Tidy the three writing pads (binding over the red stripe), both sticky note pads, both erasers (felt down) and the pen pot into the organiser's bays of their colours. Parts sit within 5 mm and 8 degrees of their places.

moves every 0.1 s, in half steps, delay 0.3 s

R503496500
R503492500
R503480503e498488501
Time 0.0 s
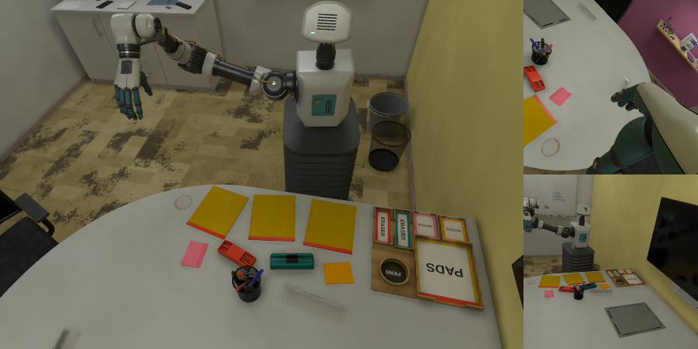C549 R391646458500600500490500400096t515488623i521606624m504606625r487607622l472604602e420652533

R503466503e498472504
R503450503498500501500e498454507
R504440502e509428513
R503434500e516414518
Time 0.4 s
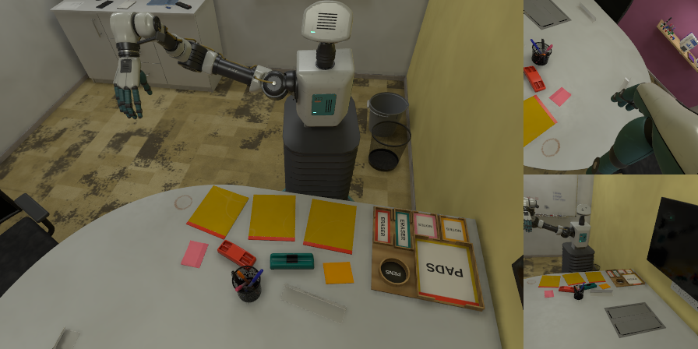C549 R391643458500600500490500400096t515488623i521606624m504606625r487607622l472604602e420649534

R503440500e511424512
R503448497e505440506
R503454497e498454501
R502452496e500448503
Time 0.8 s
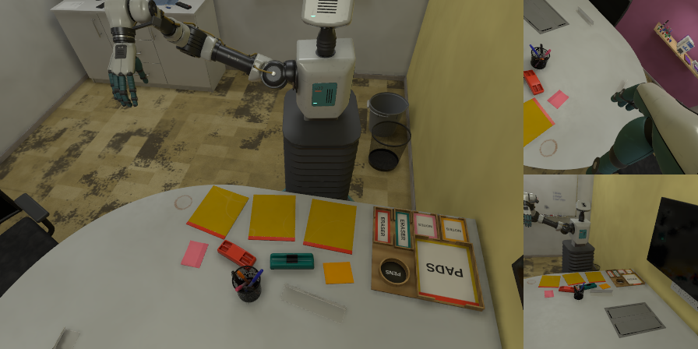C549 R391632459500600500490499400096t515488623i521606624m504606625r487607622l472604602e423633537

R502450496e500448503
R503448497e500444503
R503450497e498450501
R503452497e498450501
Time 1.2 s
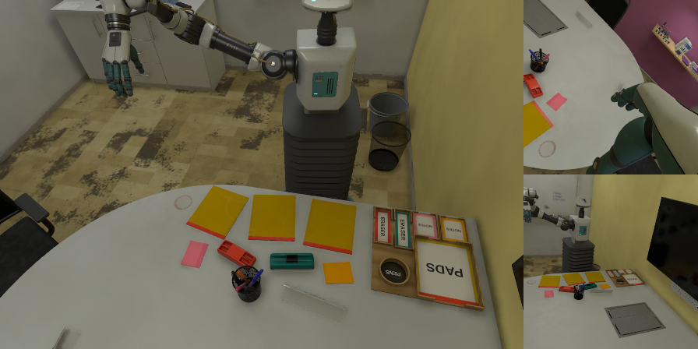C549 R391623458500600499490499400096t515488623i521606624m504606625r487607622l472604602e424622538

R502456496e497454500
R502460496e496460498
R502466496e489474496
Re486492493
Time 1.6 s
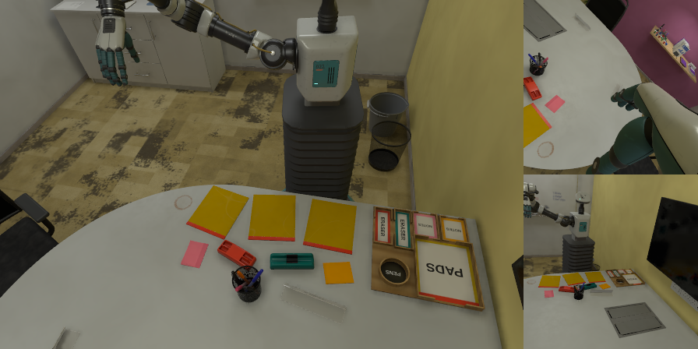C549 R391614458500600499490499400096t515488623i521606624m504606625r487607622l472604602e424612539

hold
hold
hold
R504494499
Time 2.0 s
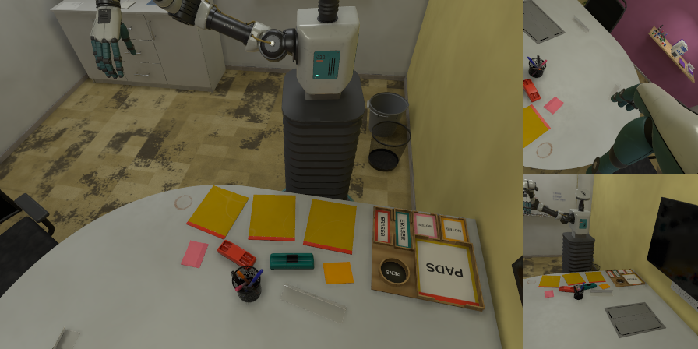C549 R391611458500600499490499400096t515488623i521606624m504606625r487607622l472604602e423609539

hold
hold
Rr500498500
Ri501500500m501500500r500475500l501490505
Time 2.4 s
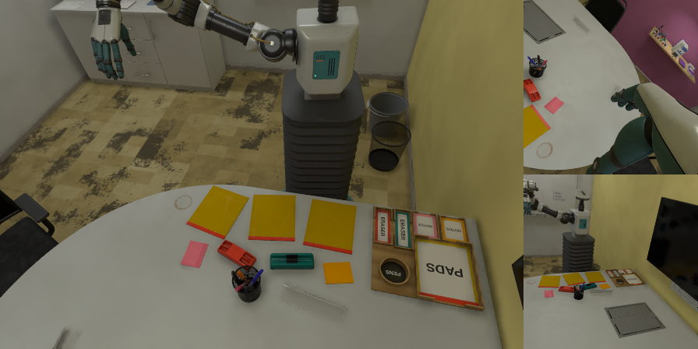C549 R391611458500600499490499400096t515488623i521606624m504606625r487607622l472604602e423609539

Ri502500500m502500500r501445484l504460505
Ri502500500r502441459l507438483
Rr502462446l506448457
Rr501487462l503475456
Rr501498484l500498475
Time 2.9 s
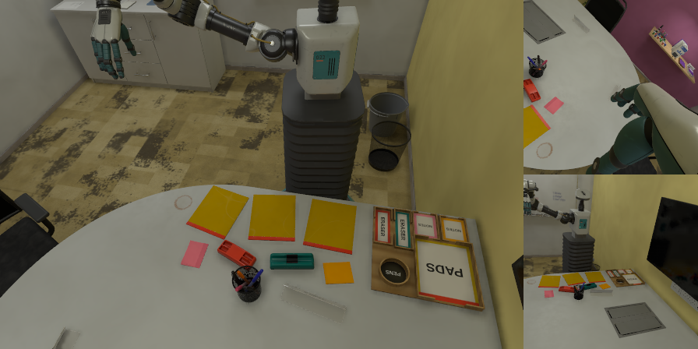C549 R391611458500600499490499400096t515488623i522605624m505606625r488564615l474577610e423609539

Rr501500496l500501491
Rl500501497 B499500501
B494499504
Rl501500498 B484498511
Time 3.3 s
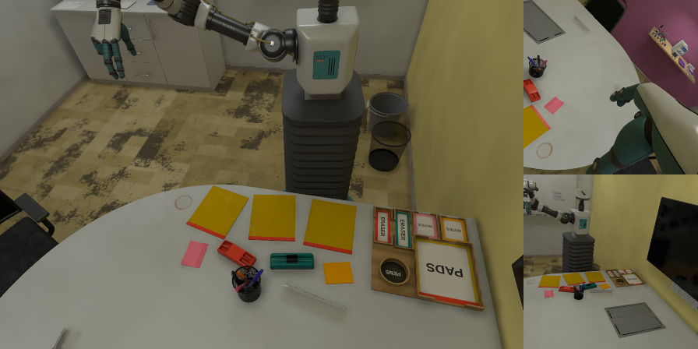C549 R391611458500600499490499400096t515488623i523606624m506606625r490540568l478539563e423609539

B472497519
R503494513500500500500 B461495527
B452493533
B445492538
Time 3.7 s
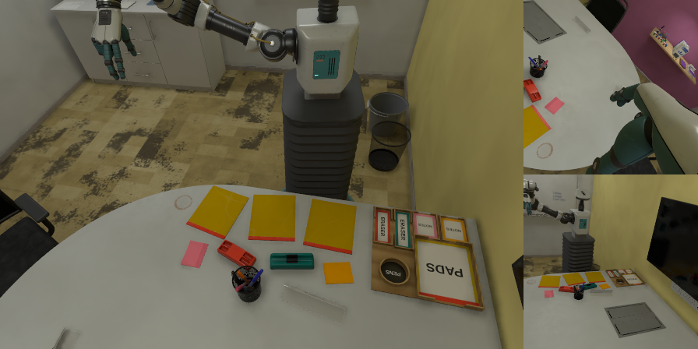C549 R392611457500600500493500400096t515488623i523606624m506606625r490540567l479539560e422609541

B440491541
B437491543
B436490544
B439491543
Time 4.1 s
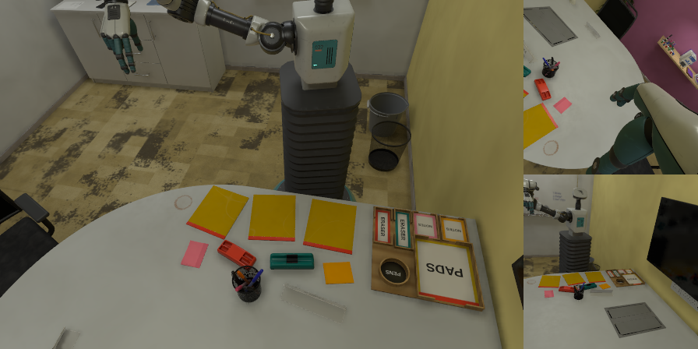C549 R398610465500600500502500400096t515488623i523606624m506606625r491540566l479539560e419609551

B441491542
R503498495 B446492538
B454493532
B462495526
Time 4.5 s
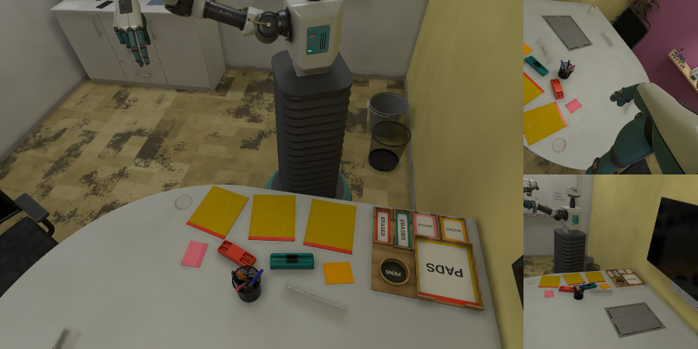C549 R403610474500600500515500401096t515488623i523606624m506606625r491540566l479539560e414608561

B472496519
B483498512
hold
hold
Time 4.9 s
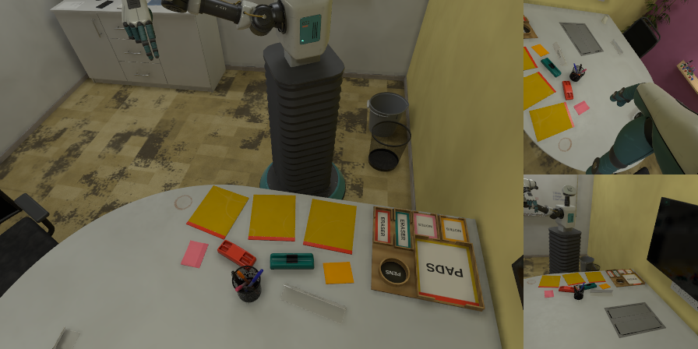C549 R406610481500600500524500403096t515488623i523606624m506606625r491540566l479539560e410608567

hold
hold
hold
hold
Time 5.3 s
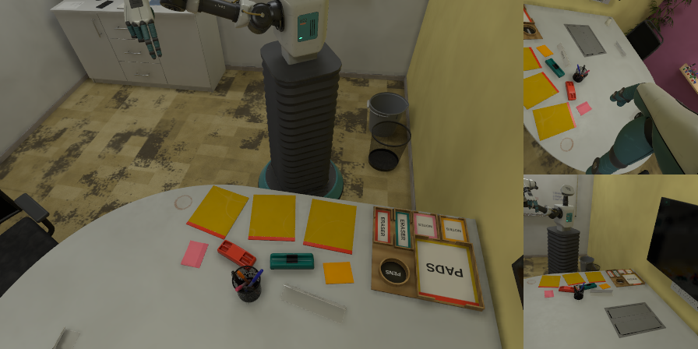C549 R408611480500600500525500403096t515488623i523606624m506606625r491540566l479539560e410608568

hold
hold
hold
hold
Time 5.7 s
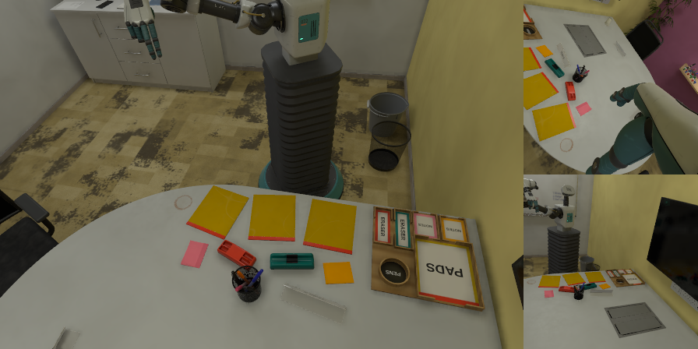C549 R407610481500600500525500403096t515488623i523606624m506606625r491540566l479539560e410608568

R503500497
R502504496500496503500
R501514492501492507500
R501526486502486511500
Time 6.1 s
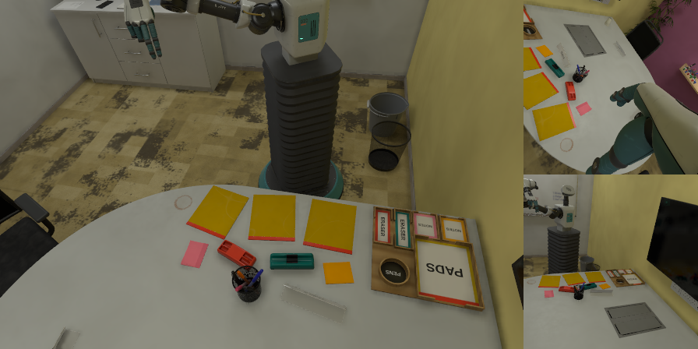C549 R407610481500600500525500403096t515488623i523606624m506606625r491540566l479539560e410608568

R501538477503480513500
R502550472505474517500
R502562466504468520500
R505572463505462524500
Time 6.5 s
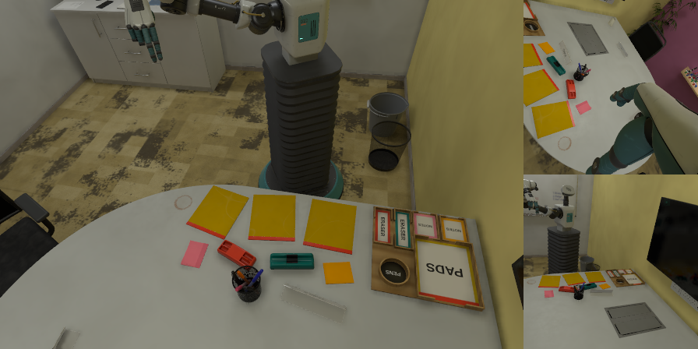C549 R407614479495600500531502405096t515488623i523606624m506606625r491540566l479539560e409611565

R505582461505456527500
R508590458504452529500
R511596455502446530500
R517602453504442531500e502572451
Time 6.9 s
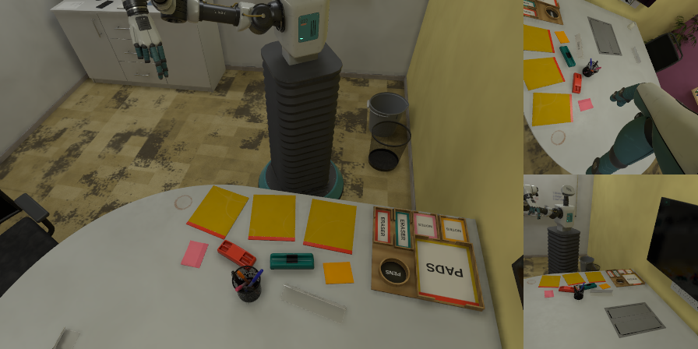C549 R406627473481598501550510414096t515488623i523606624m506606625r491540566l479539560e408619558

R523606453504436531500e506564458
R530610455504434531500e510572460
R536612456499430530500e517586453
R541614456499428530500e521594457
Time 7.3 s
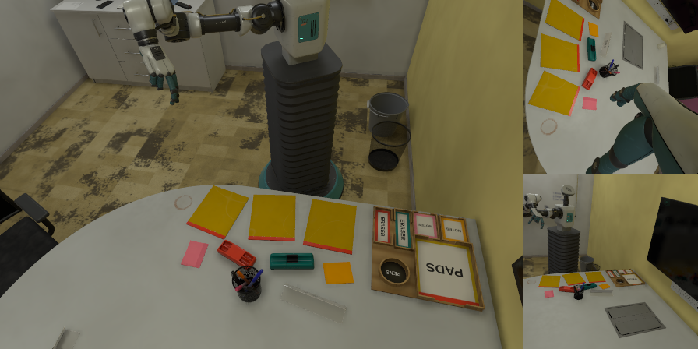C549 R407646464463593493574525438096t515488623i523606624m506606625r491540566l479539560e408633549

R542618460500428527500e527596461
R543624467503430524500
R540634476506434519500
R541640483506438516500
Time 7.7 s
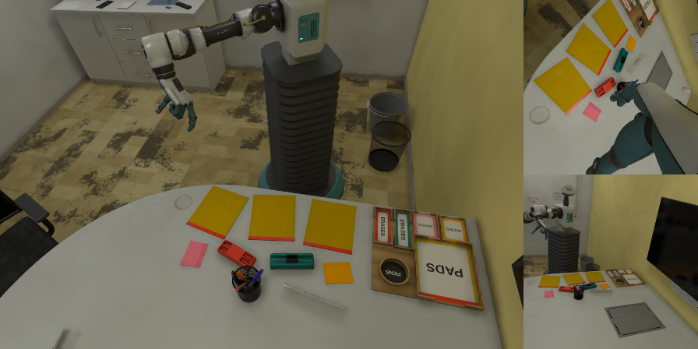C549 R413668454453584474588541476096t515488623i523606624m506606625r491540566l479539560e411650541

R542642490508440512500
R545640500508440512500
R549632507508442509500
R552624513507446508500
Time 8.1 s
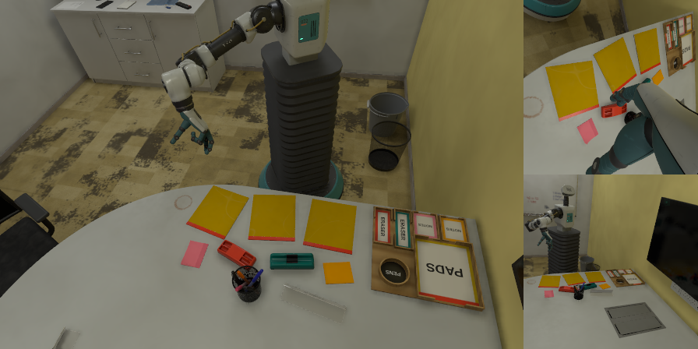C549 R421694449458580457584552515096t515488623i523606624m506606625r491540566l479539560e419669537

R554618519507448505500
R552606523507452502500
R549600529507456502500
R542594533508462501500
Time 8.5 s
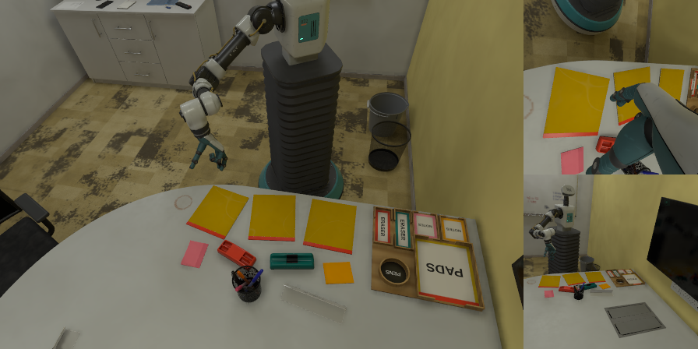C549 R430720449472580448569555547096t515488623i523606624m506606625r491540566l479539560e428685537

R533594540511470498500
R521592545516478497500
R512584548516486497500
R507568542514490498500
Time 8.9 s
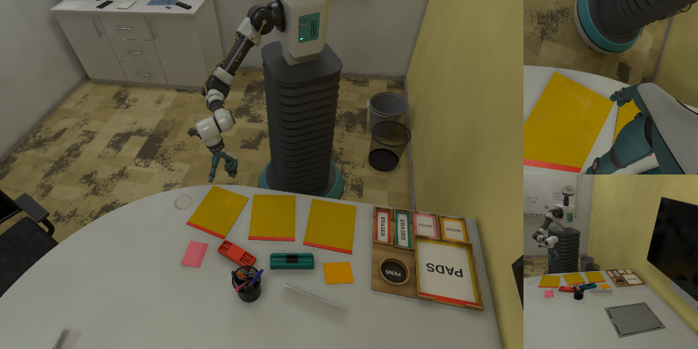C549 R440739455486583446552552567096t515488623i523606624m506606625r491540566l479539560e436696540

R505542530509494498500
R503520516
hold
hold
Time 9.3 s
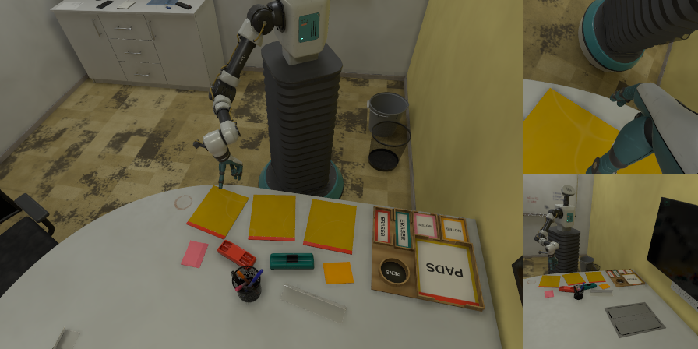C549 R442755463493588453546544577096t515488623i523606624m506606625r491540566l479539560e440701543

hold
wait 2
R503494503501500502500
R503492503
hold
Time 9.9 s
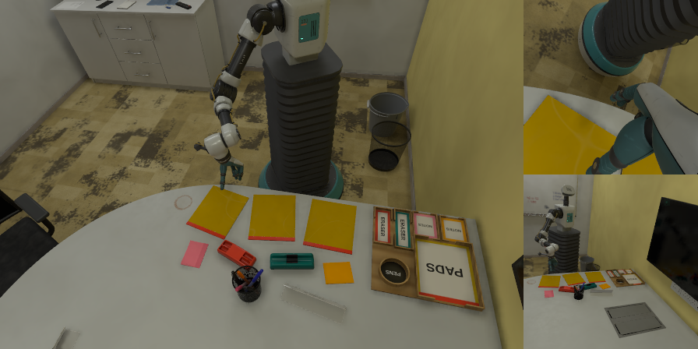C549 R442757464493589454546543577096t515488623i523606624m506606625r491540566l479539560e440701544

hold
hold
R503522500
R502548499
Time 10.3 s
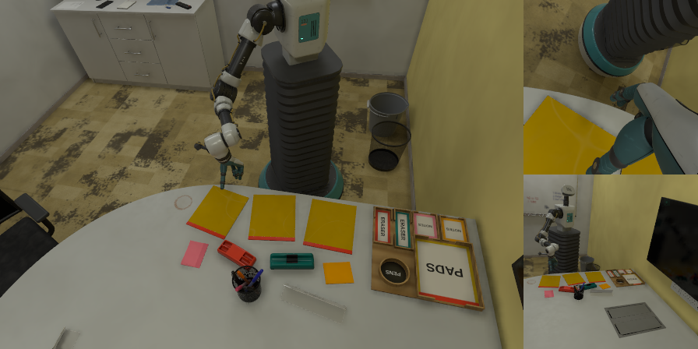C549 R442757464493589455546543578096t515488623i523606624m506606625r491540566l479539560e440701544

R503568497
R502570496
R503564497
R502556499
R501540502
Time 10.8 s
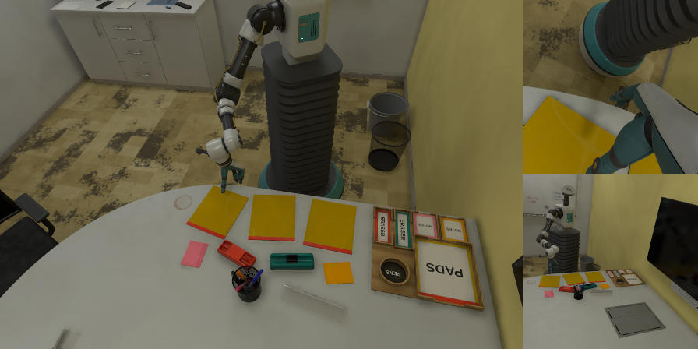C549 R442766464493589455546543578096t515488623i523606624m506606625r491540566l479539560e447705542

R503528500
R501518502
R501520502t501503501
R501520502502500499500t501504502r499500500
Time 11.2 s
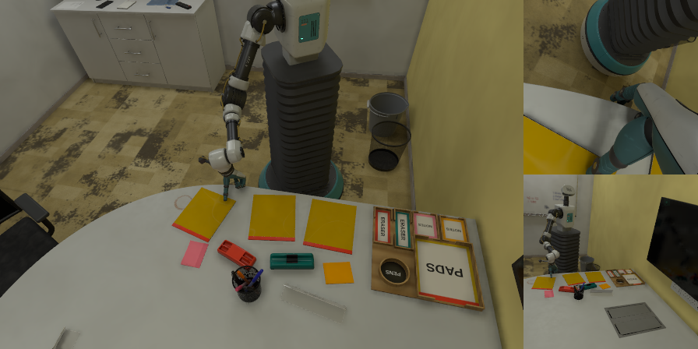C549 R442776463493589455546543578096t515486622i523606624m506606625r491540566l479539560e451706540

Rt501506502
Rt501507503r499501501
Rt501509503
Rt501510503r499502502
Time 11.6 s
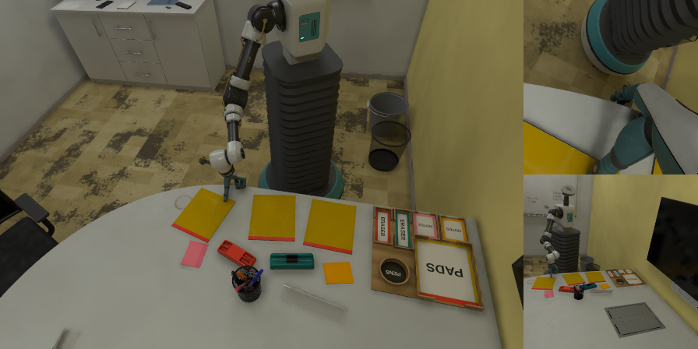C549 R443777463494588454546544577096t515483621i523606624m506606625r491539565l479539559e451706539

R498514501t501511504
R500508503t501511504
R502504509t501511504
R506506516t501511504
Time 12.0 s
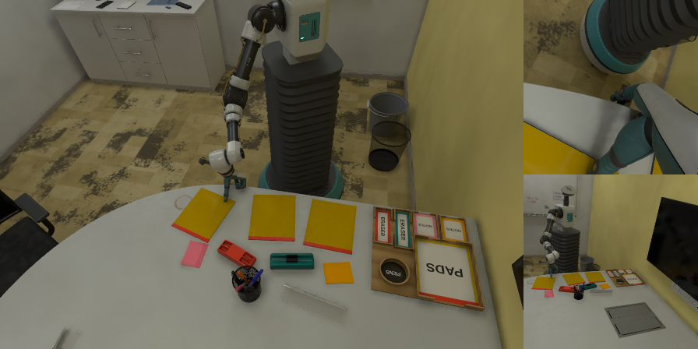C549 R443777463495588453546544577096t515484621i523606624m506606625r490540565l479539559e451706540

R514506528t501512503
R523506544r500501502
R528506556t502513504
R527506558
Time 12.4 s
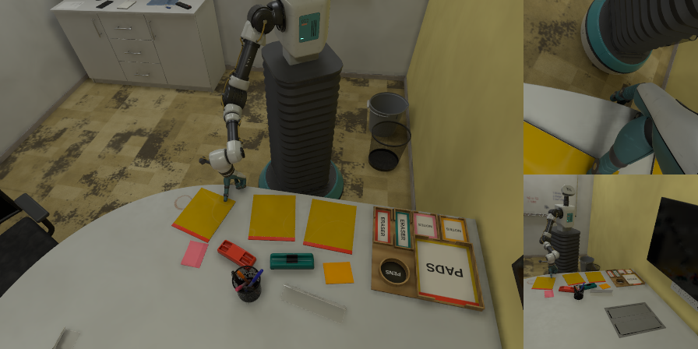C549 R443777464494588453546544577096t514485622i523606624m506606625r490540566l479539559e450707542

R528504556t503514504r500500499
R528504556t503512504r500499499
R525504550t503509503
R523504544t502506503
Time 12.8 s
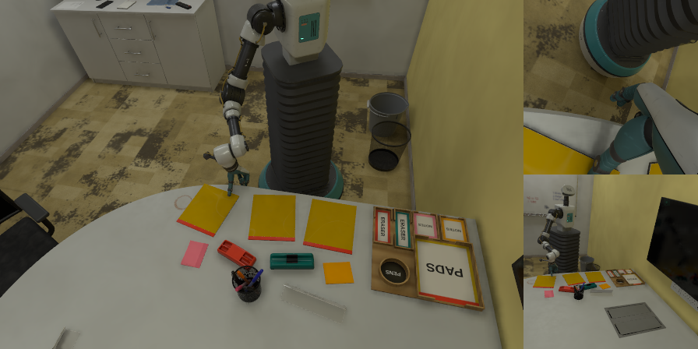C549 R447777472493588453546545577096t514485621i523606624m506606625r490541568l479539559e447709553

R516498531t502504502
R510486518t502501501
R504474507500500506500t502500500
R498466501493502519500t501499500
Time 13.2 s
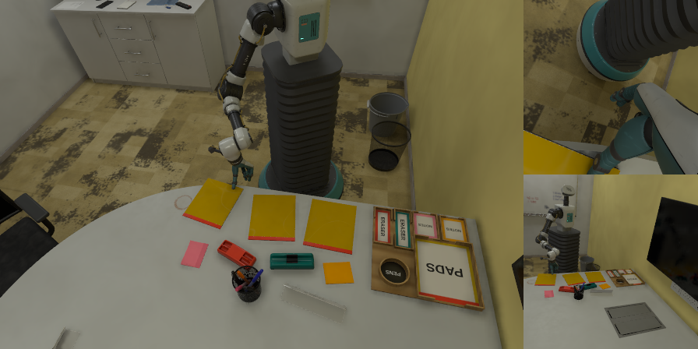C549 R451777481493588453546545577096t514485620i523606624m506606625r490540567l479539559e445710560

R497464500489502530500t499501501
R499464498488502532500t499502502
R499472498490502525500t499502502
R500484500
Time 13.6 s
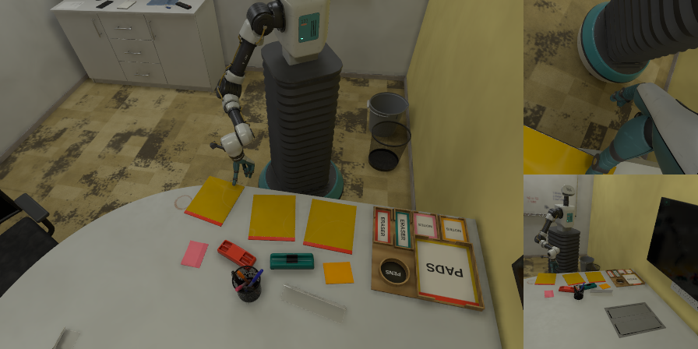C549 R451773482486586451543550576096t516485621i523606624m506606625r490540567l479539559e445711563

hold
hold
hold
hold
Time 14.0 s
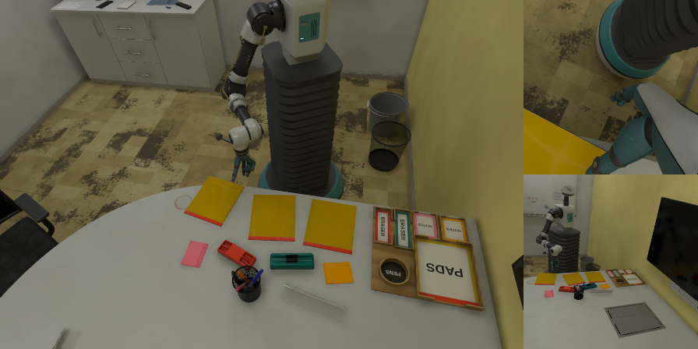C549 R450768481474581447536559572096t515488623i523606624m506606625r490540567l479539559e449713565

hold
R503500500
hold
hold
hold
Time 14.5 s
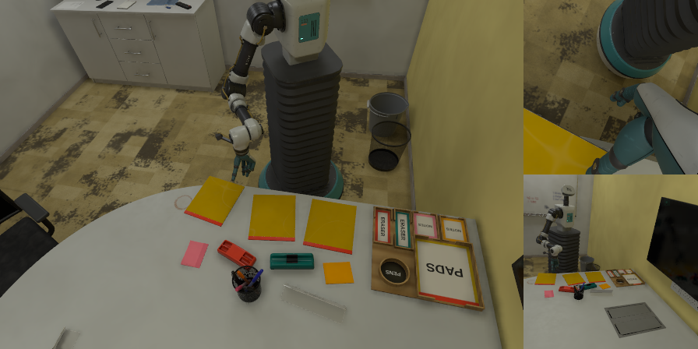C549 R450769481474581447536559572096t515487623i523606624m506606625r490540567l479539559e449713565

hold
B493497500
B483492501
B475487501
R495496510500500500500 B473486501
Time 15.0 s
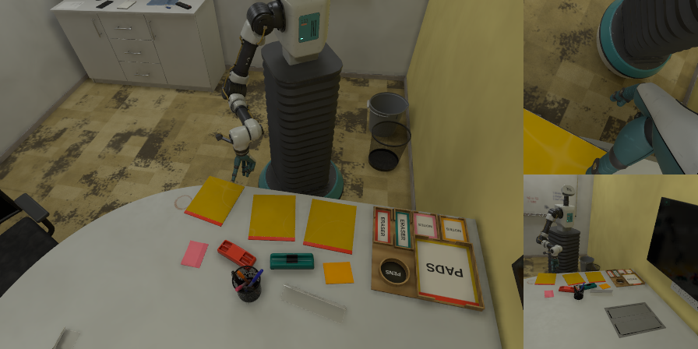C549 R450769482474581447536559572096t515487623i523606624m506606625r490540567l479539559e448713566

B477488500
B487493500
hold
hold
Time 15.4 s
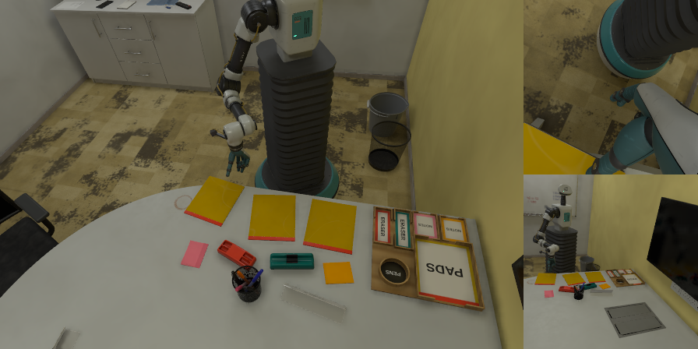C549 R441769491475581447536559572096t515487623i523606624m506606625r490540567l479539559e441713574

hold
hold
hold
hold
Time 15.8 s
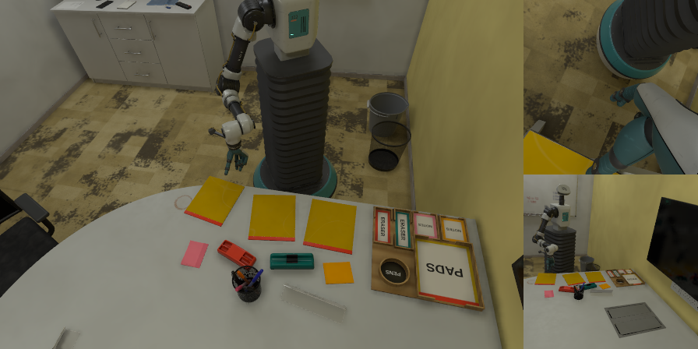C549 R442769490474581448536558573096t515487623i523606624m506606625r490540567l479539559e441713574

hold
hold
hold
R494490478505498490500
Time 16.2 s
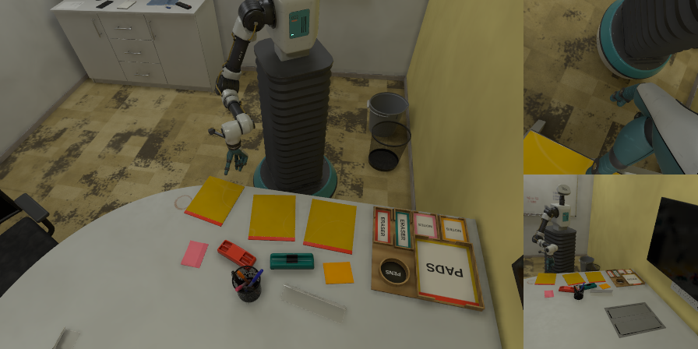C549 R441769491474581447536559573096t515487623i523606624m506606625r490540567l479539559e440713574

R483482459508496482500
R475474445510496475500
R478478448510496475500
R483480456508496479500
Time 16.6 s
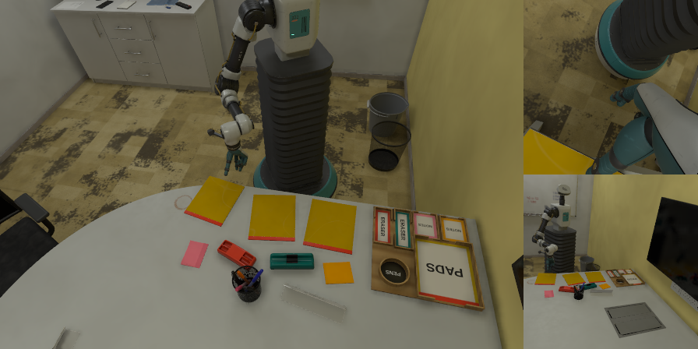C549 R440768488479583449538555574096t515487623i523606624m506606625r490540567l479539559e438711570

R489484467507498483500
R495488483
hold
R501496502
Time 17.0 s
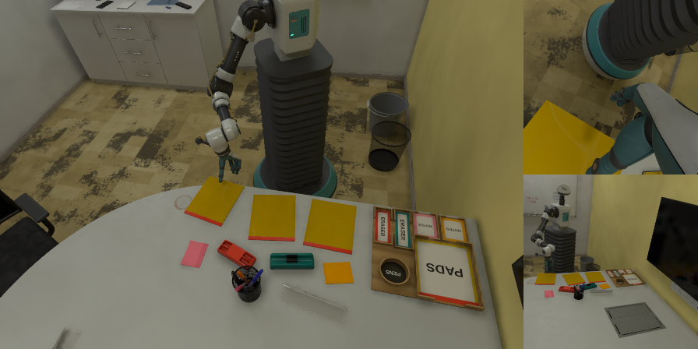C549 R437765479493589454544544578096t515487623i523606624m506606625r490540567l479539559e434705559

hold
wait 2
R500526500
R498554501
R500564503
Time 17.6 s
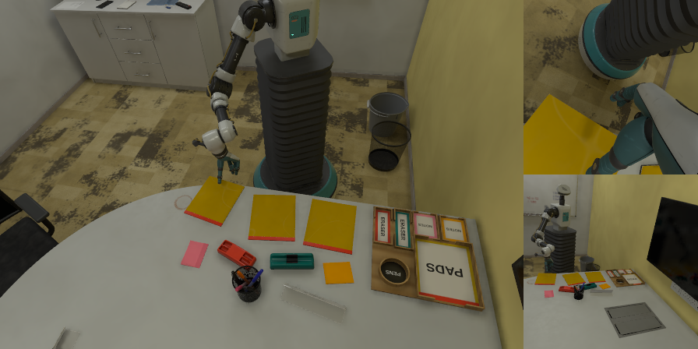C549 R437764478494589455544543579096t515487623i523606624m506606625r490540567l479539559e434705557

R501546502
R501530502
R503520503
R503512503t500501500
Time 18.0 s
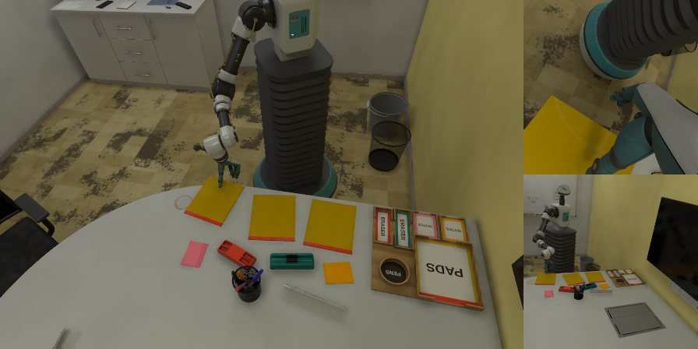C549 R437774479494589455544543579096t515487623i523606624m506606625r490540567l479539559e439707556

R504508505t501503501
R506504510502498499500t501506502
R509502519t501507503
R514502528t501509503
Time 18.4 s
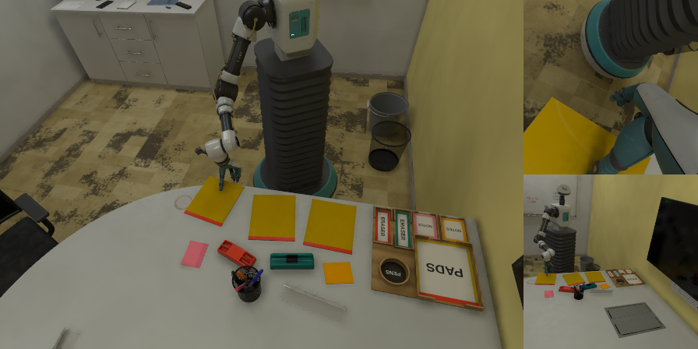C549 R437777479493588454544544578096t514483621i523606624m506606625r490540567l479539559e440708557

R515498532t501511504
R511488525t502513505
R505478514501500502500t502514505
R501472504498502513500t502512504
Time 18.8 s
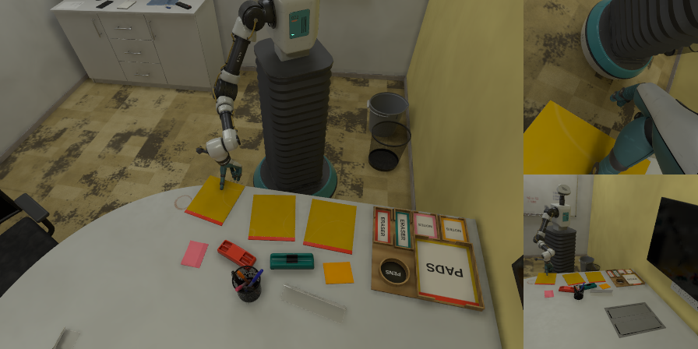C549 R438777482494588453544544578096t514481620i523606624m506606625r490540567l479539559e439709561

R499466498490502525500
R500464497487502530500t500499500
R500466497488502529500t499494498
R502478499493502519500t499493498
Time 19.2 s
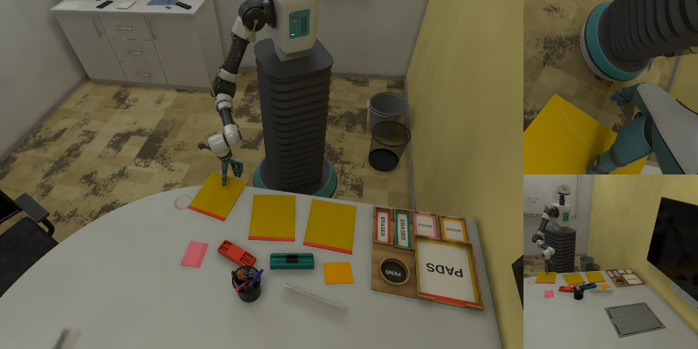C549 R439774484489587452542547577096t516494625i523606624m506606625r490540567l479539559e438710564

hold
R500496500
hold
Rt500499500
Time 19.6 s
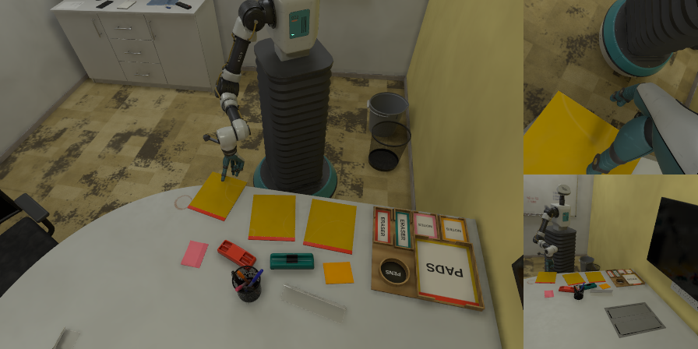C549 R438769483475581447534559573096t515490624i523606624m506606625r490540567l479539559e441712567

R503498500494500502500t500512501i500485501m500488500
R502502499484500506500
R502504499475500511500t500514501i501487500m500488500
R500506500472500514500i501489500m500488500
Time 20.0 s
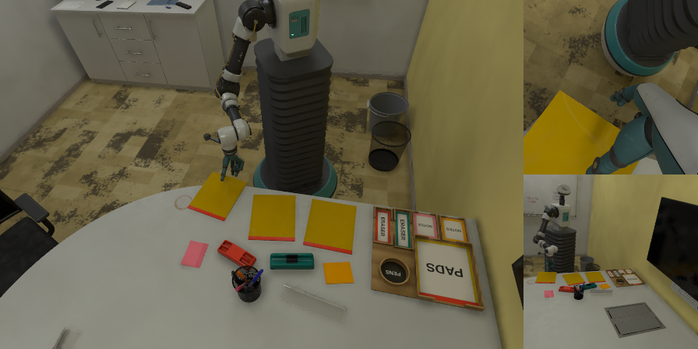C549 R438769483475581447534559573096t515488623i523605624m506606625r490540567l479539559e441712567

R500504497472502514500t500505500i500488500m500488500
R500506497472502514500t500501498i500488500m500488500
R500504497472500514500t500501498i500488500m500488500
R502506499472500514500t500509500i500488500m500488500
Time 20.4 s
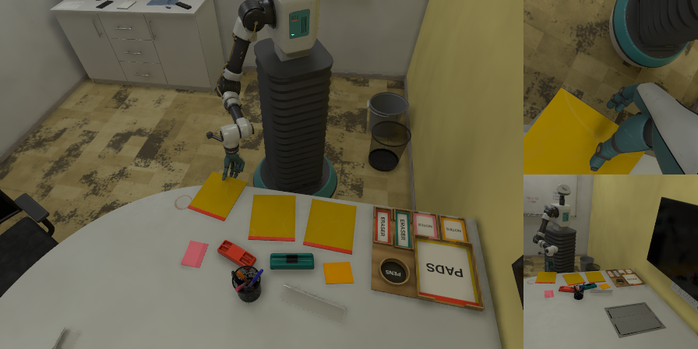C549 R437770482470570435530572563068t515504627i524586626m506589625r490540567l479539559e443714575

R502504499472500514500t500512500i500488500m501488500
R501506502472500514500t500511500i500494500m501488500
R501506502474500512500t500511500i500494500m500495500
R501504502474500512500t500511500i500497500m500495500
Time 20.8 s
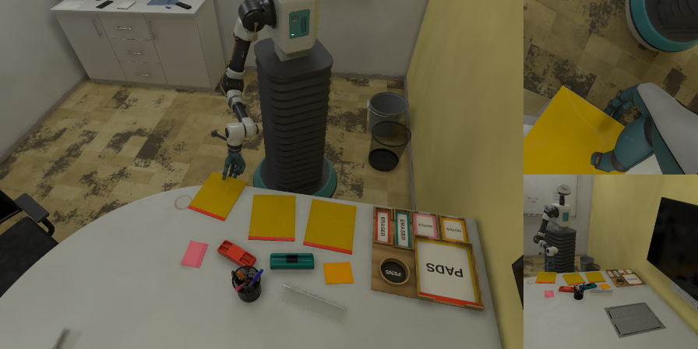C549 R437770481464554424523584549047t515509625i524570626m506574625r490540567l479539559e447716582

R503502500481500509500t500512500
R503500500488500505500t500502499i500498499m500497499r500500499
Rt500507498i499496499m500495498r500500498l500500499
Rt500503499i500499499m500498499r500500499l500500501
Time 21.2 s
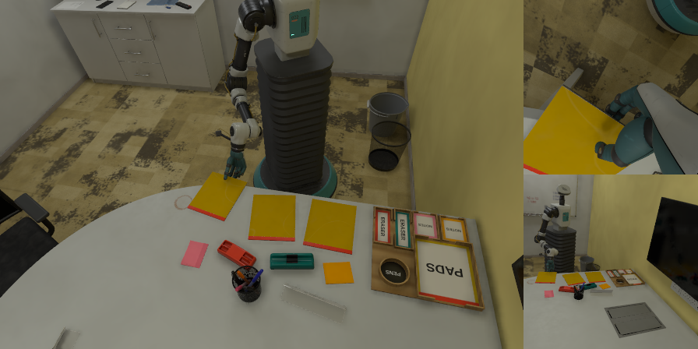C549 R437771481460537416516593534026t515523625i524563626m506565626r490540567l479539559e451718588

Rt501510498i499497499m500496499r500500498l500500499
Rt500501501i500498501m500497501r500500501l500500501
Rt499501501
Rt499500502i501498501m500497501
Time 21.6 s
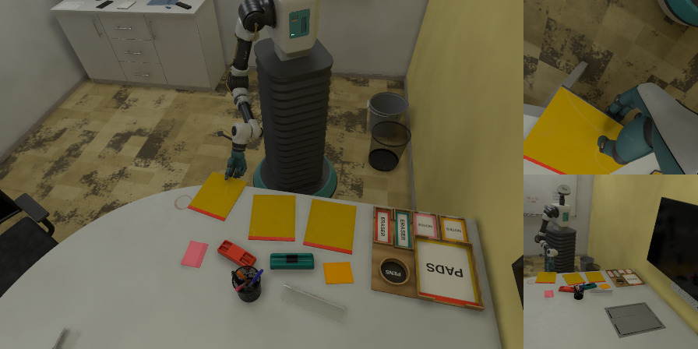C549 R437771481460534415515594531016t515530623i523560624m507561624r490540565l479539559e451718589

Rt500503501i500495500m500501500
Rt500505500i500494500
Rt500506500i500494500
Rt500506499i500500499
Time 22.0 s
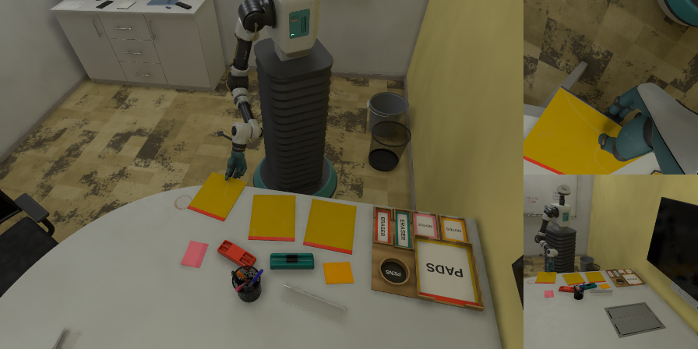C549 R437771481460534415515594531011t515532625i524558626m507558626r490540566l478539560e451718589

Rt500505500
Rt500506498i499494498m500497499r500500499l500500499
Rt501510496i498488497m499494498r500500497l501500497
Rt502515493i497485495m499491496
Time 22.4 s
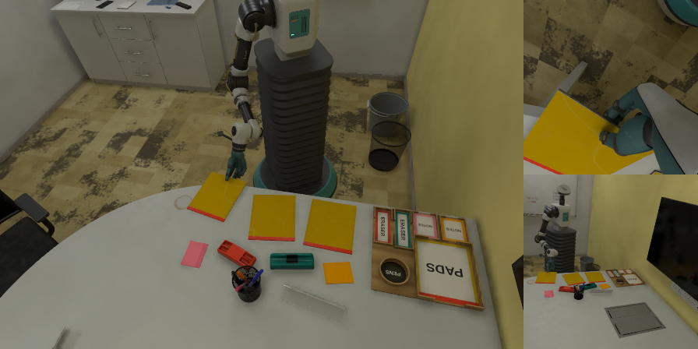C549 R437771481460534415515594531005t515538625i524555626m507560625r490540566l478539560e451718589

Rr500500497l501501497
Rt502517493i496487495m500495498r500500497l501501497
hold
Rr500500497l500500498
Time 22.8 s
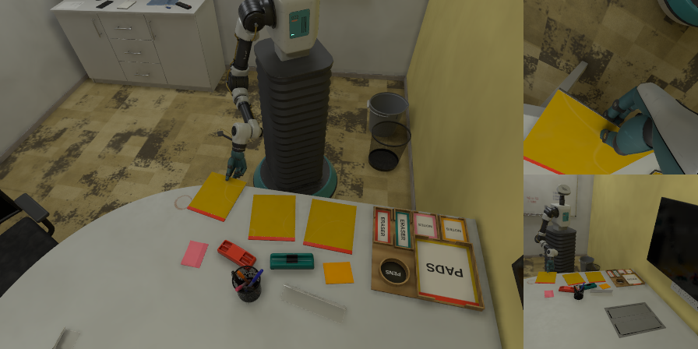C549 R437771481460534415515594530000t515539624i525553626m506555624r490540564l479539557e451718589

Rr500500497l500500498
R500488500
R500472500r500501497l500501498
R502450499
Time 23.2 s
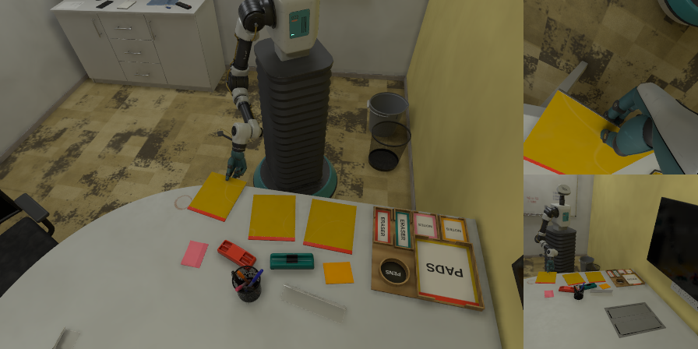C549 R437771481460534415515594530000t515539624i524553626m506555624r490540560l479540554e451718589

R500430497
R499410493r500501499l500501499
R498396491
R496386490
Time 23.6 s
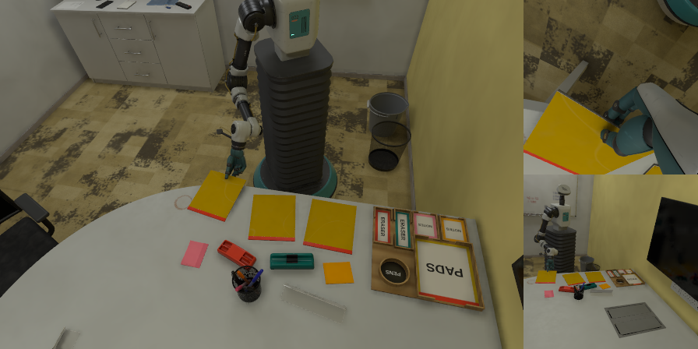C549 R437765481460534415515594530000t515539624i524553626m506554624r490541557l478541552e448716589

R496384490r499502499
R495384486
R494386481t504519493i498491496
R492386475
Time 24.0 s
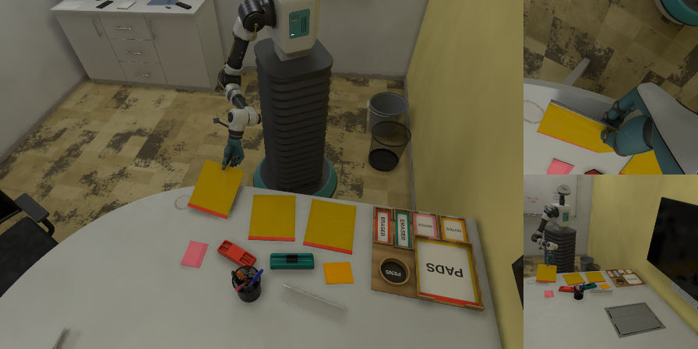C549 R436746479460534415515594531000t514538624i523551625m506554623r490541557l478542551e437712586

R489386470
R487388467
R485390465
R487398467
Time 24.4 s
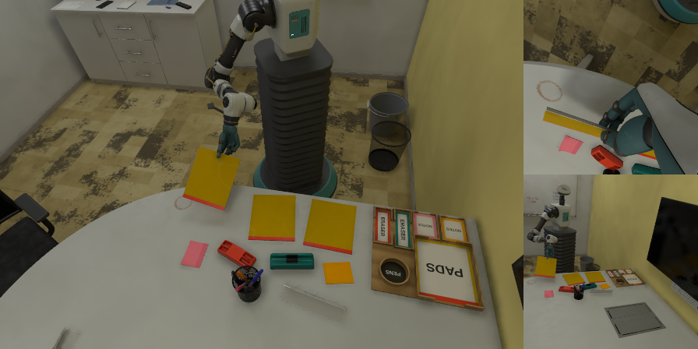C549 R434725476460534415515594531000t514538624i524550625m506554623r490543556l478542551e424702575

R488410471
R494434478
hold
R505488496
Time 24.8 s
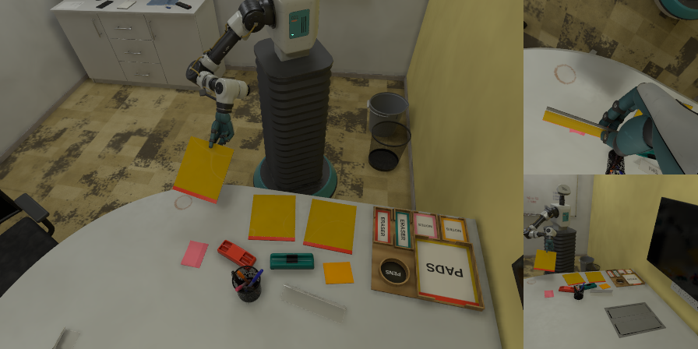C549 R431705469460534415515594531000t514538624i524550625m506554623r490543556l478542551e410683564

hold
hold
Rt505520493m500497499
hold
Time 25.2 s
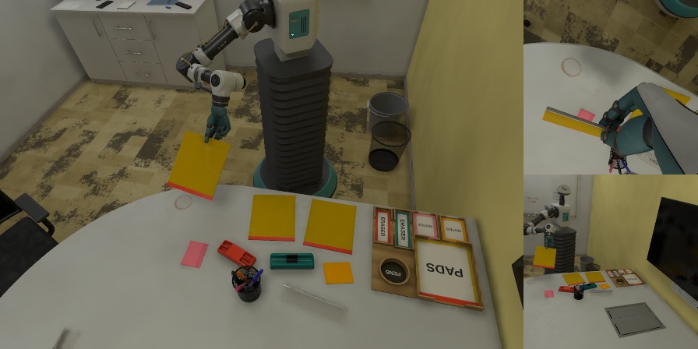C549 R430699467460534415515594531000t514538624i524550625m506554623r490543556l478542551e408678562

hold
R506498498
hold
hold
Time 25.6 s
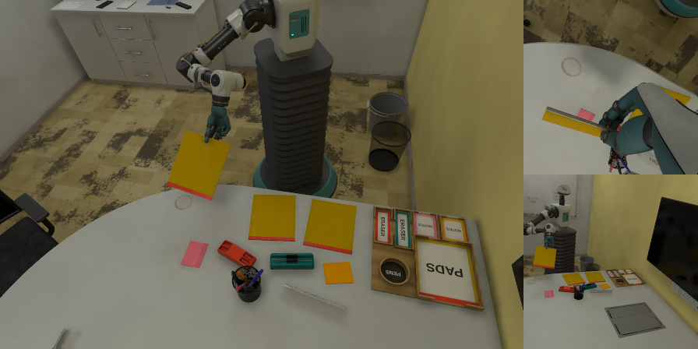C549 R430699467460534415515594531000t514538624i524551625m507555624r490543556l478542551e408678562

hold
hold
B503500505
B509501515
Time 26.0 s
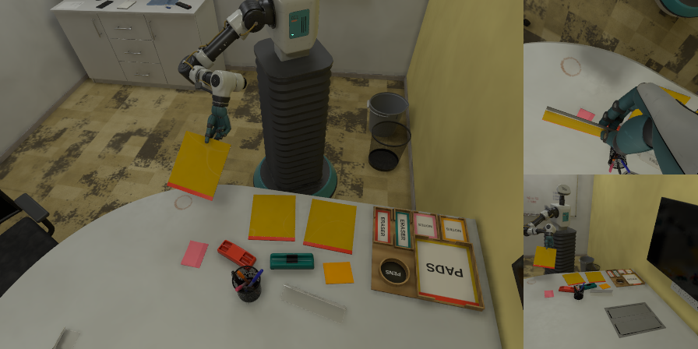C549 R430699467460534415515594531000t514538624i524551625m507555624r490543556l478542551e409681562

R505498496 B517502526
B524504537
Rt506519492m499496498 B531505546
B536506555
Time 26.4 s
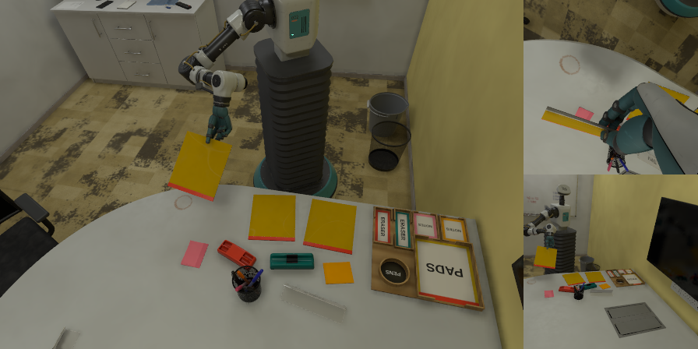C549 R434699464462534414515594531000t514538624i524551625m507555624r490543556l478542551e412681554

B541506563
B545508570
B548509575
B550509578
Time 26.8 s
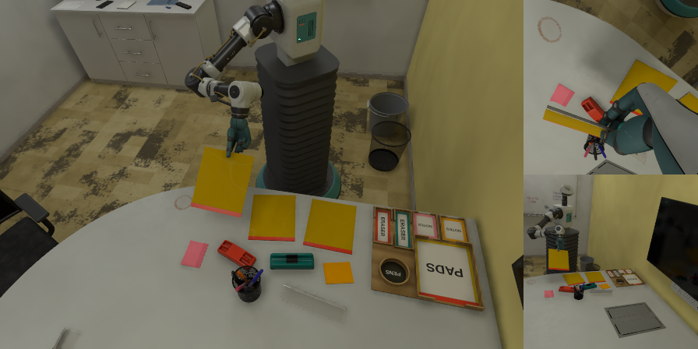C549 R460699440474534410510594533000t515538624i524551625m506555623r490543556l478542551e427681525

B552509582
B553510582
B551510579
B550509577
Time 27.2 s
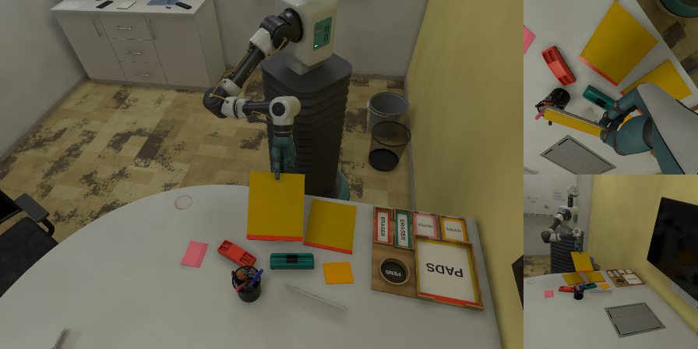C549 R506699412495534406503594534000t515538624i524551625m506555623r490543556l478542551e455681487

B547509574
B544508569
B540507563
B535505554
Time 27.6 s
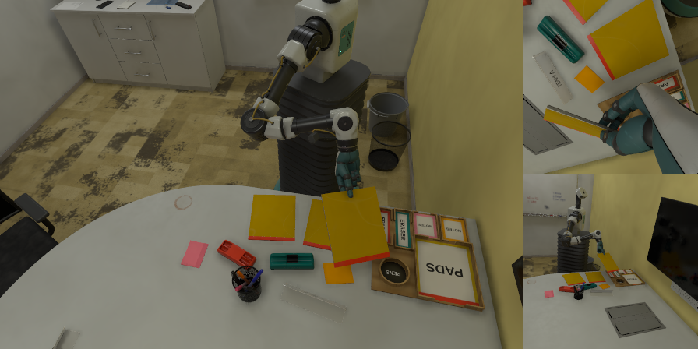C549 R559699394516534408494594534000t515538624i524551625m506555623r490543556l478542551e492681456

B529504545
B523503535
B516502525
B509501514
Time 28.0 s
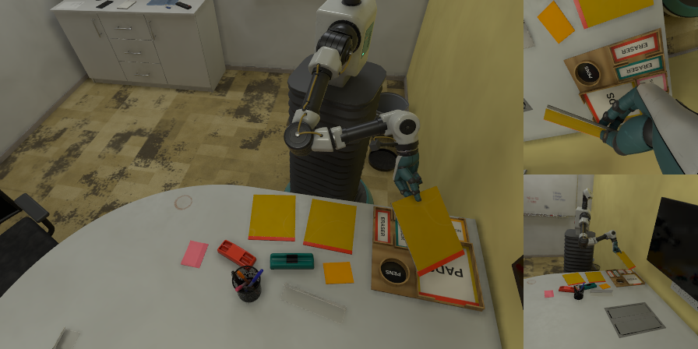C549 R602699389532534412488594533000t515538624i524551625m506555623r490543556l478542551e522680439

hold
hold
hold
hold
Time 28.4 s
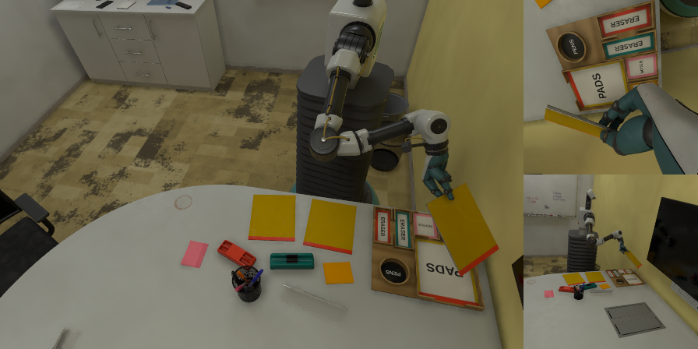C549 R618699389538534414486594532000t515538624i524551625m506555623r490543556l478542551e532680435

hold
hold
R511498498500508497500
R518500500500516494500
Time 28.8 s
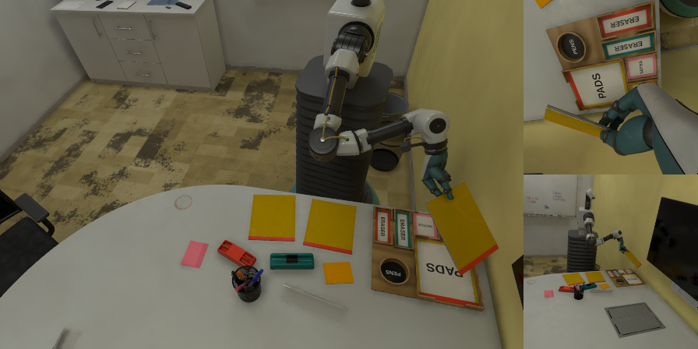C549 R617699389538534414487594532000t515538624i524551625m506555623r490543556l478542551e532681435

R528504502502524493500t506520491i497490496m500497499
R535512501502532493500
R543522497502538490500
R546536497501542489500
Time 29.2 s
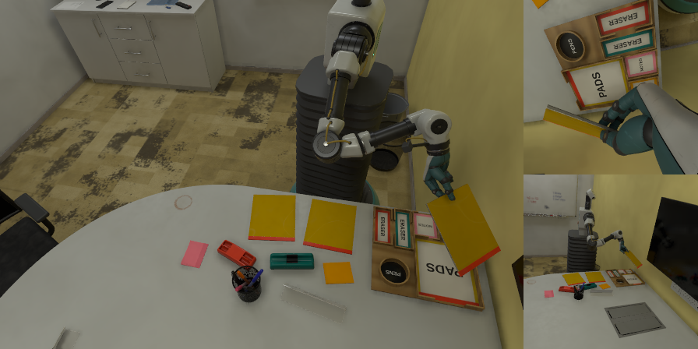C549 R618699389533534412491594533000t515538624i524551625m506555623r490543556l478542551e544696443

R547546496501544489500
R546560497499544487500
R544570496499544487500
R543580497498542489500
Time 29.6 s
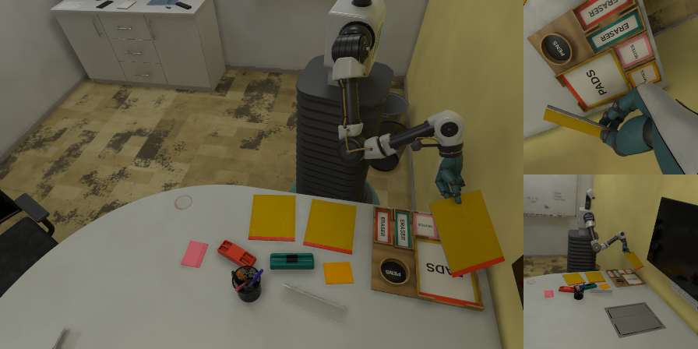C549 R626705388513535407505593536000t515538624i524551625m506555623r490543556l478542551e569709457

R537580497496538490500
R530570498495530491500
R520558498496522493500
R510550499498512494500
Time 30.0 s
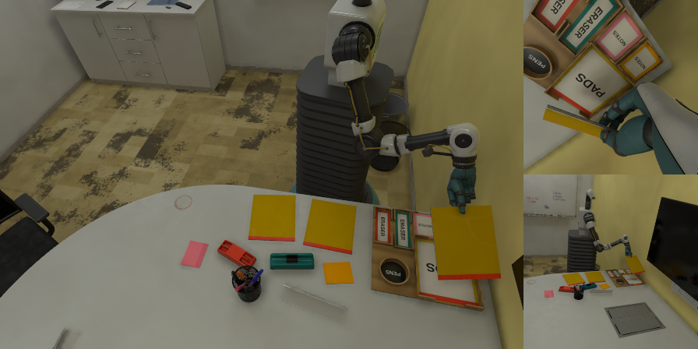C549 R633719386489535407522592532000t515538624i524551625m506555623r490543556l478542551e583711467

R501552502
R497556503
R498554501
R500544503
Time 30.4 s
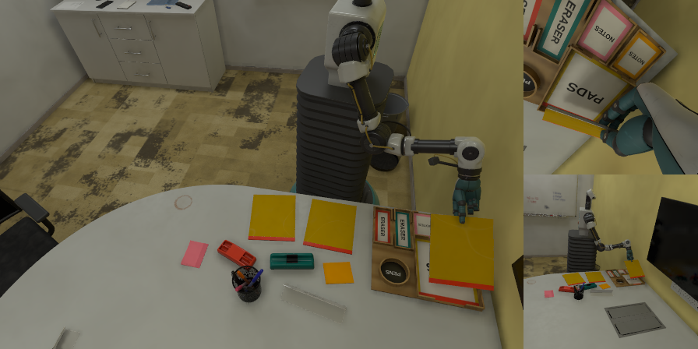C549 R637731386478534408529592527000t515538624i524551625m506555623r490543556l478542551e585711470

R500534503
R500518503
hold
R500496503500500500500
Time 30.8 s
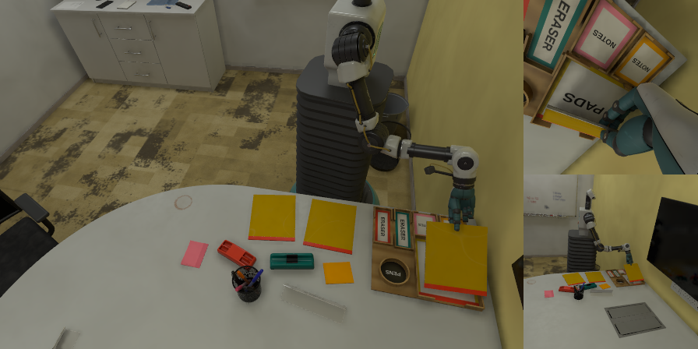C549 R637741386479534408530592527000t515538624i524551626m506555623r490543556l478542551e584712472

hold
hold
R498496501500504500500
R497498503500510503500
R496500501500514503500
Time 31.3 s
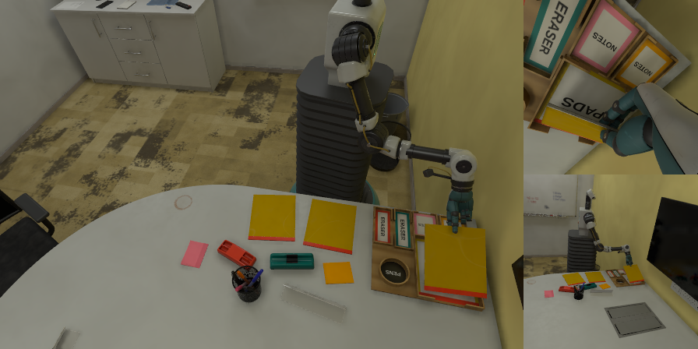C549 R637743386479534409529592527000t515539624i524551626m506555623r490543556l478542551e584713472

R496502501500514503500
R496510501501510504500
R497524503502502509500
R498538504503494513500
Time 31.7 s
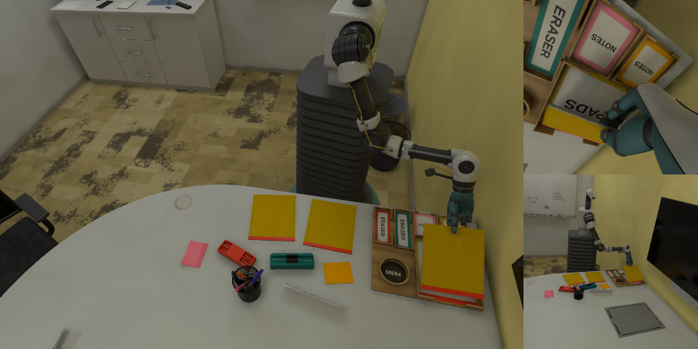C549 R636744386471534410530592525000t515539624i524551626m506555623r490543556l478542551e587711471

R498542504505490514500
R498542504508490512500
R497538503514492509500
R498530501520492504500t505519493i496488495
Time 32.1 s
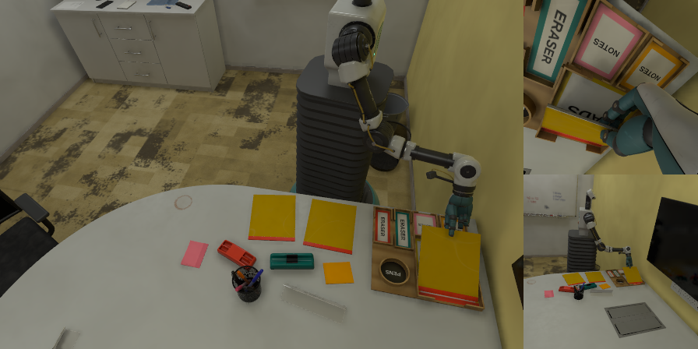C549 R636750386470534411523593528000t515539624i524552626m506555623r490543556l478542551e589711471

R499520498527494500500
R499512498531496496500
R499508498532496494500
R497508500530496495500
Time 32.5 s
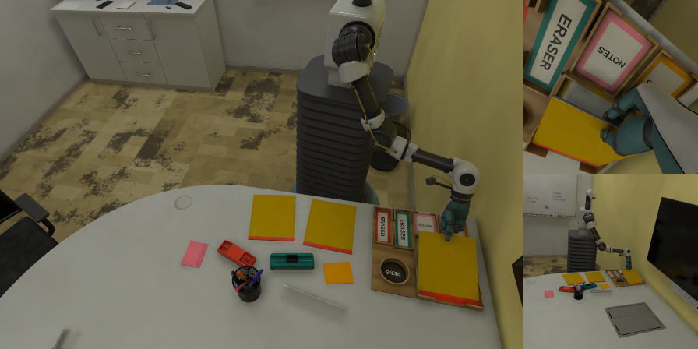C549 R635758386473543414518590540000t516540624i523553626m506556624r490543556l478542551e591709469

R497506500529498496500
R497504500521498497500t504517493
hold
R498500501504500499500
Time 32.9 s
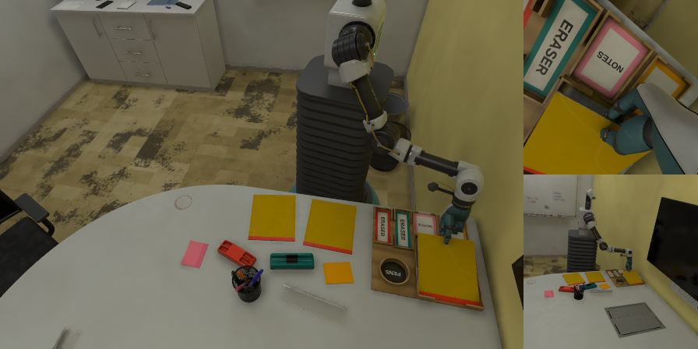C549 R635760386477560424519580557001t516540624i523555627m506556624r490543556l478542551e591705463

hold
hold
R496492495520500496500t502512496i498489496m500497499
R494488490536498490500t501504499i500497499m500499500
R494488484548498488500t500499500i500501500m500501500
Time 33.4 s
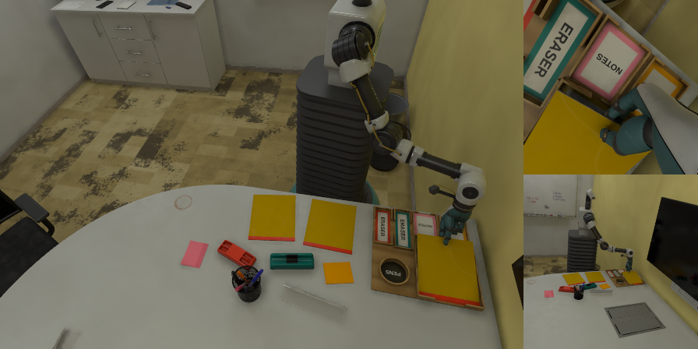C549 R635761386477564426520577560001t516540624i523556627m506556624r490543556l478542551e592704462

R494496490551500485500t500497500i499501499m500503499
R496498493546500486500t500494500i498502499m500505499
R496498498542500487500t500479500i499514498m500517499r500499502l500500503
R499496508532500491500t500477500i499516497m499519499r500498506l501498505
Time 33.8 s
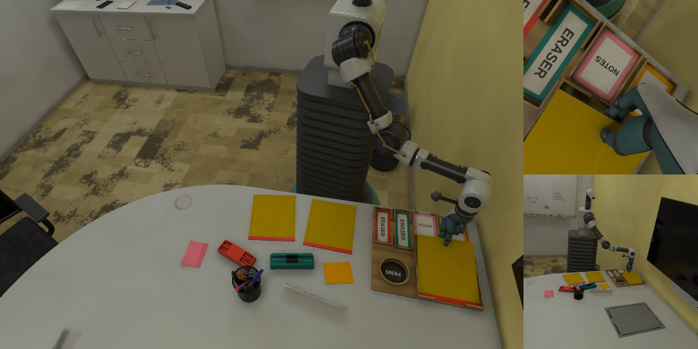C549 R635761384483582445524558578007t516539623i524563628m506559625r490543556l478542551e594696452

R499494517519500494500t499481500i500514496m500513500r500499504l500499503
R503494524t499496500i501503498m500503500r501497504l501498505
R501494526502500499500t499503501i501496501m500496501r501498504
R503482521496502501500t500505501
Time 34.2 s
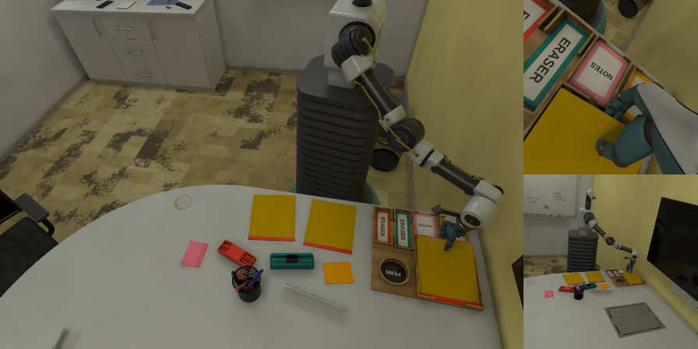C549 R635762385488592464527538588046t516517624i522578625m506578624r490541560l478540555e600684445

R500470516490500504500i500496501r500500502l500500502
R502450511483500505500r499501501l500500501
R502436514478500506500m500499500r499501501
R502432514477500507500r500501501
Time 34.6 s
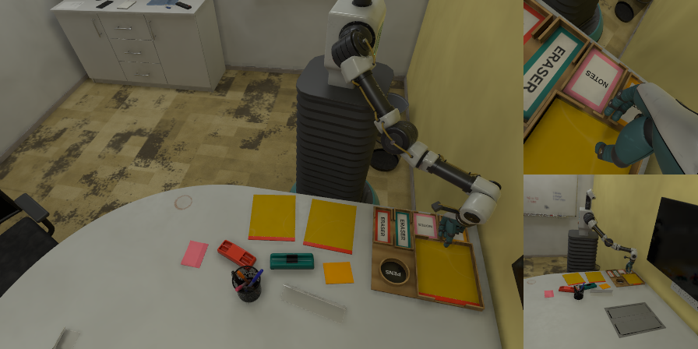C549 R636760389488592462527540588039t515520625i523574625m506574625r491539564l479539559e594692448

R501440513480500507500
R501456507486500505500r500500501
hold
hold
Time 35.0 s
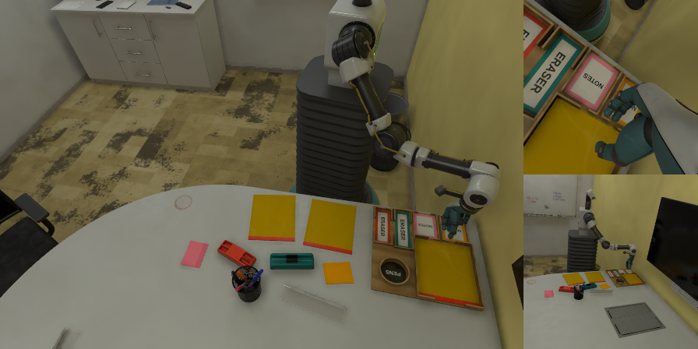C549 R636748390485585449525553581038t515520625i523573625m506573625r490540565l479539559e589698452

hold
hold
hold
hold
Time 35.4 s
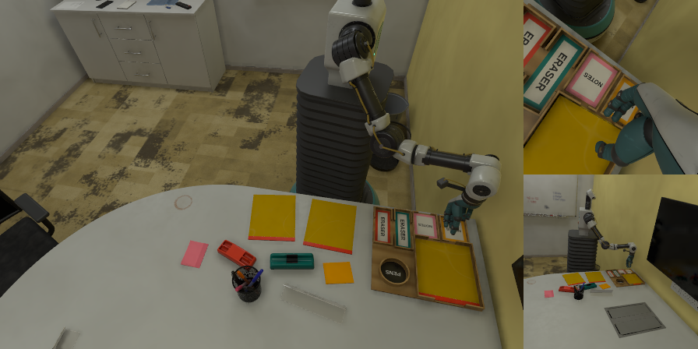C549 R636746390484583447524556579038t515520625i523573625m506573625r490540566l479539559e589699453

R495494504
hold
hold
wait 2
B495501498
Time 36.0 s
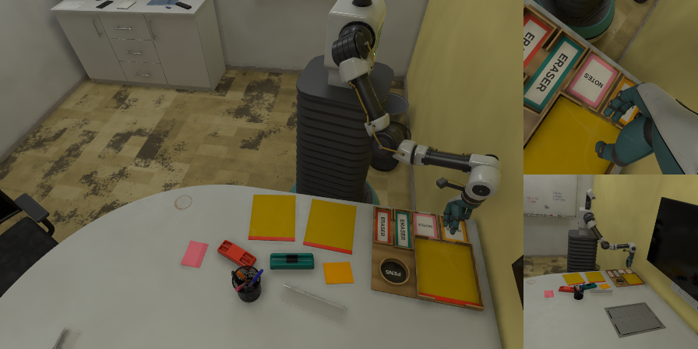C549 R636745390484583447524556580038t515520625i523573625m506573625r490540566l479539559e589699453

B486504493
B476507488
B467509483
B458512479
B450514475
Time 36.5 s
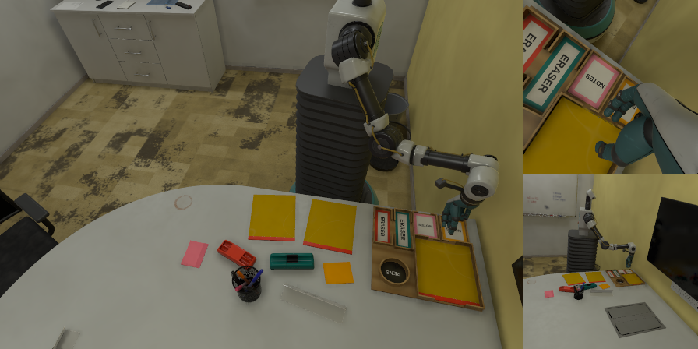C549 R632746391483583447525555579038t515520625i523573625m506573625r490540566l479539559e583700456

B444516472
B439517470
B435519468
B433520466
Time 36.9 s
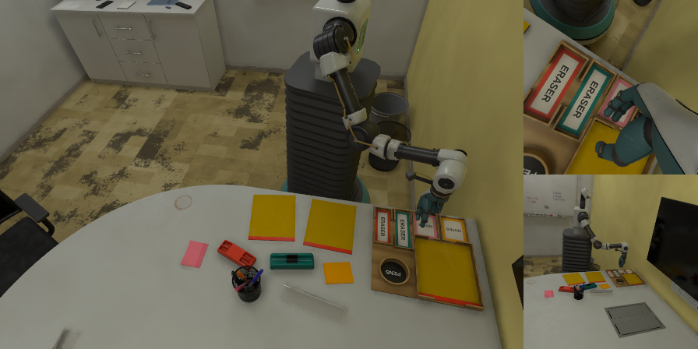C549 R607745402480583448530556577038t515520625i523573625m506573625r490540566l479539559e561700470

B433520465
B433520466
B434520467
B439518469
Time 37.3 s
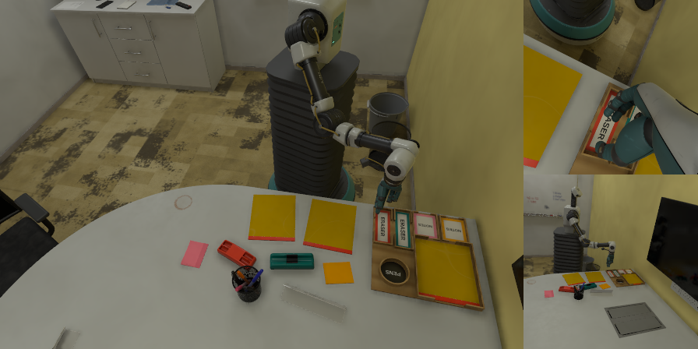C549 R573745419475583450538556574038t515520625i523573625m506573625r490540566l479539559e534699491

B444516471
B450514475
B457512479
B465510483
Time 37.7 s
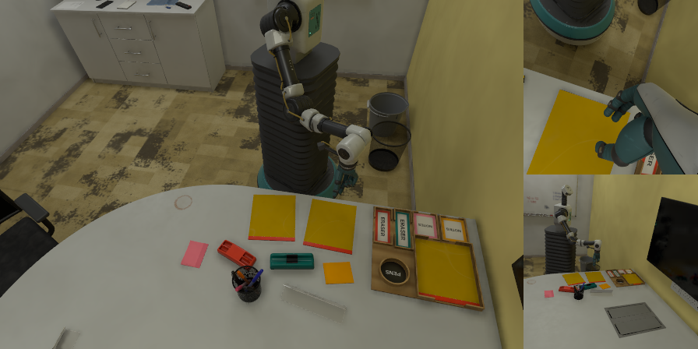C549 R540745440470583453545556570038t515520625i523573625m506573625r490540566l479539559e509699514

B475507487
B484505492
hold
hold
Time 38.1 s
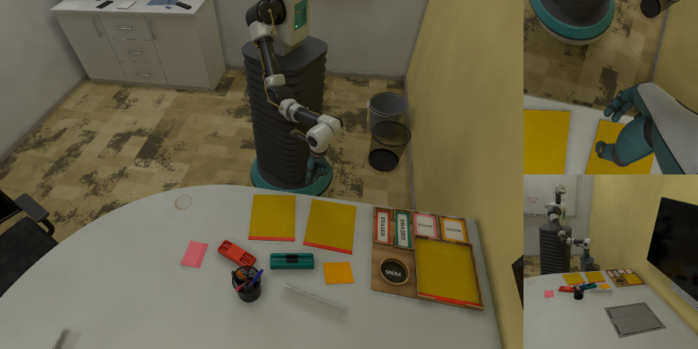C549 R521745454468583455549556567038t515520625i523573625m506573625r490540566l479539559e496699528

hold
hold
hold
hold
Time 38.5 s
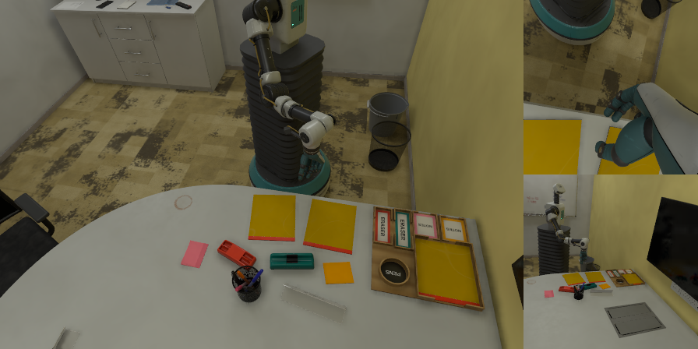C549 R519745456467583455549556567038t515520625i523573625m506573625r490540566l479539559e495699530

hold
hold
hold
R470494502500486494500t500493500i500507500m500507500
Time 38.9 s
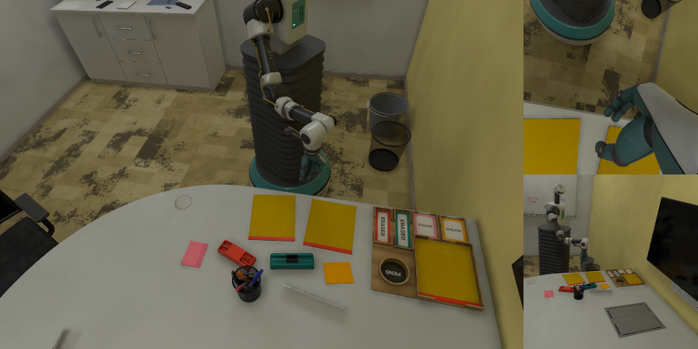C549 R519745456467583455549556567038t515520625i523573625m506573625r490540566l479539559e495699530

R437492504501470489500t500481500i500519500m500519500
R403506505504454483500t500474500i500529500m500530500
R395526504505448482500t500476499m500526500
R401548502507452483500t500484498
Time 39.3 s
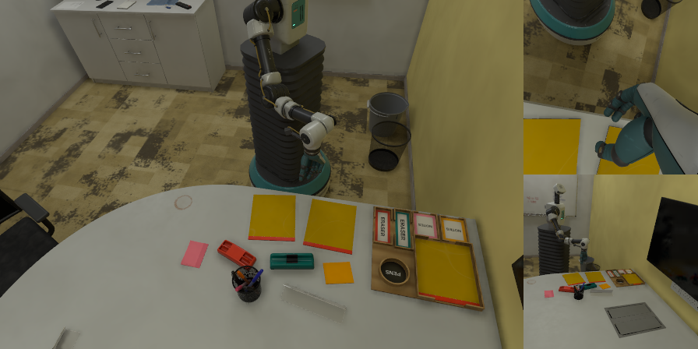C549 R516745456471584454547555569045t515517625i523577625m506577625r490540566l479539559e488700530

R416560502507458483500i500505498
R436564503505466488500i500503499
R449556502505474490500
R464544502503482495500
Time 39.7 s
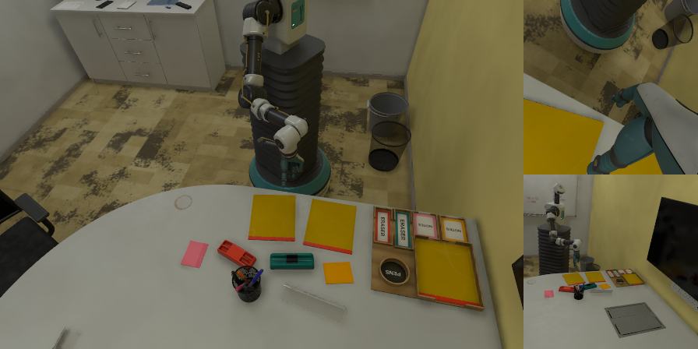C549 R498752456495587451528548583096t515489623i523603625m506606626r490540566l479539559e466698530

R476530503503488497500
R489516502502494499500
hold
hold
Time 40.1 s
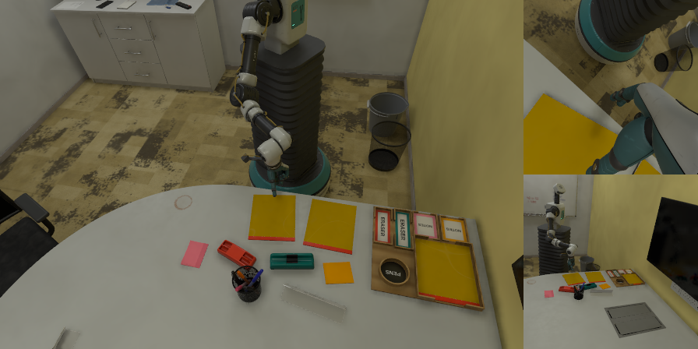C549 R490762456509589455517544588096t515488623i524606624m506606625r490540566l479539559e463697530

R500496503
hold
R500512503
R498542504
R501558504
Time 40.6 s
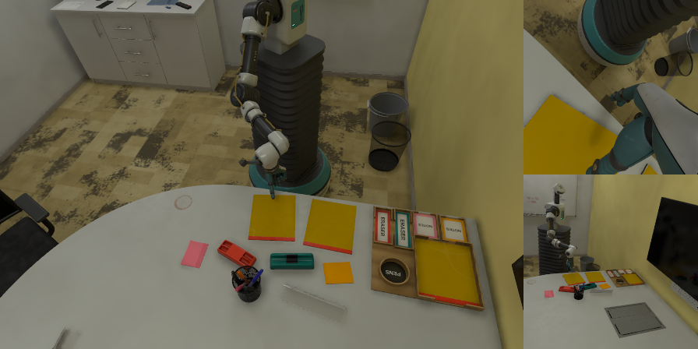C549 R489764456510589455516543589096t515488623i524606624m506606625r490540566l479539559e464697530

R501554504
R501536502
R500526503
R501516504
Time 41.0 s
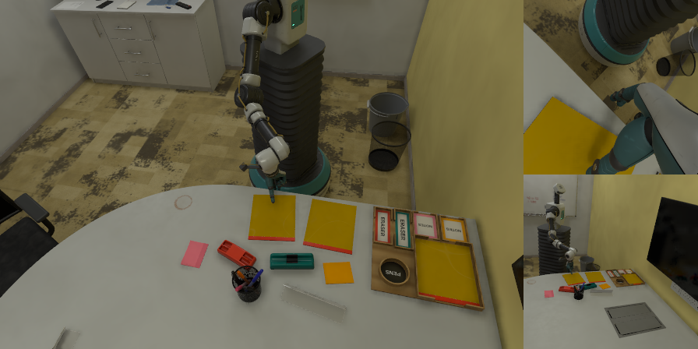C549 R489773456510589456516543589096t515488623i524606624m506606625r490540566l479539559e470699530

R500508506
R501504510t501504502
R502502517t501506502
R502502533t502508503
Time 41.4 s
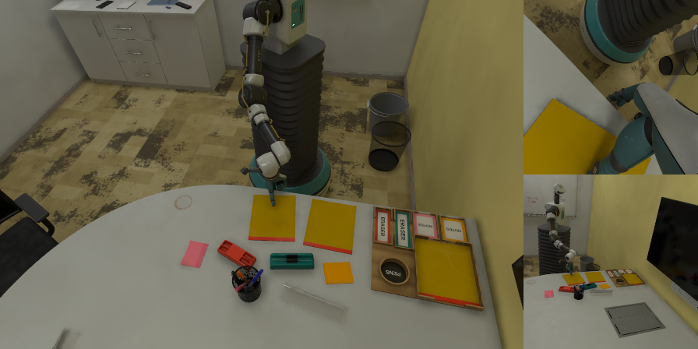C549 R489777456510588454516544588096t514483621i524606624m506606625r490540566l479539559e472699530

R504500550t502510504
R504500563t502512504
R505500567t502513505
R506500564503500500500t502514505
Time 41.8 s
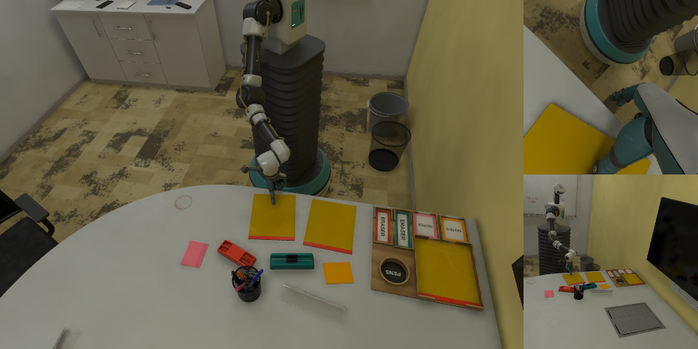C549 R489777460510588454516544588096t514481620i524606624m506606625r490540566l479539559e466702534

R505502554t502514505
R505496539t502515505
R501486523
R501476510498500504500t503515504
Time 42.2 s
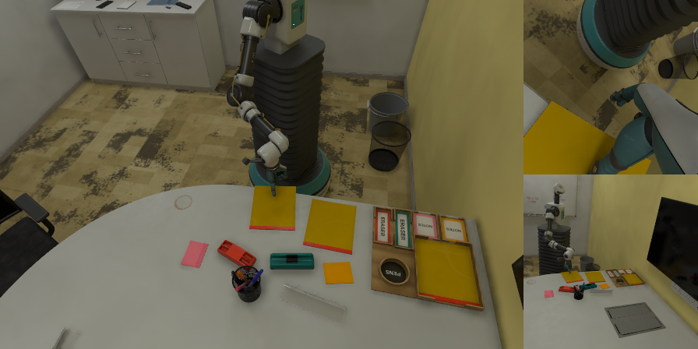C549 R490777471509588454515545588096t514484621i524606624m506606625r490540566l479539559e457704542

R500468503488500516500
R500464500480502523500t502506502
R500464500477502525500t499495499
R499472498483502520500t498490498
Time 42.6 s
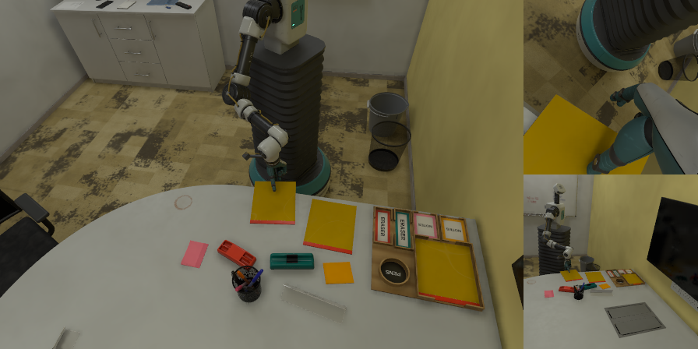C549 R490774473506587451513548587093t517498626i524606624m506606625r490540566l479539559e453704544

R502482499491502511500t498491497
Rt499494498
hold
hold
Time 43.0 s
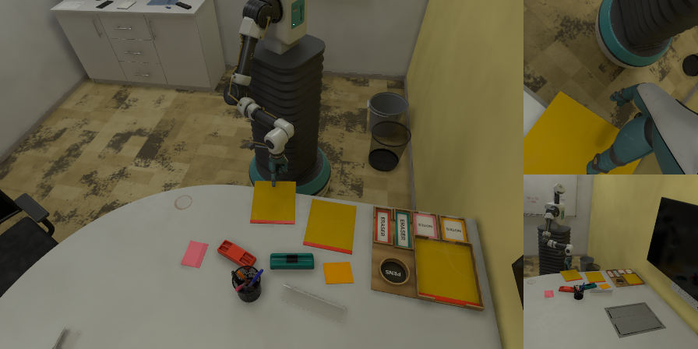C549 R489768472495581442508559581096t516491624i524606624m506606625r490540566l479539559e455707547

hold
R501498502
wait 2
R503498500
hold
R501498502
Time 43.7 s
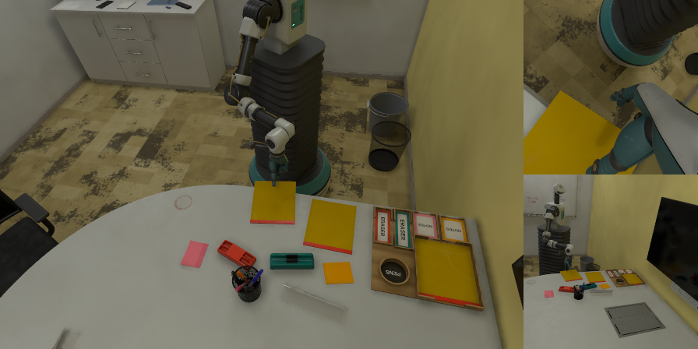C549 R489769472494581441508559581096t515488623i524606624m506606625r490540566l479539559e455707547

hold
R500498500493500501500t500517502i500488502m500488500
R500500500483500502500i500488501
R500504500474498504500t500515501i500487501m500489500
R498504501470498505500t500510500i500491500m500489500
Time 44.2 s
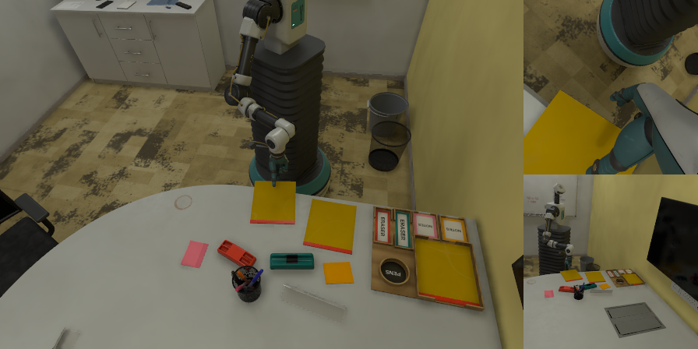C549 R489769472494581441508559580096t515488623i524606624m506606626r490540566l479539559e455707548

R500504500469500504500t500511500i500489500m500488500
R502504499469500504500t500513500i500491500m500488500
R502506499469500504500t500511500i500491500m500488500
R500506500469500504500t500509500i500489500m500488500
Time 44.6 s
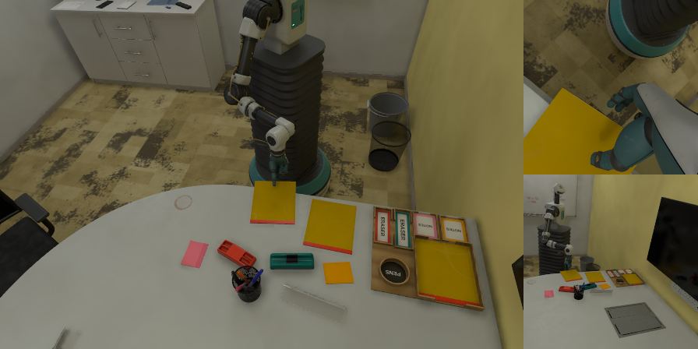C549 R489769471493570429506571570066t515508625i523589626m506590626r490540566l479539559e453710555

R500504500469500504500t500509500i500488500m500487500
R501504502469500504500t500510500i500487500m500487500
R501504502470500502500t500501499i500497499m500498499
R500504503473500502500t500508498i500494499m500496499r500500499l500500499
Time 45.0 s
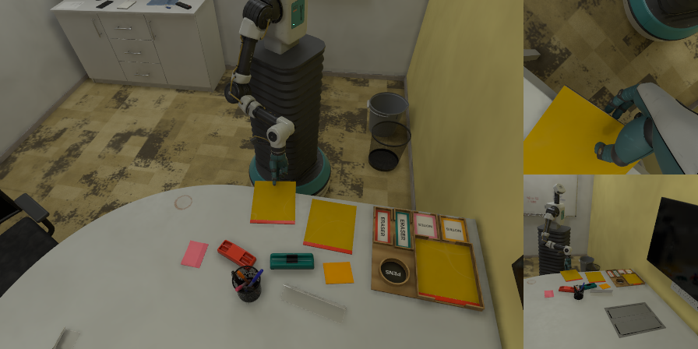C549 R489770470492554416505584554039t515521625i523576626m506574626r490540566l479539559e454713563

R501502502479498503500t500503499r500501500l501500500
Rt500510498i500493499m500493499r500500498l501500499
Rt501513496i499492498m500492497r500500497l501500497
R500498500t500500501i500499501m500499501r500500501l500500501
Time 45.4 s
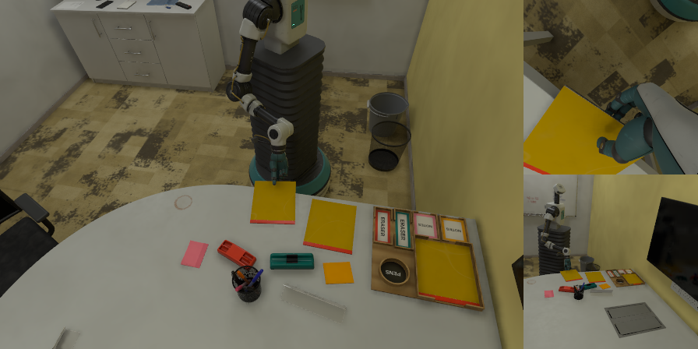C549 R489771470491537408503593537023t515529624i523567625m506566625r490540566l478539559e455716570

Rt500498501i500500501m500500501r500500501l500500501
Rt500502500i500498500m500498500r500501499l500500499
Rt500496501i500501500m500501500r500500501l500500501
Rt499501501i500496500m500496500l500500501
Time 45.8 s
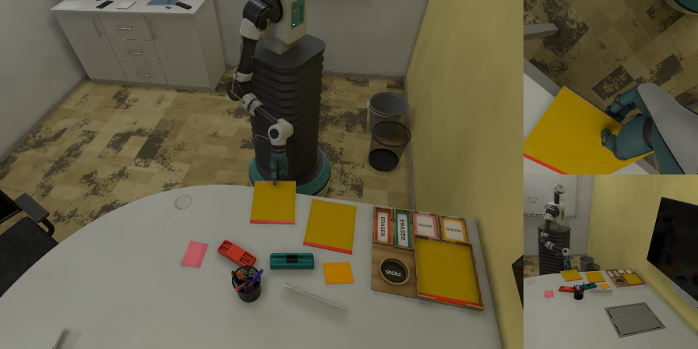C549 R489771470491534406502594534010t516536623i523561625m506561624r490540565l479539558e455716570

Rm500497501
Rt500503501
Rt500504500i500495500m500495500
Rt500504500i500495500m500495500
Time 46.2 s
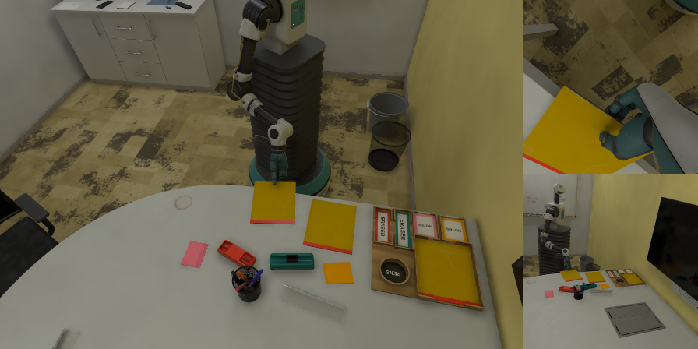C549 R489771470491534406502594534010t515534624i523560625m506560625r490540566l479539559e455716570

Rt500505500i500495500m500495500
Rt500503499i500498499m500499499
Rt501510496i499496498m500496497r500500498l500500498
Rt502517493i498493496m499493495r500500497l501500497
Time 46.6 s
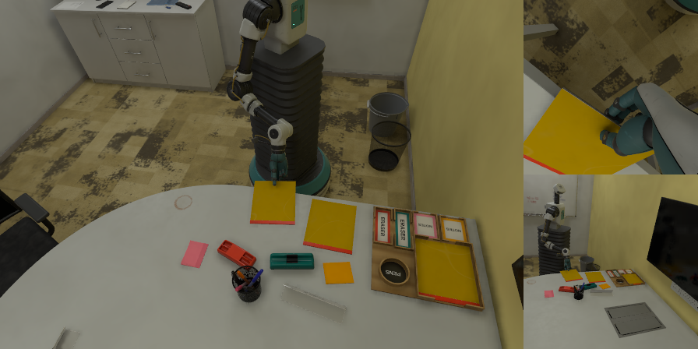C549 R489771470491534406502594534003t515537625i524555626m506555626r490540566l479539559e455716570

Rt502518492i498491496m499492495
Rt502517494m499491496r500500497l501501497
Rt502516494r500500497
Rl500500498
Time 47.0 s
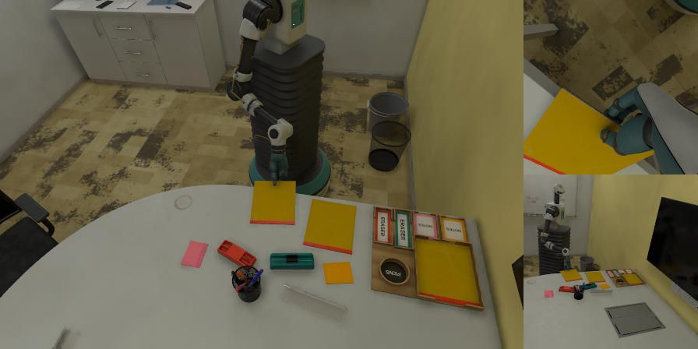C549 R489771470491534406502594534000t515540624i523555625m506555625r490540564l479539557e455716570

Rr500500497l500500498
hold
R501494502r500501497l500501498
R501480502
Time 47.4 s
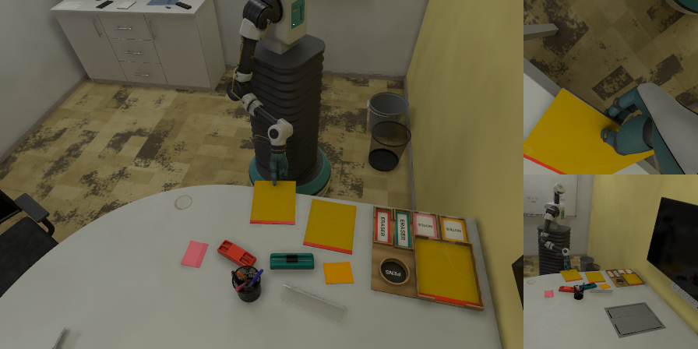C549 R489771470491534406502594534000t515540624i524555625m506555625r490540560l479540554e455716570

R503464500
R503442497r499501498l500501498
R502426496
R500408494
R501396492r500502499
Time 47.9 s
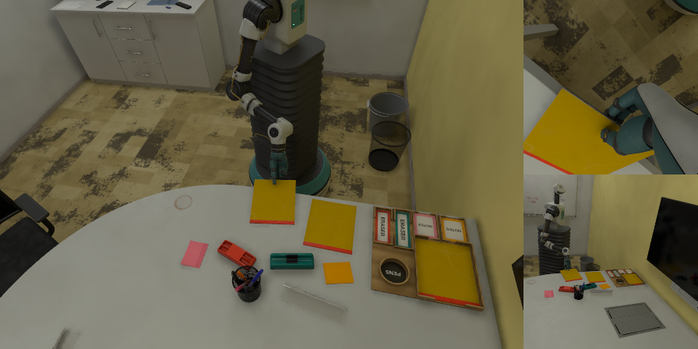C549 R489767470491534406502594534000t515540624i524554625m506554625r490541558l479541552e453715569

R501388489
R502388485
R501398470
R499410453t502519492m500494497
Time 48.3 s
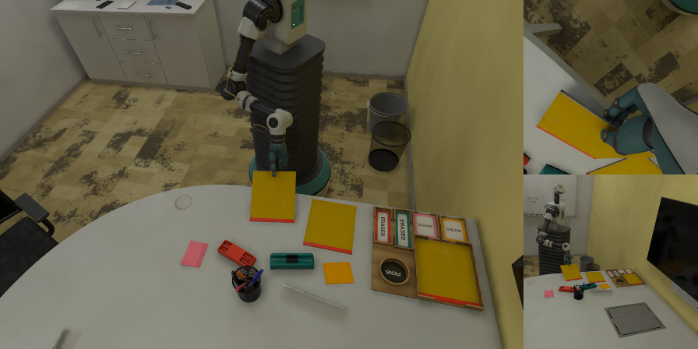C549 R489750468492534407502594534000t515539624i523553625m506553625r490542556l478542551e445709563

R495436440
R497462439
R497484457
hold
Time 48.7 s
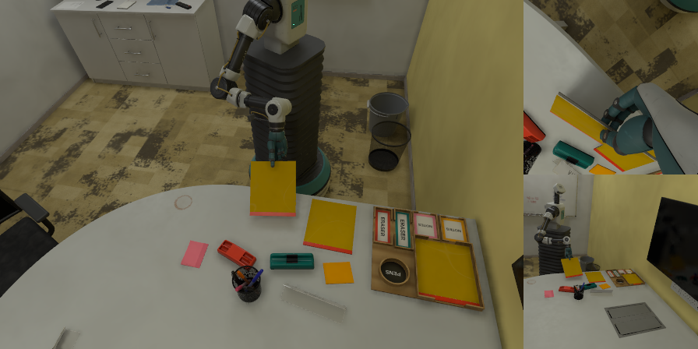C549 R488732462492535407502594534000t515538624i523553625m506553624r490543556l478542551e439699549

R502496499
R503496503497500500500
hold
hold
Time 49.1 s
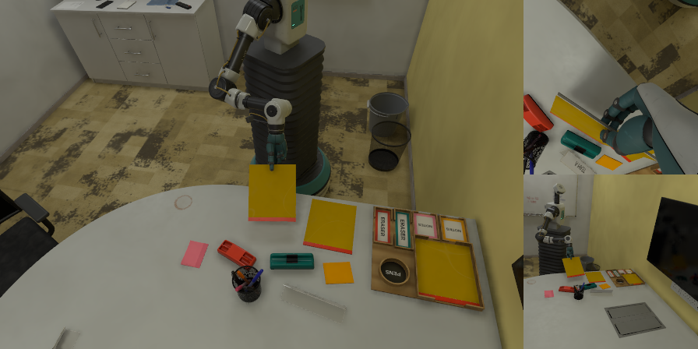C549 R487729455491535407502594535000t515539624i523553624m506553624r490543556l478542551e440697545

hold
R501476502
R501454502
R501442502
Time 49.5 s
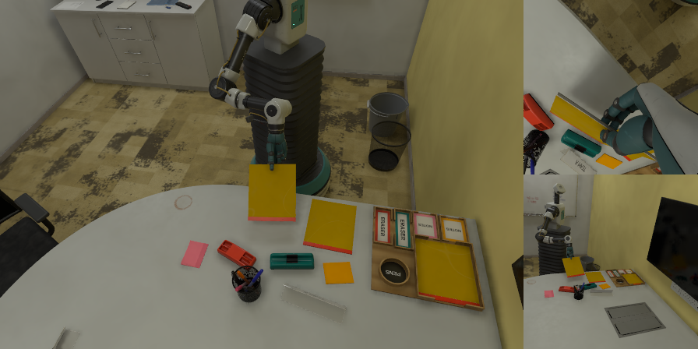C549 R488729455491534406503594534000t515539624i523553624m506553624r490543556l478542551e440698546

R501450502
R501468502
hold
hold
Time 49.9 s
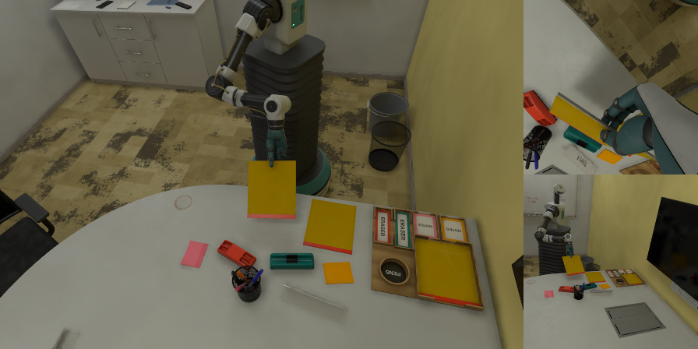C549 R488722455492534406503594534000t515539624i523553624m506553624r490543556l478542551e436690541

Rt501519492i498493498m500495498
hold
B501500501
B505499503
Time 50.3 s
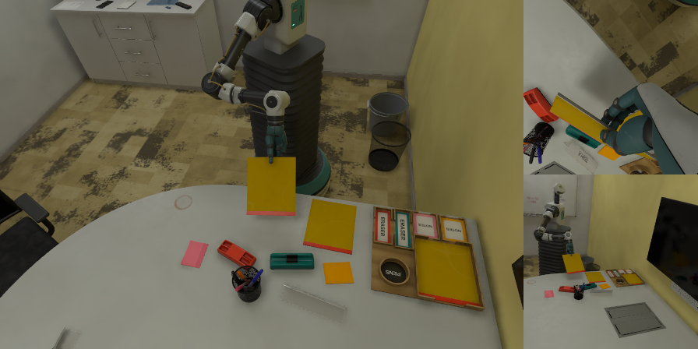C549 R487719455491534406502594534000t515539624i523553625m506553624r490543556l478542551e435688540

B512497506
B519495509
B525493512
B530492515
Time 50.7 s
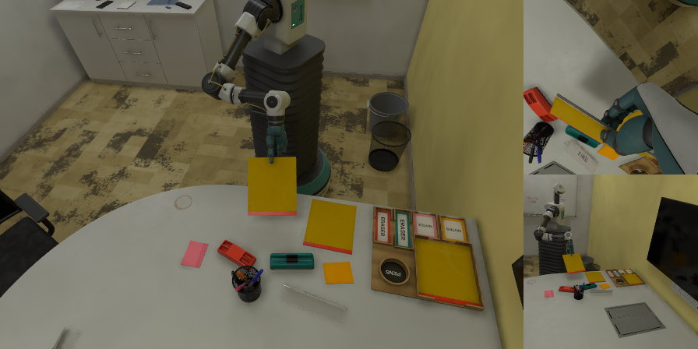C549 R489719454492534406502594534000t515539624i523553625m507553624r490543556l478542551e436688537

B535491518
R504496502 B540491520
B544490522
B548488524
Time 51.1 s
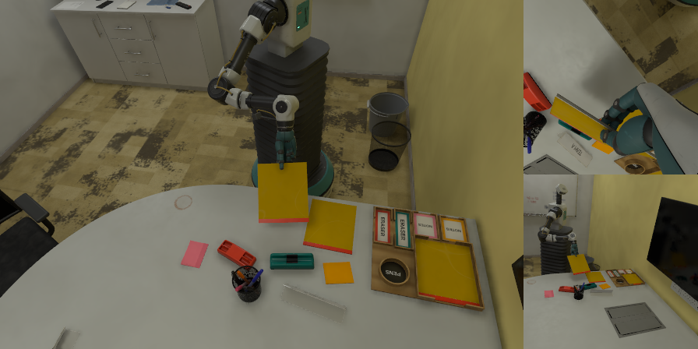C549 R501719443495534406501594534000t515539624i523553625m507553624r490543556l478542551e447689524

B551487526
B553487527
B555487527
B555487528
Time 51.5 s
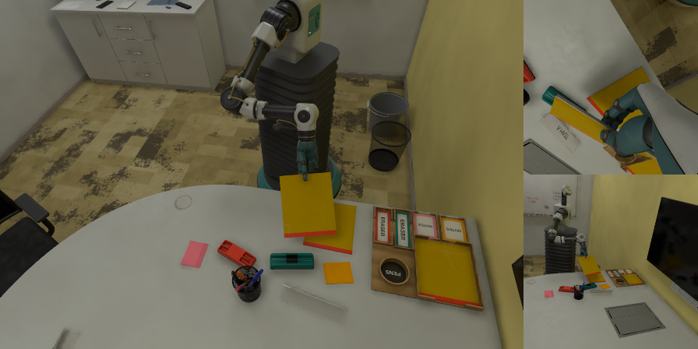C549 R523719426502534406499594534000t515539624i523553625m507553624r490543556l478542551e464688502

B555487528
B554488528
B553488526
B550488525
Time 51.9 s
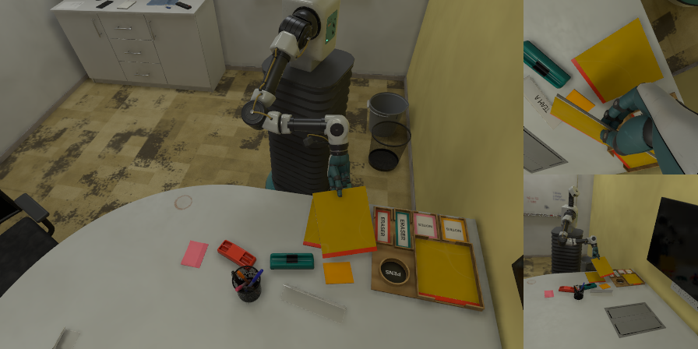C549 R551719408509534406496594534000t515539624i523553625m507553624r490543556l478542551e486688479

B547488523
B543490522
B539491520
B533492517
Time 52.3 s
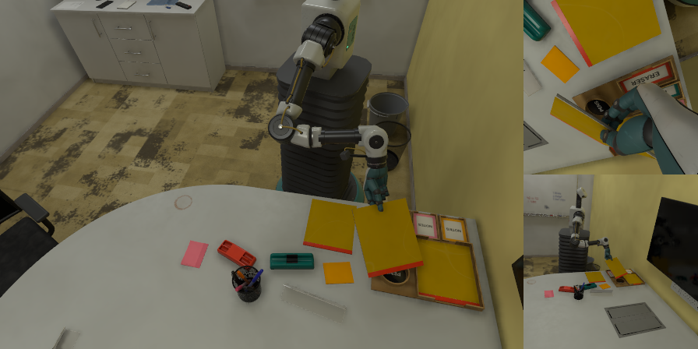C549 R579719392516534407493594533000t515539624i523553625m507553624r490543556l478542551e508688459

B528493514
B523494512
B517495509
B511497505
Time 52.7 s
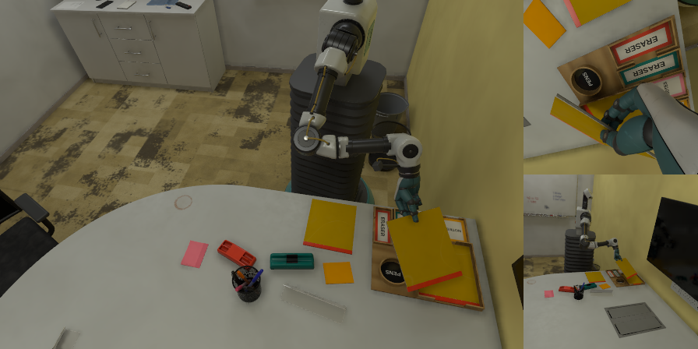C549 R600719382521534408492594533000t515539624i523553625m507553624r490543556l478542551e524688446

Rt502520492i499494498m499496499
hold
hold
R515486505499510496500
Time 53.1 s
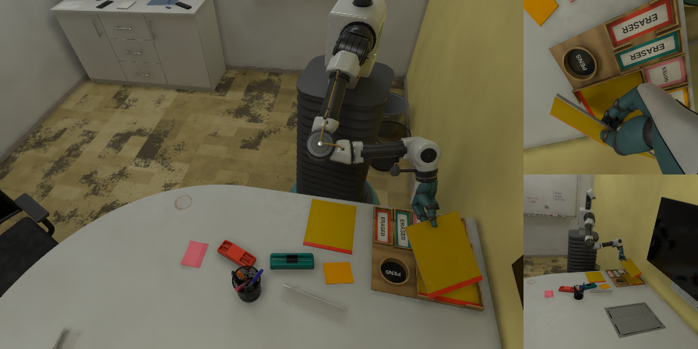C549 R609719378523534409491594533000t515539624i523553625m507553624r490543556l478542551e530688441

R536480508501520492500
R560478514502530487500
R571484520502536485500
R576500523501540483500
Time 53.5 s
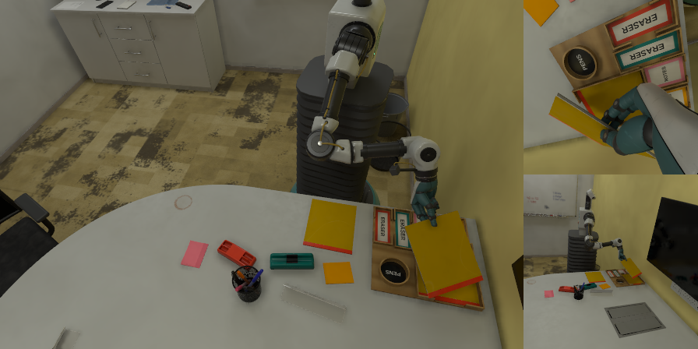C549 R609718379521533408494594533000t515539624i523554625m506554625r490543556l478542551e536695445

R575516525500540484500
R569534522500538484500
R565546520498536486500
R551548516497530487500
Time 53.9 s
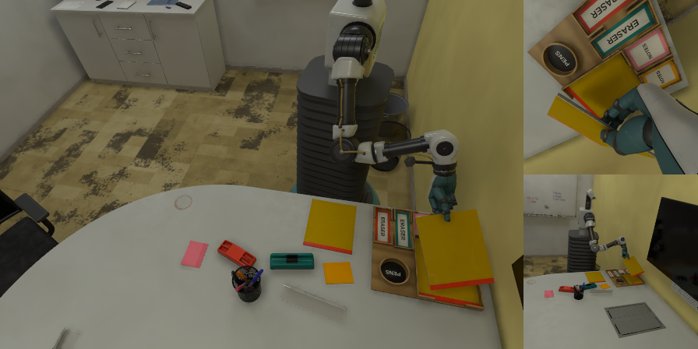C549 R622717382502534406511593534000t515539624i523554625m506554625r490543556l478542551e565710458

R539542514496522490500
R519542507
R507546505499504498500
R497552503
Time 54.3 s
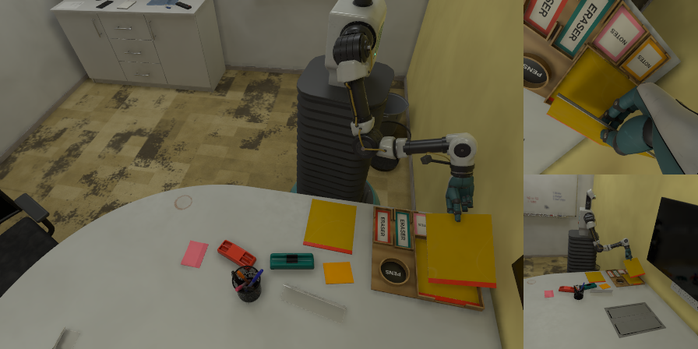C549 R633725386484534407526592530000t515539624i523554625m506554625r490543556l478542551e581712467

R498552504
R500546503
R500534503
R498518501
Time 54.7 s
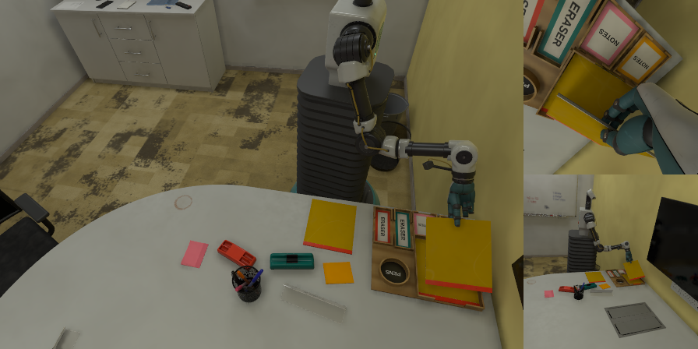C549 R634735386481534408529592528000t515539624i523554625m506554625r490543556l478542551e581713470

R498506501
hold
hold
hold
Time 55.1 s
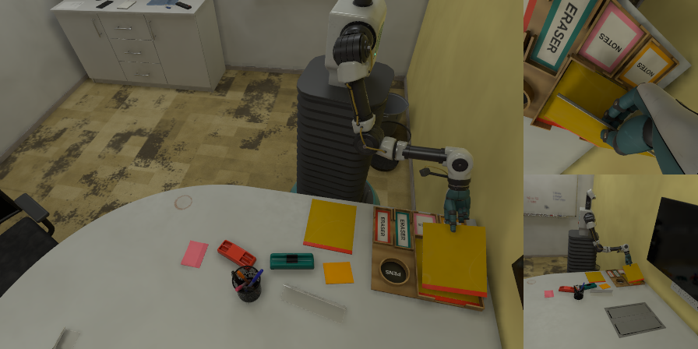C549 R634742386482534408529592528000t515539624i523554625m506554625r490543556l478542551e580714471

hold
hold
R500494503
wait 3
R501498502500506500500
R503500500498512501500
R504500502500514503500
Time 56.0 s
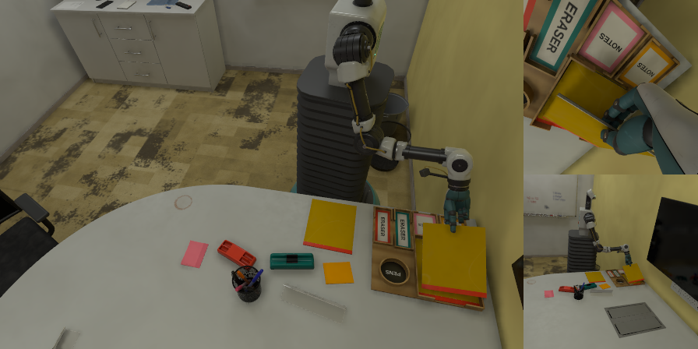C549 R634741386482534408529592528000t515539624i523554625m506554625r490543556l478542551e580714471

R504504502500514503500
R501516502502506506500
R498532501504496510500
R497542503503490513500
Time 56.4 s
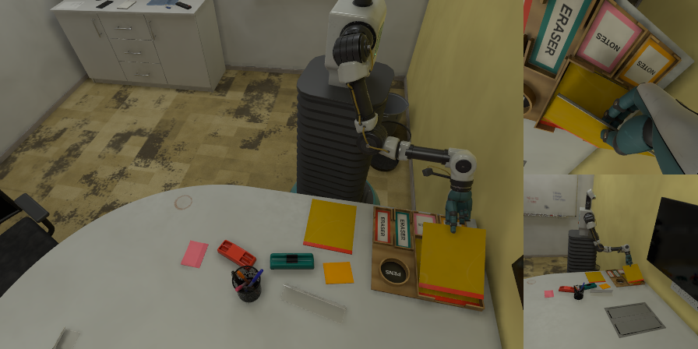C549 R635742386474534410530592526000t515539624i523554625m506554625r490543556l478542551e584713471

R497546503503488513500
R497544503508488512500
R498538501515488511500t502518492i499493497m500493497
R498526501522492504500
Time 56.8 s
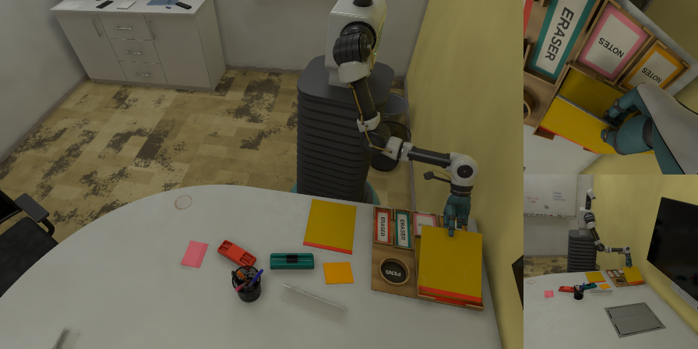C549 R635750385475534409522593529000t515540624i523554625m506555625r490543556l478542551e586712471

R500516500528494499500
R499510498531496496500
R497508500533496498500
R497508500531498496500
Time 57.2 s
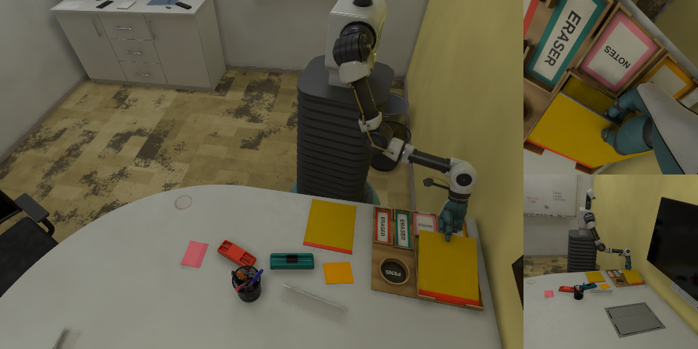C549 R635757385479545413516589542000t515541623i524554625m507555626r490543556l478542551e587710468

R500506500527498498500t501516494m499491496
R500502500517498498500
Ri498489496
hold
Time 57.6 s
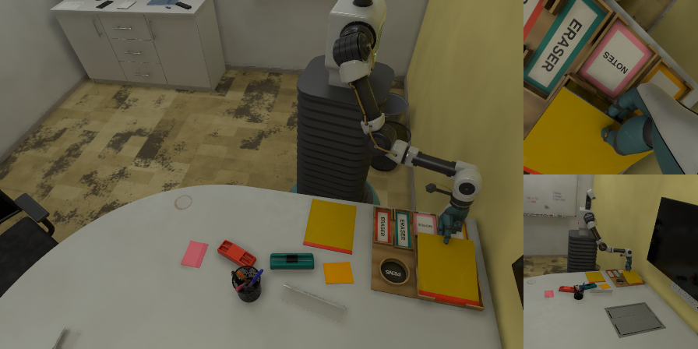C549 R635760385481561423516579559000t515541623i524556626m507556626r490543556l478542551e589707462

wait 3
R498500501
hold
hold
Rt502516493m498491495
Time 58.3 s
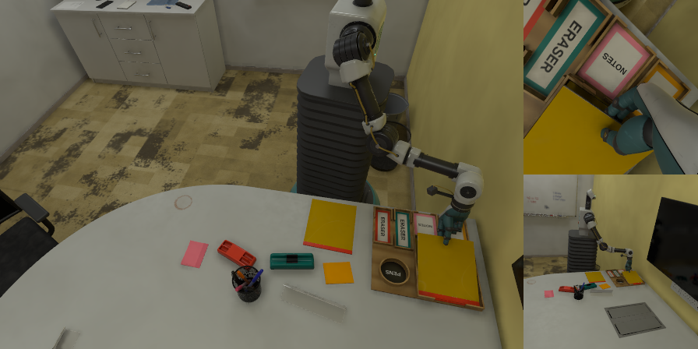C549 R635760385482563425516577561000t515541624i525556626m507555626r490543556l478542551e589706461

hold
hold
R497492497520500496500t501508497i498494498m500496498
R496488490536498492500t500500501i500500501m501500500
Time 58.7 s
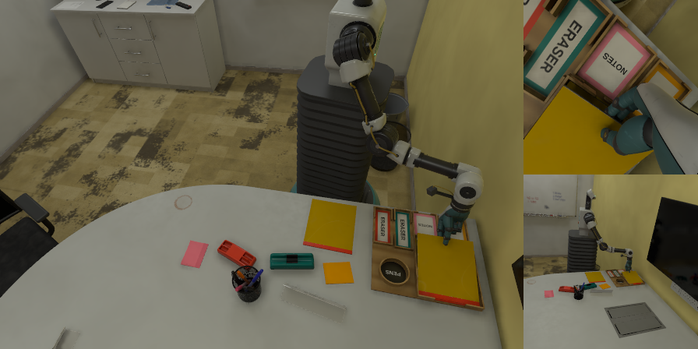C549 R635761385482563425516577561000t515540623i525556626m506555626r490543556l478542551e589706461

R495490486549498489500t500498500i500502500m501503500
R496498490552498489500t500497500i500502499m501504500
R496500493549500489500t500490500i500508499m500511499r500499502l500499501
R497498497543500489500t500479500i500512497m500517498r500496503l501498505
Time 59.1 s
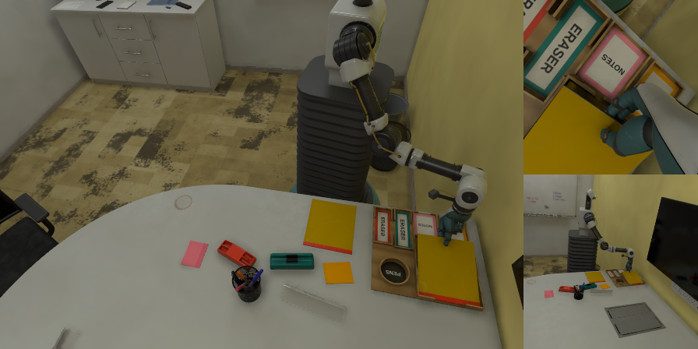C549 R635760384485576437518564574006t515539624i526562628m506557627r490543556l478542551e590701455

R499496508530500492500t500477500i497513497m499516498r500499505l500499504
R503494519517500495500t500488500i497510497m500507500r500499504l501498504
R503494524t500499501i497503500r500501505l500499505
R503494524i500497501m500498501
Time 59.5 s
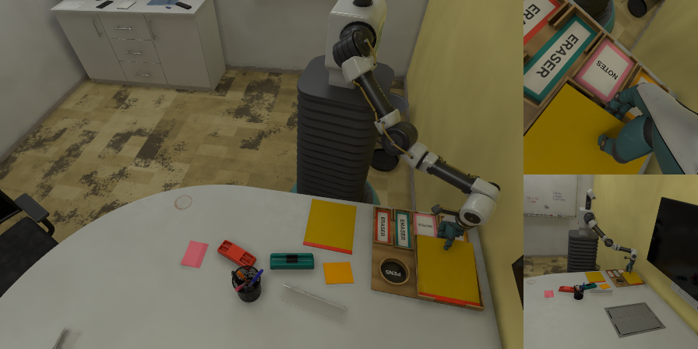C549 R635762384491592461521540589037t515521624i525574625m507573625r490540559l478540554e598688445

R502482520494500500500r500501503
R502466514489500502500i501496501r500500502
R501446513480500504500
R501434513477502507500r500499501
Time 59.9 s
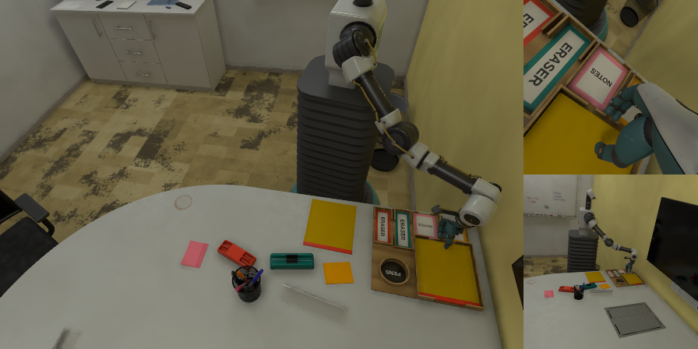C549 R636761388491592463522538590040t516520625i524575625m506574626r490541564l478539559e595691447

R501434513477502507500r500499501
R501440510480500504500
R499460508487500503500
hold
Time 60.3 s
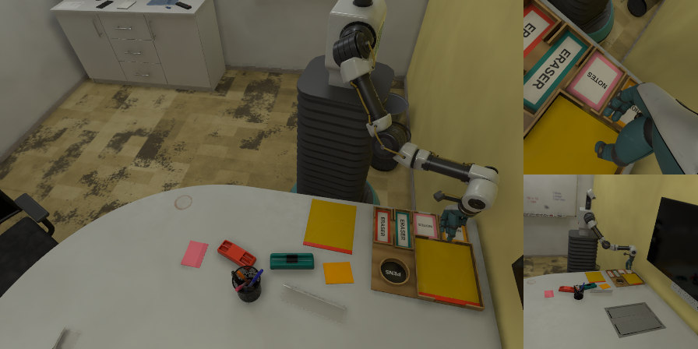C549 R636750389488586451521551584038t516520625i524573625m506573626r490540566l478539559e589698451

R500496503498500501500
hold
R500496503
hold
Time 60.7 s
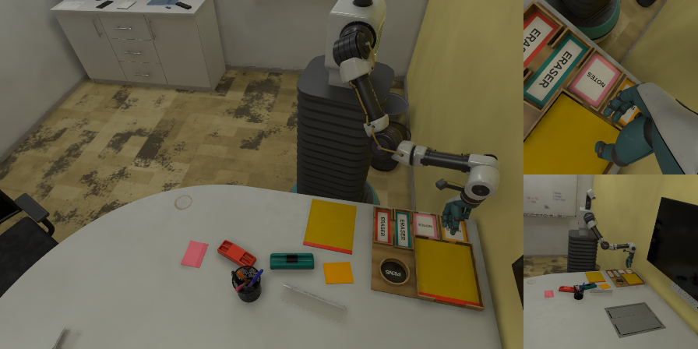C549 R636745390487583446520556581038t515520625i524573625m506573626r490540566l478539559e588700452

hold
B499501500
B495506497
B487514493
B479523488
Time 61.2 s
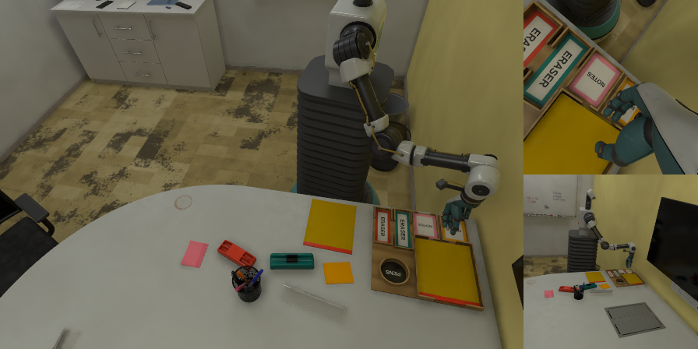C549 R636746390487583446520556581038t515520625i524573625m506573626r490540566l478539559e588700452

B472530485
B466536482
B463539480
B461542478
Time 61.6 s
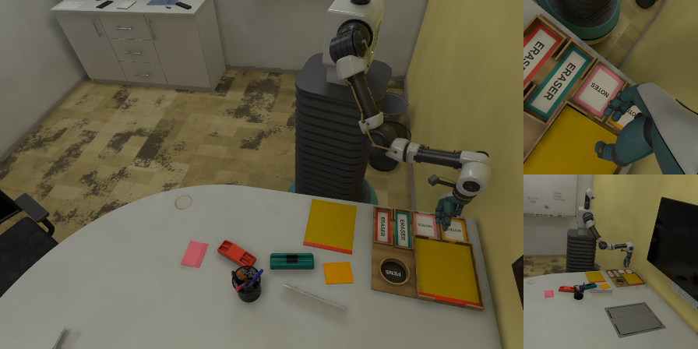C549 R628746399485583446522556580038t515520625i524573625m506573626r490540566l478539559e581701463

B459544477
B460544478
B462541479
B466537481
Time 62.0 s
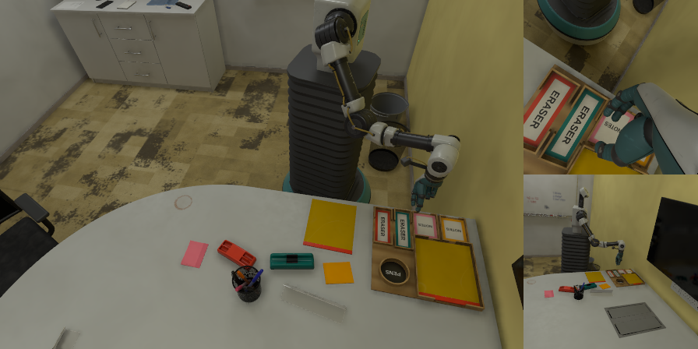C549 R612745419482583447527556578038t515520625i524573625m506573626r490540566l478539559e570700486

B470532483
B476526487
B482519490
B490510495
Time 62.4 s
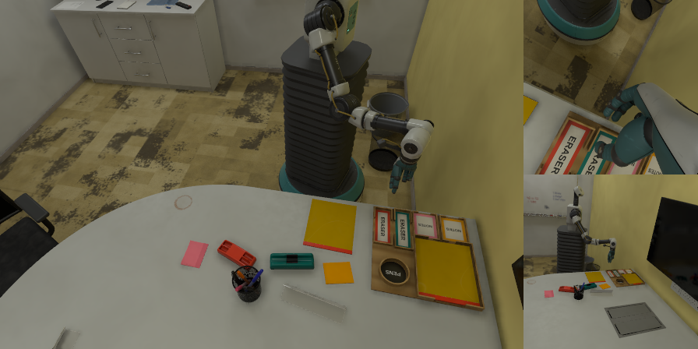C549 R598745439479583448531556576038t515520625i524573625m506573626r490540566l478539559e560700507

hold
hold
hold
hold
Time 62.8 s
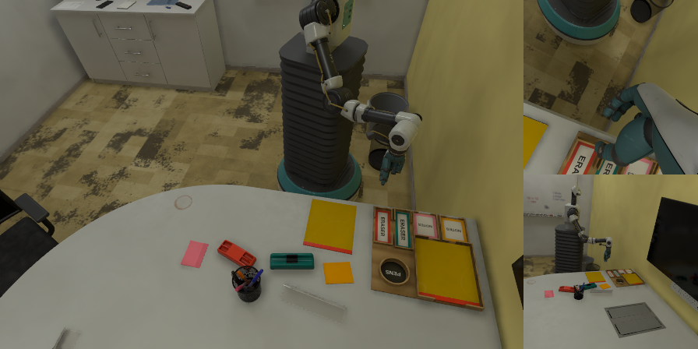C549 R594745445478583448533556576038t515520625i524573625m506573626r490540566l478539559e557700514

hold
hold
hold
hold
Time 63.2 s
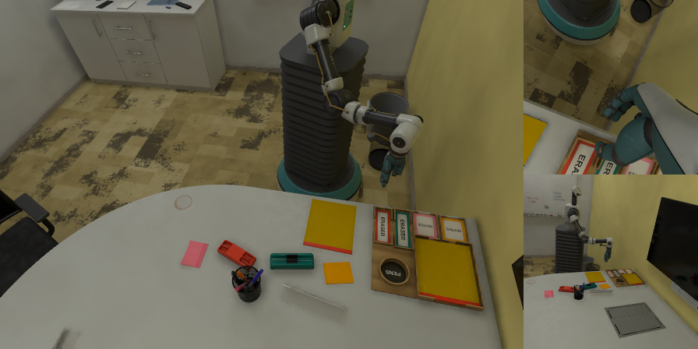C549 R595746444478583449533556576038t515520625i524573625m506573626r490540566l478539559e558700514

hold
hold
hold
R462492502502496496500t500496500i500505500m500504500
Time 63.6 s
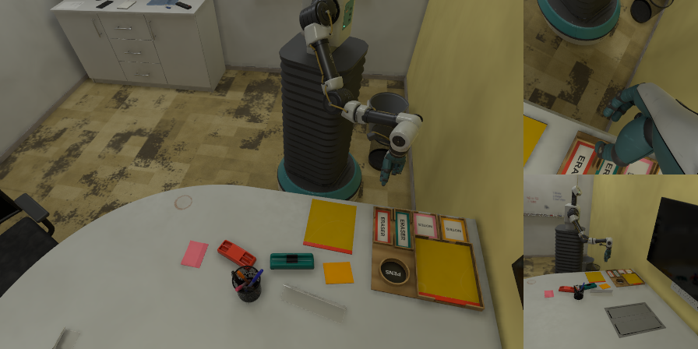C549 R595746445478583449533556576038t515520625i524573625m506573626r490540566l478539559e558700514

R421490498502494490500t500484500i500517500m500516500
R379500492504490486500t500473500i500527500m500527500
R366516493507488483500t500475499i499524500m500528500
R363540495507488483500t500482497i499514499m500518499
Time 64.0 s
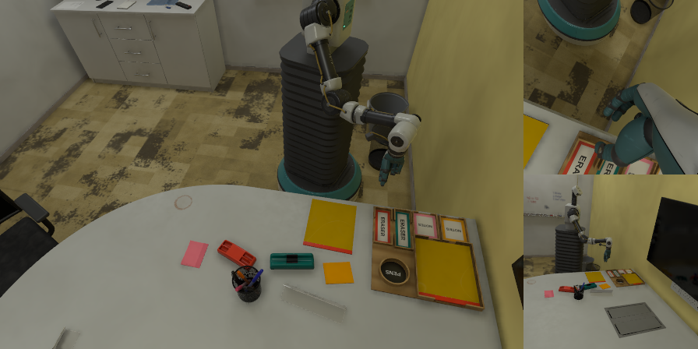C549 R589745444481584449533555577049t515515625i524579626m506579626r490540566l478539559e549701513

R371556496507490483500i500507498
R391564497507492486500
R412560497506492489500t500499500
R436550497503494492500
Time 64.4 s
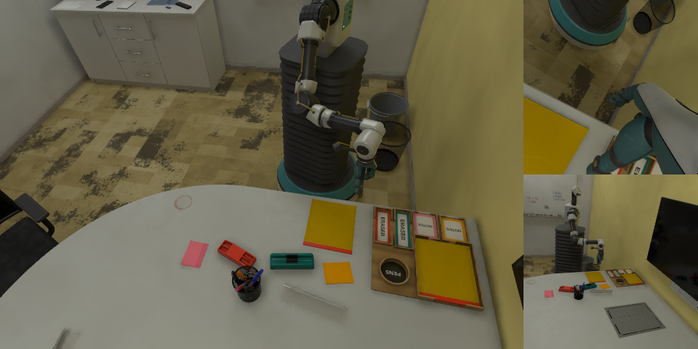C549 R564752443494587451532548581096t515489623i523604625m506606625r490540566l478539559e517695509

R456538499502496496500
R477520499500498497500
hold
hold
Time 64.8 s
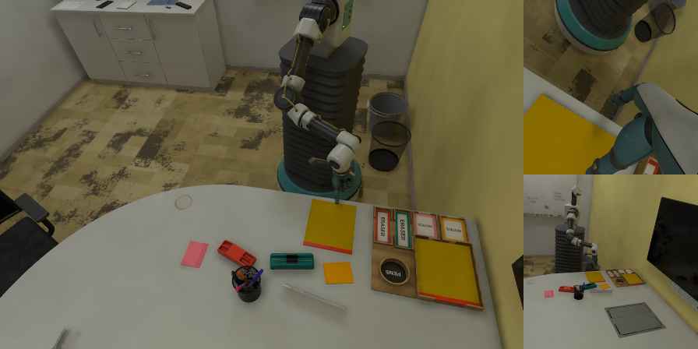C549 R551763442501589453532544584096t515488623i524602626m506606625r490540566l478539559e508690509

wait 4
R501496504
hold
hold
hold
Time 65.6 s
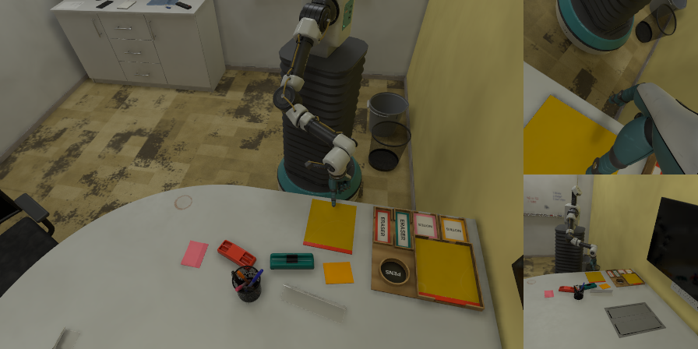C549 R550764442501589454532544584096t515488623i524602626m506606625r490540566l478539559e508690509

R500526500
R500554500
R501564502
R503548500
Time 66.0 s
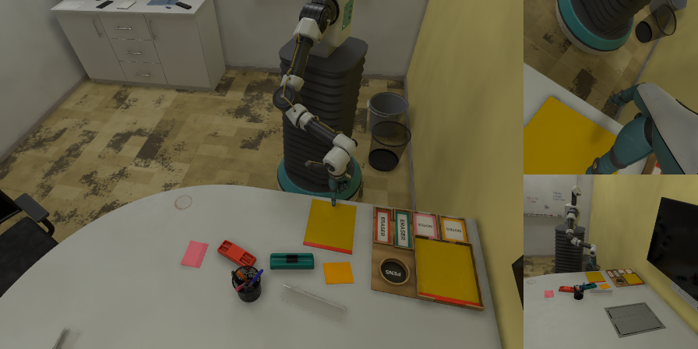C549 R550765442502589453532544584096t515488623i524602626m506606625r490540566l478539559e508691510

R501530502
R500522503
hold
R500506506
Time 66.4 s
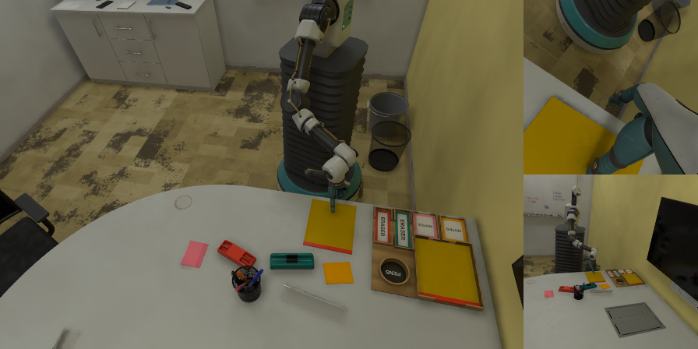C549 R550776441502589454532543584096t515487623i524602626m506606625r490540566l478539559e516697512

R502502511t501504502
R504502520503500500500t501505502
R509500535t501507503
R514500549t502509503
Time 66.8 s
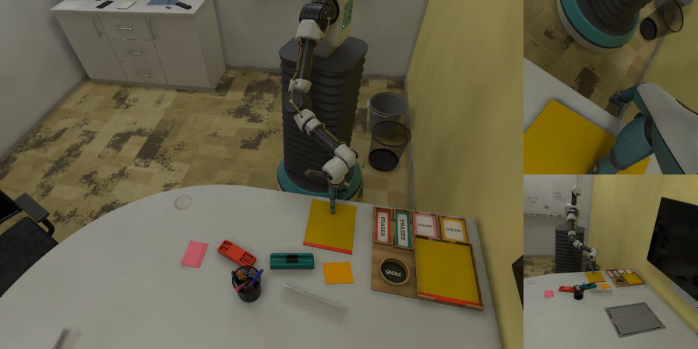C549 R550777442501588453531545584096t514483621i524602626m506606625r490540566l478539559e517698512

R516498558t502511504
R516498558t502512504
R512500550t502513505
R510500542t502512504
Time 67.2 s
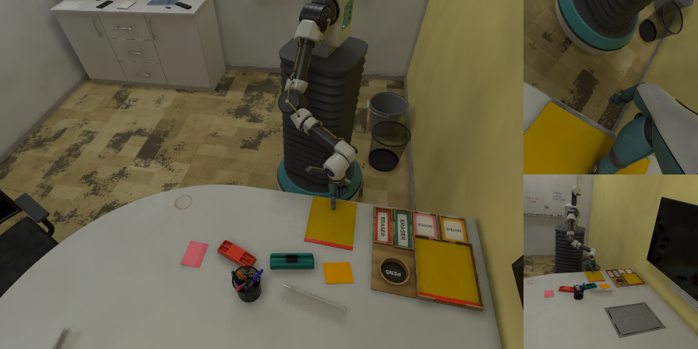C549 R552777449501588453531544584096t514482621i524602626m506606625r490540566l478539559e511698516

R505492524t502512504
R503480513501500502500t502513504
R500470503495502512500t502512503
R498464501489502523500
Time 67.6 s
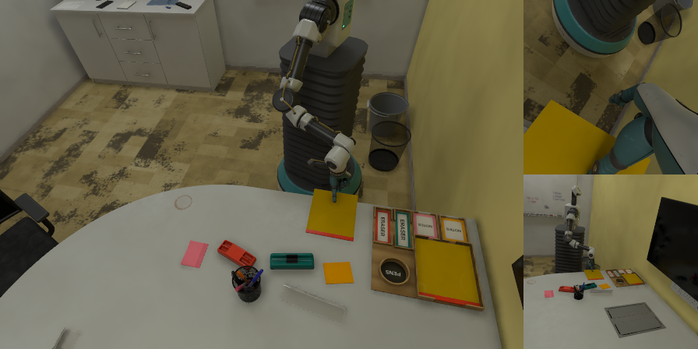C549 R554776456501588453531545584096t515486622i524602626m506606625r490540566l478539559e506699519

R499464498484502527500t500498499
R499468498484502527500t499492498
R502478499489502518500t499491498
hold
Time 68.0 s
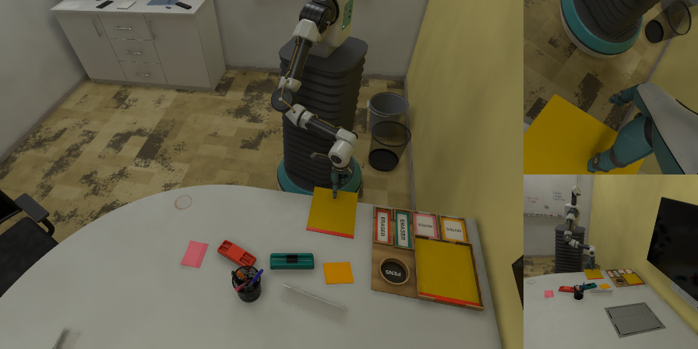C549 R553771456491585448526553581092t516497625i524602626m506606625r490540566l478539559e506699520

R500496500
hold
hold
hold
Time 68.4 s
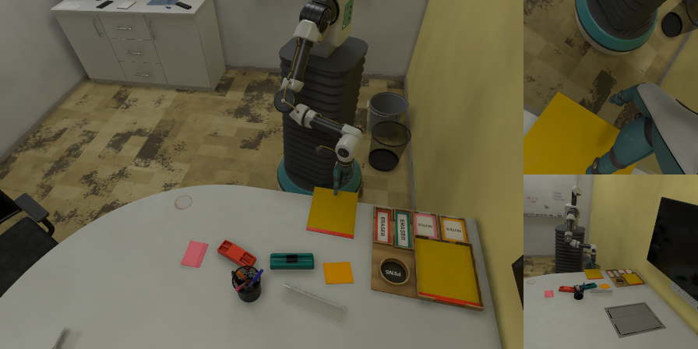C549 R553768456484581444523559578096t515488623i524602626m506607625r490540566l478539559e508702521

R501500502488500505500t500505501i500497500m500494500
R500502500477500507500t500511501i500491500m500488500
R500506500471500509500t500514501m500488500
R499504498470498508500t500513500i500495498m500488500
R499504498470498508500t499512500i500493499m500488500
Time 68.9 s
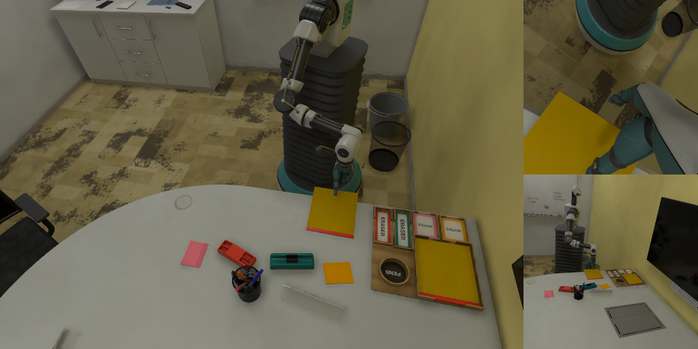C549 R553769455483578440522562575095t515491624i523598627m506603625r490540566l478539559e508703524

R499506498470498508500t499513500i500490500m500488500
R500506497471500509500t500513500i500488500m500488500
R502506499471500509500t500511500i500489500m500488500
R501504502468500509500t500509500i500489500m500488500
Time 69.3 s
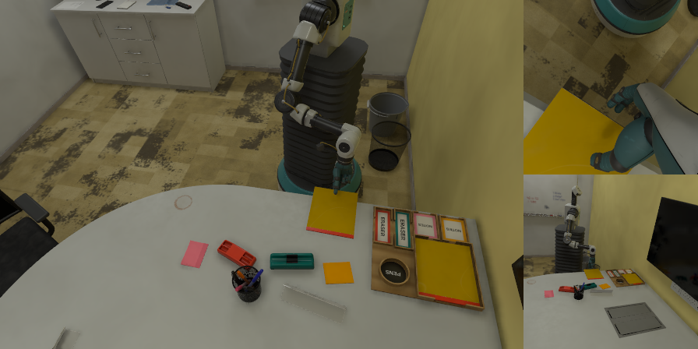C549 R552769454479564426518577562065t515507624i523588625m506587625r490540566l478539559e509708532

R500504503468500509500t500509500i500488500m500488500
R500504503471500509500t500509500i500487500m500489500
R501502502477500507500t500509500i500494500m500495500
R503502500486500505500t500504500i500495500m500496500
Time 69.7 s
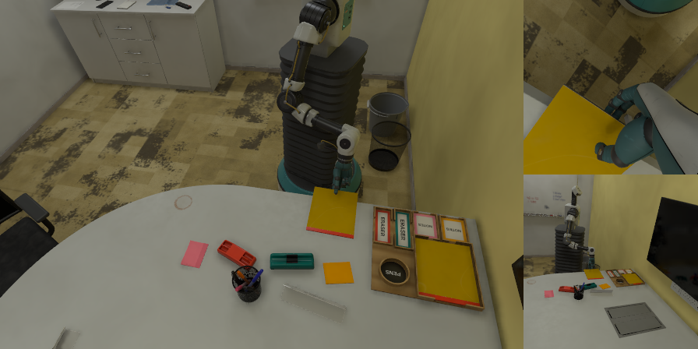C549 R552770453476547415513588546037t515521625i523574626m506572625r490540566l478539559e513713540

Rt500500499m500499500
R503498500497500500500t501504499i500495499m500496499r500500499l501500500
R501496502t501500500i500499500m500499500r499500500
Rt501506499i500497499m500497499r500500499
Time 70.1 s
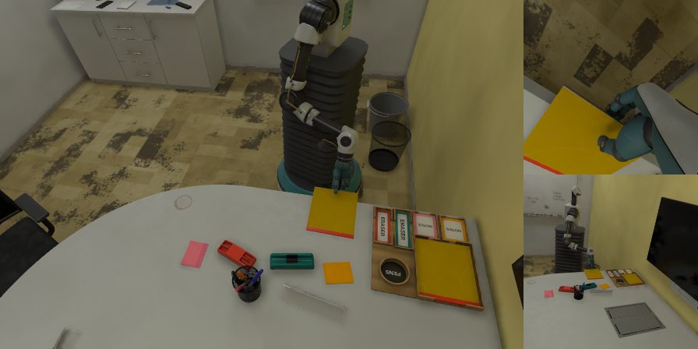C549 R552771453474535410509594534020t515529625i523564626m506564625r490540566l478539559e515715544

Rt500503500i500496500m500496500r500500501
Ri500495500
Rt499502501m500496501
Rt499502501i500495500m500496500
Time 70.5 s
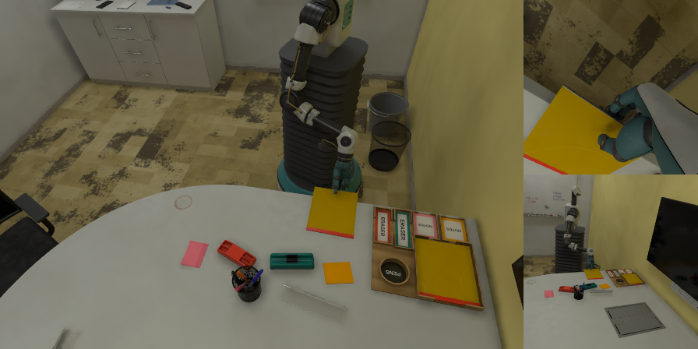C549 R552771453474534410509594533014t516532624i523561625m506561625r490540565l479539559e515715544

Rt500503500i500495500m500495500
Rt500505500i500494500m500494500
Rt500505500m500495500
Rt500503499i499497499m500498499
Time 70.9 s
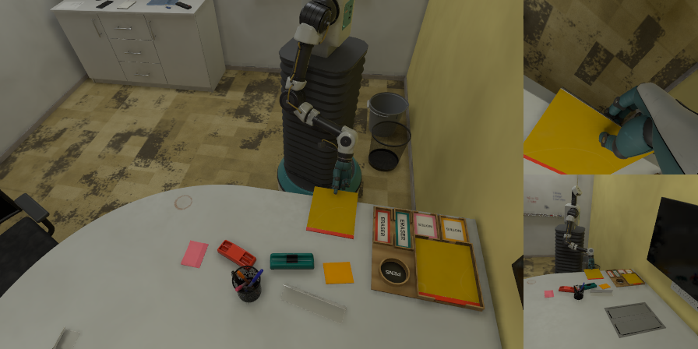C549 R552771453474534410509594533006t515535625i524556626m506556625r490540566l479539559e515715544

Rt501510496i498495497m499496497r500500498l500501499
Rt502517493i498492496m499493495r500500497l500500497
Rt502519492i498491496m499492495l501500497
Rt502518493i498490496r500500497l501500497
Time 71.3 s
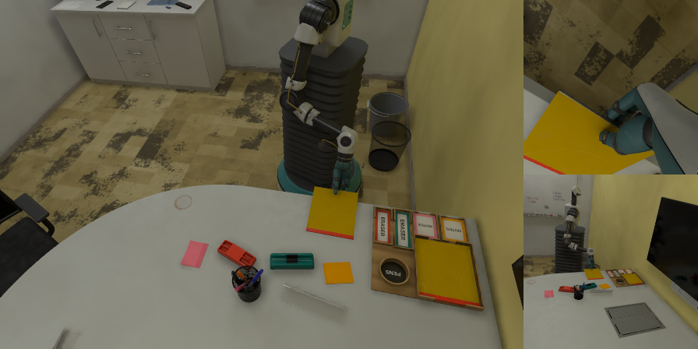C549 R552771453474534410509594533002t515536625i524553626m506553626r490540566l479539559e515715544

Rt502517494m500491496r500500497
Rl500500498
Rr500500497l500500498
hold
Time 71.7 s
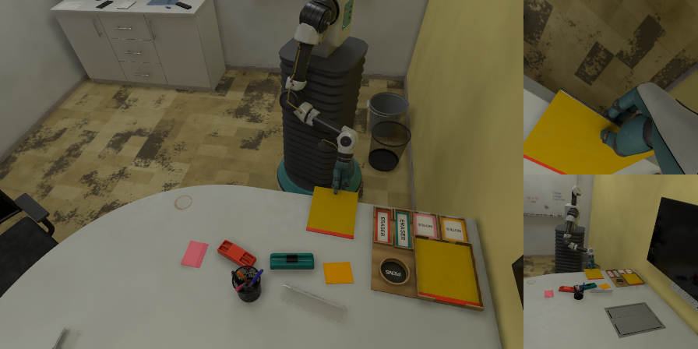C549 R552771453474534410509594533000t515538624i524553625m506553625r490540562l479539556e515715544

Rr500501497l500501498
R500498500
hold
Rr500501498l500501499
hold
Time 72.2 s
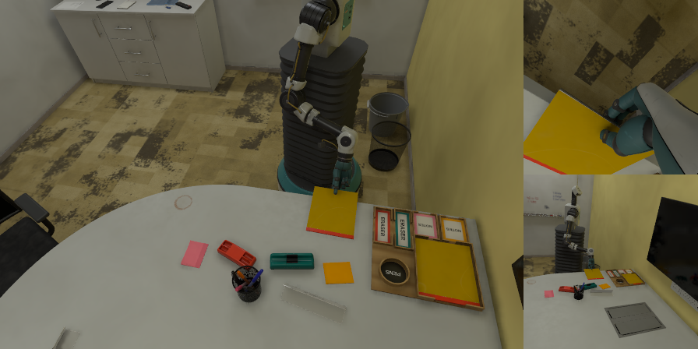C549 R552771453474534410509594533000t515538624i524553625m507553625r490541558l479540552e515715544

hold
R501480502m498491495r499501499l500501499
R500462500
R500440500
R500428497
R500410494
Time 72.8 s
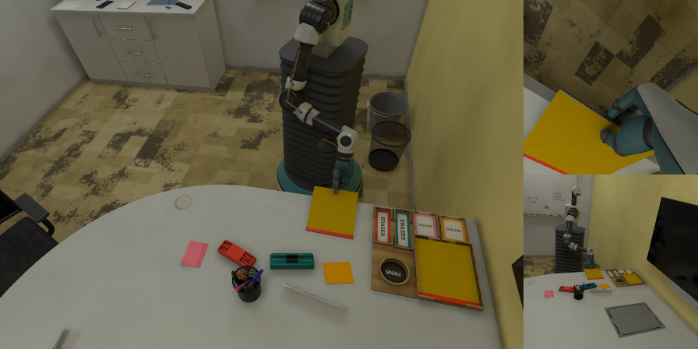C549 R552768453474534410509594533000t515538624i524552625m507553625r490542556l478542551e513715544

R498396491
R499388490t502518493i498492497m499493496r500501500
R497390487
R493396471
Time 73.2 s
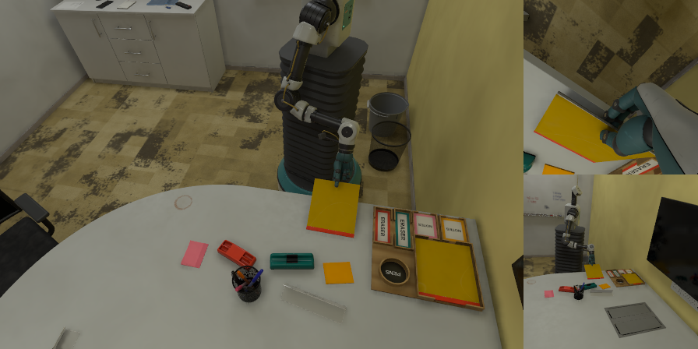C549 R551752452475534410509594533000t515537624i524551625m506552624r490542556l478542551e507710538

R490408455
R485436441
R485462441
R490484458i498493497m500495498
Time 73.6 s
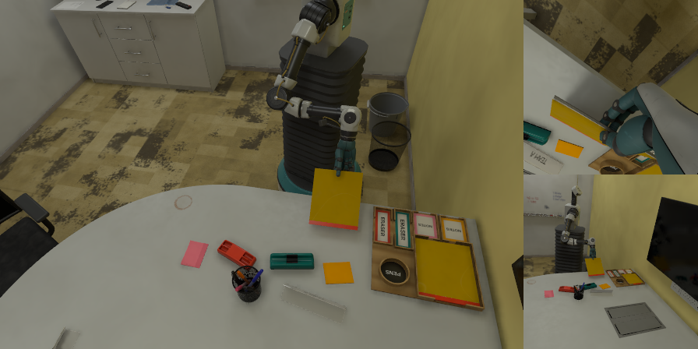C549 R550733447475534410509594533000t515537624i524551625m506551624r490543556l478542551e498697523

hold
R500496500
hold
hold
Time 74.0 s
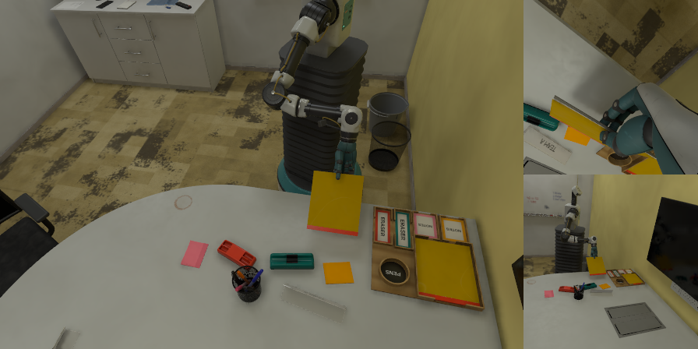C549 R548729438474534410509594533000t515537624i523551625m506552624r490543556l478542551e496689516

hold
R502486490
R504472480
R508458472t502520492
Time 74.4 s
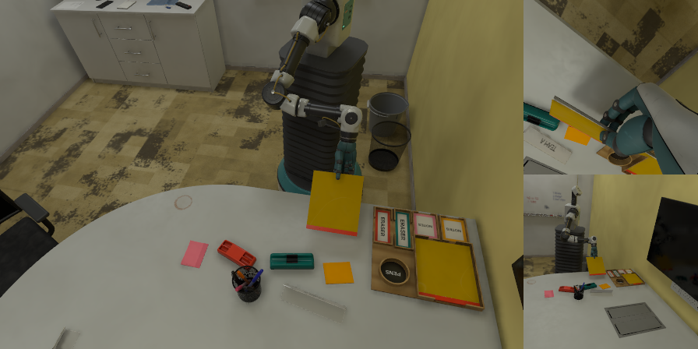C549 R548729438474534410509594533000t515537624i523551625m506552624r490543556l478542551e496688515

R506454471
R504458475
R504466480
R502480490
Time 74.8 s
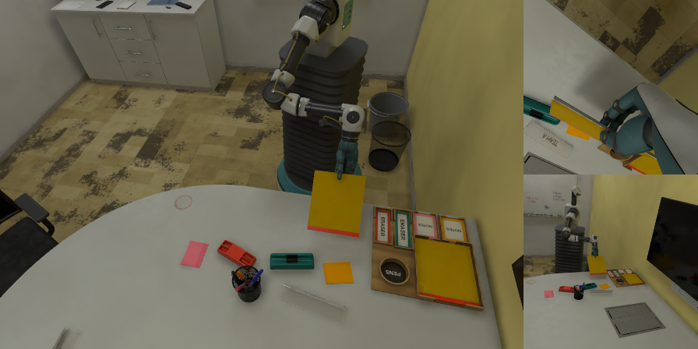C549 R548723434474534410509594533000t515537624i523551625m506552624r490543556l478542551e497684511

R503490497
hold
hold
R501496502
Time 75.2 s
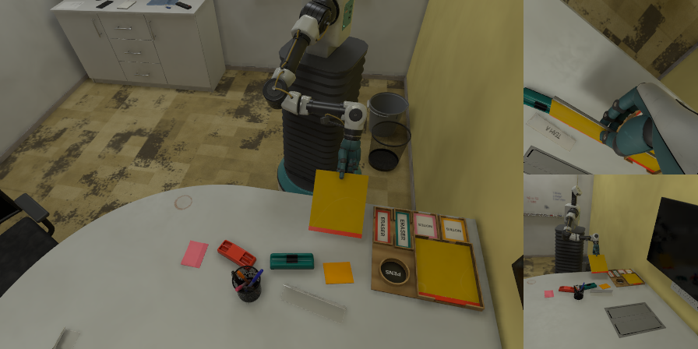C549 R549719431474534410509594533000t515537624i523551625m506552624r490543556l478542551e497681508

B502499501
B507498503
B515495506
B523492509
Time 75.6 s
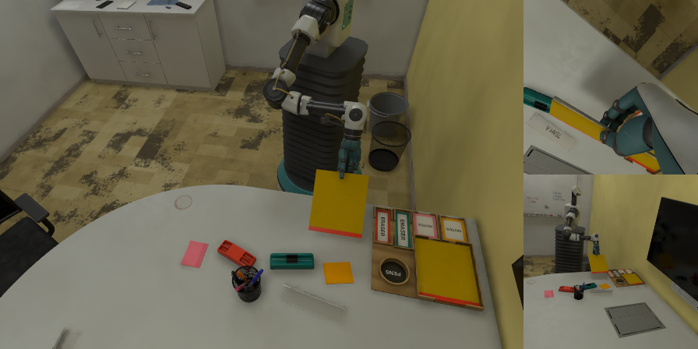C549 R549719431474534410509594533000t515537624i523551625m506552624r490543556l478542551e497681508

B531489512
B538487514
B544485516
B546484518
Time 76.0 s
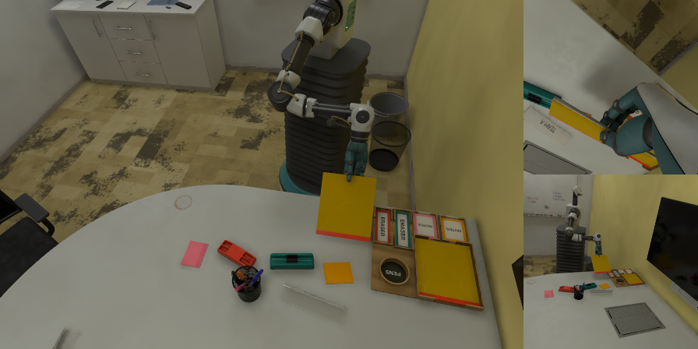C549 R558719423477534409509594533000t515537624i523551625m506552624r490543556l478542551e506682500

B550483520
B551482520
Ri498494498m500496499 B552482520
B550483520
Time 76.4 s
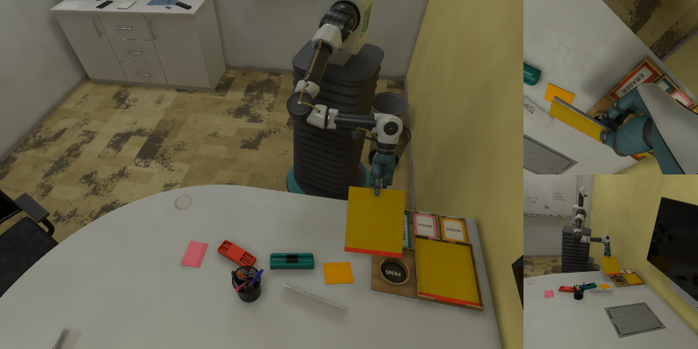C549 R580719407481534408507594534000t515537624i523551625m506552624r490543556l478542551e523681480

B549484519
B545485517
B539486515
B533488513
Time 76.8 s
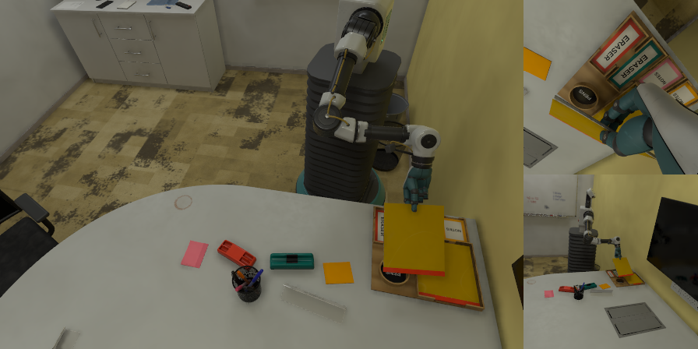C549 R605719390487534407505594534000t515537624i523552625m507552625r490543556l478542551e543681460

B526491511
B519494507
B511496504
hold
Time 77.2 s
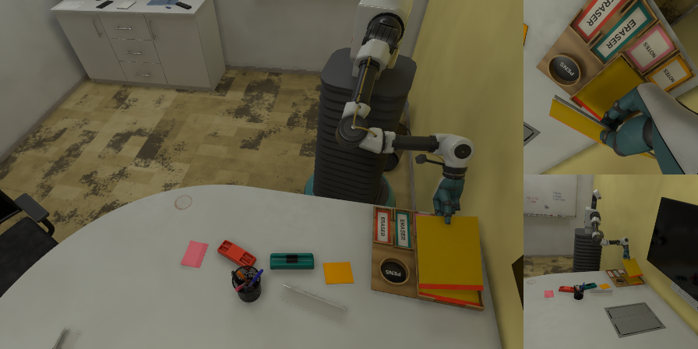C549 R622719379490535407503594534000t515537624i523552625m507552625r490543556l478542551e558681447

hold
hold
hold
hold
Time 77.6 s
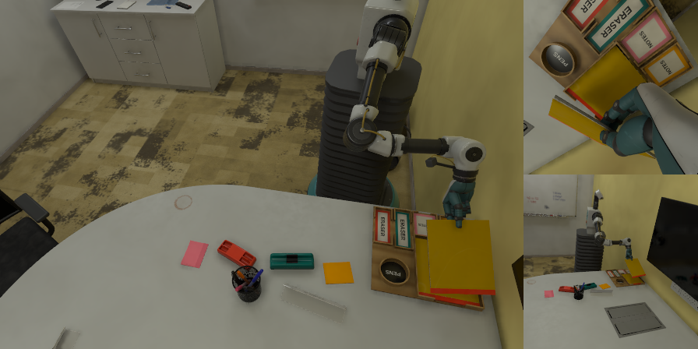C549 R626719377491534407503594534000t515537624i523552625m507552625r490543556l478542551e561681444

hold
R514506509499508493500
R526516520498514486500
R538528531496522480500
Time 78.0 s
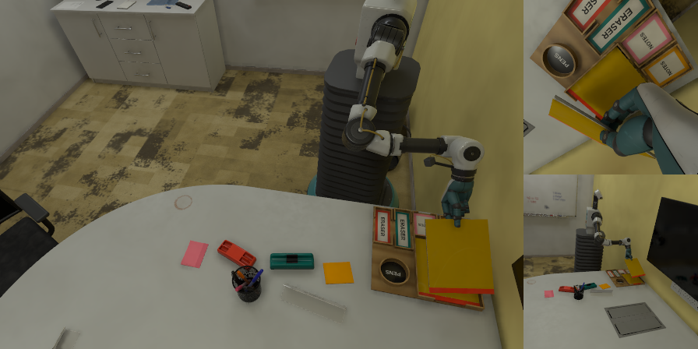C549 R625719377491534407503594534000t515537624i523552625m507552625r490543556l478542551e561681445

R544530536494526478500
R543530534494526478500
R536528529496522480500
R521534518497512487500
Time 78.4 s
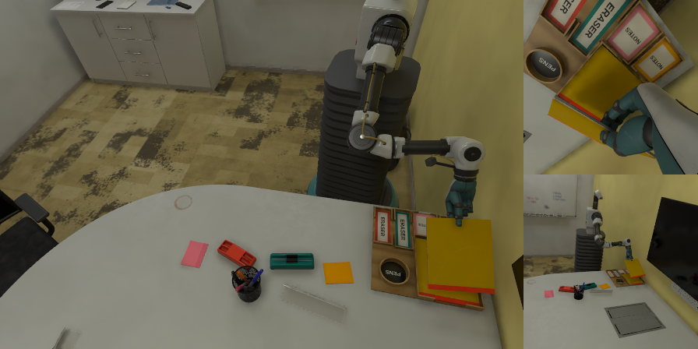C549 R631724382483534408518593531000t515537624i523552625m507552625r490543556l478542551e570696453

R508542509498504494500
R500548503
R500550503
R501544502
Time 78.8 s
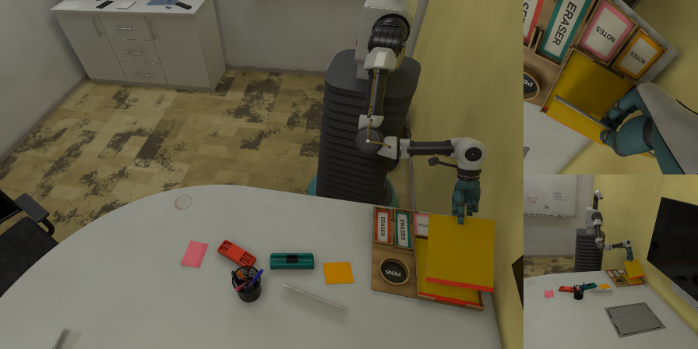C549 R635731386477535409530591527000t515537624i523552625m507552625r490543556l478542551e577705461

R501536502
R501518502t501520492m499495498
R500506503
hold
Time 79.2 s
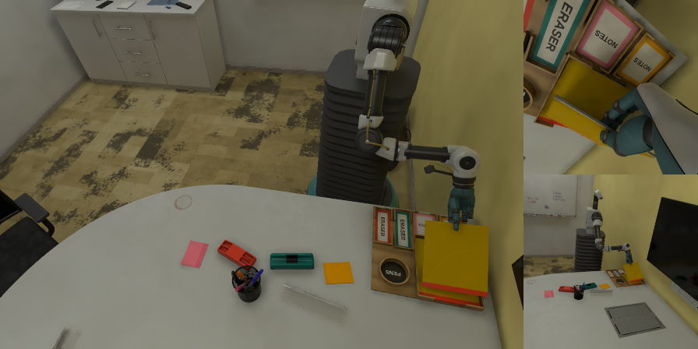C549 R635740385478534409530592527000t515538624i523552625m507552625r490543556l478542551e578708465

hold
hold
hold
hold
R500494503
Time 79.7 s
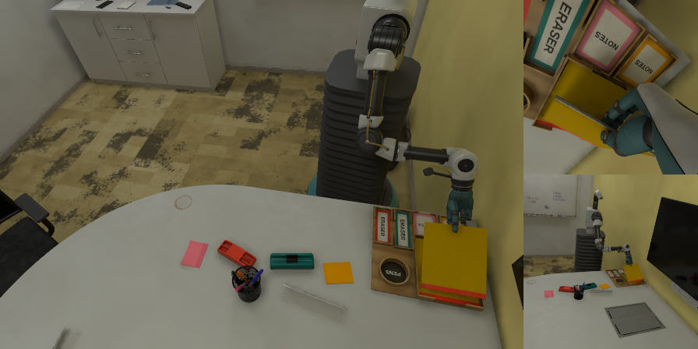C549 R635741385478534409530592527000t514538624i523552625m506553625r490543556l478542551e578708466

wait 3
R500500503498504501500
R501502504498508501500
R501502504500510503500
R501504504500510503500
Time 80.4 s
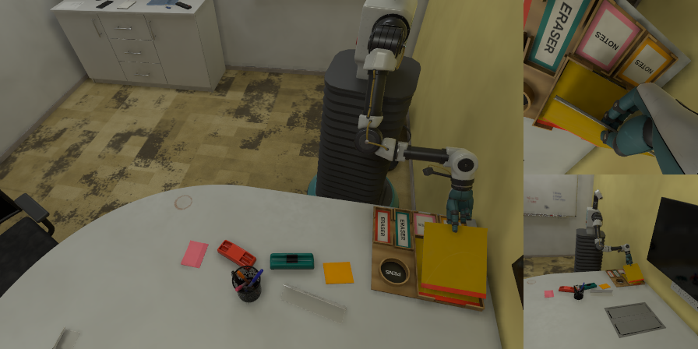C549 R635741386477534409530592527000t514538624i523552625m506553625r490543556l478542551e578708466

R500516503501504507500
R498532501502496509500
R498542501503490513500
R498546501505488514500
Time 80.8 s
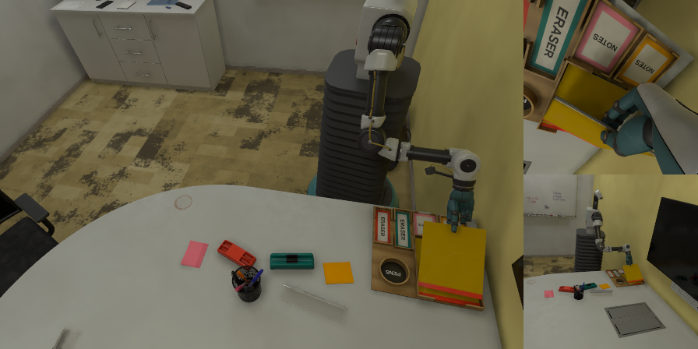C549 R635743386471534410529592525000t514538624i523552625m506553625r490543556l478542551e582710467

R500544503509488513500
R500538503515490508500
R500526500522492504500t503519492i499494497m500493496
R499516498528494499500
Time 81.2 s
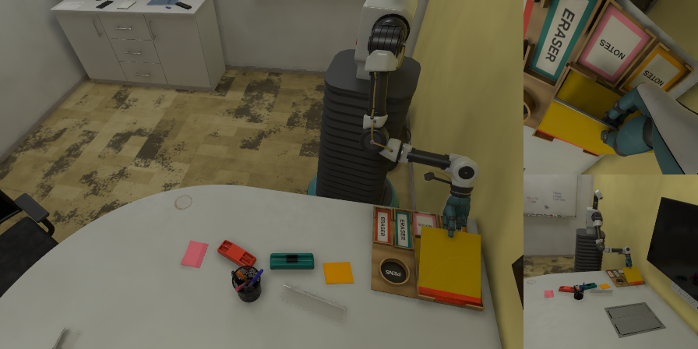C549 R635752386474535410519593531000t514538624i523552625m506554626r490543556l478542551e586712470

R499510498531496496500
R497510500533496495500t502517493i499491497m499491496
R499508498531496496500
R500506500527498498500
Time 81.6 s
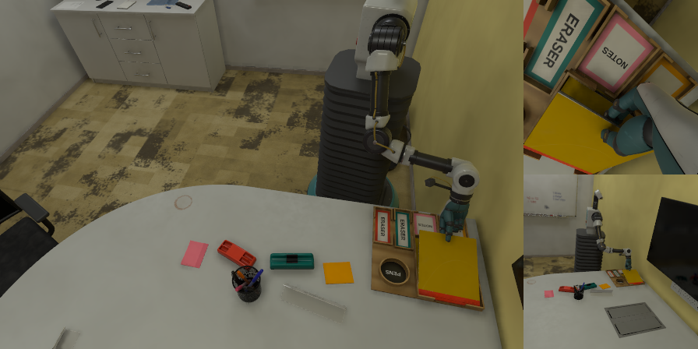C549 R635757386478549416516587547000t515540623i524554626m507555626r490543556l478542551e587710466

R501504502517498498500
hold
hold
hold
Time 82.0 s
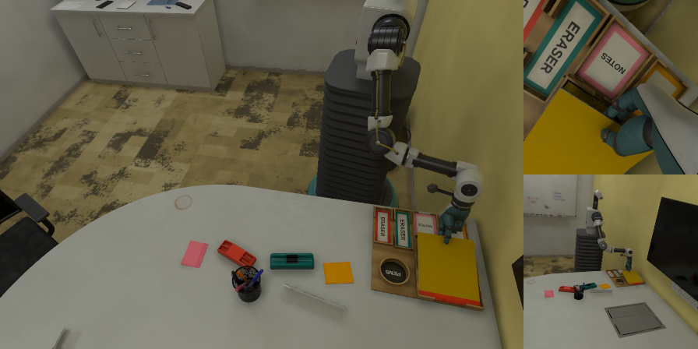C549 R635759386481563425517578561000t515539623i525555626m507554626r490543556l478542551e588706461

R498494494519500497500t501513495i497492497m499493497
R495490488536500492500t500504499i499497499m500498499
R497490484549500489500t500499500i500501500m500501500
R496498490553500488500t500497500i500501499m500503499
R498500494550500488500t500495500i499501499m500504499
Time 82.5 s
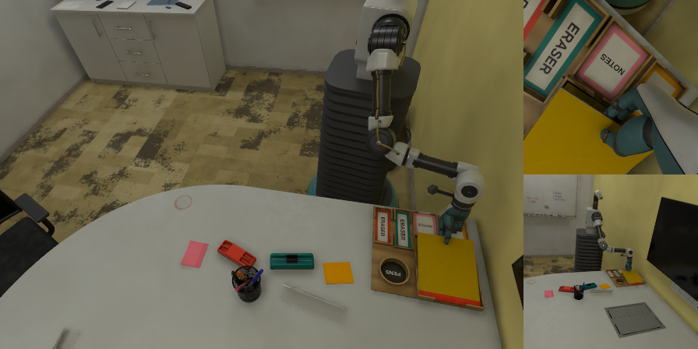C549 R635760385482568429518574565001t515539623i525556627m507554626r490543556l478542551e588703457

R497498497543498489500t500481501i500513498m500518499r500498503l500498504
R501498507530498492500t500476501i497514497m500519498r500498506l500499503
R503496516517500495500t500477500i497514497m499515499r500499504l501498506
R505496524t500495500i497505498m499504499r500500502l501500503
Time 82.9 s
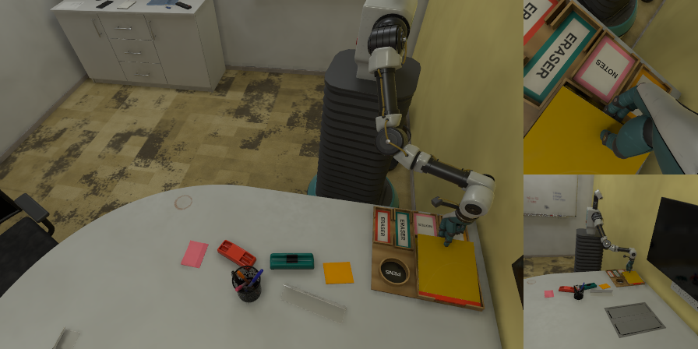C549 R635760384488588454522548585011t515535623i526564627m507559626r490543556l478542551e596695449

R504492526t500504500i500498500m499498500r500500502l500500503
R502480520496500501500t500507500i500496501l500500502
R499462511489500502500r500500502
R501444510480500504500t500502500i500498501r500500502
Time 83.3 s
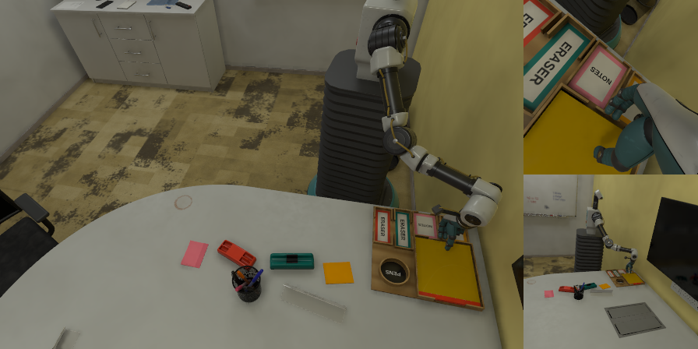C549 R636761387490593463523538589047t515514624i523577624m507576625r490541561l478540556e596695448

R502434511476500505500r500500502l501500501
R503434513477500507500r500500502
R502442511481500506500
R501464507489500502500r500499501l500499501
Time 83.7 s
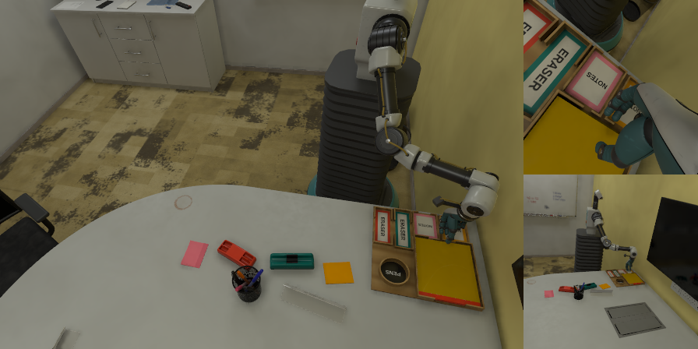C549 R636754389489589455522546586039t515520624i523574625m506574625r490541564l478540558e587696449

Rr500499501
hold
hold
hold
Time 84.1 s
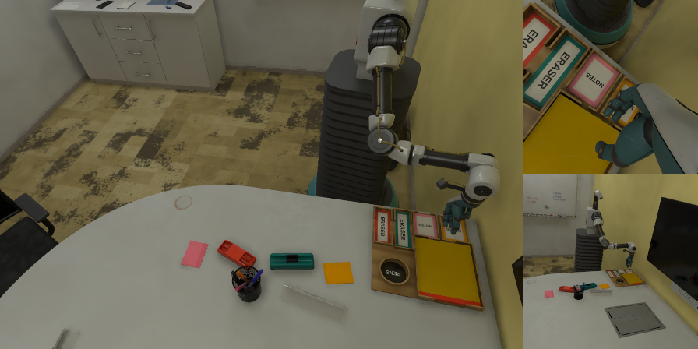C549 R636744390486583446521556580038t515520624i524573625m506574625r490540565l479539559e583695449

hold
B497499501
B491498503
B484496506
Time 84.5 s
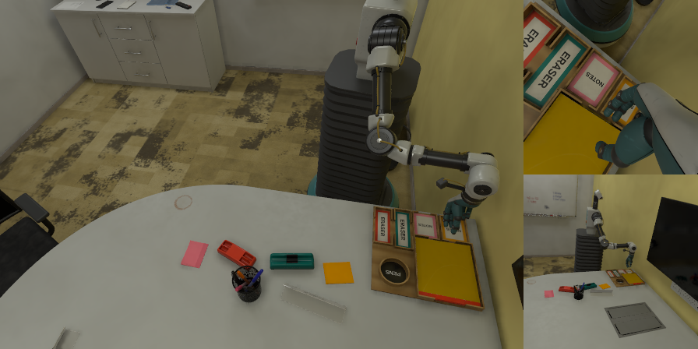C549 R636745390486583446521556580038t515520624i524573625m506574625r490540566l478539560e583695449

B478494509
B472493511
B466491513
B460489515
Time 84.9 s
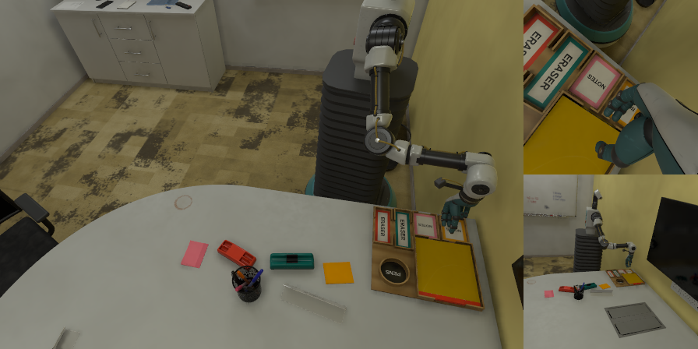C549 R633745392487583446520556581038t515520624i524573625m506574625r490540566l478539560e578695449

B456488517
B452487519
B448486521
B444485522
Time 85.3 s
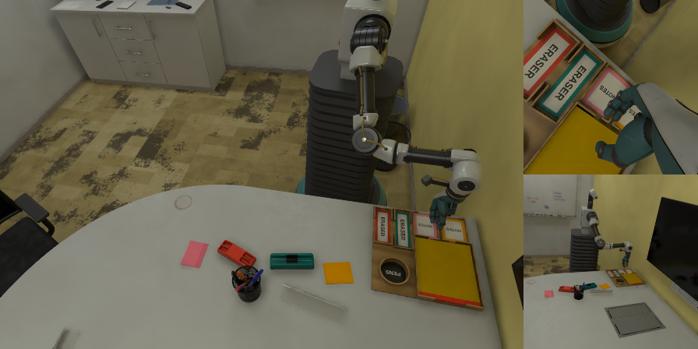C549 R623745395490583445516556581038t515520624i524573625m506574625r490540566l478539560e567695451

B442484523
B439483524
B438482524
B438482524
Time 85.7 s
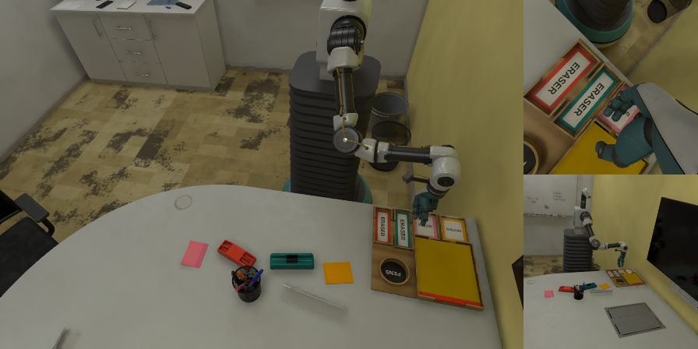C549 R610745401493583445511556582038t515520624i524573625m506574625r490540566l478539560e550695452

B437482525
B437483525
R498496504498500501500 B439483524
R498496504 B442484522
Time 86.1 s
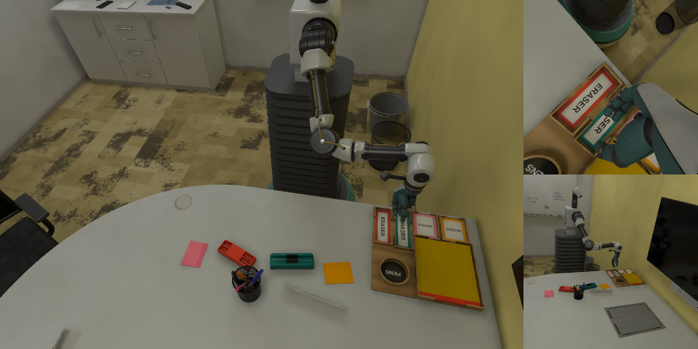C549 R594745405497583444505556583038t515520624i524573625m506574625r490540566l478539560e531695452

B443484522
B447486521
B451487519
B456488517
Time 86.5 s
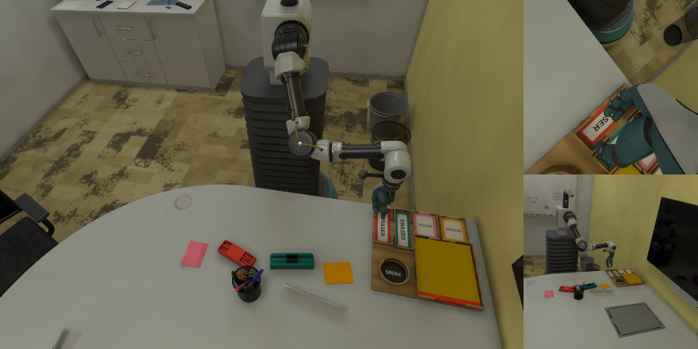C549 R578744409500583444500556583038t515520624i524573625m506574625r490540566l478539560e512695452

B460489516
B466491514
B470492511
B477494509
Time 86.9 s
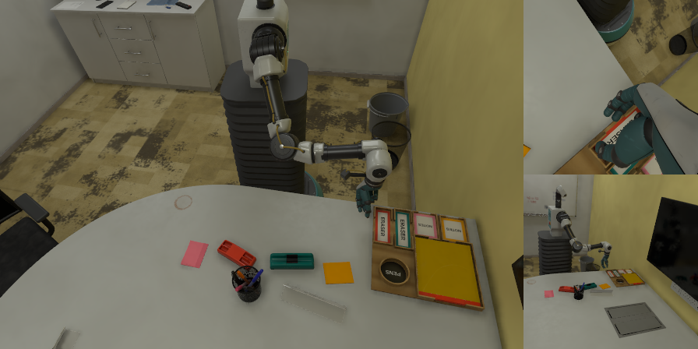C549 R566744411504583444495556582038t515520624i524573625m506574625r490540566l478539560e498695450

B484496507
B490497504
hold
hold
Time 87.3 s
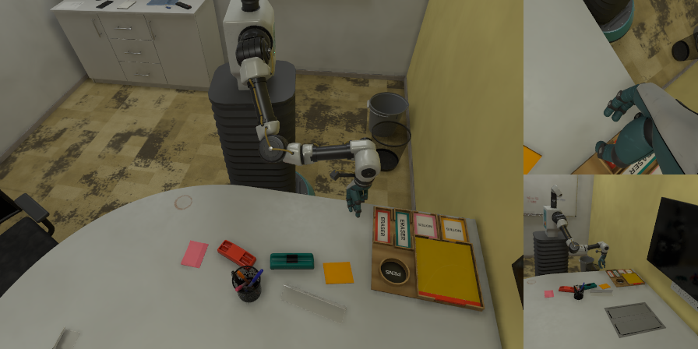C549 R559744411505583444493556582038t515520624i524573625m506574625r490540566l478539560e491695449

hold
hold
hold
hold
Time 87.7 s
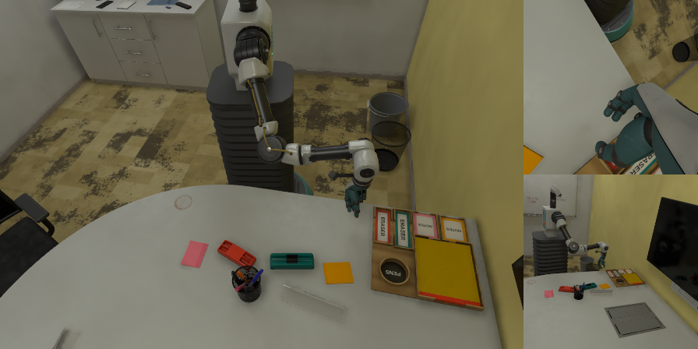C549 R559745411505583444493556582038t515520624i524573625m506574625r490540566l478539560e490695449

R496492493504520499500t500492500i500508500m500508500
R494488481507540499500t500480500i500520500m500519500
R492484470511560498500t500473500i500527500m500527500
R490484464513570497500m500521500
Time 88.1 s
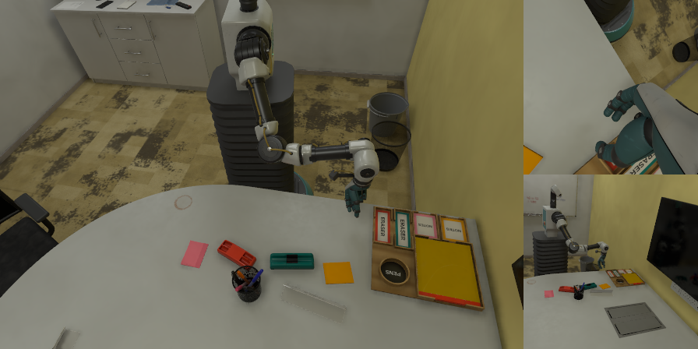C549 R559745411503583444495556583041t515519624i524574625m506575625r490540566l478539560e490695448

R487484461513576494500t500489499m500511500
R487486461512578492500i500503500
R487488461512576489500
R486490459511576488500t500499500
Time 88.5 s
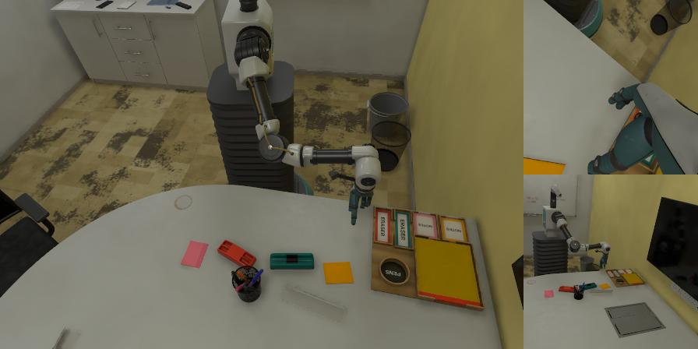C549 R557742405483587455533549581094t515493624i524601625m506602625r490540566l478539560e491689444

R483492459509578489500
R483496462508578488500
R483498462505576485500
R481498461502576485500
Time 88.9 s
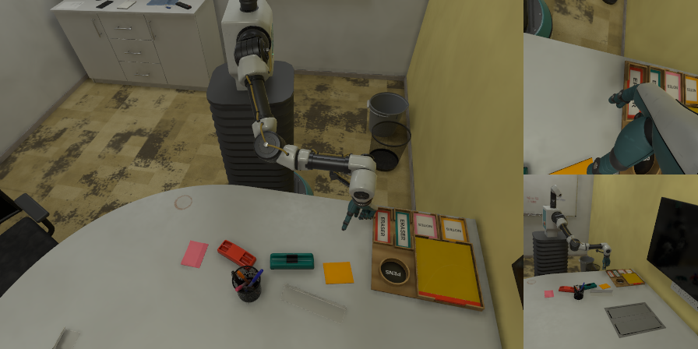C549 R553741397470592474572540557095t515491624i524601626m506602625r490540566l478539560e487682438

R481500461502576485500
R483502462501576486500
R481506463498578486500
R481506463495578486500
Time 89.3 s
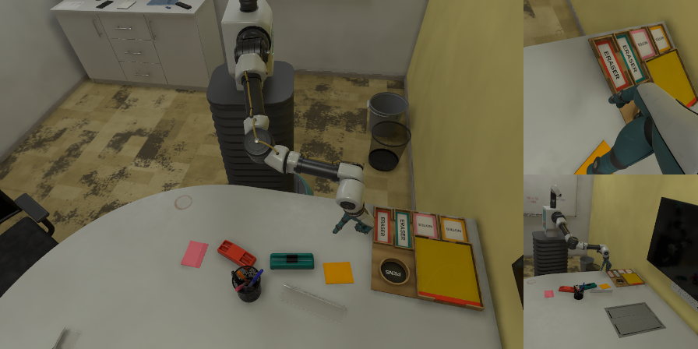C549 R550742390470595492594531515095t515491624i524601626m506602625r490540566l478539560e478674433

R481508466494574484500
R482510468492572485500
R482512468492574488500
R482514468491574489500
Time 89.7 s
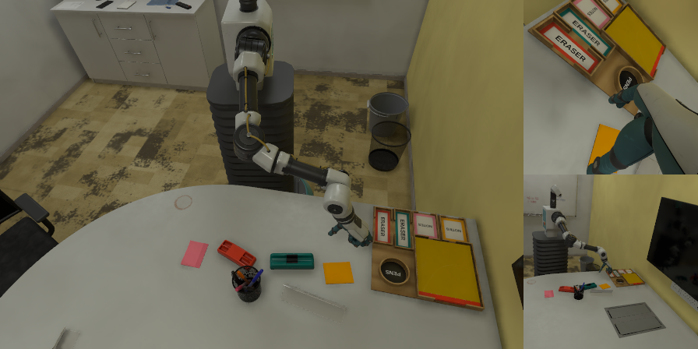C549 R547744383479598504592521467095t515491624i524601626m506602625r490540566l478539560e470667431

R481516469488574489500
R481520469486576491500
R482520468486578491500
R484522466486578493500
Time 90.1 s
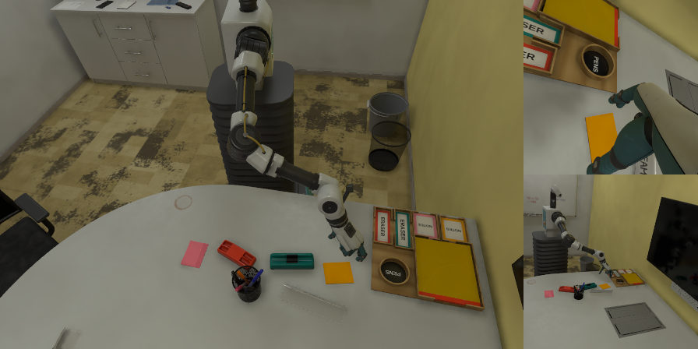C549 R544747376488599506568512427095t515491624i524601626m506602625r490540566l478539560e467671432

R485522471486570496500
R487520476489560499500
R491516484490546501500
R494510490493534501500
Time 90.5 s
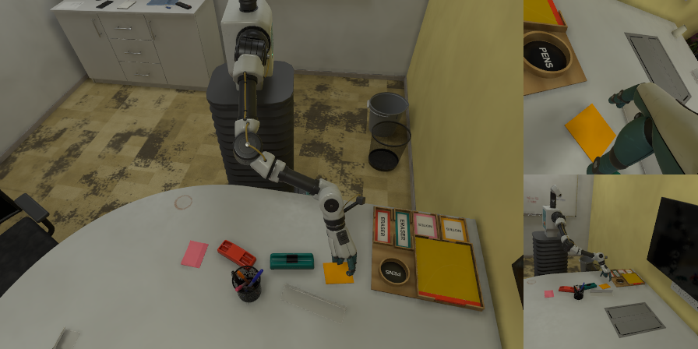C549 R541752369495600501525502403095t515491624i524601626m506602625r490540566l478539560e472685440

R496504495496518501500
hold
hold
hold
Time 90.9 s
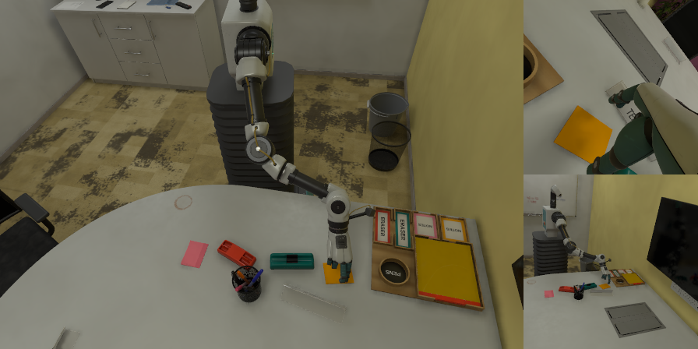C549 R540755366495600498501498400095t515491624i524601626m506602625r490540566l478539560e480692444

hold
R500526503
R501552502499500498500
R503564503
R501552502
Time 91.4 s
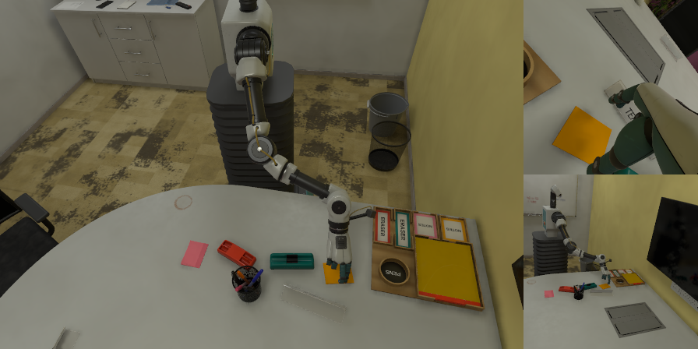C549 R540755366495600497500497400095t515491624i524601626m506602625r490540566l478539560e482692445

R500540503
R498528504
R498514504
hold
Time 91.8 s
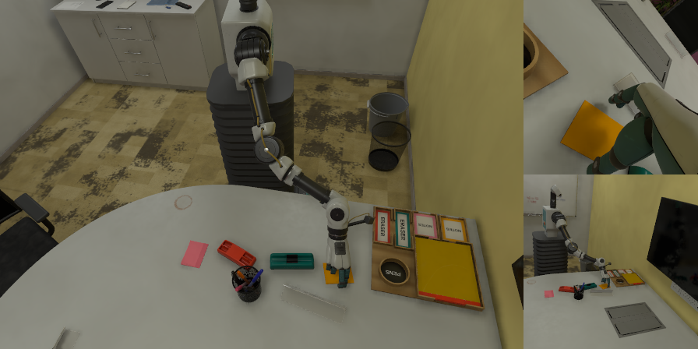C549 R540767366495600497500497400095t515491624i524601626m506602625r490540566l478539560e489697450

hold
hold
Rt500513500i500492499m500488500
hold
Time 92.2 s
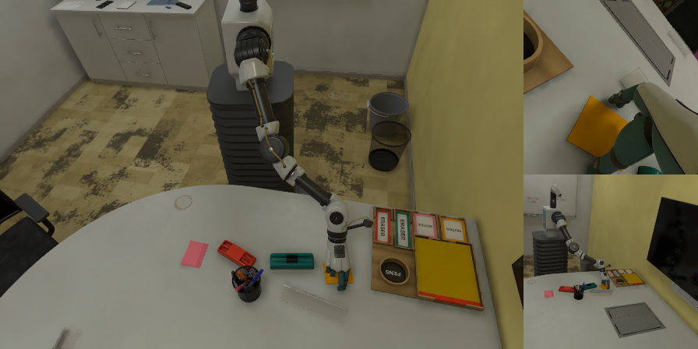C549 R540770366495600497500497400095t515491624i524601626m506602625r490540566l478539560e491697451

Rt500514500i500491499m500488500
Rt501514501i500490500m500488500
Rt501506500i500499500m500497500
R498500501t501508501i500498500m500499500r500500499l501500499
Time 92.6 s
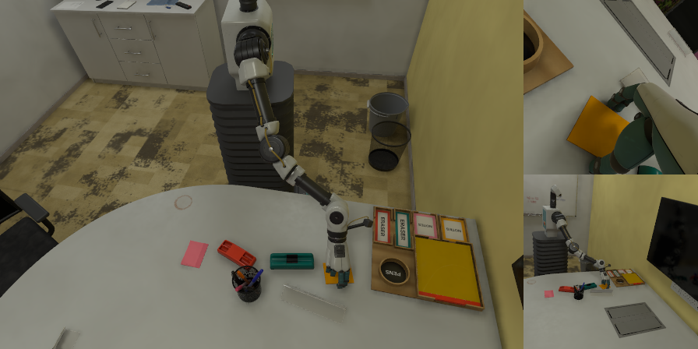C549 R541769366495600498501498400076t514500624i523592625m506591625r490540566l478539560e491697451

Rt501508501r500500497l501500497
R498498501t501509501i500497500m500498500
Rr500500497l501500497
R498498501r500500497l500500498
R501498510498496501500l500501498
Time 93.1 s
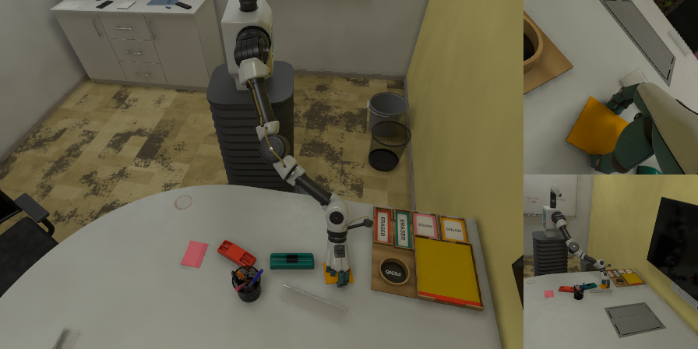C549 R541769366495600498501498400070t514503624i524589625m506587625r490540564l479539558e491697451

R504498526498484501500t501508500r500501498
R509498540498474501500l500501499
R511500552500466500500i500497500m500495499r500501499l500501499
R510500557500462500500t500505500m500495499r500501499l500501499
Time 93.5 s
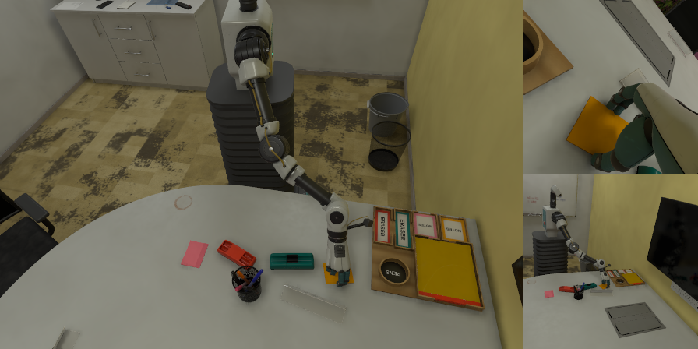C549 R541769367495600497502497400067t514506625i524588625m506587625r490540561l479539555e489698451

R512500559500462500500
R513500560500462500500
R514502562502462499500
R516502563502462499500
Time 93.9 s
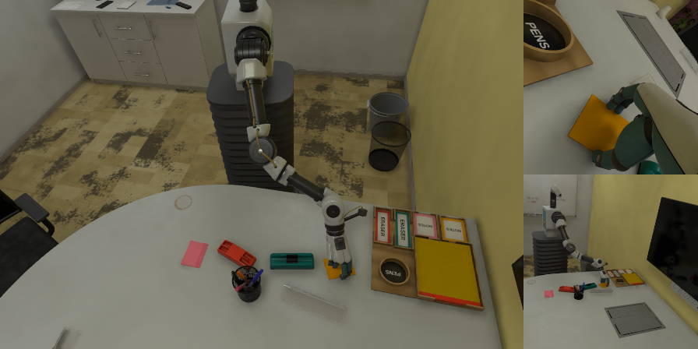C549 R543769375495600496524497403064t515509624i524587625m506589625r490541560l478541554e476698450

R515502566500462500500
R517502568500462500500
R517504571500462500500
R518504572502462499500
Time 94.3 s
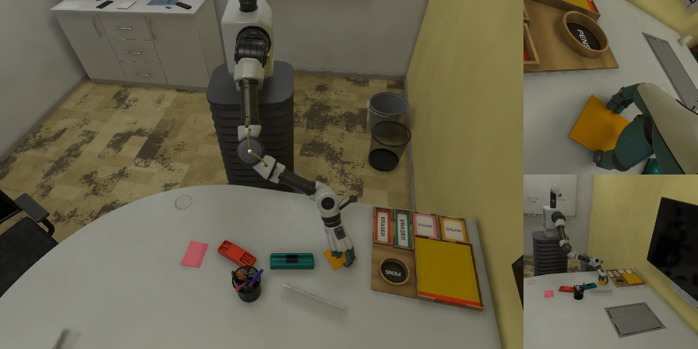C549 R546769386497600495547497412064t513509624i524587625m506589625r490541559l478541554e468697450

R516504573502462499500
R518504578500462500500
R519504582500462500500
R521504588501462502500
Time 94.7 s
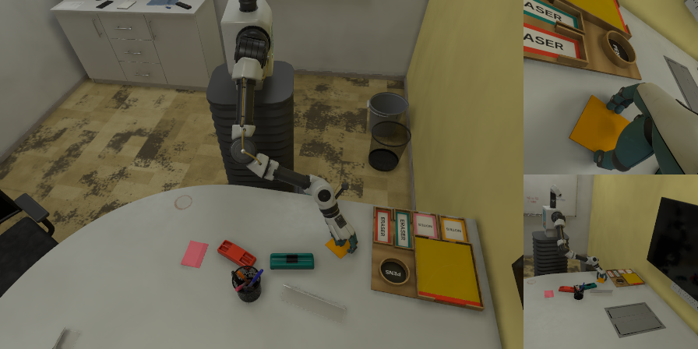C549 R549769398498600494567497426064t512509624i523587625m506589625r490541559l478541554e462697451

R522504592503462500500
R525504595502462499500
R525504598502464499500
R523506597500468500500
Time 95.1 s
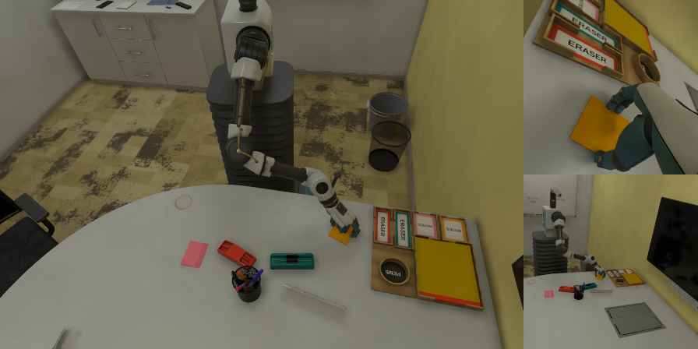C549 R553769413499600493583497444064t512509624i523587625m506589625r490541559l478541554e459699454

R522506592501472502500
R519504579501476502500
R516504561503482500500
R509504540502490499500
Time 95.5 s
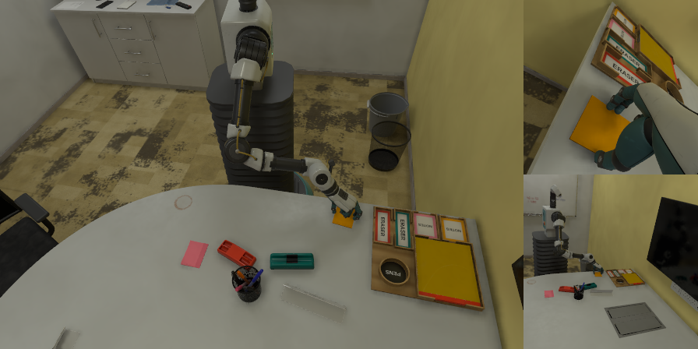C549 R557769430501600493593497464064t511509624i523586625m506589625r490541559l478541554e458704461

hold
R501504510
hold
hold
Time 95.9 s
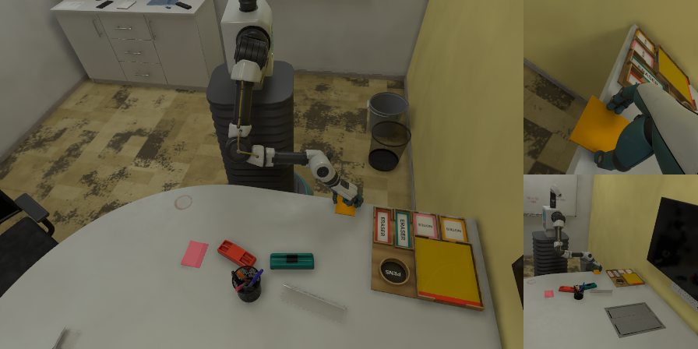C549 R560769440502600493597497474064t511509624i523586625m506589625r490541559l478541554e458707465

R506494500505500517500t504504500
R511488501510500536500t504500500i500501500m500498500r500500502l501499502
R517482498514500552500t502495500i500504500m500501500r500498504l500499504
R520480498516500558500t501492500m500503500r500497504l500500503
R523480496517500559500i501506500r500499503l500500503
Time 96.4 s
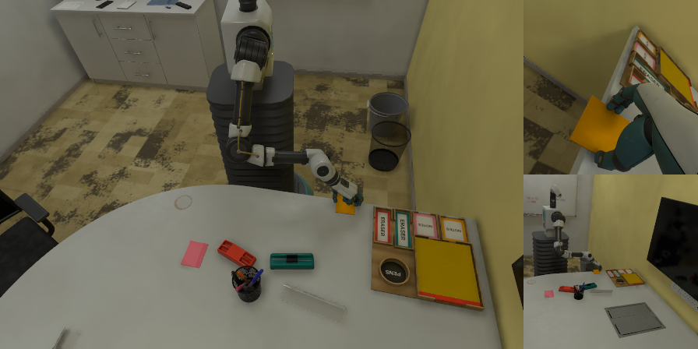C549 R560768440496600495597503474060t514511624i523585625m506587625r490541559l478541554e463708464

R526480496515500556500i501507500r500500502
R527478498513498545500t500499500i501505500
R527474498508498530500r500501501l500499501
R517464498503500516500i501500500r500501501
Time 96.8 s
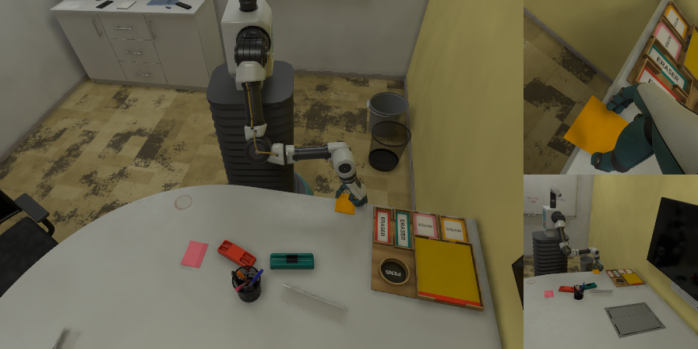C549 R562765440460592505589540476070t515504624i523589625m506590625r490539564l479540558e487710466

R507460499500500506500i500498500
R498468501
hold
hold
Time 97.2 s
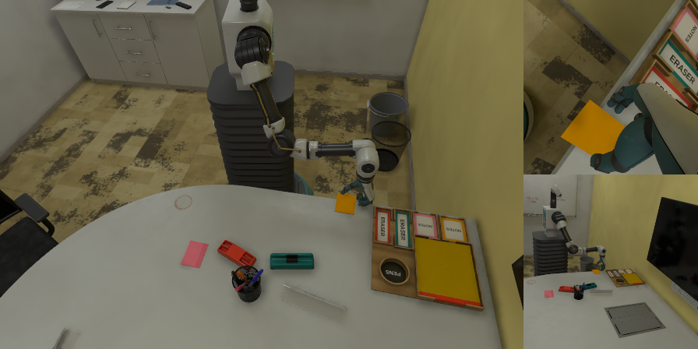C549 R566760439444582510580557479073t515503624i524592625m506590625r490540565l478539559e499708468

hold
R501500510500478503500t500506500i500494500m500494500
R500502521500456503500t500512500i500488500m500488500
R499504533500436506500t500512500i500488500m500488500
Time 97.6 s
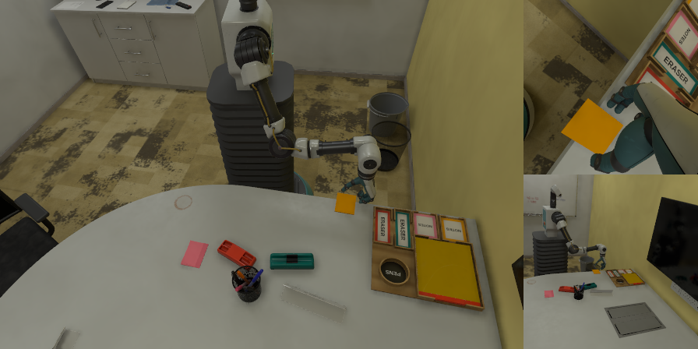C549 R566757439444583509580556479072t515503624i524591625m506590625r490540566l478539559e499708467

R498506537500426506500t500511500i500488500m500488500
R496508538500420506500t500510500i500488500m500488500
R495508539500420506500t500509500i500489500m500489500
R493508538498420507500t500509500i500495500m500495500
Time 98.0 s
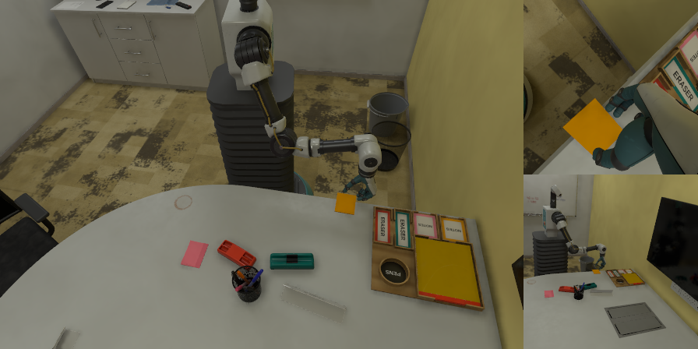C549 R566758442442581492581558503049t515514624i524579625m506578625r490540566l478539559e501710472

R495506537498420507500t500503500i500497500m500497500
R493506535500418506500t500503500
R492508536498420507500t500503499i499497499m500497499
R491514535495422510500t500501500i500499500m501500500
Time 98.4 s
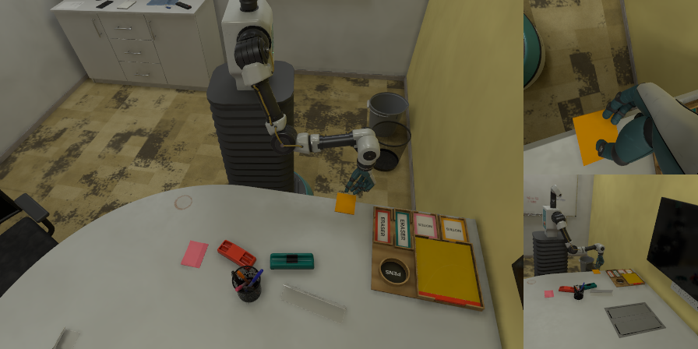C549 R565760448451579463566562542027t515525624i524568625m506567625r490540566l478539559e501713480

R492520531486430512500t500506498i499497499m500497499r500500499
R494538521468452518500t501511497i499494499m500495498r500500497l501500497
R495550510449476521500t500499500i500501500m500501500r500500501l501500500
R495544494445492519500m500503501
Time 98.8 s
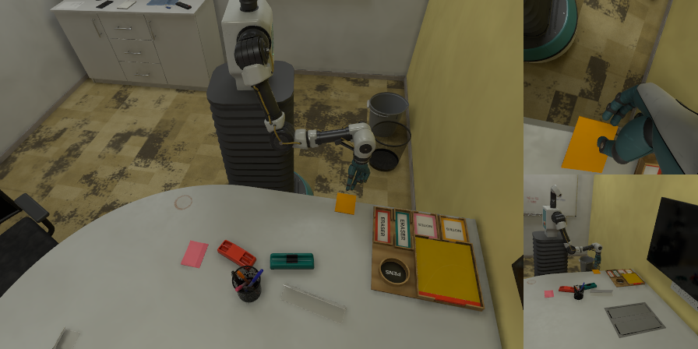C549 R565763453472575441534566568023t515527624i524566625m506566625r490540566l478539559e499717490

R494526481452498515500i501504501l500500502
R493514471461500510500
R492508473468500509500
R493504483480498504500
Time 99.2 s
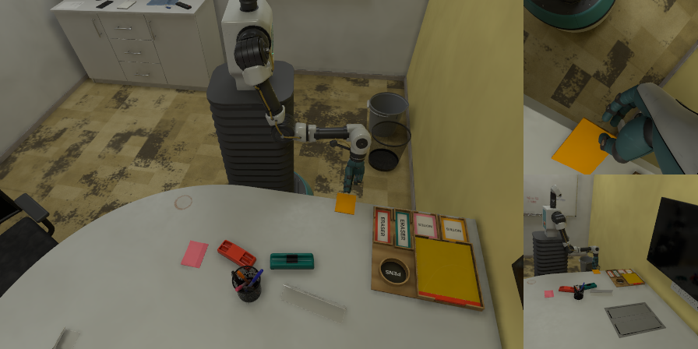C549 R564770453475551418514586549022t515529624i523565625m506566625r490540566l479539559e502718503

hold
hold
hold
hold
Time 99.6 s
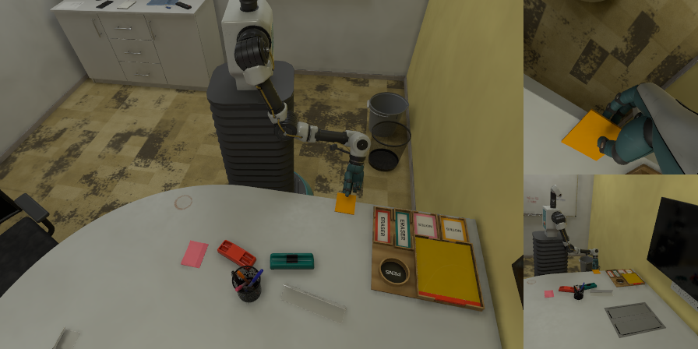C549 R563771448474534410509594533024t515527624i524566625m506566625r490540566l479539560e503718504

hold
hold
R499498498
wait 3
Rt500504500i500495500m500496500
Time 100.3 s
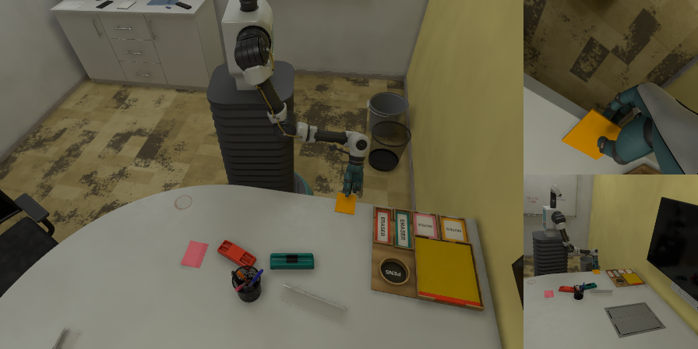C549 R563772448474534410509594533024t515527624i524566625m506566625r490540566l479539560e503718504

hold
Ri500495500m500496500
Rt500503500i500495500m500496500
Ri500495500m500496500
Rt500503500i500495500m500496500
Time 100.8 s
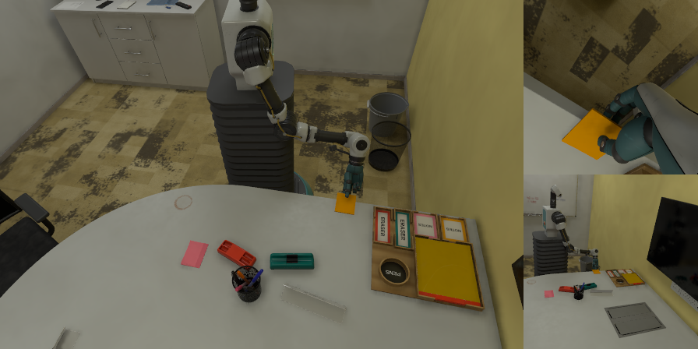C549 R563772448474534410510594533017t515530624i524562625m506563625r490540566l479539560e503718504

Rt500503500i500495500m500496500
Rt500503500i500494500m500496500
Rt500503500i500495499m500495500
Rt500503500i500496499m500495500
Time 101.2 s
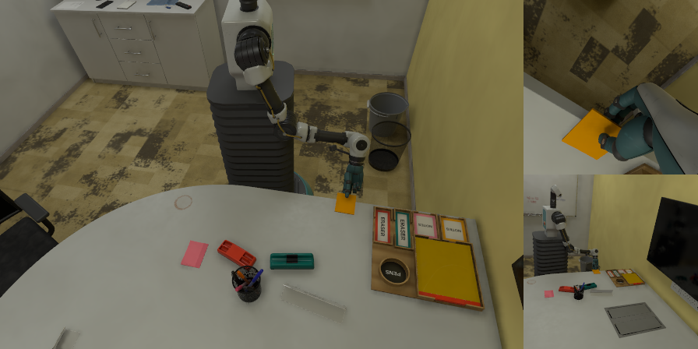C549 R563772448474534410510594533009t515533624i524556626m506558625r490540566l479539560e503718504

Rt500499500i499499499m500498500
Rt500506498i498496499m500498498r500500499l500500499
Rt501514495i498493497m500496497r500500497l500500497
Rt502519493i498490497m499493496l501500497
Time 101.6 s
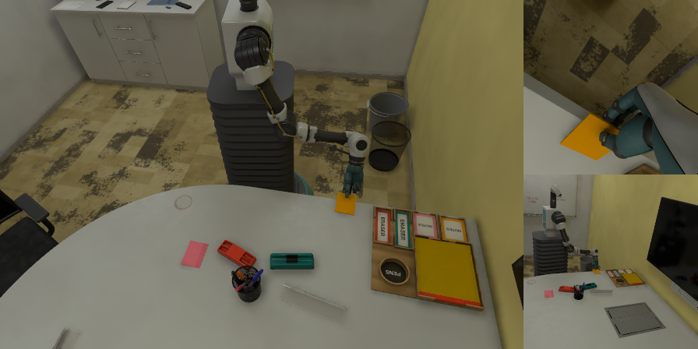C549 R563772448474534410510594533002t515535624i525552625m506553625r490540566l479539560e503718504

Ri498491496r500500497
Ri497490496m499493496r500500497l501501497
Rt502517494m500493496
Rr500500497
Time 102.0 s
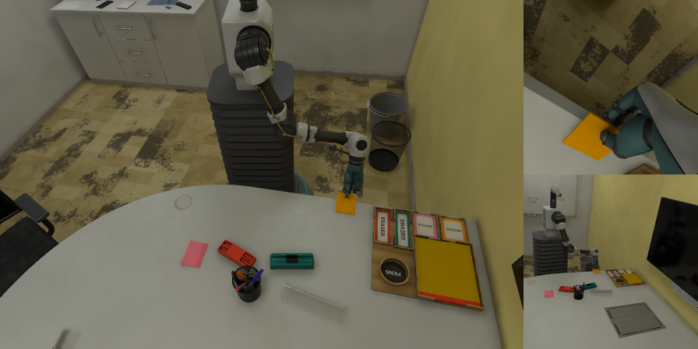C549 R563772448474534410510594533000t515537623i524551626m506552624r490540564l479539557e503718504

Rr500500497l500500498
hold
R498488501r499501497l500500498
R498474501
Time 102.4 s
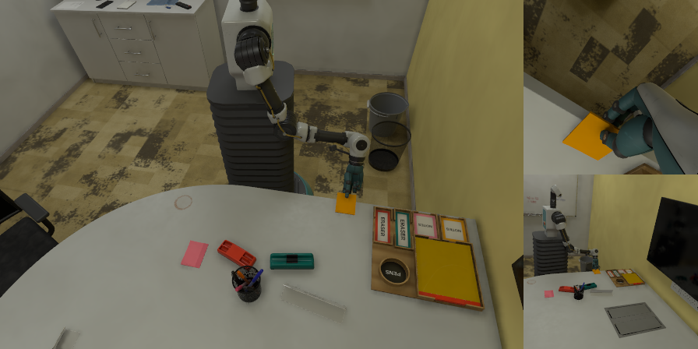C549 R563772448474534410510594533000t515538623i524551625m506552624r491540560l479540554e503718504

R497456500
R496442495m499493497r500501499l500501499
R495428486
R492414475
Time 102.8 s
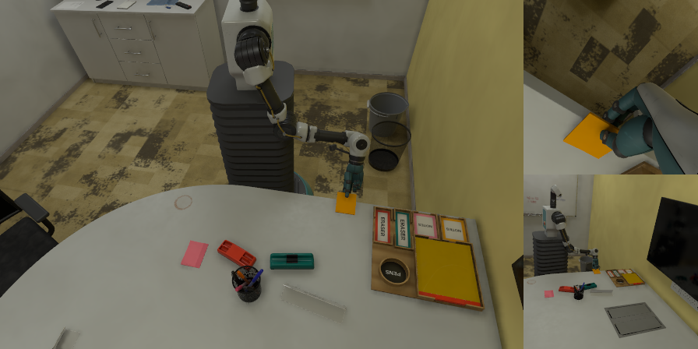C549 R563769448474534410510594533000t515537624i524551625m507552624r490541557l479540552e503718504

R488408462t502518493r500501499l500501499
R485410452
R485422449
R485436452
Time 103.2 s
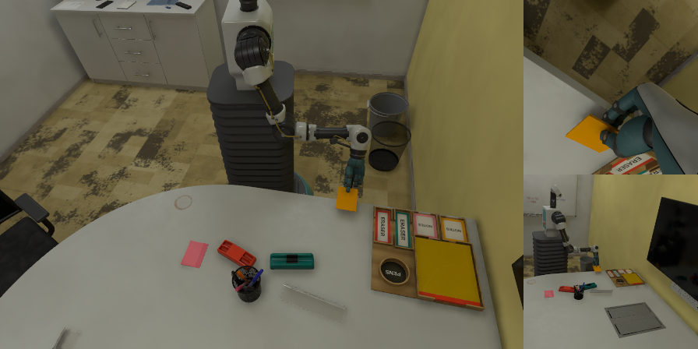C549 R562755444474535410510594533000t515537624i524550625m506552624r490542557l478541551e501718500

R488456465
R493474483
R497490497
hold
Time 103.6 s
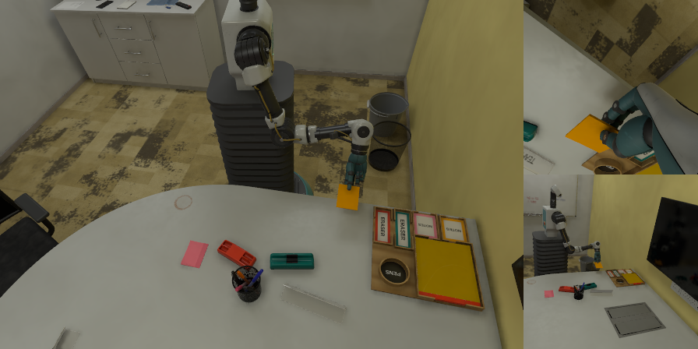C549 R559742435474535410510594533000t515537624i524550625m506552624r490542556l478542551e500717490

hold
hold
B504498502
B512495505
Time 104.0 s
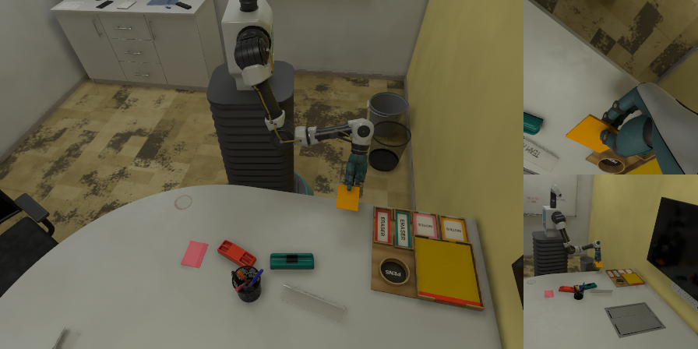C549 R558740434474534410510594533000t515537624i524550625m506552624r490542556l478542551e500717490

B521491509
B529487512
B535484515
B541482517
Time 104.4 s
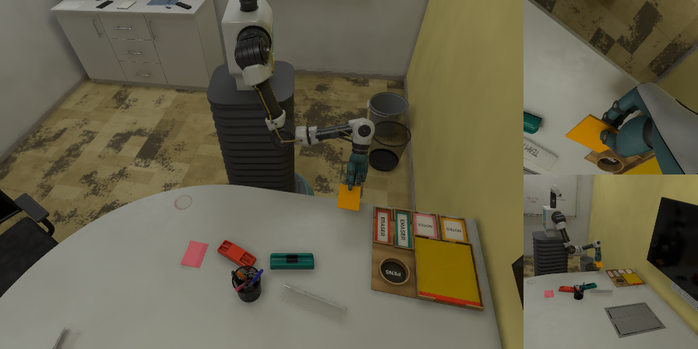C549 R561740433475534409510594533000t515537624i524550625m506552624r490542556l478542551e505717488

B545480519
B549479520
B550478521
B549479521
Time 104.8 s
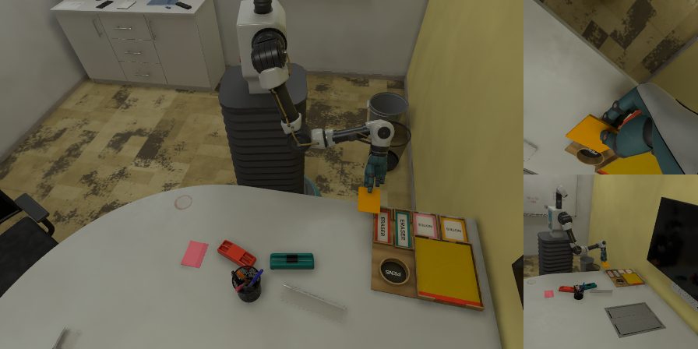C549 R582740428479534409508594534000t515537624i524550625m506552624r490542556l478542551e524717480

B547479521
B544481519
B538483516
B532486513
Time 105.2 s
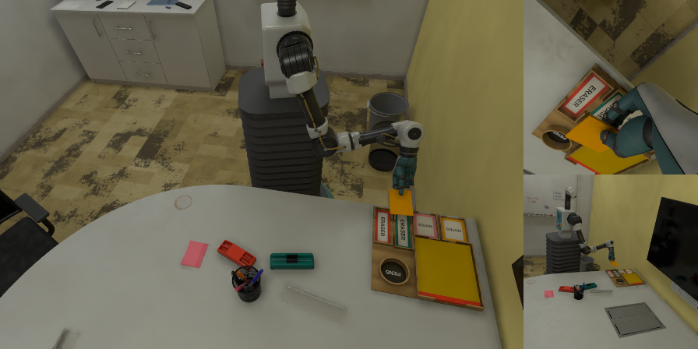C549 R610741425484534407506594534000t515537624i524550625m506552624r490542556l478542551e548717473

B524490510
B516493507
B508497503
hold
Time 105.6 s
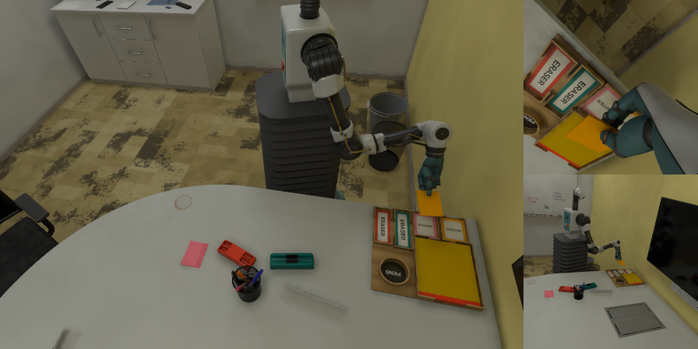C549 R630741423488534407504594534000t515537624i524550625m506552624r490542556l478542551e564717469

hold
hold
hold
hold
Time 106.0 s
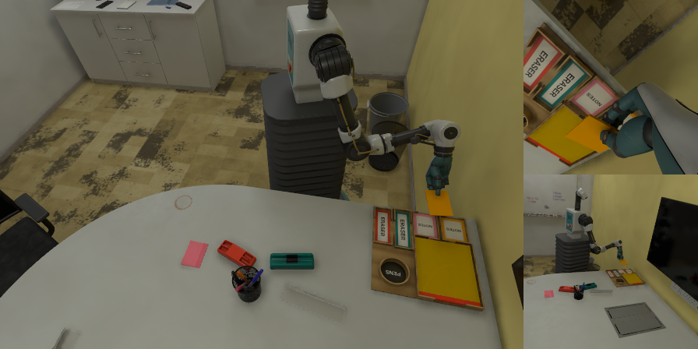C549 R634740423489534407504594534000t515537624i524550625m506552624r490542556l478542551e567717468

R525486483504506499500
R550478466507512496500t503518493m499494497r499501500
R577494451509518495500
R581526447510520494500
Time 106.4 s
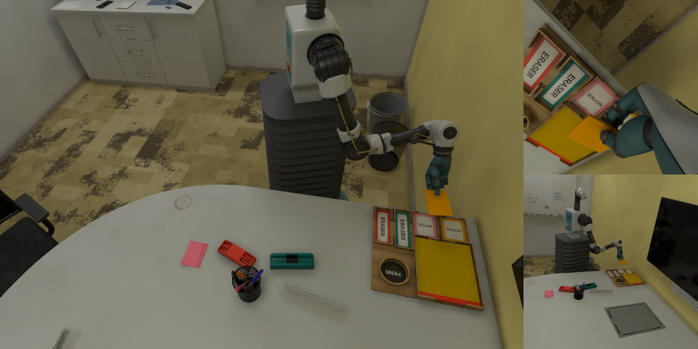C549 R634740422489534407504594534000t515537624i524550625m506552624r490542556l478542551e568716467

R571550454509518495500
R553556464507514496500
R534550481506508498500
R522536489505504496500
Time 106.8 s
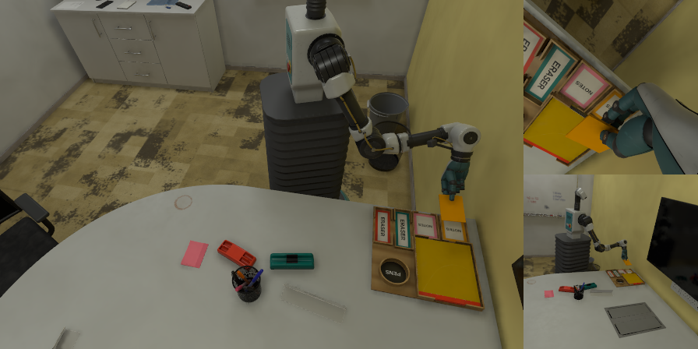C549 R648742413479540411511592539000t515537624i524550625m506552624r489543556l478542551e585706463

R509520495
hold
R498498501
hold
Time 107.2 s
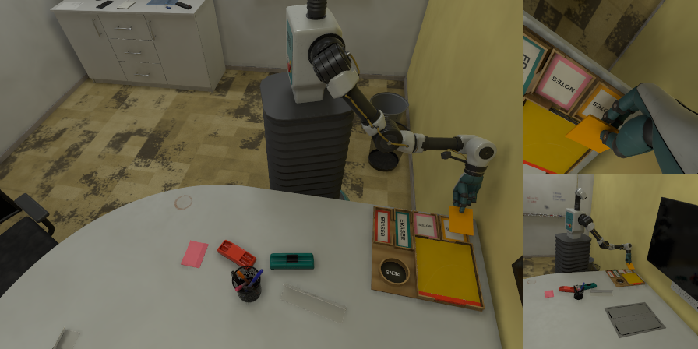C549 R654751409475544414514590541000t515537624i524550625m506552624r489543556l478542551e592701463

hold
hold
hold
hold
R498496504
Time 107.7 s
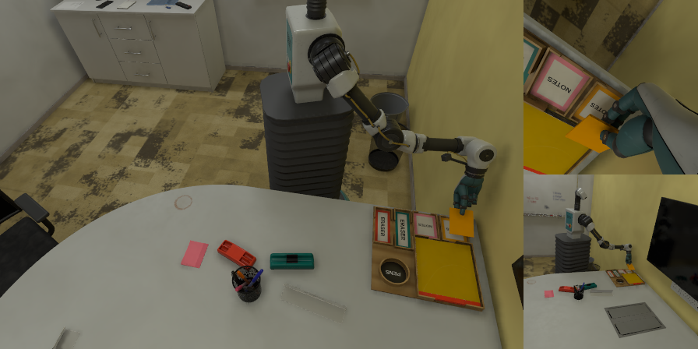C549 R655752409475544414515590542000t515537624i524550625m506552624r489543556l478542551e592701463

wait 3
R494510500506502495500
R493526498513502491500
R493534498521502490500
R496530498522500492500
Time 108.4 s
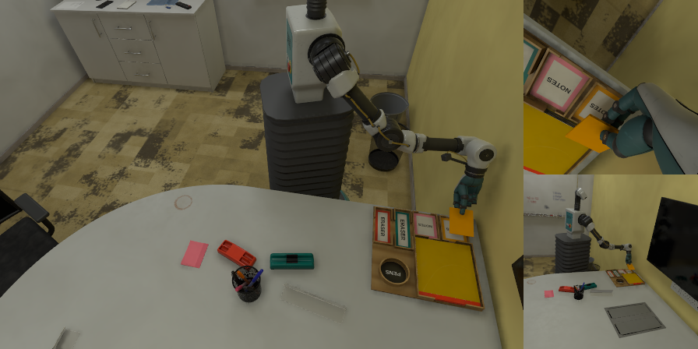C549 R655752409475544414515590542000t515537624i524550625m506552624r489543556l478542551e592701463

R497526500520500493500
R497522500517500495500
R498510501510500496500
hold
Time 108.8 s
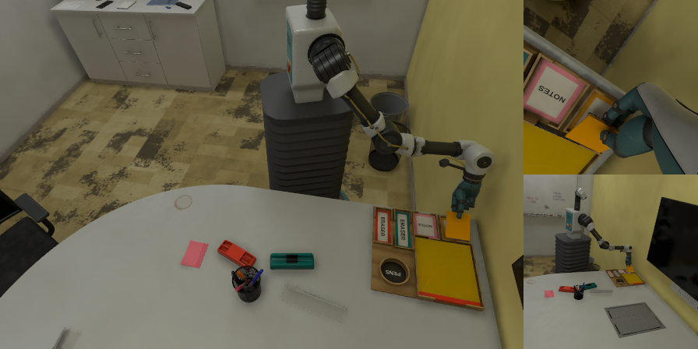C549 R654759409478556420520583552000t515537624i524550625m506552624r489543556l478542551e590702459

hold
hold
R497498500501496504500t502509497i499495498m500497499
R497500497505494509500t501500500i500499500m500499500
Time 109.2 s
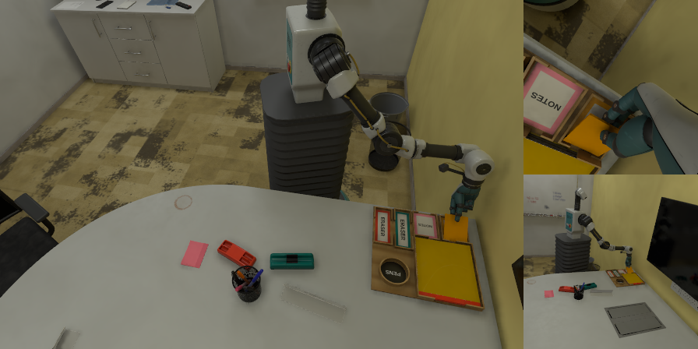C549 R654762409479561424522579557000t515537624i524550625m506552624r489543556l478542551e590701458

R498500494515494502500t500498500i500502500m500502500
R496498490526498496500t500496500i500505500m500504500
R492498488532500491500t499490500i500513499m500513500r500499502l500499501
R494498490536500490500t499484500i499519499m500516500r500500504l501497503
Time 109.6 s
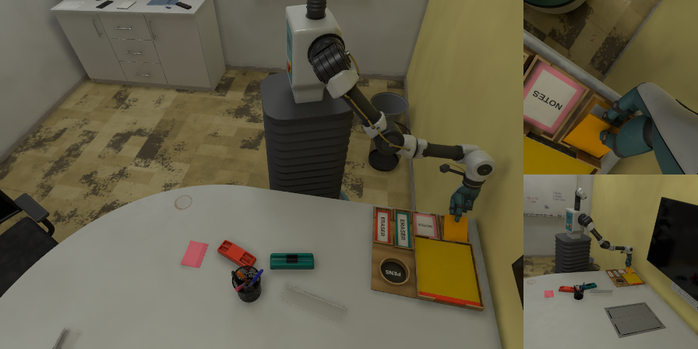C549 R654763409479564426518577561002t516536624i525552626m506553625r489543556l478542551e592699458

R495496497535500488500t500491500i499514500r500499504l500499504
R498494501533500489500r501497504l500499503
R499492508527500492500r501498504l501499506
R499492508522500494500r500499505
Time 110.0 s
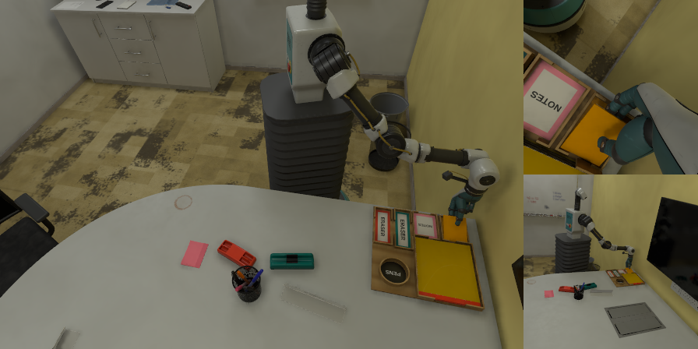C549 R654764407483579441522561576031t515523624i524569625m506568625r490542560l478540553e590697449

R501492510513500497500i500499500m501500500
R499490508
R499476508497500500500r500500501
R498462510493500501500
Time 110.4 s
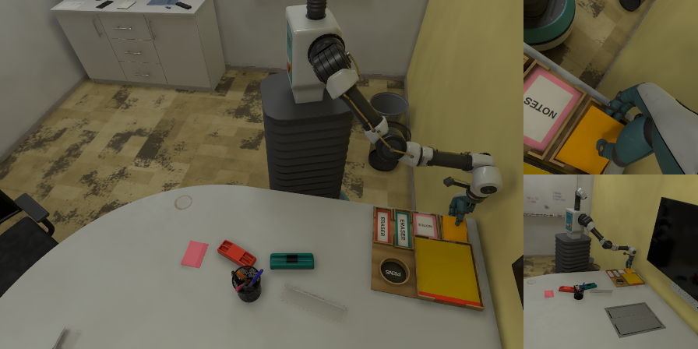C549 R654763409487588454524548584032t515523624i523570625m506570625r490540565l479539559e589695445

R499444508491500502500
R498434510490500504500
R499432508490500504500
R499442508490500504500
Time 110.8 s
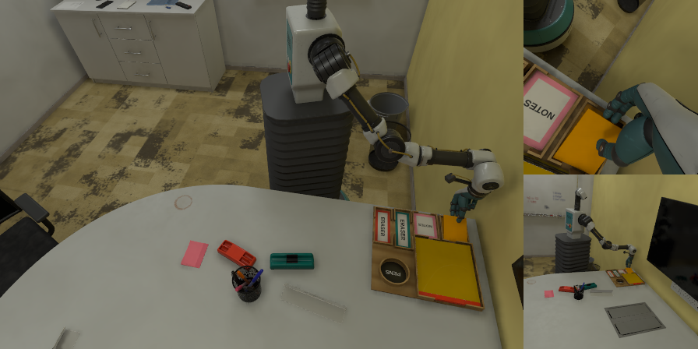C549 R654758410487586451524550583032t515523624i523570625m507570625r490540566l479539559e587697445

R500462506
hold
hold
hold
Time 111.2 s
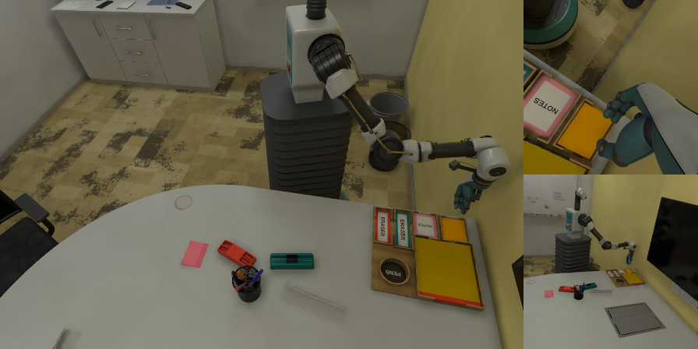C549 R655747411485583446523556580032t515523624i523570625m507570625r490540566l479539559e587697445

hold
B496502500
B488504500
B479507500
R490492504499500498500 B471510500
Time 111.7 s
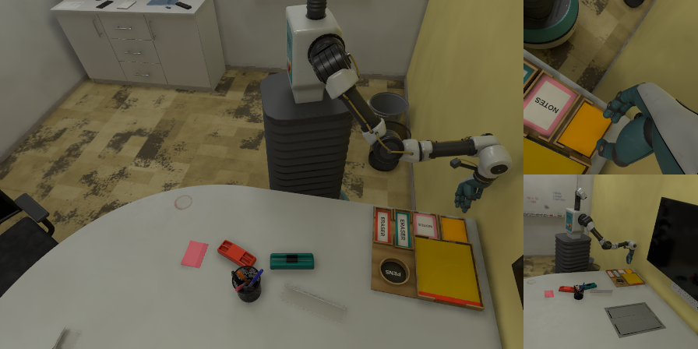C549 R655747411485583446522556580032t515523624i523570625m507570625r490540566l479539559e586697445

B463514501
B456516501
B449518501
B443520500
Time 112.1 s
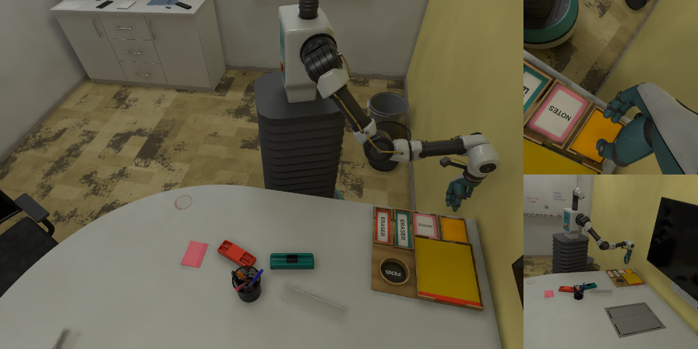C549 R643747414485583446523556580032t515523624i523570625m507570625r490540566l479539559e574697448

B440522501
B436523501
B433524501
B431525500
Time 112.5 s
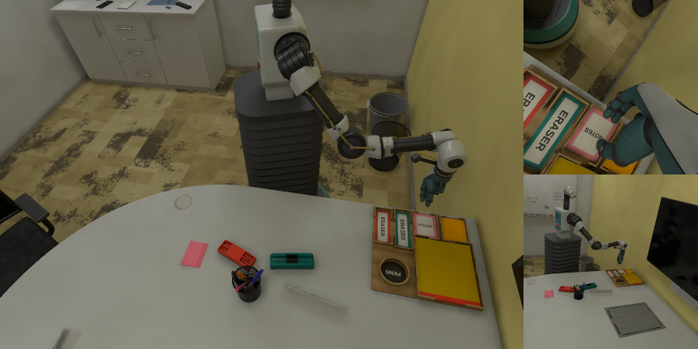C549 R620747421485583446522556580032t515523624i523570625m507570625r490540566l479539559e551697454

B432525501
B432524501
B434524501
B438523500
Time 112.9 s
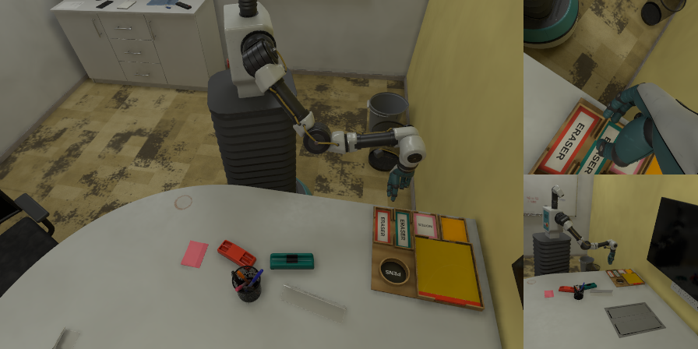C549 R591747429485583446522556580032t515523624i523570625m507570625r490540566l479539559e522697463

B442521501
B447519501
B452517501
B459514500
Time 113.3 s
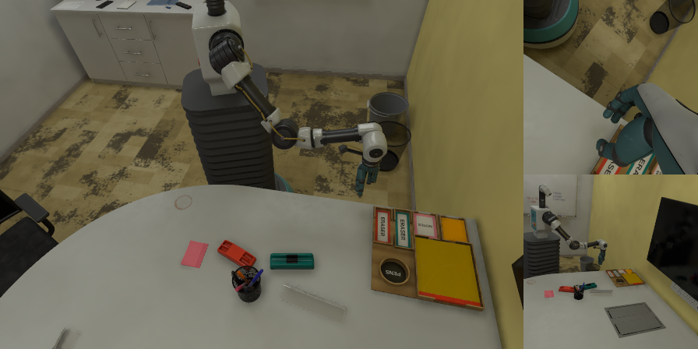C549 R564747437485583446522556580032t515523624i523570625m507570625r490540566l479539559e496697470

B467511500
B476509500
B484506500
B492503500
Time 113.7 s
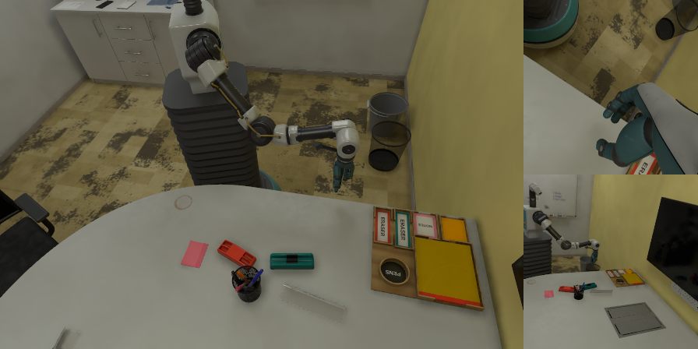C549 R545746442486583446522556580032t515523624i523570625m507570625r490540566l479539559e478697475

B495501500
B490500500
B480500500
B470500500
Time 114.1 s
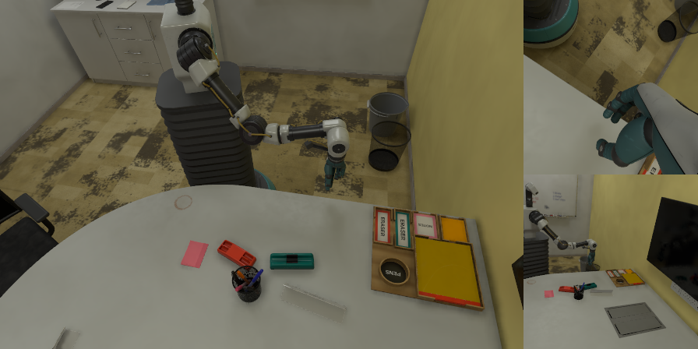C549 R541747443485583446522556580032t515523624i523570625m507570625r490540566l479539559e473697476

B461500500
B453500500
B446500500
B441500500
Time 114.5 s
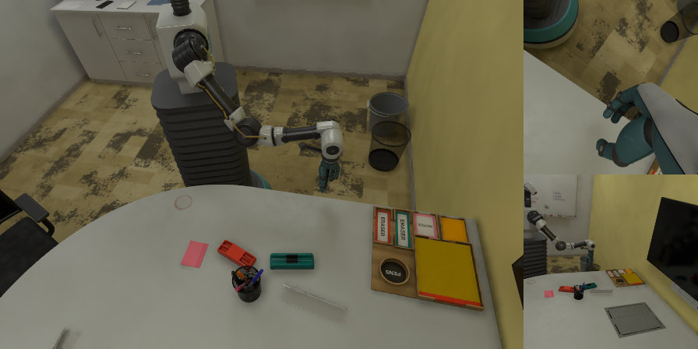C549 R530747442485583446522556580032t515523624i523570625m507570625r490540566l479539559e461697475

B436500500
B433500499
B429500499
B428500500
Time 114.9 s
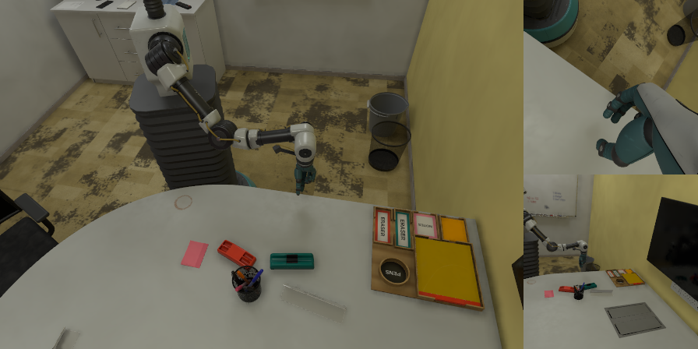C549 R506747440485583446522556580032t515523624i523570625m507570625r490540566l479539559e437697473

B428500500
B428500500
B430500499
B434501499
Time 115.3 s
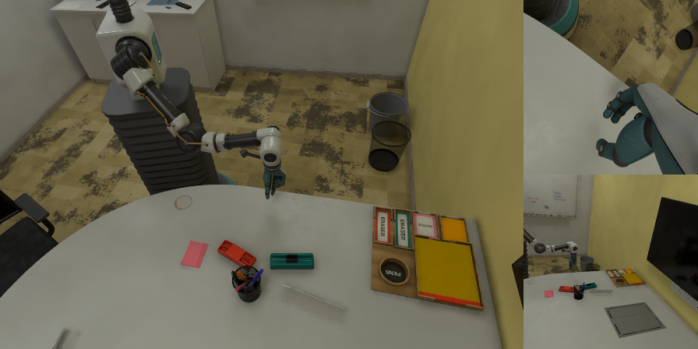C549 R476747438485583446522556580032t515523624i523570625m507570625r490540566l479539559e407697471

B440501500
B445500500
B452500500
B460500500
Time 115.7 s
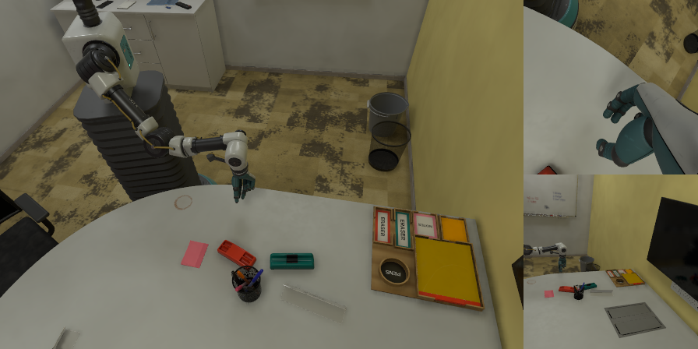C549 R447747435485583446522556580032t515523624i523570625m507570625r490540566l479539559e380697469

B468500500
B477500500
B486500500
hold
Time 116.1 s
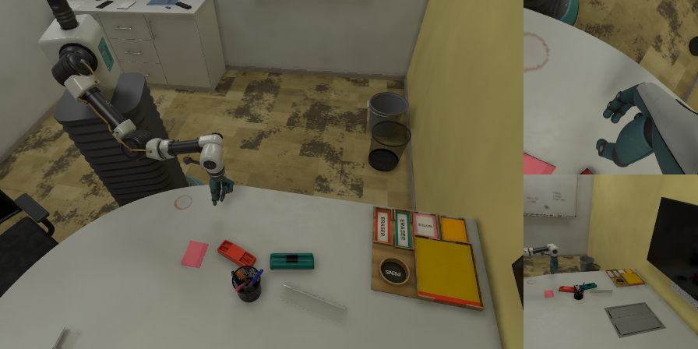C549 R430747434485583446522556580032t515523624i523570625m507570625r490540566l479539559e362697467

hold
hold
hold
hold
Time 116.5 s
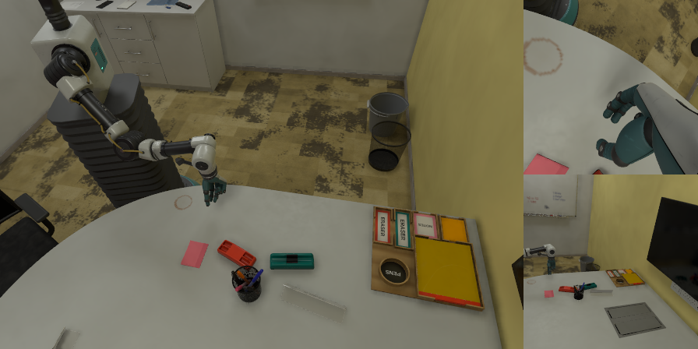C549 R426747434485583446522556580032t515523624i523570625m507570625r490540566l479539559e359697467

hold
R491486484507518496500t500491500i500510500m500510500
R485480465513536494500t500479500i500522500m500522500
R478476442519554489500t500472501i500531500m500530501
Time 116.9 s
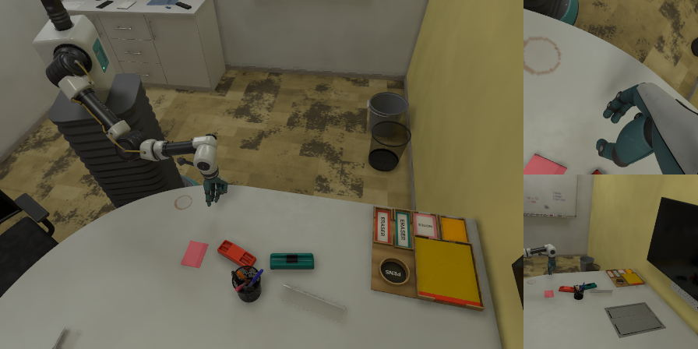C549 R427747434485583446522556580032t515523624i523570625m507570625r490540566l479539559e358697467

R473478433521564484500t500480501m500523500
R472480429521568482500t500487499
R471486430520570480500
R469494431517568477500
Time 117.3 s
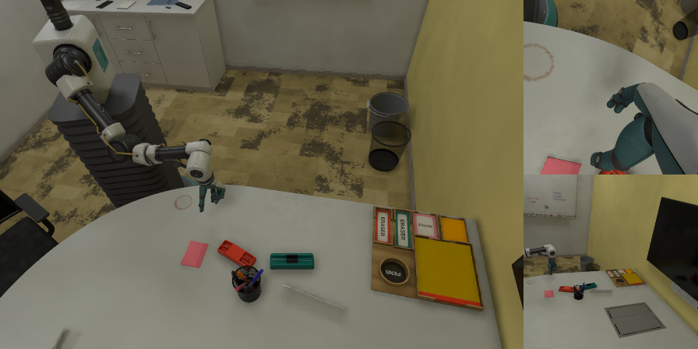C549 R423744425476589461549545574088t515497625i524601626m507599626r490540566l479539559e353692456

R468502433513568475500t500498500
R468508433510570472500
R468516433508570472500
R468522433505568472500
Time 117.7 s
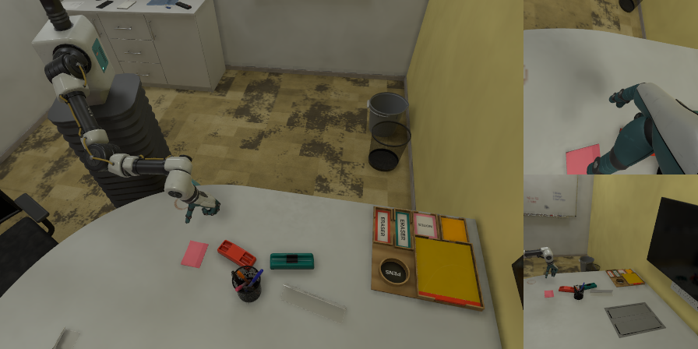C549 R418744412477596483583529548096t515491624i524603625m507603625r490540566l479539559e339685441

R469528437502566472500
R472532444499560474500
R475532453499552477500
R481526463497542481500
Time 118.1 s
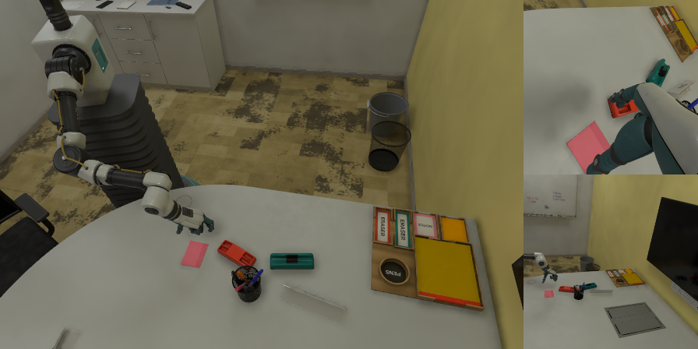C549 R413748399490599495599511507096t515491624i524603625m507603625r490540566l479539559e323677432

R486518475497530487500
R492510488
R496502498499506498500
hold
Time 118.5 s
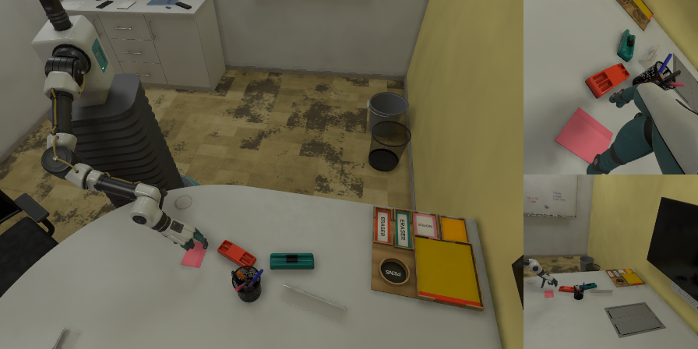C549 R409754391501600495598498478096t515491624i524603625m507603625r490540566l479539559e317678432

hold
hold
R500526503497502500500
R503552503
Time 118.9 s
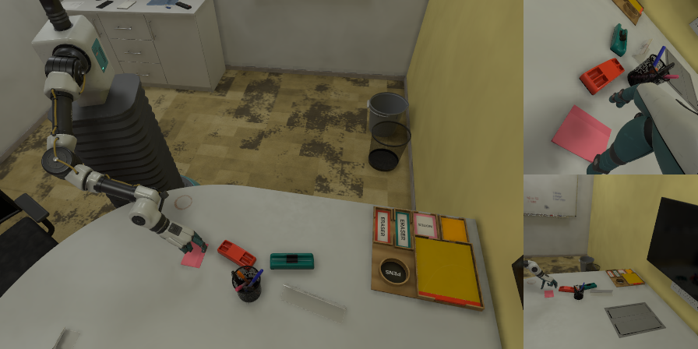C549 R409755391501600495597497475096t515491624i524603625m507603625r490540566l479539559e317679432

R502566506
R504554505
R501540504
R500528503
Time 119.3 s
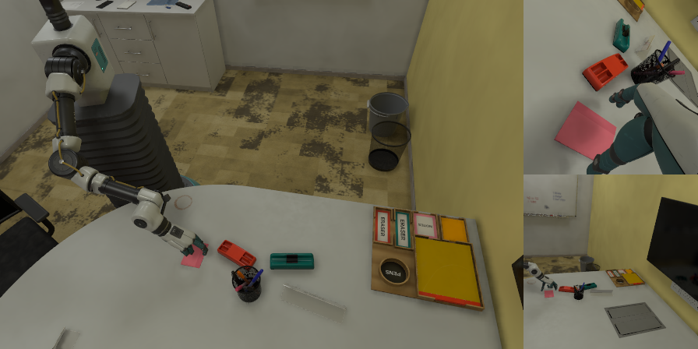C549 R409763391501600494597497474096t515491624i524603625m507603625r490540566l479539559e320687437

R500514503
hold
hold
hold
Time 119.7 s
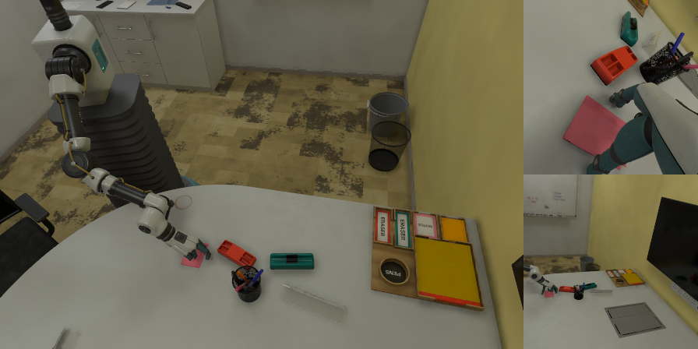C549 R410770391501600494597497475096t515491624i524603625m507603625r490540566l479539559e324692441

Rt500513500i500489500m500488500
Rt500513501
Ri500490499m500488500
Rt501513500i500491499m500488500
R500498503t501513500i500489500m500490500
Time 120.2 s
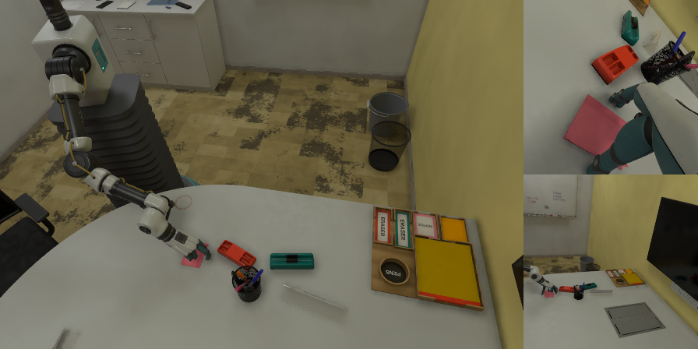C549 R410770391501600494597497474088t514493624i523596626m507596625r490540566l479539559e324692441

Rt501513500i500494500m500495500
Rt501502500i500499500
Rt500505501i500499500m500498500r500500499l500501499
R500498503t500506501i500498500m500497500r500500497l500500498
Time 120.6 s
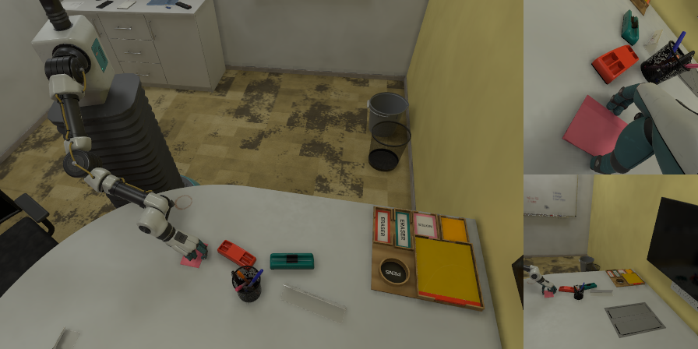C549 R410769391501600494597498474065t515503624i523584625m507583625r490540566l479539559e324691441

Rt500507500i500496500m500496499l500500497
Ri500497500r500500497l501500497
Rm500495499r500500497
R502498514t501507500i500498500l500501498
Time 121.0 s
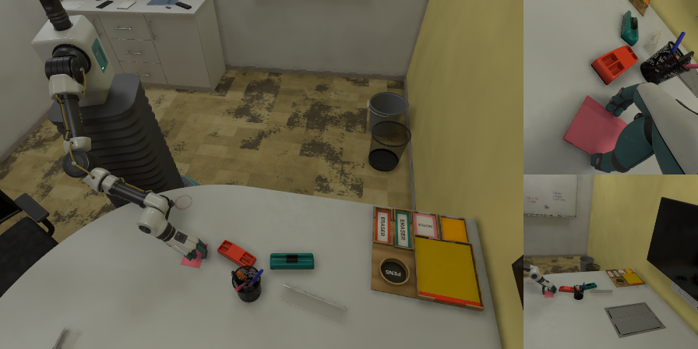C549 R410769391501600494597498474063t515504624i523582625m507583625r490540563l479539557e324691441

R506498534500498500500r500501498
R513500560500494500500
R519502582500492500500
R523502597500492500500t501506500i500497500m500497500r500501499l500501499
R524502604500494500500
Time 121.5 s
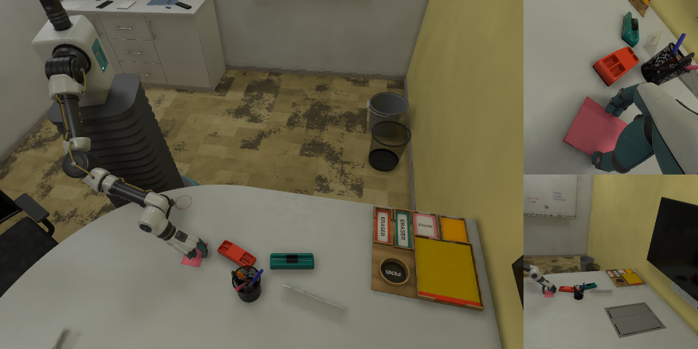C549 R411769394501600494597498475056t514509624i523580625m507581625r490541560l479540555e322692442

R526504602502494499500
R526506602502494499500
R525506601500494500500
R524506604500494500500
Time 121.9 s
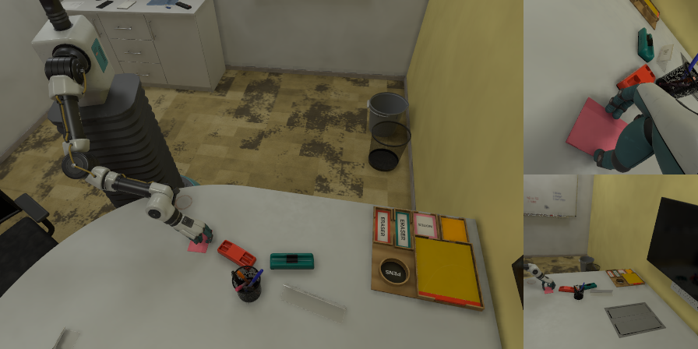C549 R415769411501600493598498480053t513510624i523581625m507577625r490542559l478541554e319698446

R524506604
R524506604503496500500
R524506604503496500500
R525506601501494502500t504503501
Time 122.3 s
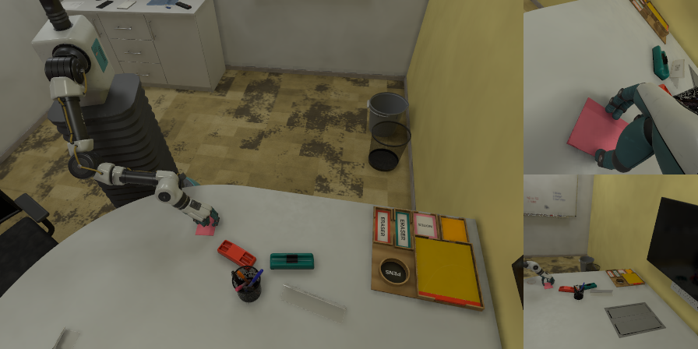C549 R420769429502600493599497484053t511511624i523581625m507577624r490542559l478541554e319705455

R526506602
R524506604500496500500
R525506601502496499500
R521506593
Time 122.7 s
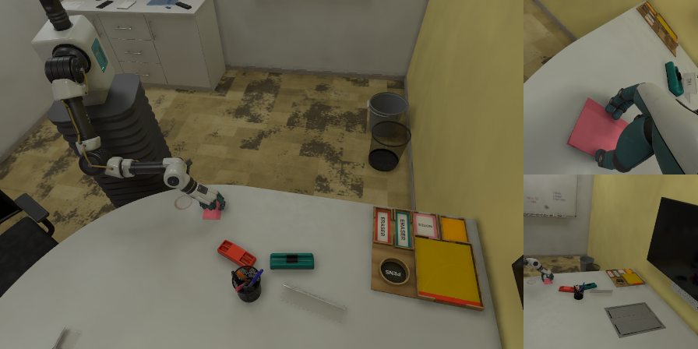C549 R424769447502600493599497487053t511510624i523580625m507577624r490542559l478541554e322713467

R518506575
R513504558
R508504536
R502504520500498500500
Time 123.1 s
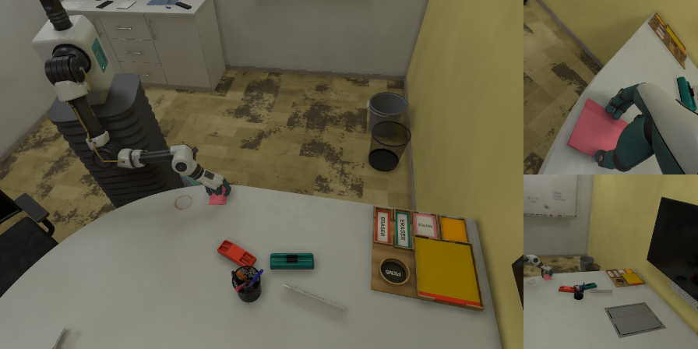C549 R429769465502600493599497489053t511510624i523580625m507576625r490542559l478541554e325718481

hold
R498504504
hold
R501496502500500503500t504504500
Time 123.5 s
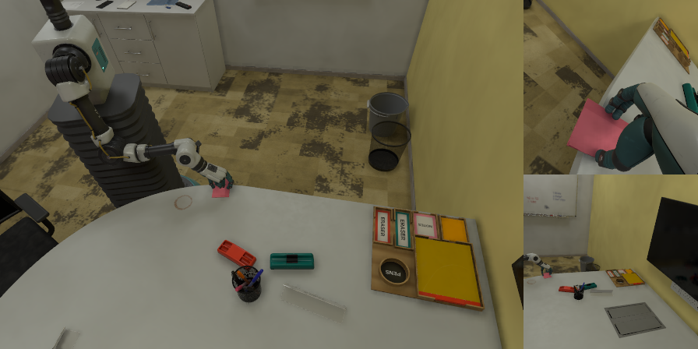C549 R430769471502600493599497490053t511510624i524580625m507577625r490542559l478541554e326719485

R504494502503502516500t504502500i500501500m500503500r500500501l501499501
R511490501505502533500t503496500i500506500m500509501r500500502l501499504
R517484501507500550500t501493500i500509500m500513501r500497504l500500503
R521480500506500559500i500510500m500512501r500498504l500500503
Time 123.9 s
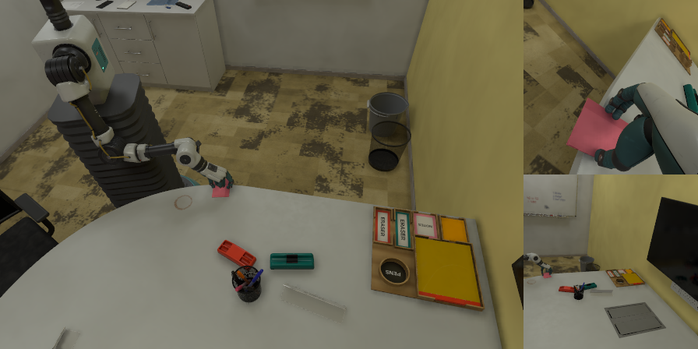C549 R430769471498600494599501490053t514511624i524580625m507577625r490542559l478541554e328718485

R523480499506500561500m500511500
R526480499506500559500m500506500r500500502l500500502
R526478499505498546500m499500500l500500501
R524472500504498531500i500504500m500499500r500501501l500499501
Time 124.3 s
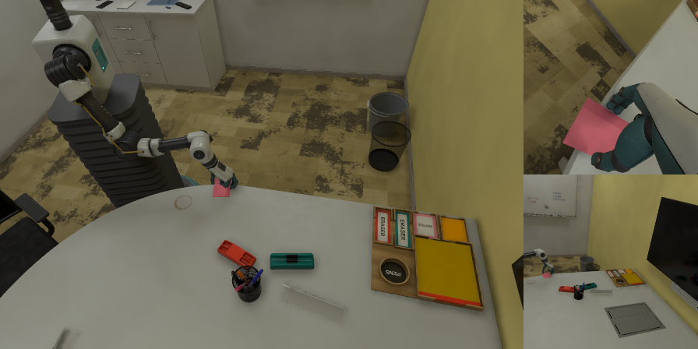C549 R433766470465593498593535490070t514504624i524588625m507591626r490539564l479540558e349711487

R513464499500500516500i500501500m500498500r500501501
R503458500
R497470500i500499500
R497484500
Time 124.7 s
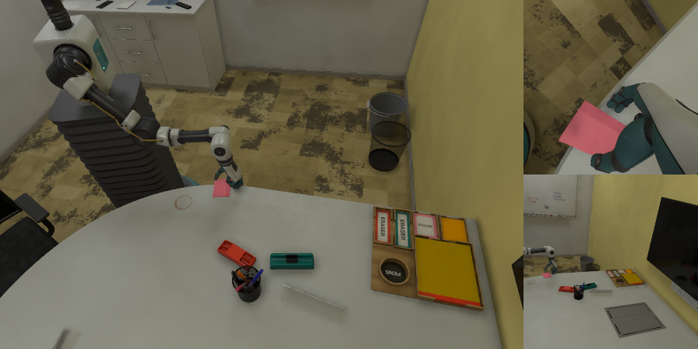C549 R437761470443582500582557492073t514503624i524591625m506591625r490540565l478539559e367700490

hold
hold
hold
hold
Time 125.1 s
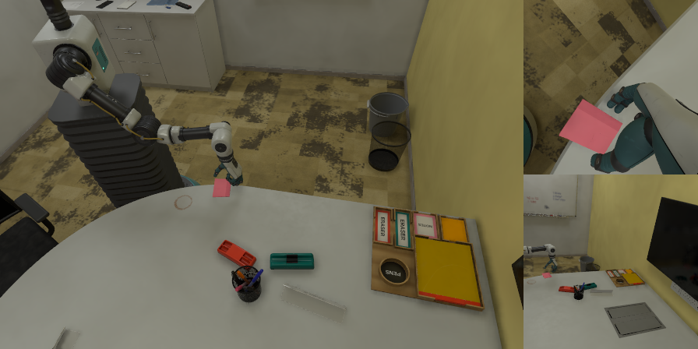C549 R437757470443582500582557492072t514503624i524591625m506590625r490540566l478539559e367700490

R496498511498480501500t501512500i500488500m500488500
R493500519500460503500
R491504532498440504500t500511500i500489500m500488500
R489504533498430504500t500510500i500488500m500488500
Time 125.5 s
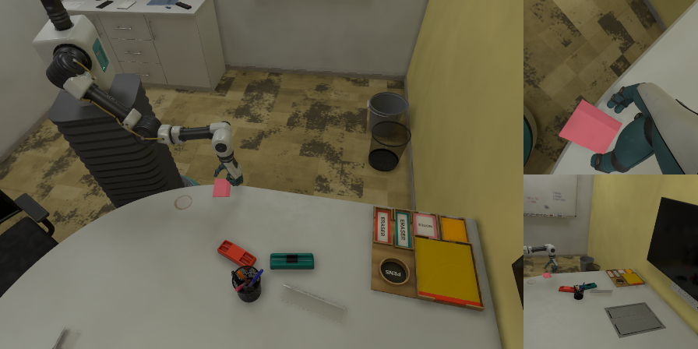C549 R437757470443582498582557494067t515506624i524588626m506588625r490540566l478539559e367700490

R488506537498426504500t500509500i500488500m500488500
R486506533500426506500t500509500i500494500m500495500
R485506534500426506500t500501500i500498500m500498500
R486506533497426505500t500504499i500496499m500497499
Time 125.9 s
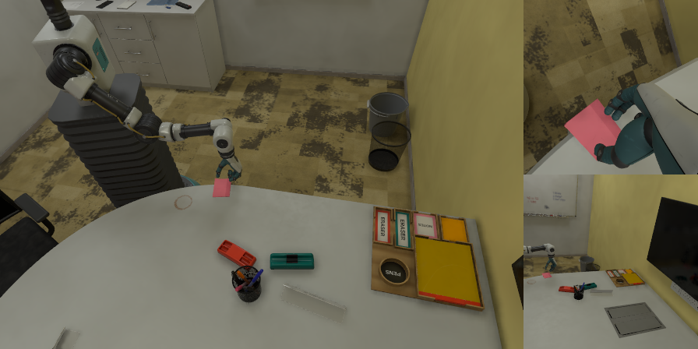C549 R435759475447580473576559528036t515520625i524571626m506571626r490540566l478539559e366701495

R485504532497426505500t500504500i500497500m500497500
R484506533498424507500t500507499i500497499m500497499
R482506531500424506500t500502500i500500501m500499500
R485508532497426505500t500505499i500497499m500497499
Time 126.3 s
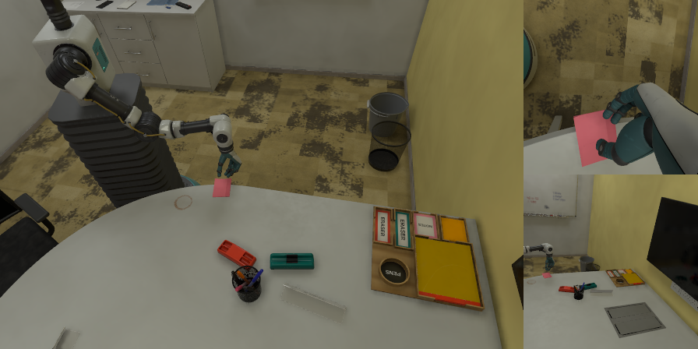C549 R434760480463578450552562559026t515525624i524566625m506567625r490540566l478539559e364704501

R484516527488432508500t500499500i500501500m500501500
R487526525474442510500i500501500m500501501
R489542515458464510500
R495546504447486506500
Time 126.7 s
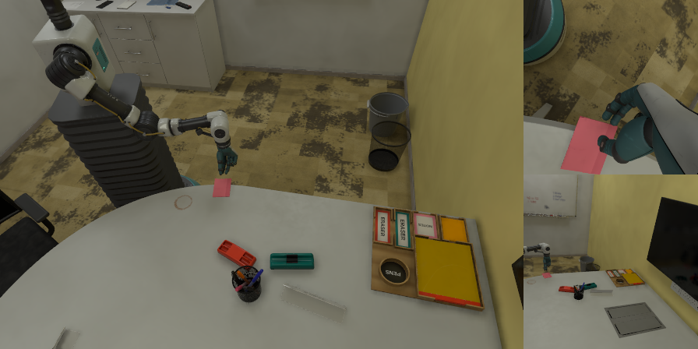C549 R432762485488575435516566574020t515530624i524565625m506565624r490540566l478539559e360707507

R498536489449496502500
R499520477455498500500
R498510470465500499500
R496506474473500500500
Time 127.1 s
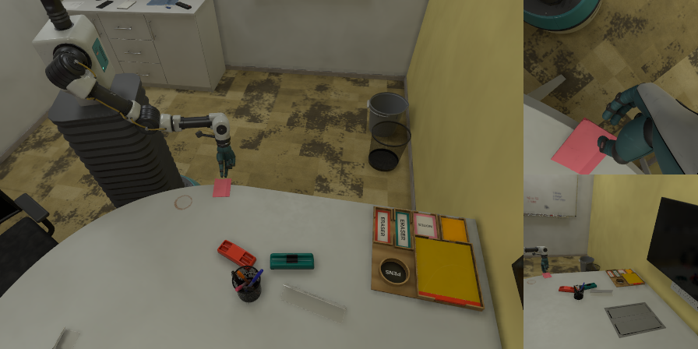C549 R431770485496552415501585552024t515528624i524567625m506567626r490540566l478539559e361706516

R498502483483500499500
hold
hold
hold
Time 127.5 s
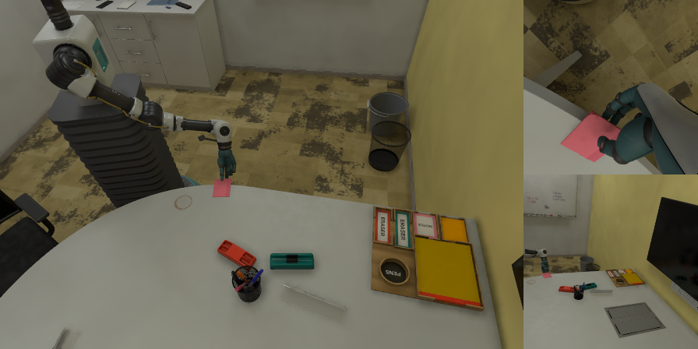C549 R431771480496535406501594535024t515528624i524567625m506567626r490540566l478539559e364703517

Rt500503501i500495500m500494500
hold
Rt500504500i500495500m500494499
Rt500505500i500495500m500494500
Rt500505500i500495500m500494500
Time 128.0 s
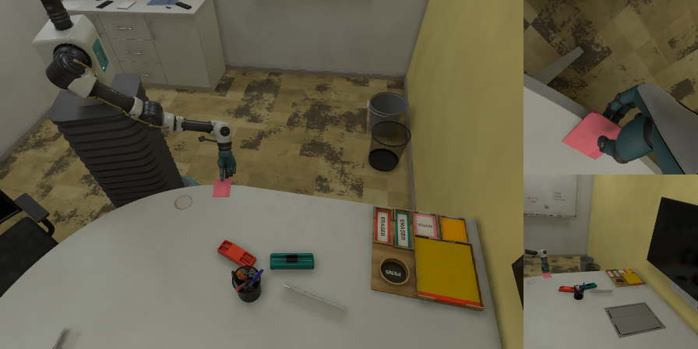C549 R431771480496534406502594534018t515529625i524563625m506562626r490540566l478539559e364703517

Rt500505500i500495500m500495500
Rt500505500i500494500m500494500
Rt500505500i500494500m500495500
Rt500505500i500494500
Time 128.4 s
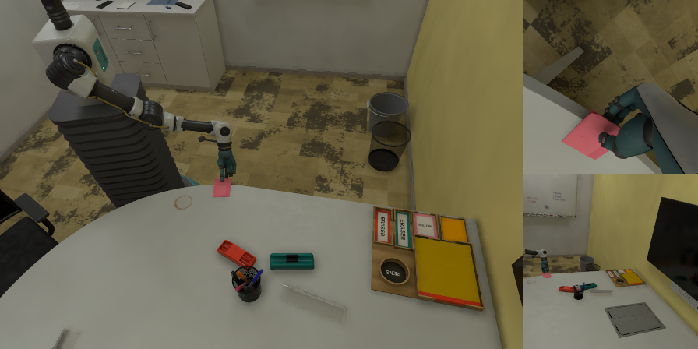C549 R431771480496534406502594534007t515535625i524558626m506556626r490540566l478539559e364703517

Rt500505498i499498499m500497498
Rt501513495i498495497m499494496r500500498l501500498
Rt502520491i497491495m499491494r500500497
Rt502521491l501501497
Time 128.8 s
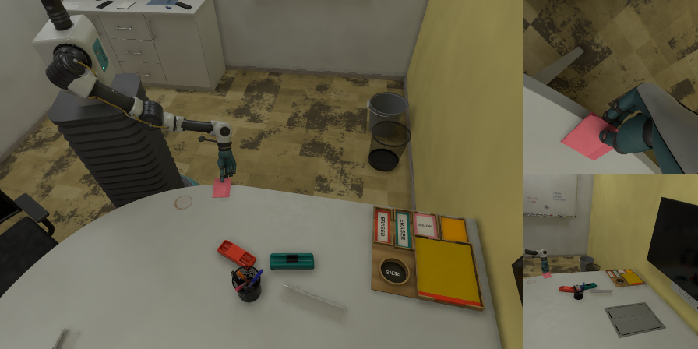C549 R431771480496534406502594534001t515537625i524553627m507553626r490540566l478539559e364703517

Rt502520492i498491496m499489495r500500497
Rr500500497l500500498
Rt502518493l500500498
Rm498489494r500500497l500500498
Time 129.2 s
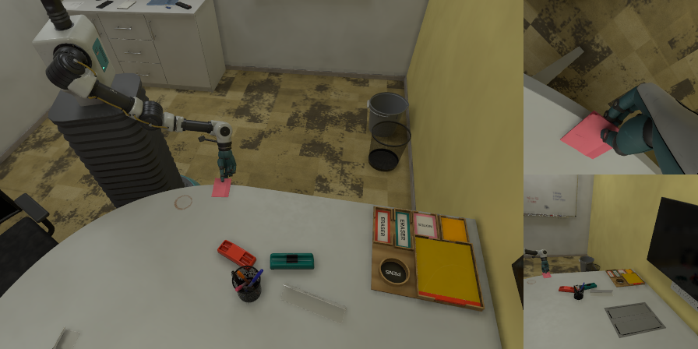C549 R431771480496534406502594534000t515540624i523553625m507553625r490540563l479540556e364703517

R498494501
R498480501r500501497l500501498
R497464500
R497448497
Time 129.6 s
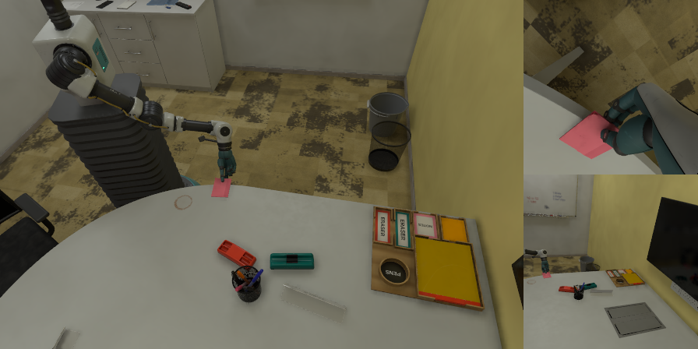C549 R431771480496534406501594534000t515539624i523553625m505552626r491540559l479540554e364703517

R498436491t502519493r499501499l500501498
R498420480
R496410469
R496408456t502520492m501491496r500501499
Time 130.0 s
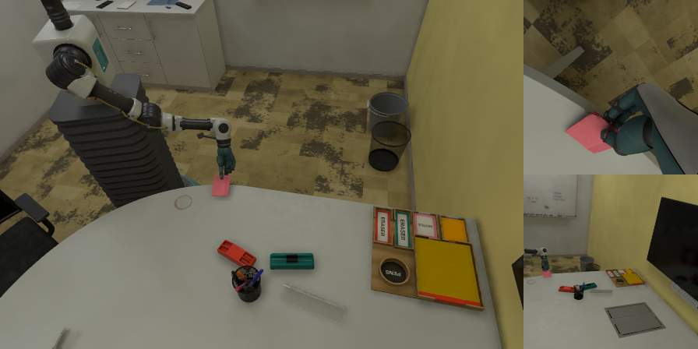C549 R431763479496535406502594535000t515539624i523553625m505551625r490541557l478541552e360706517

R495414446
R496428447
R497444454
R496466474t502517494i499492497m498492496r500501499
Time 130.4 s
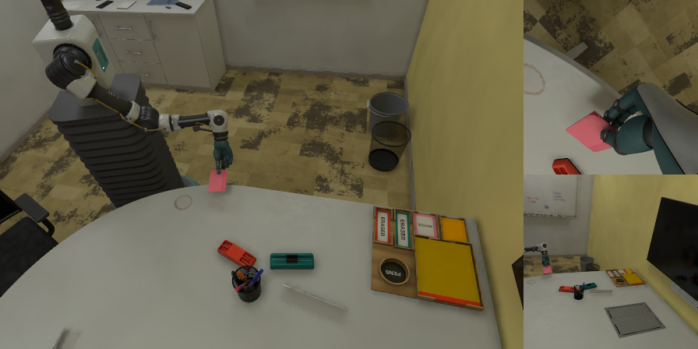C549 R431747471497535406502594535000t515539624i523553625m507551625r490542556l478542551e358708513

hold
R497494500
R498496501
hold
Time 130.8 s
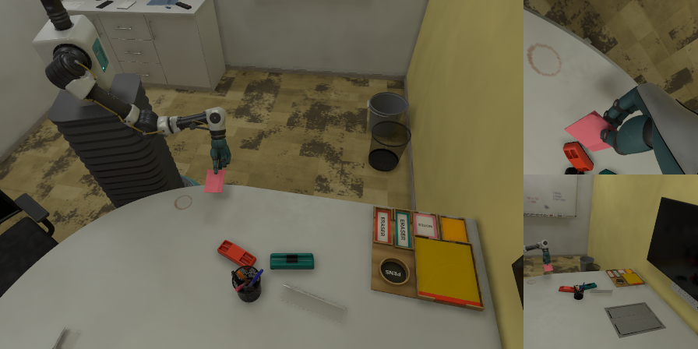C549 R430740465496535406502594535000t515539624i524553625m506551625r490543556l478542551e359708509

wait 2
B501500500
B504500499
B507500498
B510501498
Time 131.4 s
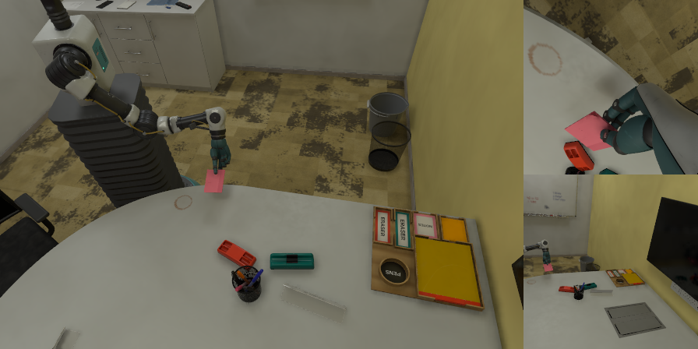C549 R430740465496534406502594534000t515539624i524553625m506551625r490543555l478542551e359708508

B512501498
B515501497
B518500496
B521501495
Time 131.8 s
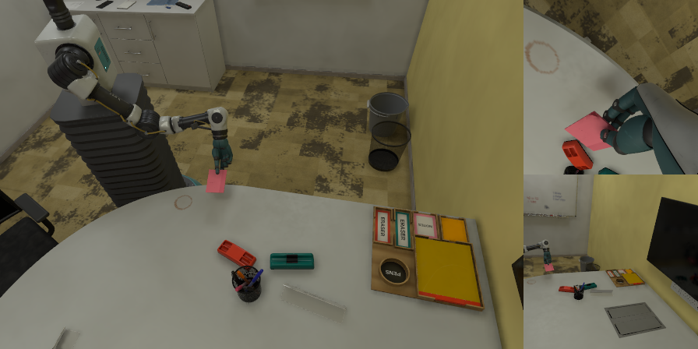C549 R433740464496534406502594534000t515539624i524553625m506551625r490543555l478542551e363708509

B523501494
B526501494
B529501494
B531501493
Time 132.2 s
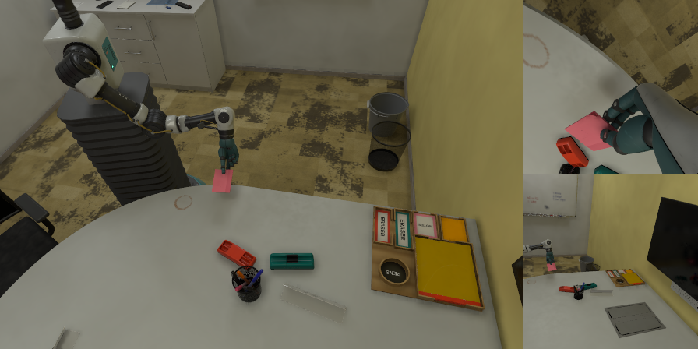C549 R441740464494534406502594534000t515539624i524553625m506551625r490543555l478542551e370708509

B533502492
B535502492
B537502492
B539501491
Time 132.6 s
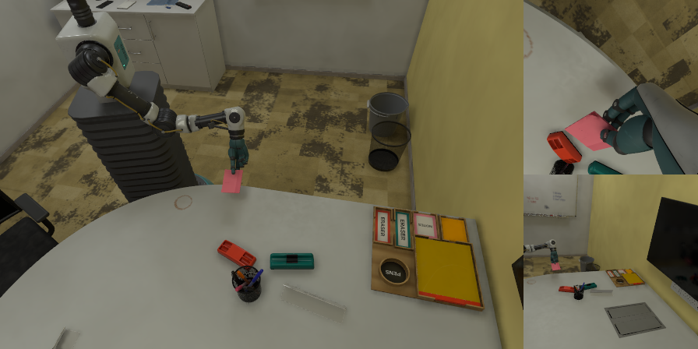C549 R452740462493534406503594534000t515539624i524553625m506551625r490543555l478542551e382708509

B541501491
B544502490
B545502490
B547502489
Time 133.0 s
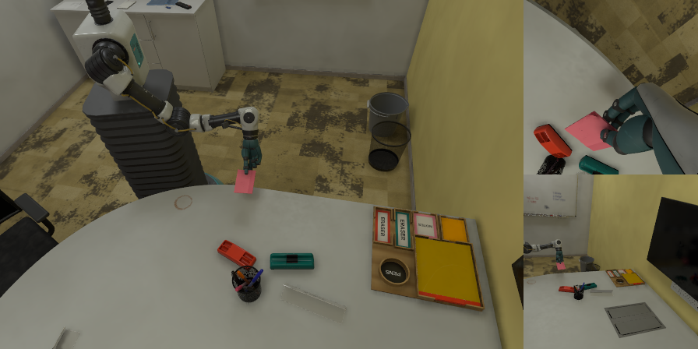C549 R465740461490534407504594534000t515539624i524553625m506551625r490543555l478542551e397708509

B548502489
B549502489
B550502489
B551502489
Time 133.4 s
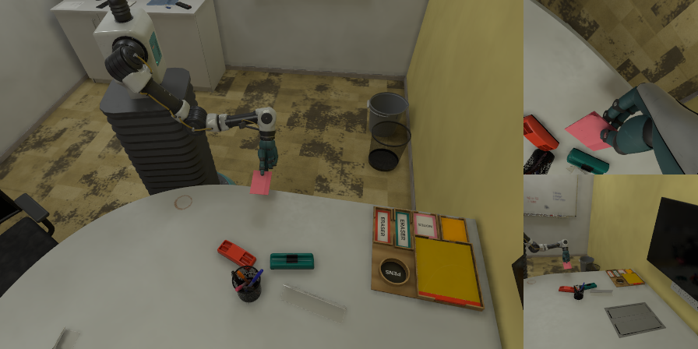C549 R482740458487534407505594534000t515539624i524553625m506551625r490543555l478542551e415708509

B552502488
B554502488
B554502488
B554502488
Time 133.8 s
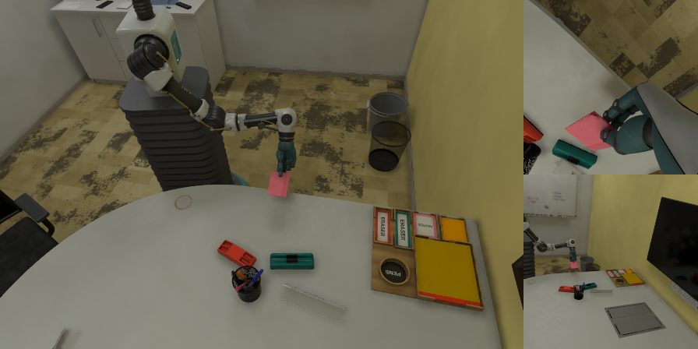C549 R500740455484534407506594534000t515539624i524553625m506551625r490543555l478542551e435708507

B555502487
B554502488
B555502487
B554502488
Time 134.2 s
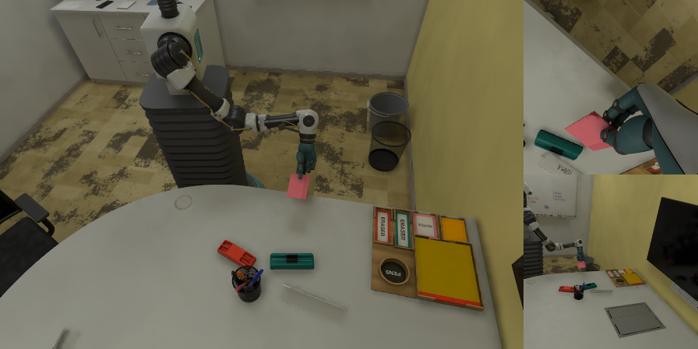C549 R519740450481534408507594534000t515539624i524553625m506551625r490543555l478542551e456708505

B555502488
B555502488
Rt502517493i497491496 B553502488
B552502488
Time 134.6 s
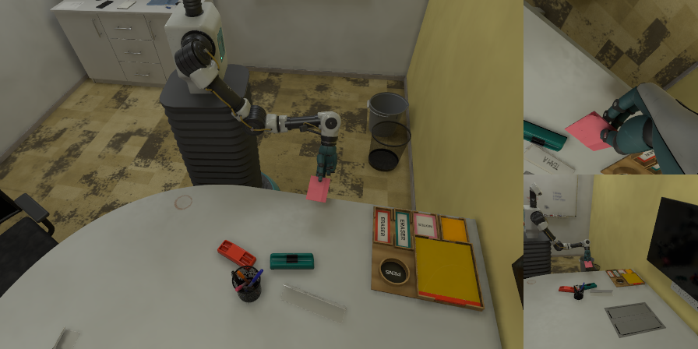C549 R538740445478534409508594533000t515539624i524553625m506551625r490543555l478542551e477708502

B552502488
B550502488
B550502489
B549502489
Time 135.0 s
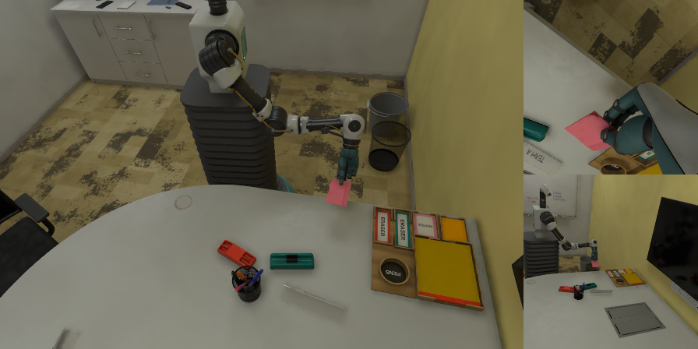C549 R556740439474534410510594533000t515539624i523553625m505551625r490543555l478542551e497708499

B547501490
B545501490
B543502490
B542502490
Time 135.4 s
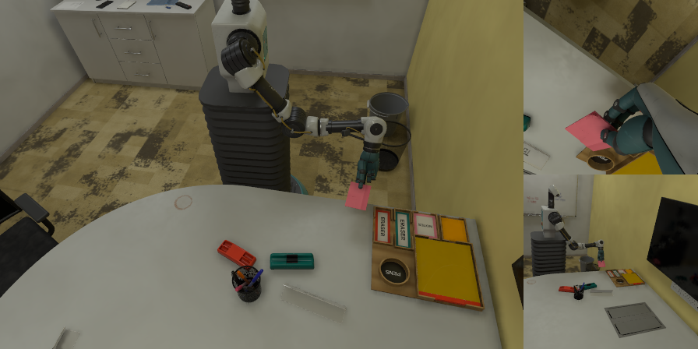C549 R573740434471534411511594533000t515539624i523553625m505551625r490543555l478542551e516708495

B539502491
B537501492
B536501492
B534501492
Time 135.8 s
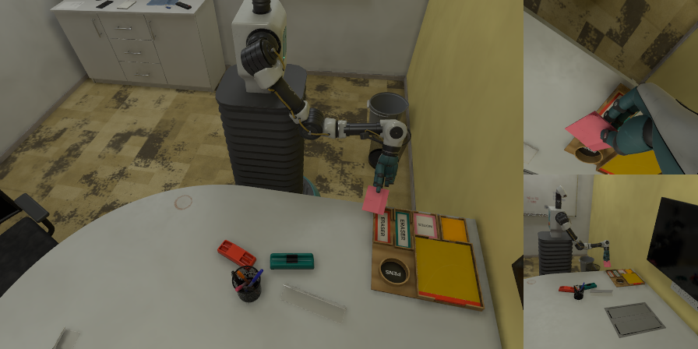C549 R587740428469534411511594532000t515539624i523553625m505551625r490543555l478542551e532708491

B531502493
B529502494
B526501494
B523501494
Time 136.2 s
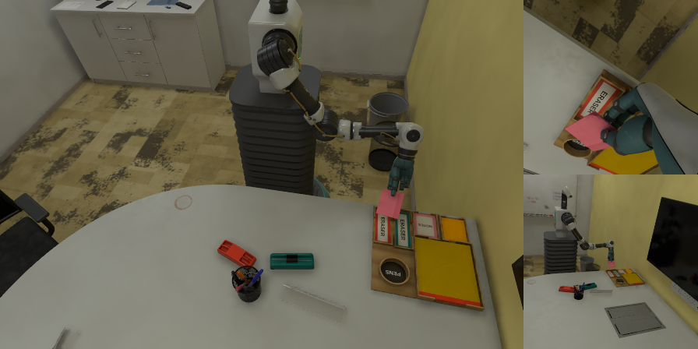C549 R599740423467534412512594532000t515539624i523553625m505551625r490543555l478542551e545708488

B521501495
B519501496
B516500497
B513500497
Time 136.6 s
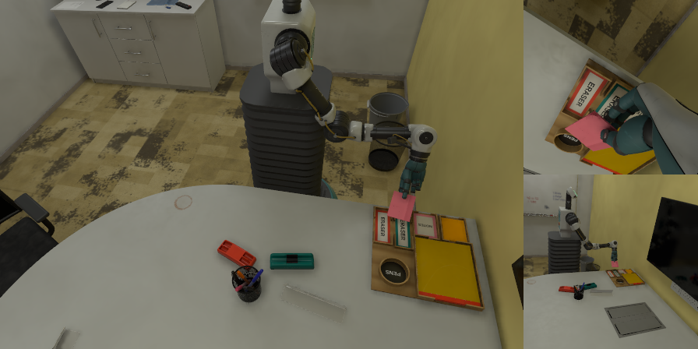C549 R606740420466534413513594532000t515539624i523553625m505551625r490543555l478542551e554708485

B510500497
B507501498
B504501499
hold
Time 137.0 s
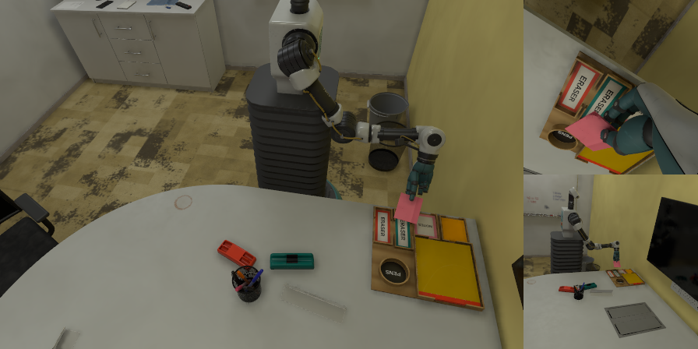C549 R611740418465534413513594532000t515539624i523553625m505551625r490543555l478542551e559708483

hold
hold
hold
hold
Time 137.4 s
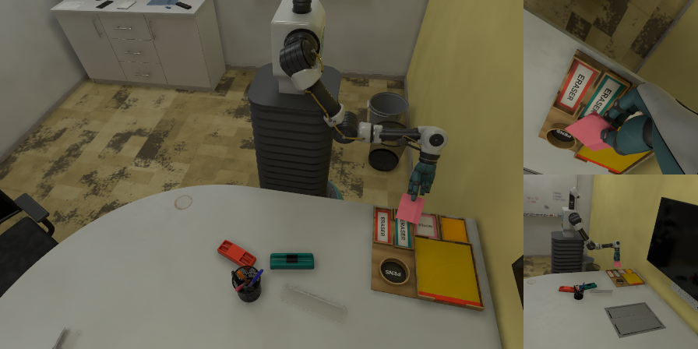C549 R612740418465534413513594532000t515539624i523553625m505551625r490543555l478542551e560708483

Rt501517494i499492497
hold
hold
R526514499504490502500
R553530496511478504500
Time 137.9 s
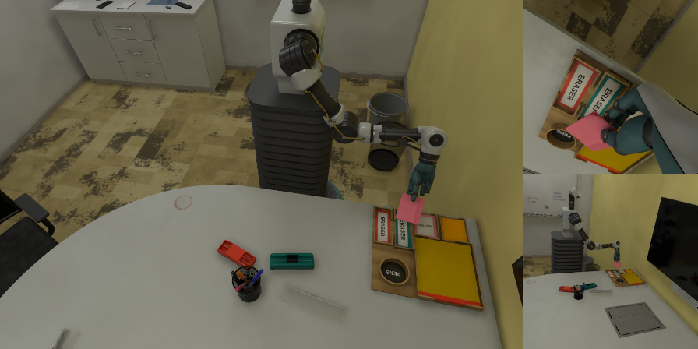C549 R612740418465534413513594532000t514539624i523553625m505551625r490543555l478542551e560708483

R573542495515472505500
R573542495515470505500t502519492i498491496m500492495
R561536497511476504500t502520492i497490496m500491495
R546526497510480502500
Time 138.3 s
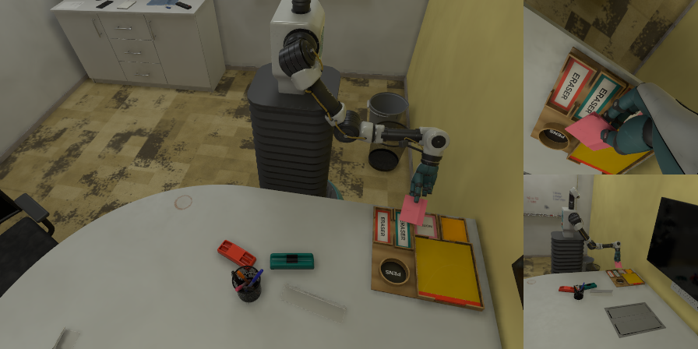C549 R618744417471538412509593537000t514539624i524553625m505551625r490543555l478542551e565704482

R524512500
hold
hold
hold
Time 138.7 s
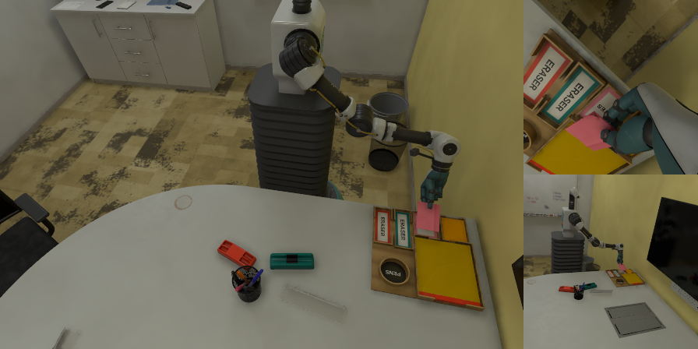C549 R630751416483544412500590544000t515539624i523553625m507551625r490543555l478542551e573696480

R500512500509502498500
R500528497516504497500
R500536497522504494500
R499534498522502494500
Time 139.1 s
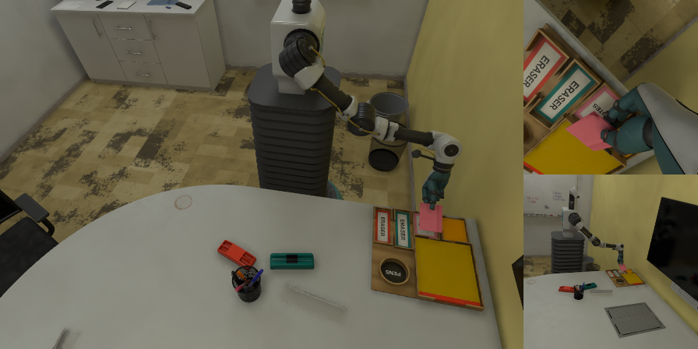C549 R630752416484544412500589545000t515539624i523553625m507551625r490543555l478542551e573696480

R497526500520500496500
R498520501519500497500
R498512501
R498502501
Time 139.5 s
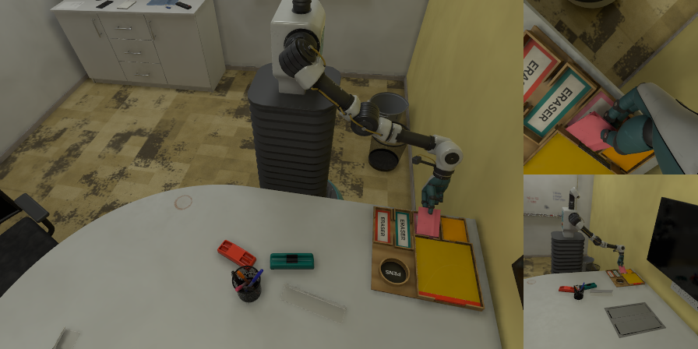C549 R631759415484556419503583556000t515539624i523553625m507551625r490543555l478542551e575692476

hold
hold
hold
hold
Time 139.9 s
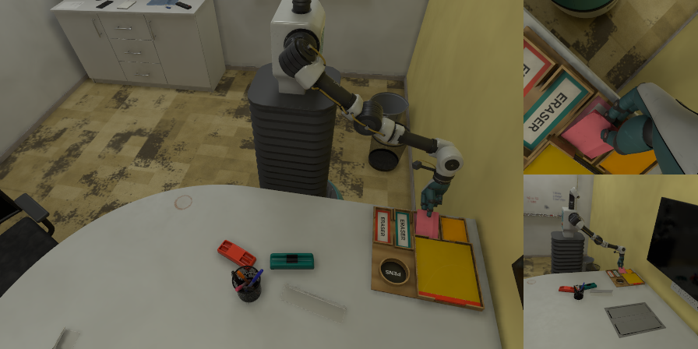C549 R631762416484561423504579562000t514539624i523553626m507551625r490543555l478542551e576690474

hold
R496496501
hold
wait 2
R496498498499506493500t501510497i500495498m499495498
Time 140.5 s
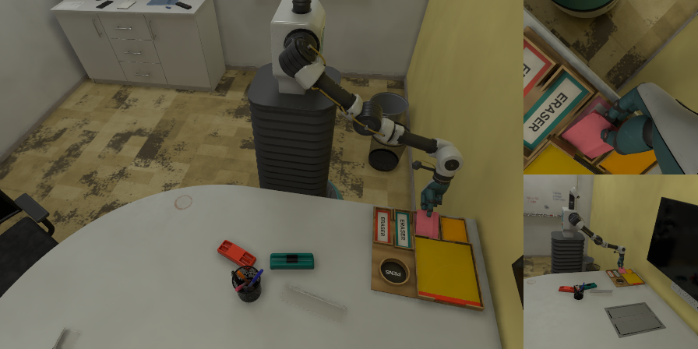C549 R631762416484561423504579562000t514539624i523553626m507551625r490543555l478542551e576691474

R496500498499510487500t501500500i500499500m500499500
R495500494511510485500t500498500i500502500m500502500
R494500490525504489500t500496500i500504500m500504499
R494498487535502491500t500490500i501511500m500513500r500499502l500499501
R498498491536500492500t501482500i500517500m500517499r500498506l501498505
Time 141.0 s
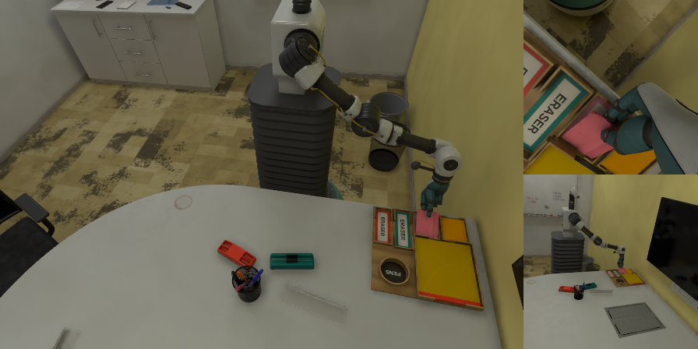C549 R631762416485562423510578561000t514538624i523554626m507553626r490543555l478542551e573694474

R500496497535500491500t501488500i500513500r500499504l500499504
R500492503532500494500t501495500i500506500m500506500r500497504l501498504
R499492508527500495500r500499505l500499504
R499492508523500496500t500501500l501499504
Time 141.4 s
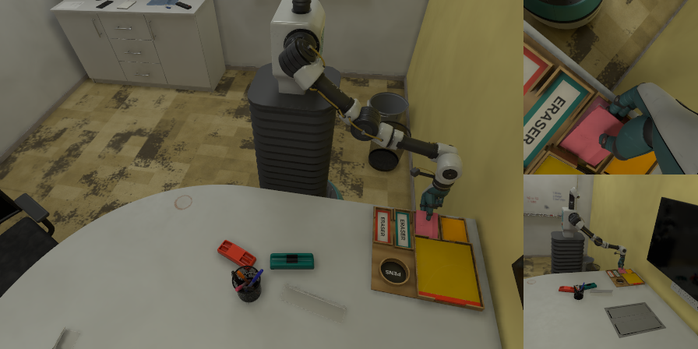C549 R630764414488578438515563576027t515525625i524567626m507567625r490541559l479540553e574689466

R501492513514500495500
R501486510r500500502l500500502
R499470511497500500500
R498450510491500502500
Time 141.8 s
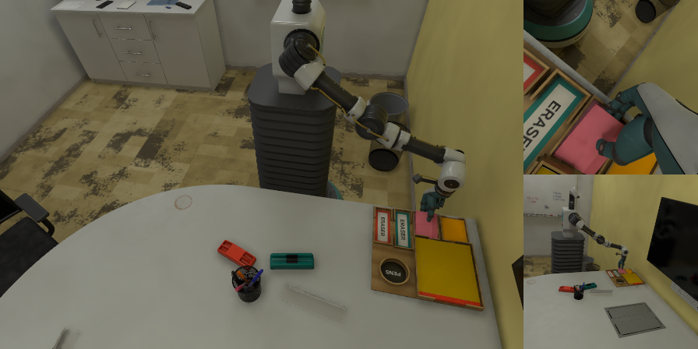C549 R631764415491588453517548586032t515523624i524570626m507570626r490540564l479539558e576683462

R498422513487500503500
R498398513484500503500
R501390510487500503500
R501402507
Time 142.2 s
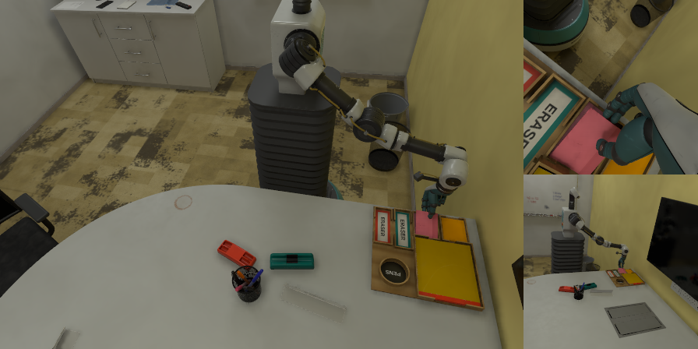C549 R631758416491587451517550585031t515524624i524570626m507570626r490540566l478539560e571691464

R500432503
R498466501
hold
hold
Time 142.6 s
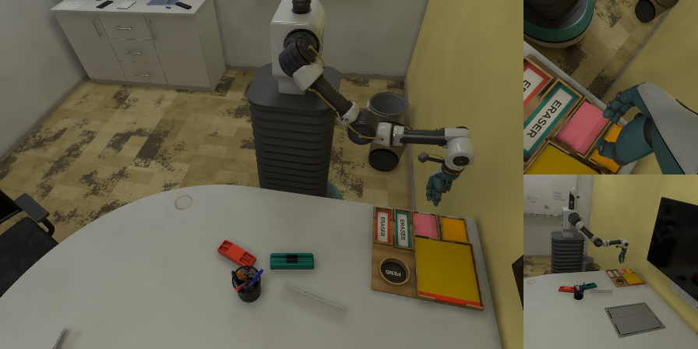C549 R631739418489583445516556581031t515524624i524570626m507570626r490540566l478539560e571692465

hold
B500500499
B501502492
B502505480
B504509467
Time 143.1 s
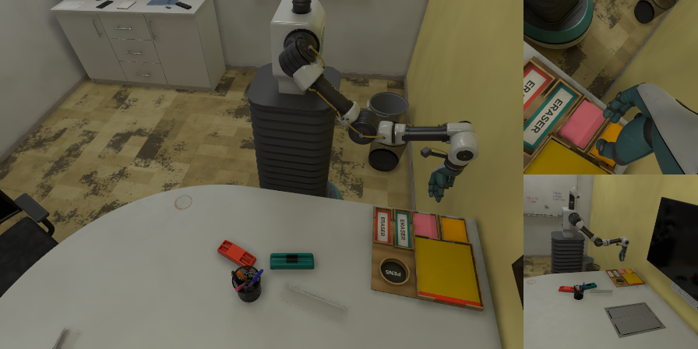C549 R631737417489583445516556581031t515524624i524570626m507570626r490540566l478539560e571692465

B505512455
R500494506 B506515445
B507517436
B509519429
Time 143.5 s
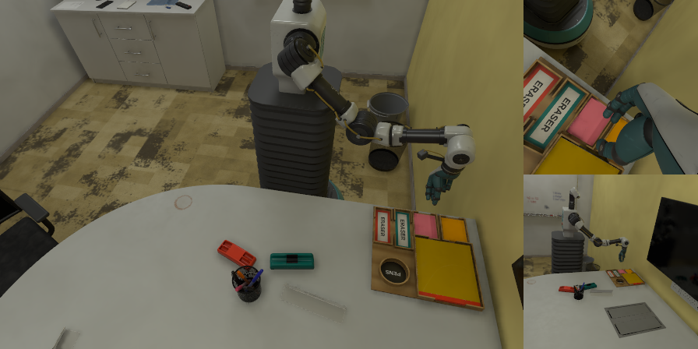C549 R624737412485583446522556580031t515524624i524570626m507570626r490540566l478539560e567692464

B510520424
B510521421
B509521420
B509520422
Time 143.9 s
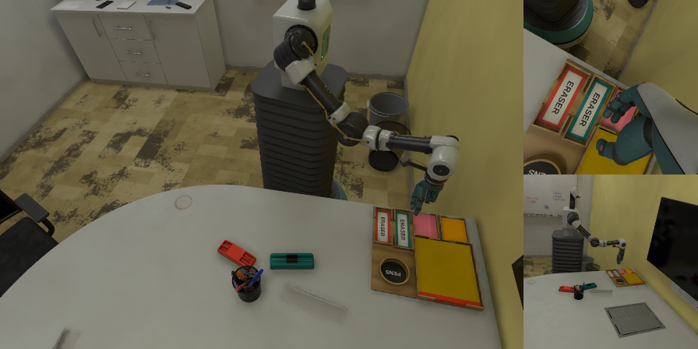C549 R603737402475583450536556575031t515524624i524570626m507570626r490540566l478539560e556692463

B509520425
B508518431
B507516438
B506514446
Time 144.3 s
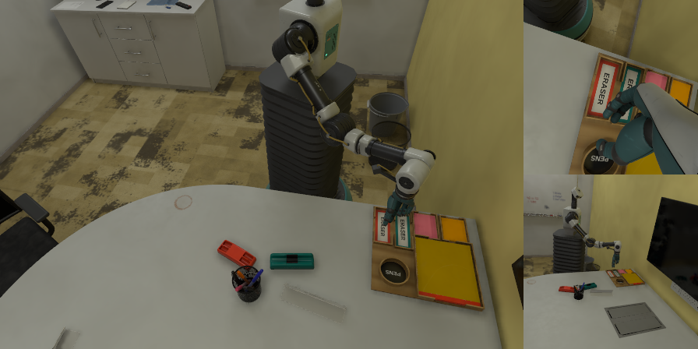C549 R576737394465583457553556564031t515524624i524570626m507570626r490540566l478539560e544692465

B505512457
B504508470
B502504483
hold
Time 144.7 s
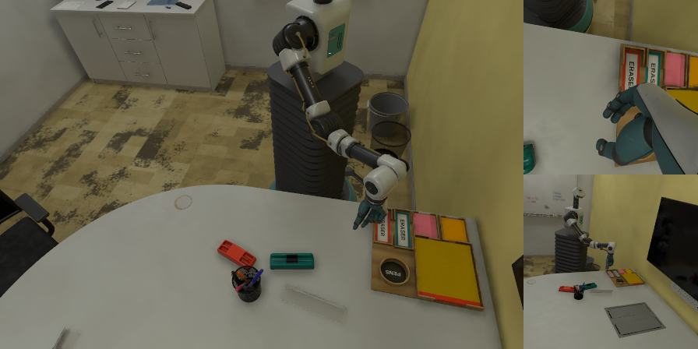C549 R554737393458583464563556554031t515524624i524570626m507570626r490540566l478539560e535692467

hold
hold
hold
hold
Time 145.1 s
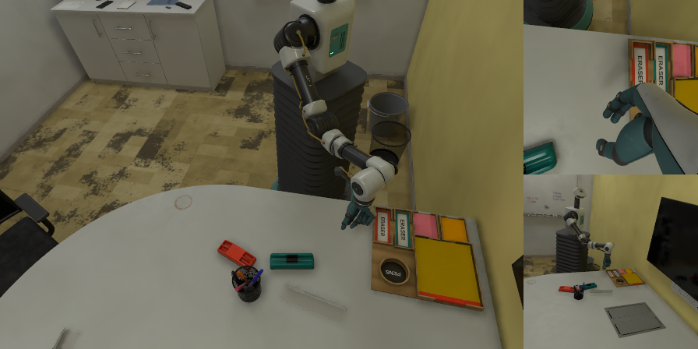C549 R549737393456583466565556551031t515524624i524570626m507570626r490540566l478539560e534692468

R488494508502520496500t500491500i500509500m500509500
R472492511505540493500t500479500i500521500m500521500
R454490514506562489500t500479500i500521500m499521500
R448488516505572488500i500514499
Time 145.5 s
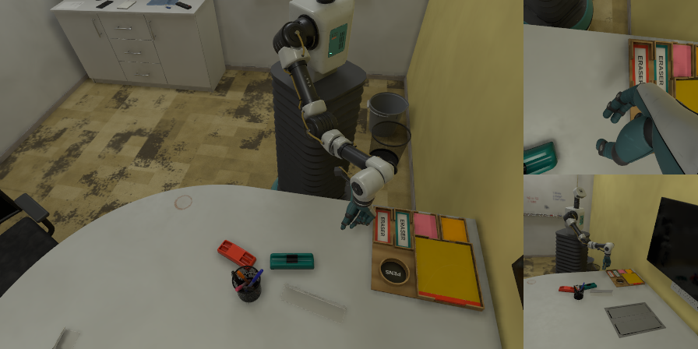C549 R549737393456583466565556551032t515523624i524570626m507570626r490540566l478539560e533692468

R441490517504578483500
R439490519501580483500
R435492517501580483500
R435492517498580483500
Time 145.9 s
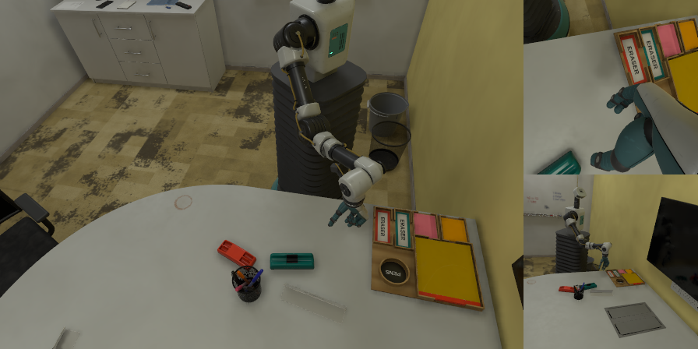C549 R541736396453587487584549522075t515502625i524592626m506592626r490540566l478539560e521696468

R430494514497580484500
R428496515494580484500
R426498512492580485500
R423500512491580487500
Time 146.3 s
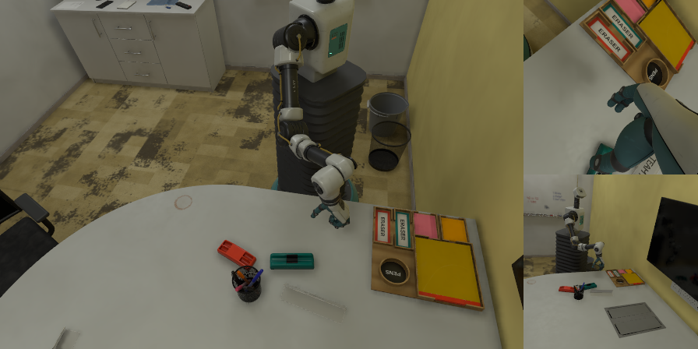C549 R529735400463592510589539476077t515501624i524593625m506593626r490540566l478539560e499699472

R419502510489580488500
R416504507486580491500
R412506503485580492500
R409508500483578493500
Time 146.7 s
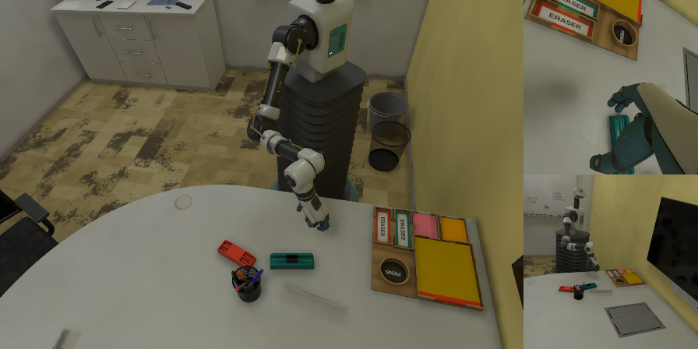C549 R515736402480596520568529432077t515501624i524593625m506593626r490540566l478539560e472695480

R404512496485576495500
R400516492483576496500
R389524483483578499500
R380530475484576500500
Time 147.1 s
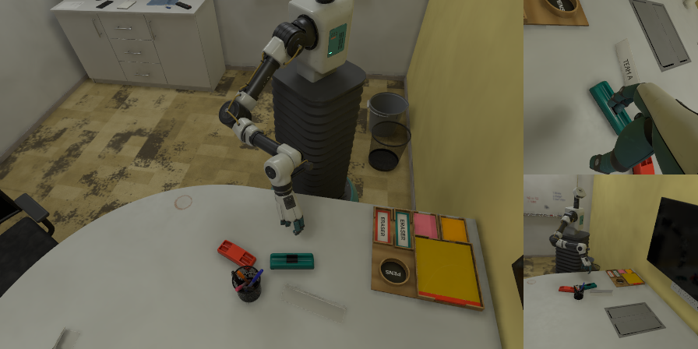C549 R498738402494598517526518405077t515501624i524593625m506593626r490540566l478539560e451679487

R373536468486572502500
R371538462487564503500
R385538460490552504500
R402536461493538504500
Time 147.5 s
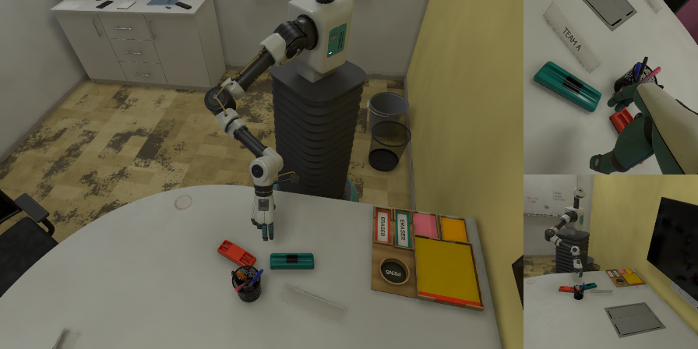C549 R477743398502600507478508403077t515501624i524593625m506593626r490540566l478539560e446674490

R427530468495526504500
R451522477498516504500
R477510489
R493502495498504501500
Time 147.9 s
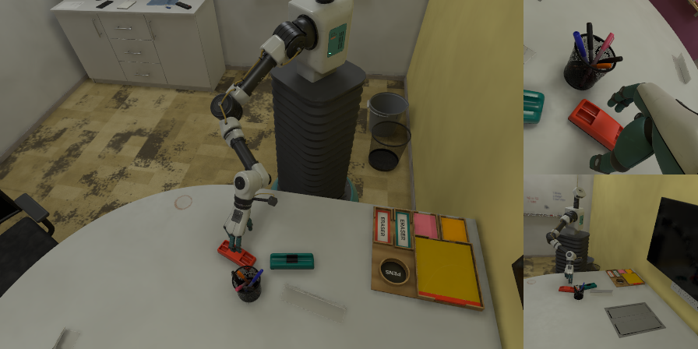C549 R455750389501600501448501414077t515501624i524593625m506593626r490540566l478539560e454685489

hold
hold
hold
hold
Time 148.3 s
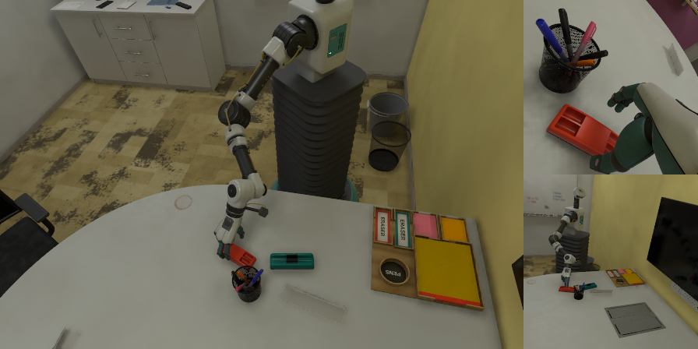C549 R450753387500600500444500417077t515501624i524593625m506593626r490540566l478539560e457687488

hold
R504496502
hold
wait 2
R500518500
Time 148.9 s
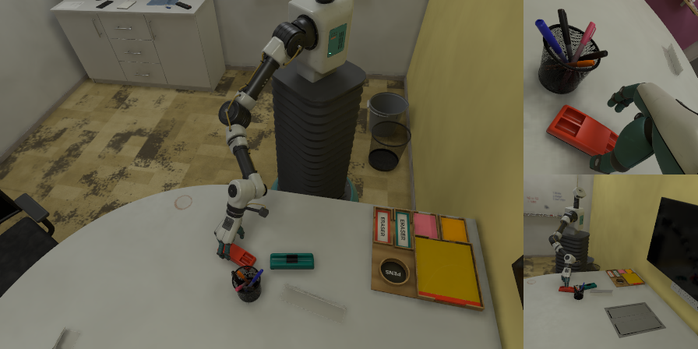C549 R450753387500600500443500418077t515501624i524593625m506593626r490540566l478539560e457687488

R498542501
R500556503
R501550502
R501540502
R501532502
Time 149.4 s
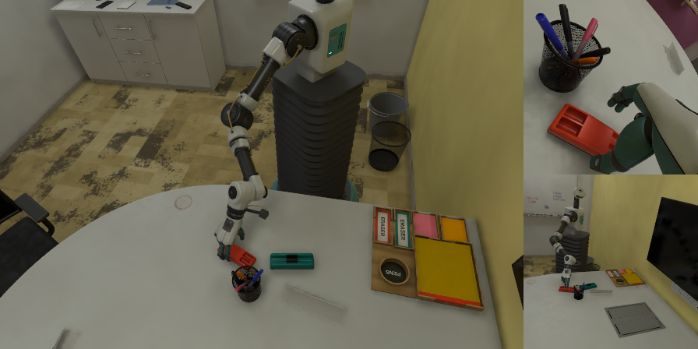C549 R450758387500600500443500418077t515501624i524593625m506593626r490540566l478539560e462692487

R503518503
hold
hold
hold
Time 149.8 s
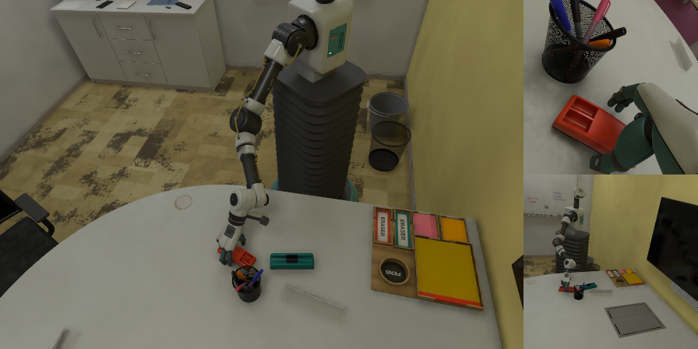C549 R450766387500600500443500417077t515501624i524593625m506593626r490540566l478539560e468696486

hold
hold
R498494501
hold
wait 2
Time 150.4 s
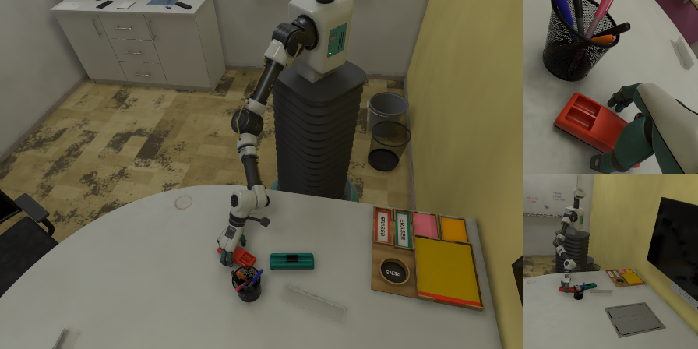C549 R450767387500600500444500417077t515501624i524593625m506593626r490540566l478539560e468696486

Rt500506500i500493500m500495500
Rt500512500i500487500m500489500
Ri500487500m500488500
Rt500511500i500488500m500488500
Rt500510500i500488500m500488499
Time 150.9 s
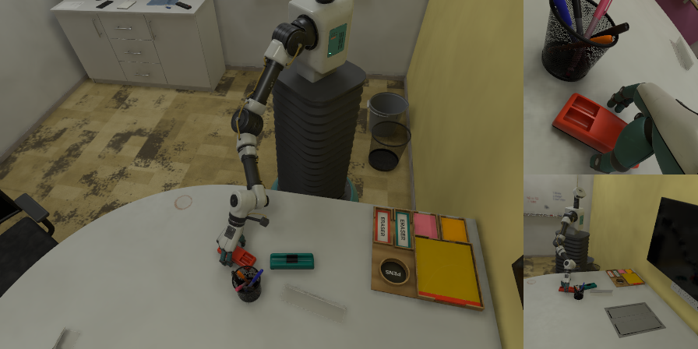C549 R450767387500600500443500417066t515506625i524586625m506588626r490540566l478539560e468696486

Rt500499500i500495500m500487499
Rt500502499i499499499m500499499
Rt501512499i499498500m500499499r500501498l501501498
Rt501521497i499496499m500498498r500500497
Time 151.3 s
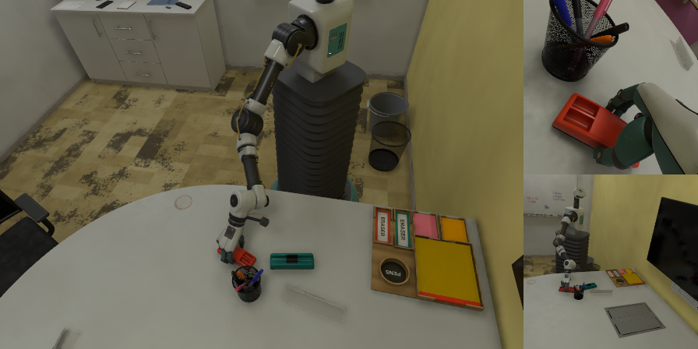C549 R450766387500600500443500417049t515511625i524576626m506576626r490540566l478539560e468696486

Ri500494499m500494498l501500497
Rt501518497i499489498m500490497r500500497l501500497
Rm500489498r500500497
Rr500500497l500500498
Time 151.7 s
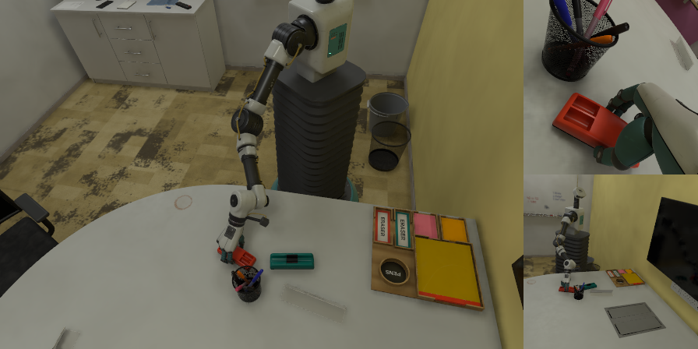C549 R450767387500600500443500418048t515515624i524578625m506578625r490540563l479539557e468696486

Rr500500497l500500498
hold
Rr500501497l500501498
R503494503
R503482503
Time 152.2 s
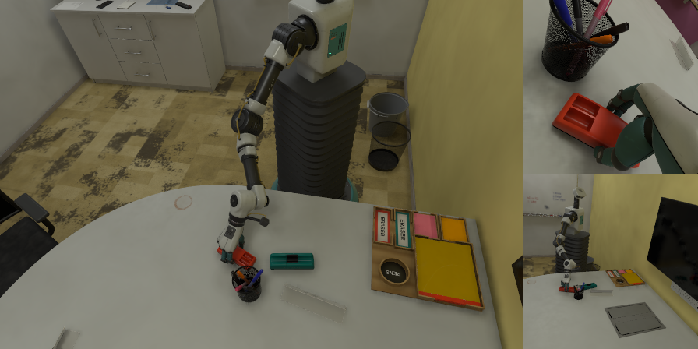C549 R450767387500600500443500418048t515514624i524577625m506577626r491540559l479540554e468696486

R501464502r499501499l500501498
R500440500
R501424502
R501422502r500501499
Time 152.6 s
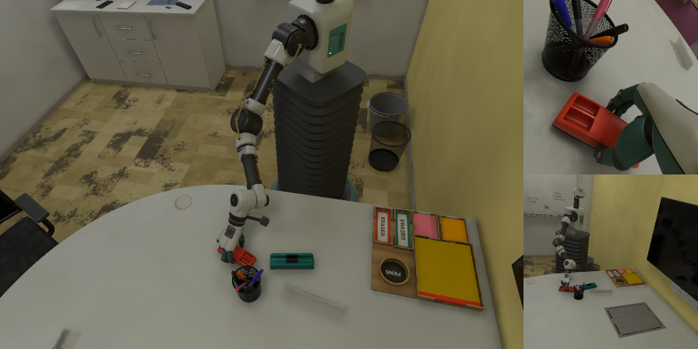C549 R450764387500600500443500418048t515514624i524577625m506577626r490541557l479541552e466695487

R503432503
R503456503
hold
R501494502
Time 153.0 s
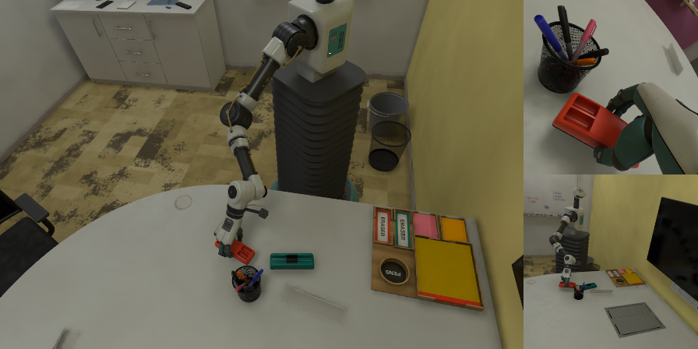C549 R450751387500600500443500418048t515514624i524577625m506577626r490542556l478541551e456686487

hold
R501496502500498500500
hold
hold
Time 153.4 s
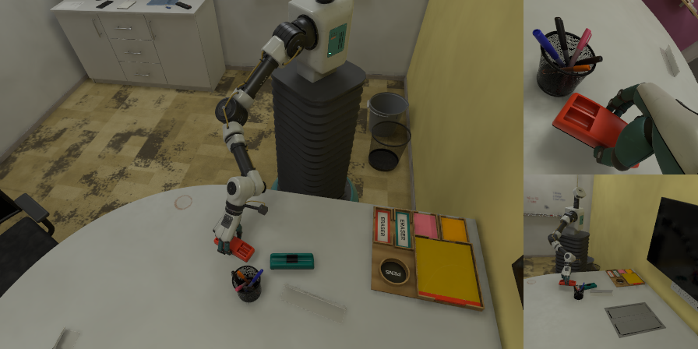C549 R450749387500600500443500418048t515514624i524577625m506577626r490542556l478541551e455684487

R535490507500488500500
R572482512500472500500
R609476519500458500500
R626474522500450500500
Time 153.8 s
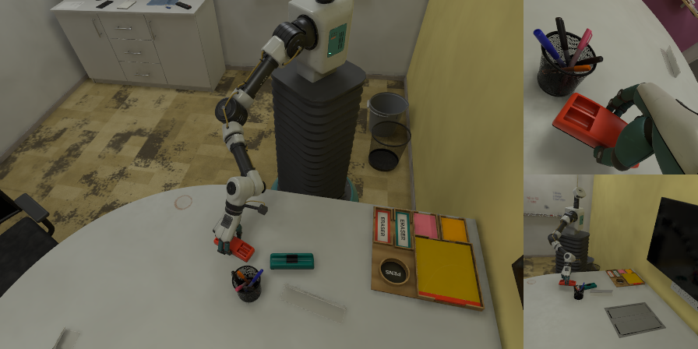C549 R451749387500600500446500416048t515514624i523577625m506577626r490542556l478541551e454684488

R637476523500446500500
R639478525500446500500
R640482523502446499500
R640484523502446499500
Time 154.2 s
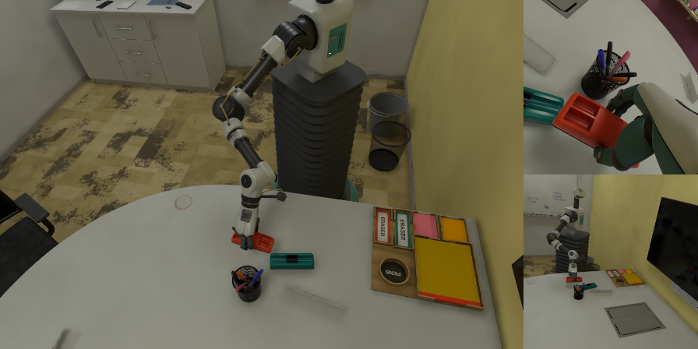C549 R473745391500600500473500404048t515514624i523577625m506577626r490542556l478541551e452684490

R639488522502446499500
R640490523500446500500
R640494523500444500500
R640496523500444500500
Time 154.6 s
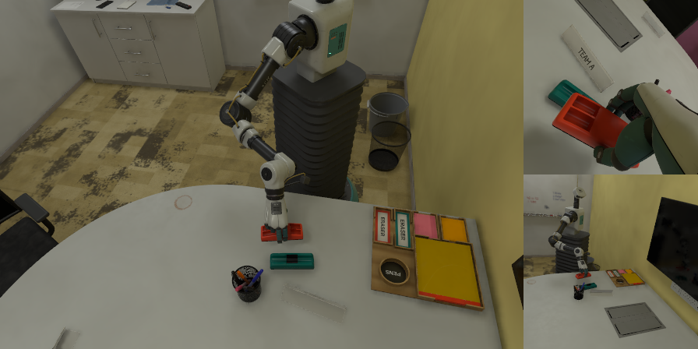C549 R500742395500600500509500400048t515514624i523577625m506577626r490542556l478541551e460693491

R640500523502444499500
R639502522500446497500
R640504523499446498500
R639506522500444500500
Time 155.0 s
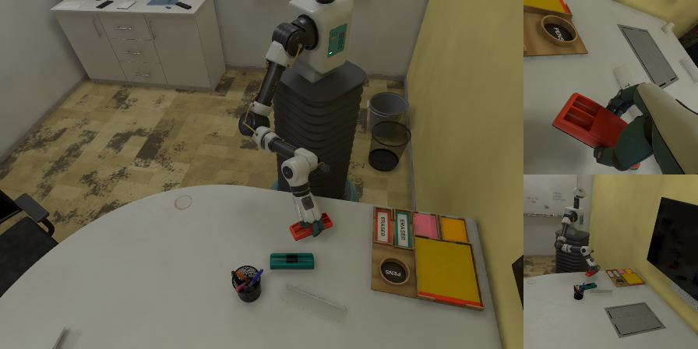C549 R526742399500600501543501410048t515514624i523577625m506577626r490542556l478541551e479706491

R637508523500444500500
R637512523500444500500
R636516525500446500500
R633516524500448500500
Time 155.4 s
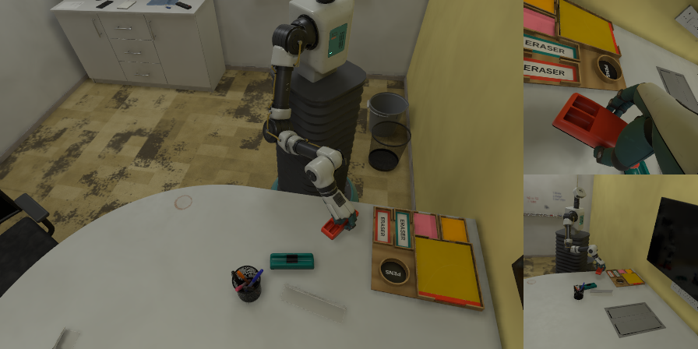C549 R552744403500600501573501431048t515514624i523577625m506577626r490542556l478541551e502712489

R620516522499452498500
R602514520499460498500
R576510513499470498500
R556506512500478500500
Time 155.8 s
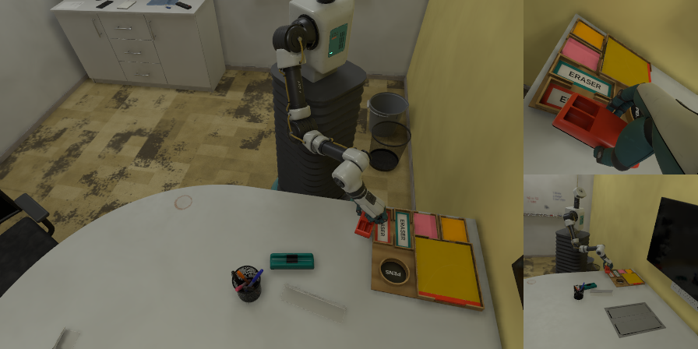C549 R578748407500600501592501460048t515514624i523577625m506577626r490542556l478541551e524710487

R528502508500488500500
R512498505
hold
hold
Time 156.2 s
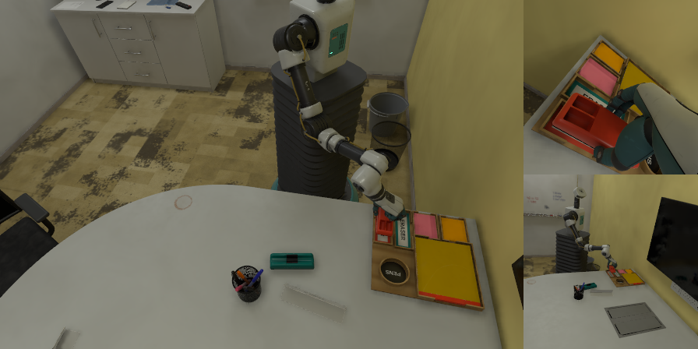C549 R589750409499600501597501475048t515514624i523577625m506577626r490542556l478541551e534706485

R500520503497502500500
R501542504496504498500
R501554504
R503542503
R501532502
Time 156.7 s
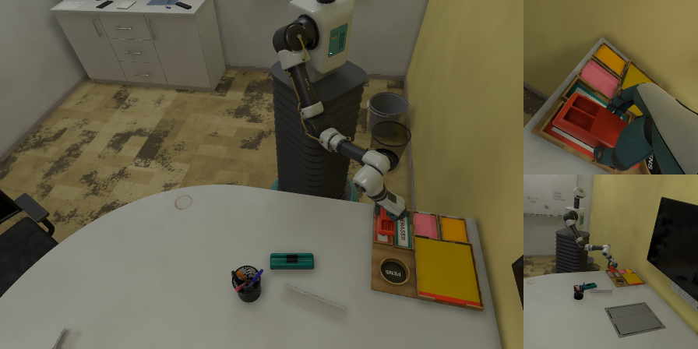C549 R590752409500600500597500475048t515514624i523577625m506577626r490542556l478541551e534707486

R500526503
R500522503
R500520503t500518498i500490499r500501500
R500512503
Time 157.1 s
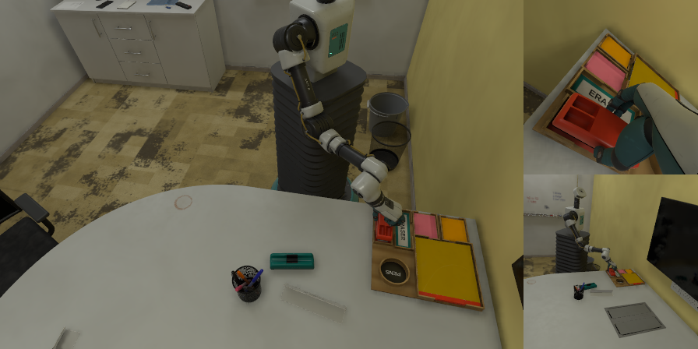C549 R590761409500600499597499474048t515514624i523577625m506577626r490542556l478541551e534707486

hold
hold
hold
hold
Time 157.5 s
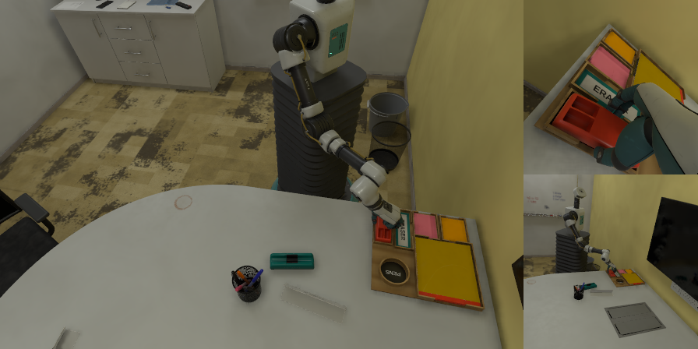C549 R590765409500600499597499474048t514513624i524576625m506576626r490543556l478541551e534707486

R500498503t502519497i499492498
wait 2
R500500503t501510499i500496500m500495499
Rt500499500i500500501m500499500
Rt500498500i500502500m500502500
Rt500496500i500504500m500504500
Rt500496500i500507500m500507500r500499502l500499501
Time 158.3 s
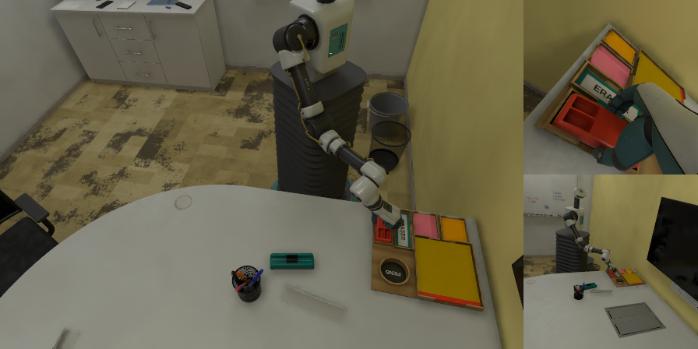C549 R590765409500600499597499474049t514513624i524577626m506577626r490543556l478541551e534707486

R501496502t501497500i500505500r500500504l500498505
Rt501501500m500503500r500498506
Ri499500500r500499503
R501490504m500499500r500500502
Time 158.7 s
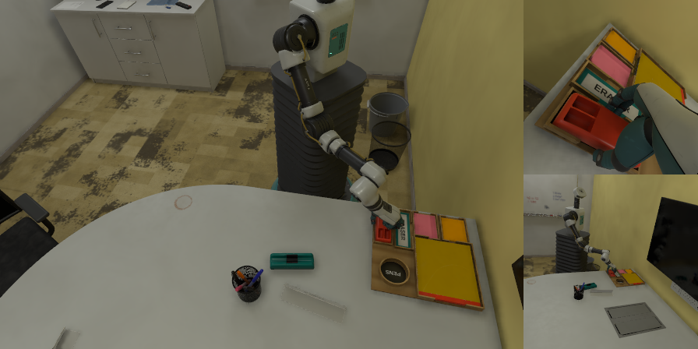C549 R590765409500600499597499474060t514508624i524583626m506583626r490542558l478540552e534707486

R500478503r500500502l501500502
R500462503
R501444502r500500502
R500434503r500500502l500500502
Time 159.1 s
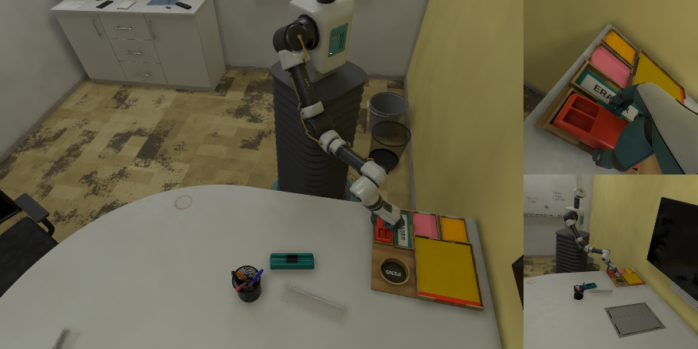C549 R590764410500600499597499474058t515510624i524583626m506583626r490542562l478539556e534707486

R500434503
R500450503l500500502
R501470502r500499501
hold
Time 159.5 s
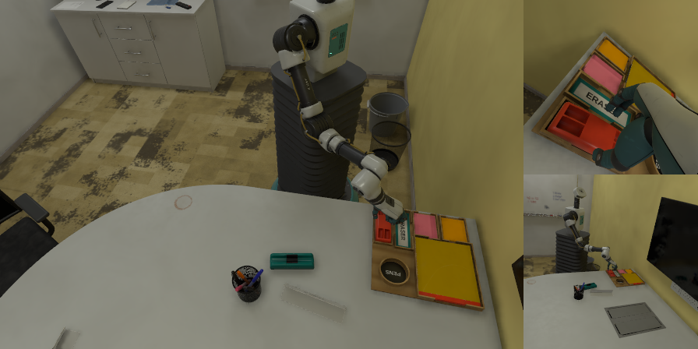C549 R590754410501600499597499474058t515510624i523583626m506583626r490541565l479539559e533707486

hold
hold
R469488492500512500500t500494500i500506500m500506500
R439480482500526500500t500492500i500509500m500509500
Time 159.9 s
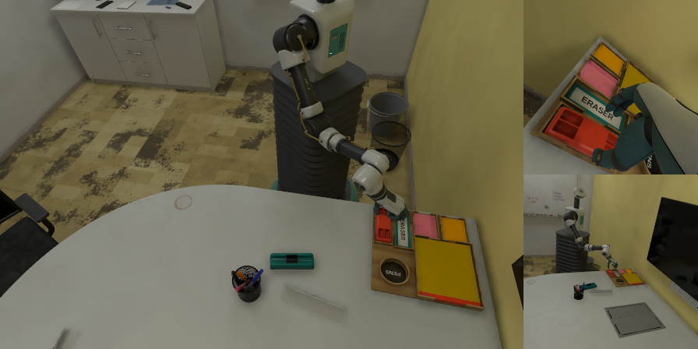C549 R590750409500600499597499474058t515510624i523583626m506583626r490541566l479539560e534707486

R404474470500542500500
R390474463500548500500t500496500
R379476459500552500500
R375480458500554500500
R375484458500556500500
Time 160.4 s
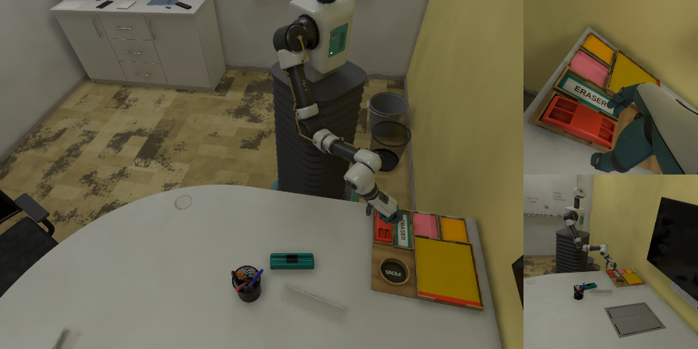C549 R577747405500600499590499456073t515503624i524591626m506591626r490541566l479539560e522710486

R375490458501556502500
R377496459500554503500
R377502459498554501500
R377508459500554500500
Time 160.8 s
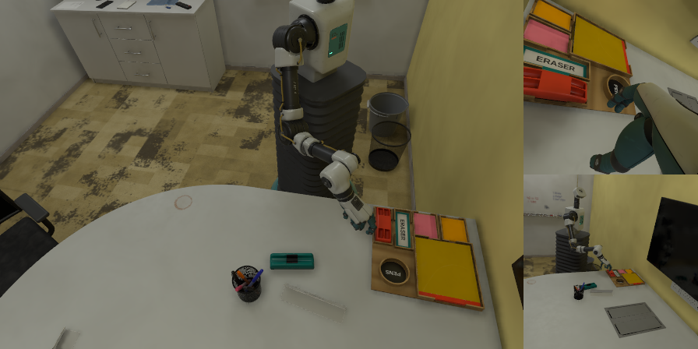C549 R554744397500600499569499428075t515502624i524592626m506592626r490541566l479539560e504710486

R377512459500554500500
R379518459500552500500
R384522461498552501500
R397522465498546501500
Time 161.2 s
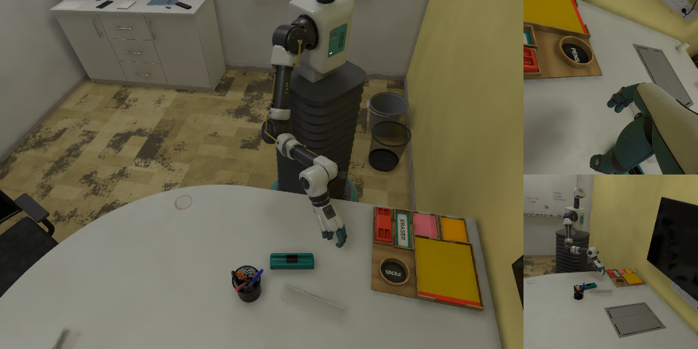C549 R530745388500600500539500408075t515502624i524592626m506592626r490541566l479539560e490707485

R414520472498540501500
R436516479500528500500
R454512484500520500500
R475506493500512500500
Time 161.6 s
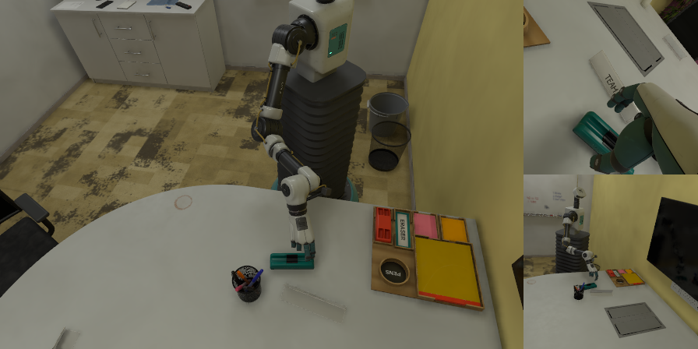C549 R509750381500600500508500400075t515502624i524592626m506592626r490541566l479539560e484703483

hold
hold
hold
hold
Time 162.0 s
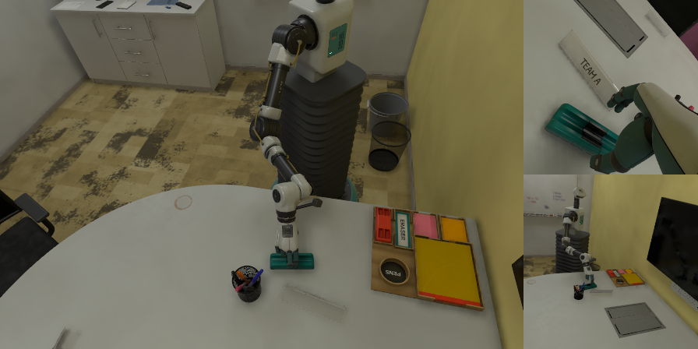C549 R500753378501600500495500400075t515502624i524592626m506592626r490541566l479539560e484702481

hold
R501520502
R501542502500498503500
R500556503
R501550502
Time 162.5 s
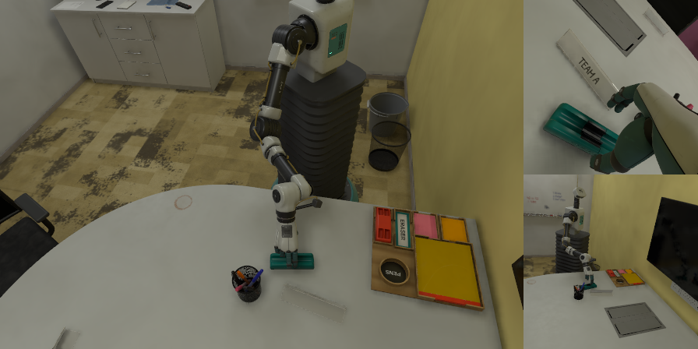C549 R500753378500600500495500400075t515502624i524592626m506592626r490541566l479539560e485703481

R501544502
R500534503
R500518503
R500504503
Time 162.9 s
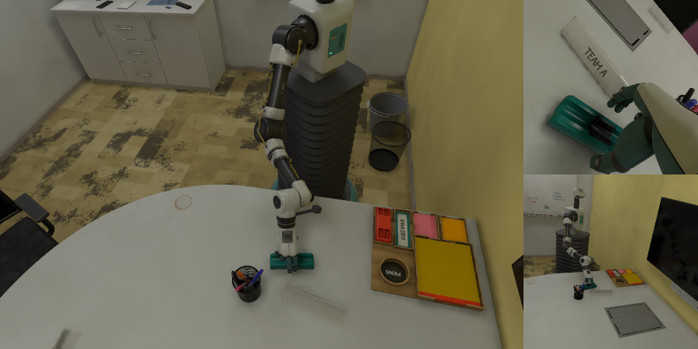C549 R500763378499600500496500400075t515502624i524592626m506592626r490541566l479539560e490704481

R501496502
hold
hold
hold
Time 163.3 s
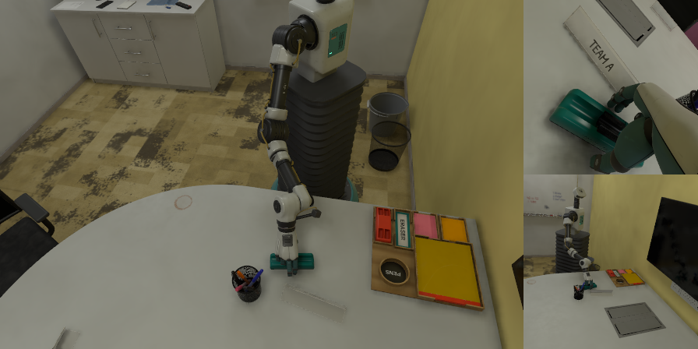C549 R500767378499600500496500400075t515502624i524592626m506592626r490541566l479539560e491705481

Rt500506500i500495500m500494500
Rt500513500i500489500m500488500
Ri500489500m500488500
Rt500511500i500489500m500488500
Rt500510500i500488500m500487500
Rt500505500i500488500
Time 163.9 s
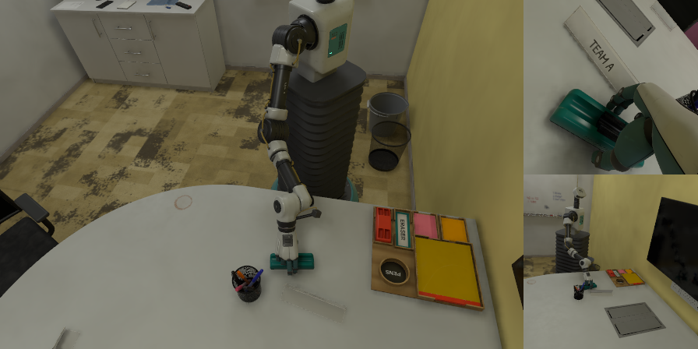C549 R500767378499600500496500400055t515512624i523582626m506582626r490541566l479539560e491705481

Rt500502500i500499500m500498499
Rt501511499i500499499m500498498r500500498l500500498
Rt501519497i499497498m499496497r500500497l501500497
Rt501519497i499494499m499493498
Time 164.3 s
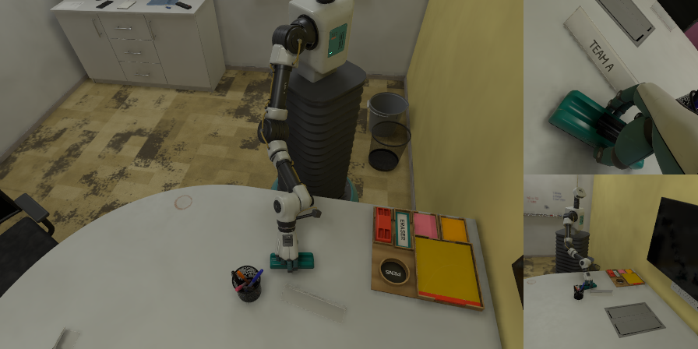C549 R500767378499600500496500400047t515512625i524574626m507575627r490541566l479539560e491705481

Rt501519496i499490498m499489497r500500497l501501497
Rt501518497m500488497r500500497
Rt501517497l500500498
Rr500500497l500500498
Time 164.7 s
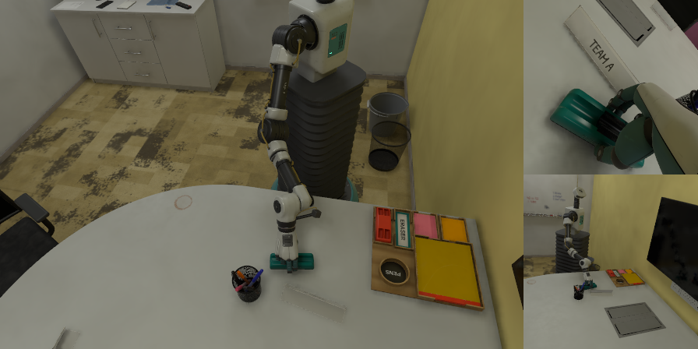C549 R500767378499600500496500400046t515516624i523577625m506577626r490541563l479539557e491705481

hold
Ri499491499m500490498r499501497l500501498
R500494503
R500482503
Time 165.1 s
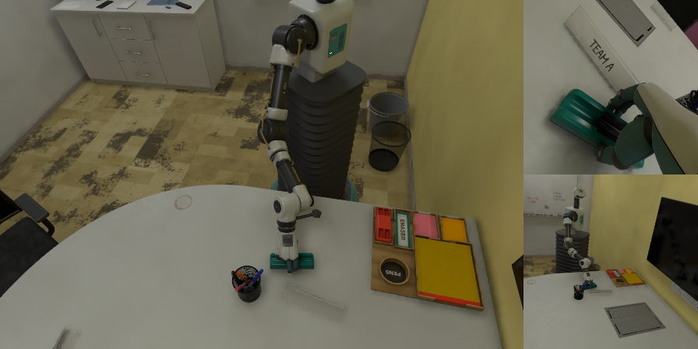C549 R500767378499600500496500400046t515515624i524576625m506576625r491540559l479540554e491705481

R500464503r500501498l500501498
R501440502
R501424502
R500422503
R500432503
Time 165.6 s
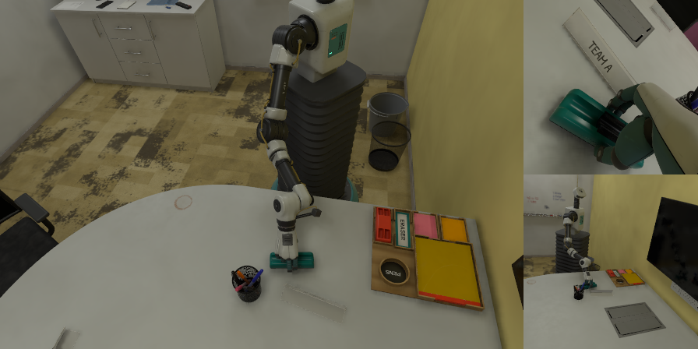C549 R500764378499600500496500400046t515515624i524576625m507576626r490542557l478541552e489704482

R501458504
hold
R501494502
hold
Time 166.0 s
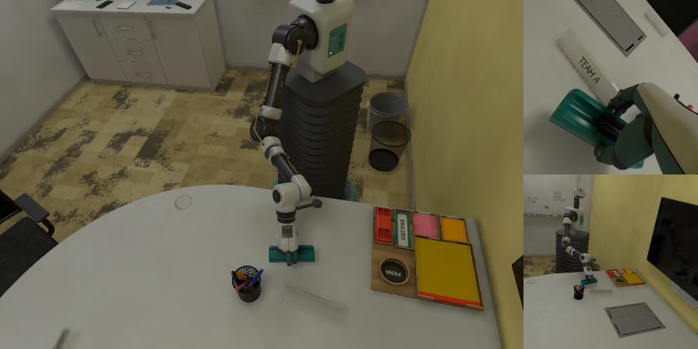C549 R500751378499600500496500400046t515515624i524576625m507576626r490542556l478542551e483702481

hold
R530488511500490500500
R565480520500476500500
R602472528499464498500
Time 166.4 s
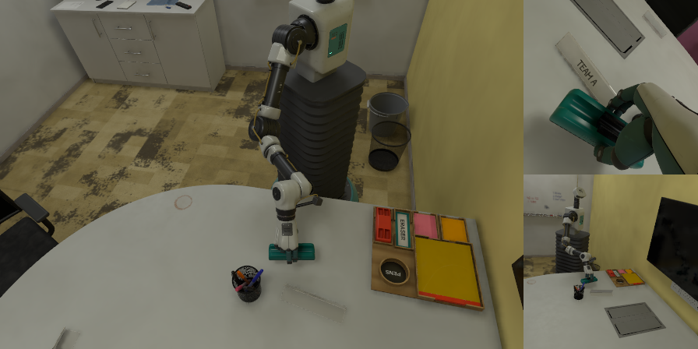C549 R500750378499600500496500400046t515515624i524576625m507576626r490542556l478542551e483702481

R618472532500458500500
R628472531500454500500
R632476533500452500500
R632480533500452500500
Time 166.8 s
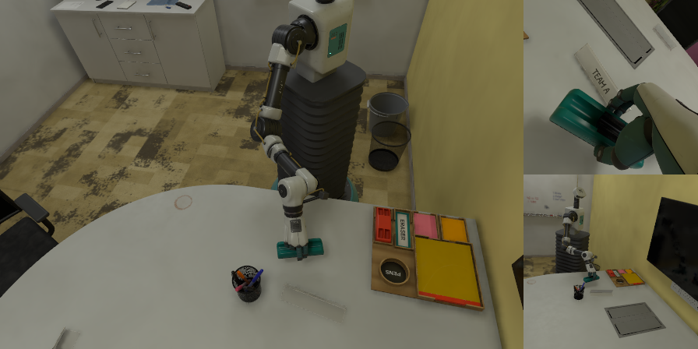C549 R513747381499600500512500401046t515515624i524576625m507576626r490542556l478542551e488705483

R631486534500452500500
R631490534502452499500
R632494536500452497500
R631498534499452498500
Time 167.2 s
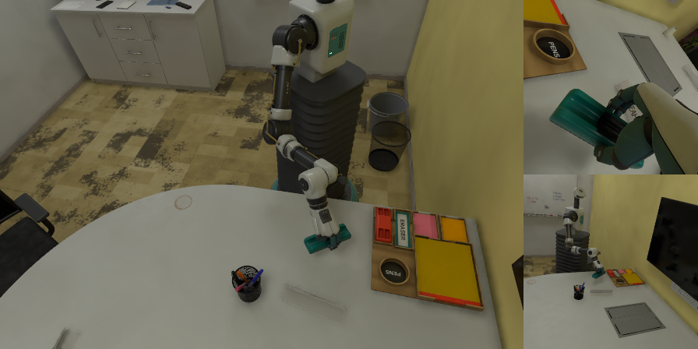C549 R538743387499600499542500409046t515515624i524576625m507576626r490542556l478542551e502708483

R631502534499452498500
R629506535500452500500
R629510535500452500500
R628514534500452500500
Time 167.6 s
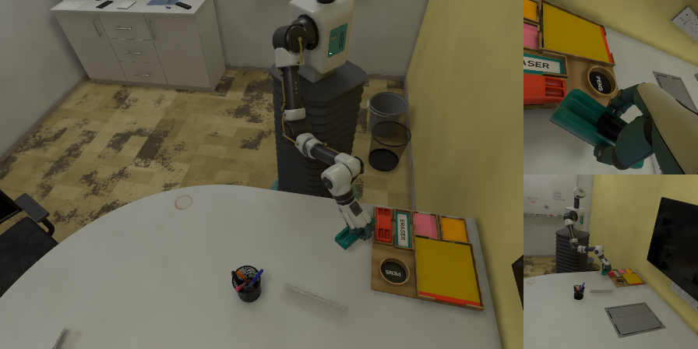C549 R563743393500600499569500427046t515515624i524576625m507576626r490542556l478542551e520709483

R624516532500454500500
R610518529500460500500
R595516526499466498500
R568512520499474498500
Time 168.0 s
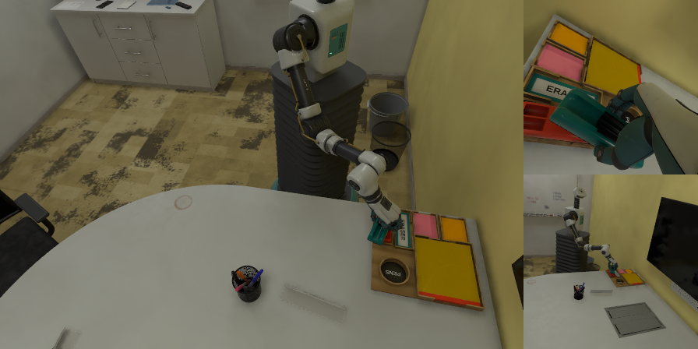C549 R588746399500600500588500452046t515515624i524576625m507576626r490542556l478542551e537703482

R550508515499482498500
R528504510500490500500
hold
hold
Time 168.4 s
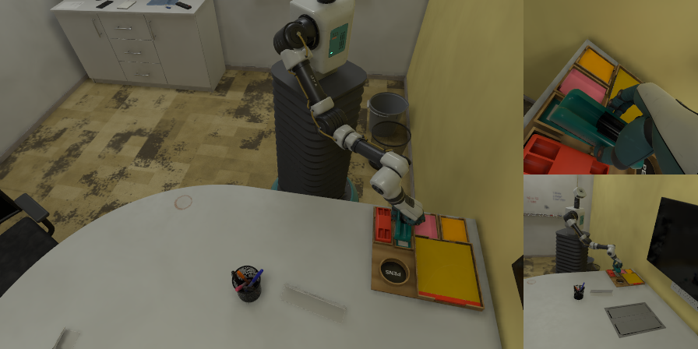C549 R605750404500600499596500472046t515515624i524576625m507576626r490542556l478542551e547696479

hold
R500522506
R500544506
R500556506500502500500
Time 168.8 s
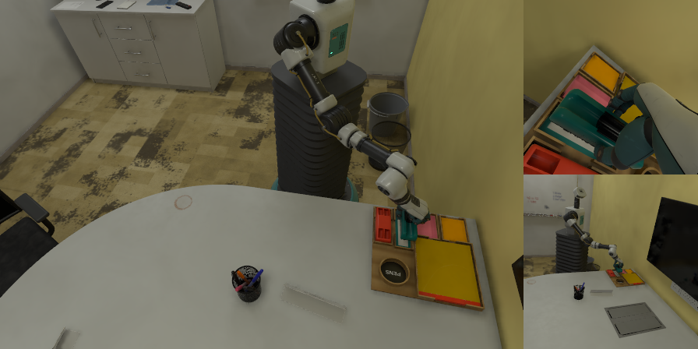C549 R607750404500600499597500475046t515515624i524576625m507576626r490542556l478542551e548695479

R500544503
R500534503
R500526503
R500522503
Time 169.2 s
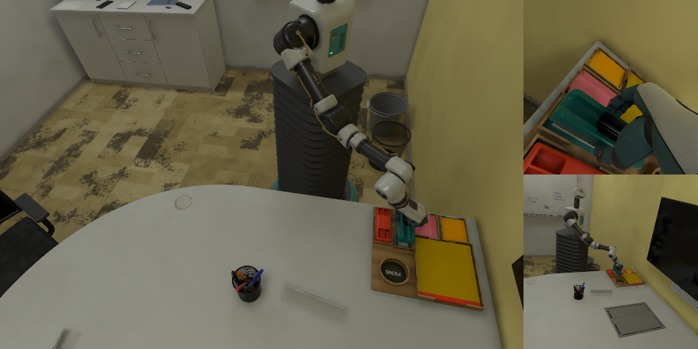C549 R607759405500600500597500474046t515515624i524576625m507576626r490542556l478542551e548694478

R500520503
R500512503
hold
hold
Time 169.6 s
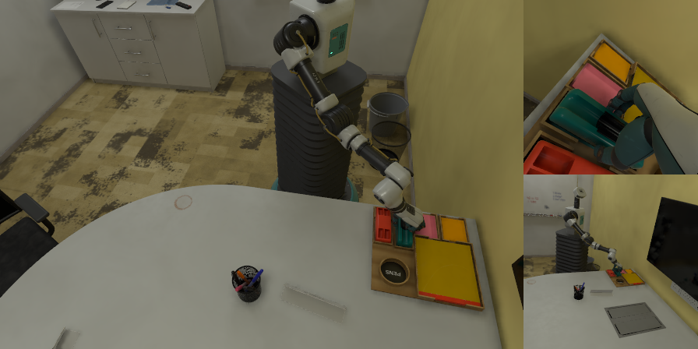C549 R607765405500600500597500474046t515515624i524576625m507576626r490542556l478542551e549692476

Rt500514498i500493499m499492498r500501500
Rt500505500i500498500m500497500
Rt500499500i500501500m500501500r500499500
Rt500497500i500503500m500503500r500499500
Rt500495500i500505500m500505500
Ri500505500m500507500r500500503l500499504
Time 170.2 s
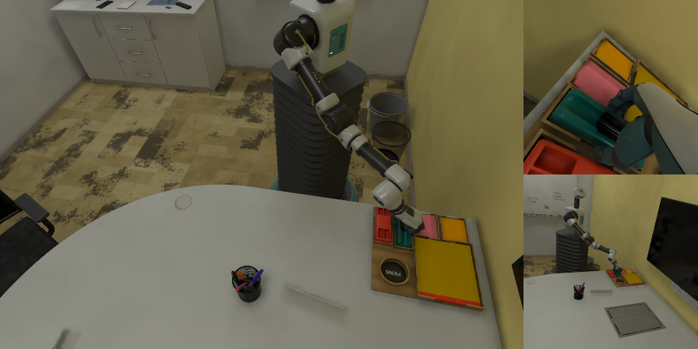C549 R607766405500600499597500474048t515514624i524577625m506577626r490542556l478542551e550691476

Rm500504499r500499504l500499503
Rt500496500i500504500r500499507l501498506
Ri500504500l500500503
Rt500496500i500505500r500500503l500500503
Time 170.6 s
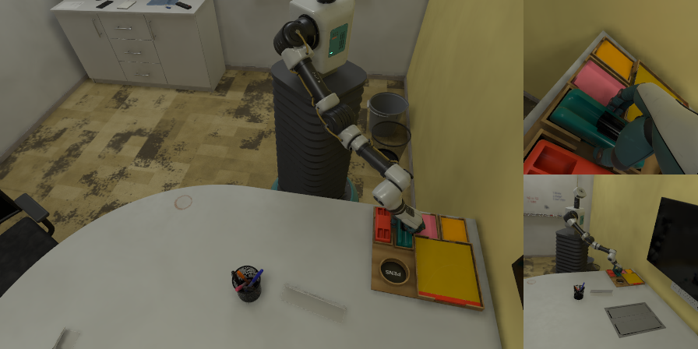C549 R607766405500600499597500474054t515512625i524580625m506582626r490541558l478541553e550691476

Rr500500502l500500502
R500488503t500495499i500506500r500500502
R498474504
R498452504i500499500r500500502l500500501
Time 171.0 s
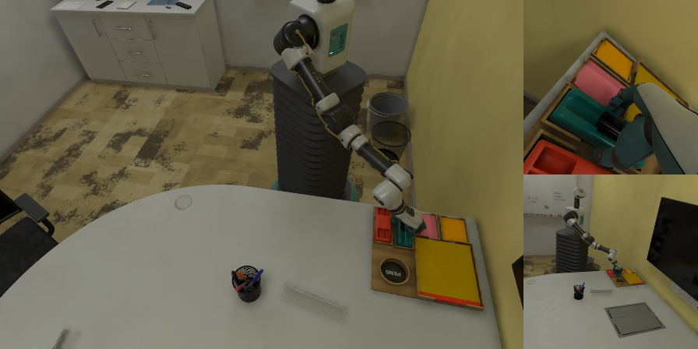C549 R607766405500600500597500474057t515511625i523583625m506583625r490540563l478540557e550691476

R500436503
R501432504t500502500i500497500
R503438503t500504501l501499501
R501460504
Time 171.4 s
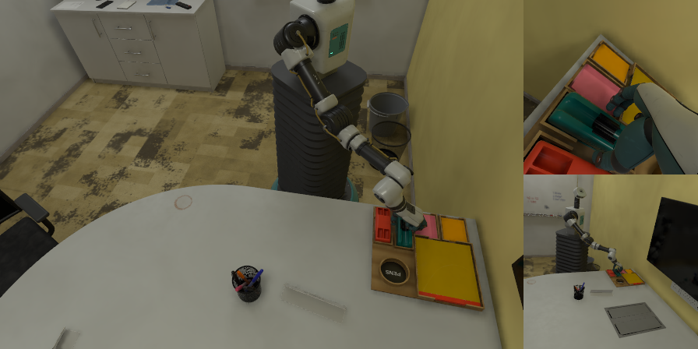C549 R607759405500600499597500474061t515507624i523584625m506583625r490540566l478540559e548695479

R501480502
hold
hold
hold
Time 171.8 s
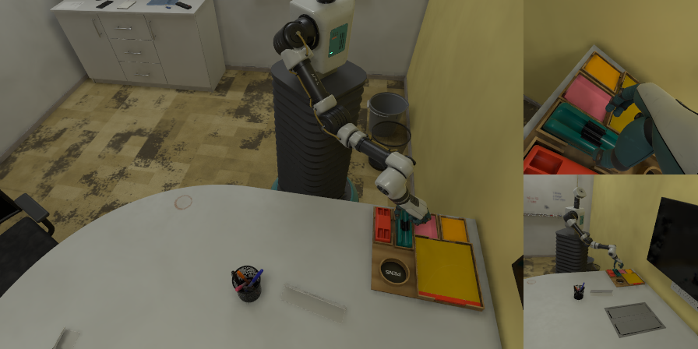C549 R607751405500600499597500474057t515511625i523582625m506583625r490540566l479539560e548696480

B503497500
B511490500
B522481501
B530475501
R499504490 B531474501
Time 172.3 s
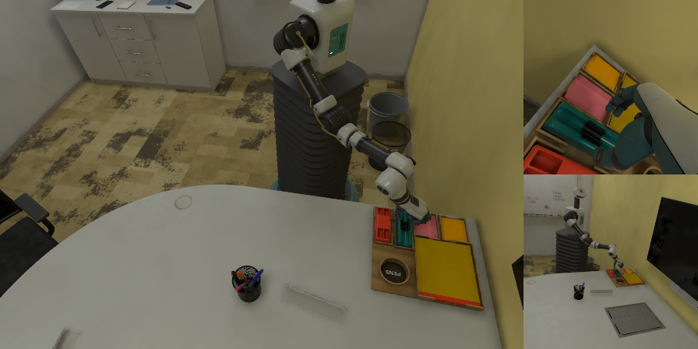C549 R607751405500600499597500474056t515511625i523582625m506583625r490540566l479539560e547696477

B525479501
B513488500
hold
hold
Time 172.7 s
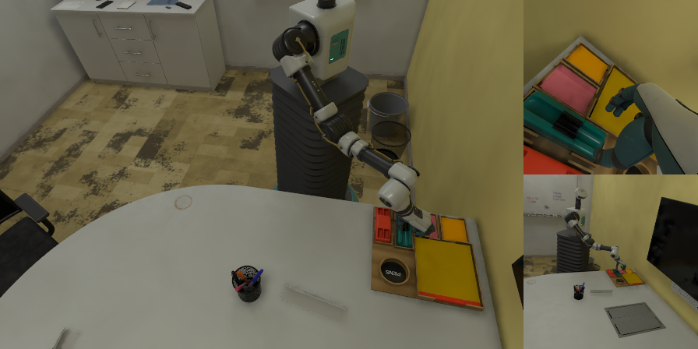C549 R605752388500600500597500474056t515511625i523582625m506583625r490540566l479539560e546696462

hold
hold
hold
hold
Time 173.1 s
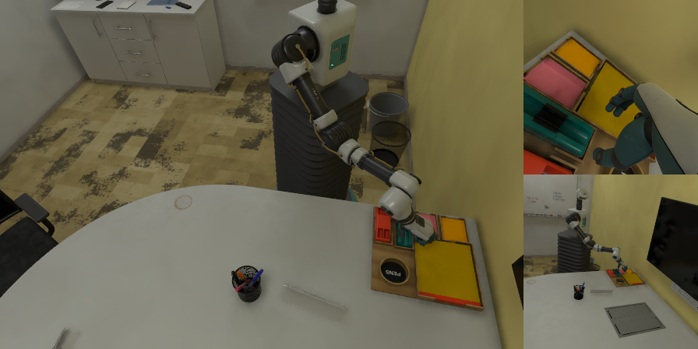C549 R605750388500600499597499474056t515511625i523582625m506583625r490540566l479539560e546697462

hold
hold
hold
hold
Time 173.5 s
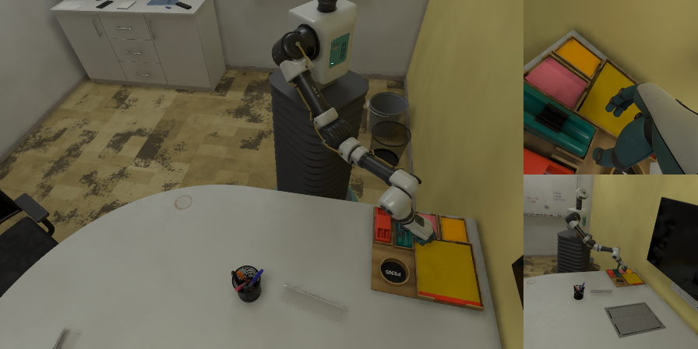C549 R605751386500600500597500474056t515511625i523582625m506583625r490540566l479539560e546696461

hold
R467486492500510500500t500491500i500509500m500509500
R429474485500520500500t500480499i500521500m500520500
R391464479500530500500t500478498m500522500
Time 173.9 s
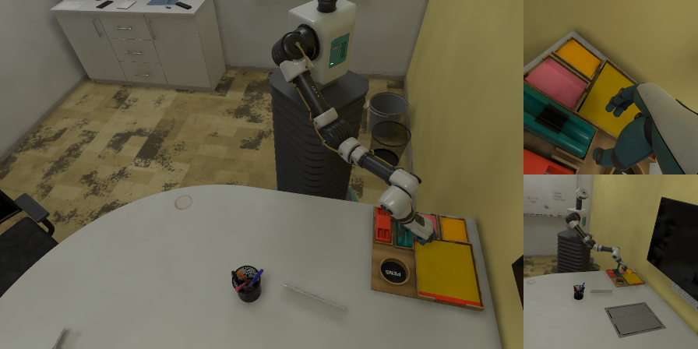C549 R605751387500600499597500474056t515511625i523582625m506583625r490540566l479539560e546696461

R375460476500534500500
R364458473500538500500i500504499
R363460471500540500500i500503499m500501500
R362464470501540502500
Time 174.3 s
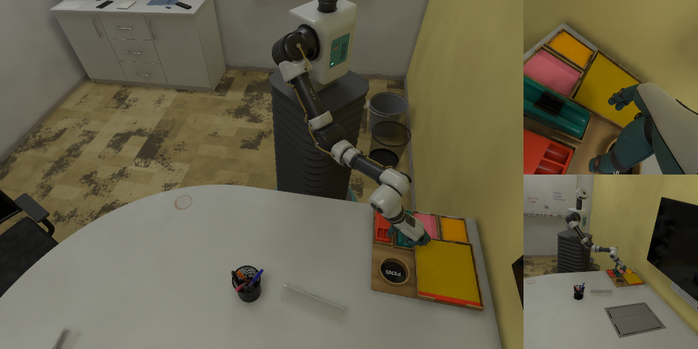C549 R591746383500600499592500461096t515491624i524603625m507603625r490540566l479539560e533704463

R363466471501538502500
R362468472501538502500
R362470472500540500500
R363474471500540500500
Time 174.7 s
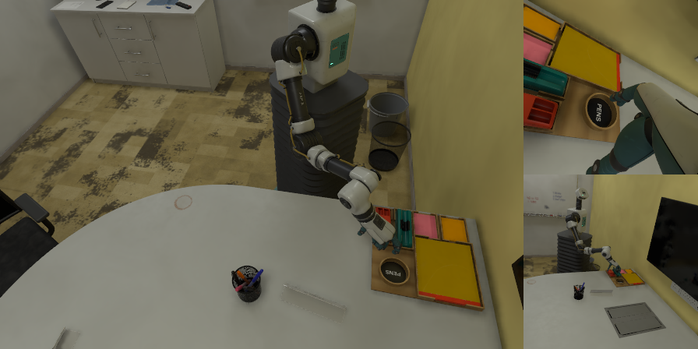C549 R565740377500600500579500439096t515488623i524606624m507606625r490540566l479539560e513708462

R360476471500540500500
R359478469500540500500
R359482469500540500500
R360484471500540500500
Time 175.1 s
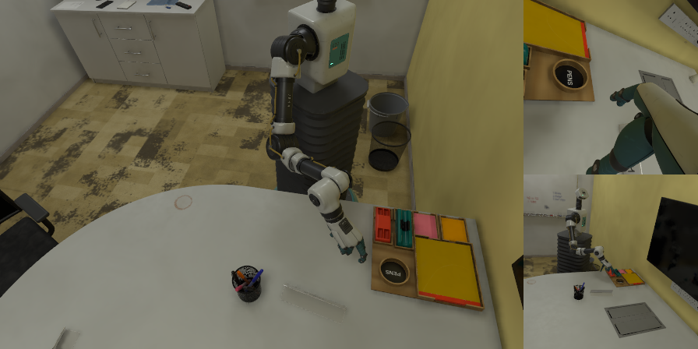C549 R538735371500600500561500421096t515488623i524606624m507606625r490540566l479539560e490704461

R360486471500540503500
R359488469500540503500
R359492469500540500500
R362496470500540500500
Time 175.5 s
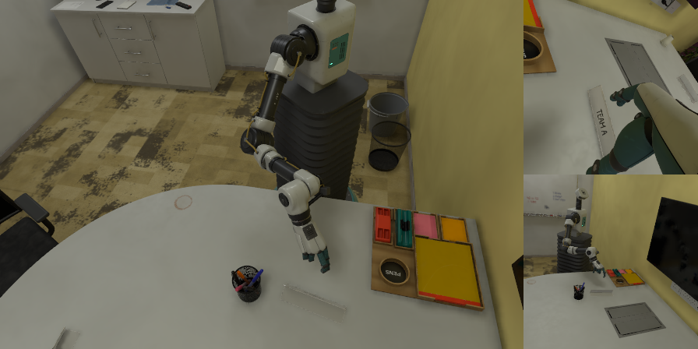C549 R511732365500600500538500407096t515488623i524606624m507606625r490540566l479539560e470694461

R363498471498538501500
R377500475498536501500
R391500479498530501500
R419502483500524500500
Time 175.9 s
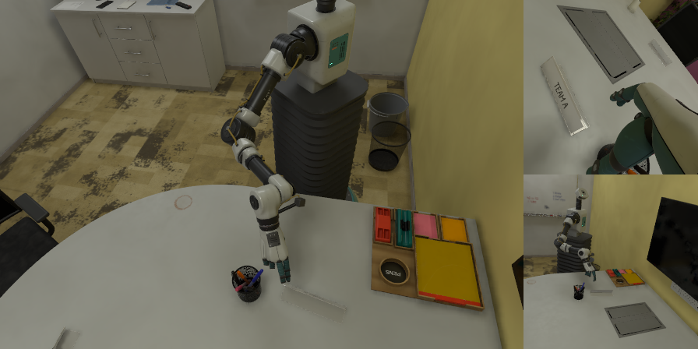C549 R484731359500600500512500401096t515488623i524606624m507606625r490540566l479539560e458683461

R443500489500518500500
R470500497
hold
R500496503
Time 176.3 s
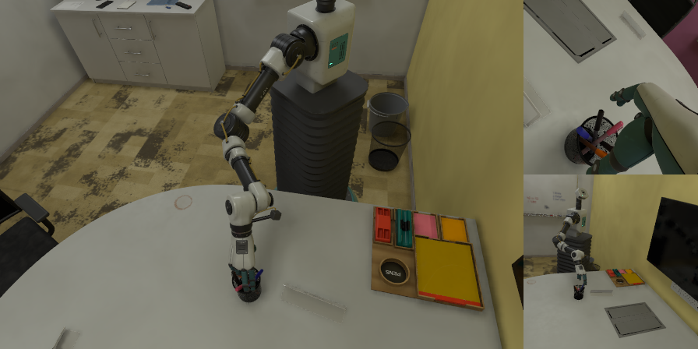C549 R464732354501600500493500400096t515488623i524606624m507606625r490540566l479539560e457680459

hold
hold
hold
hold
R503496503
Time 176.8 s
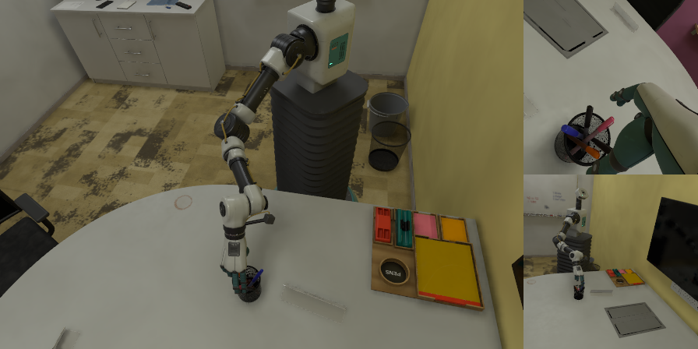C549 R462732354500600500490500400096t515488623i524606624m507606625r490540566l479539560e457680459

hold
hold
R503496503
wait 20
R503524503
R504552505
R504570505501502502500
R503562503
R503554503
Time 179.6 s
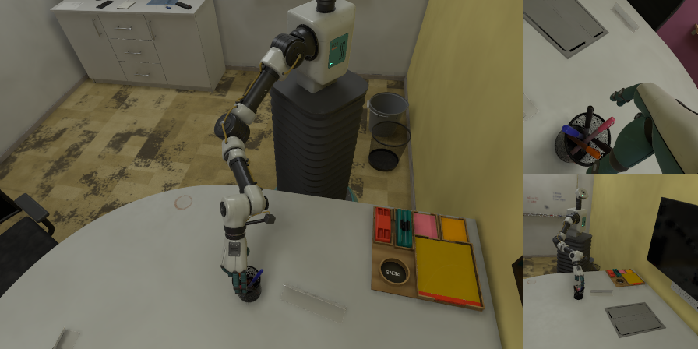C549 R462735354500600500491500400096t515488623i524606624m507606625r490540566l479539560e459683459

R501544504
R501526504
R500508503
hold
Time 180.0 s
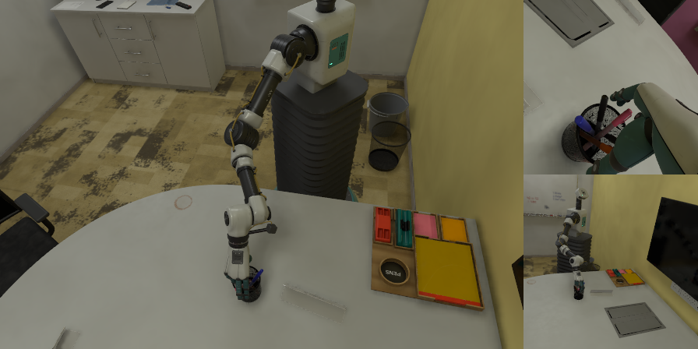C549 R462748354500600501490501401096t515488623i524606624m507606625r490540566l479539560e466689458

hold
hold
hold
hold
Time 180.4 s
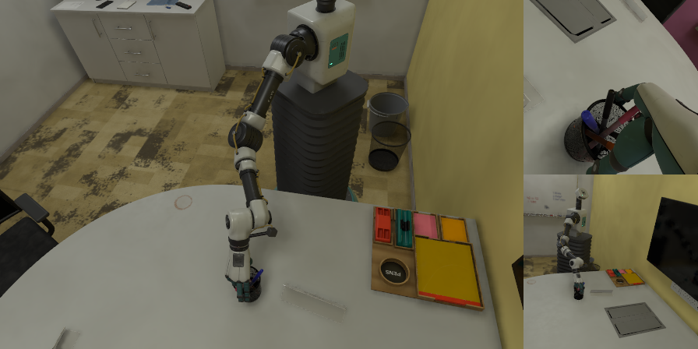C549 R462750354500600501490500401096t515488623i524606624m507606625r490540566l479539560e467690458

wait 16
Rt500515502i500491501m500490500
Rt500517502i500488501m500488500
Rt500515501i500487500m500488500
Rt500501500i500499500m500499500
Rt500508501i500498501m500496500r500500499l500500499
Rt500515501i499494502m500493500r500500497l500500497
Rt501520501i499491502m500491500l501500497
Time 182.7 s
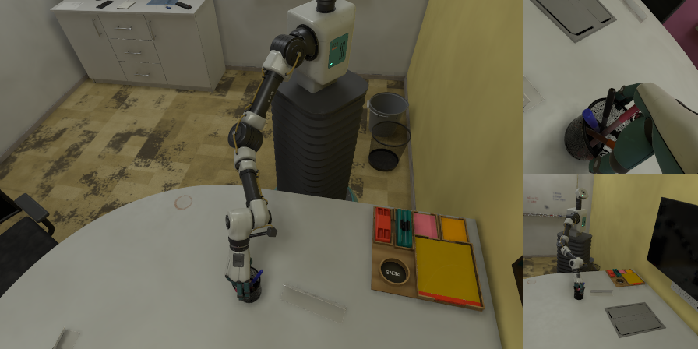C549 R462750354500600501490501401087t515497624i524599625m507599625r490540566l479539560e467690458

Rt501518502i499490502r500500497
Rt501520501i499488501m500489500r500500497l501501497
hold
R501490502i499489501r500500497l500500498
R503478503m500489500r500500497l500500498
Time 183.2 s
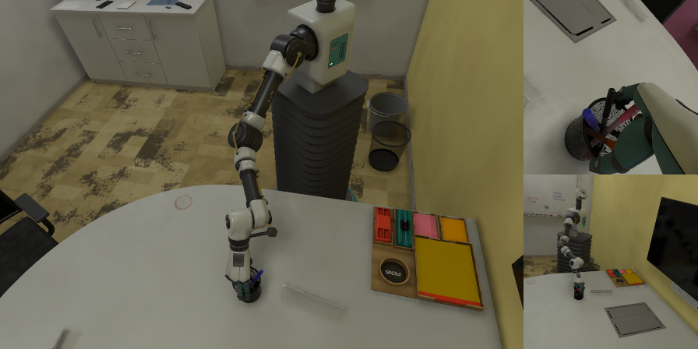C549 R462750354500600500490500401085t515498624i524598625m506598625r490540563l480539557e467690458

R503456503
R501434504r499501497l500501498
R500420503
R501424504
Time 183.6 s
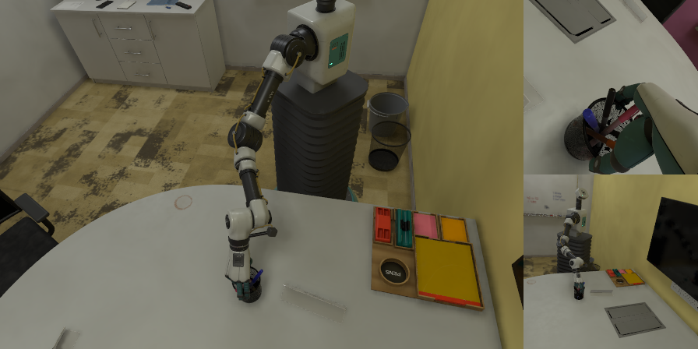C549 R462748354500600501490501401084t515498624i524597625m506598625r491540559l479540554e465688459

R501438504r500501499l500501499
R503462503
hold
Rr500501499
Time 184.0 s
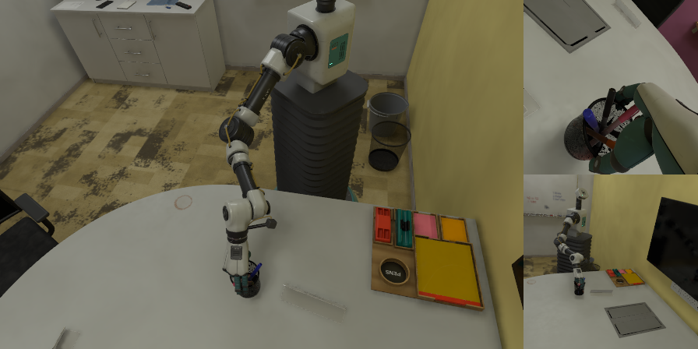C549 R462736354500600500490500401084t515498624i524597625m506598625r490541557l479540552e458681459

R501496502
R503494503
R528488505
R559482507
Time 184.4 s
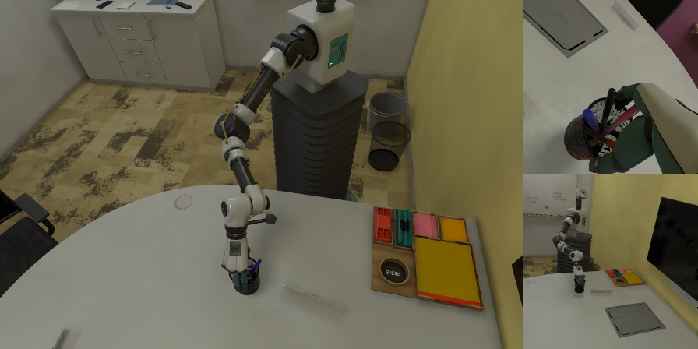C549 R462733354500600501490501401084t515498624i524597625m506598625r490542556l478541551e457680459

R597478511
R620474512
R634474513
R638476512500498500500
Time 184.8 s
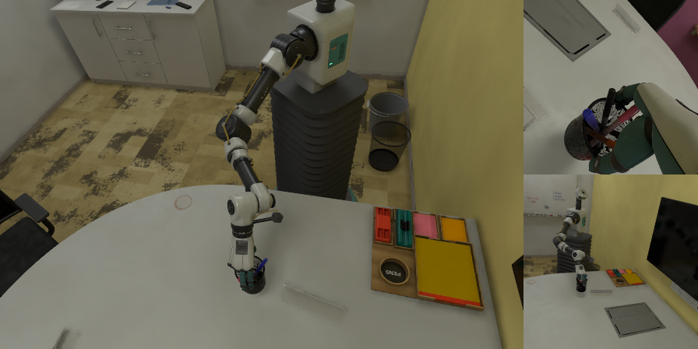C549 R472731355500600500490500401084t515498624i524597625m506598625r490542556l478541551e460683459

R635480512
R635484512
R638488512
R638490512
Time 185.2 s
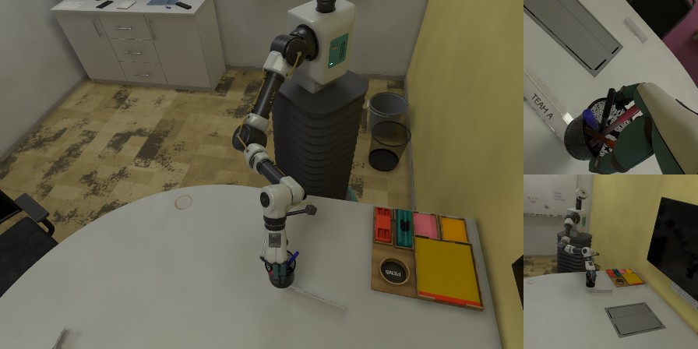C549 R497727357499600500490500400084t515498624i524597625m506598625r490542556l478541551e476694457

R639494513
R638496515
R637502513
R634504513
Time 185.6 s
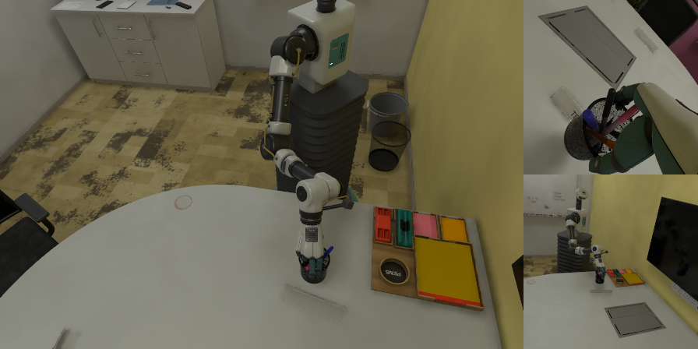C549 R523726359500600500490500400084t515498624i524597625m506598625r490542556l478541551e500702456

R634508513
R637510513
R634514513
R631516513
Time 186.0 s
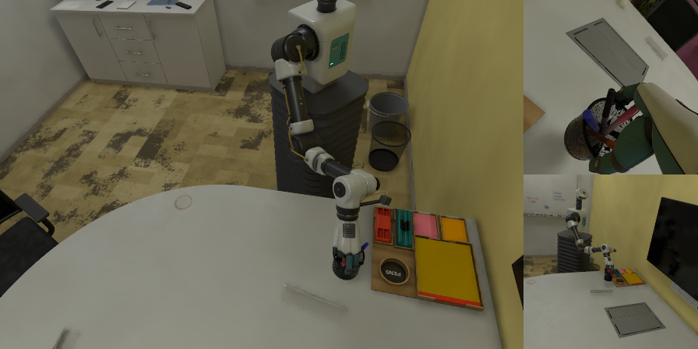C549 R549727361499600501490501400084t515498624i524597625m506598625r490542556l478541551e524702457

R618518513
R603516511
R579512508
R559508507
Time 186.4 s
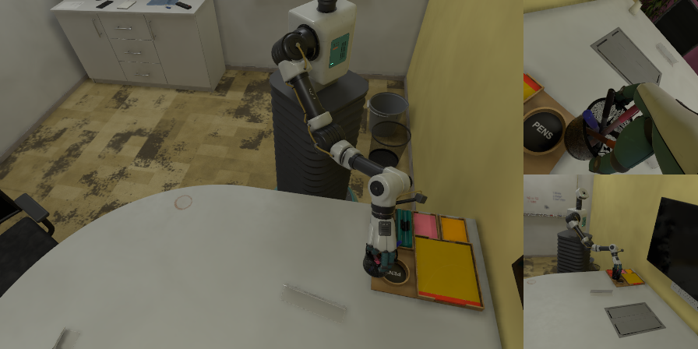C549 R574731363499600501490501400084t515498624i524597625m506598625r490542556l478541551e543696459

R534502505
hold
hold
hold
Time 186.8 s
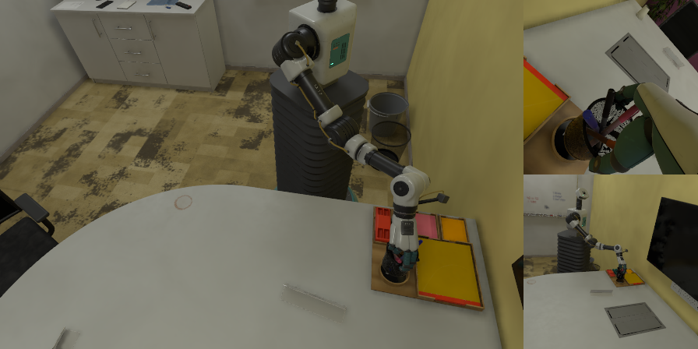C549 R586733364499600501491501400084t515498624i524597625m506598625r490542556l478541551e551691459

hold
hold
R498496504
R497496503
hold
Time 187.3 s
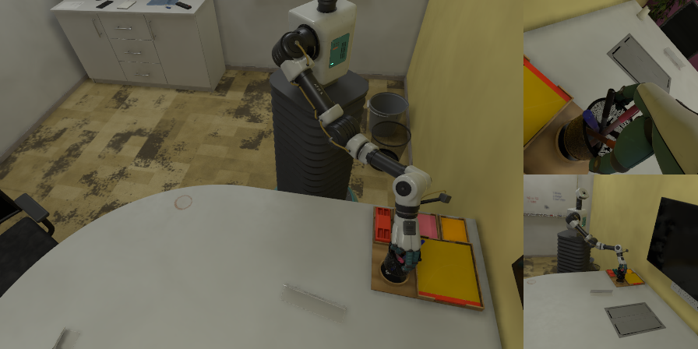C549 R586734364500600501491500400084t515498624i524597625m506598625r490542556l478541551e551691459

hold
hold
R503516503
R504536502501500502500
R504544502
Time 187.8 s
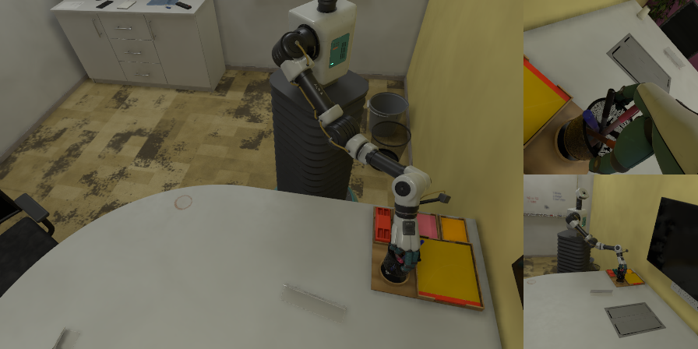C549 R586734364500600501491500400084t515498624i524597625m506598625r490542556l478541551e550691459

R501534502
R500526503
R500522503t499520501r500501499
R500520503
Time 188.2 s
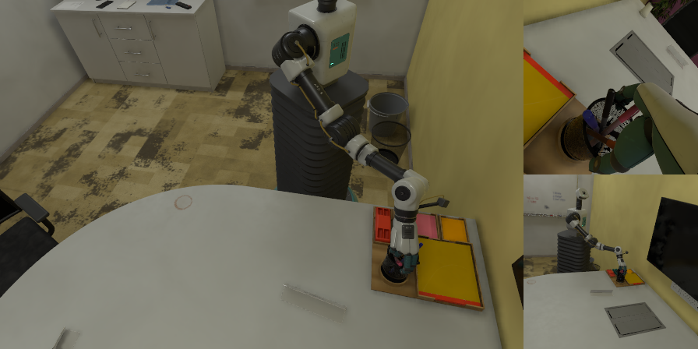C549 R587740364499600501490501400084t515498624i524597625m506598625r490542556l478541551e551690458

R500518503
R500518503
R500516503
R500510503t502520501
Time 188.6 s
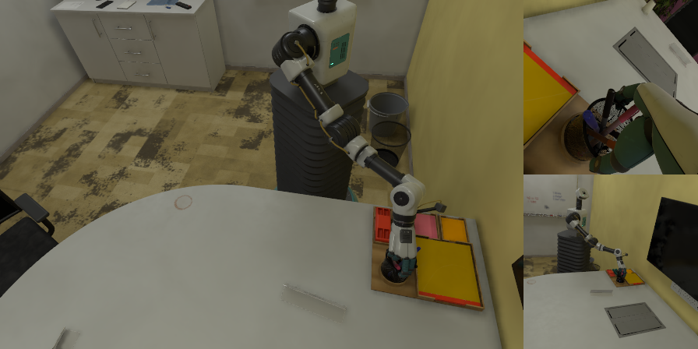C549 R586746364499600501491501400084t514498624i524597625m506598625r490543556l478541551e551690458

hold
hold
R500500503t501515501i499492501m500492500
Rt500505500i500497500m500497500
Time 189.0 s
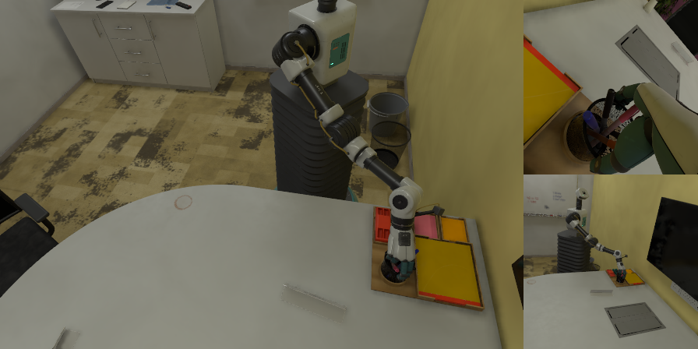C549 R586749364499600501490501400084t514498624i524597625m506597625r490543556l478541551e551689458

Rt500499500i500501500m500501500
Rt500497500i500504500m500504500
Rt500496500i500505500m500506500
Rt501491499i500506500m500508500r500498504l500500503
Rr500499503l500499503
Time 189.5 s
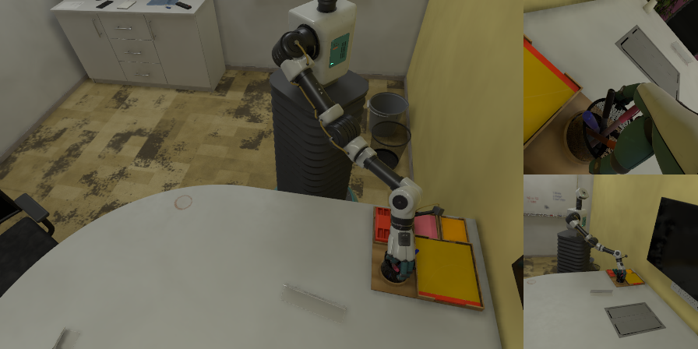C549 R586749364499600501490501400089t514495624i524599625m506599625r490543556l478541551e551689458

Rt501496499i500503499m500503500r500498507l501498506
Rr500499504
Rl500500503
Rr500500502l500500502
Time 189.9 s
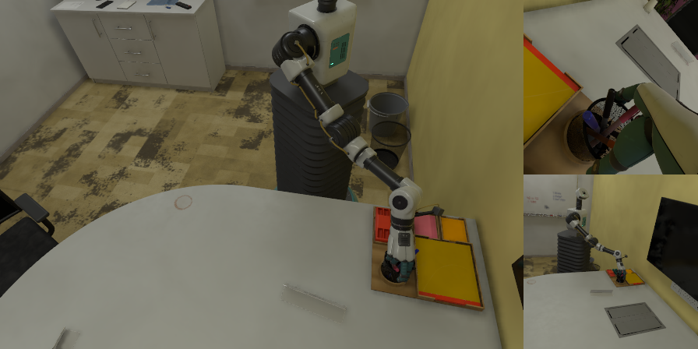C549 R586749364499600501490501400096t515487623i524606624m506607625r490541560l478540555e551689458

Rl500500502
Ri500503499r500500502
Rr500500502
Ri500503499
Ri500502499
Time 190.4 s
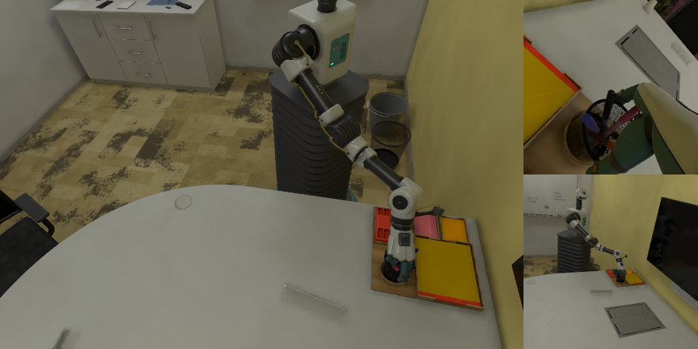C549 R586749363499600501490501400096t515487623i524604625m506607625r490540564l479539559e551689458

Ri500501500
Ri500499500
hold
hold
hold
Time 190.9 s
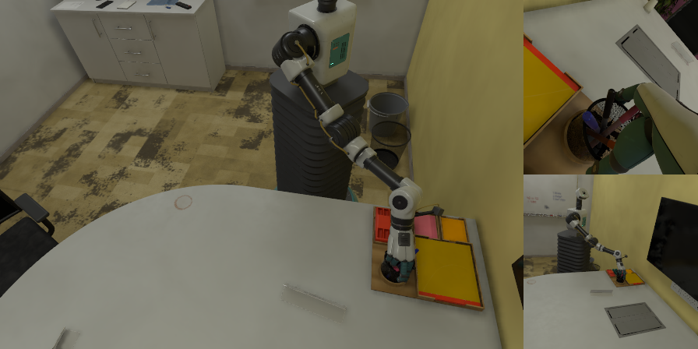C549 R586749364499600501491501400096t515487623i524606624m506607625r490540565l479539559e551689458

hold
R500492503
R500476503
R501456504
R501426504
R499404511
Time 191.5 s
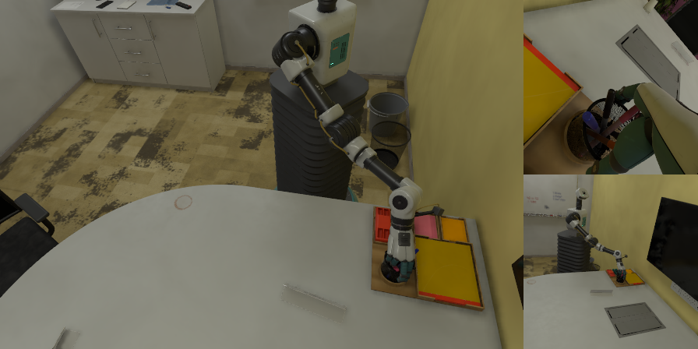C549 R586749364499600501490501400096t515487623i524605624m506607625r490540565l479539559e551690458

R493396535
R487406562
R482420585
R478428596
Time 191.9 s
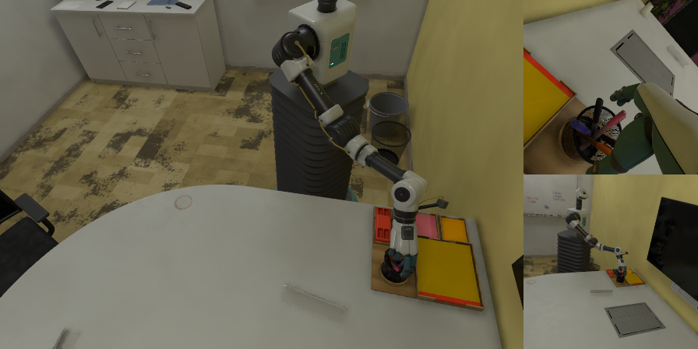C549 R586735364499600501490501400096t515487623i524606624m506607625r490540565l479539559e551692460

R478442594
R482452580
R489470552
hold
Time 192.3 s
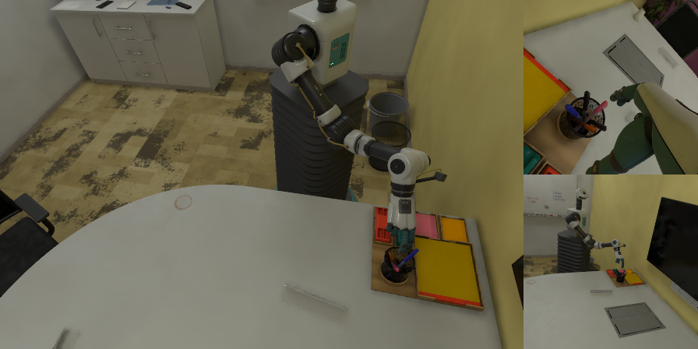C549 R583720380500600501491501400096t515487623i524606624m506607625r490540565l479539559e551701472

hold
hold
hold
hold
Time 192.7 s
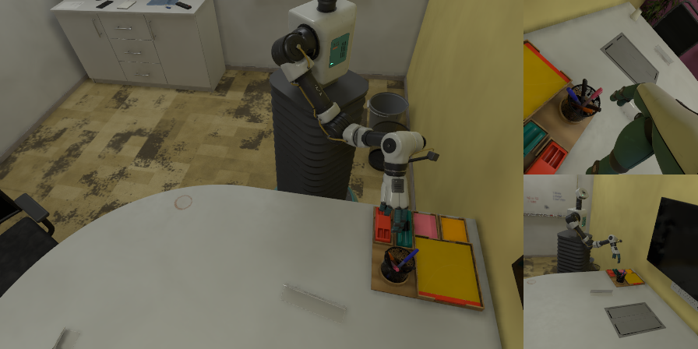C549 R581715388499600501490501400096t515487623i524606624m506607625r490540565l479539559e552702476

hold
R503494503
hold
hold
hold
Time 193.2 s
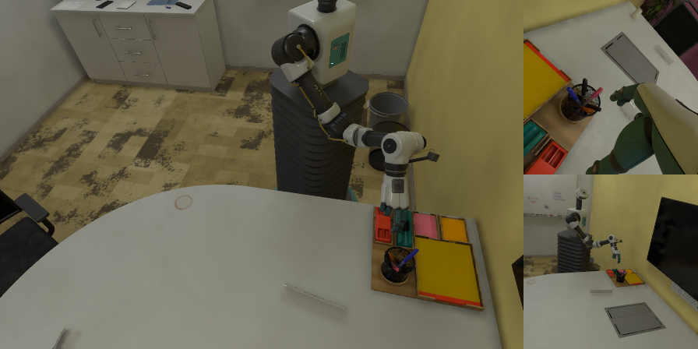C549 R581715388499600501490501400096t515487623i524606624m506607625r490540565l479539559e552702476

hold
hold
hold
hold
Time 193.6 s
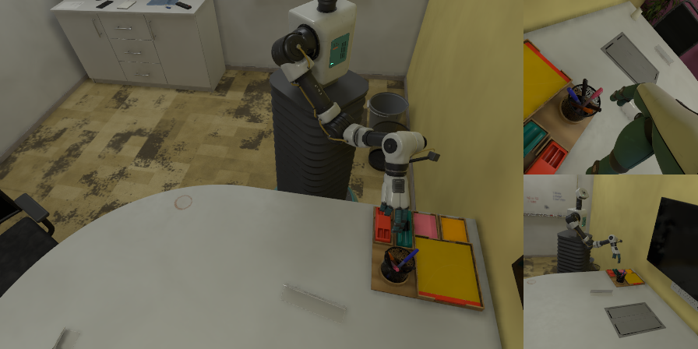C549 R581715388499600501490501400096t515487623i524606624m506607625r490540565l479539559e552702476

hold
hold
hold
hold
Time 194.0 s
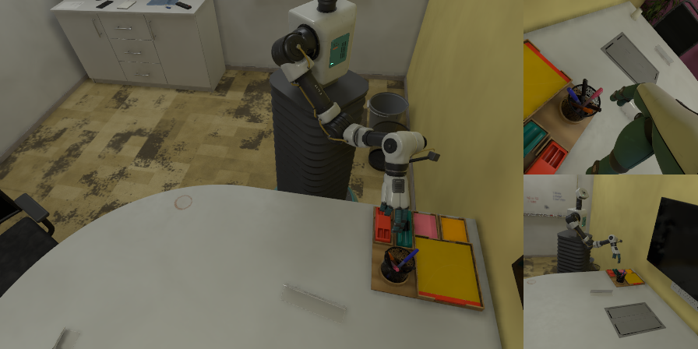C549 R581715388499600501490501400096t515487623i524606624m506607625r490540565l479539559e552702476

hold
hold
hold
hold
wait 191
done
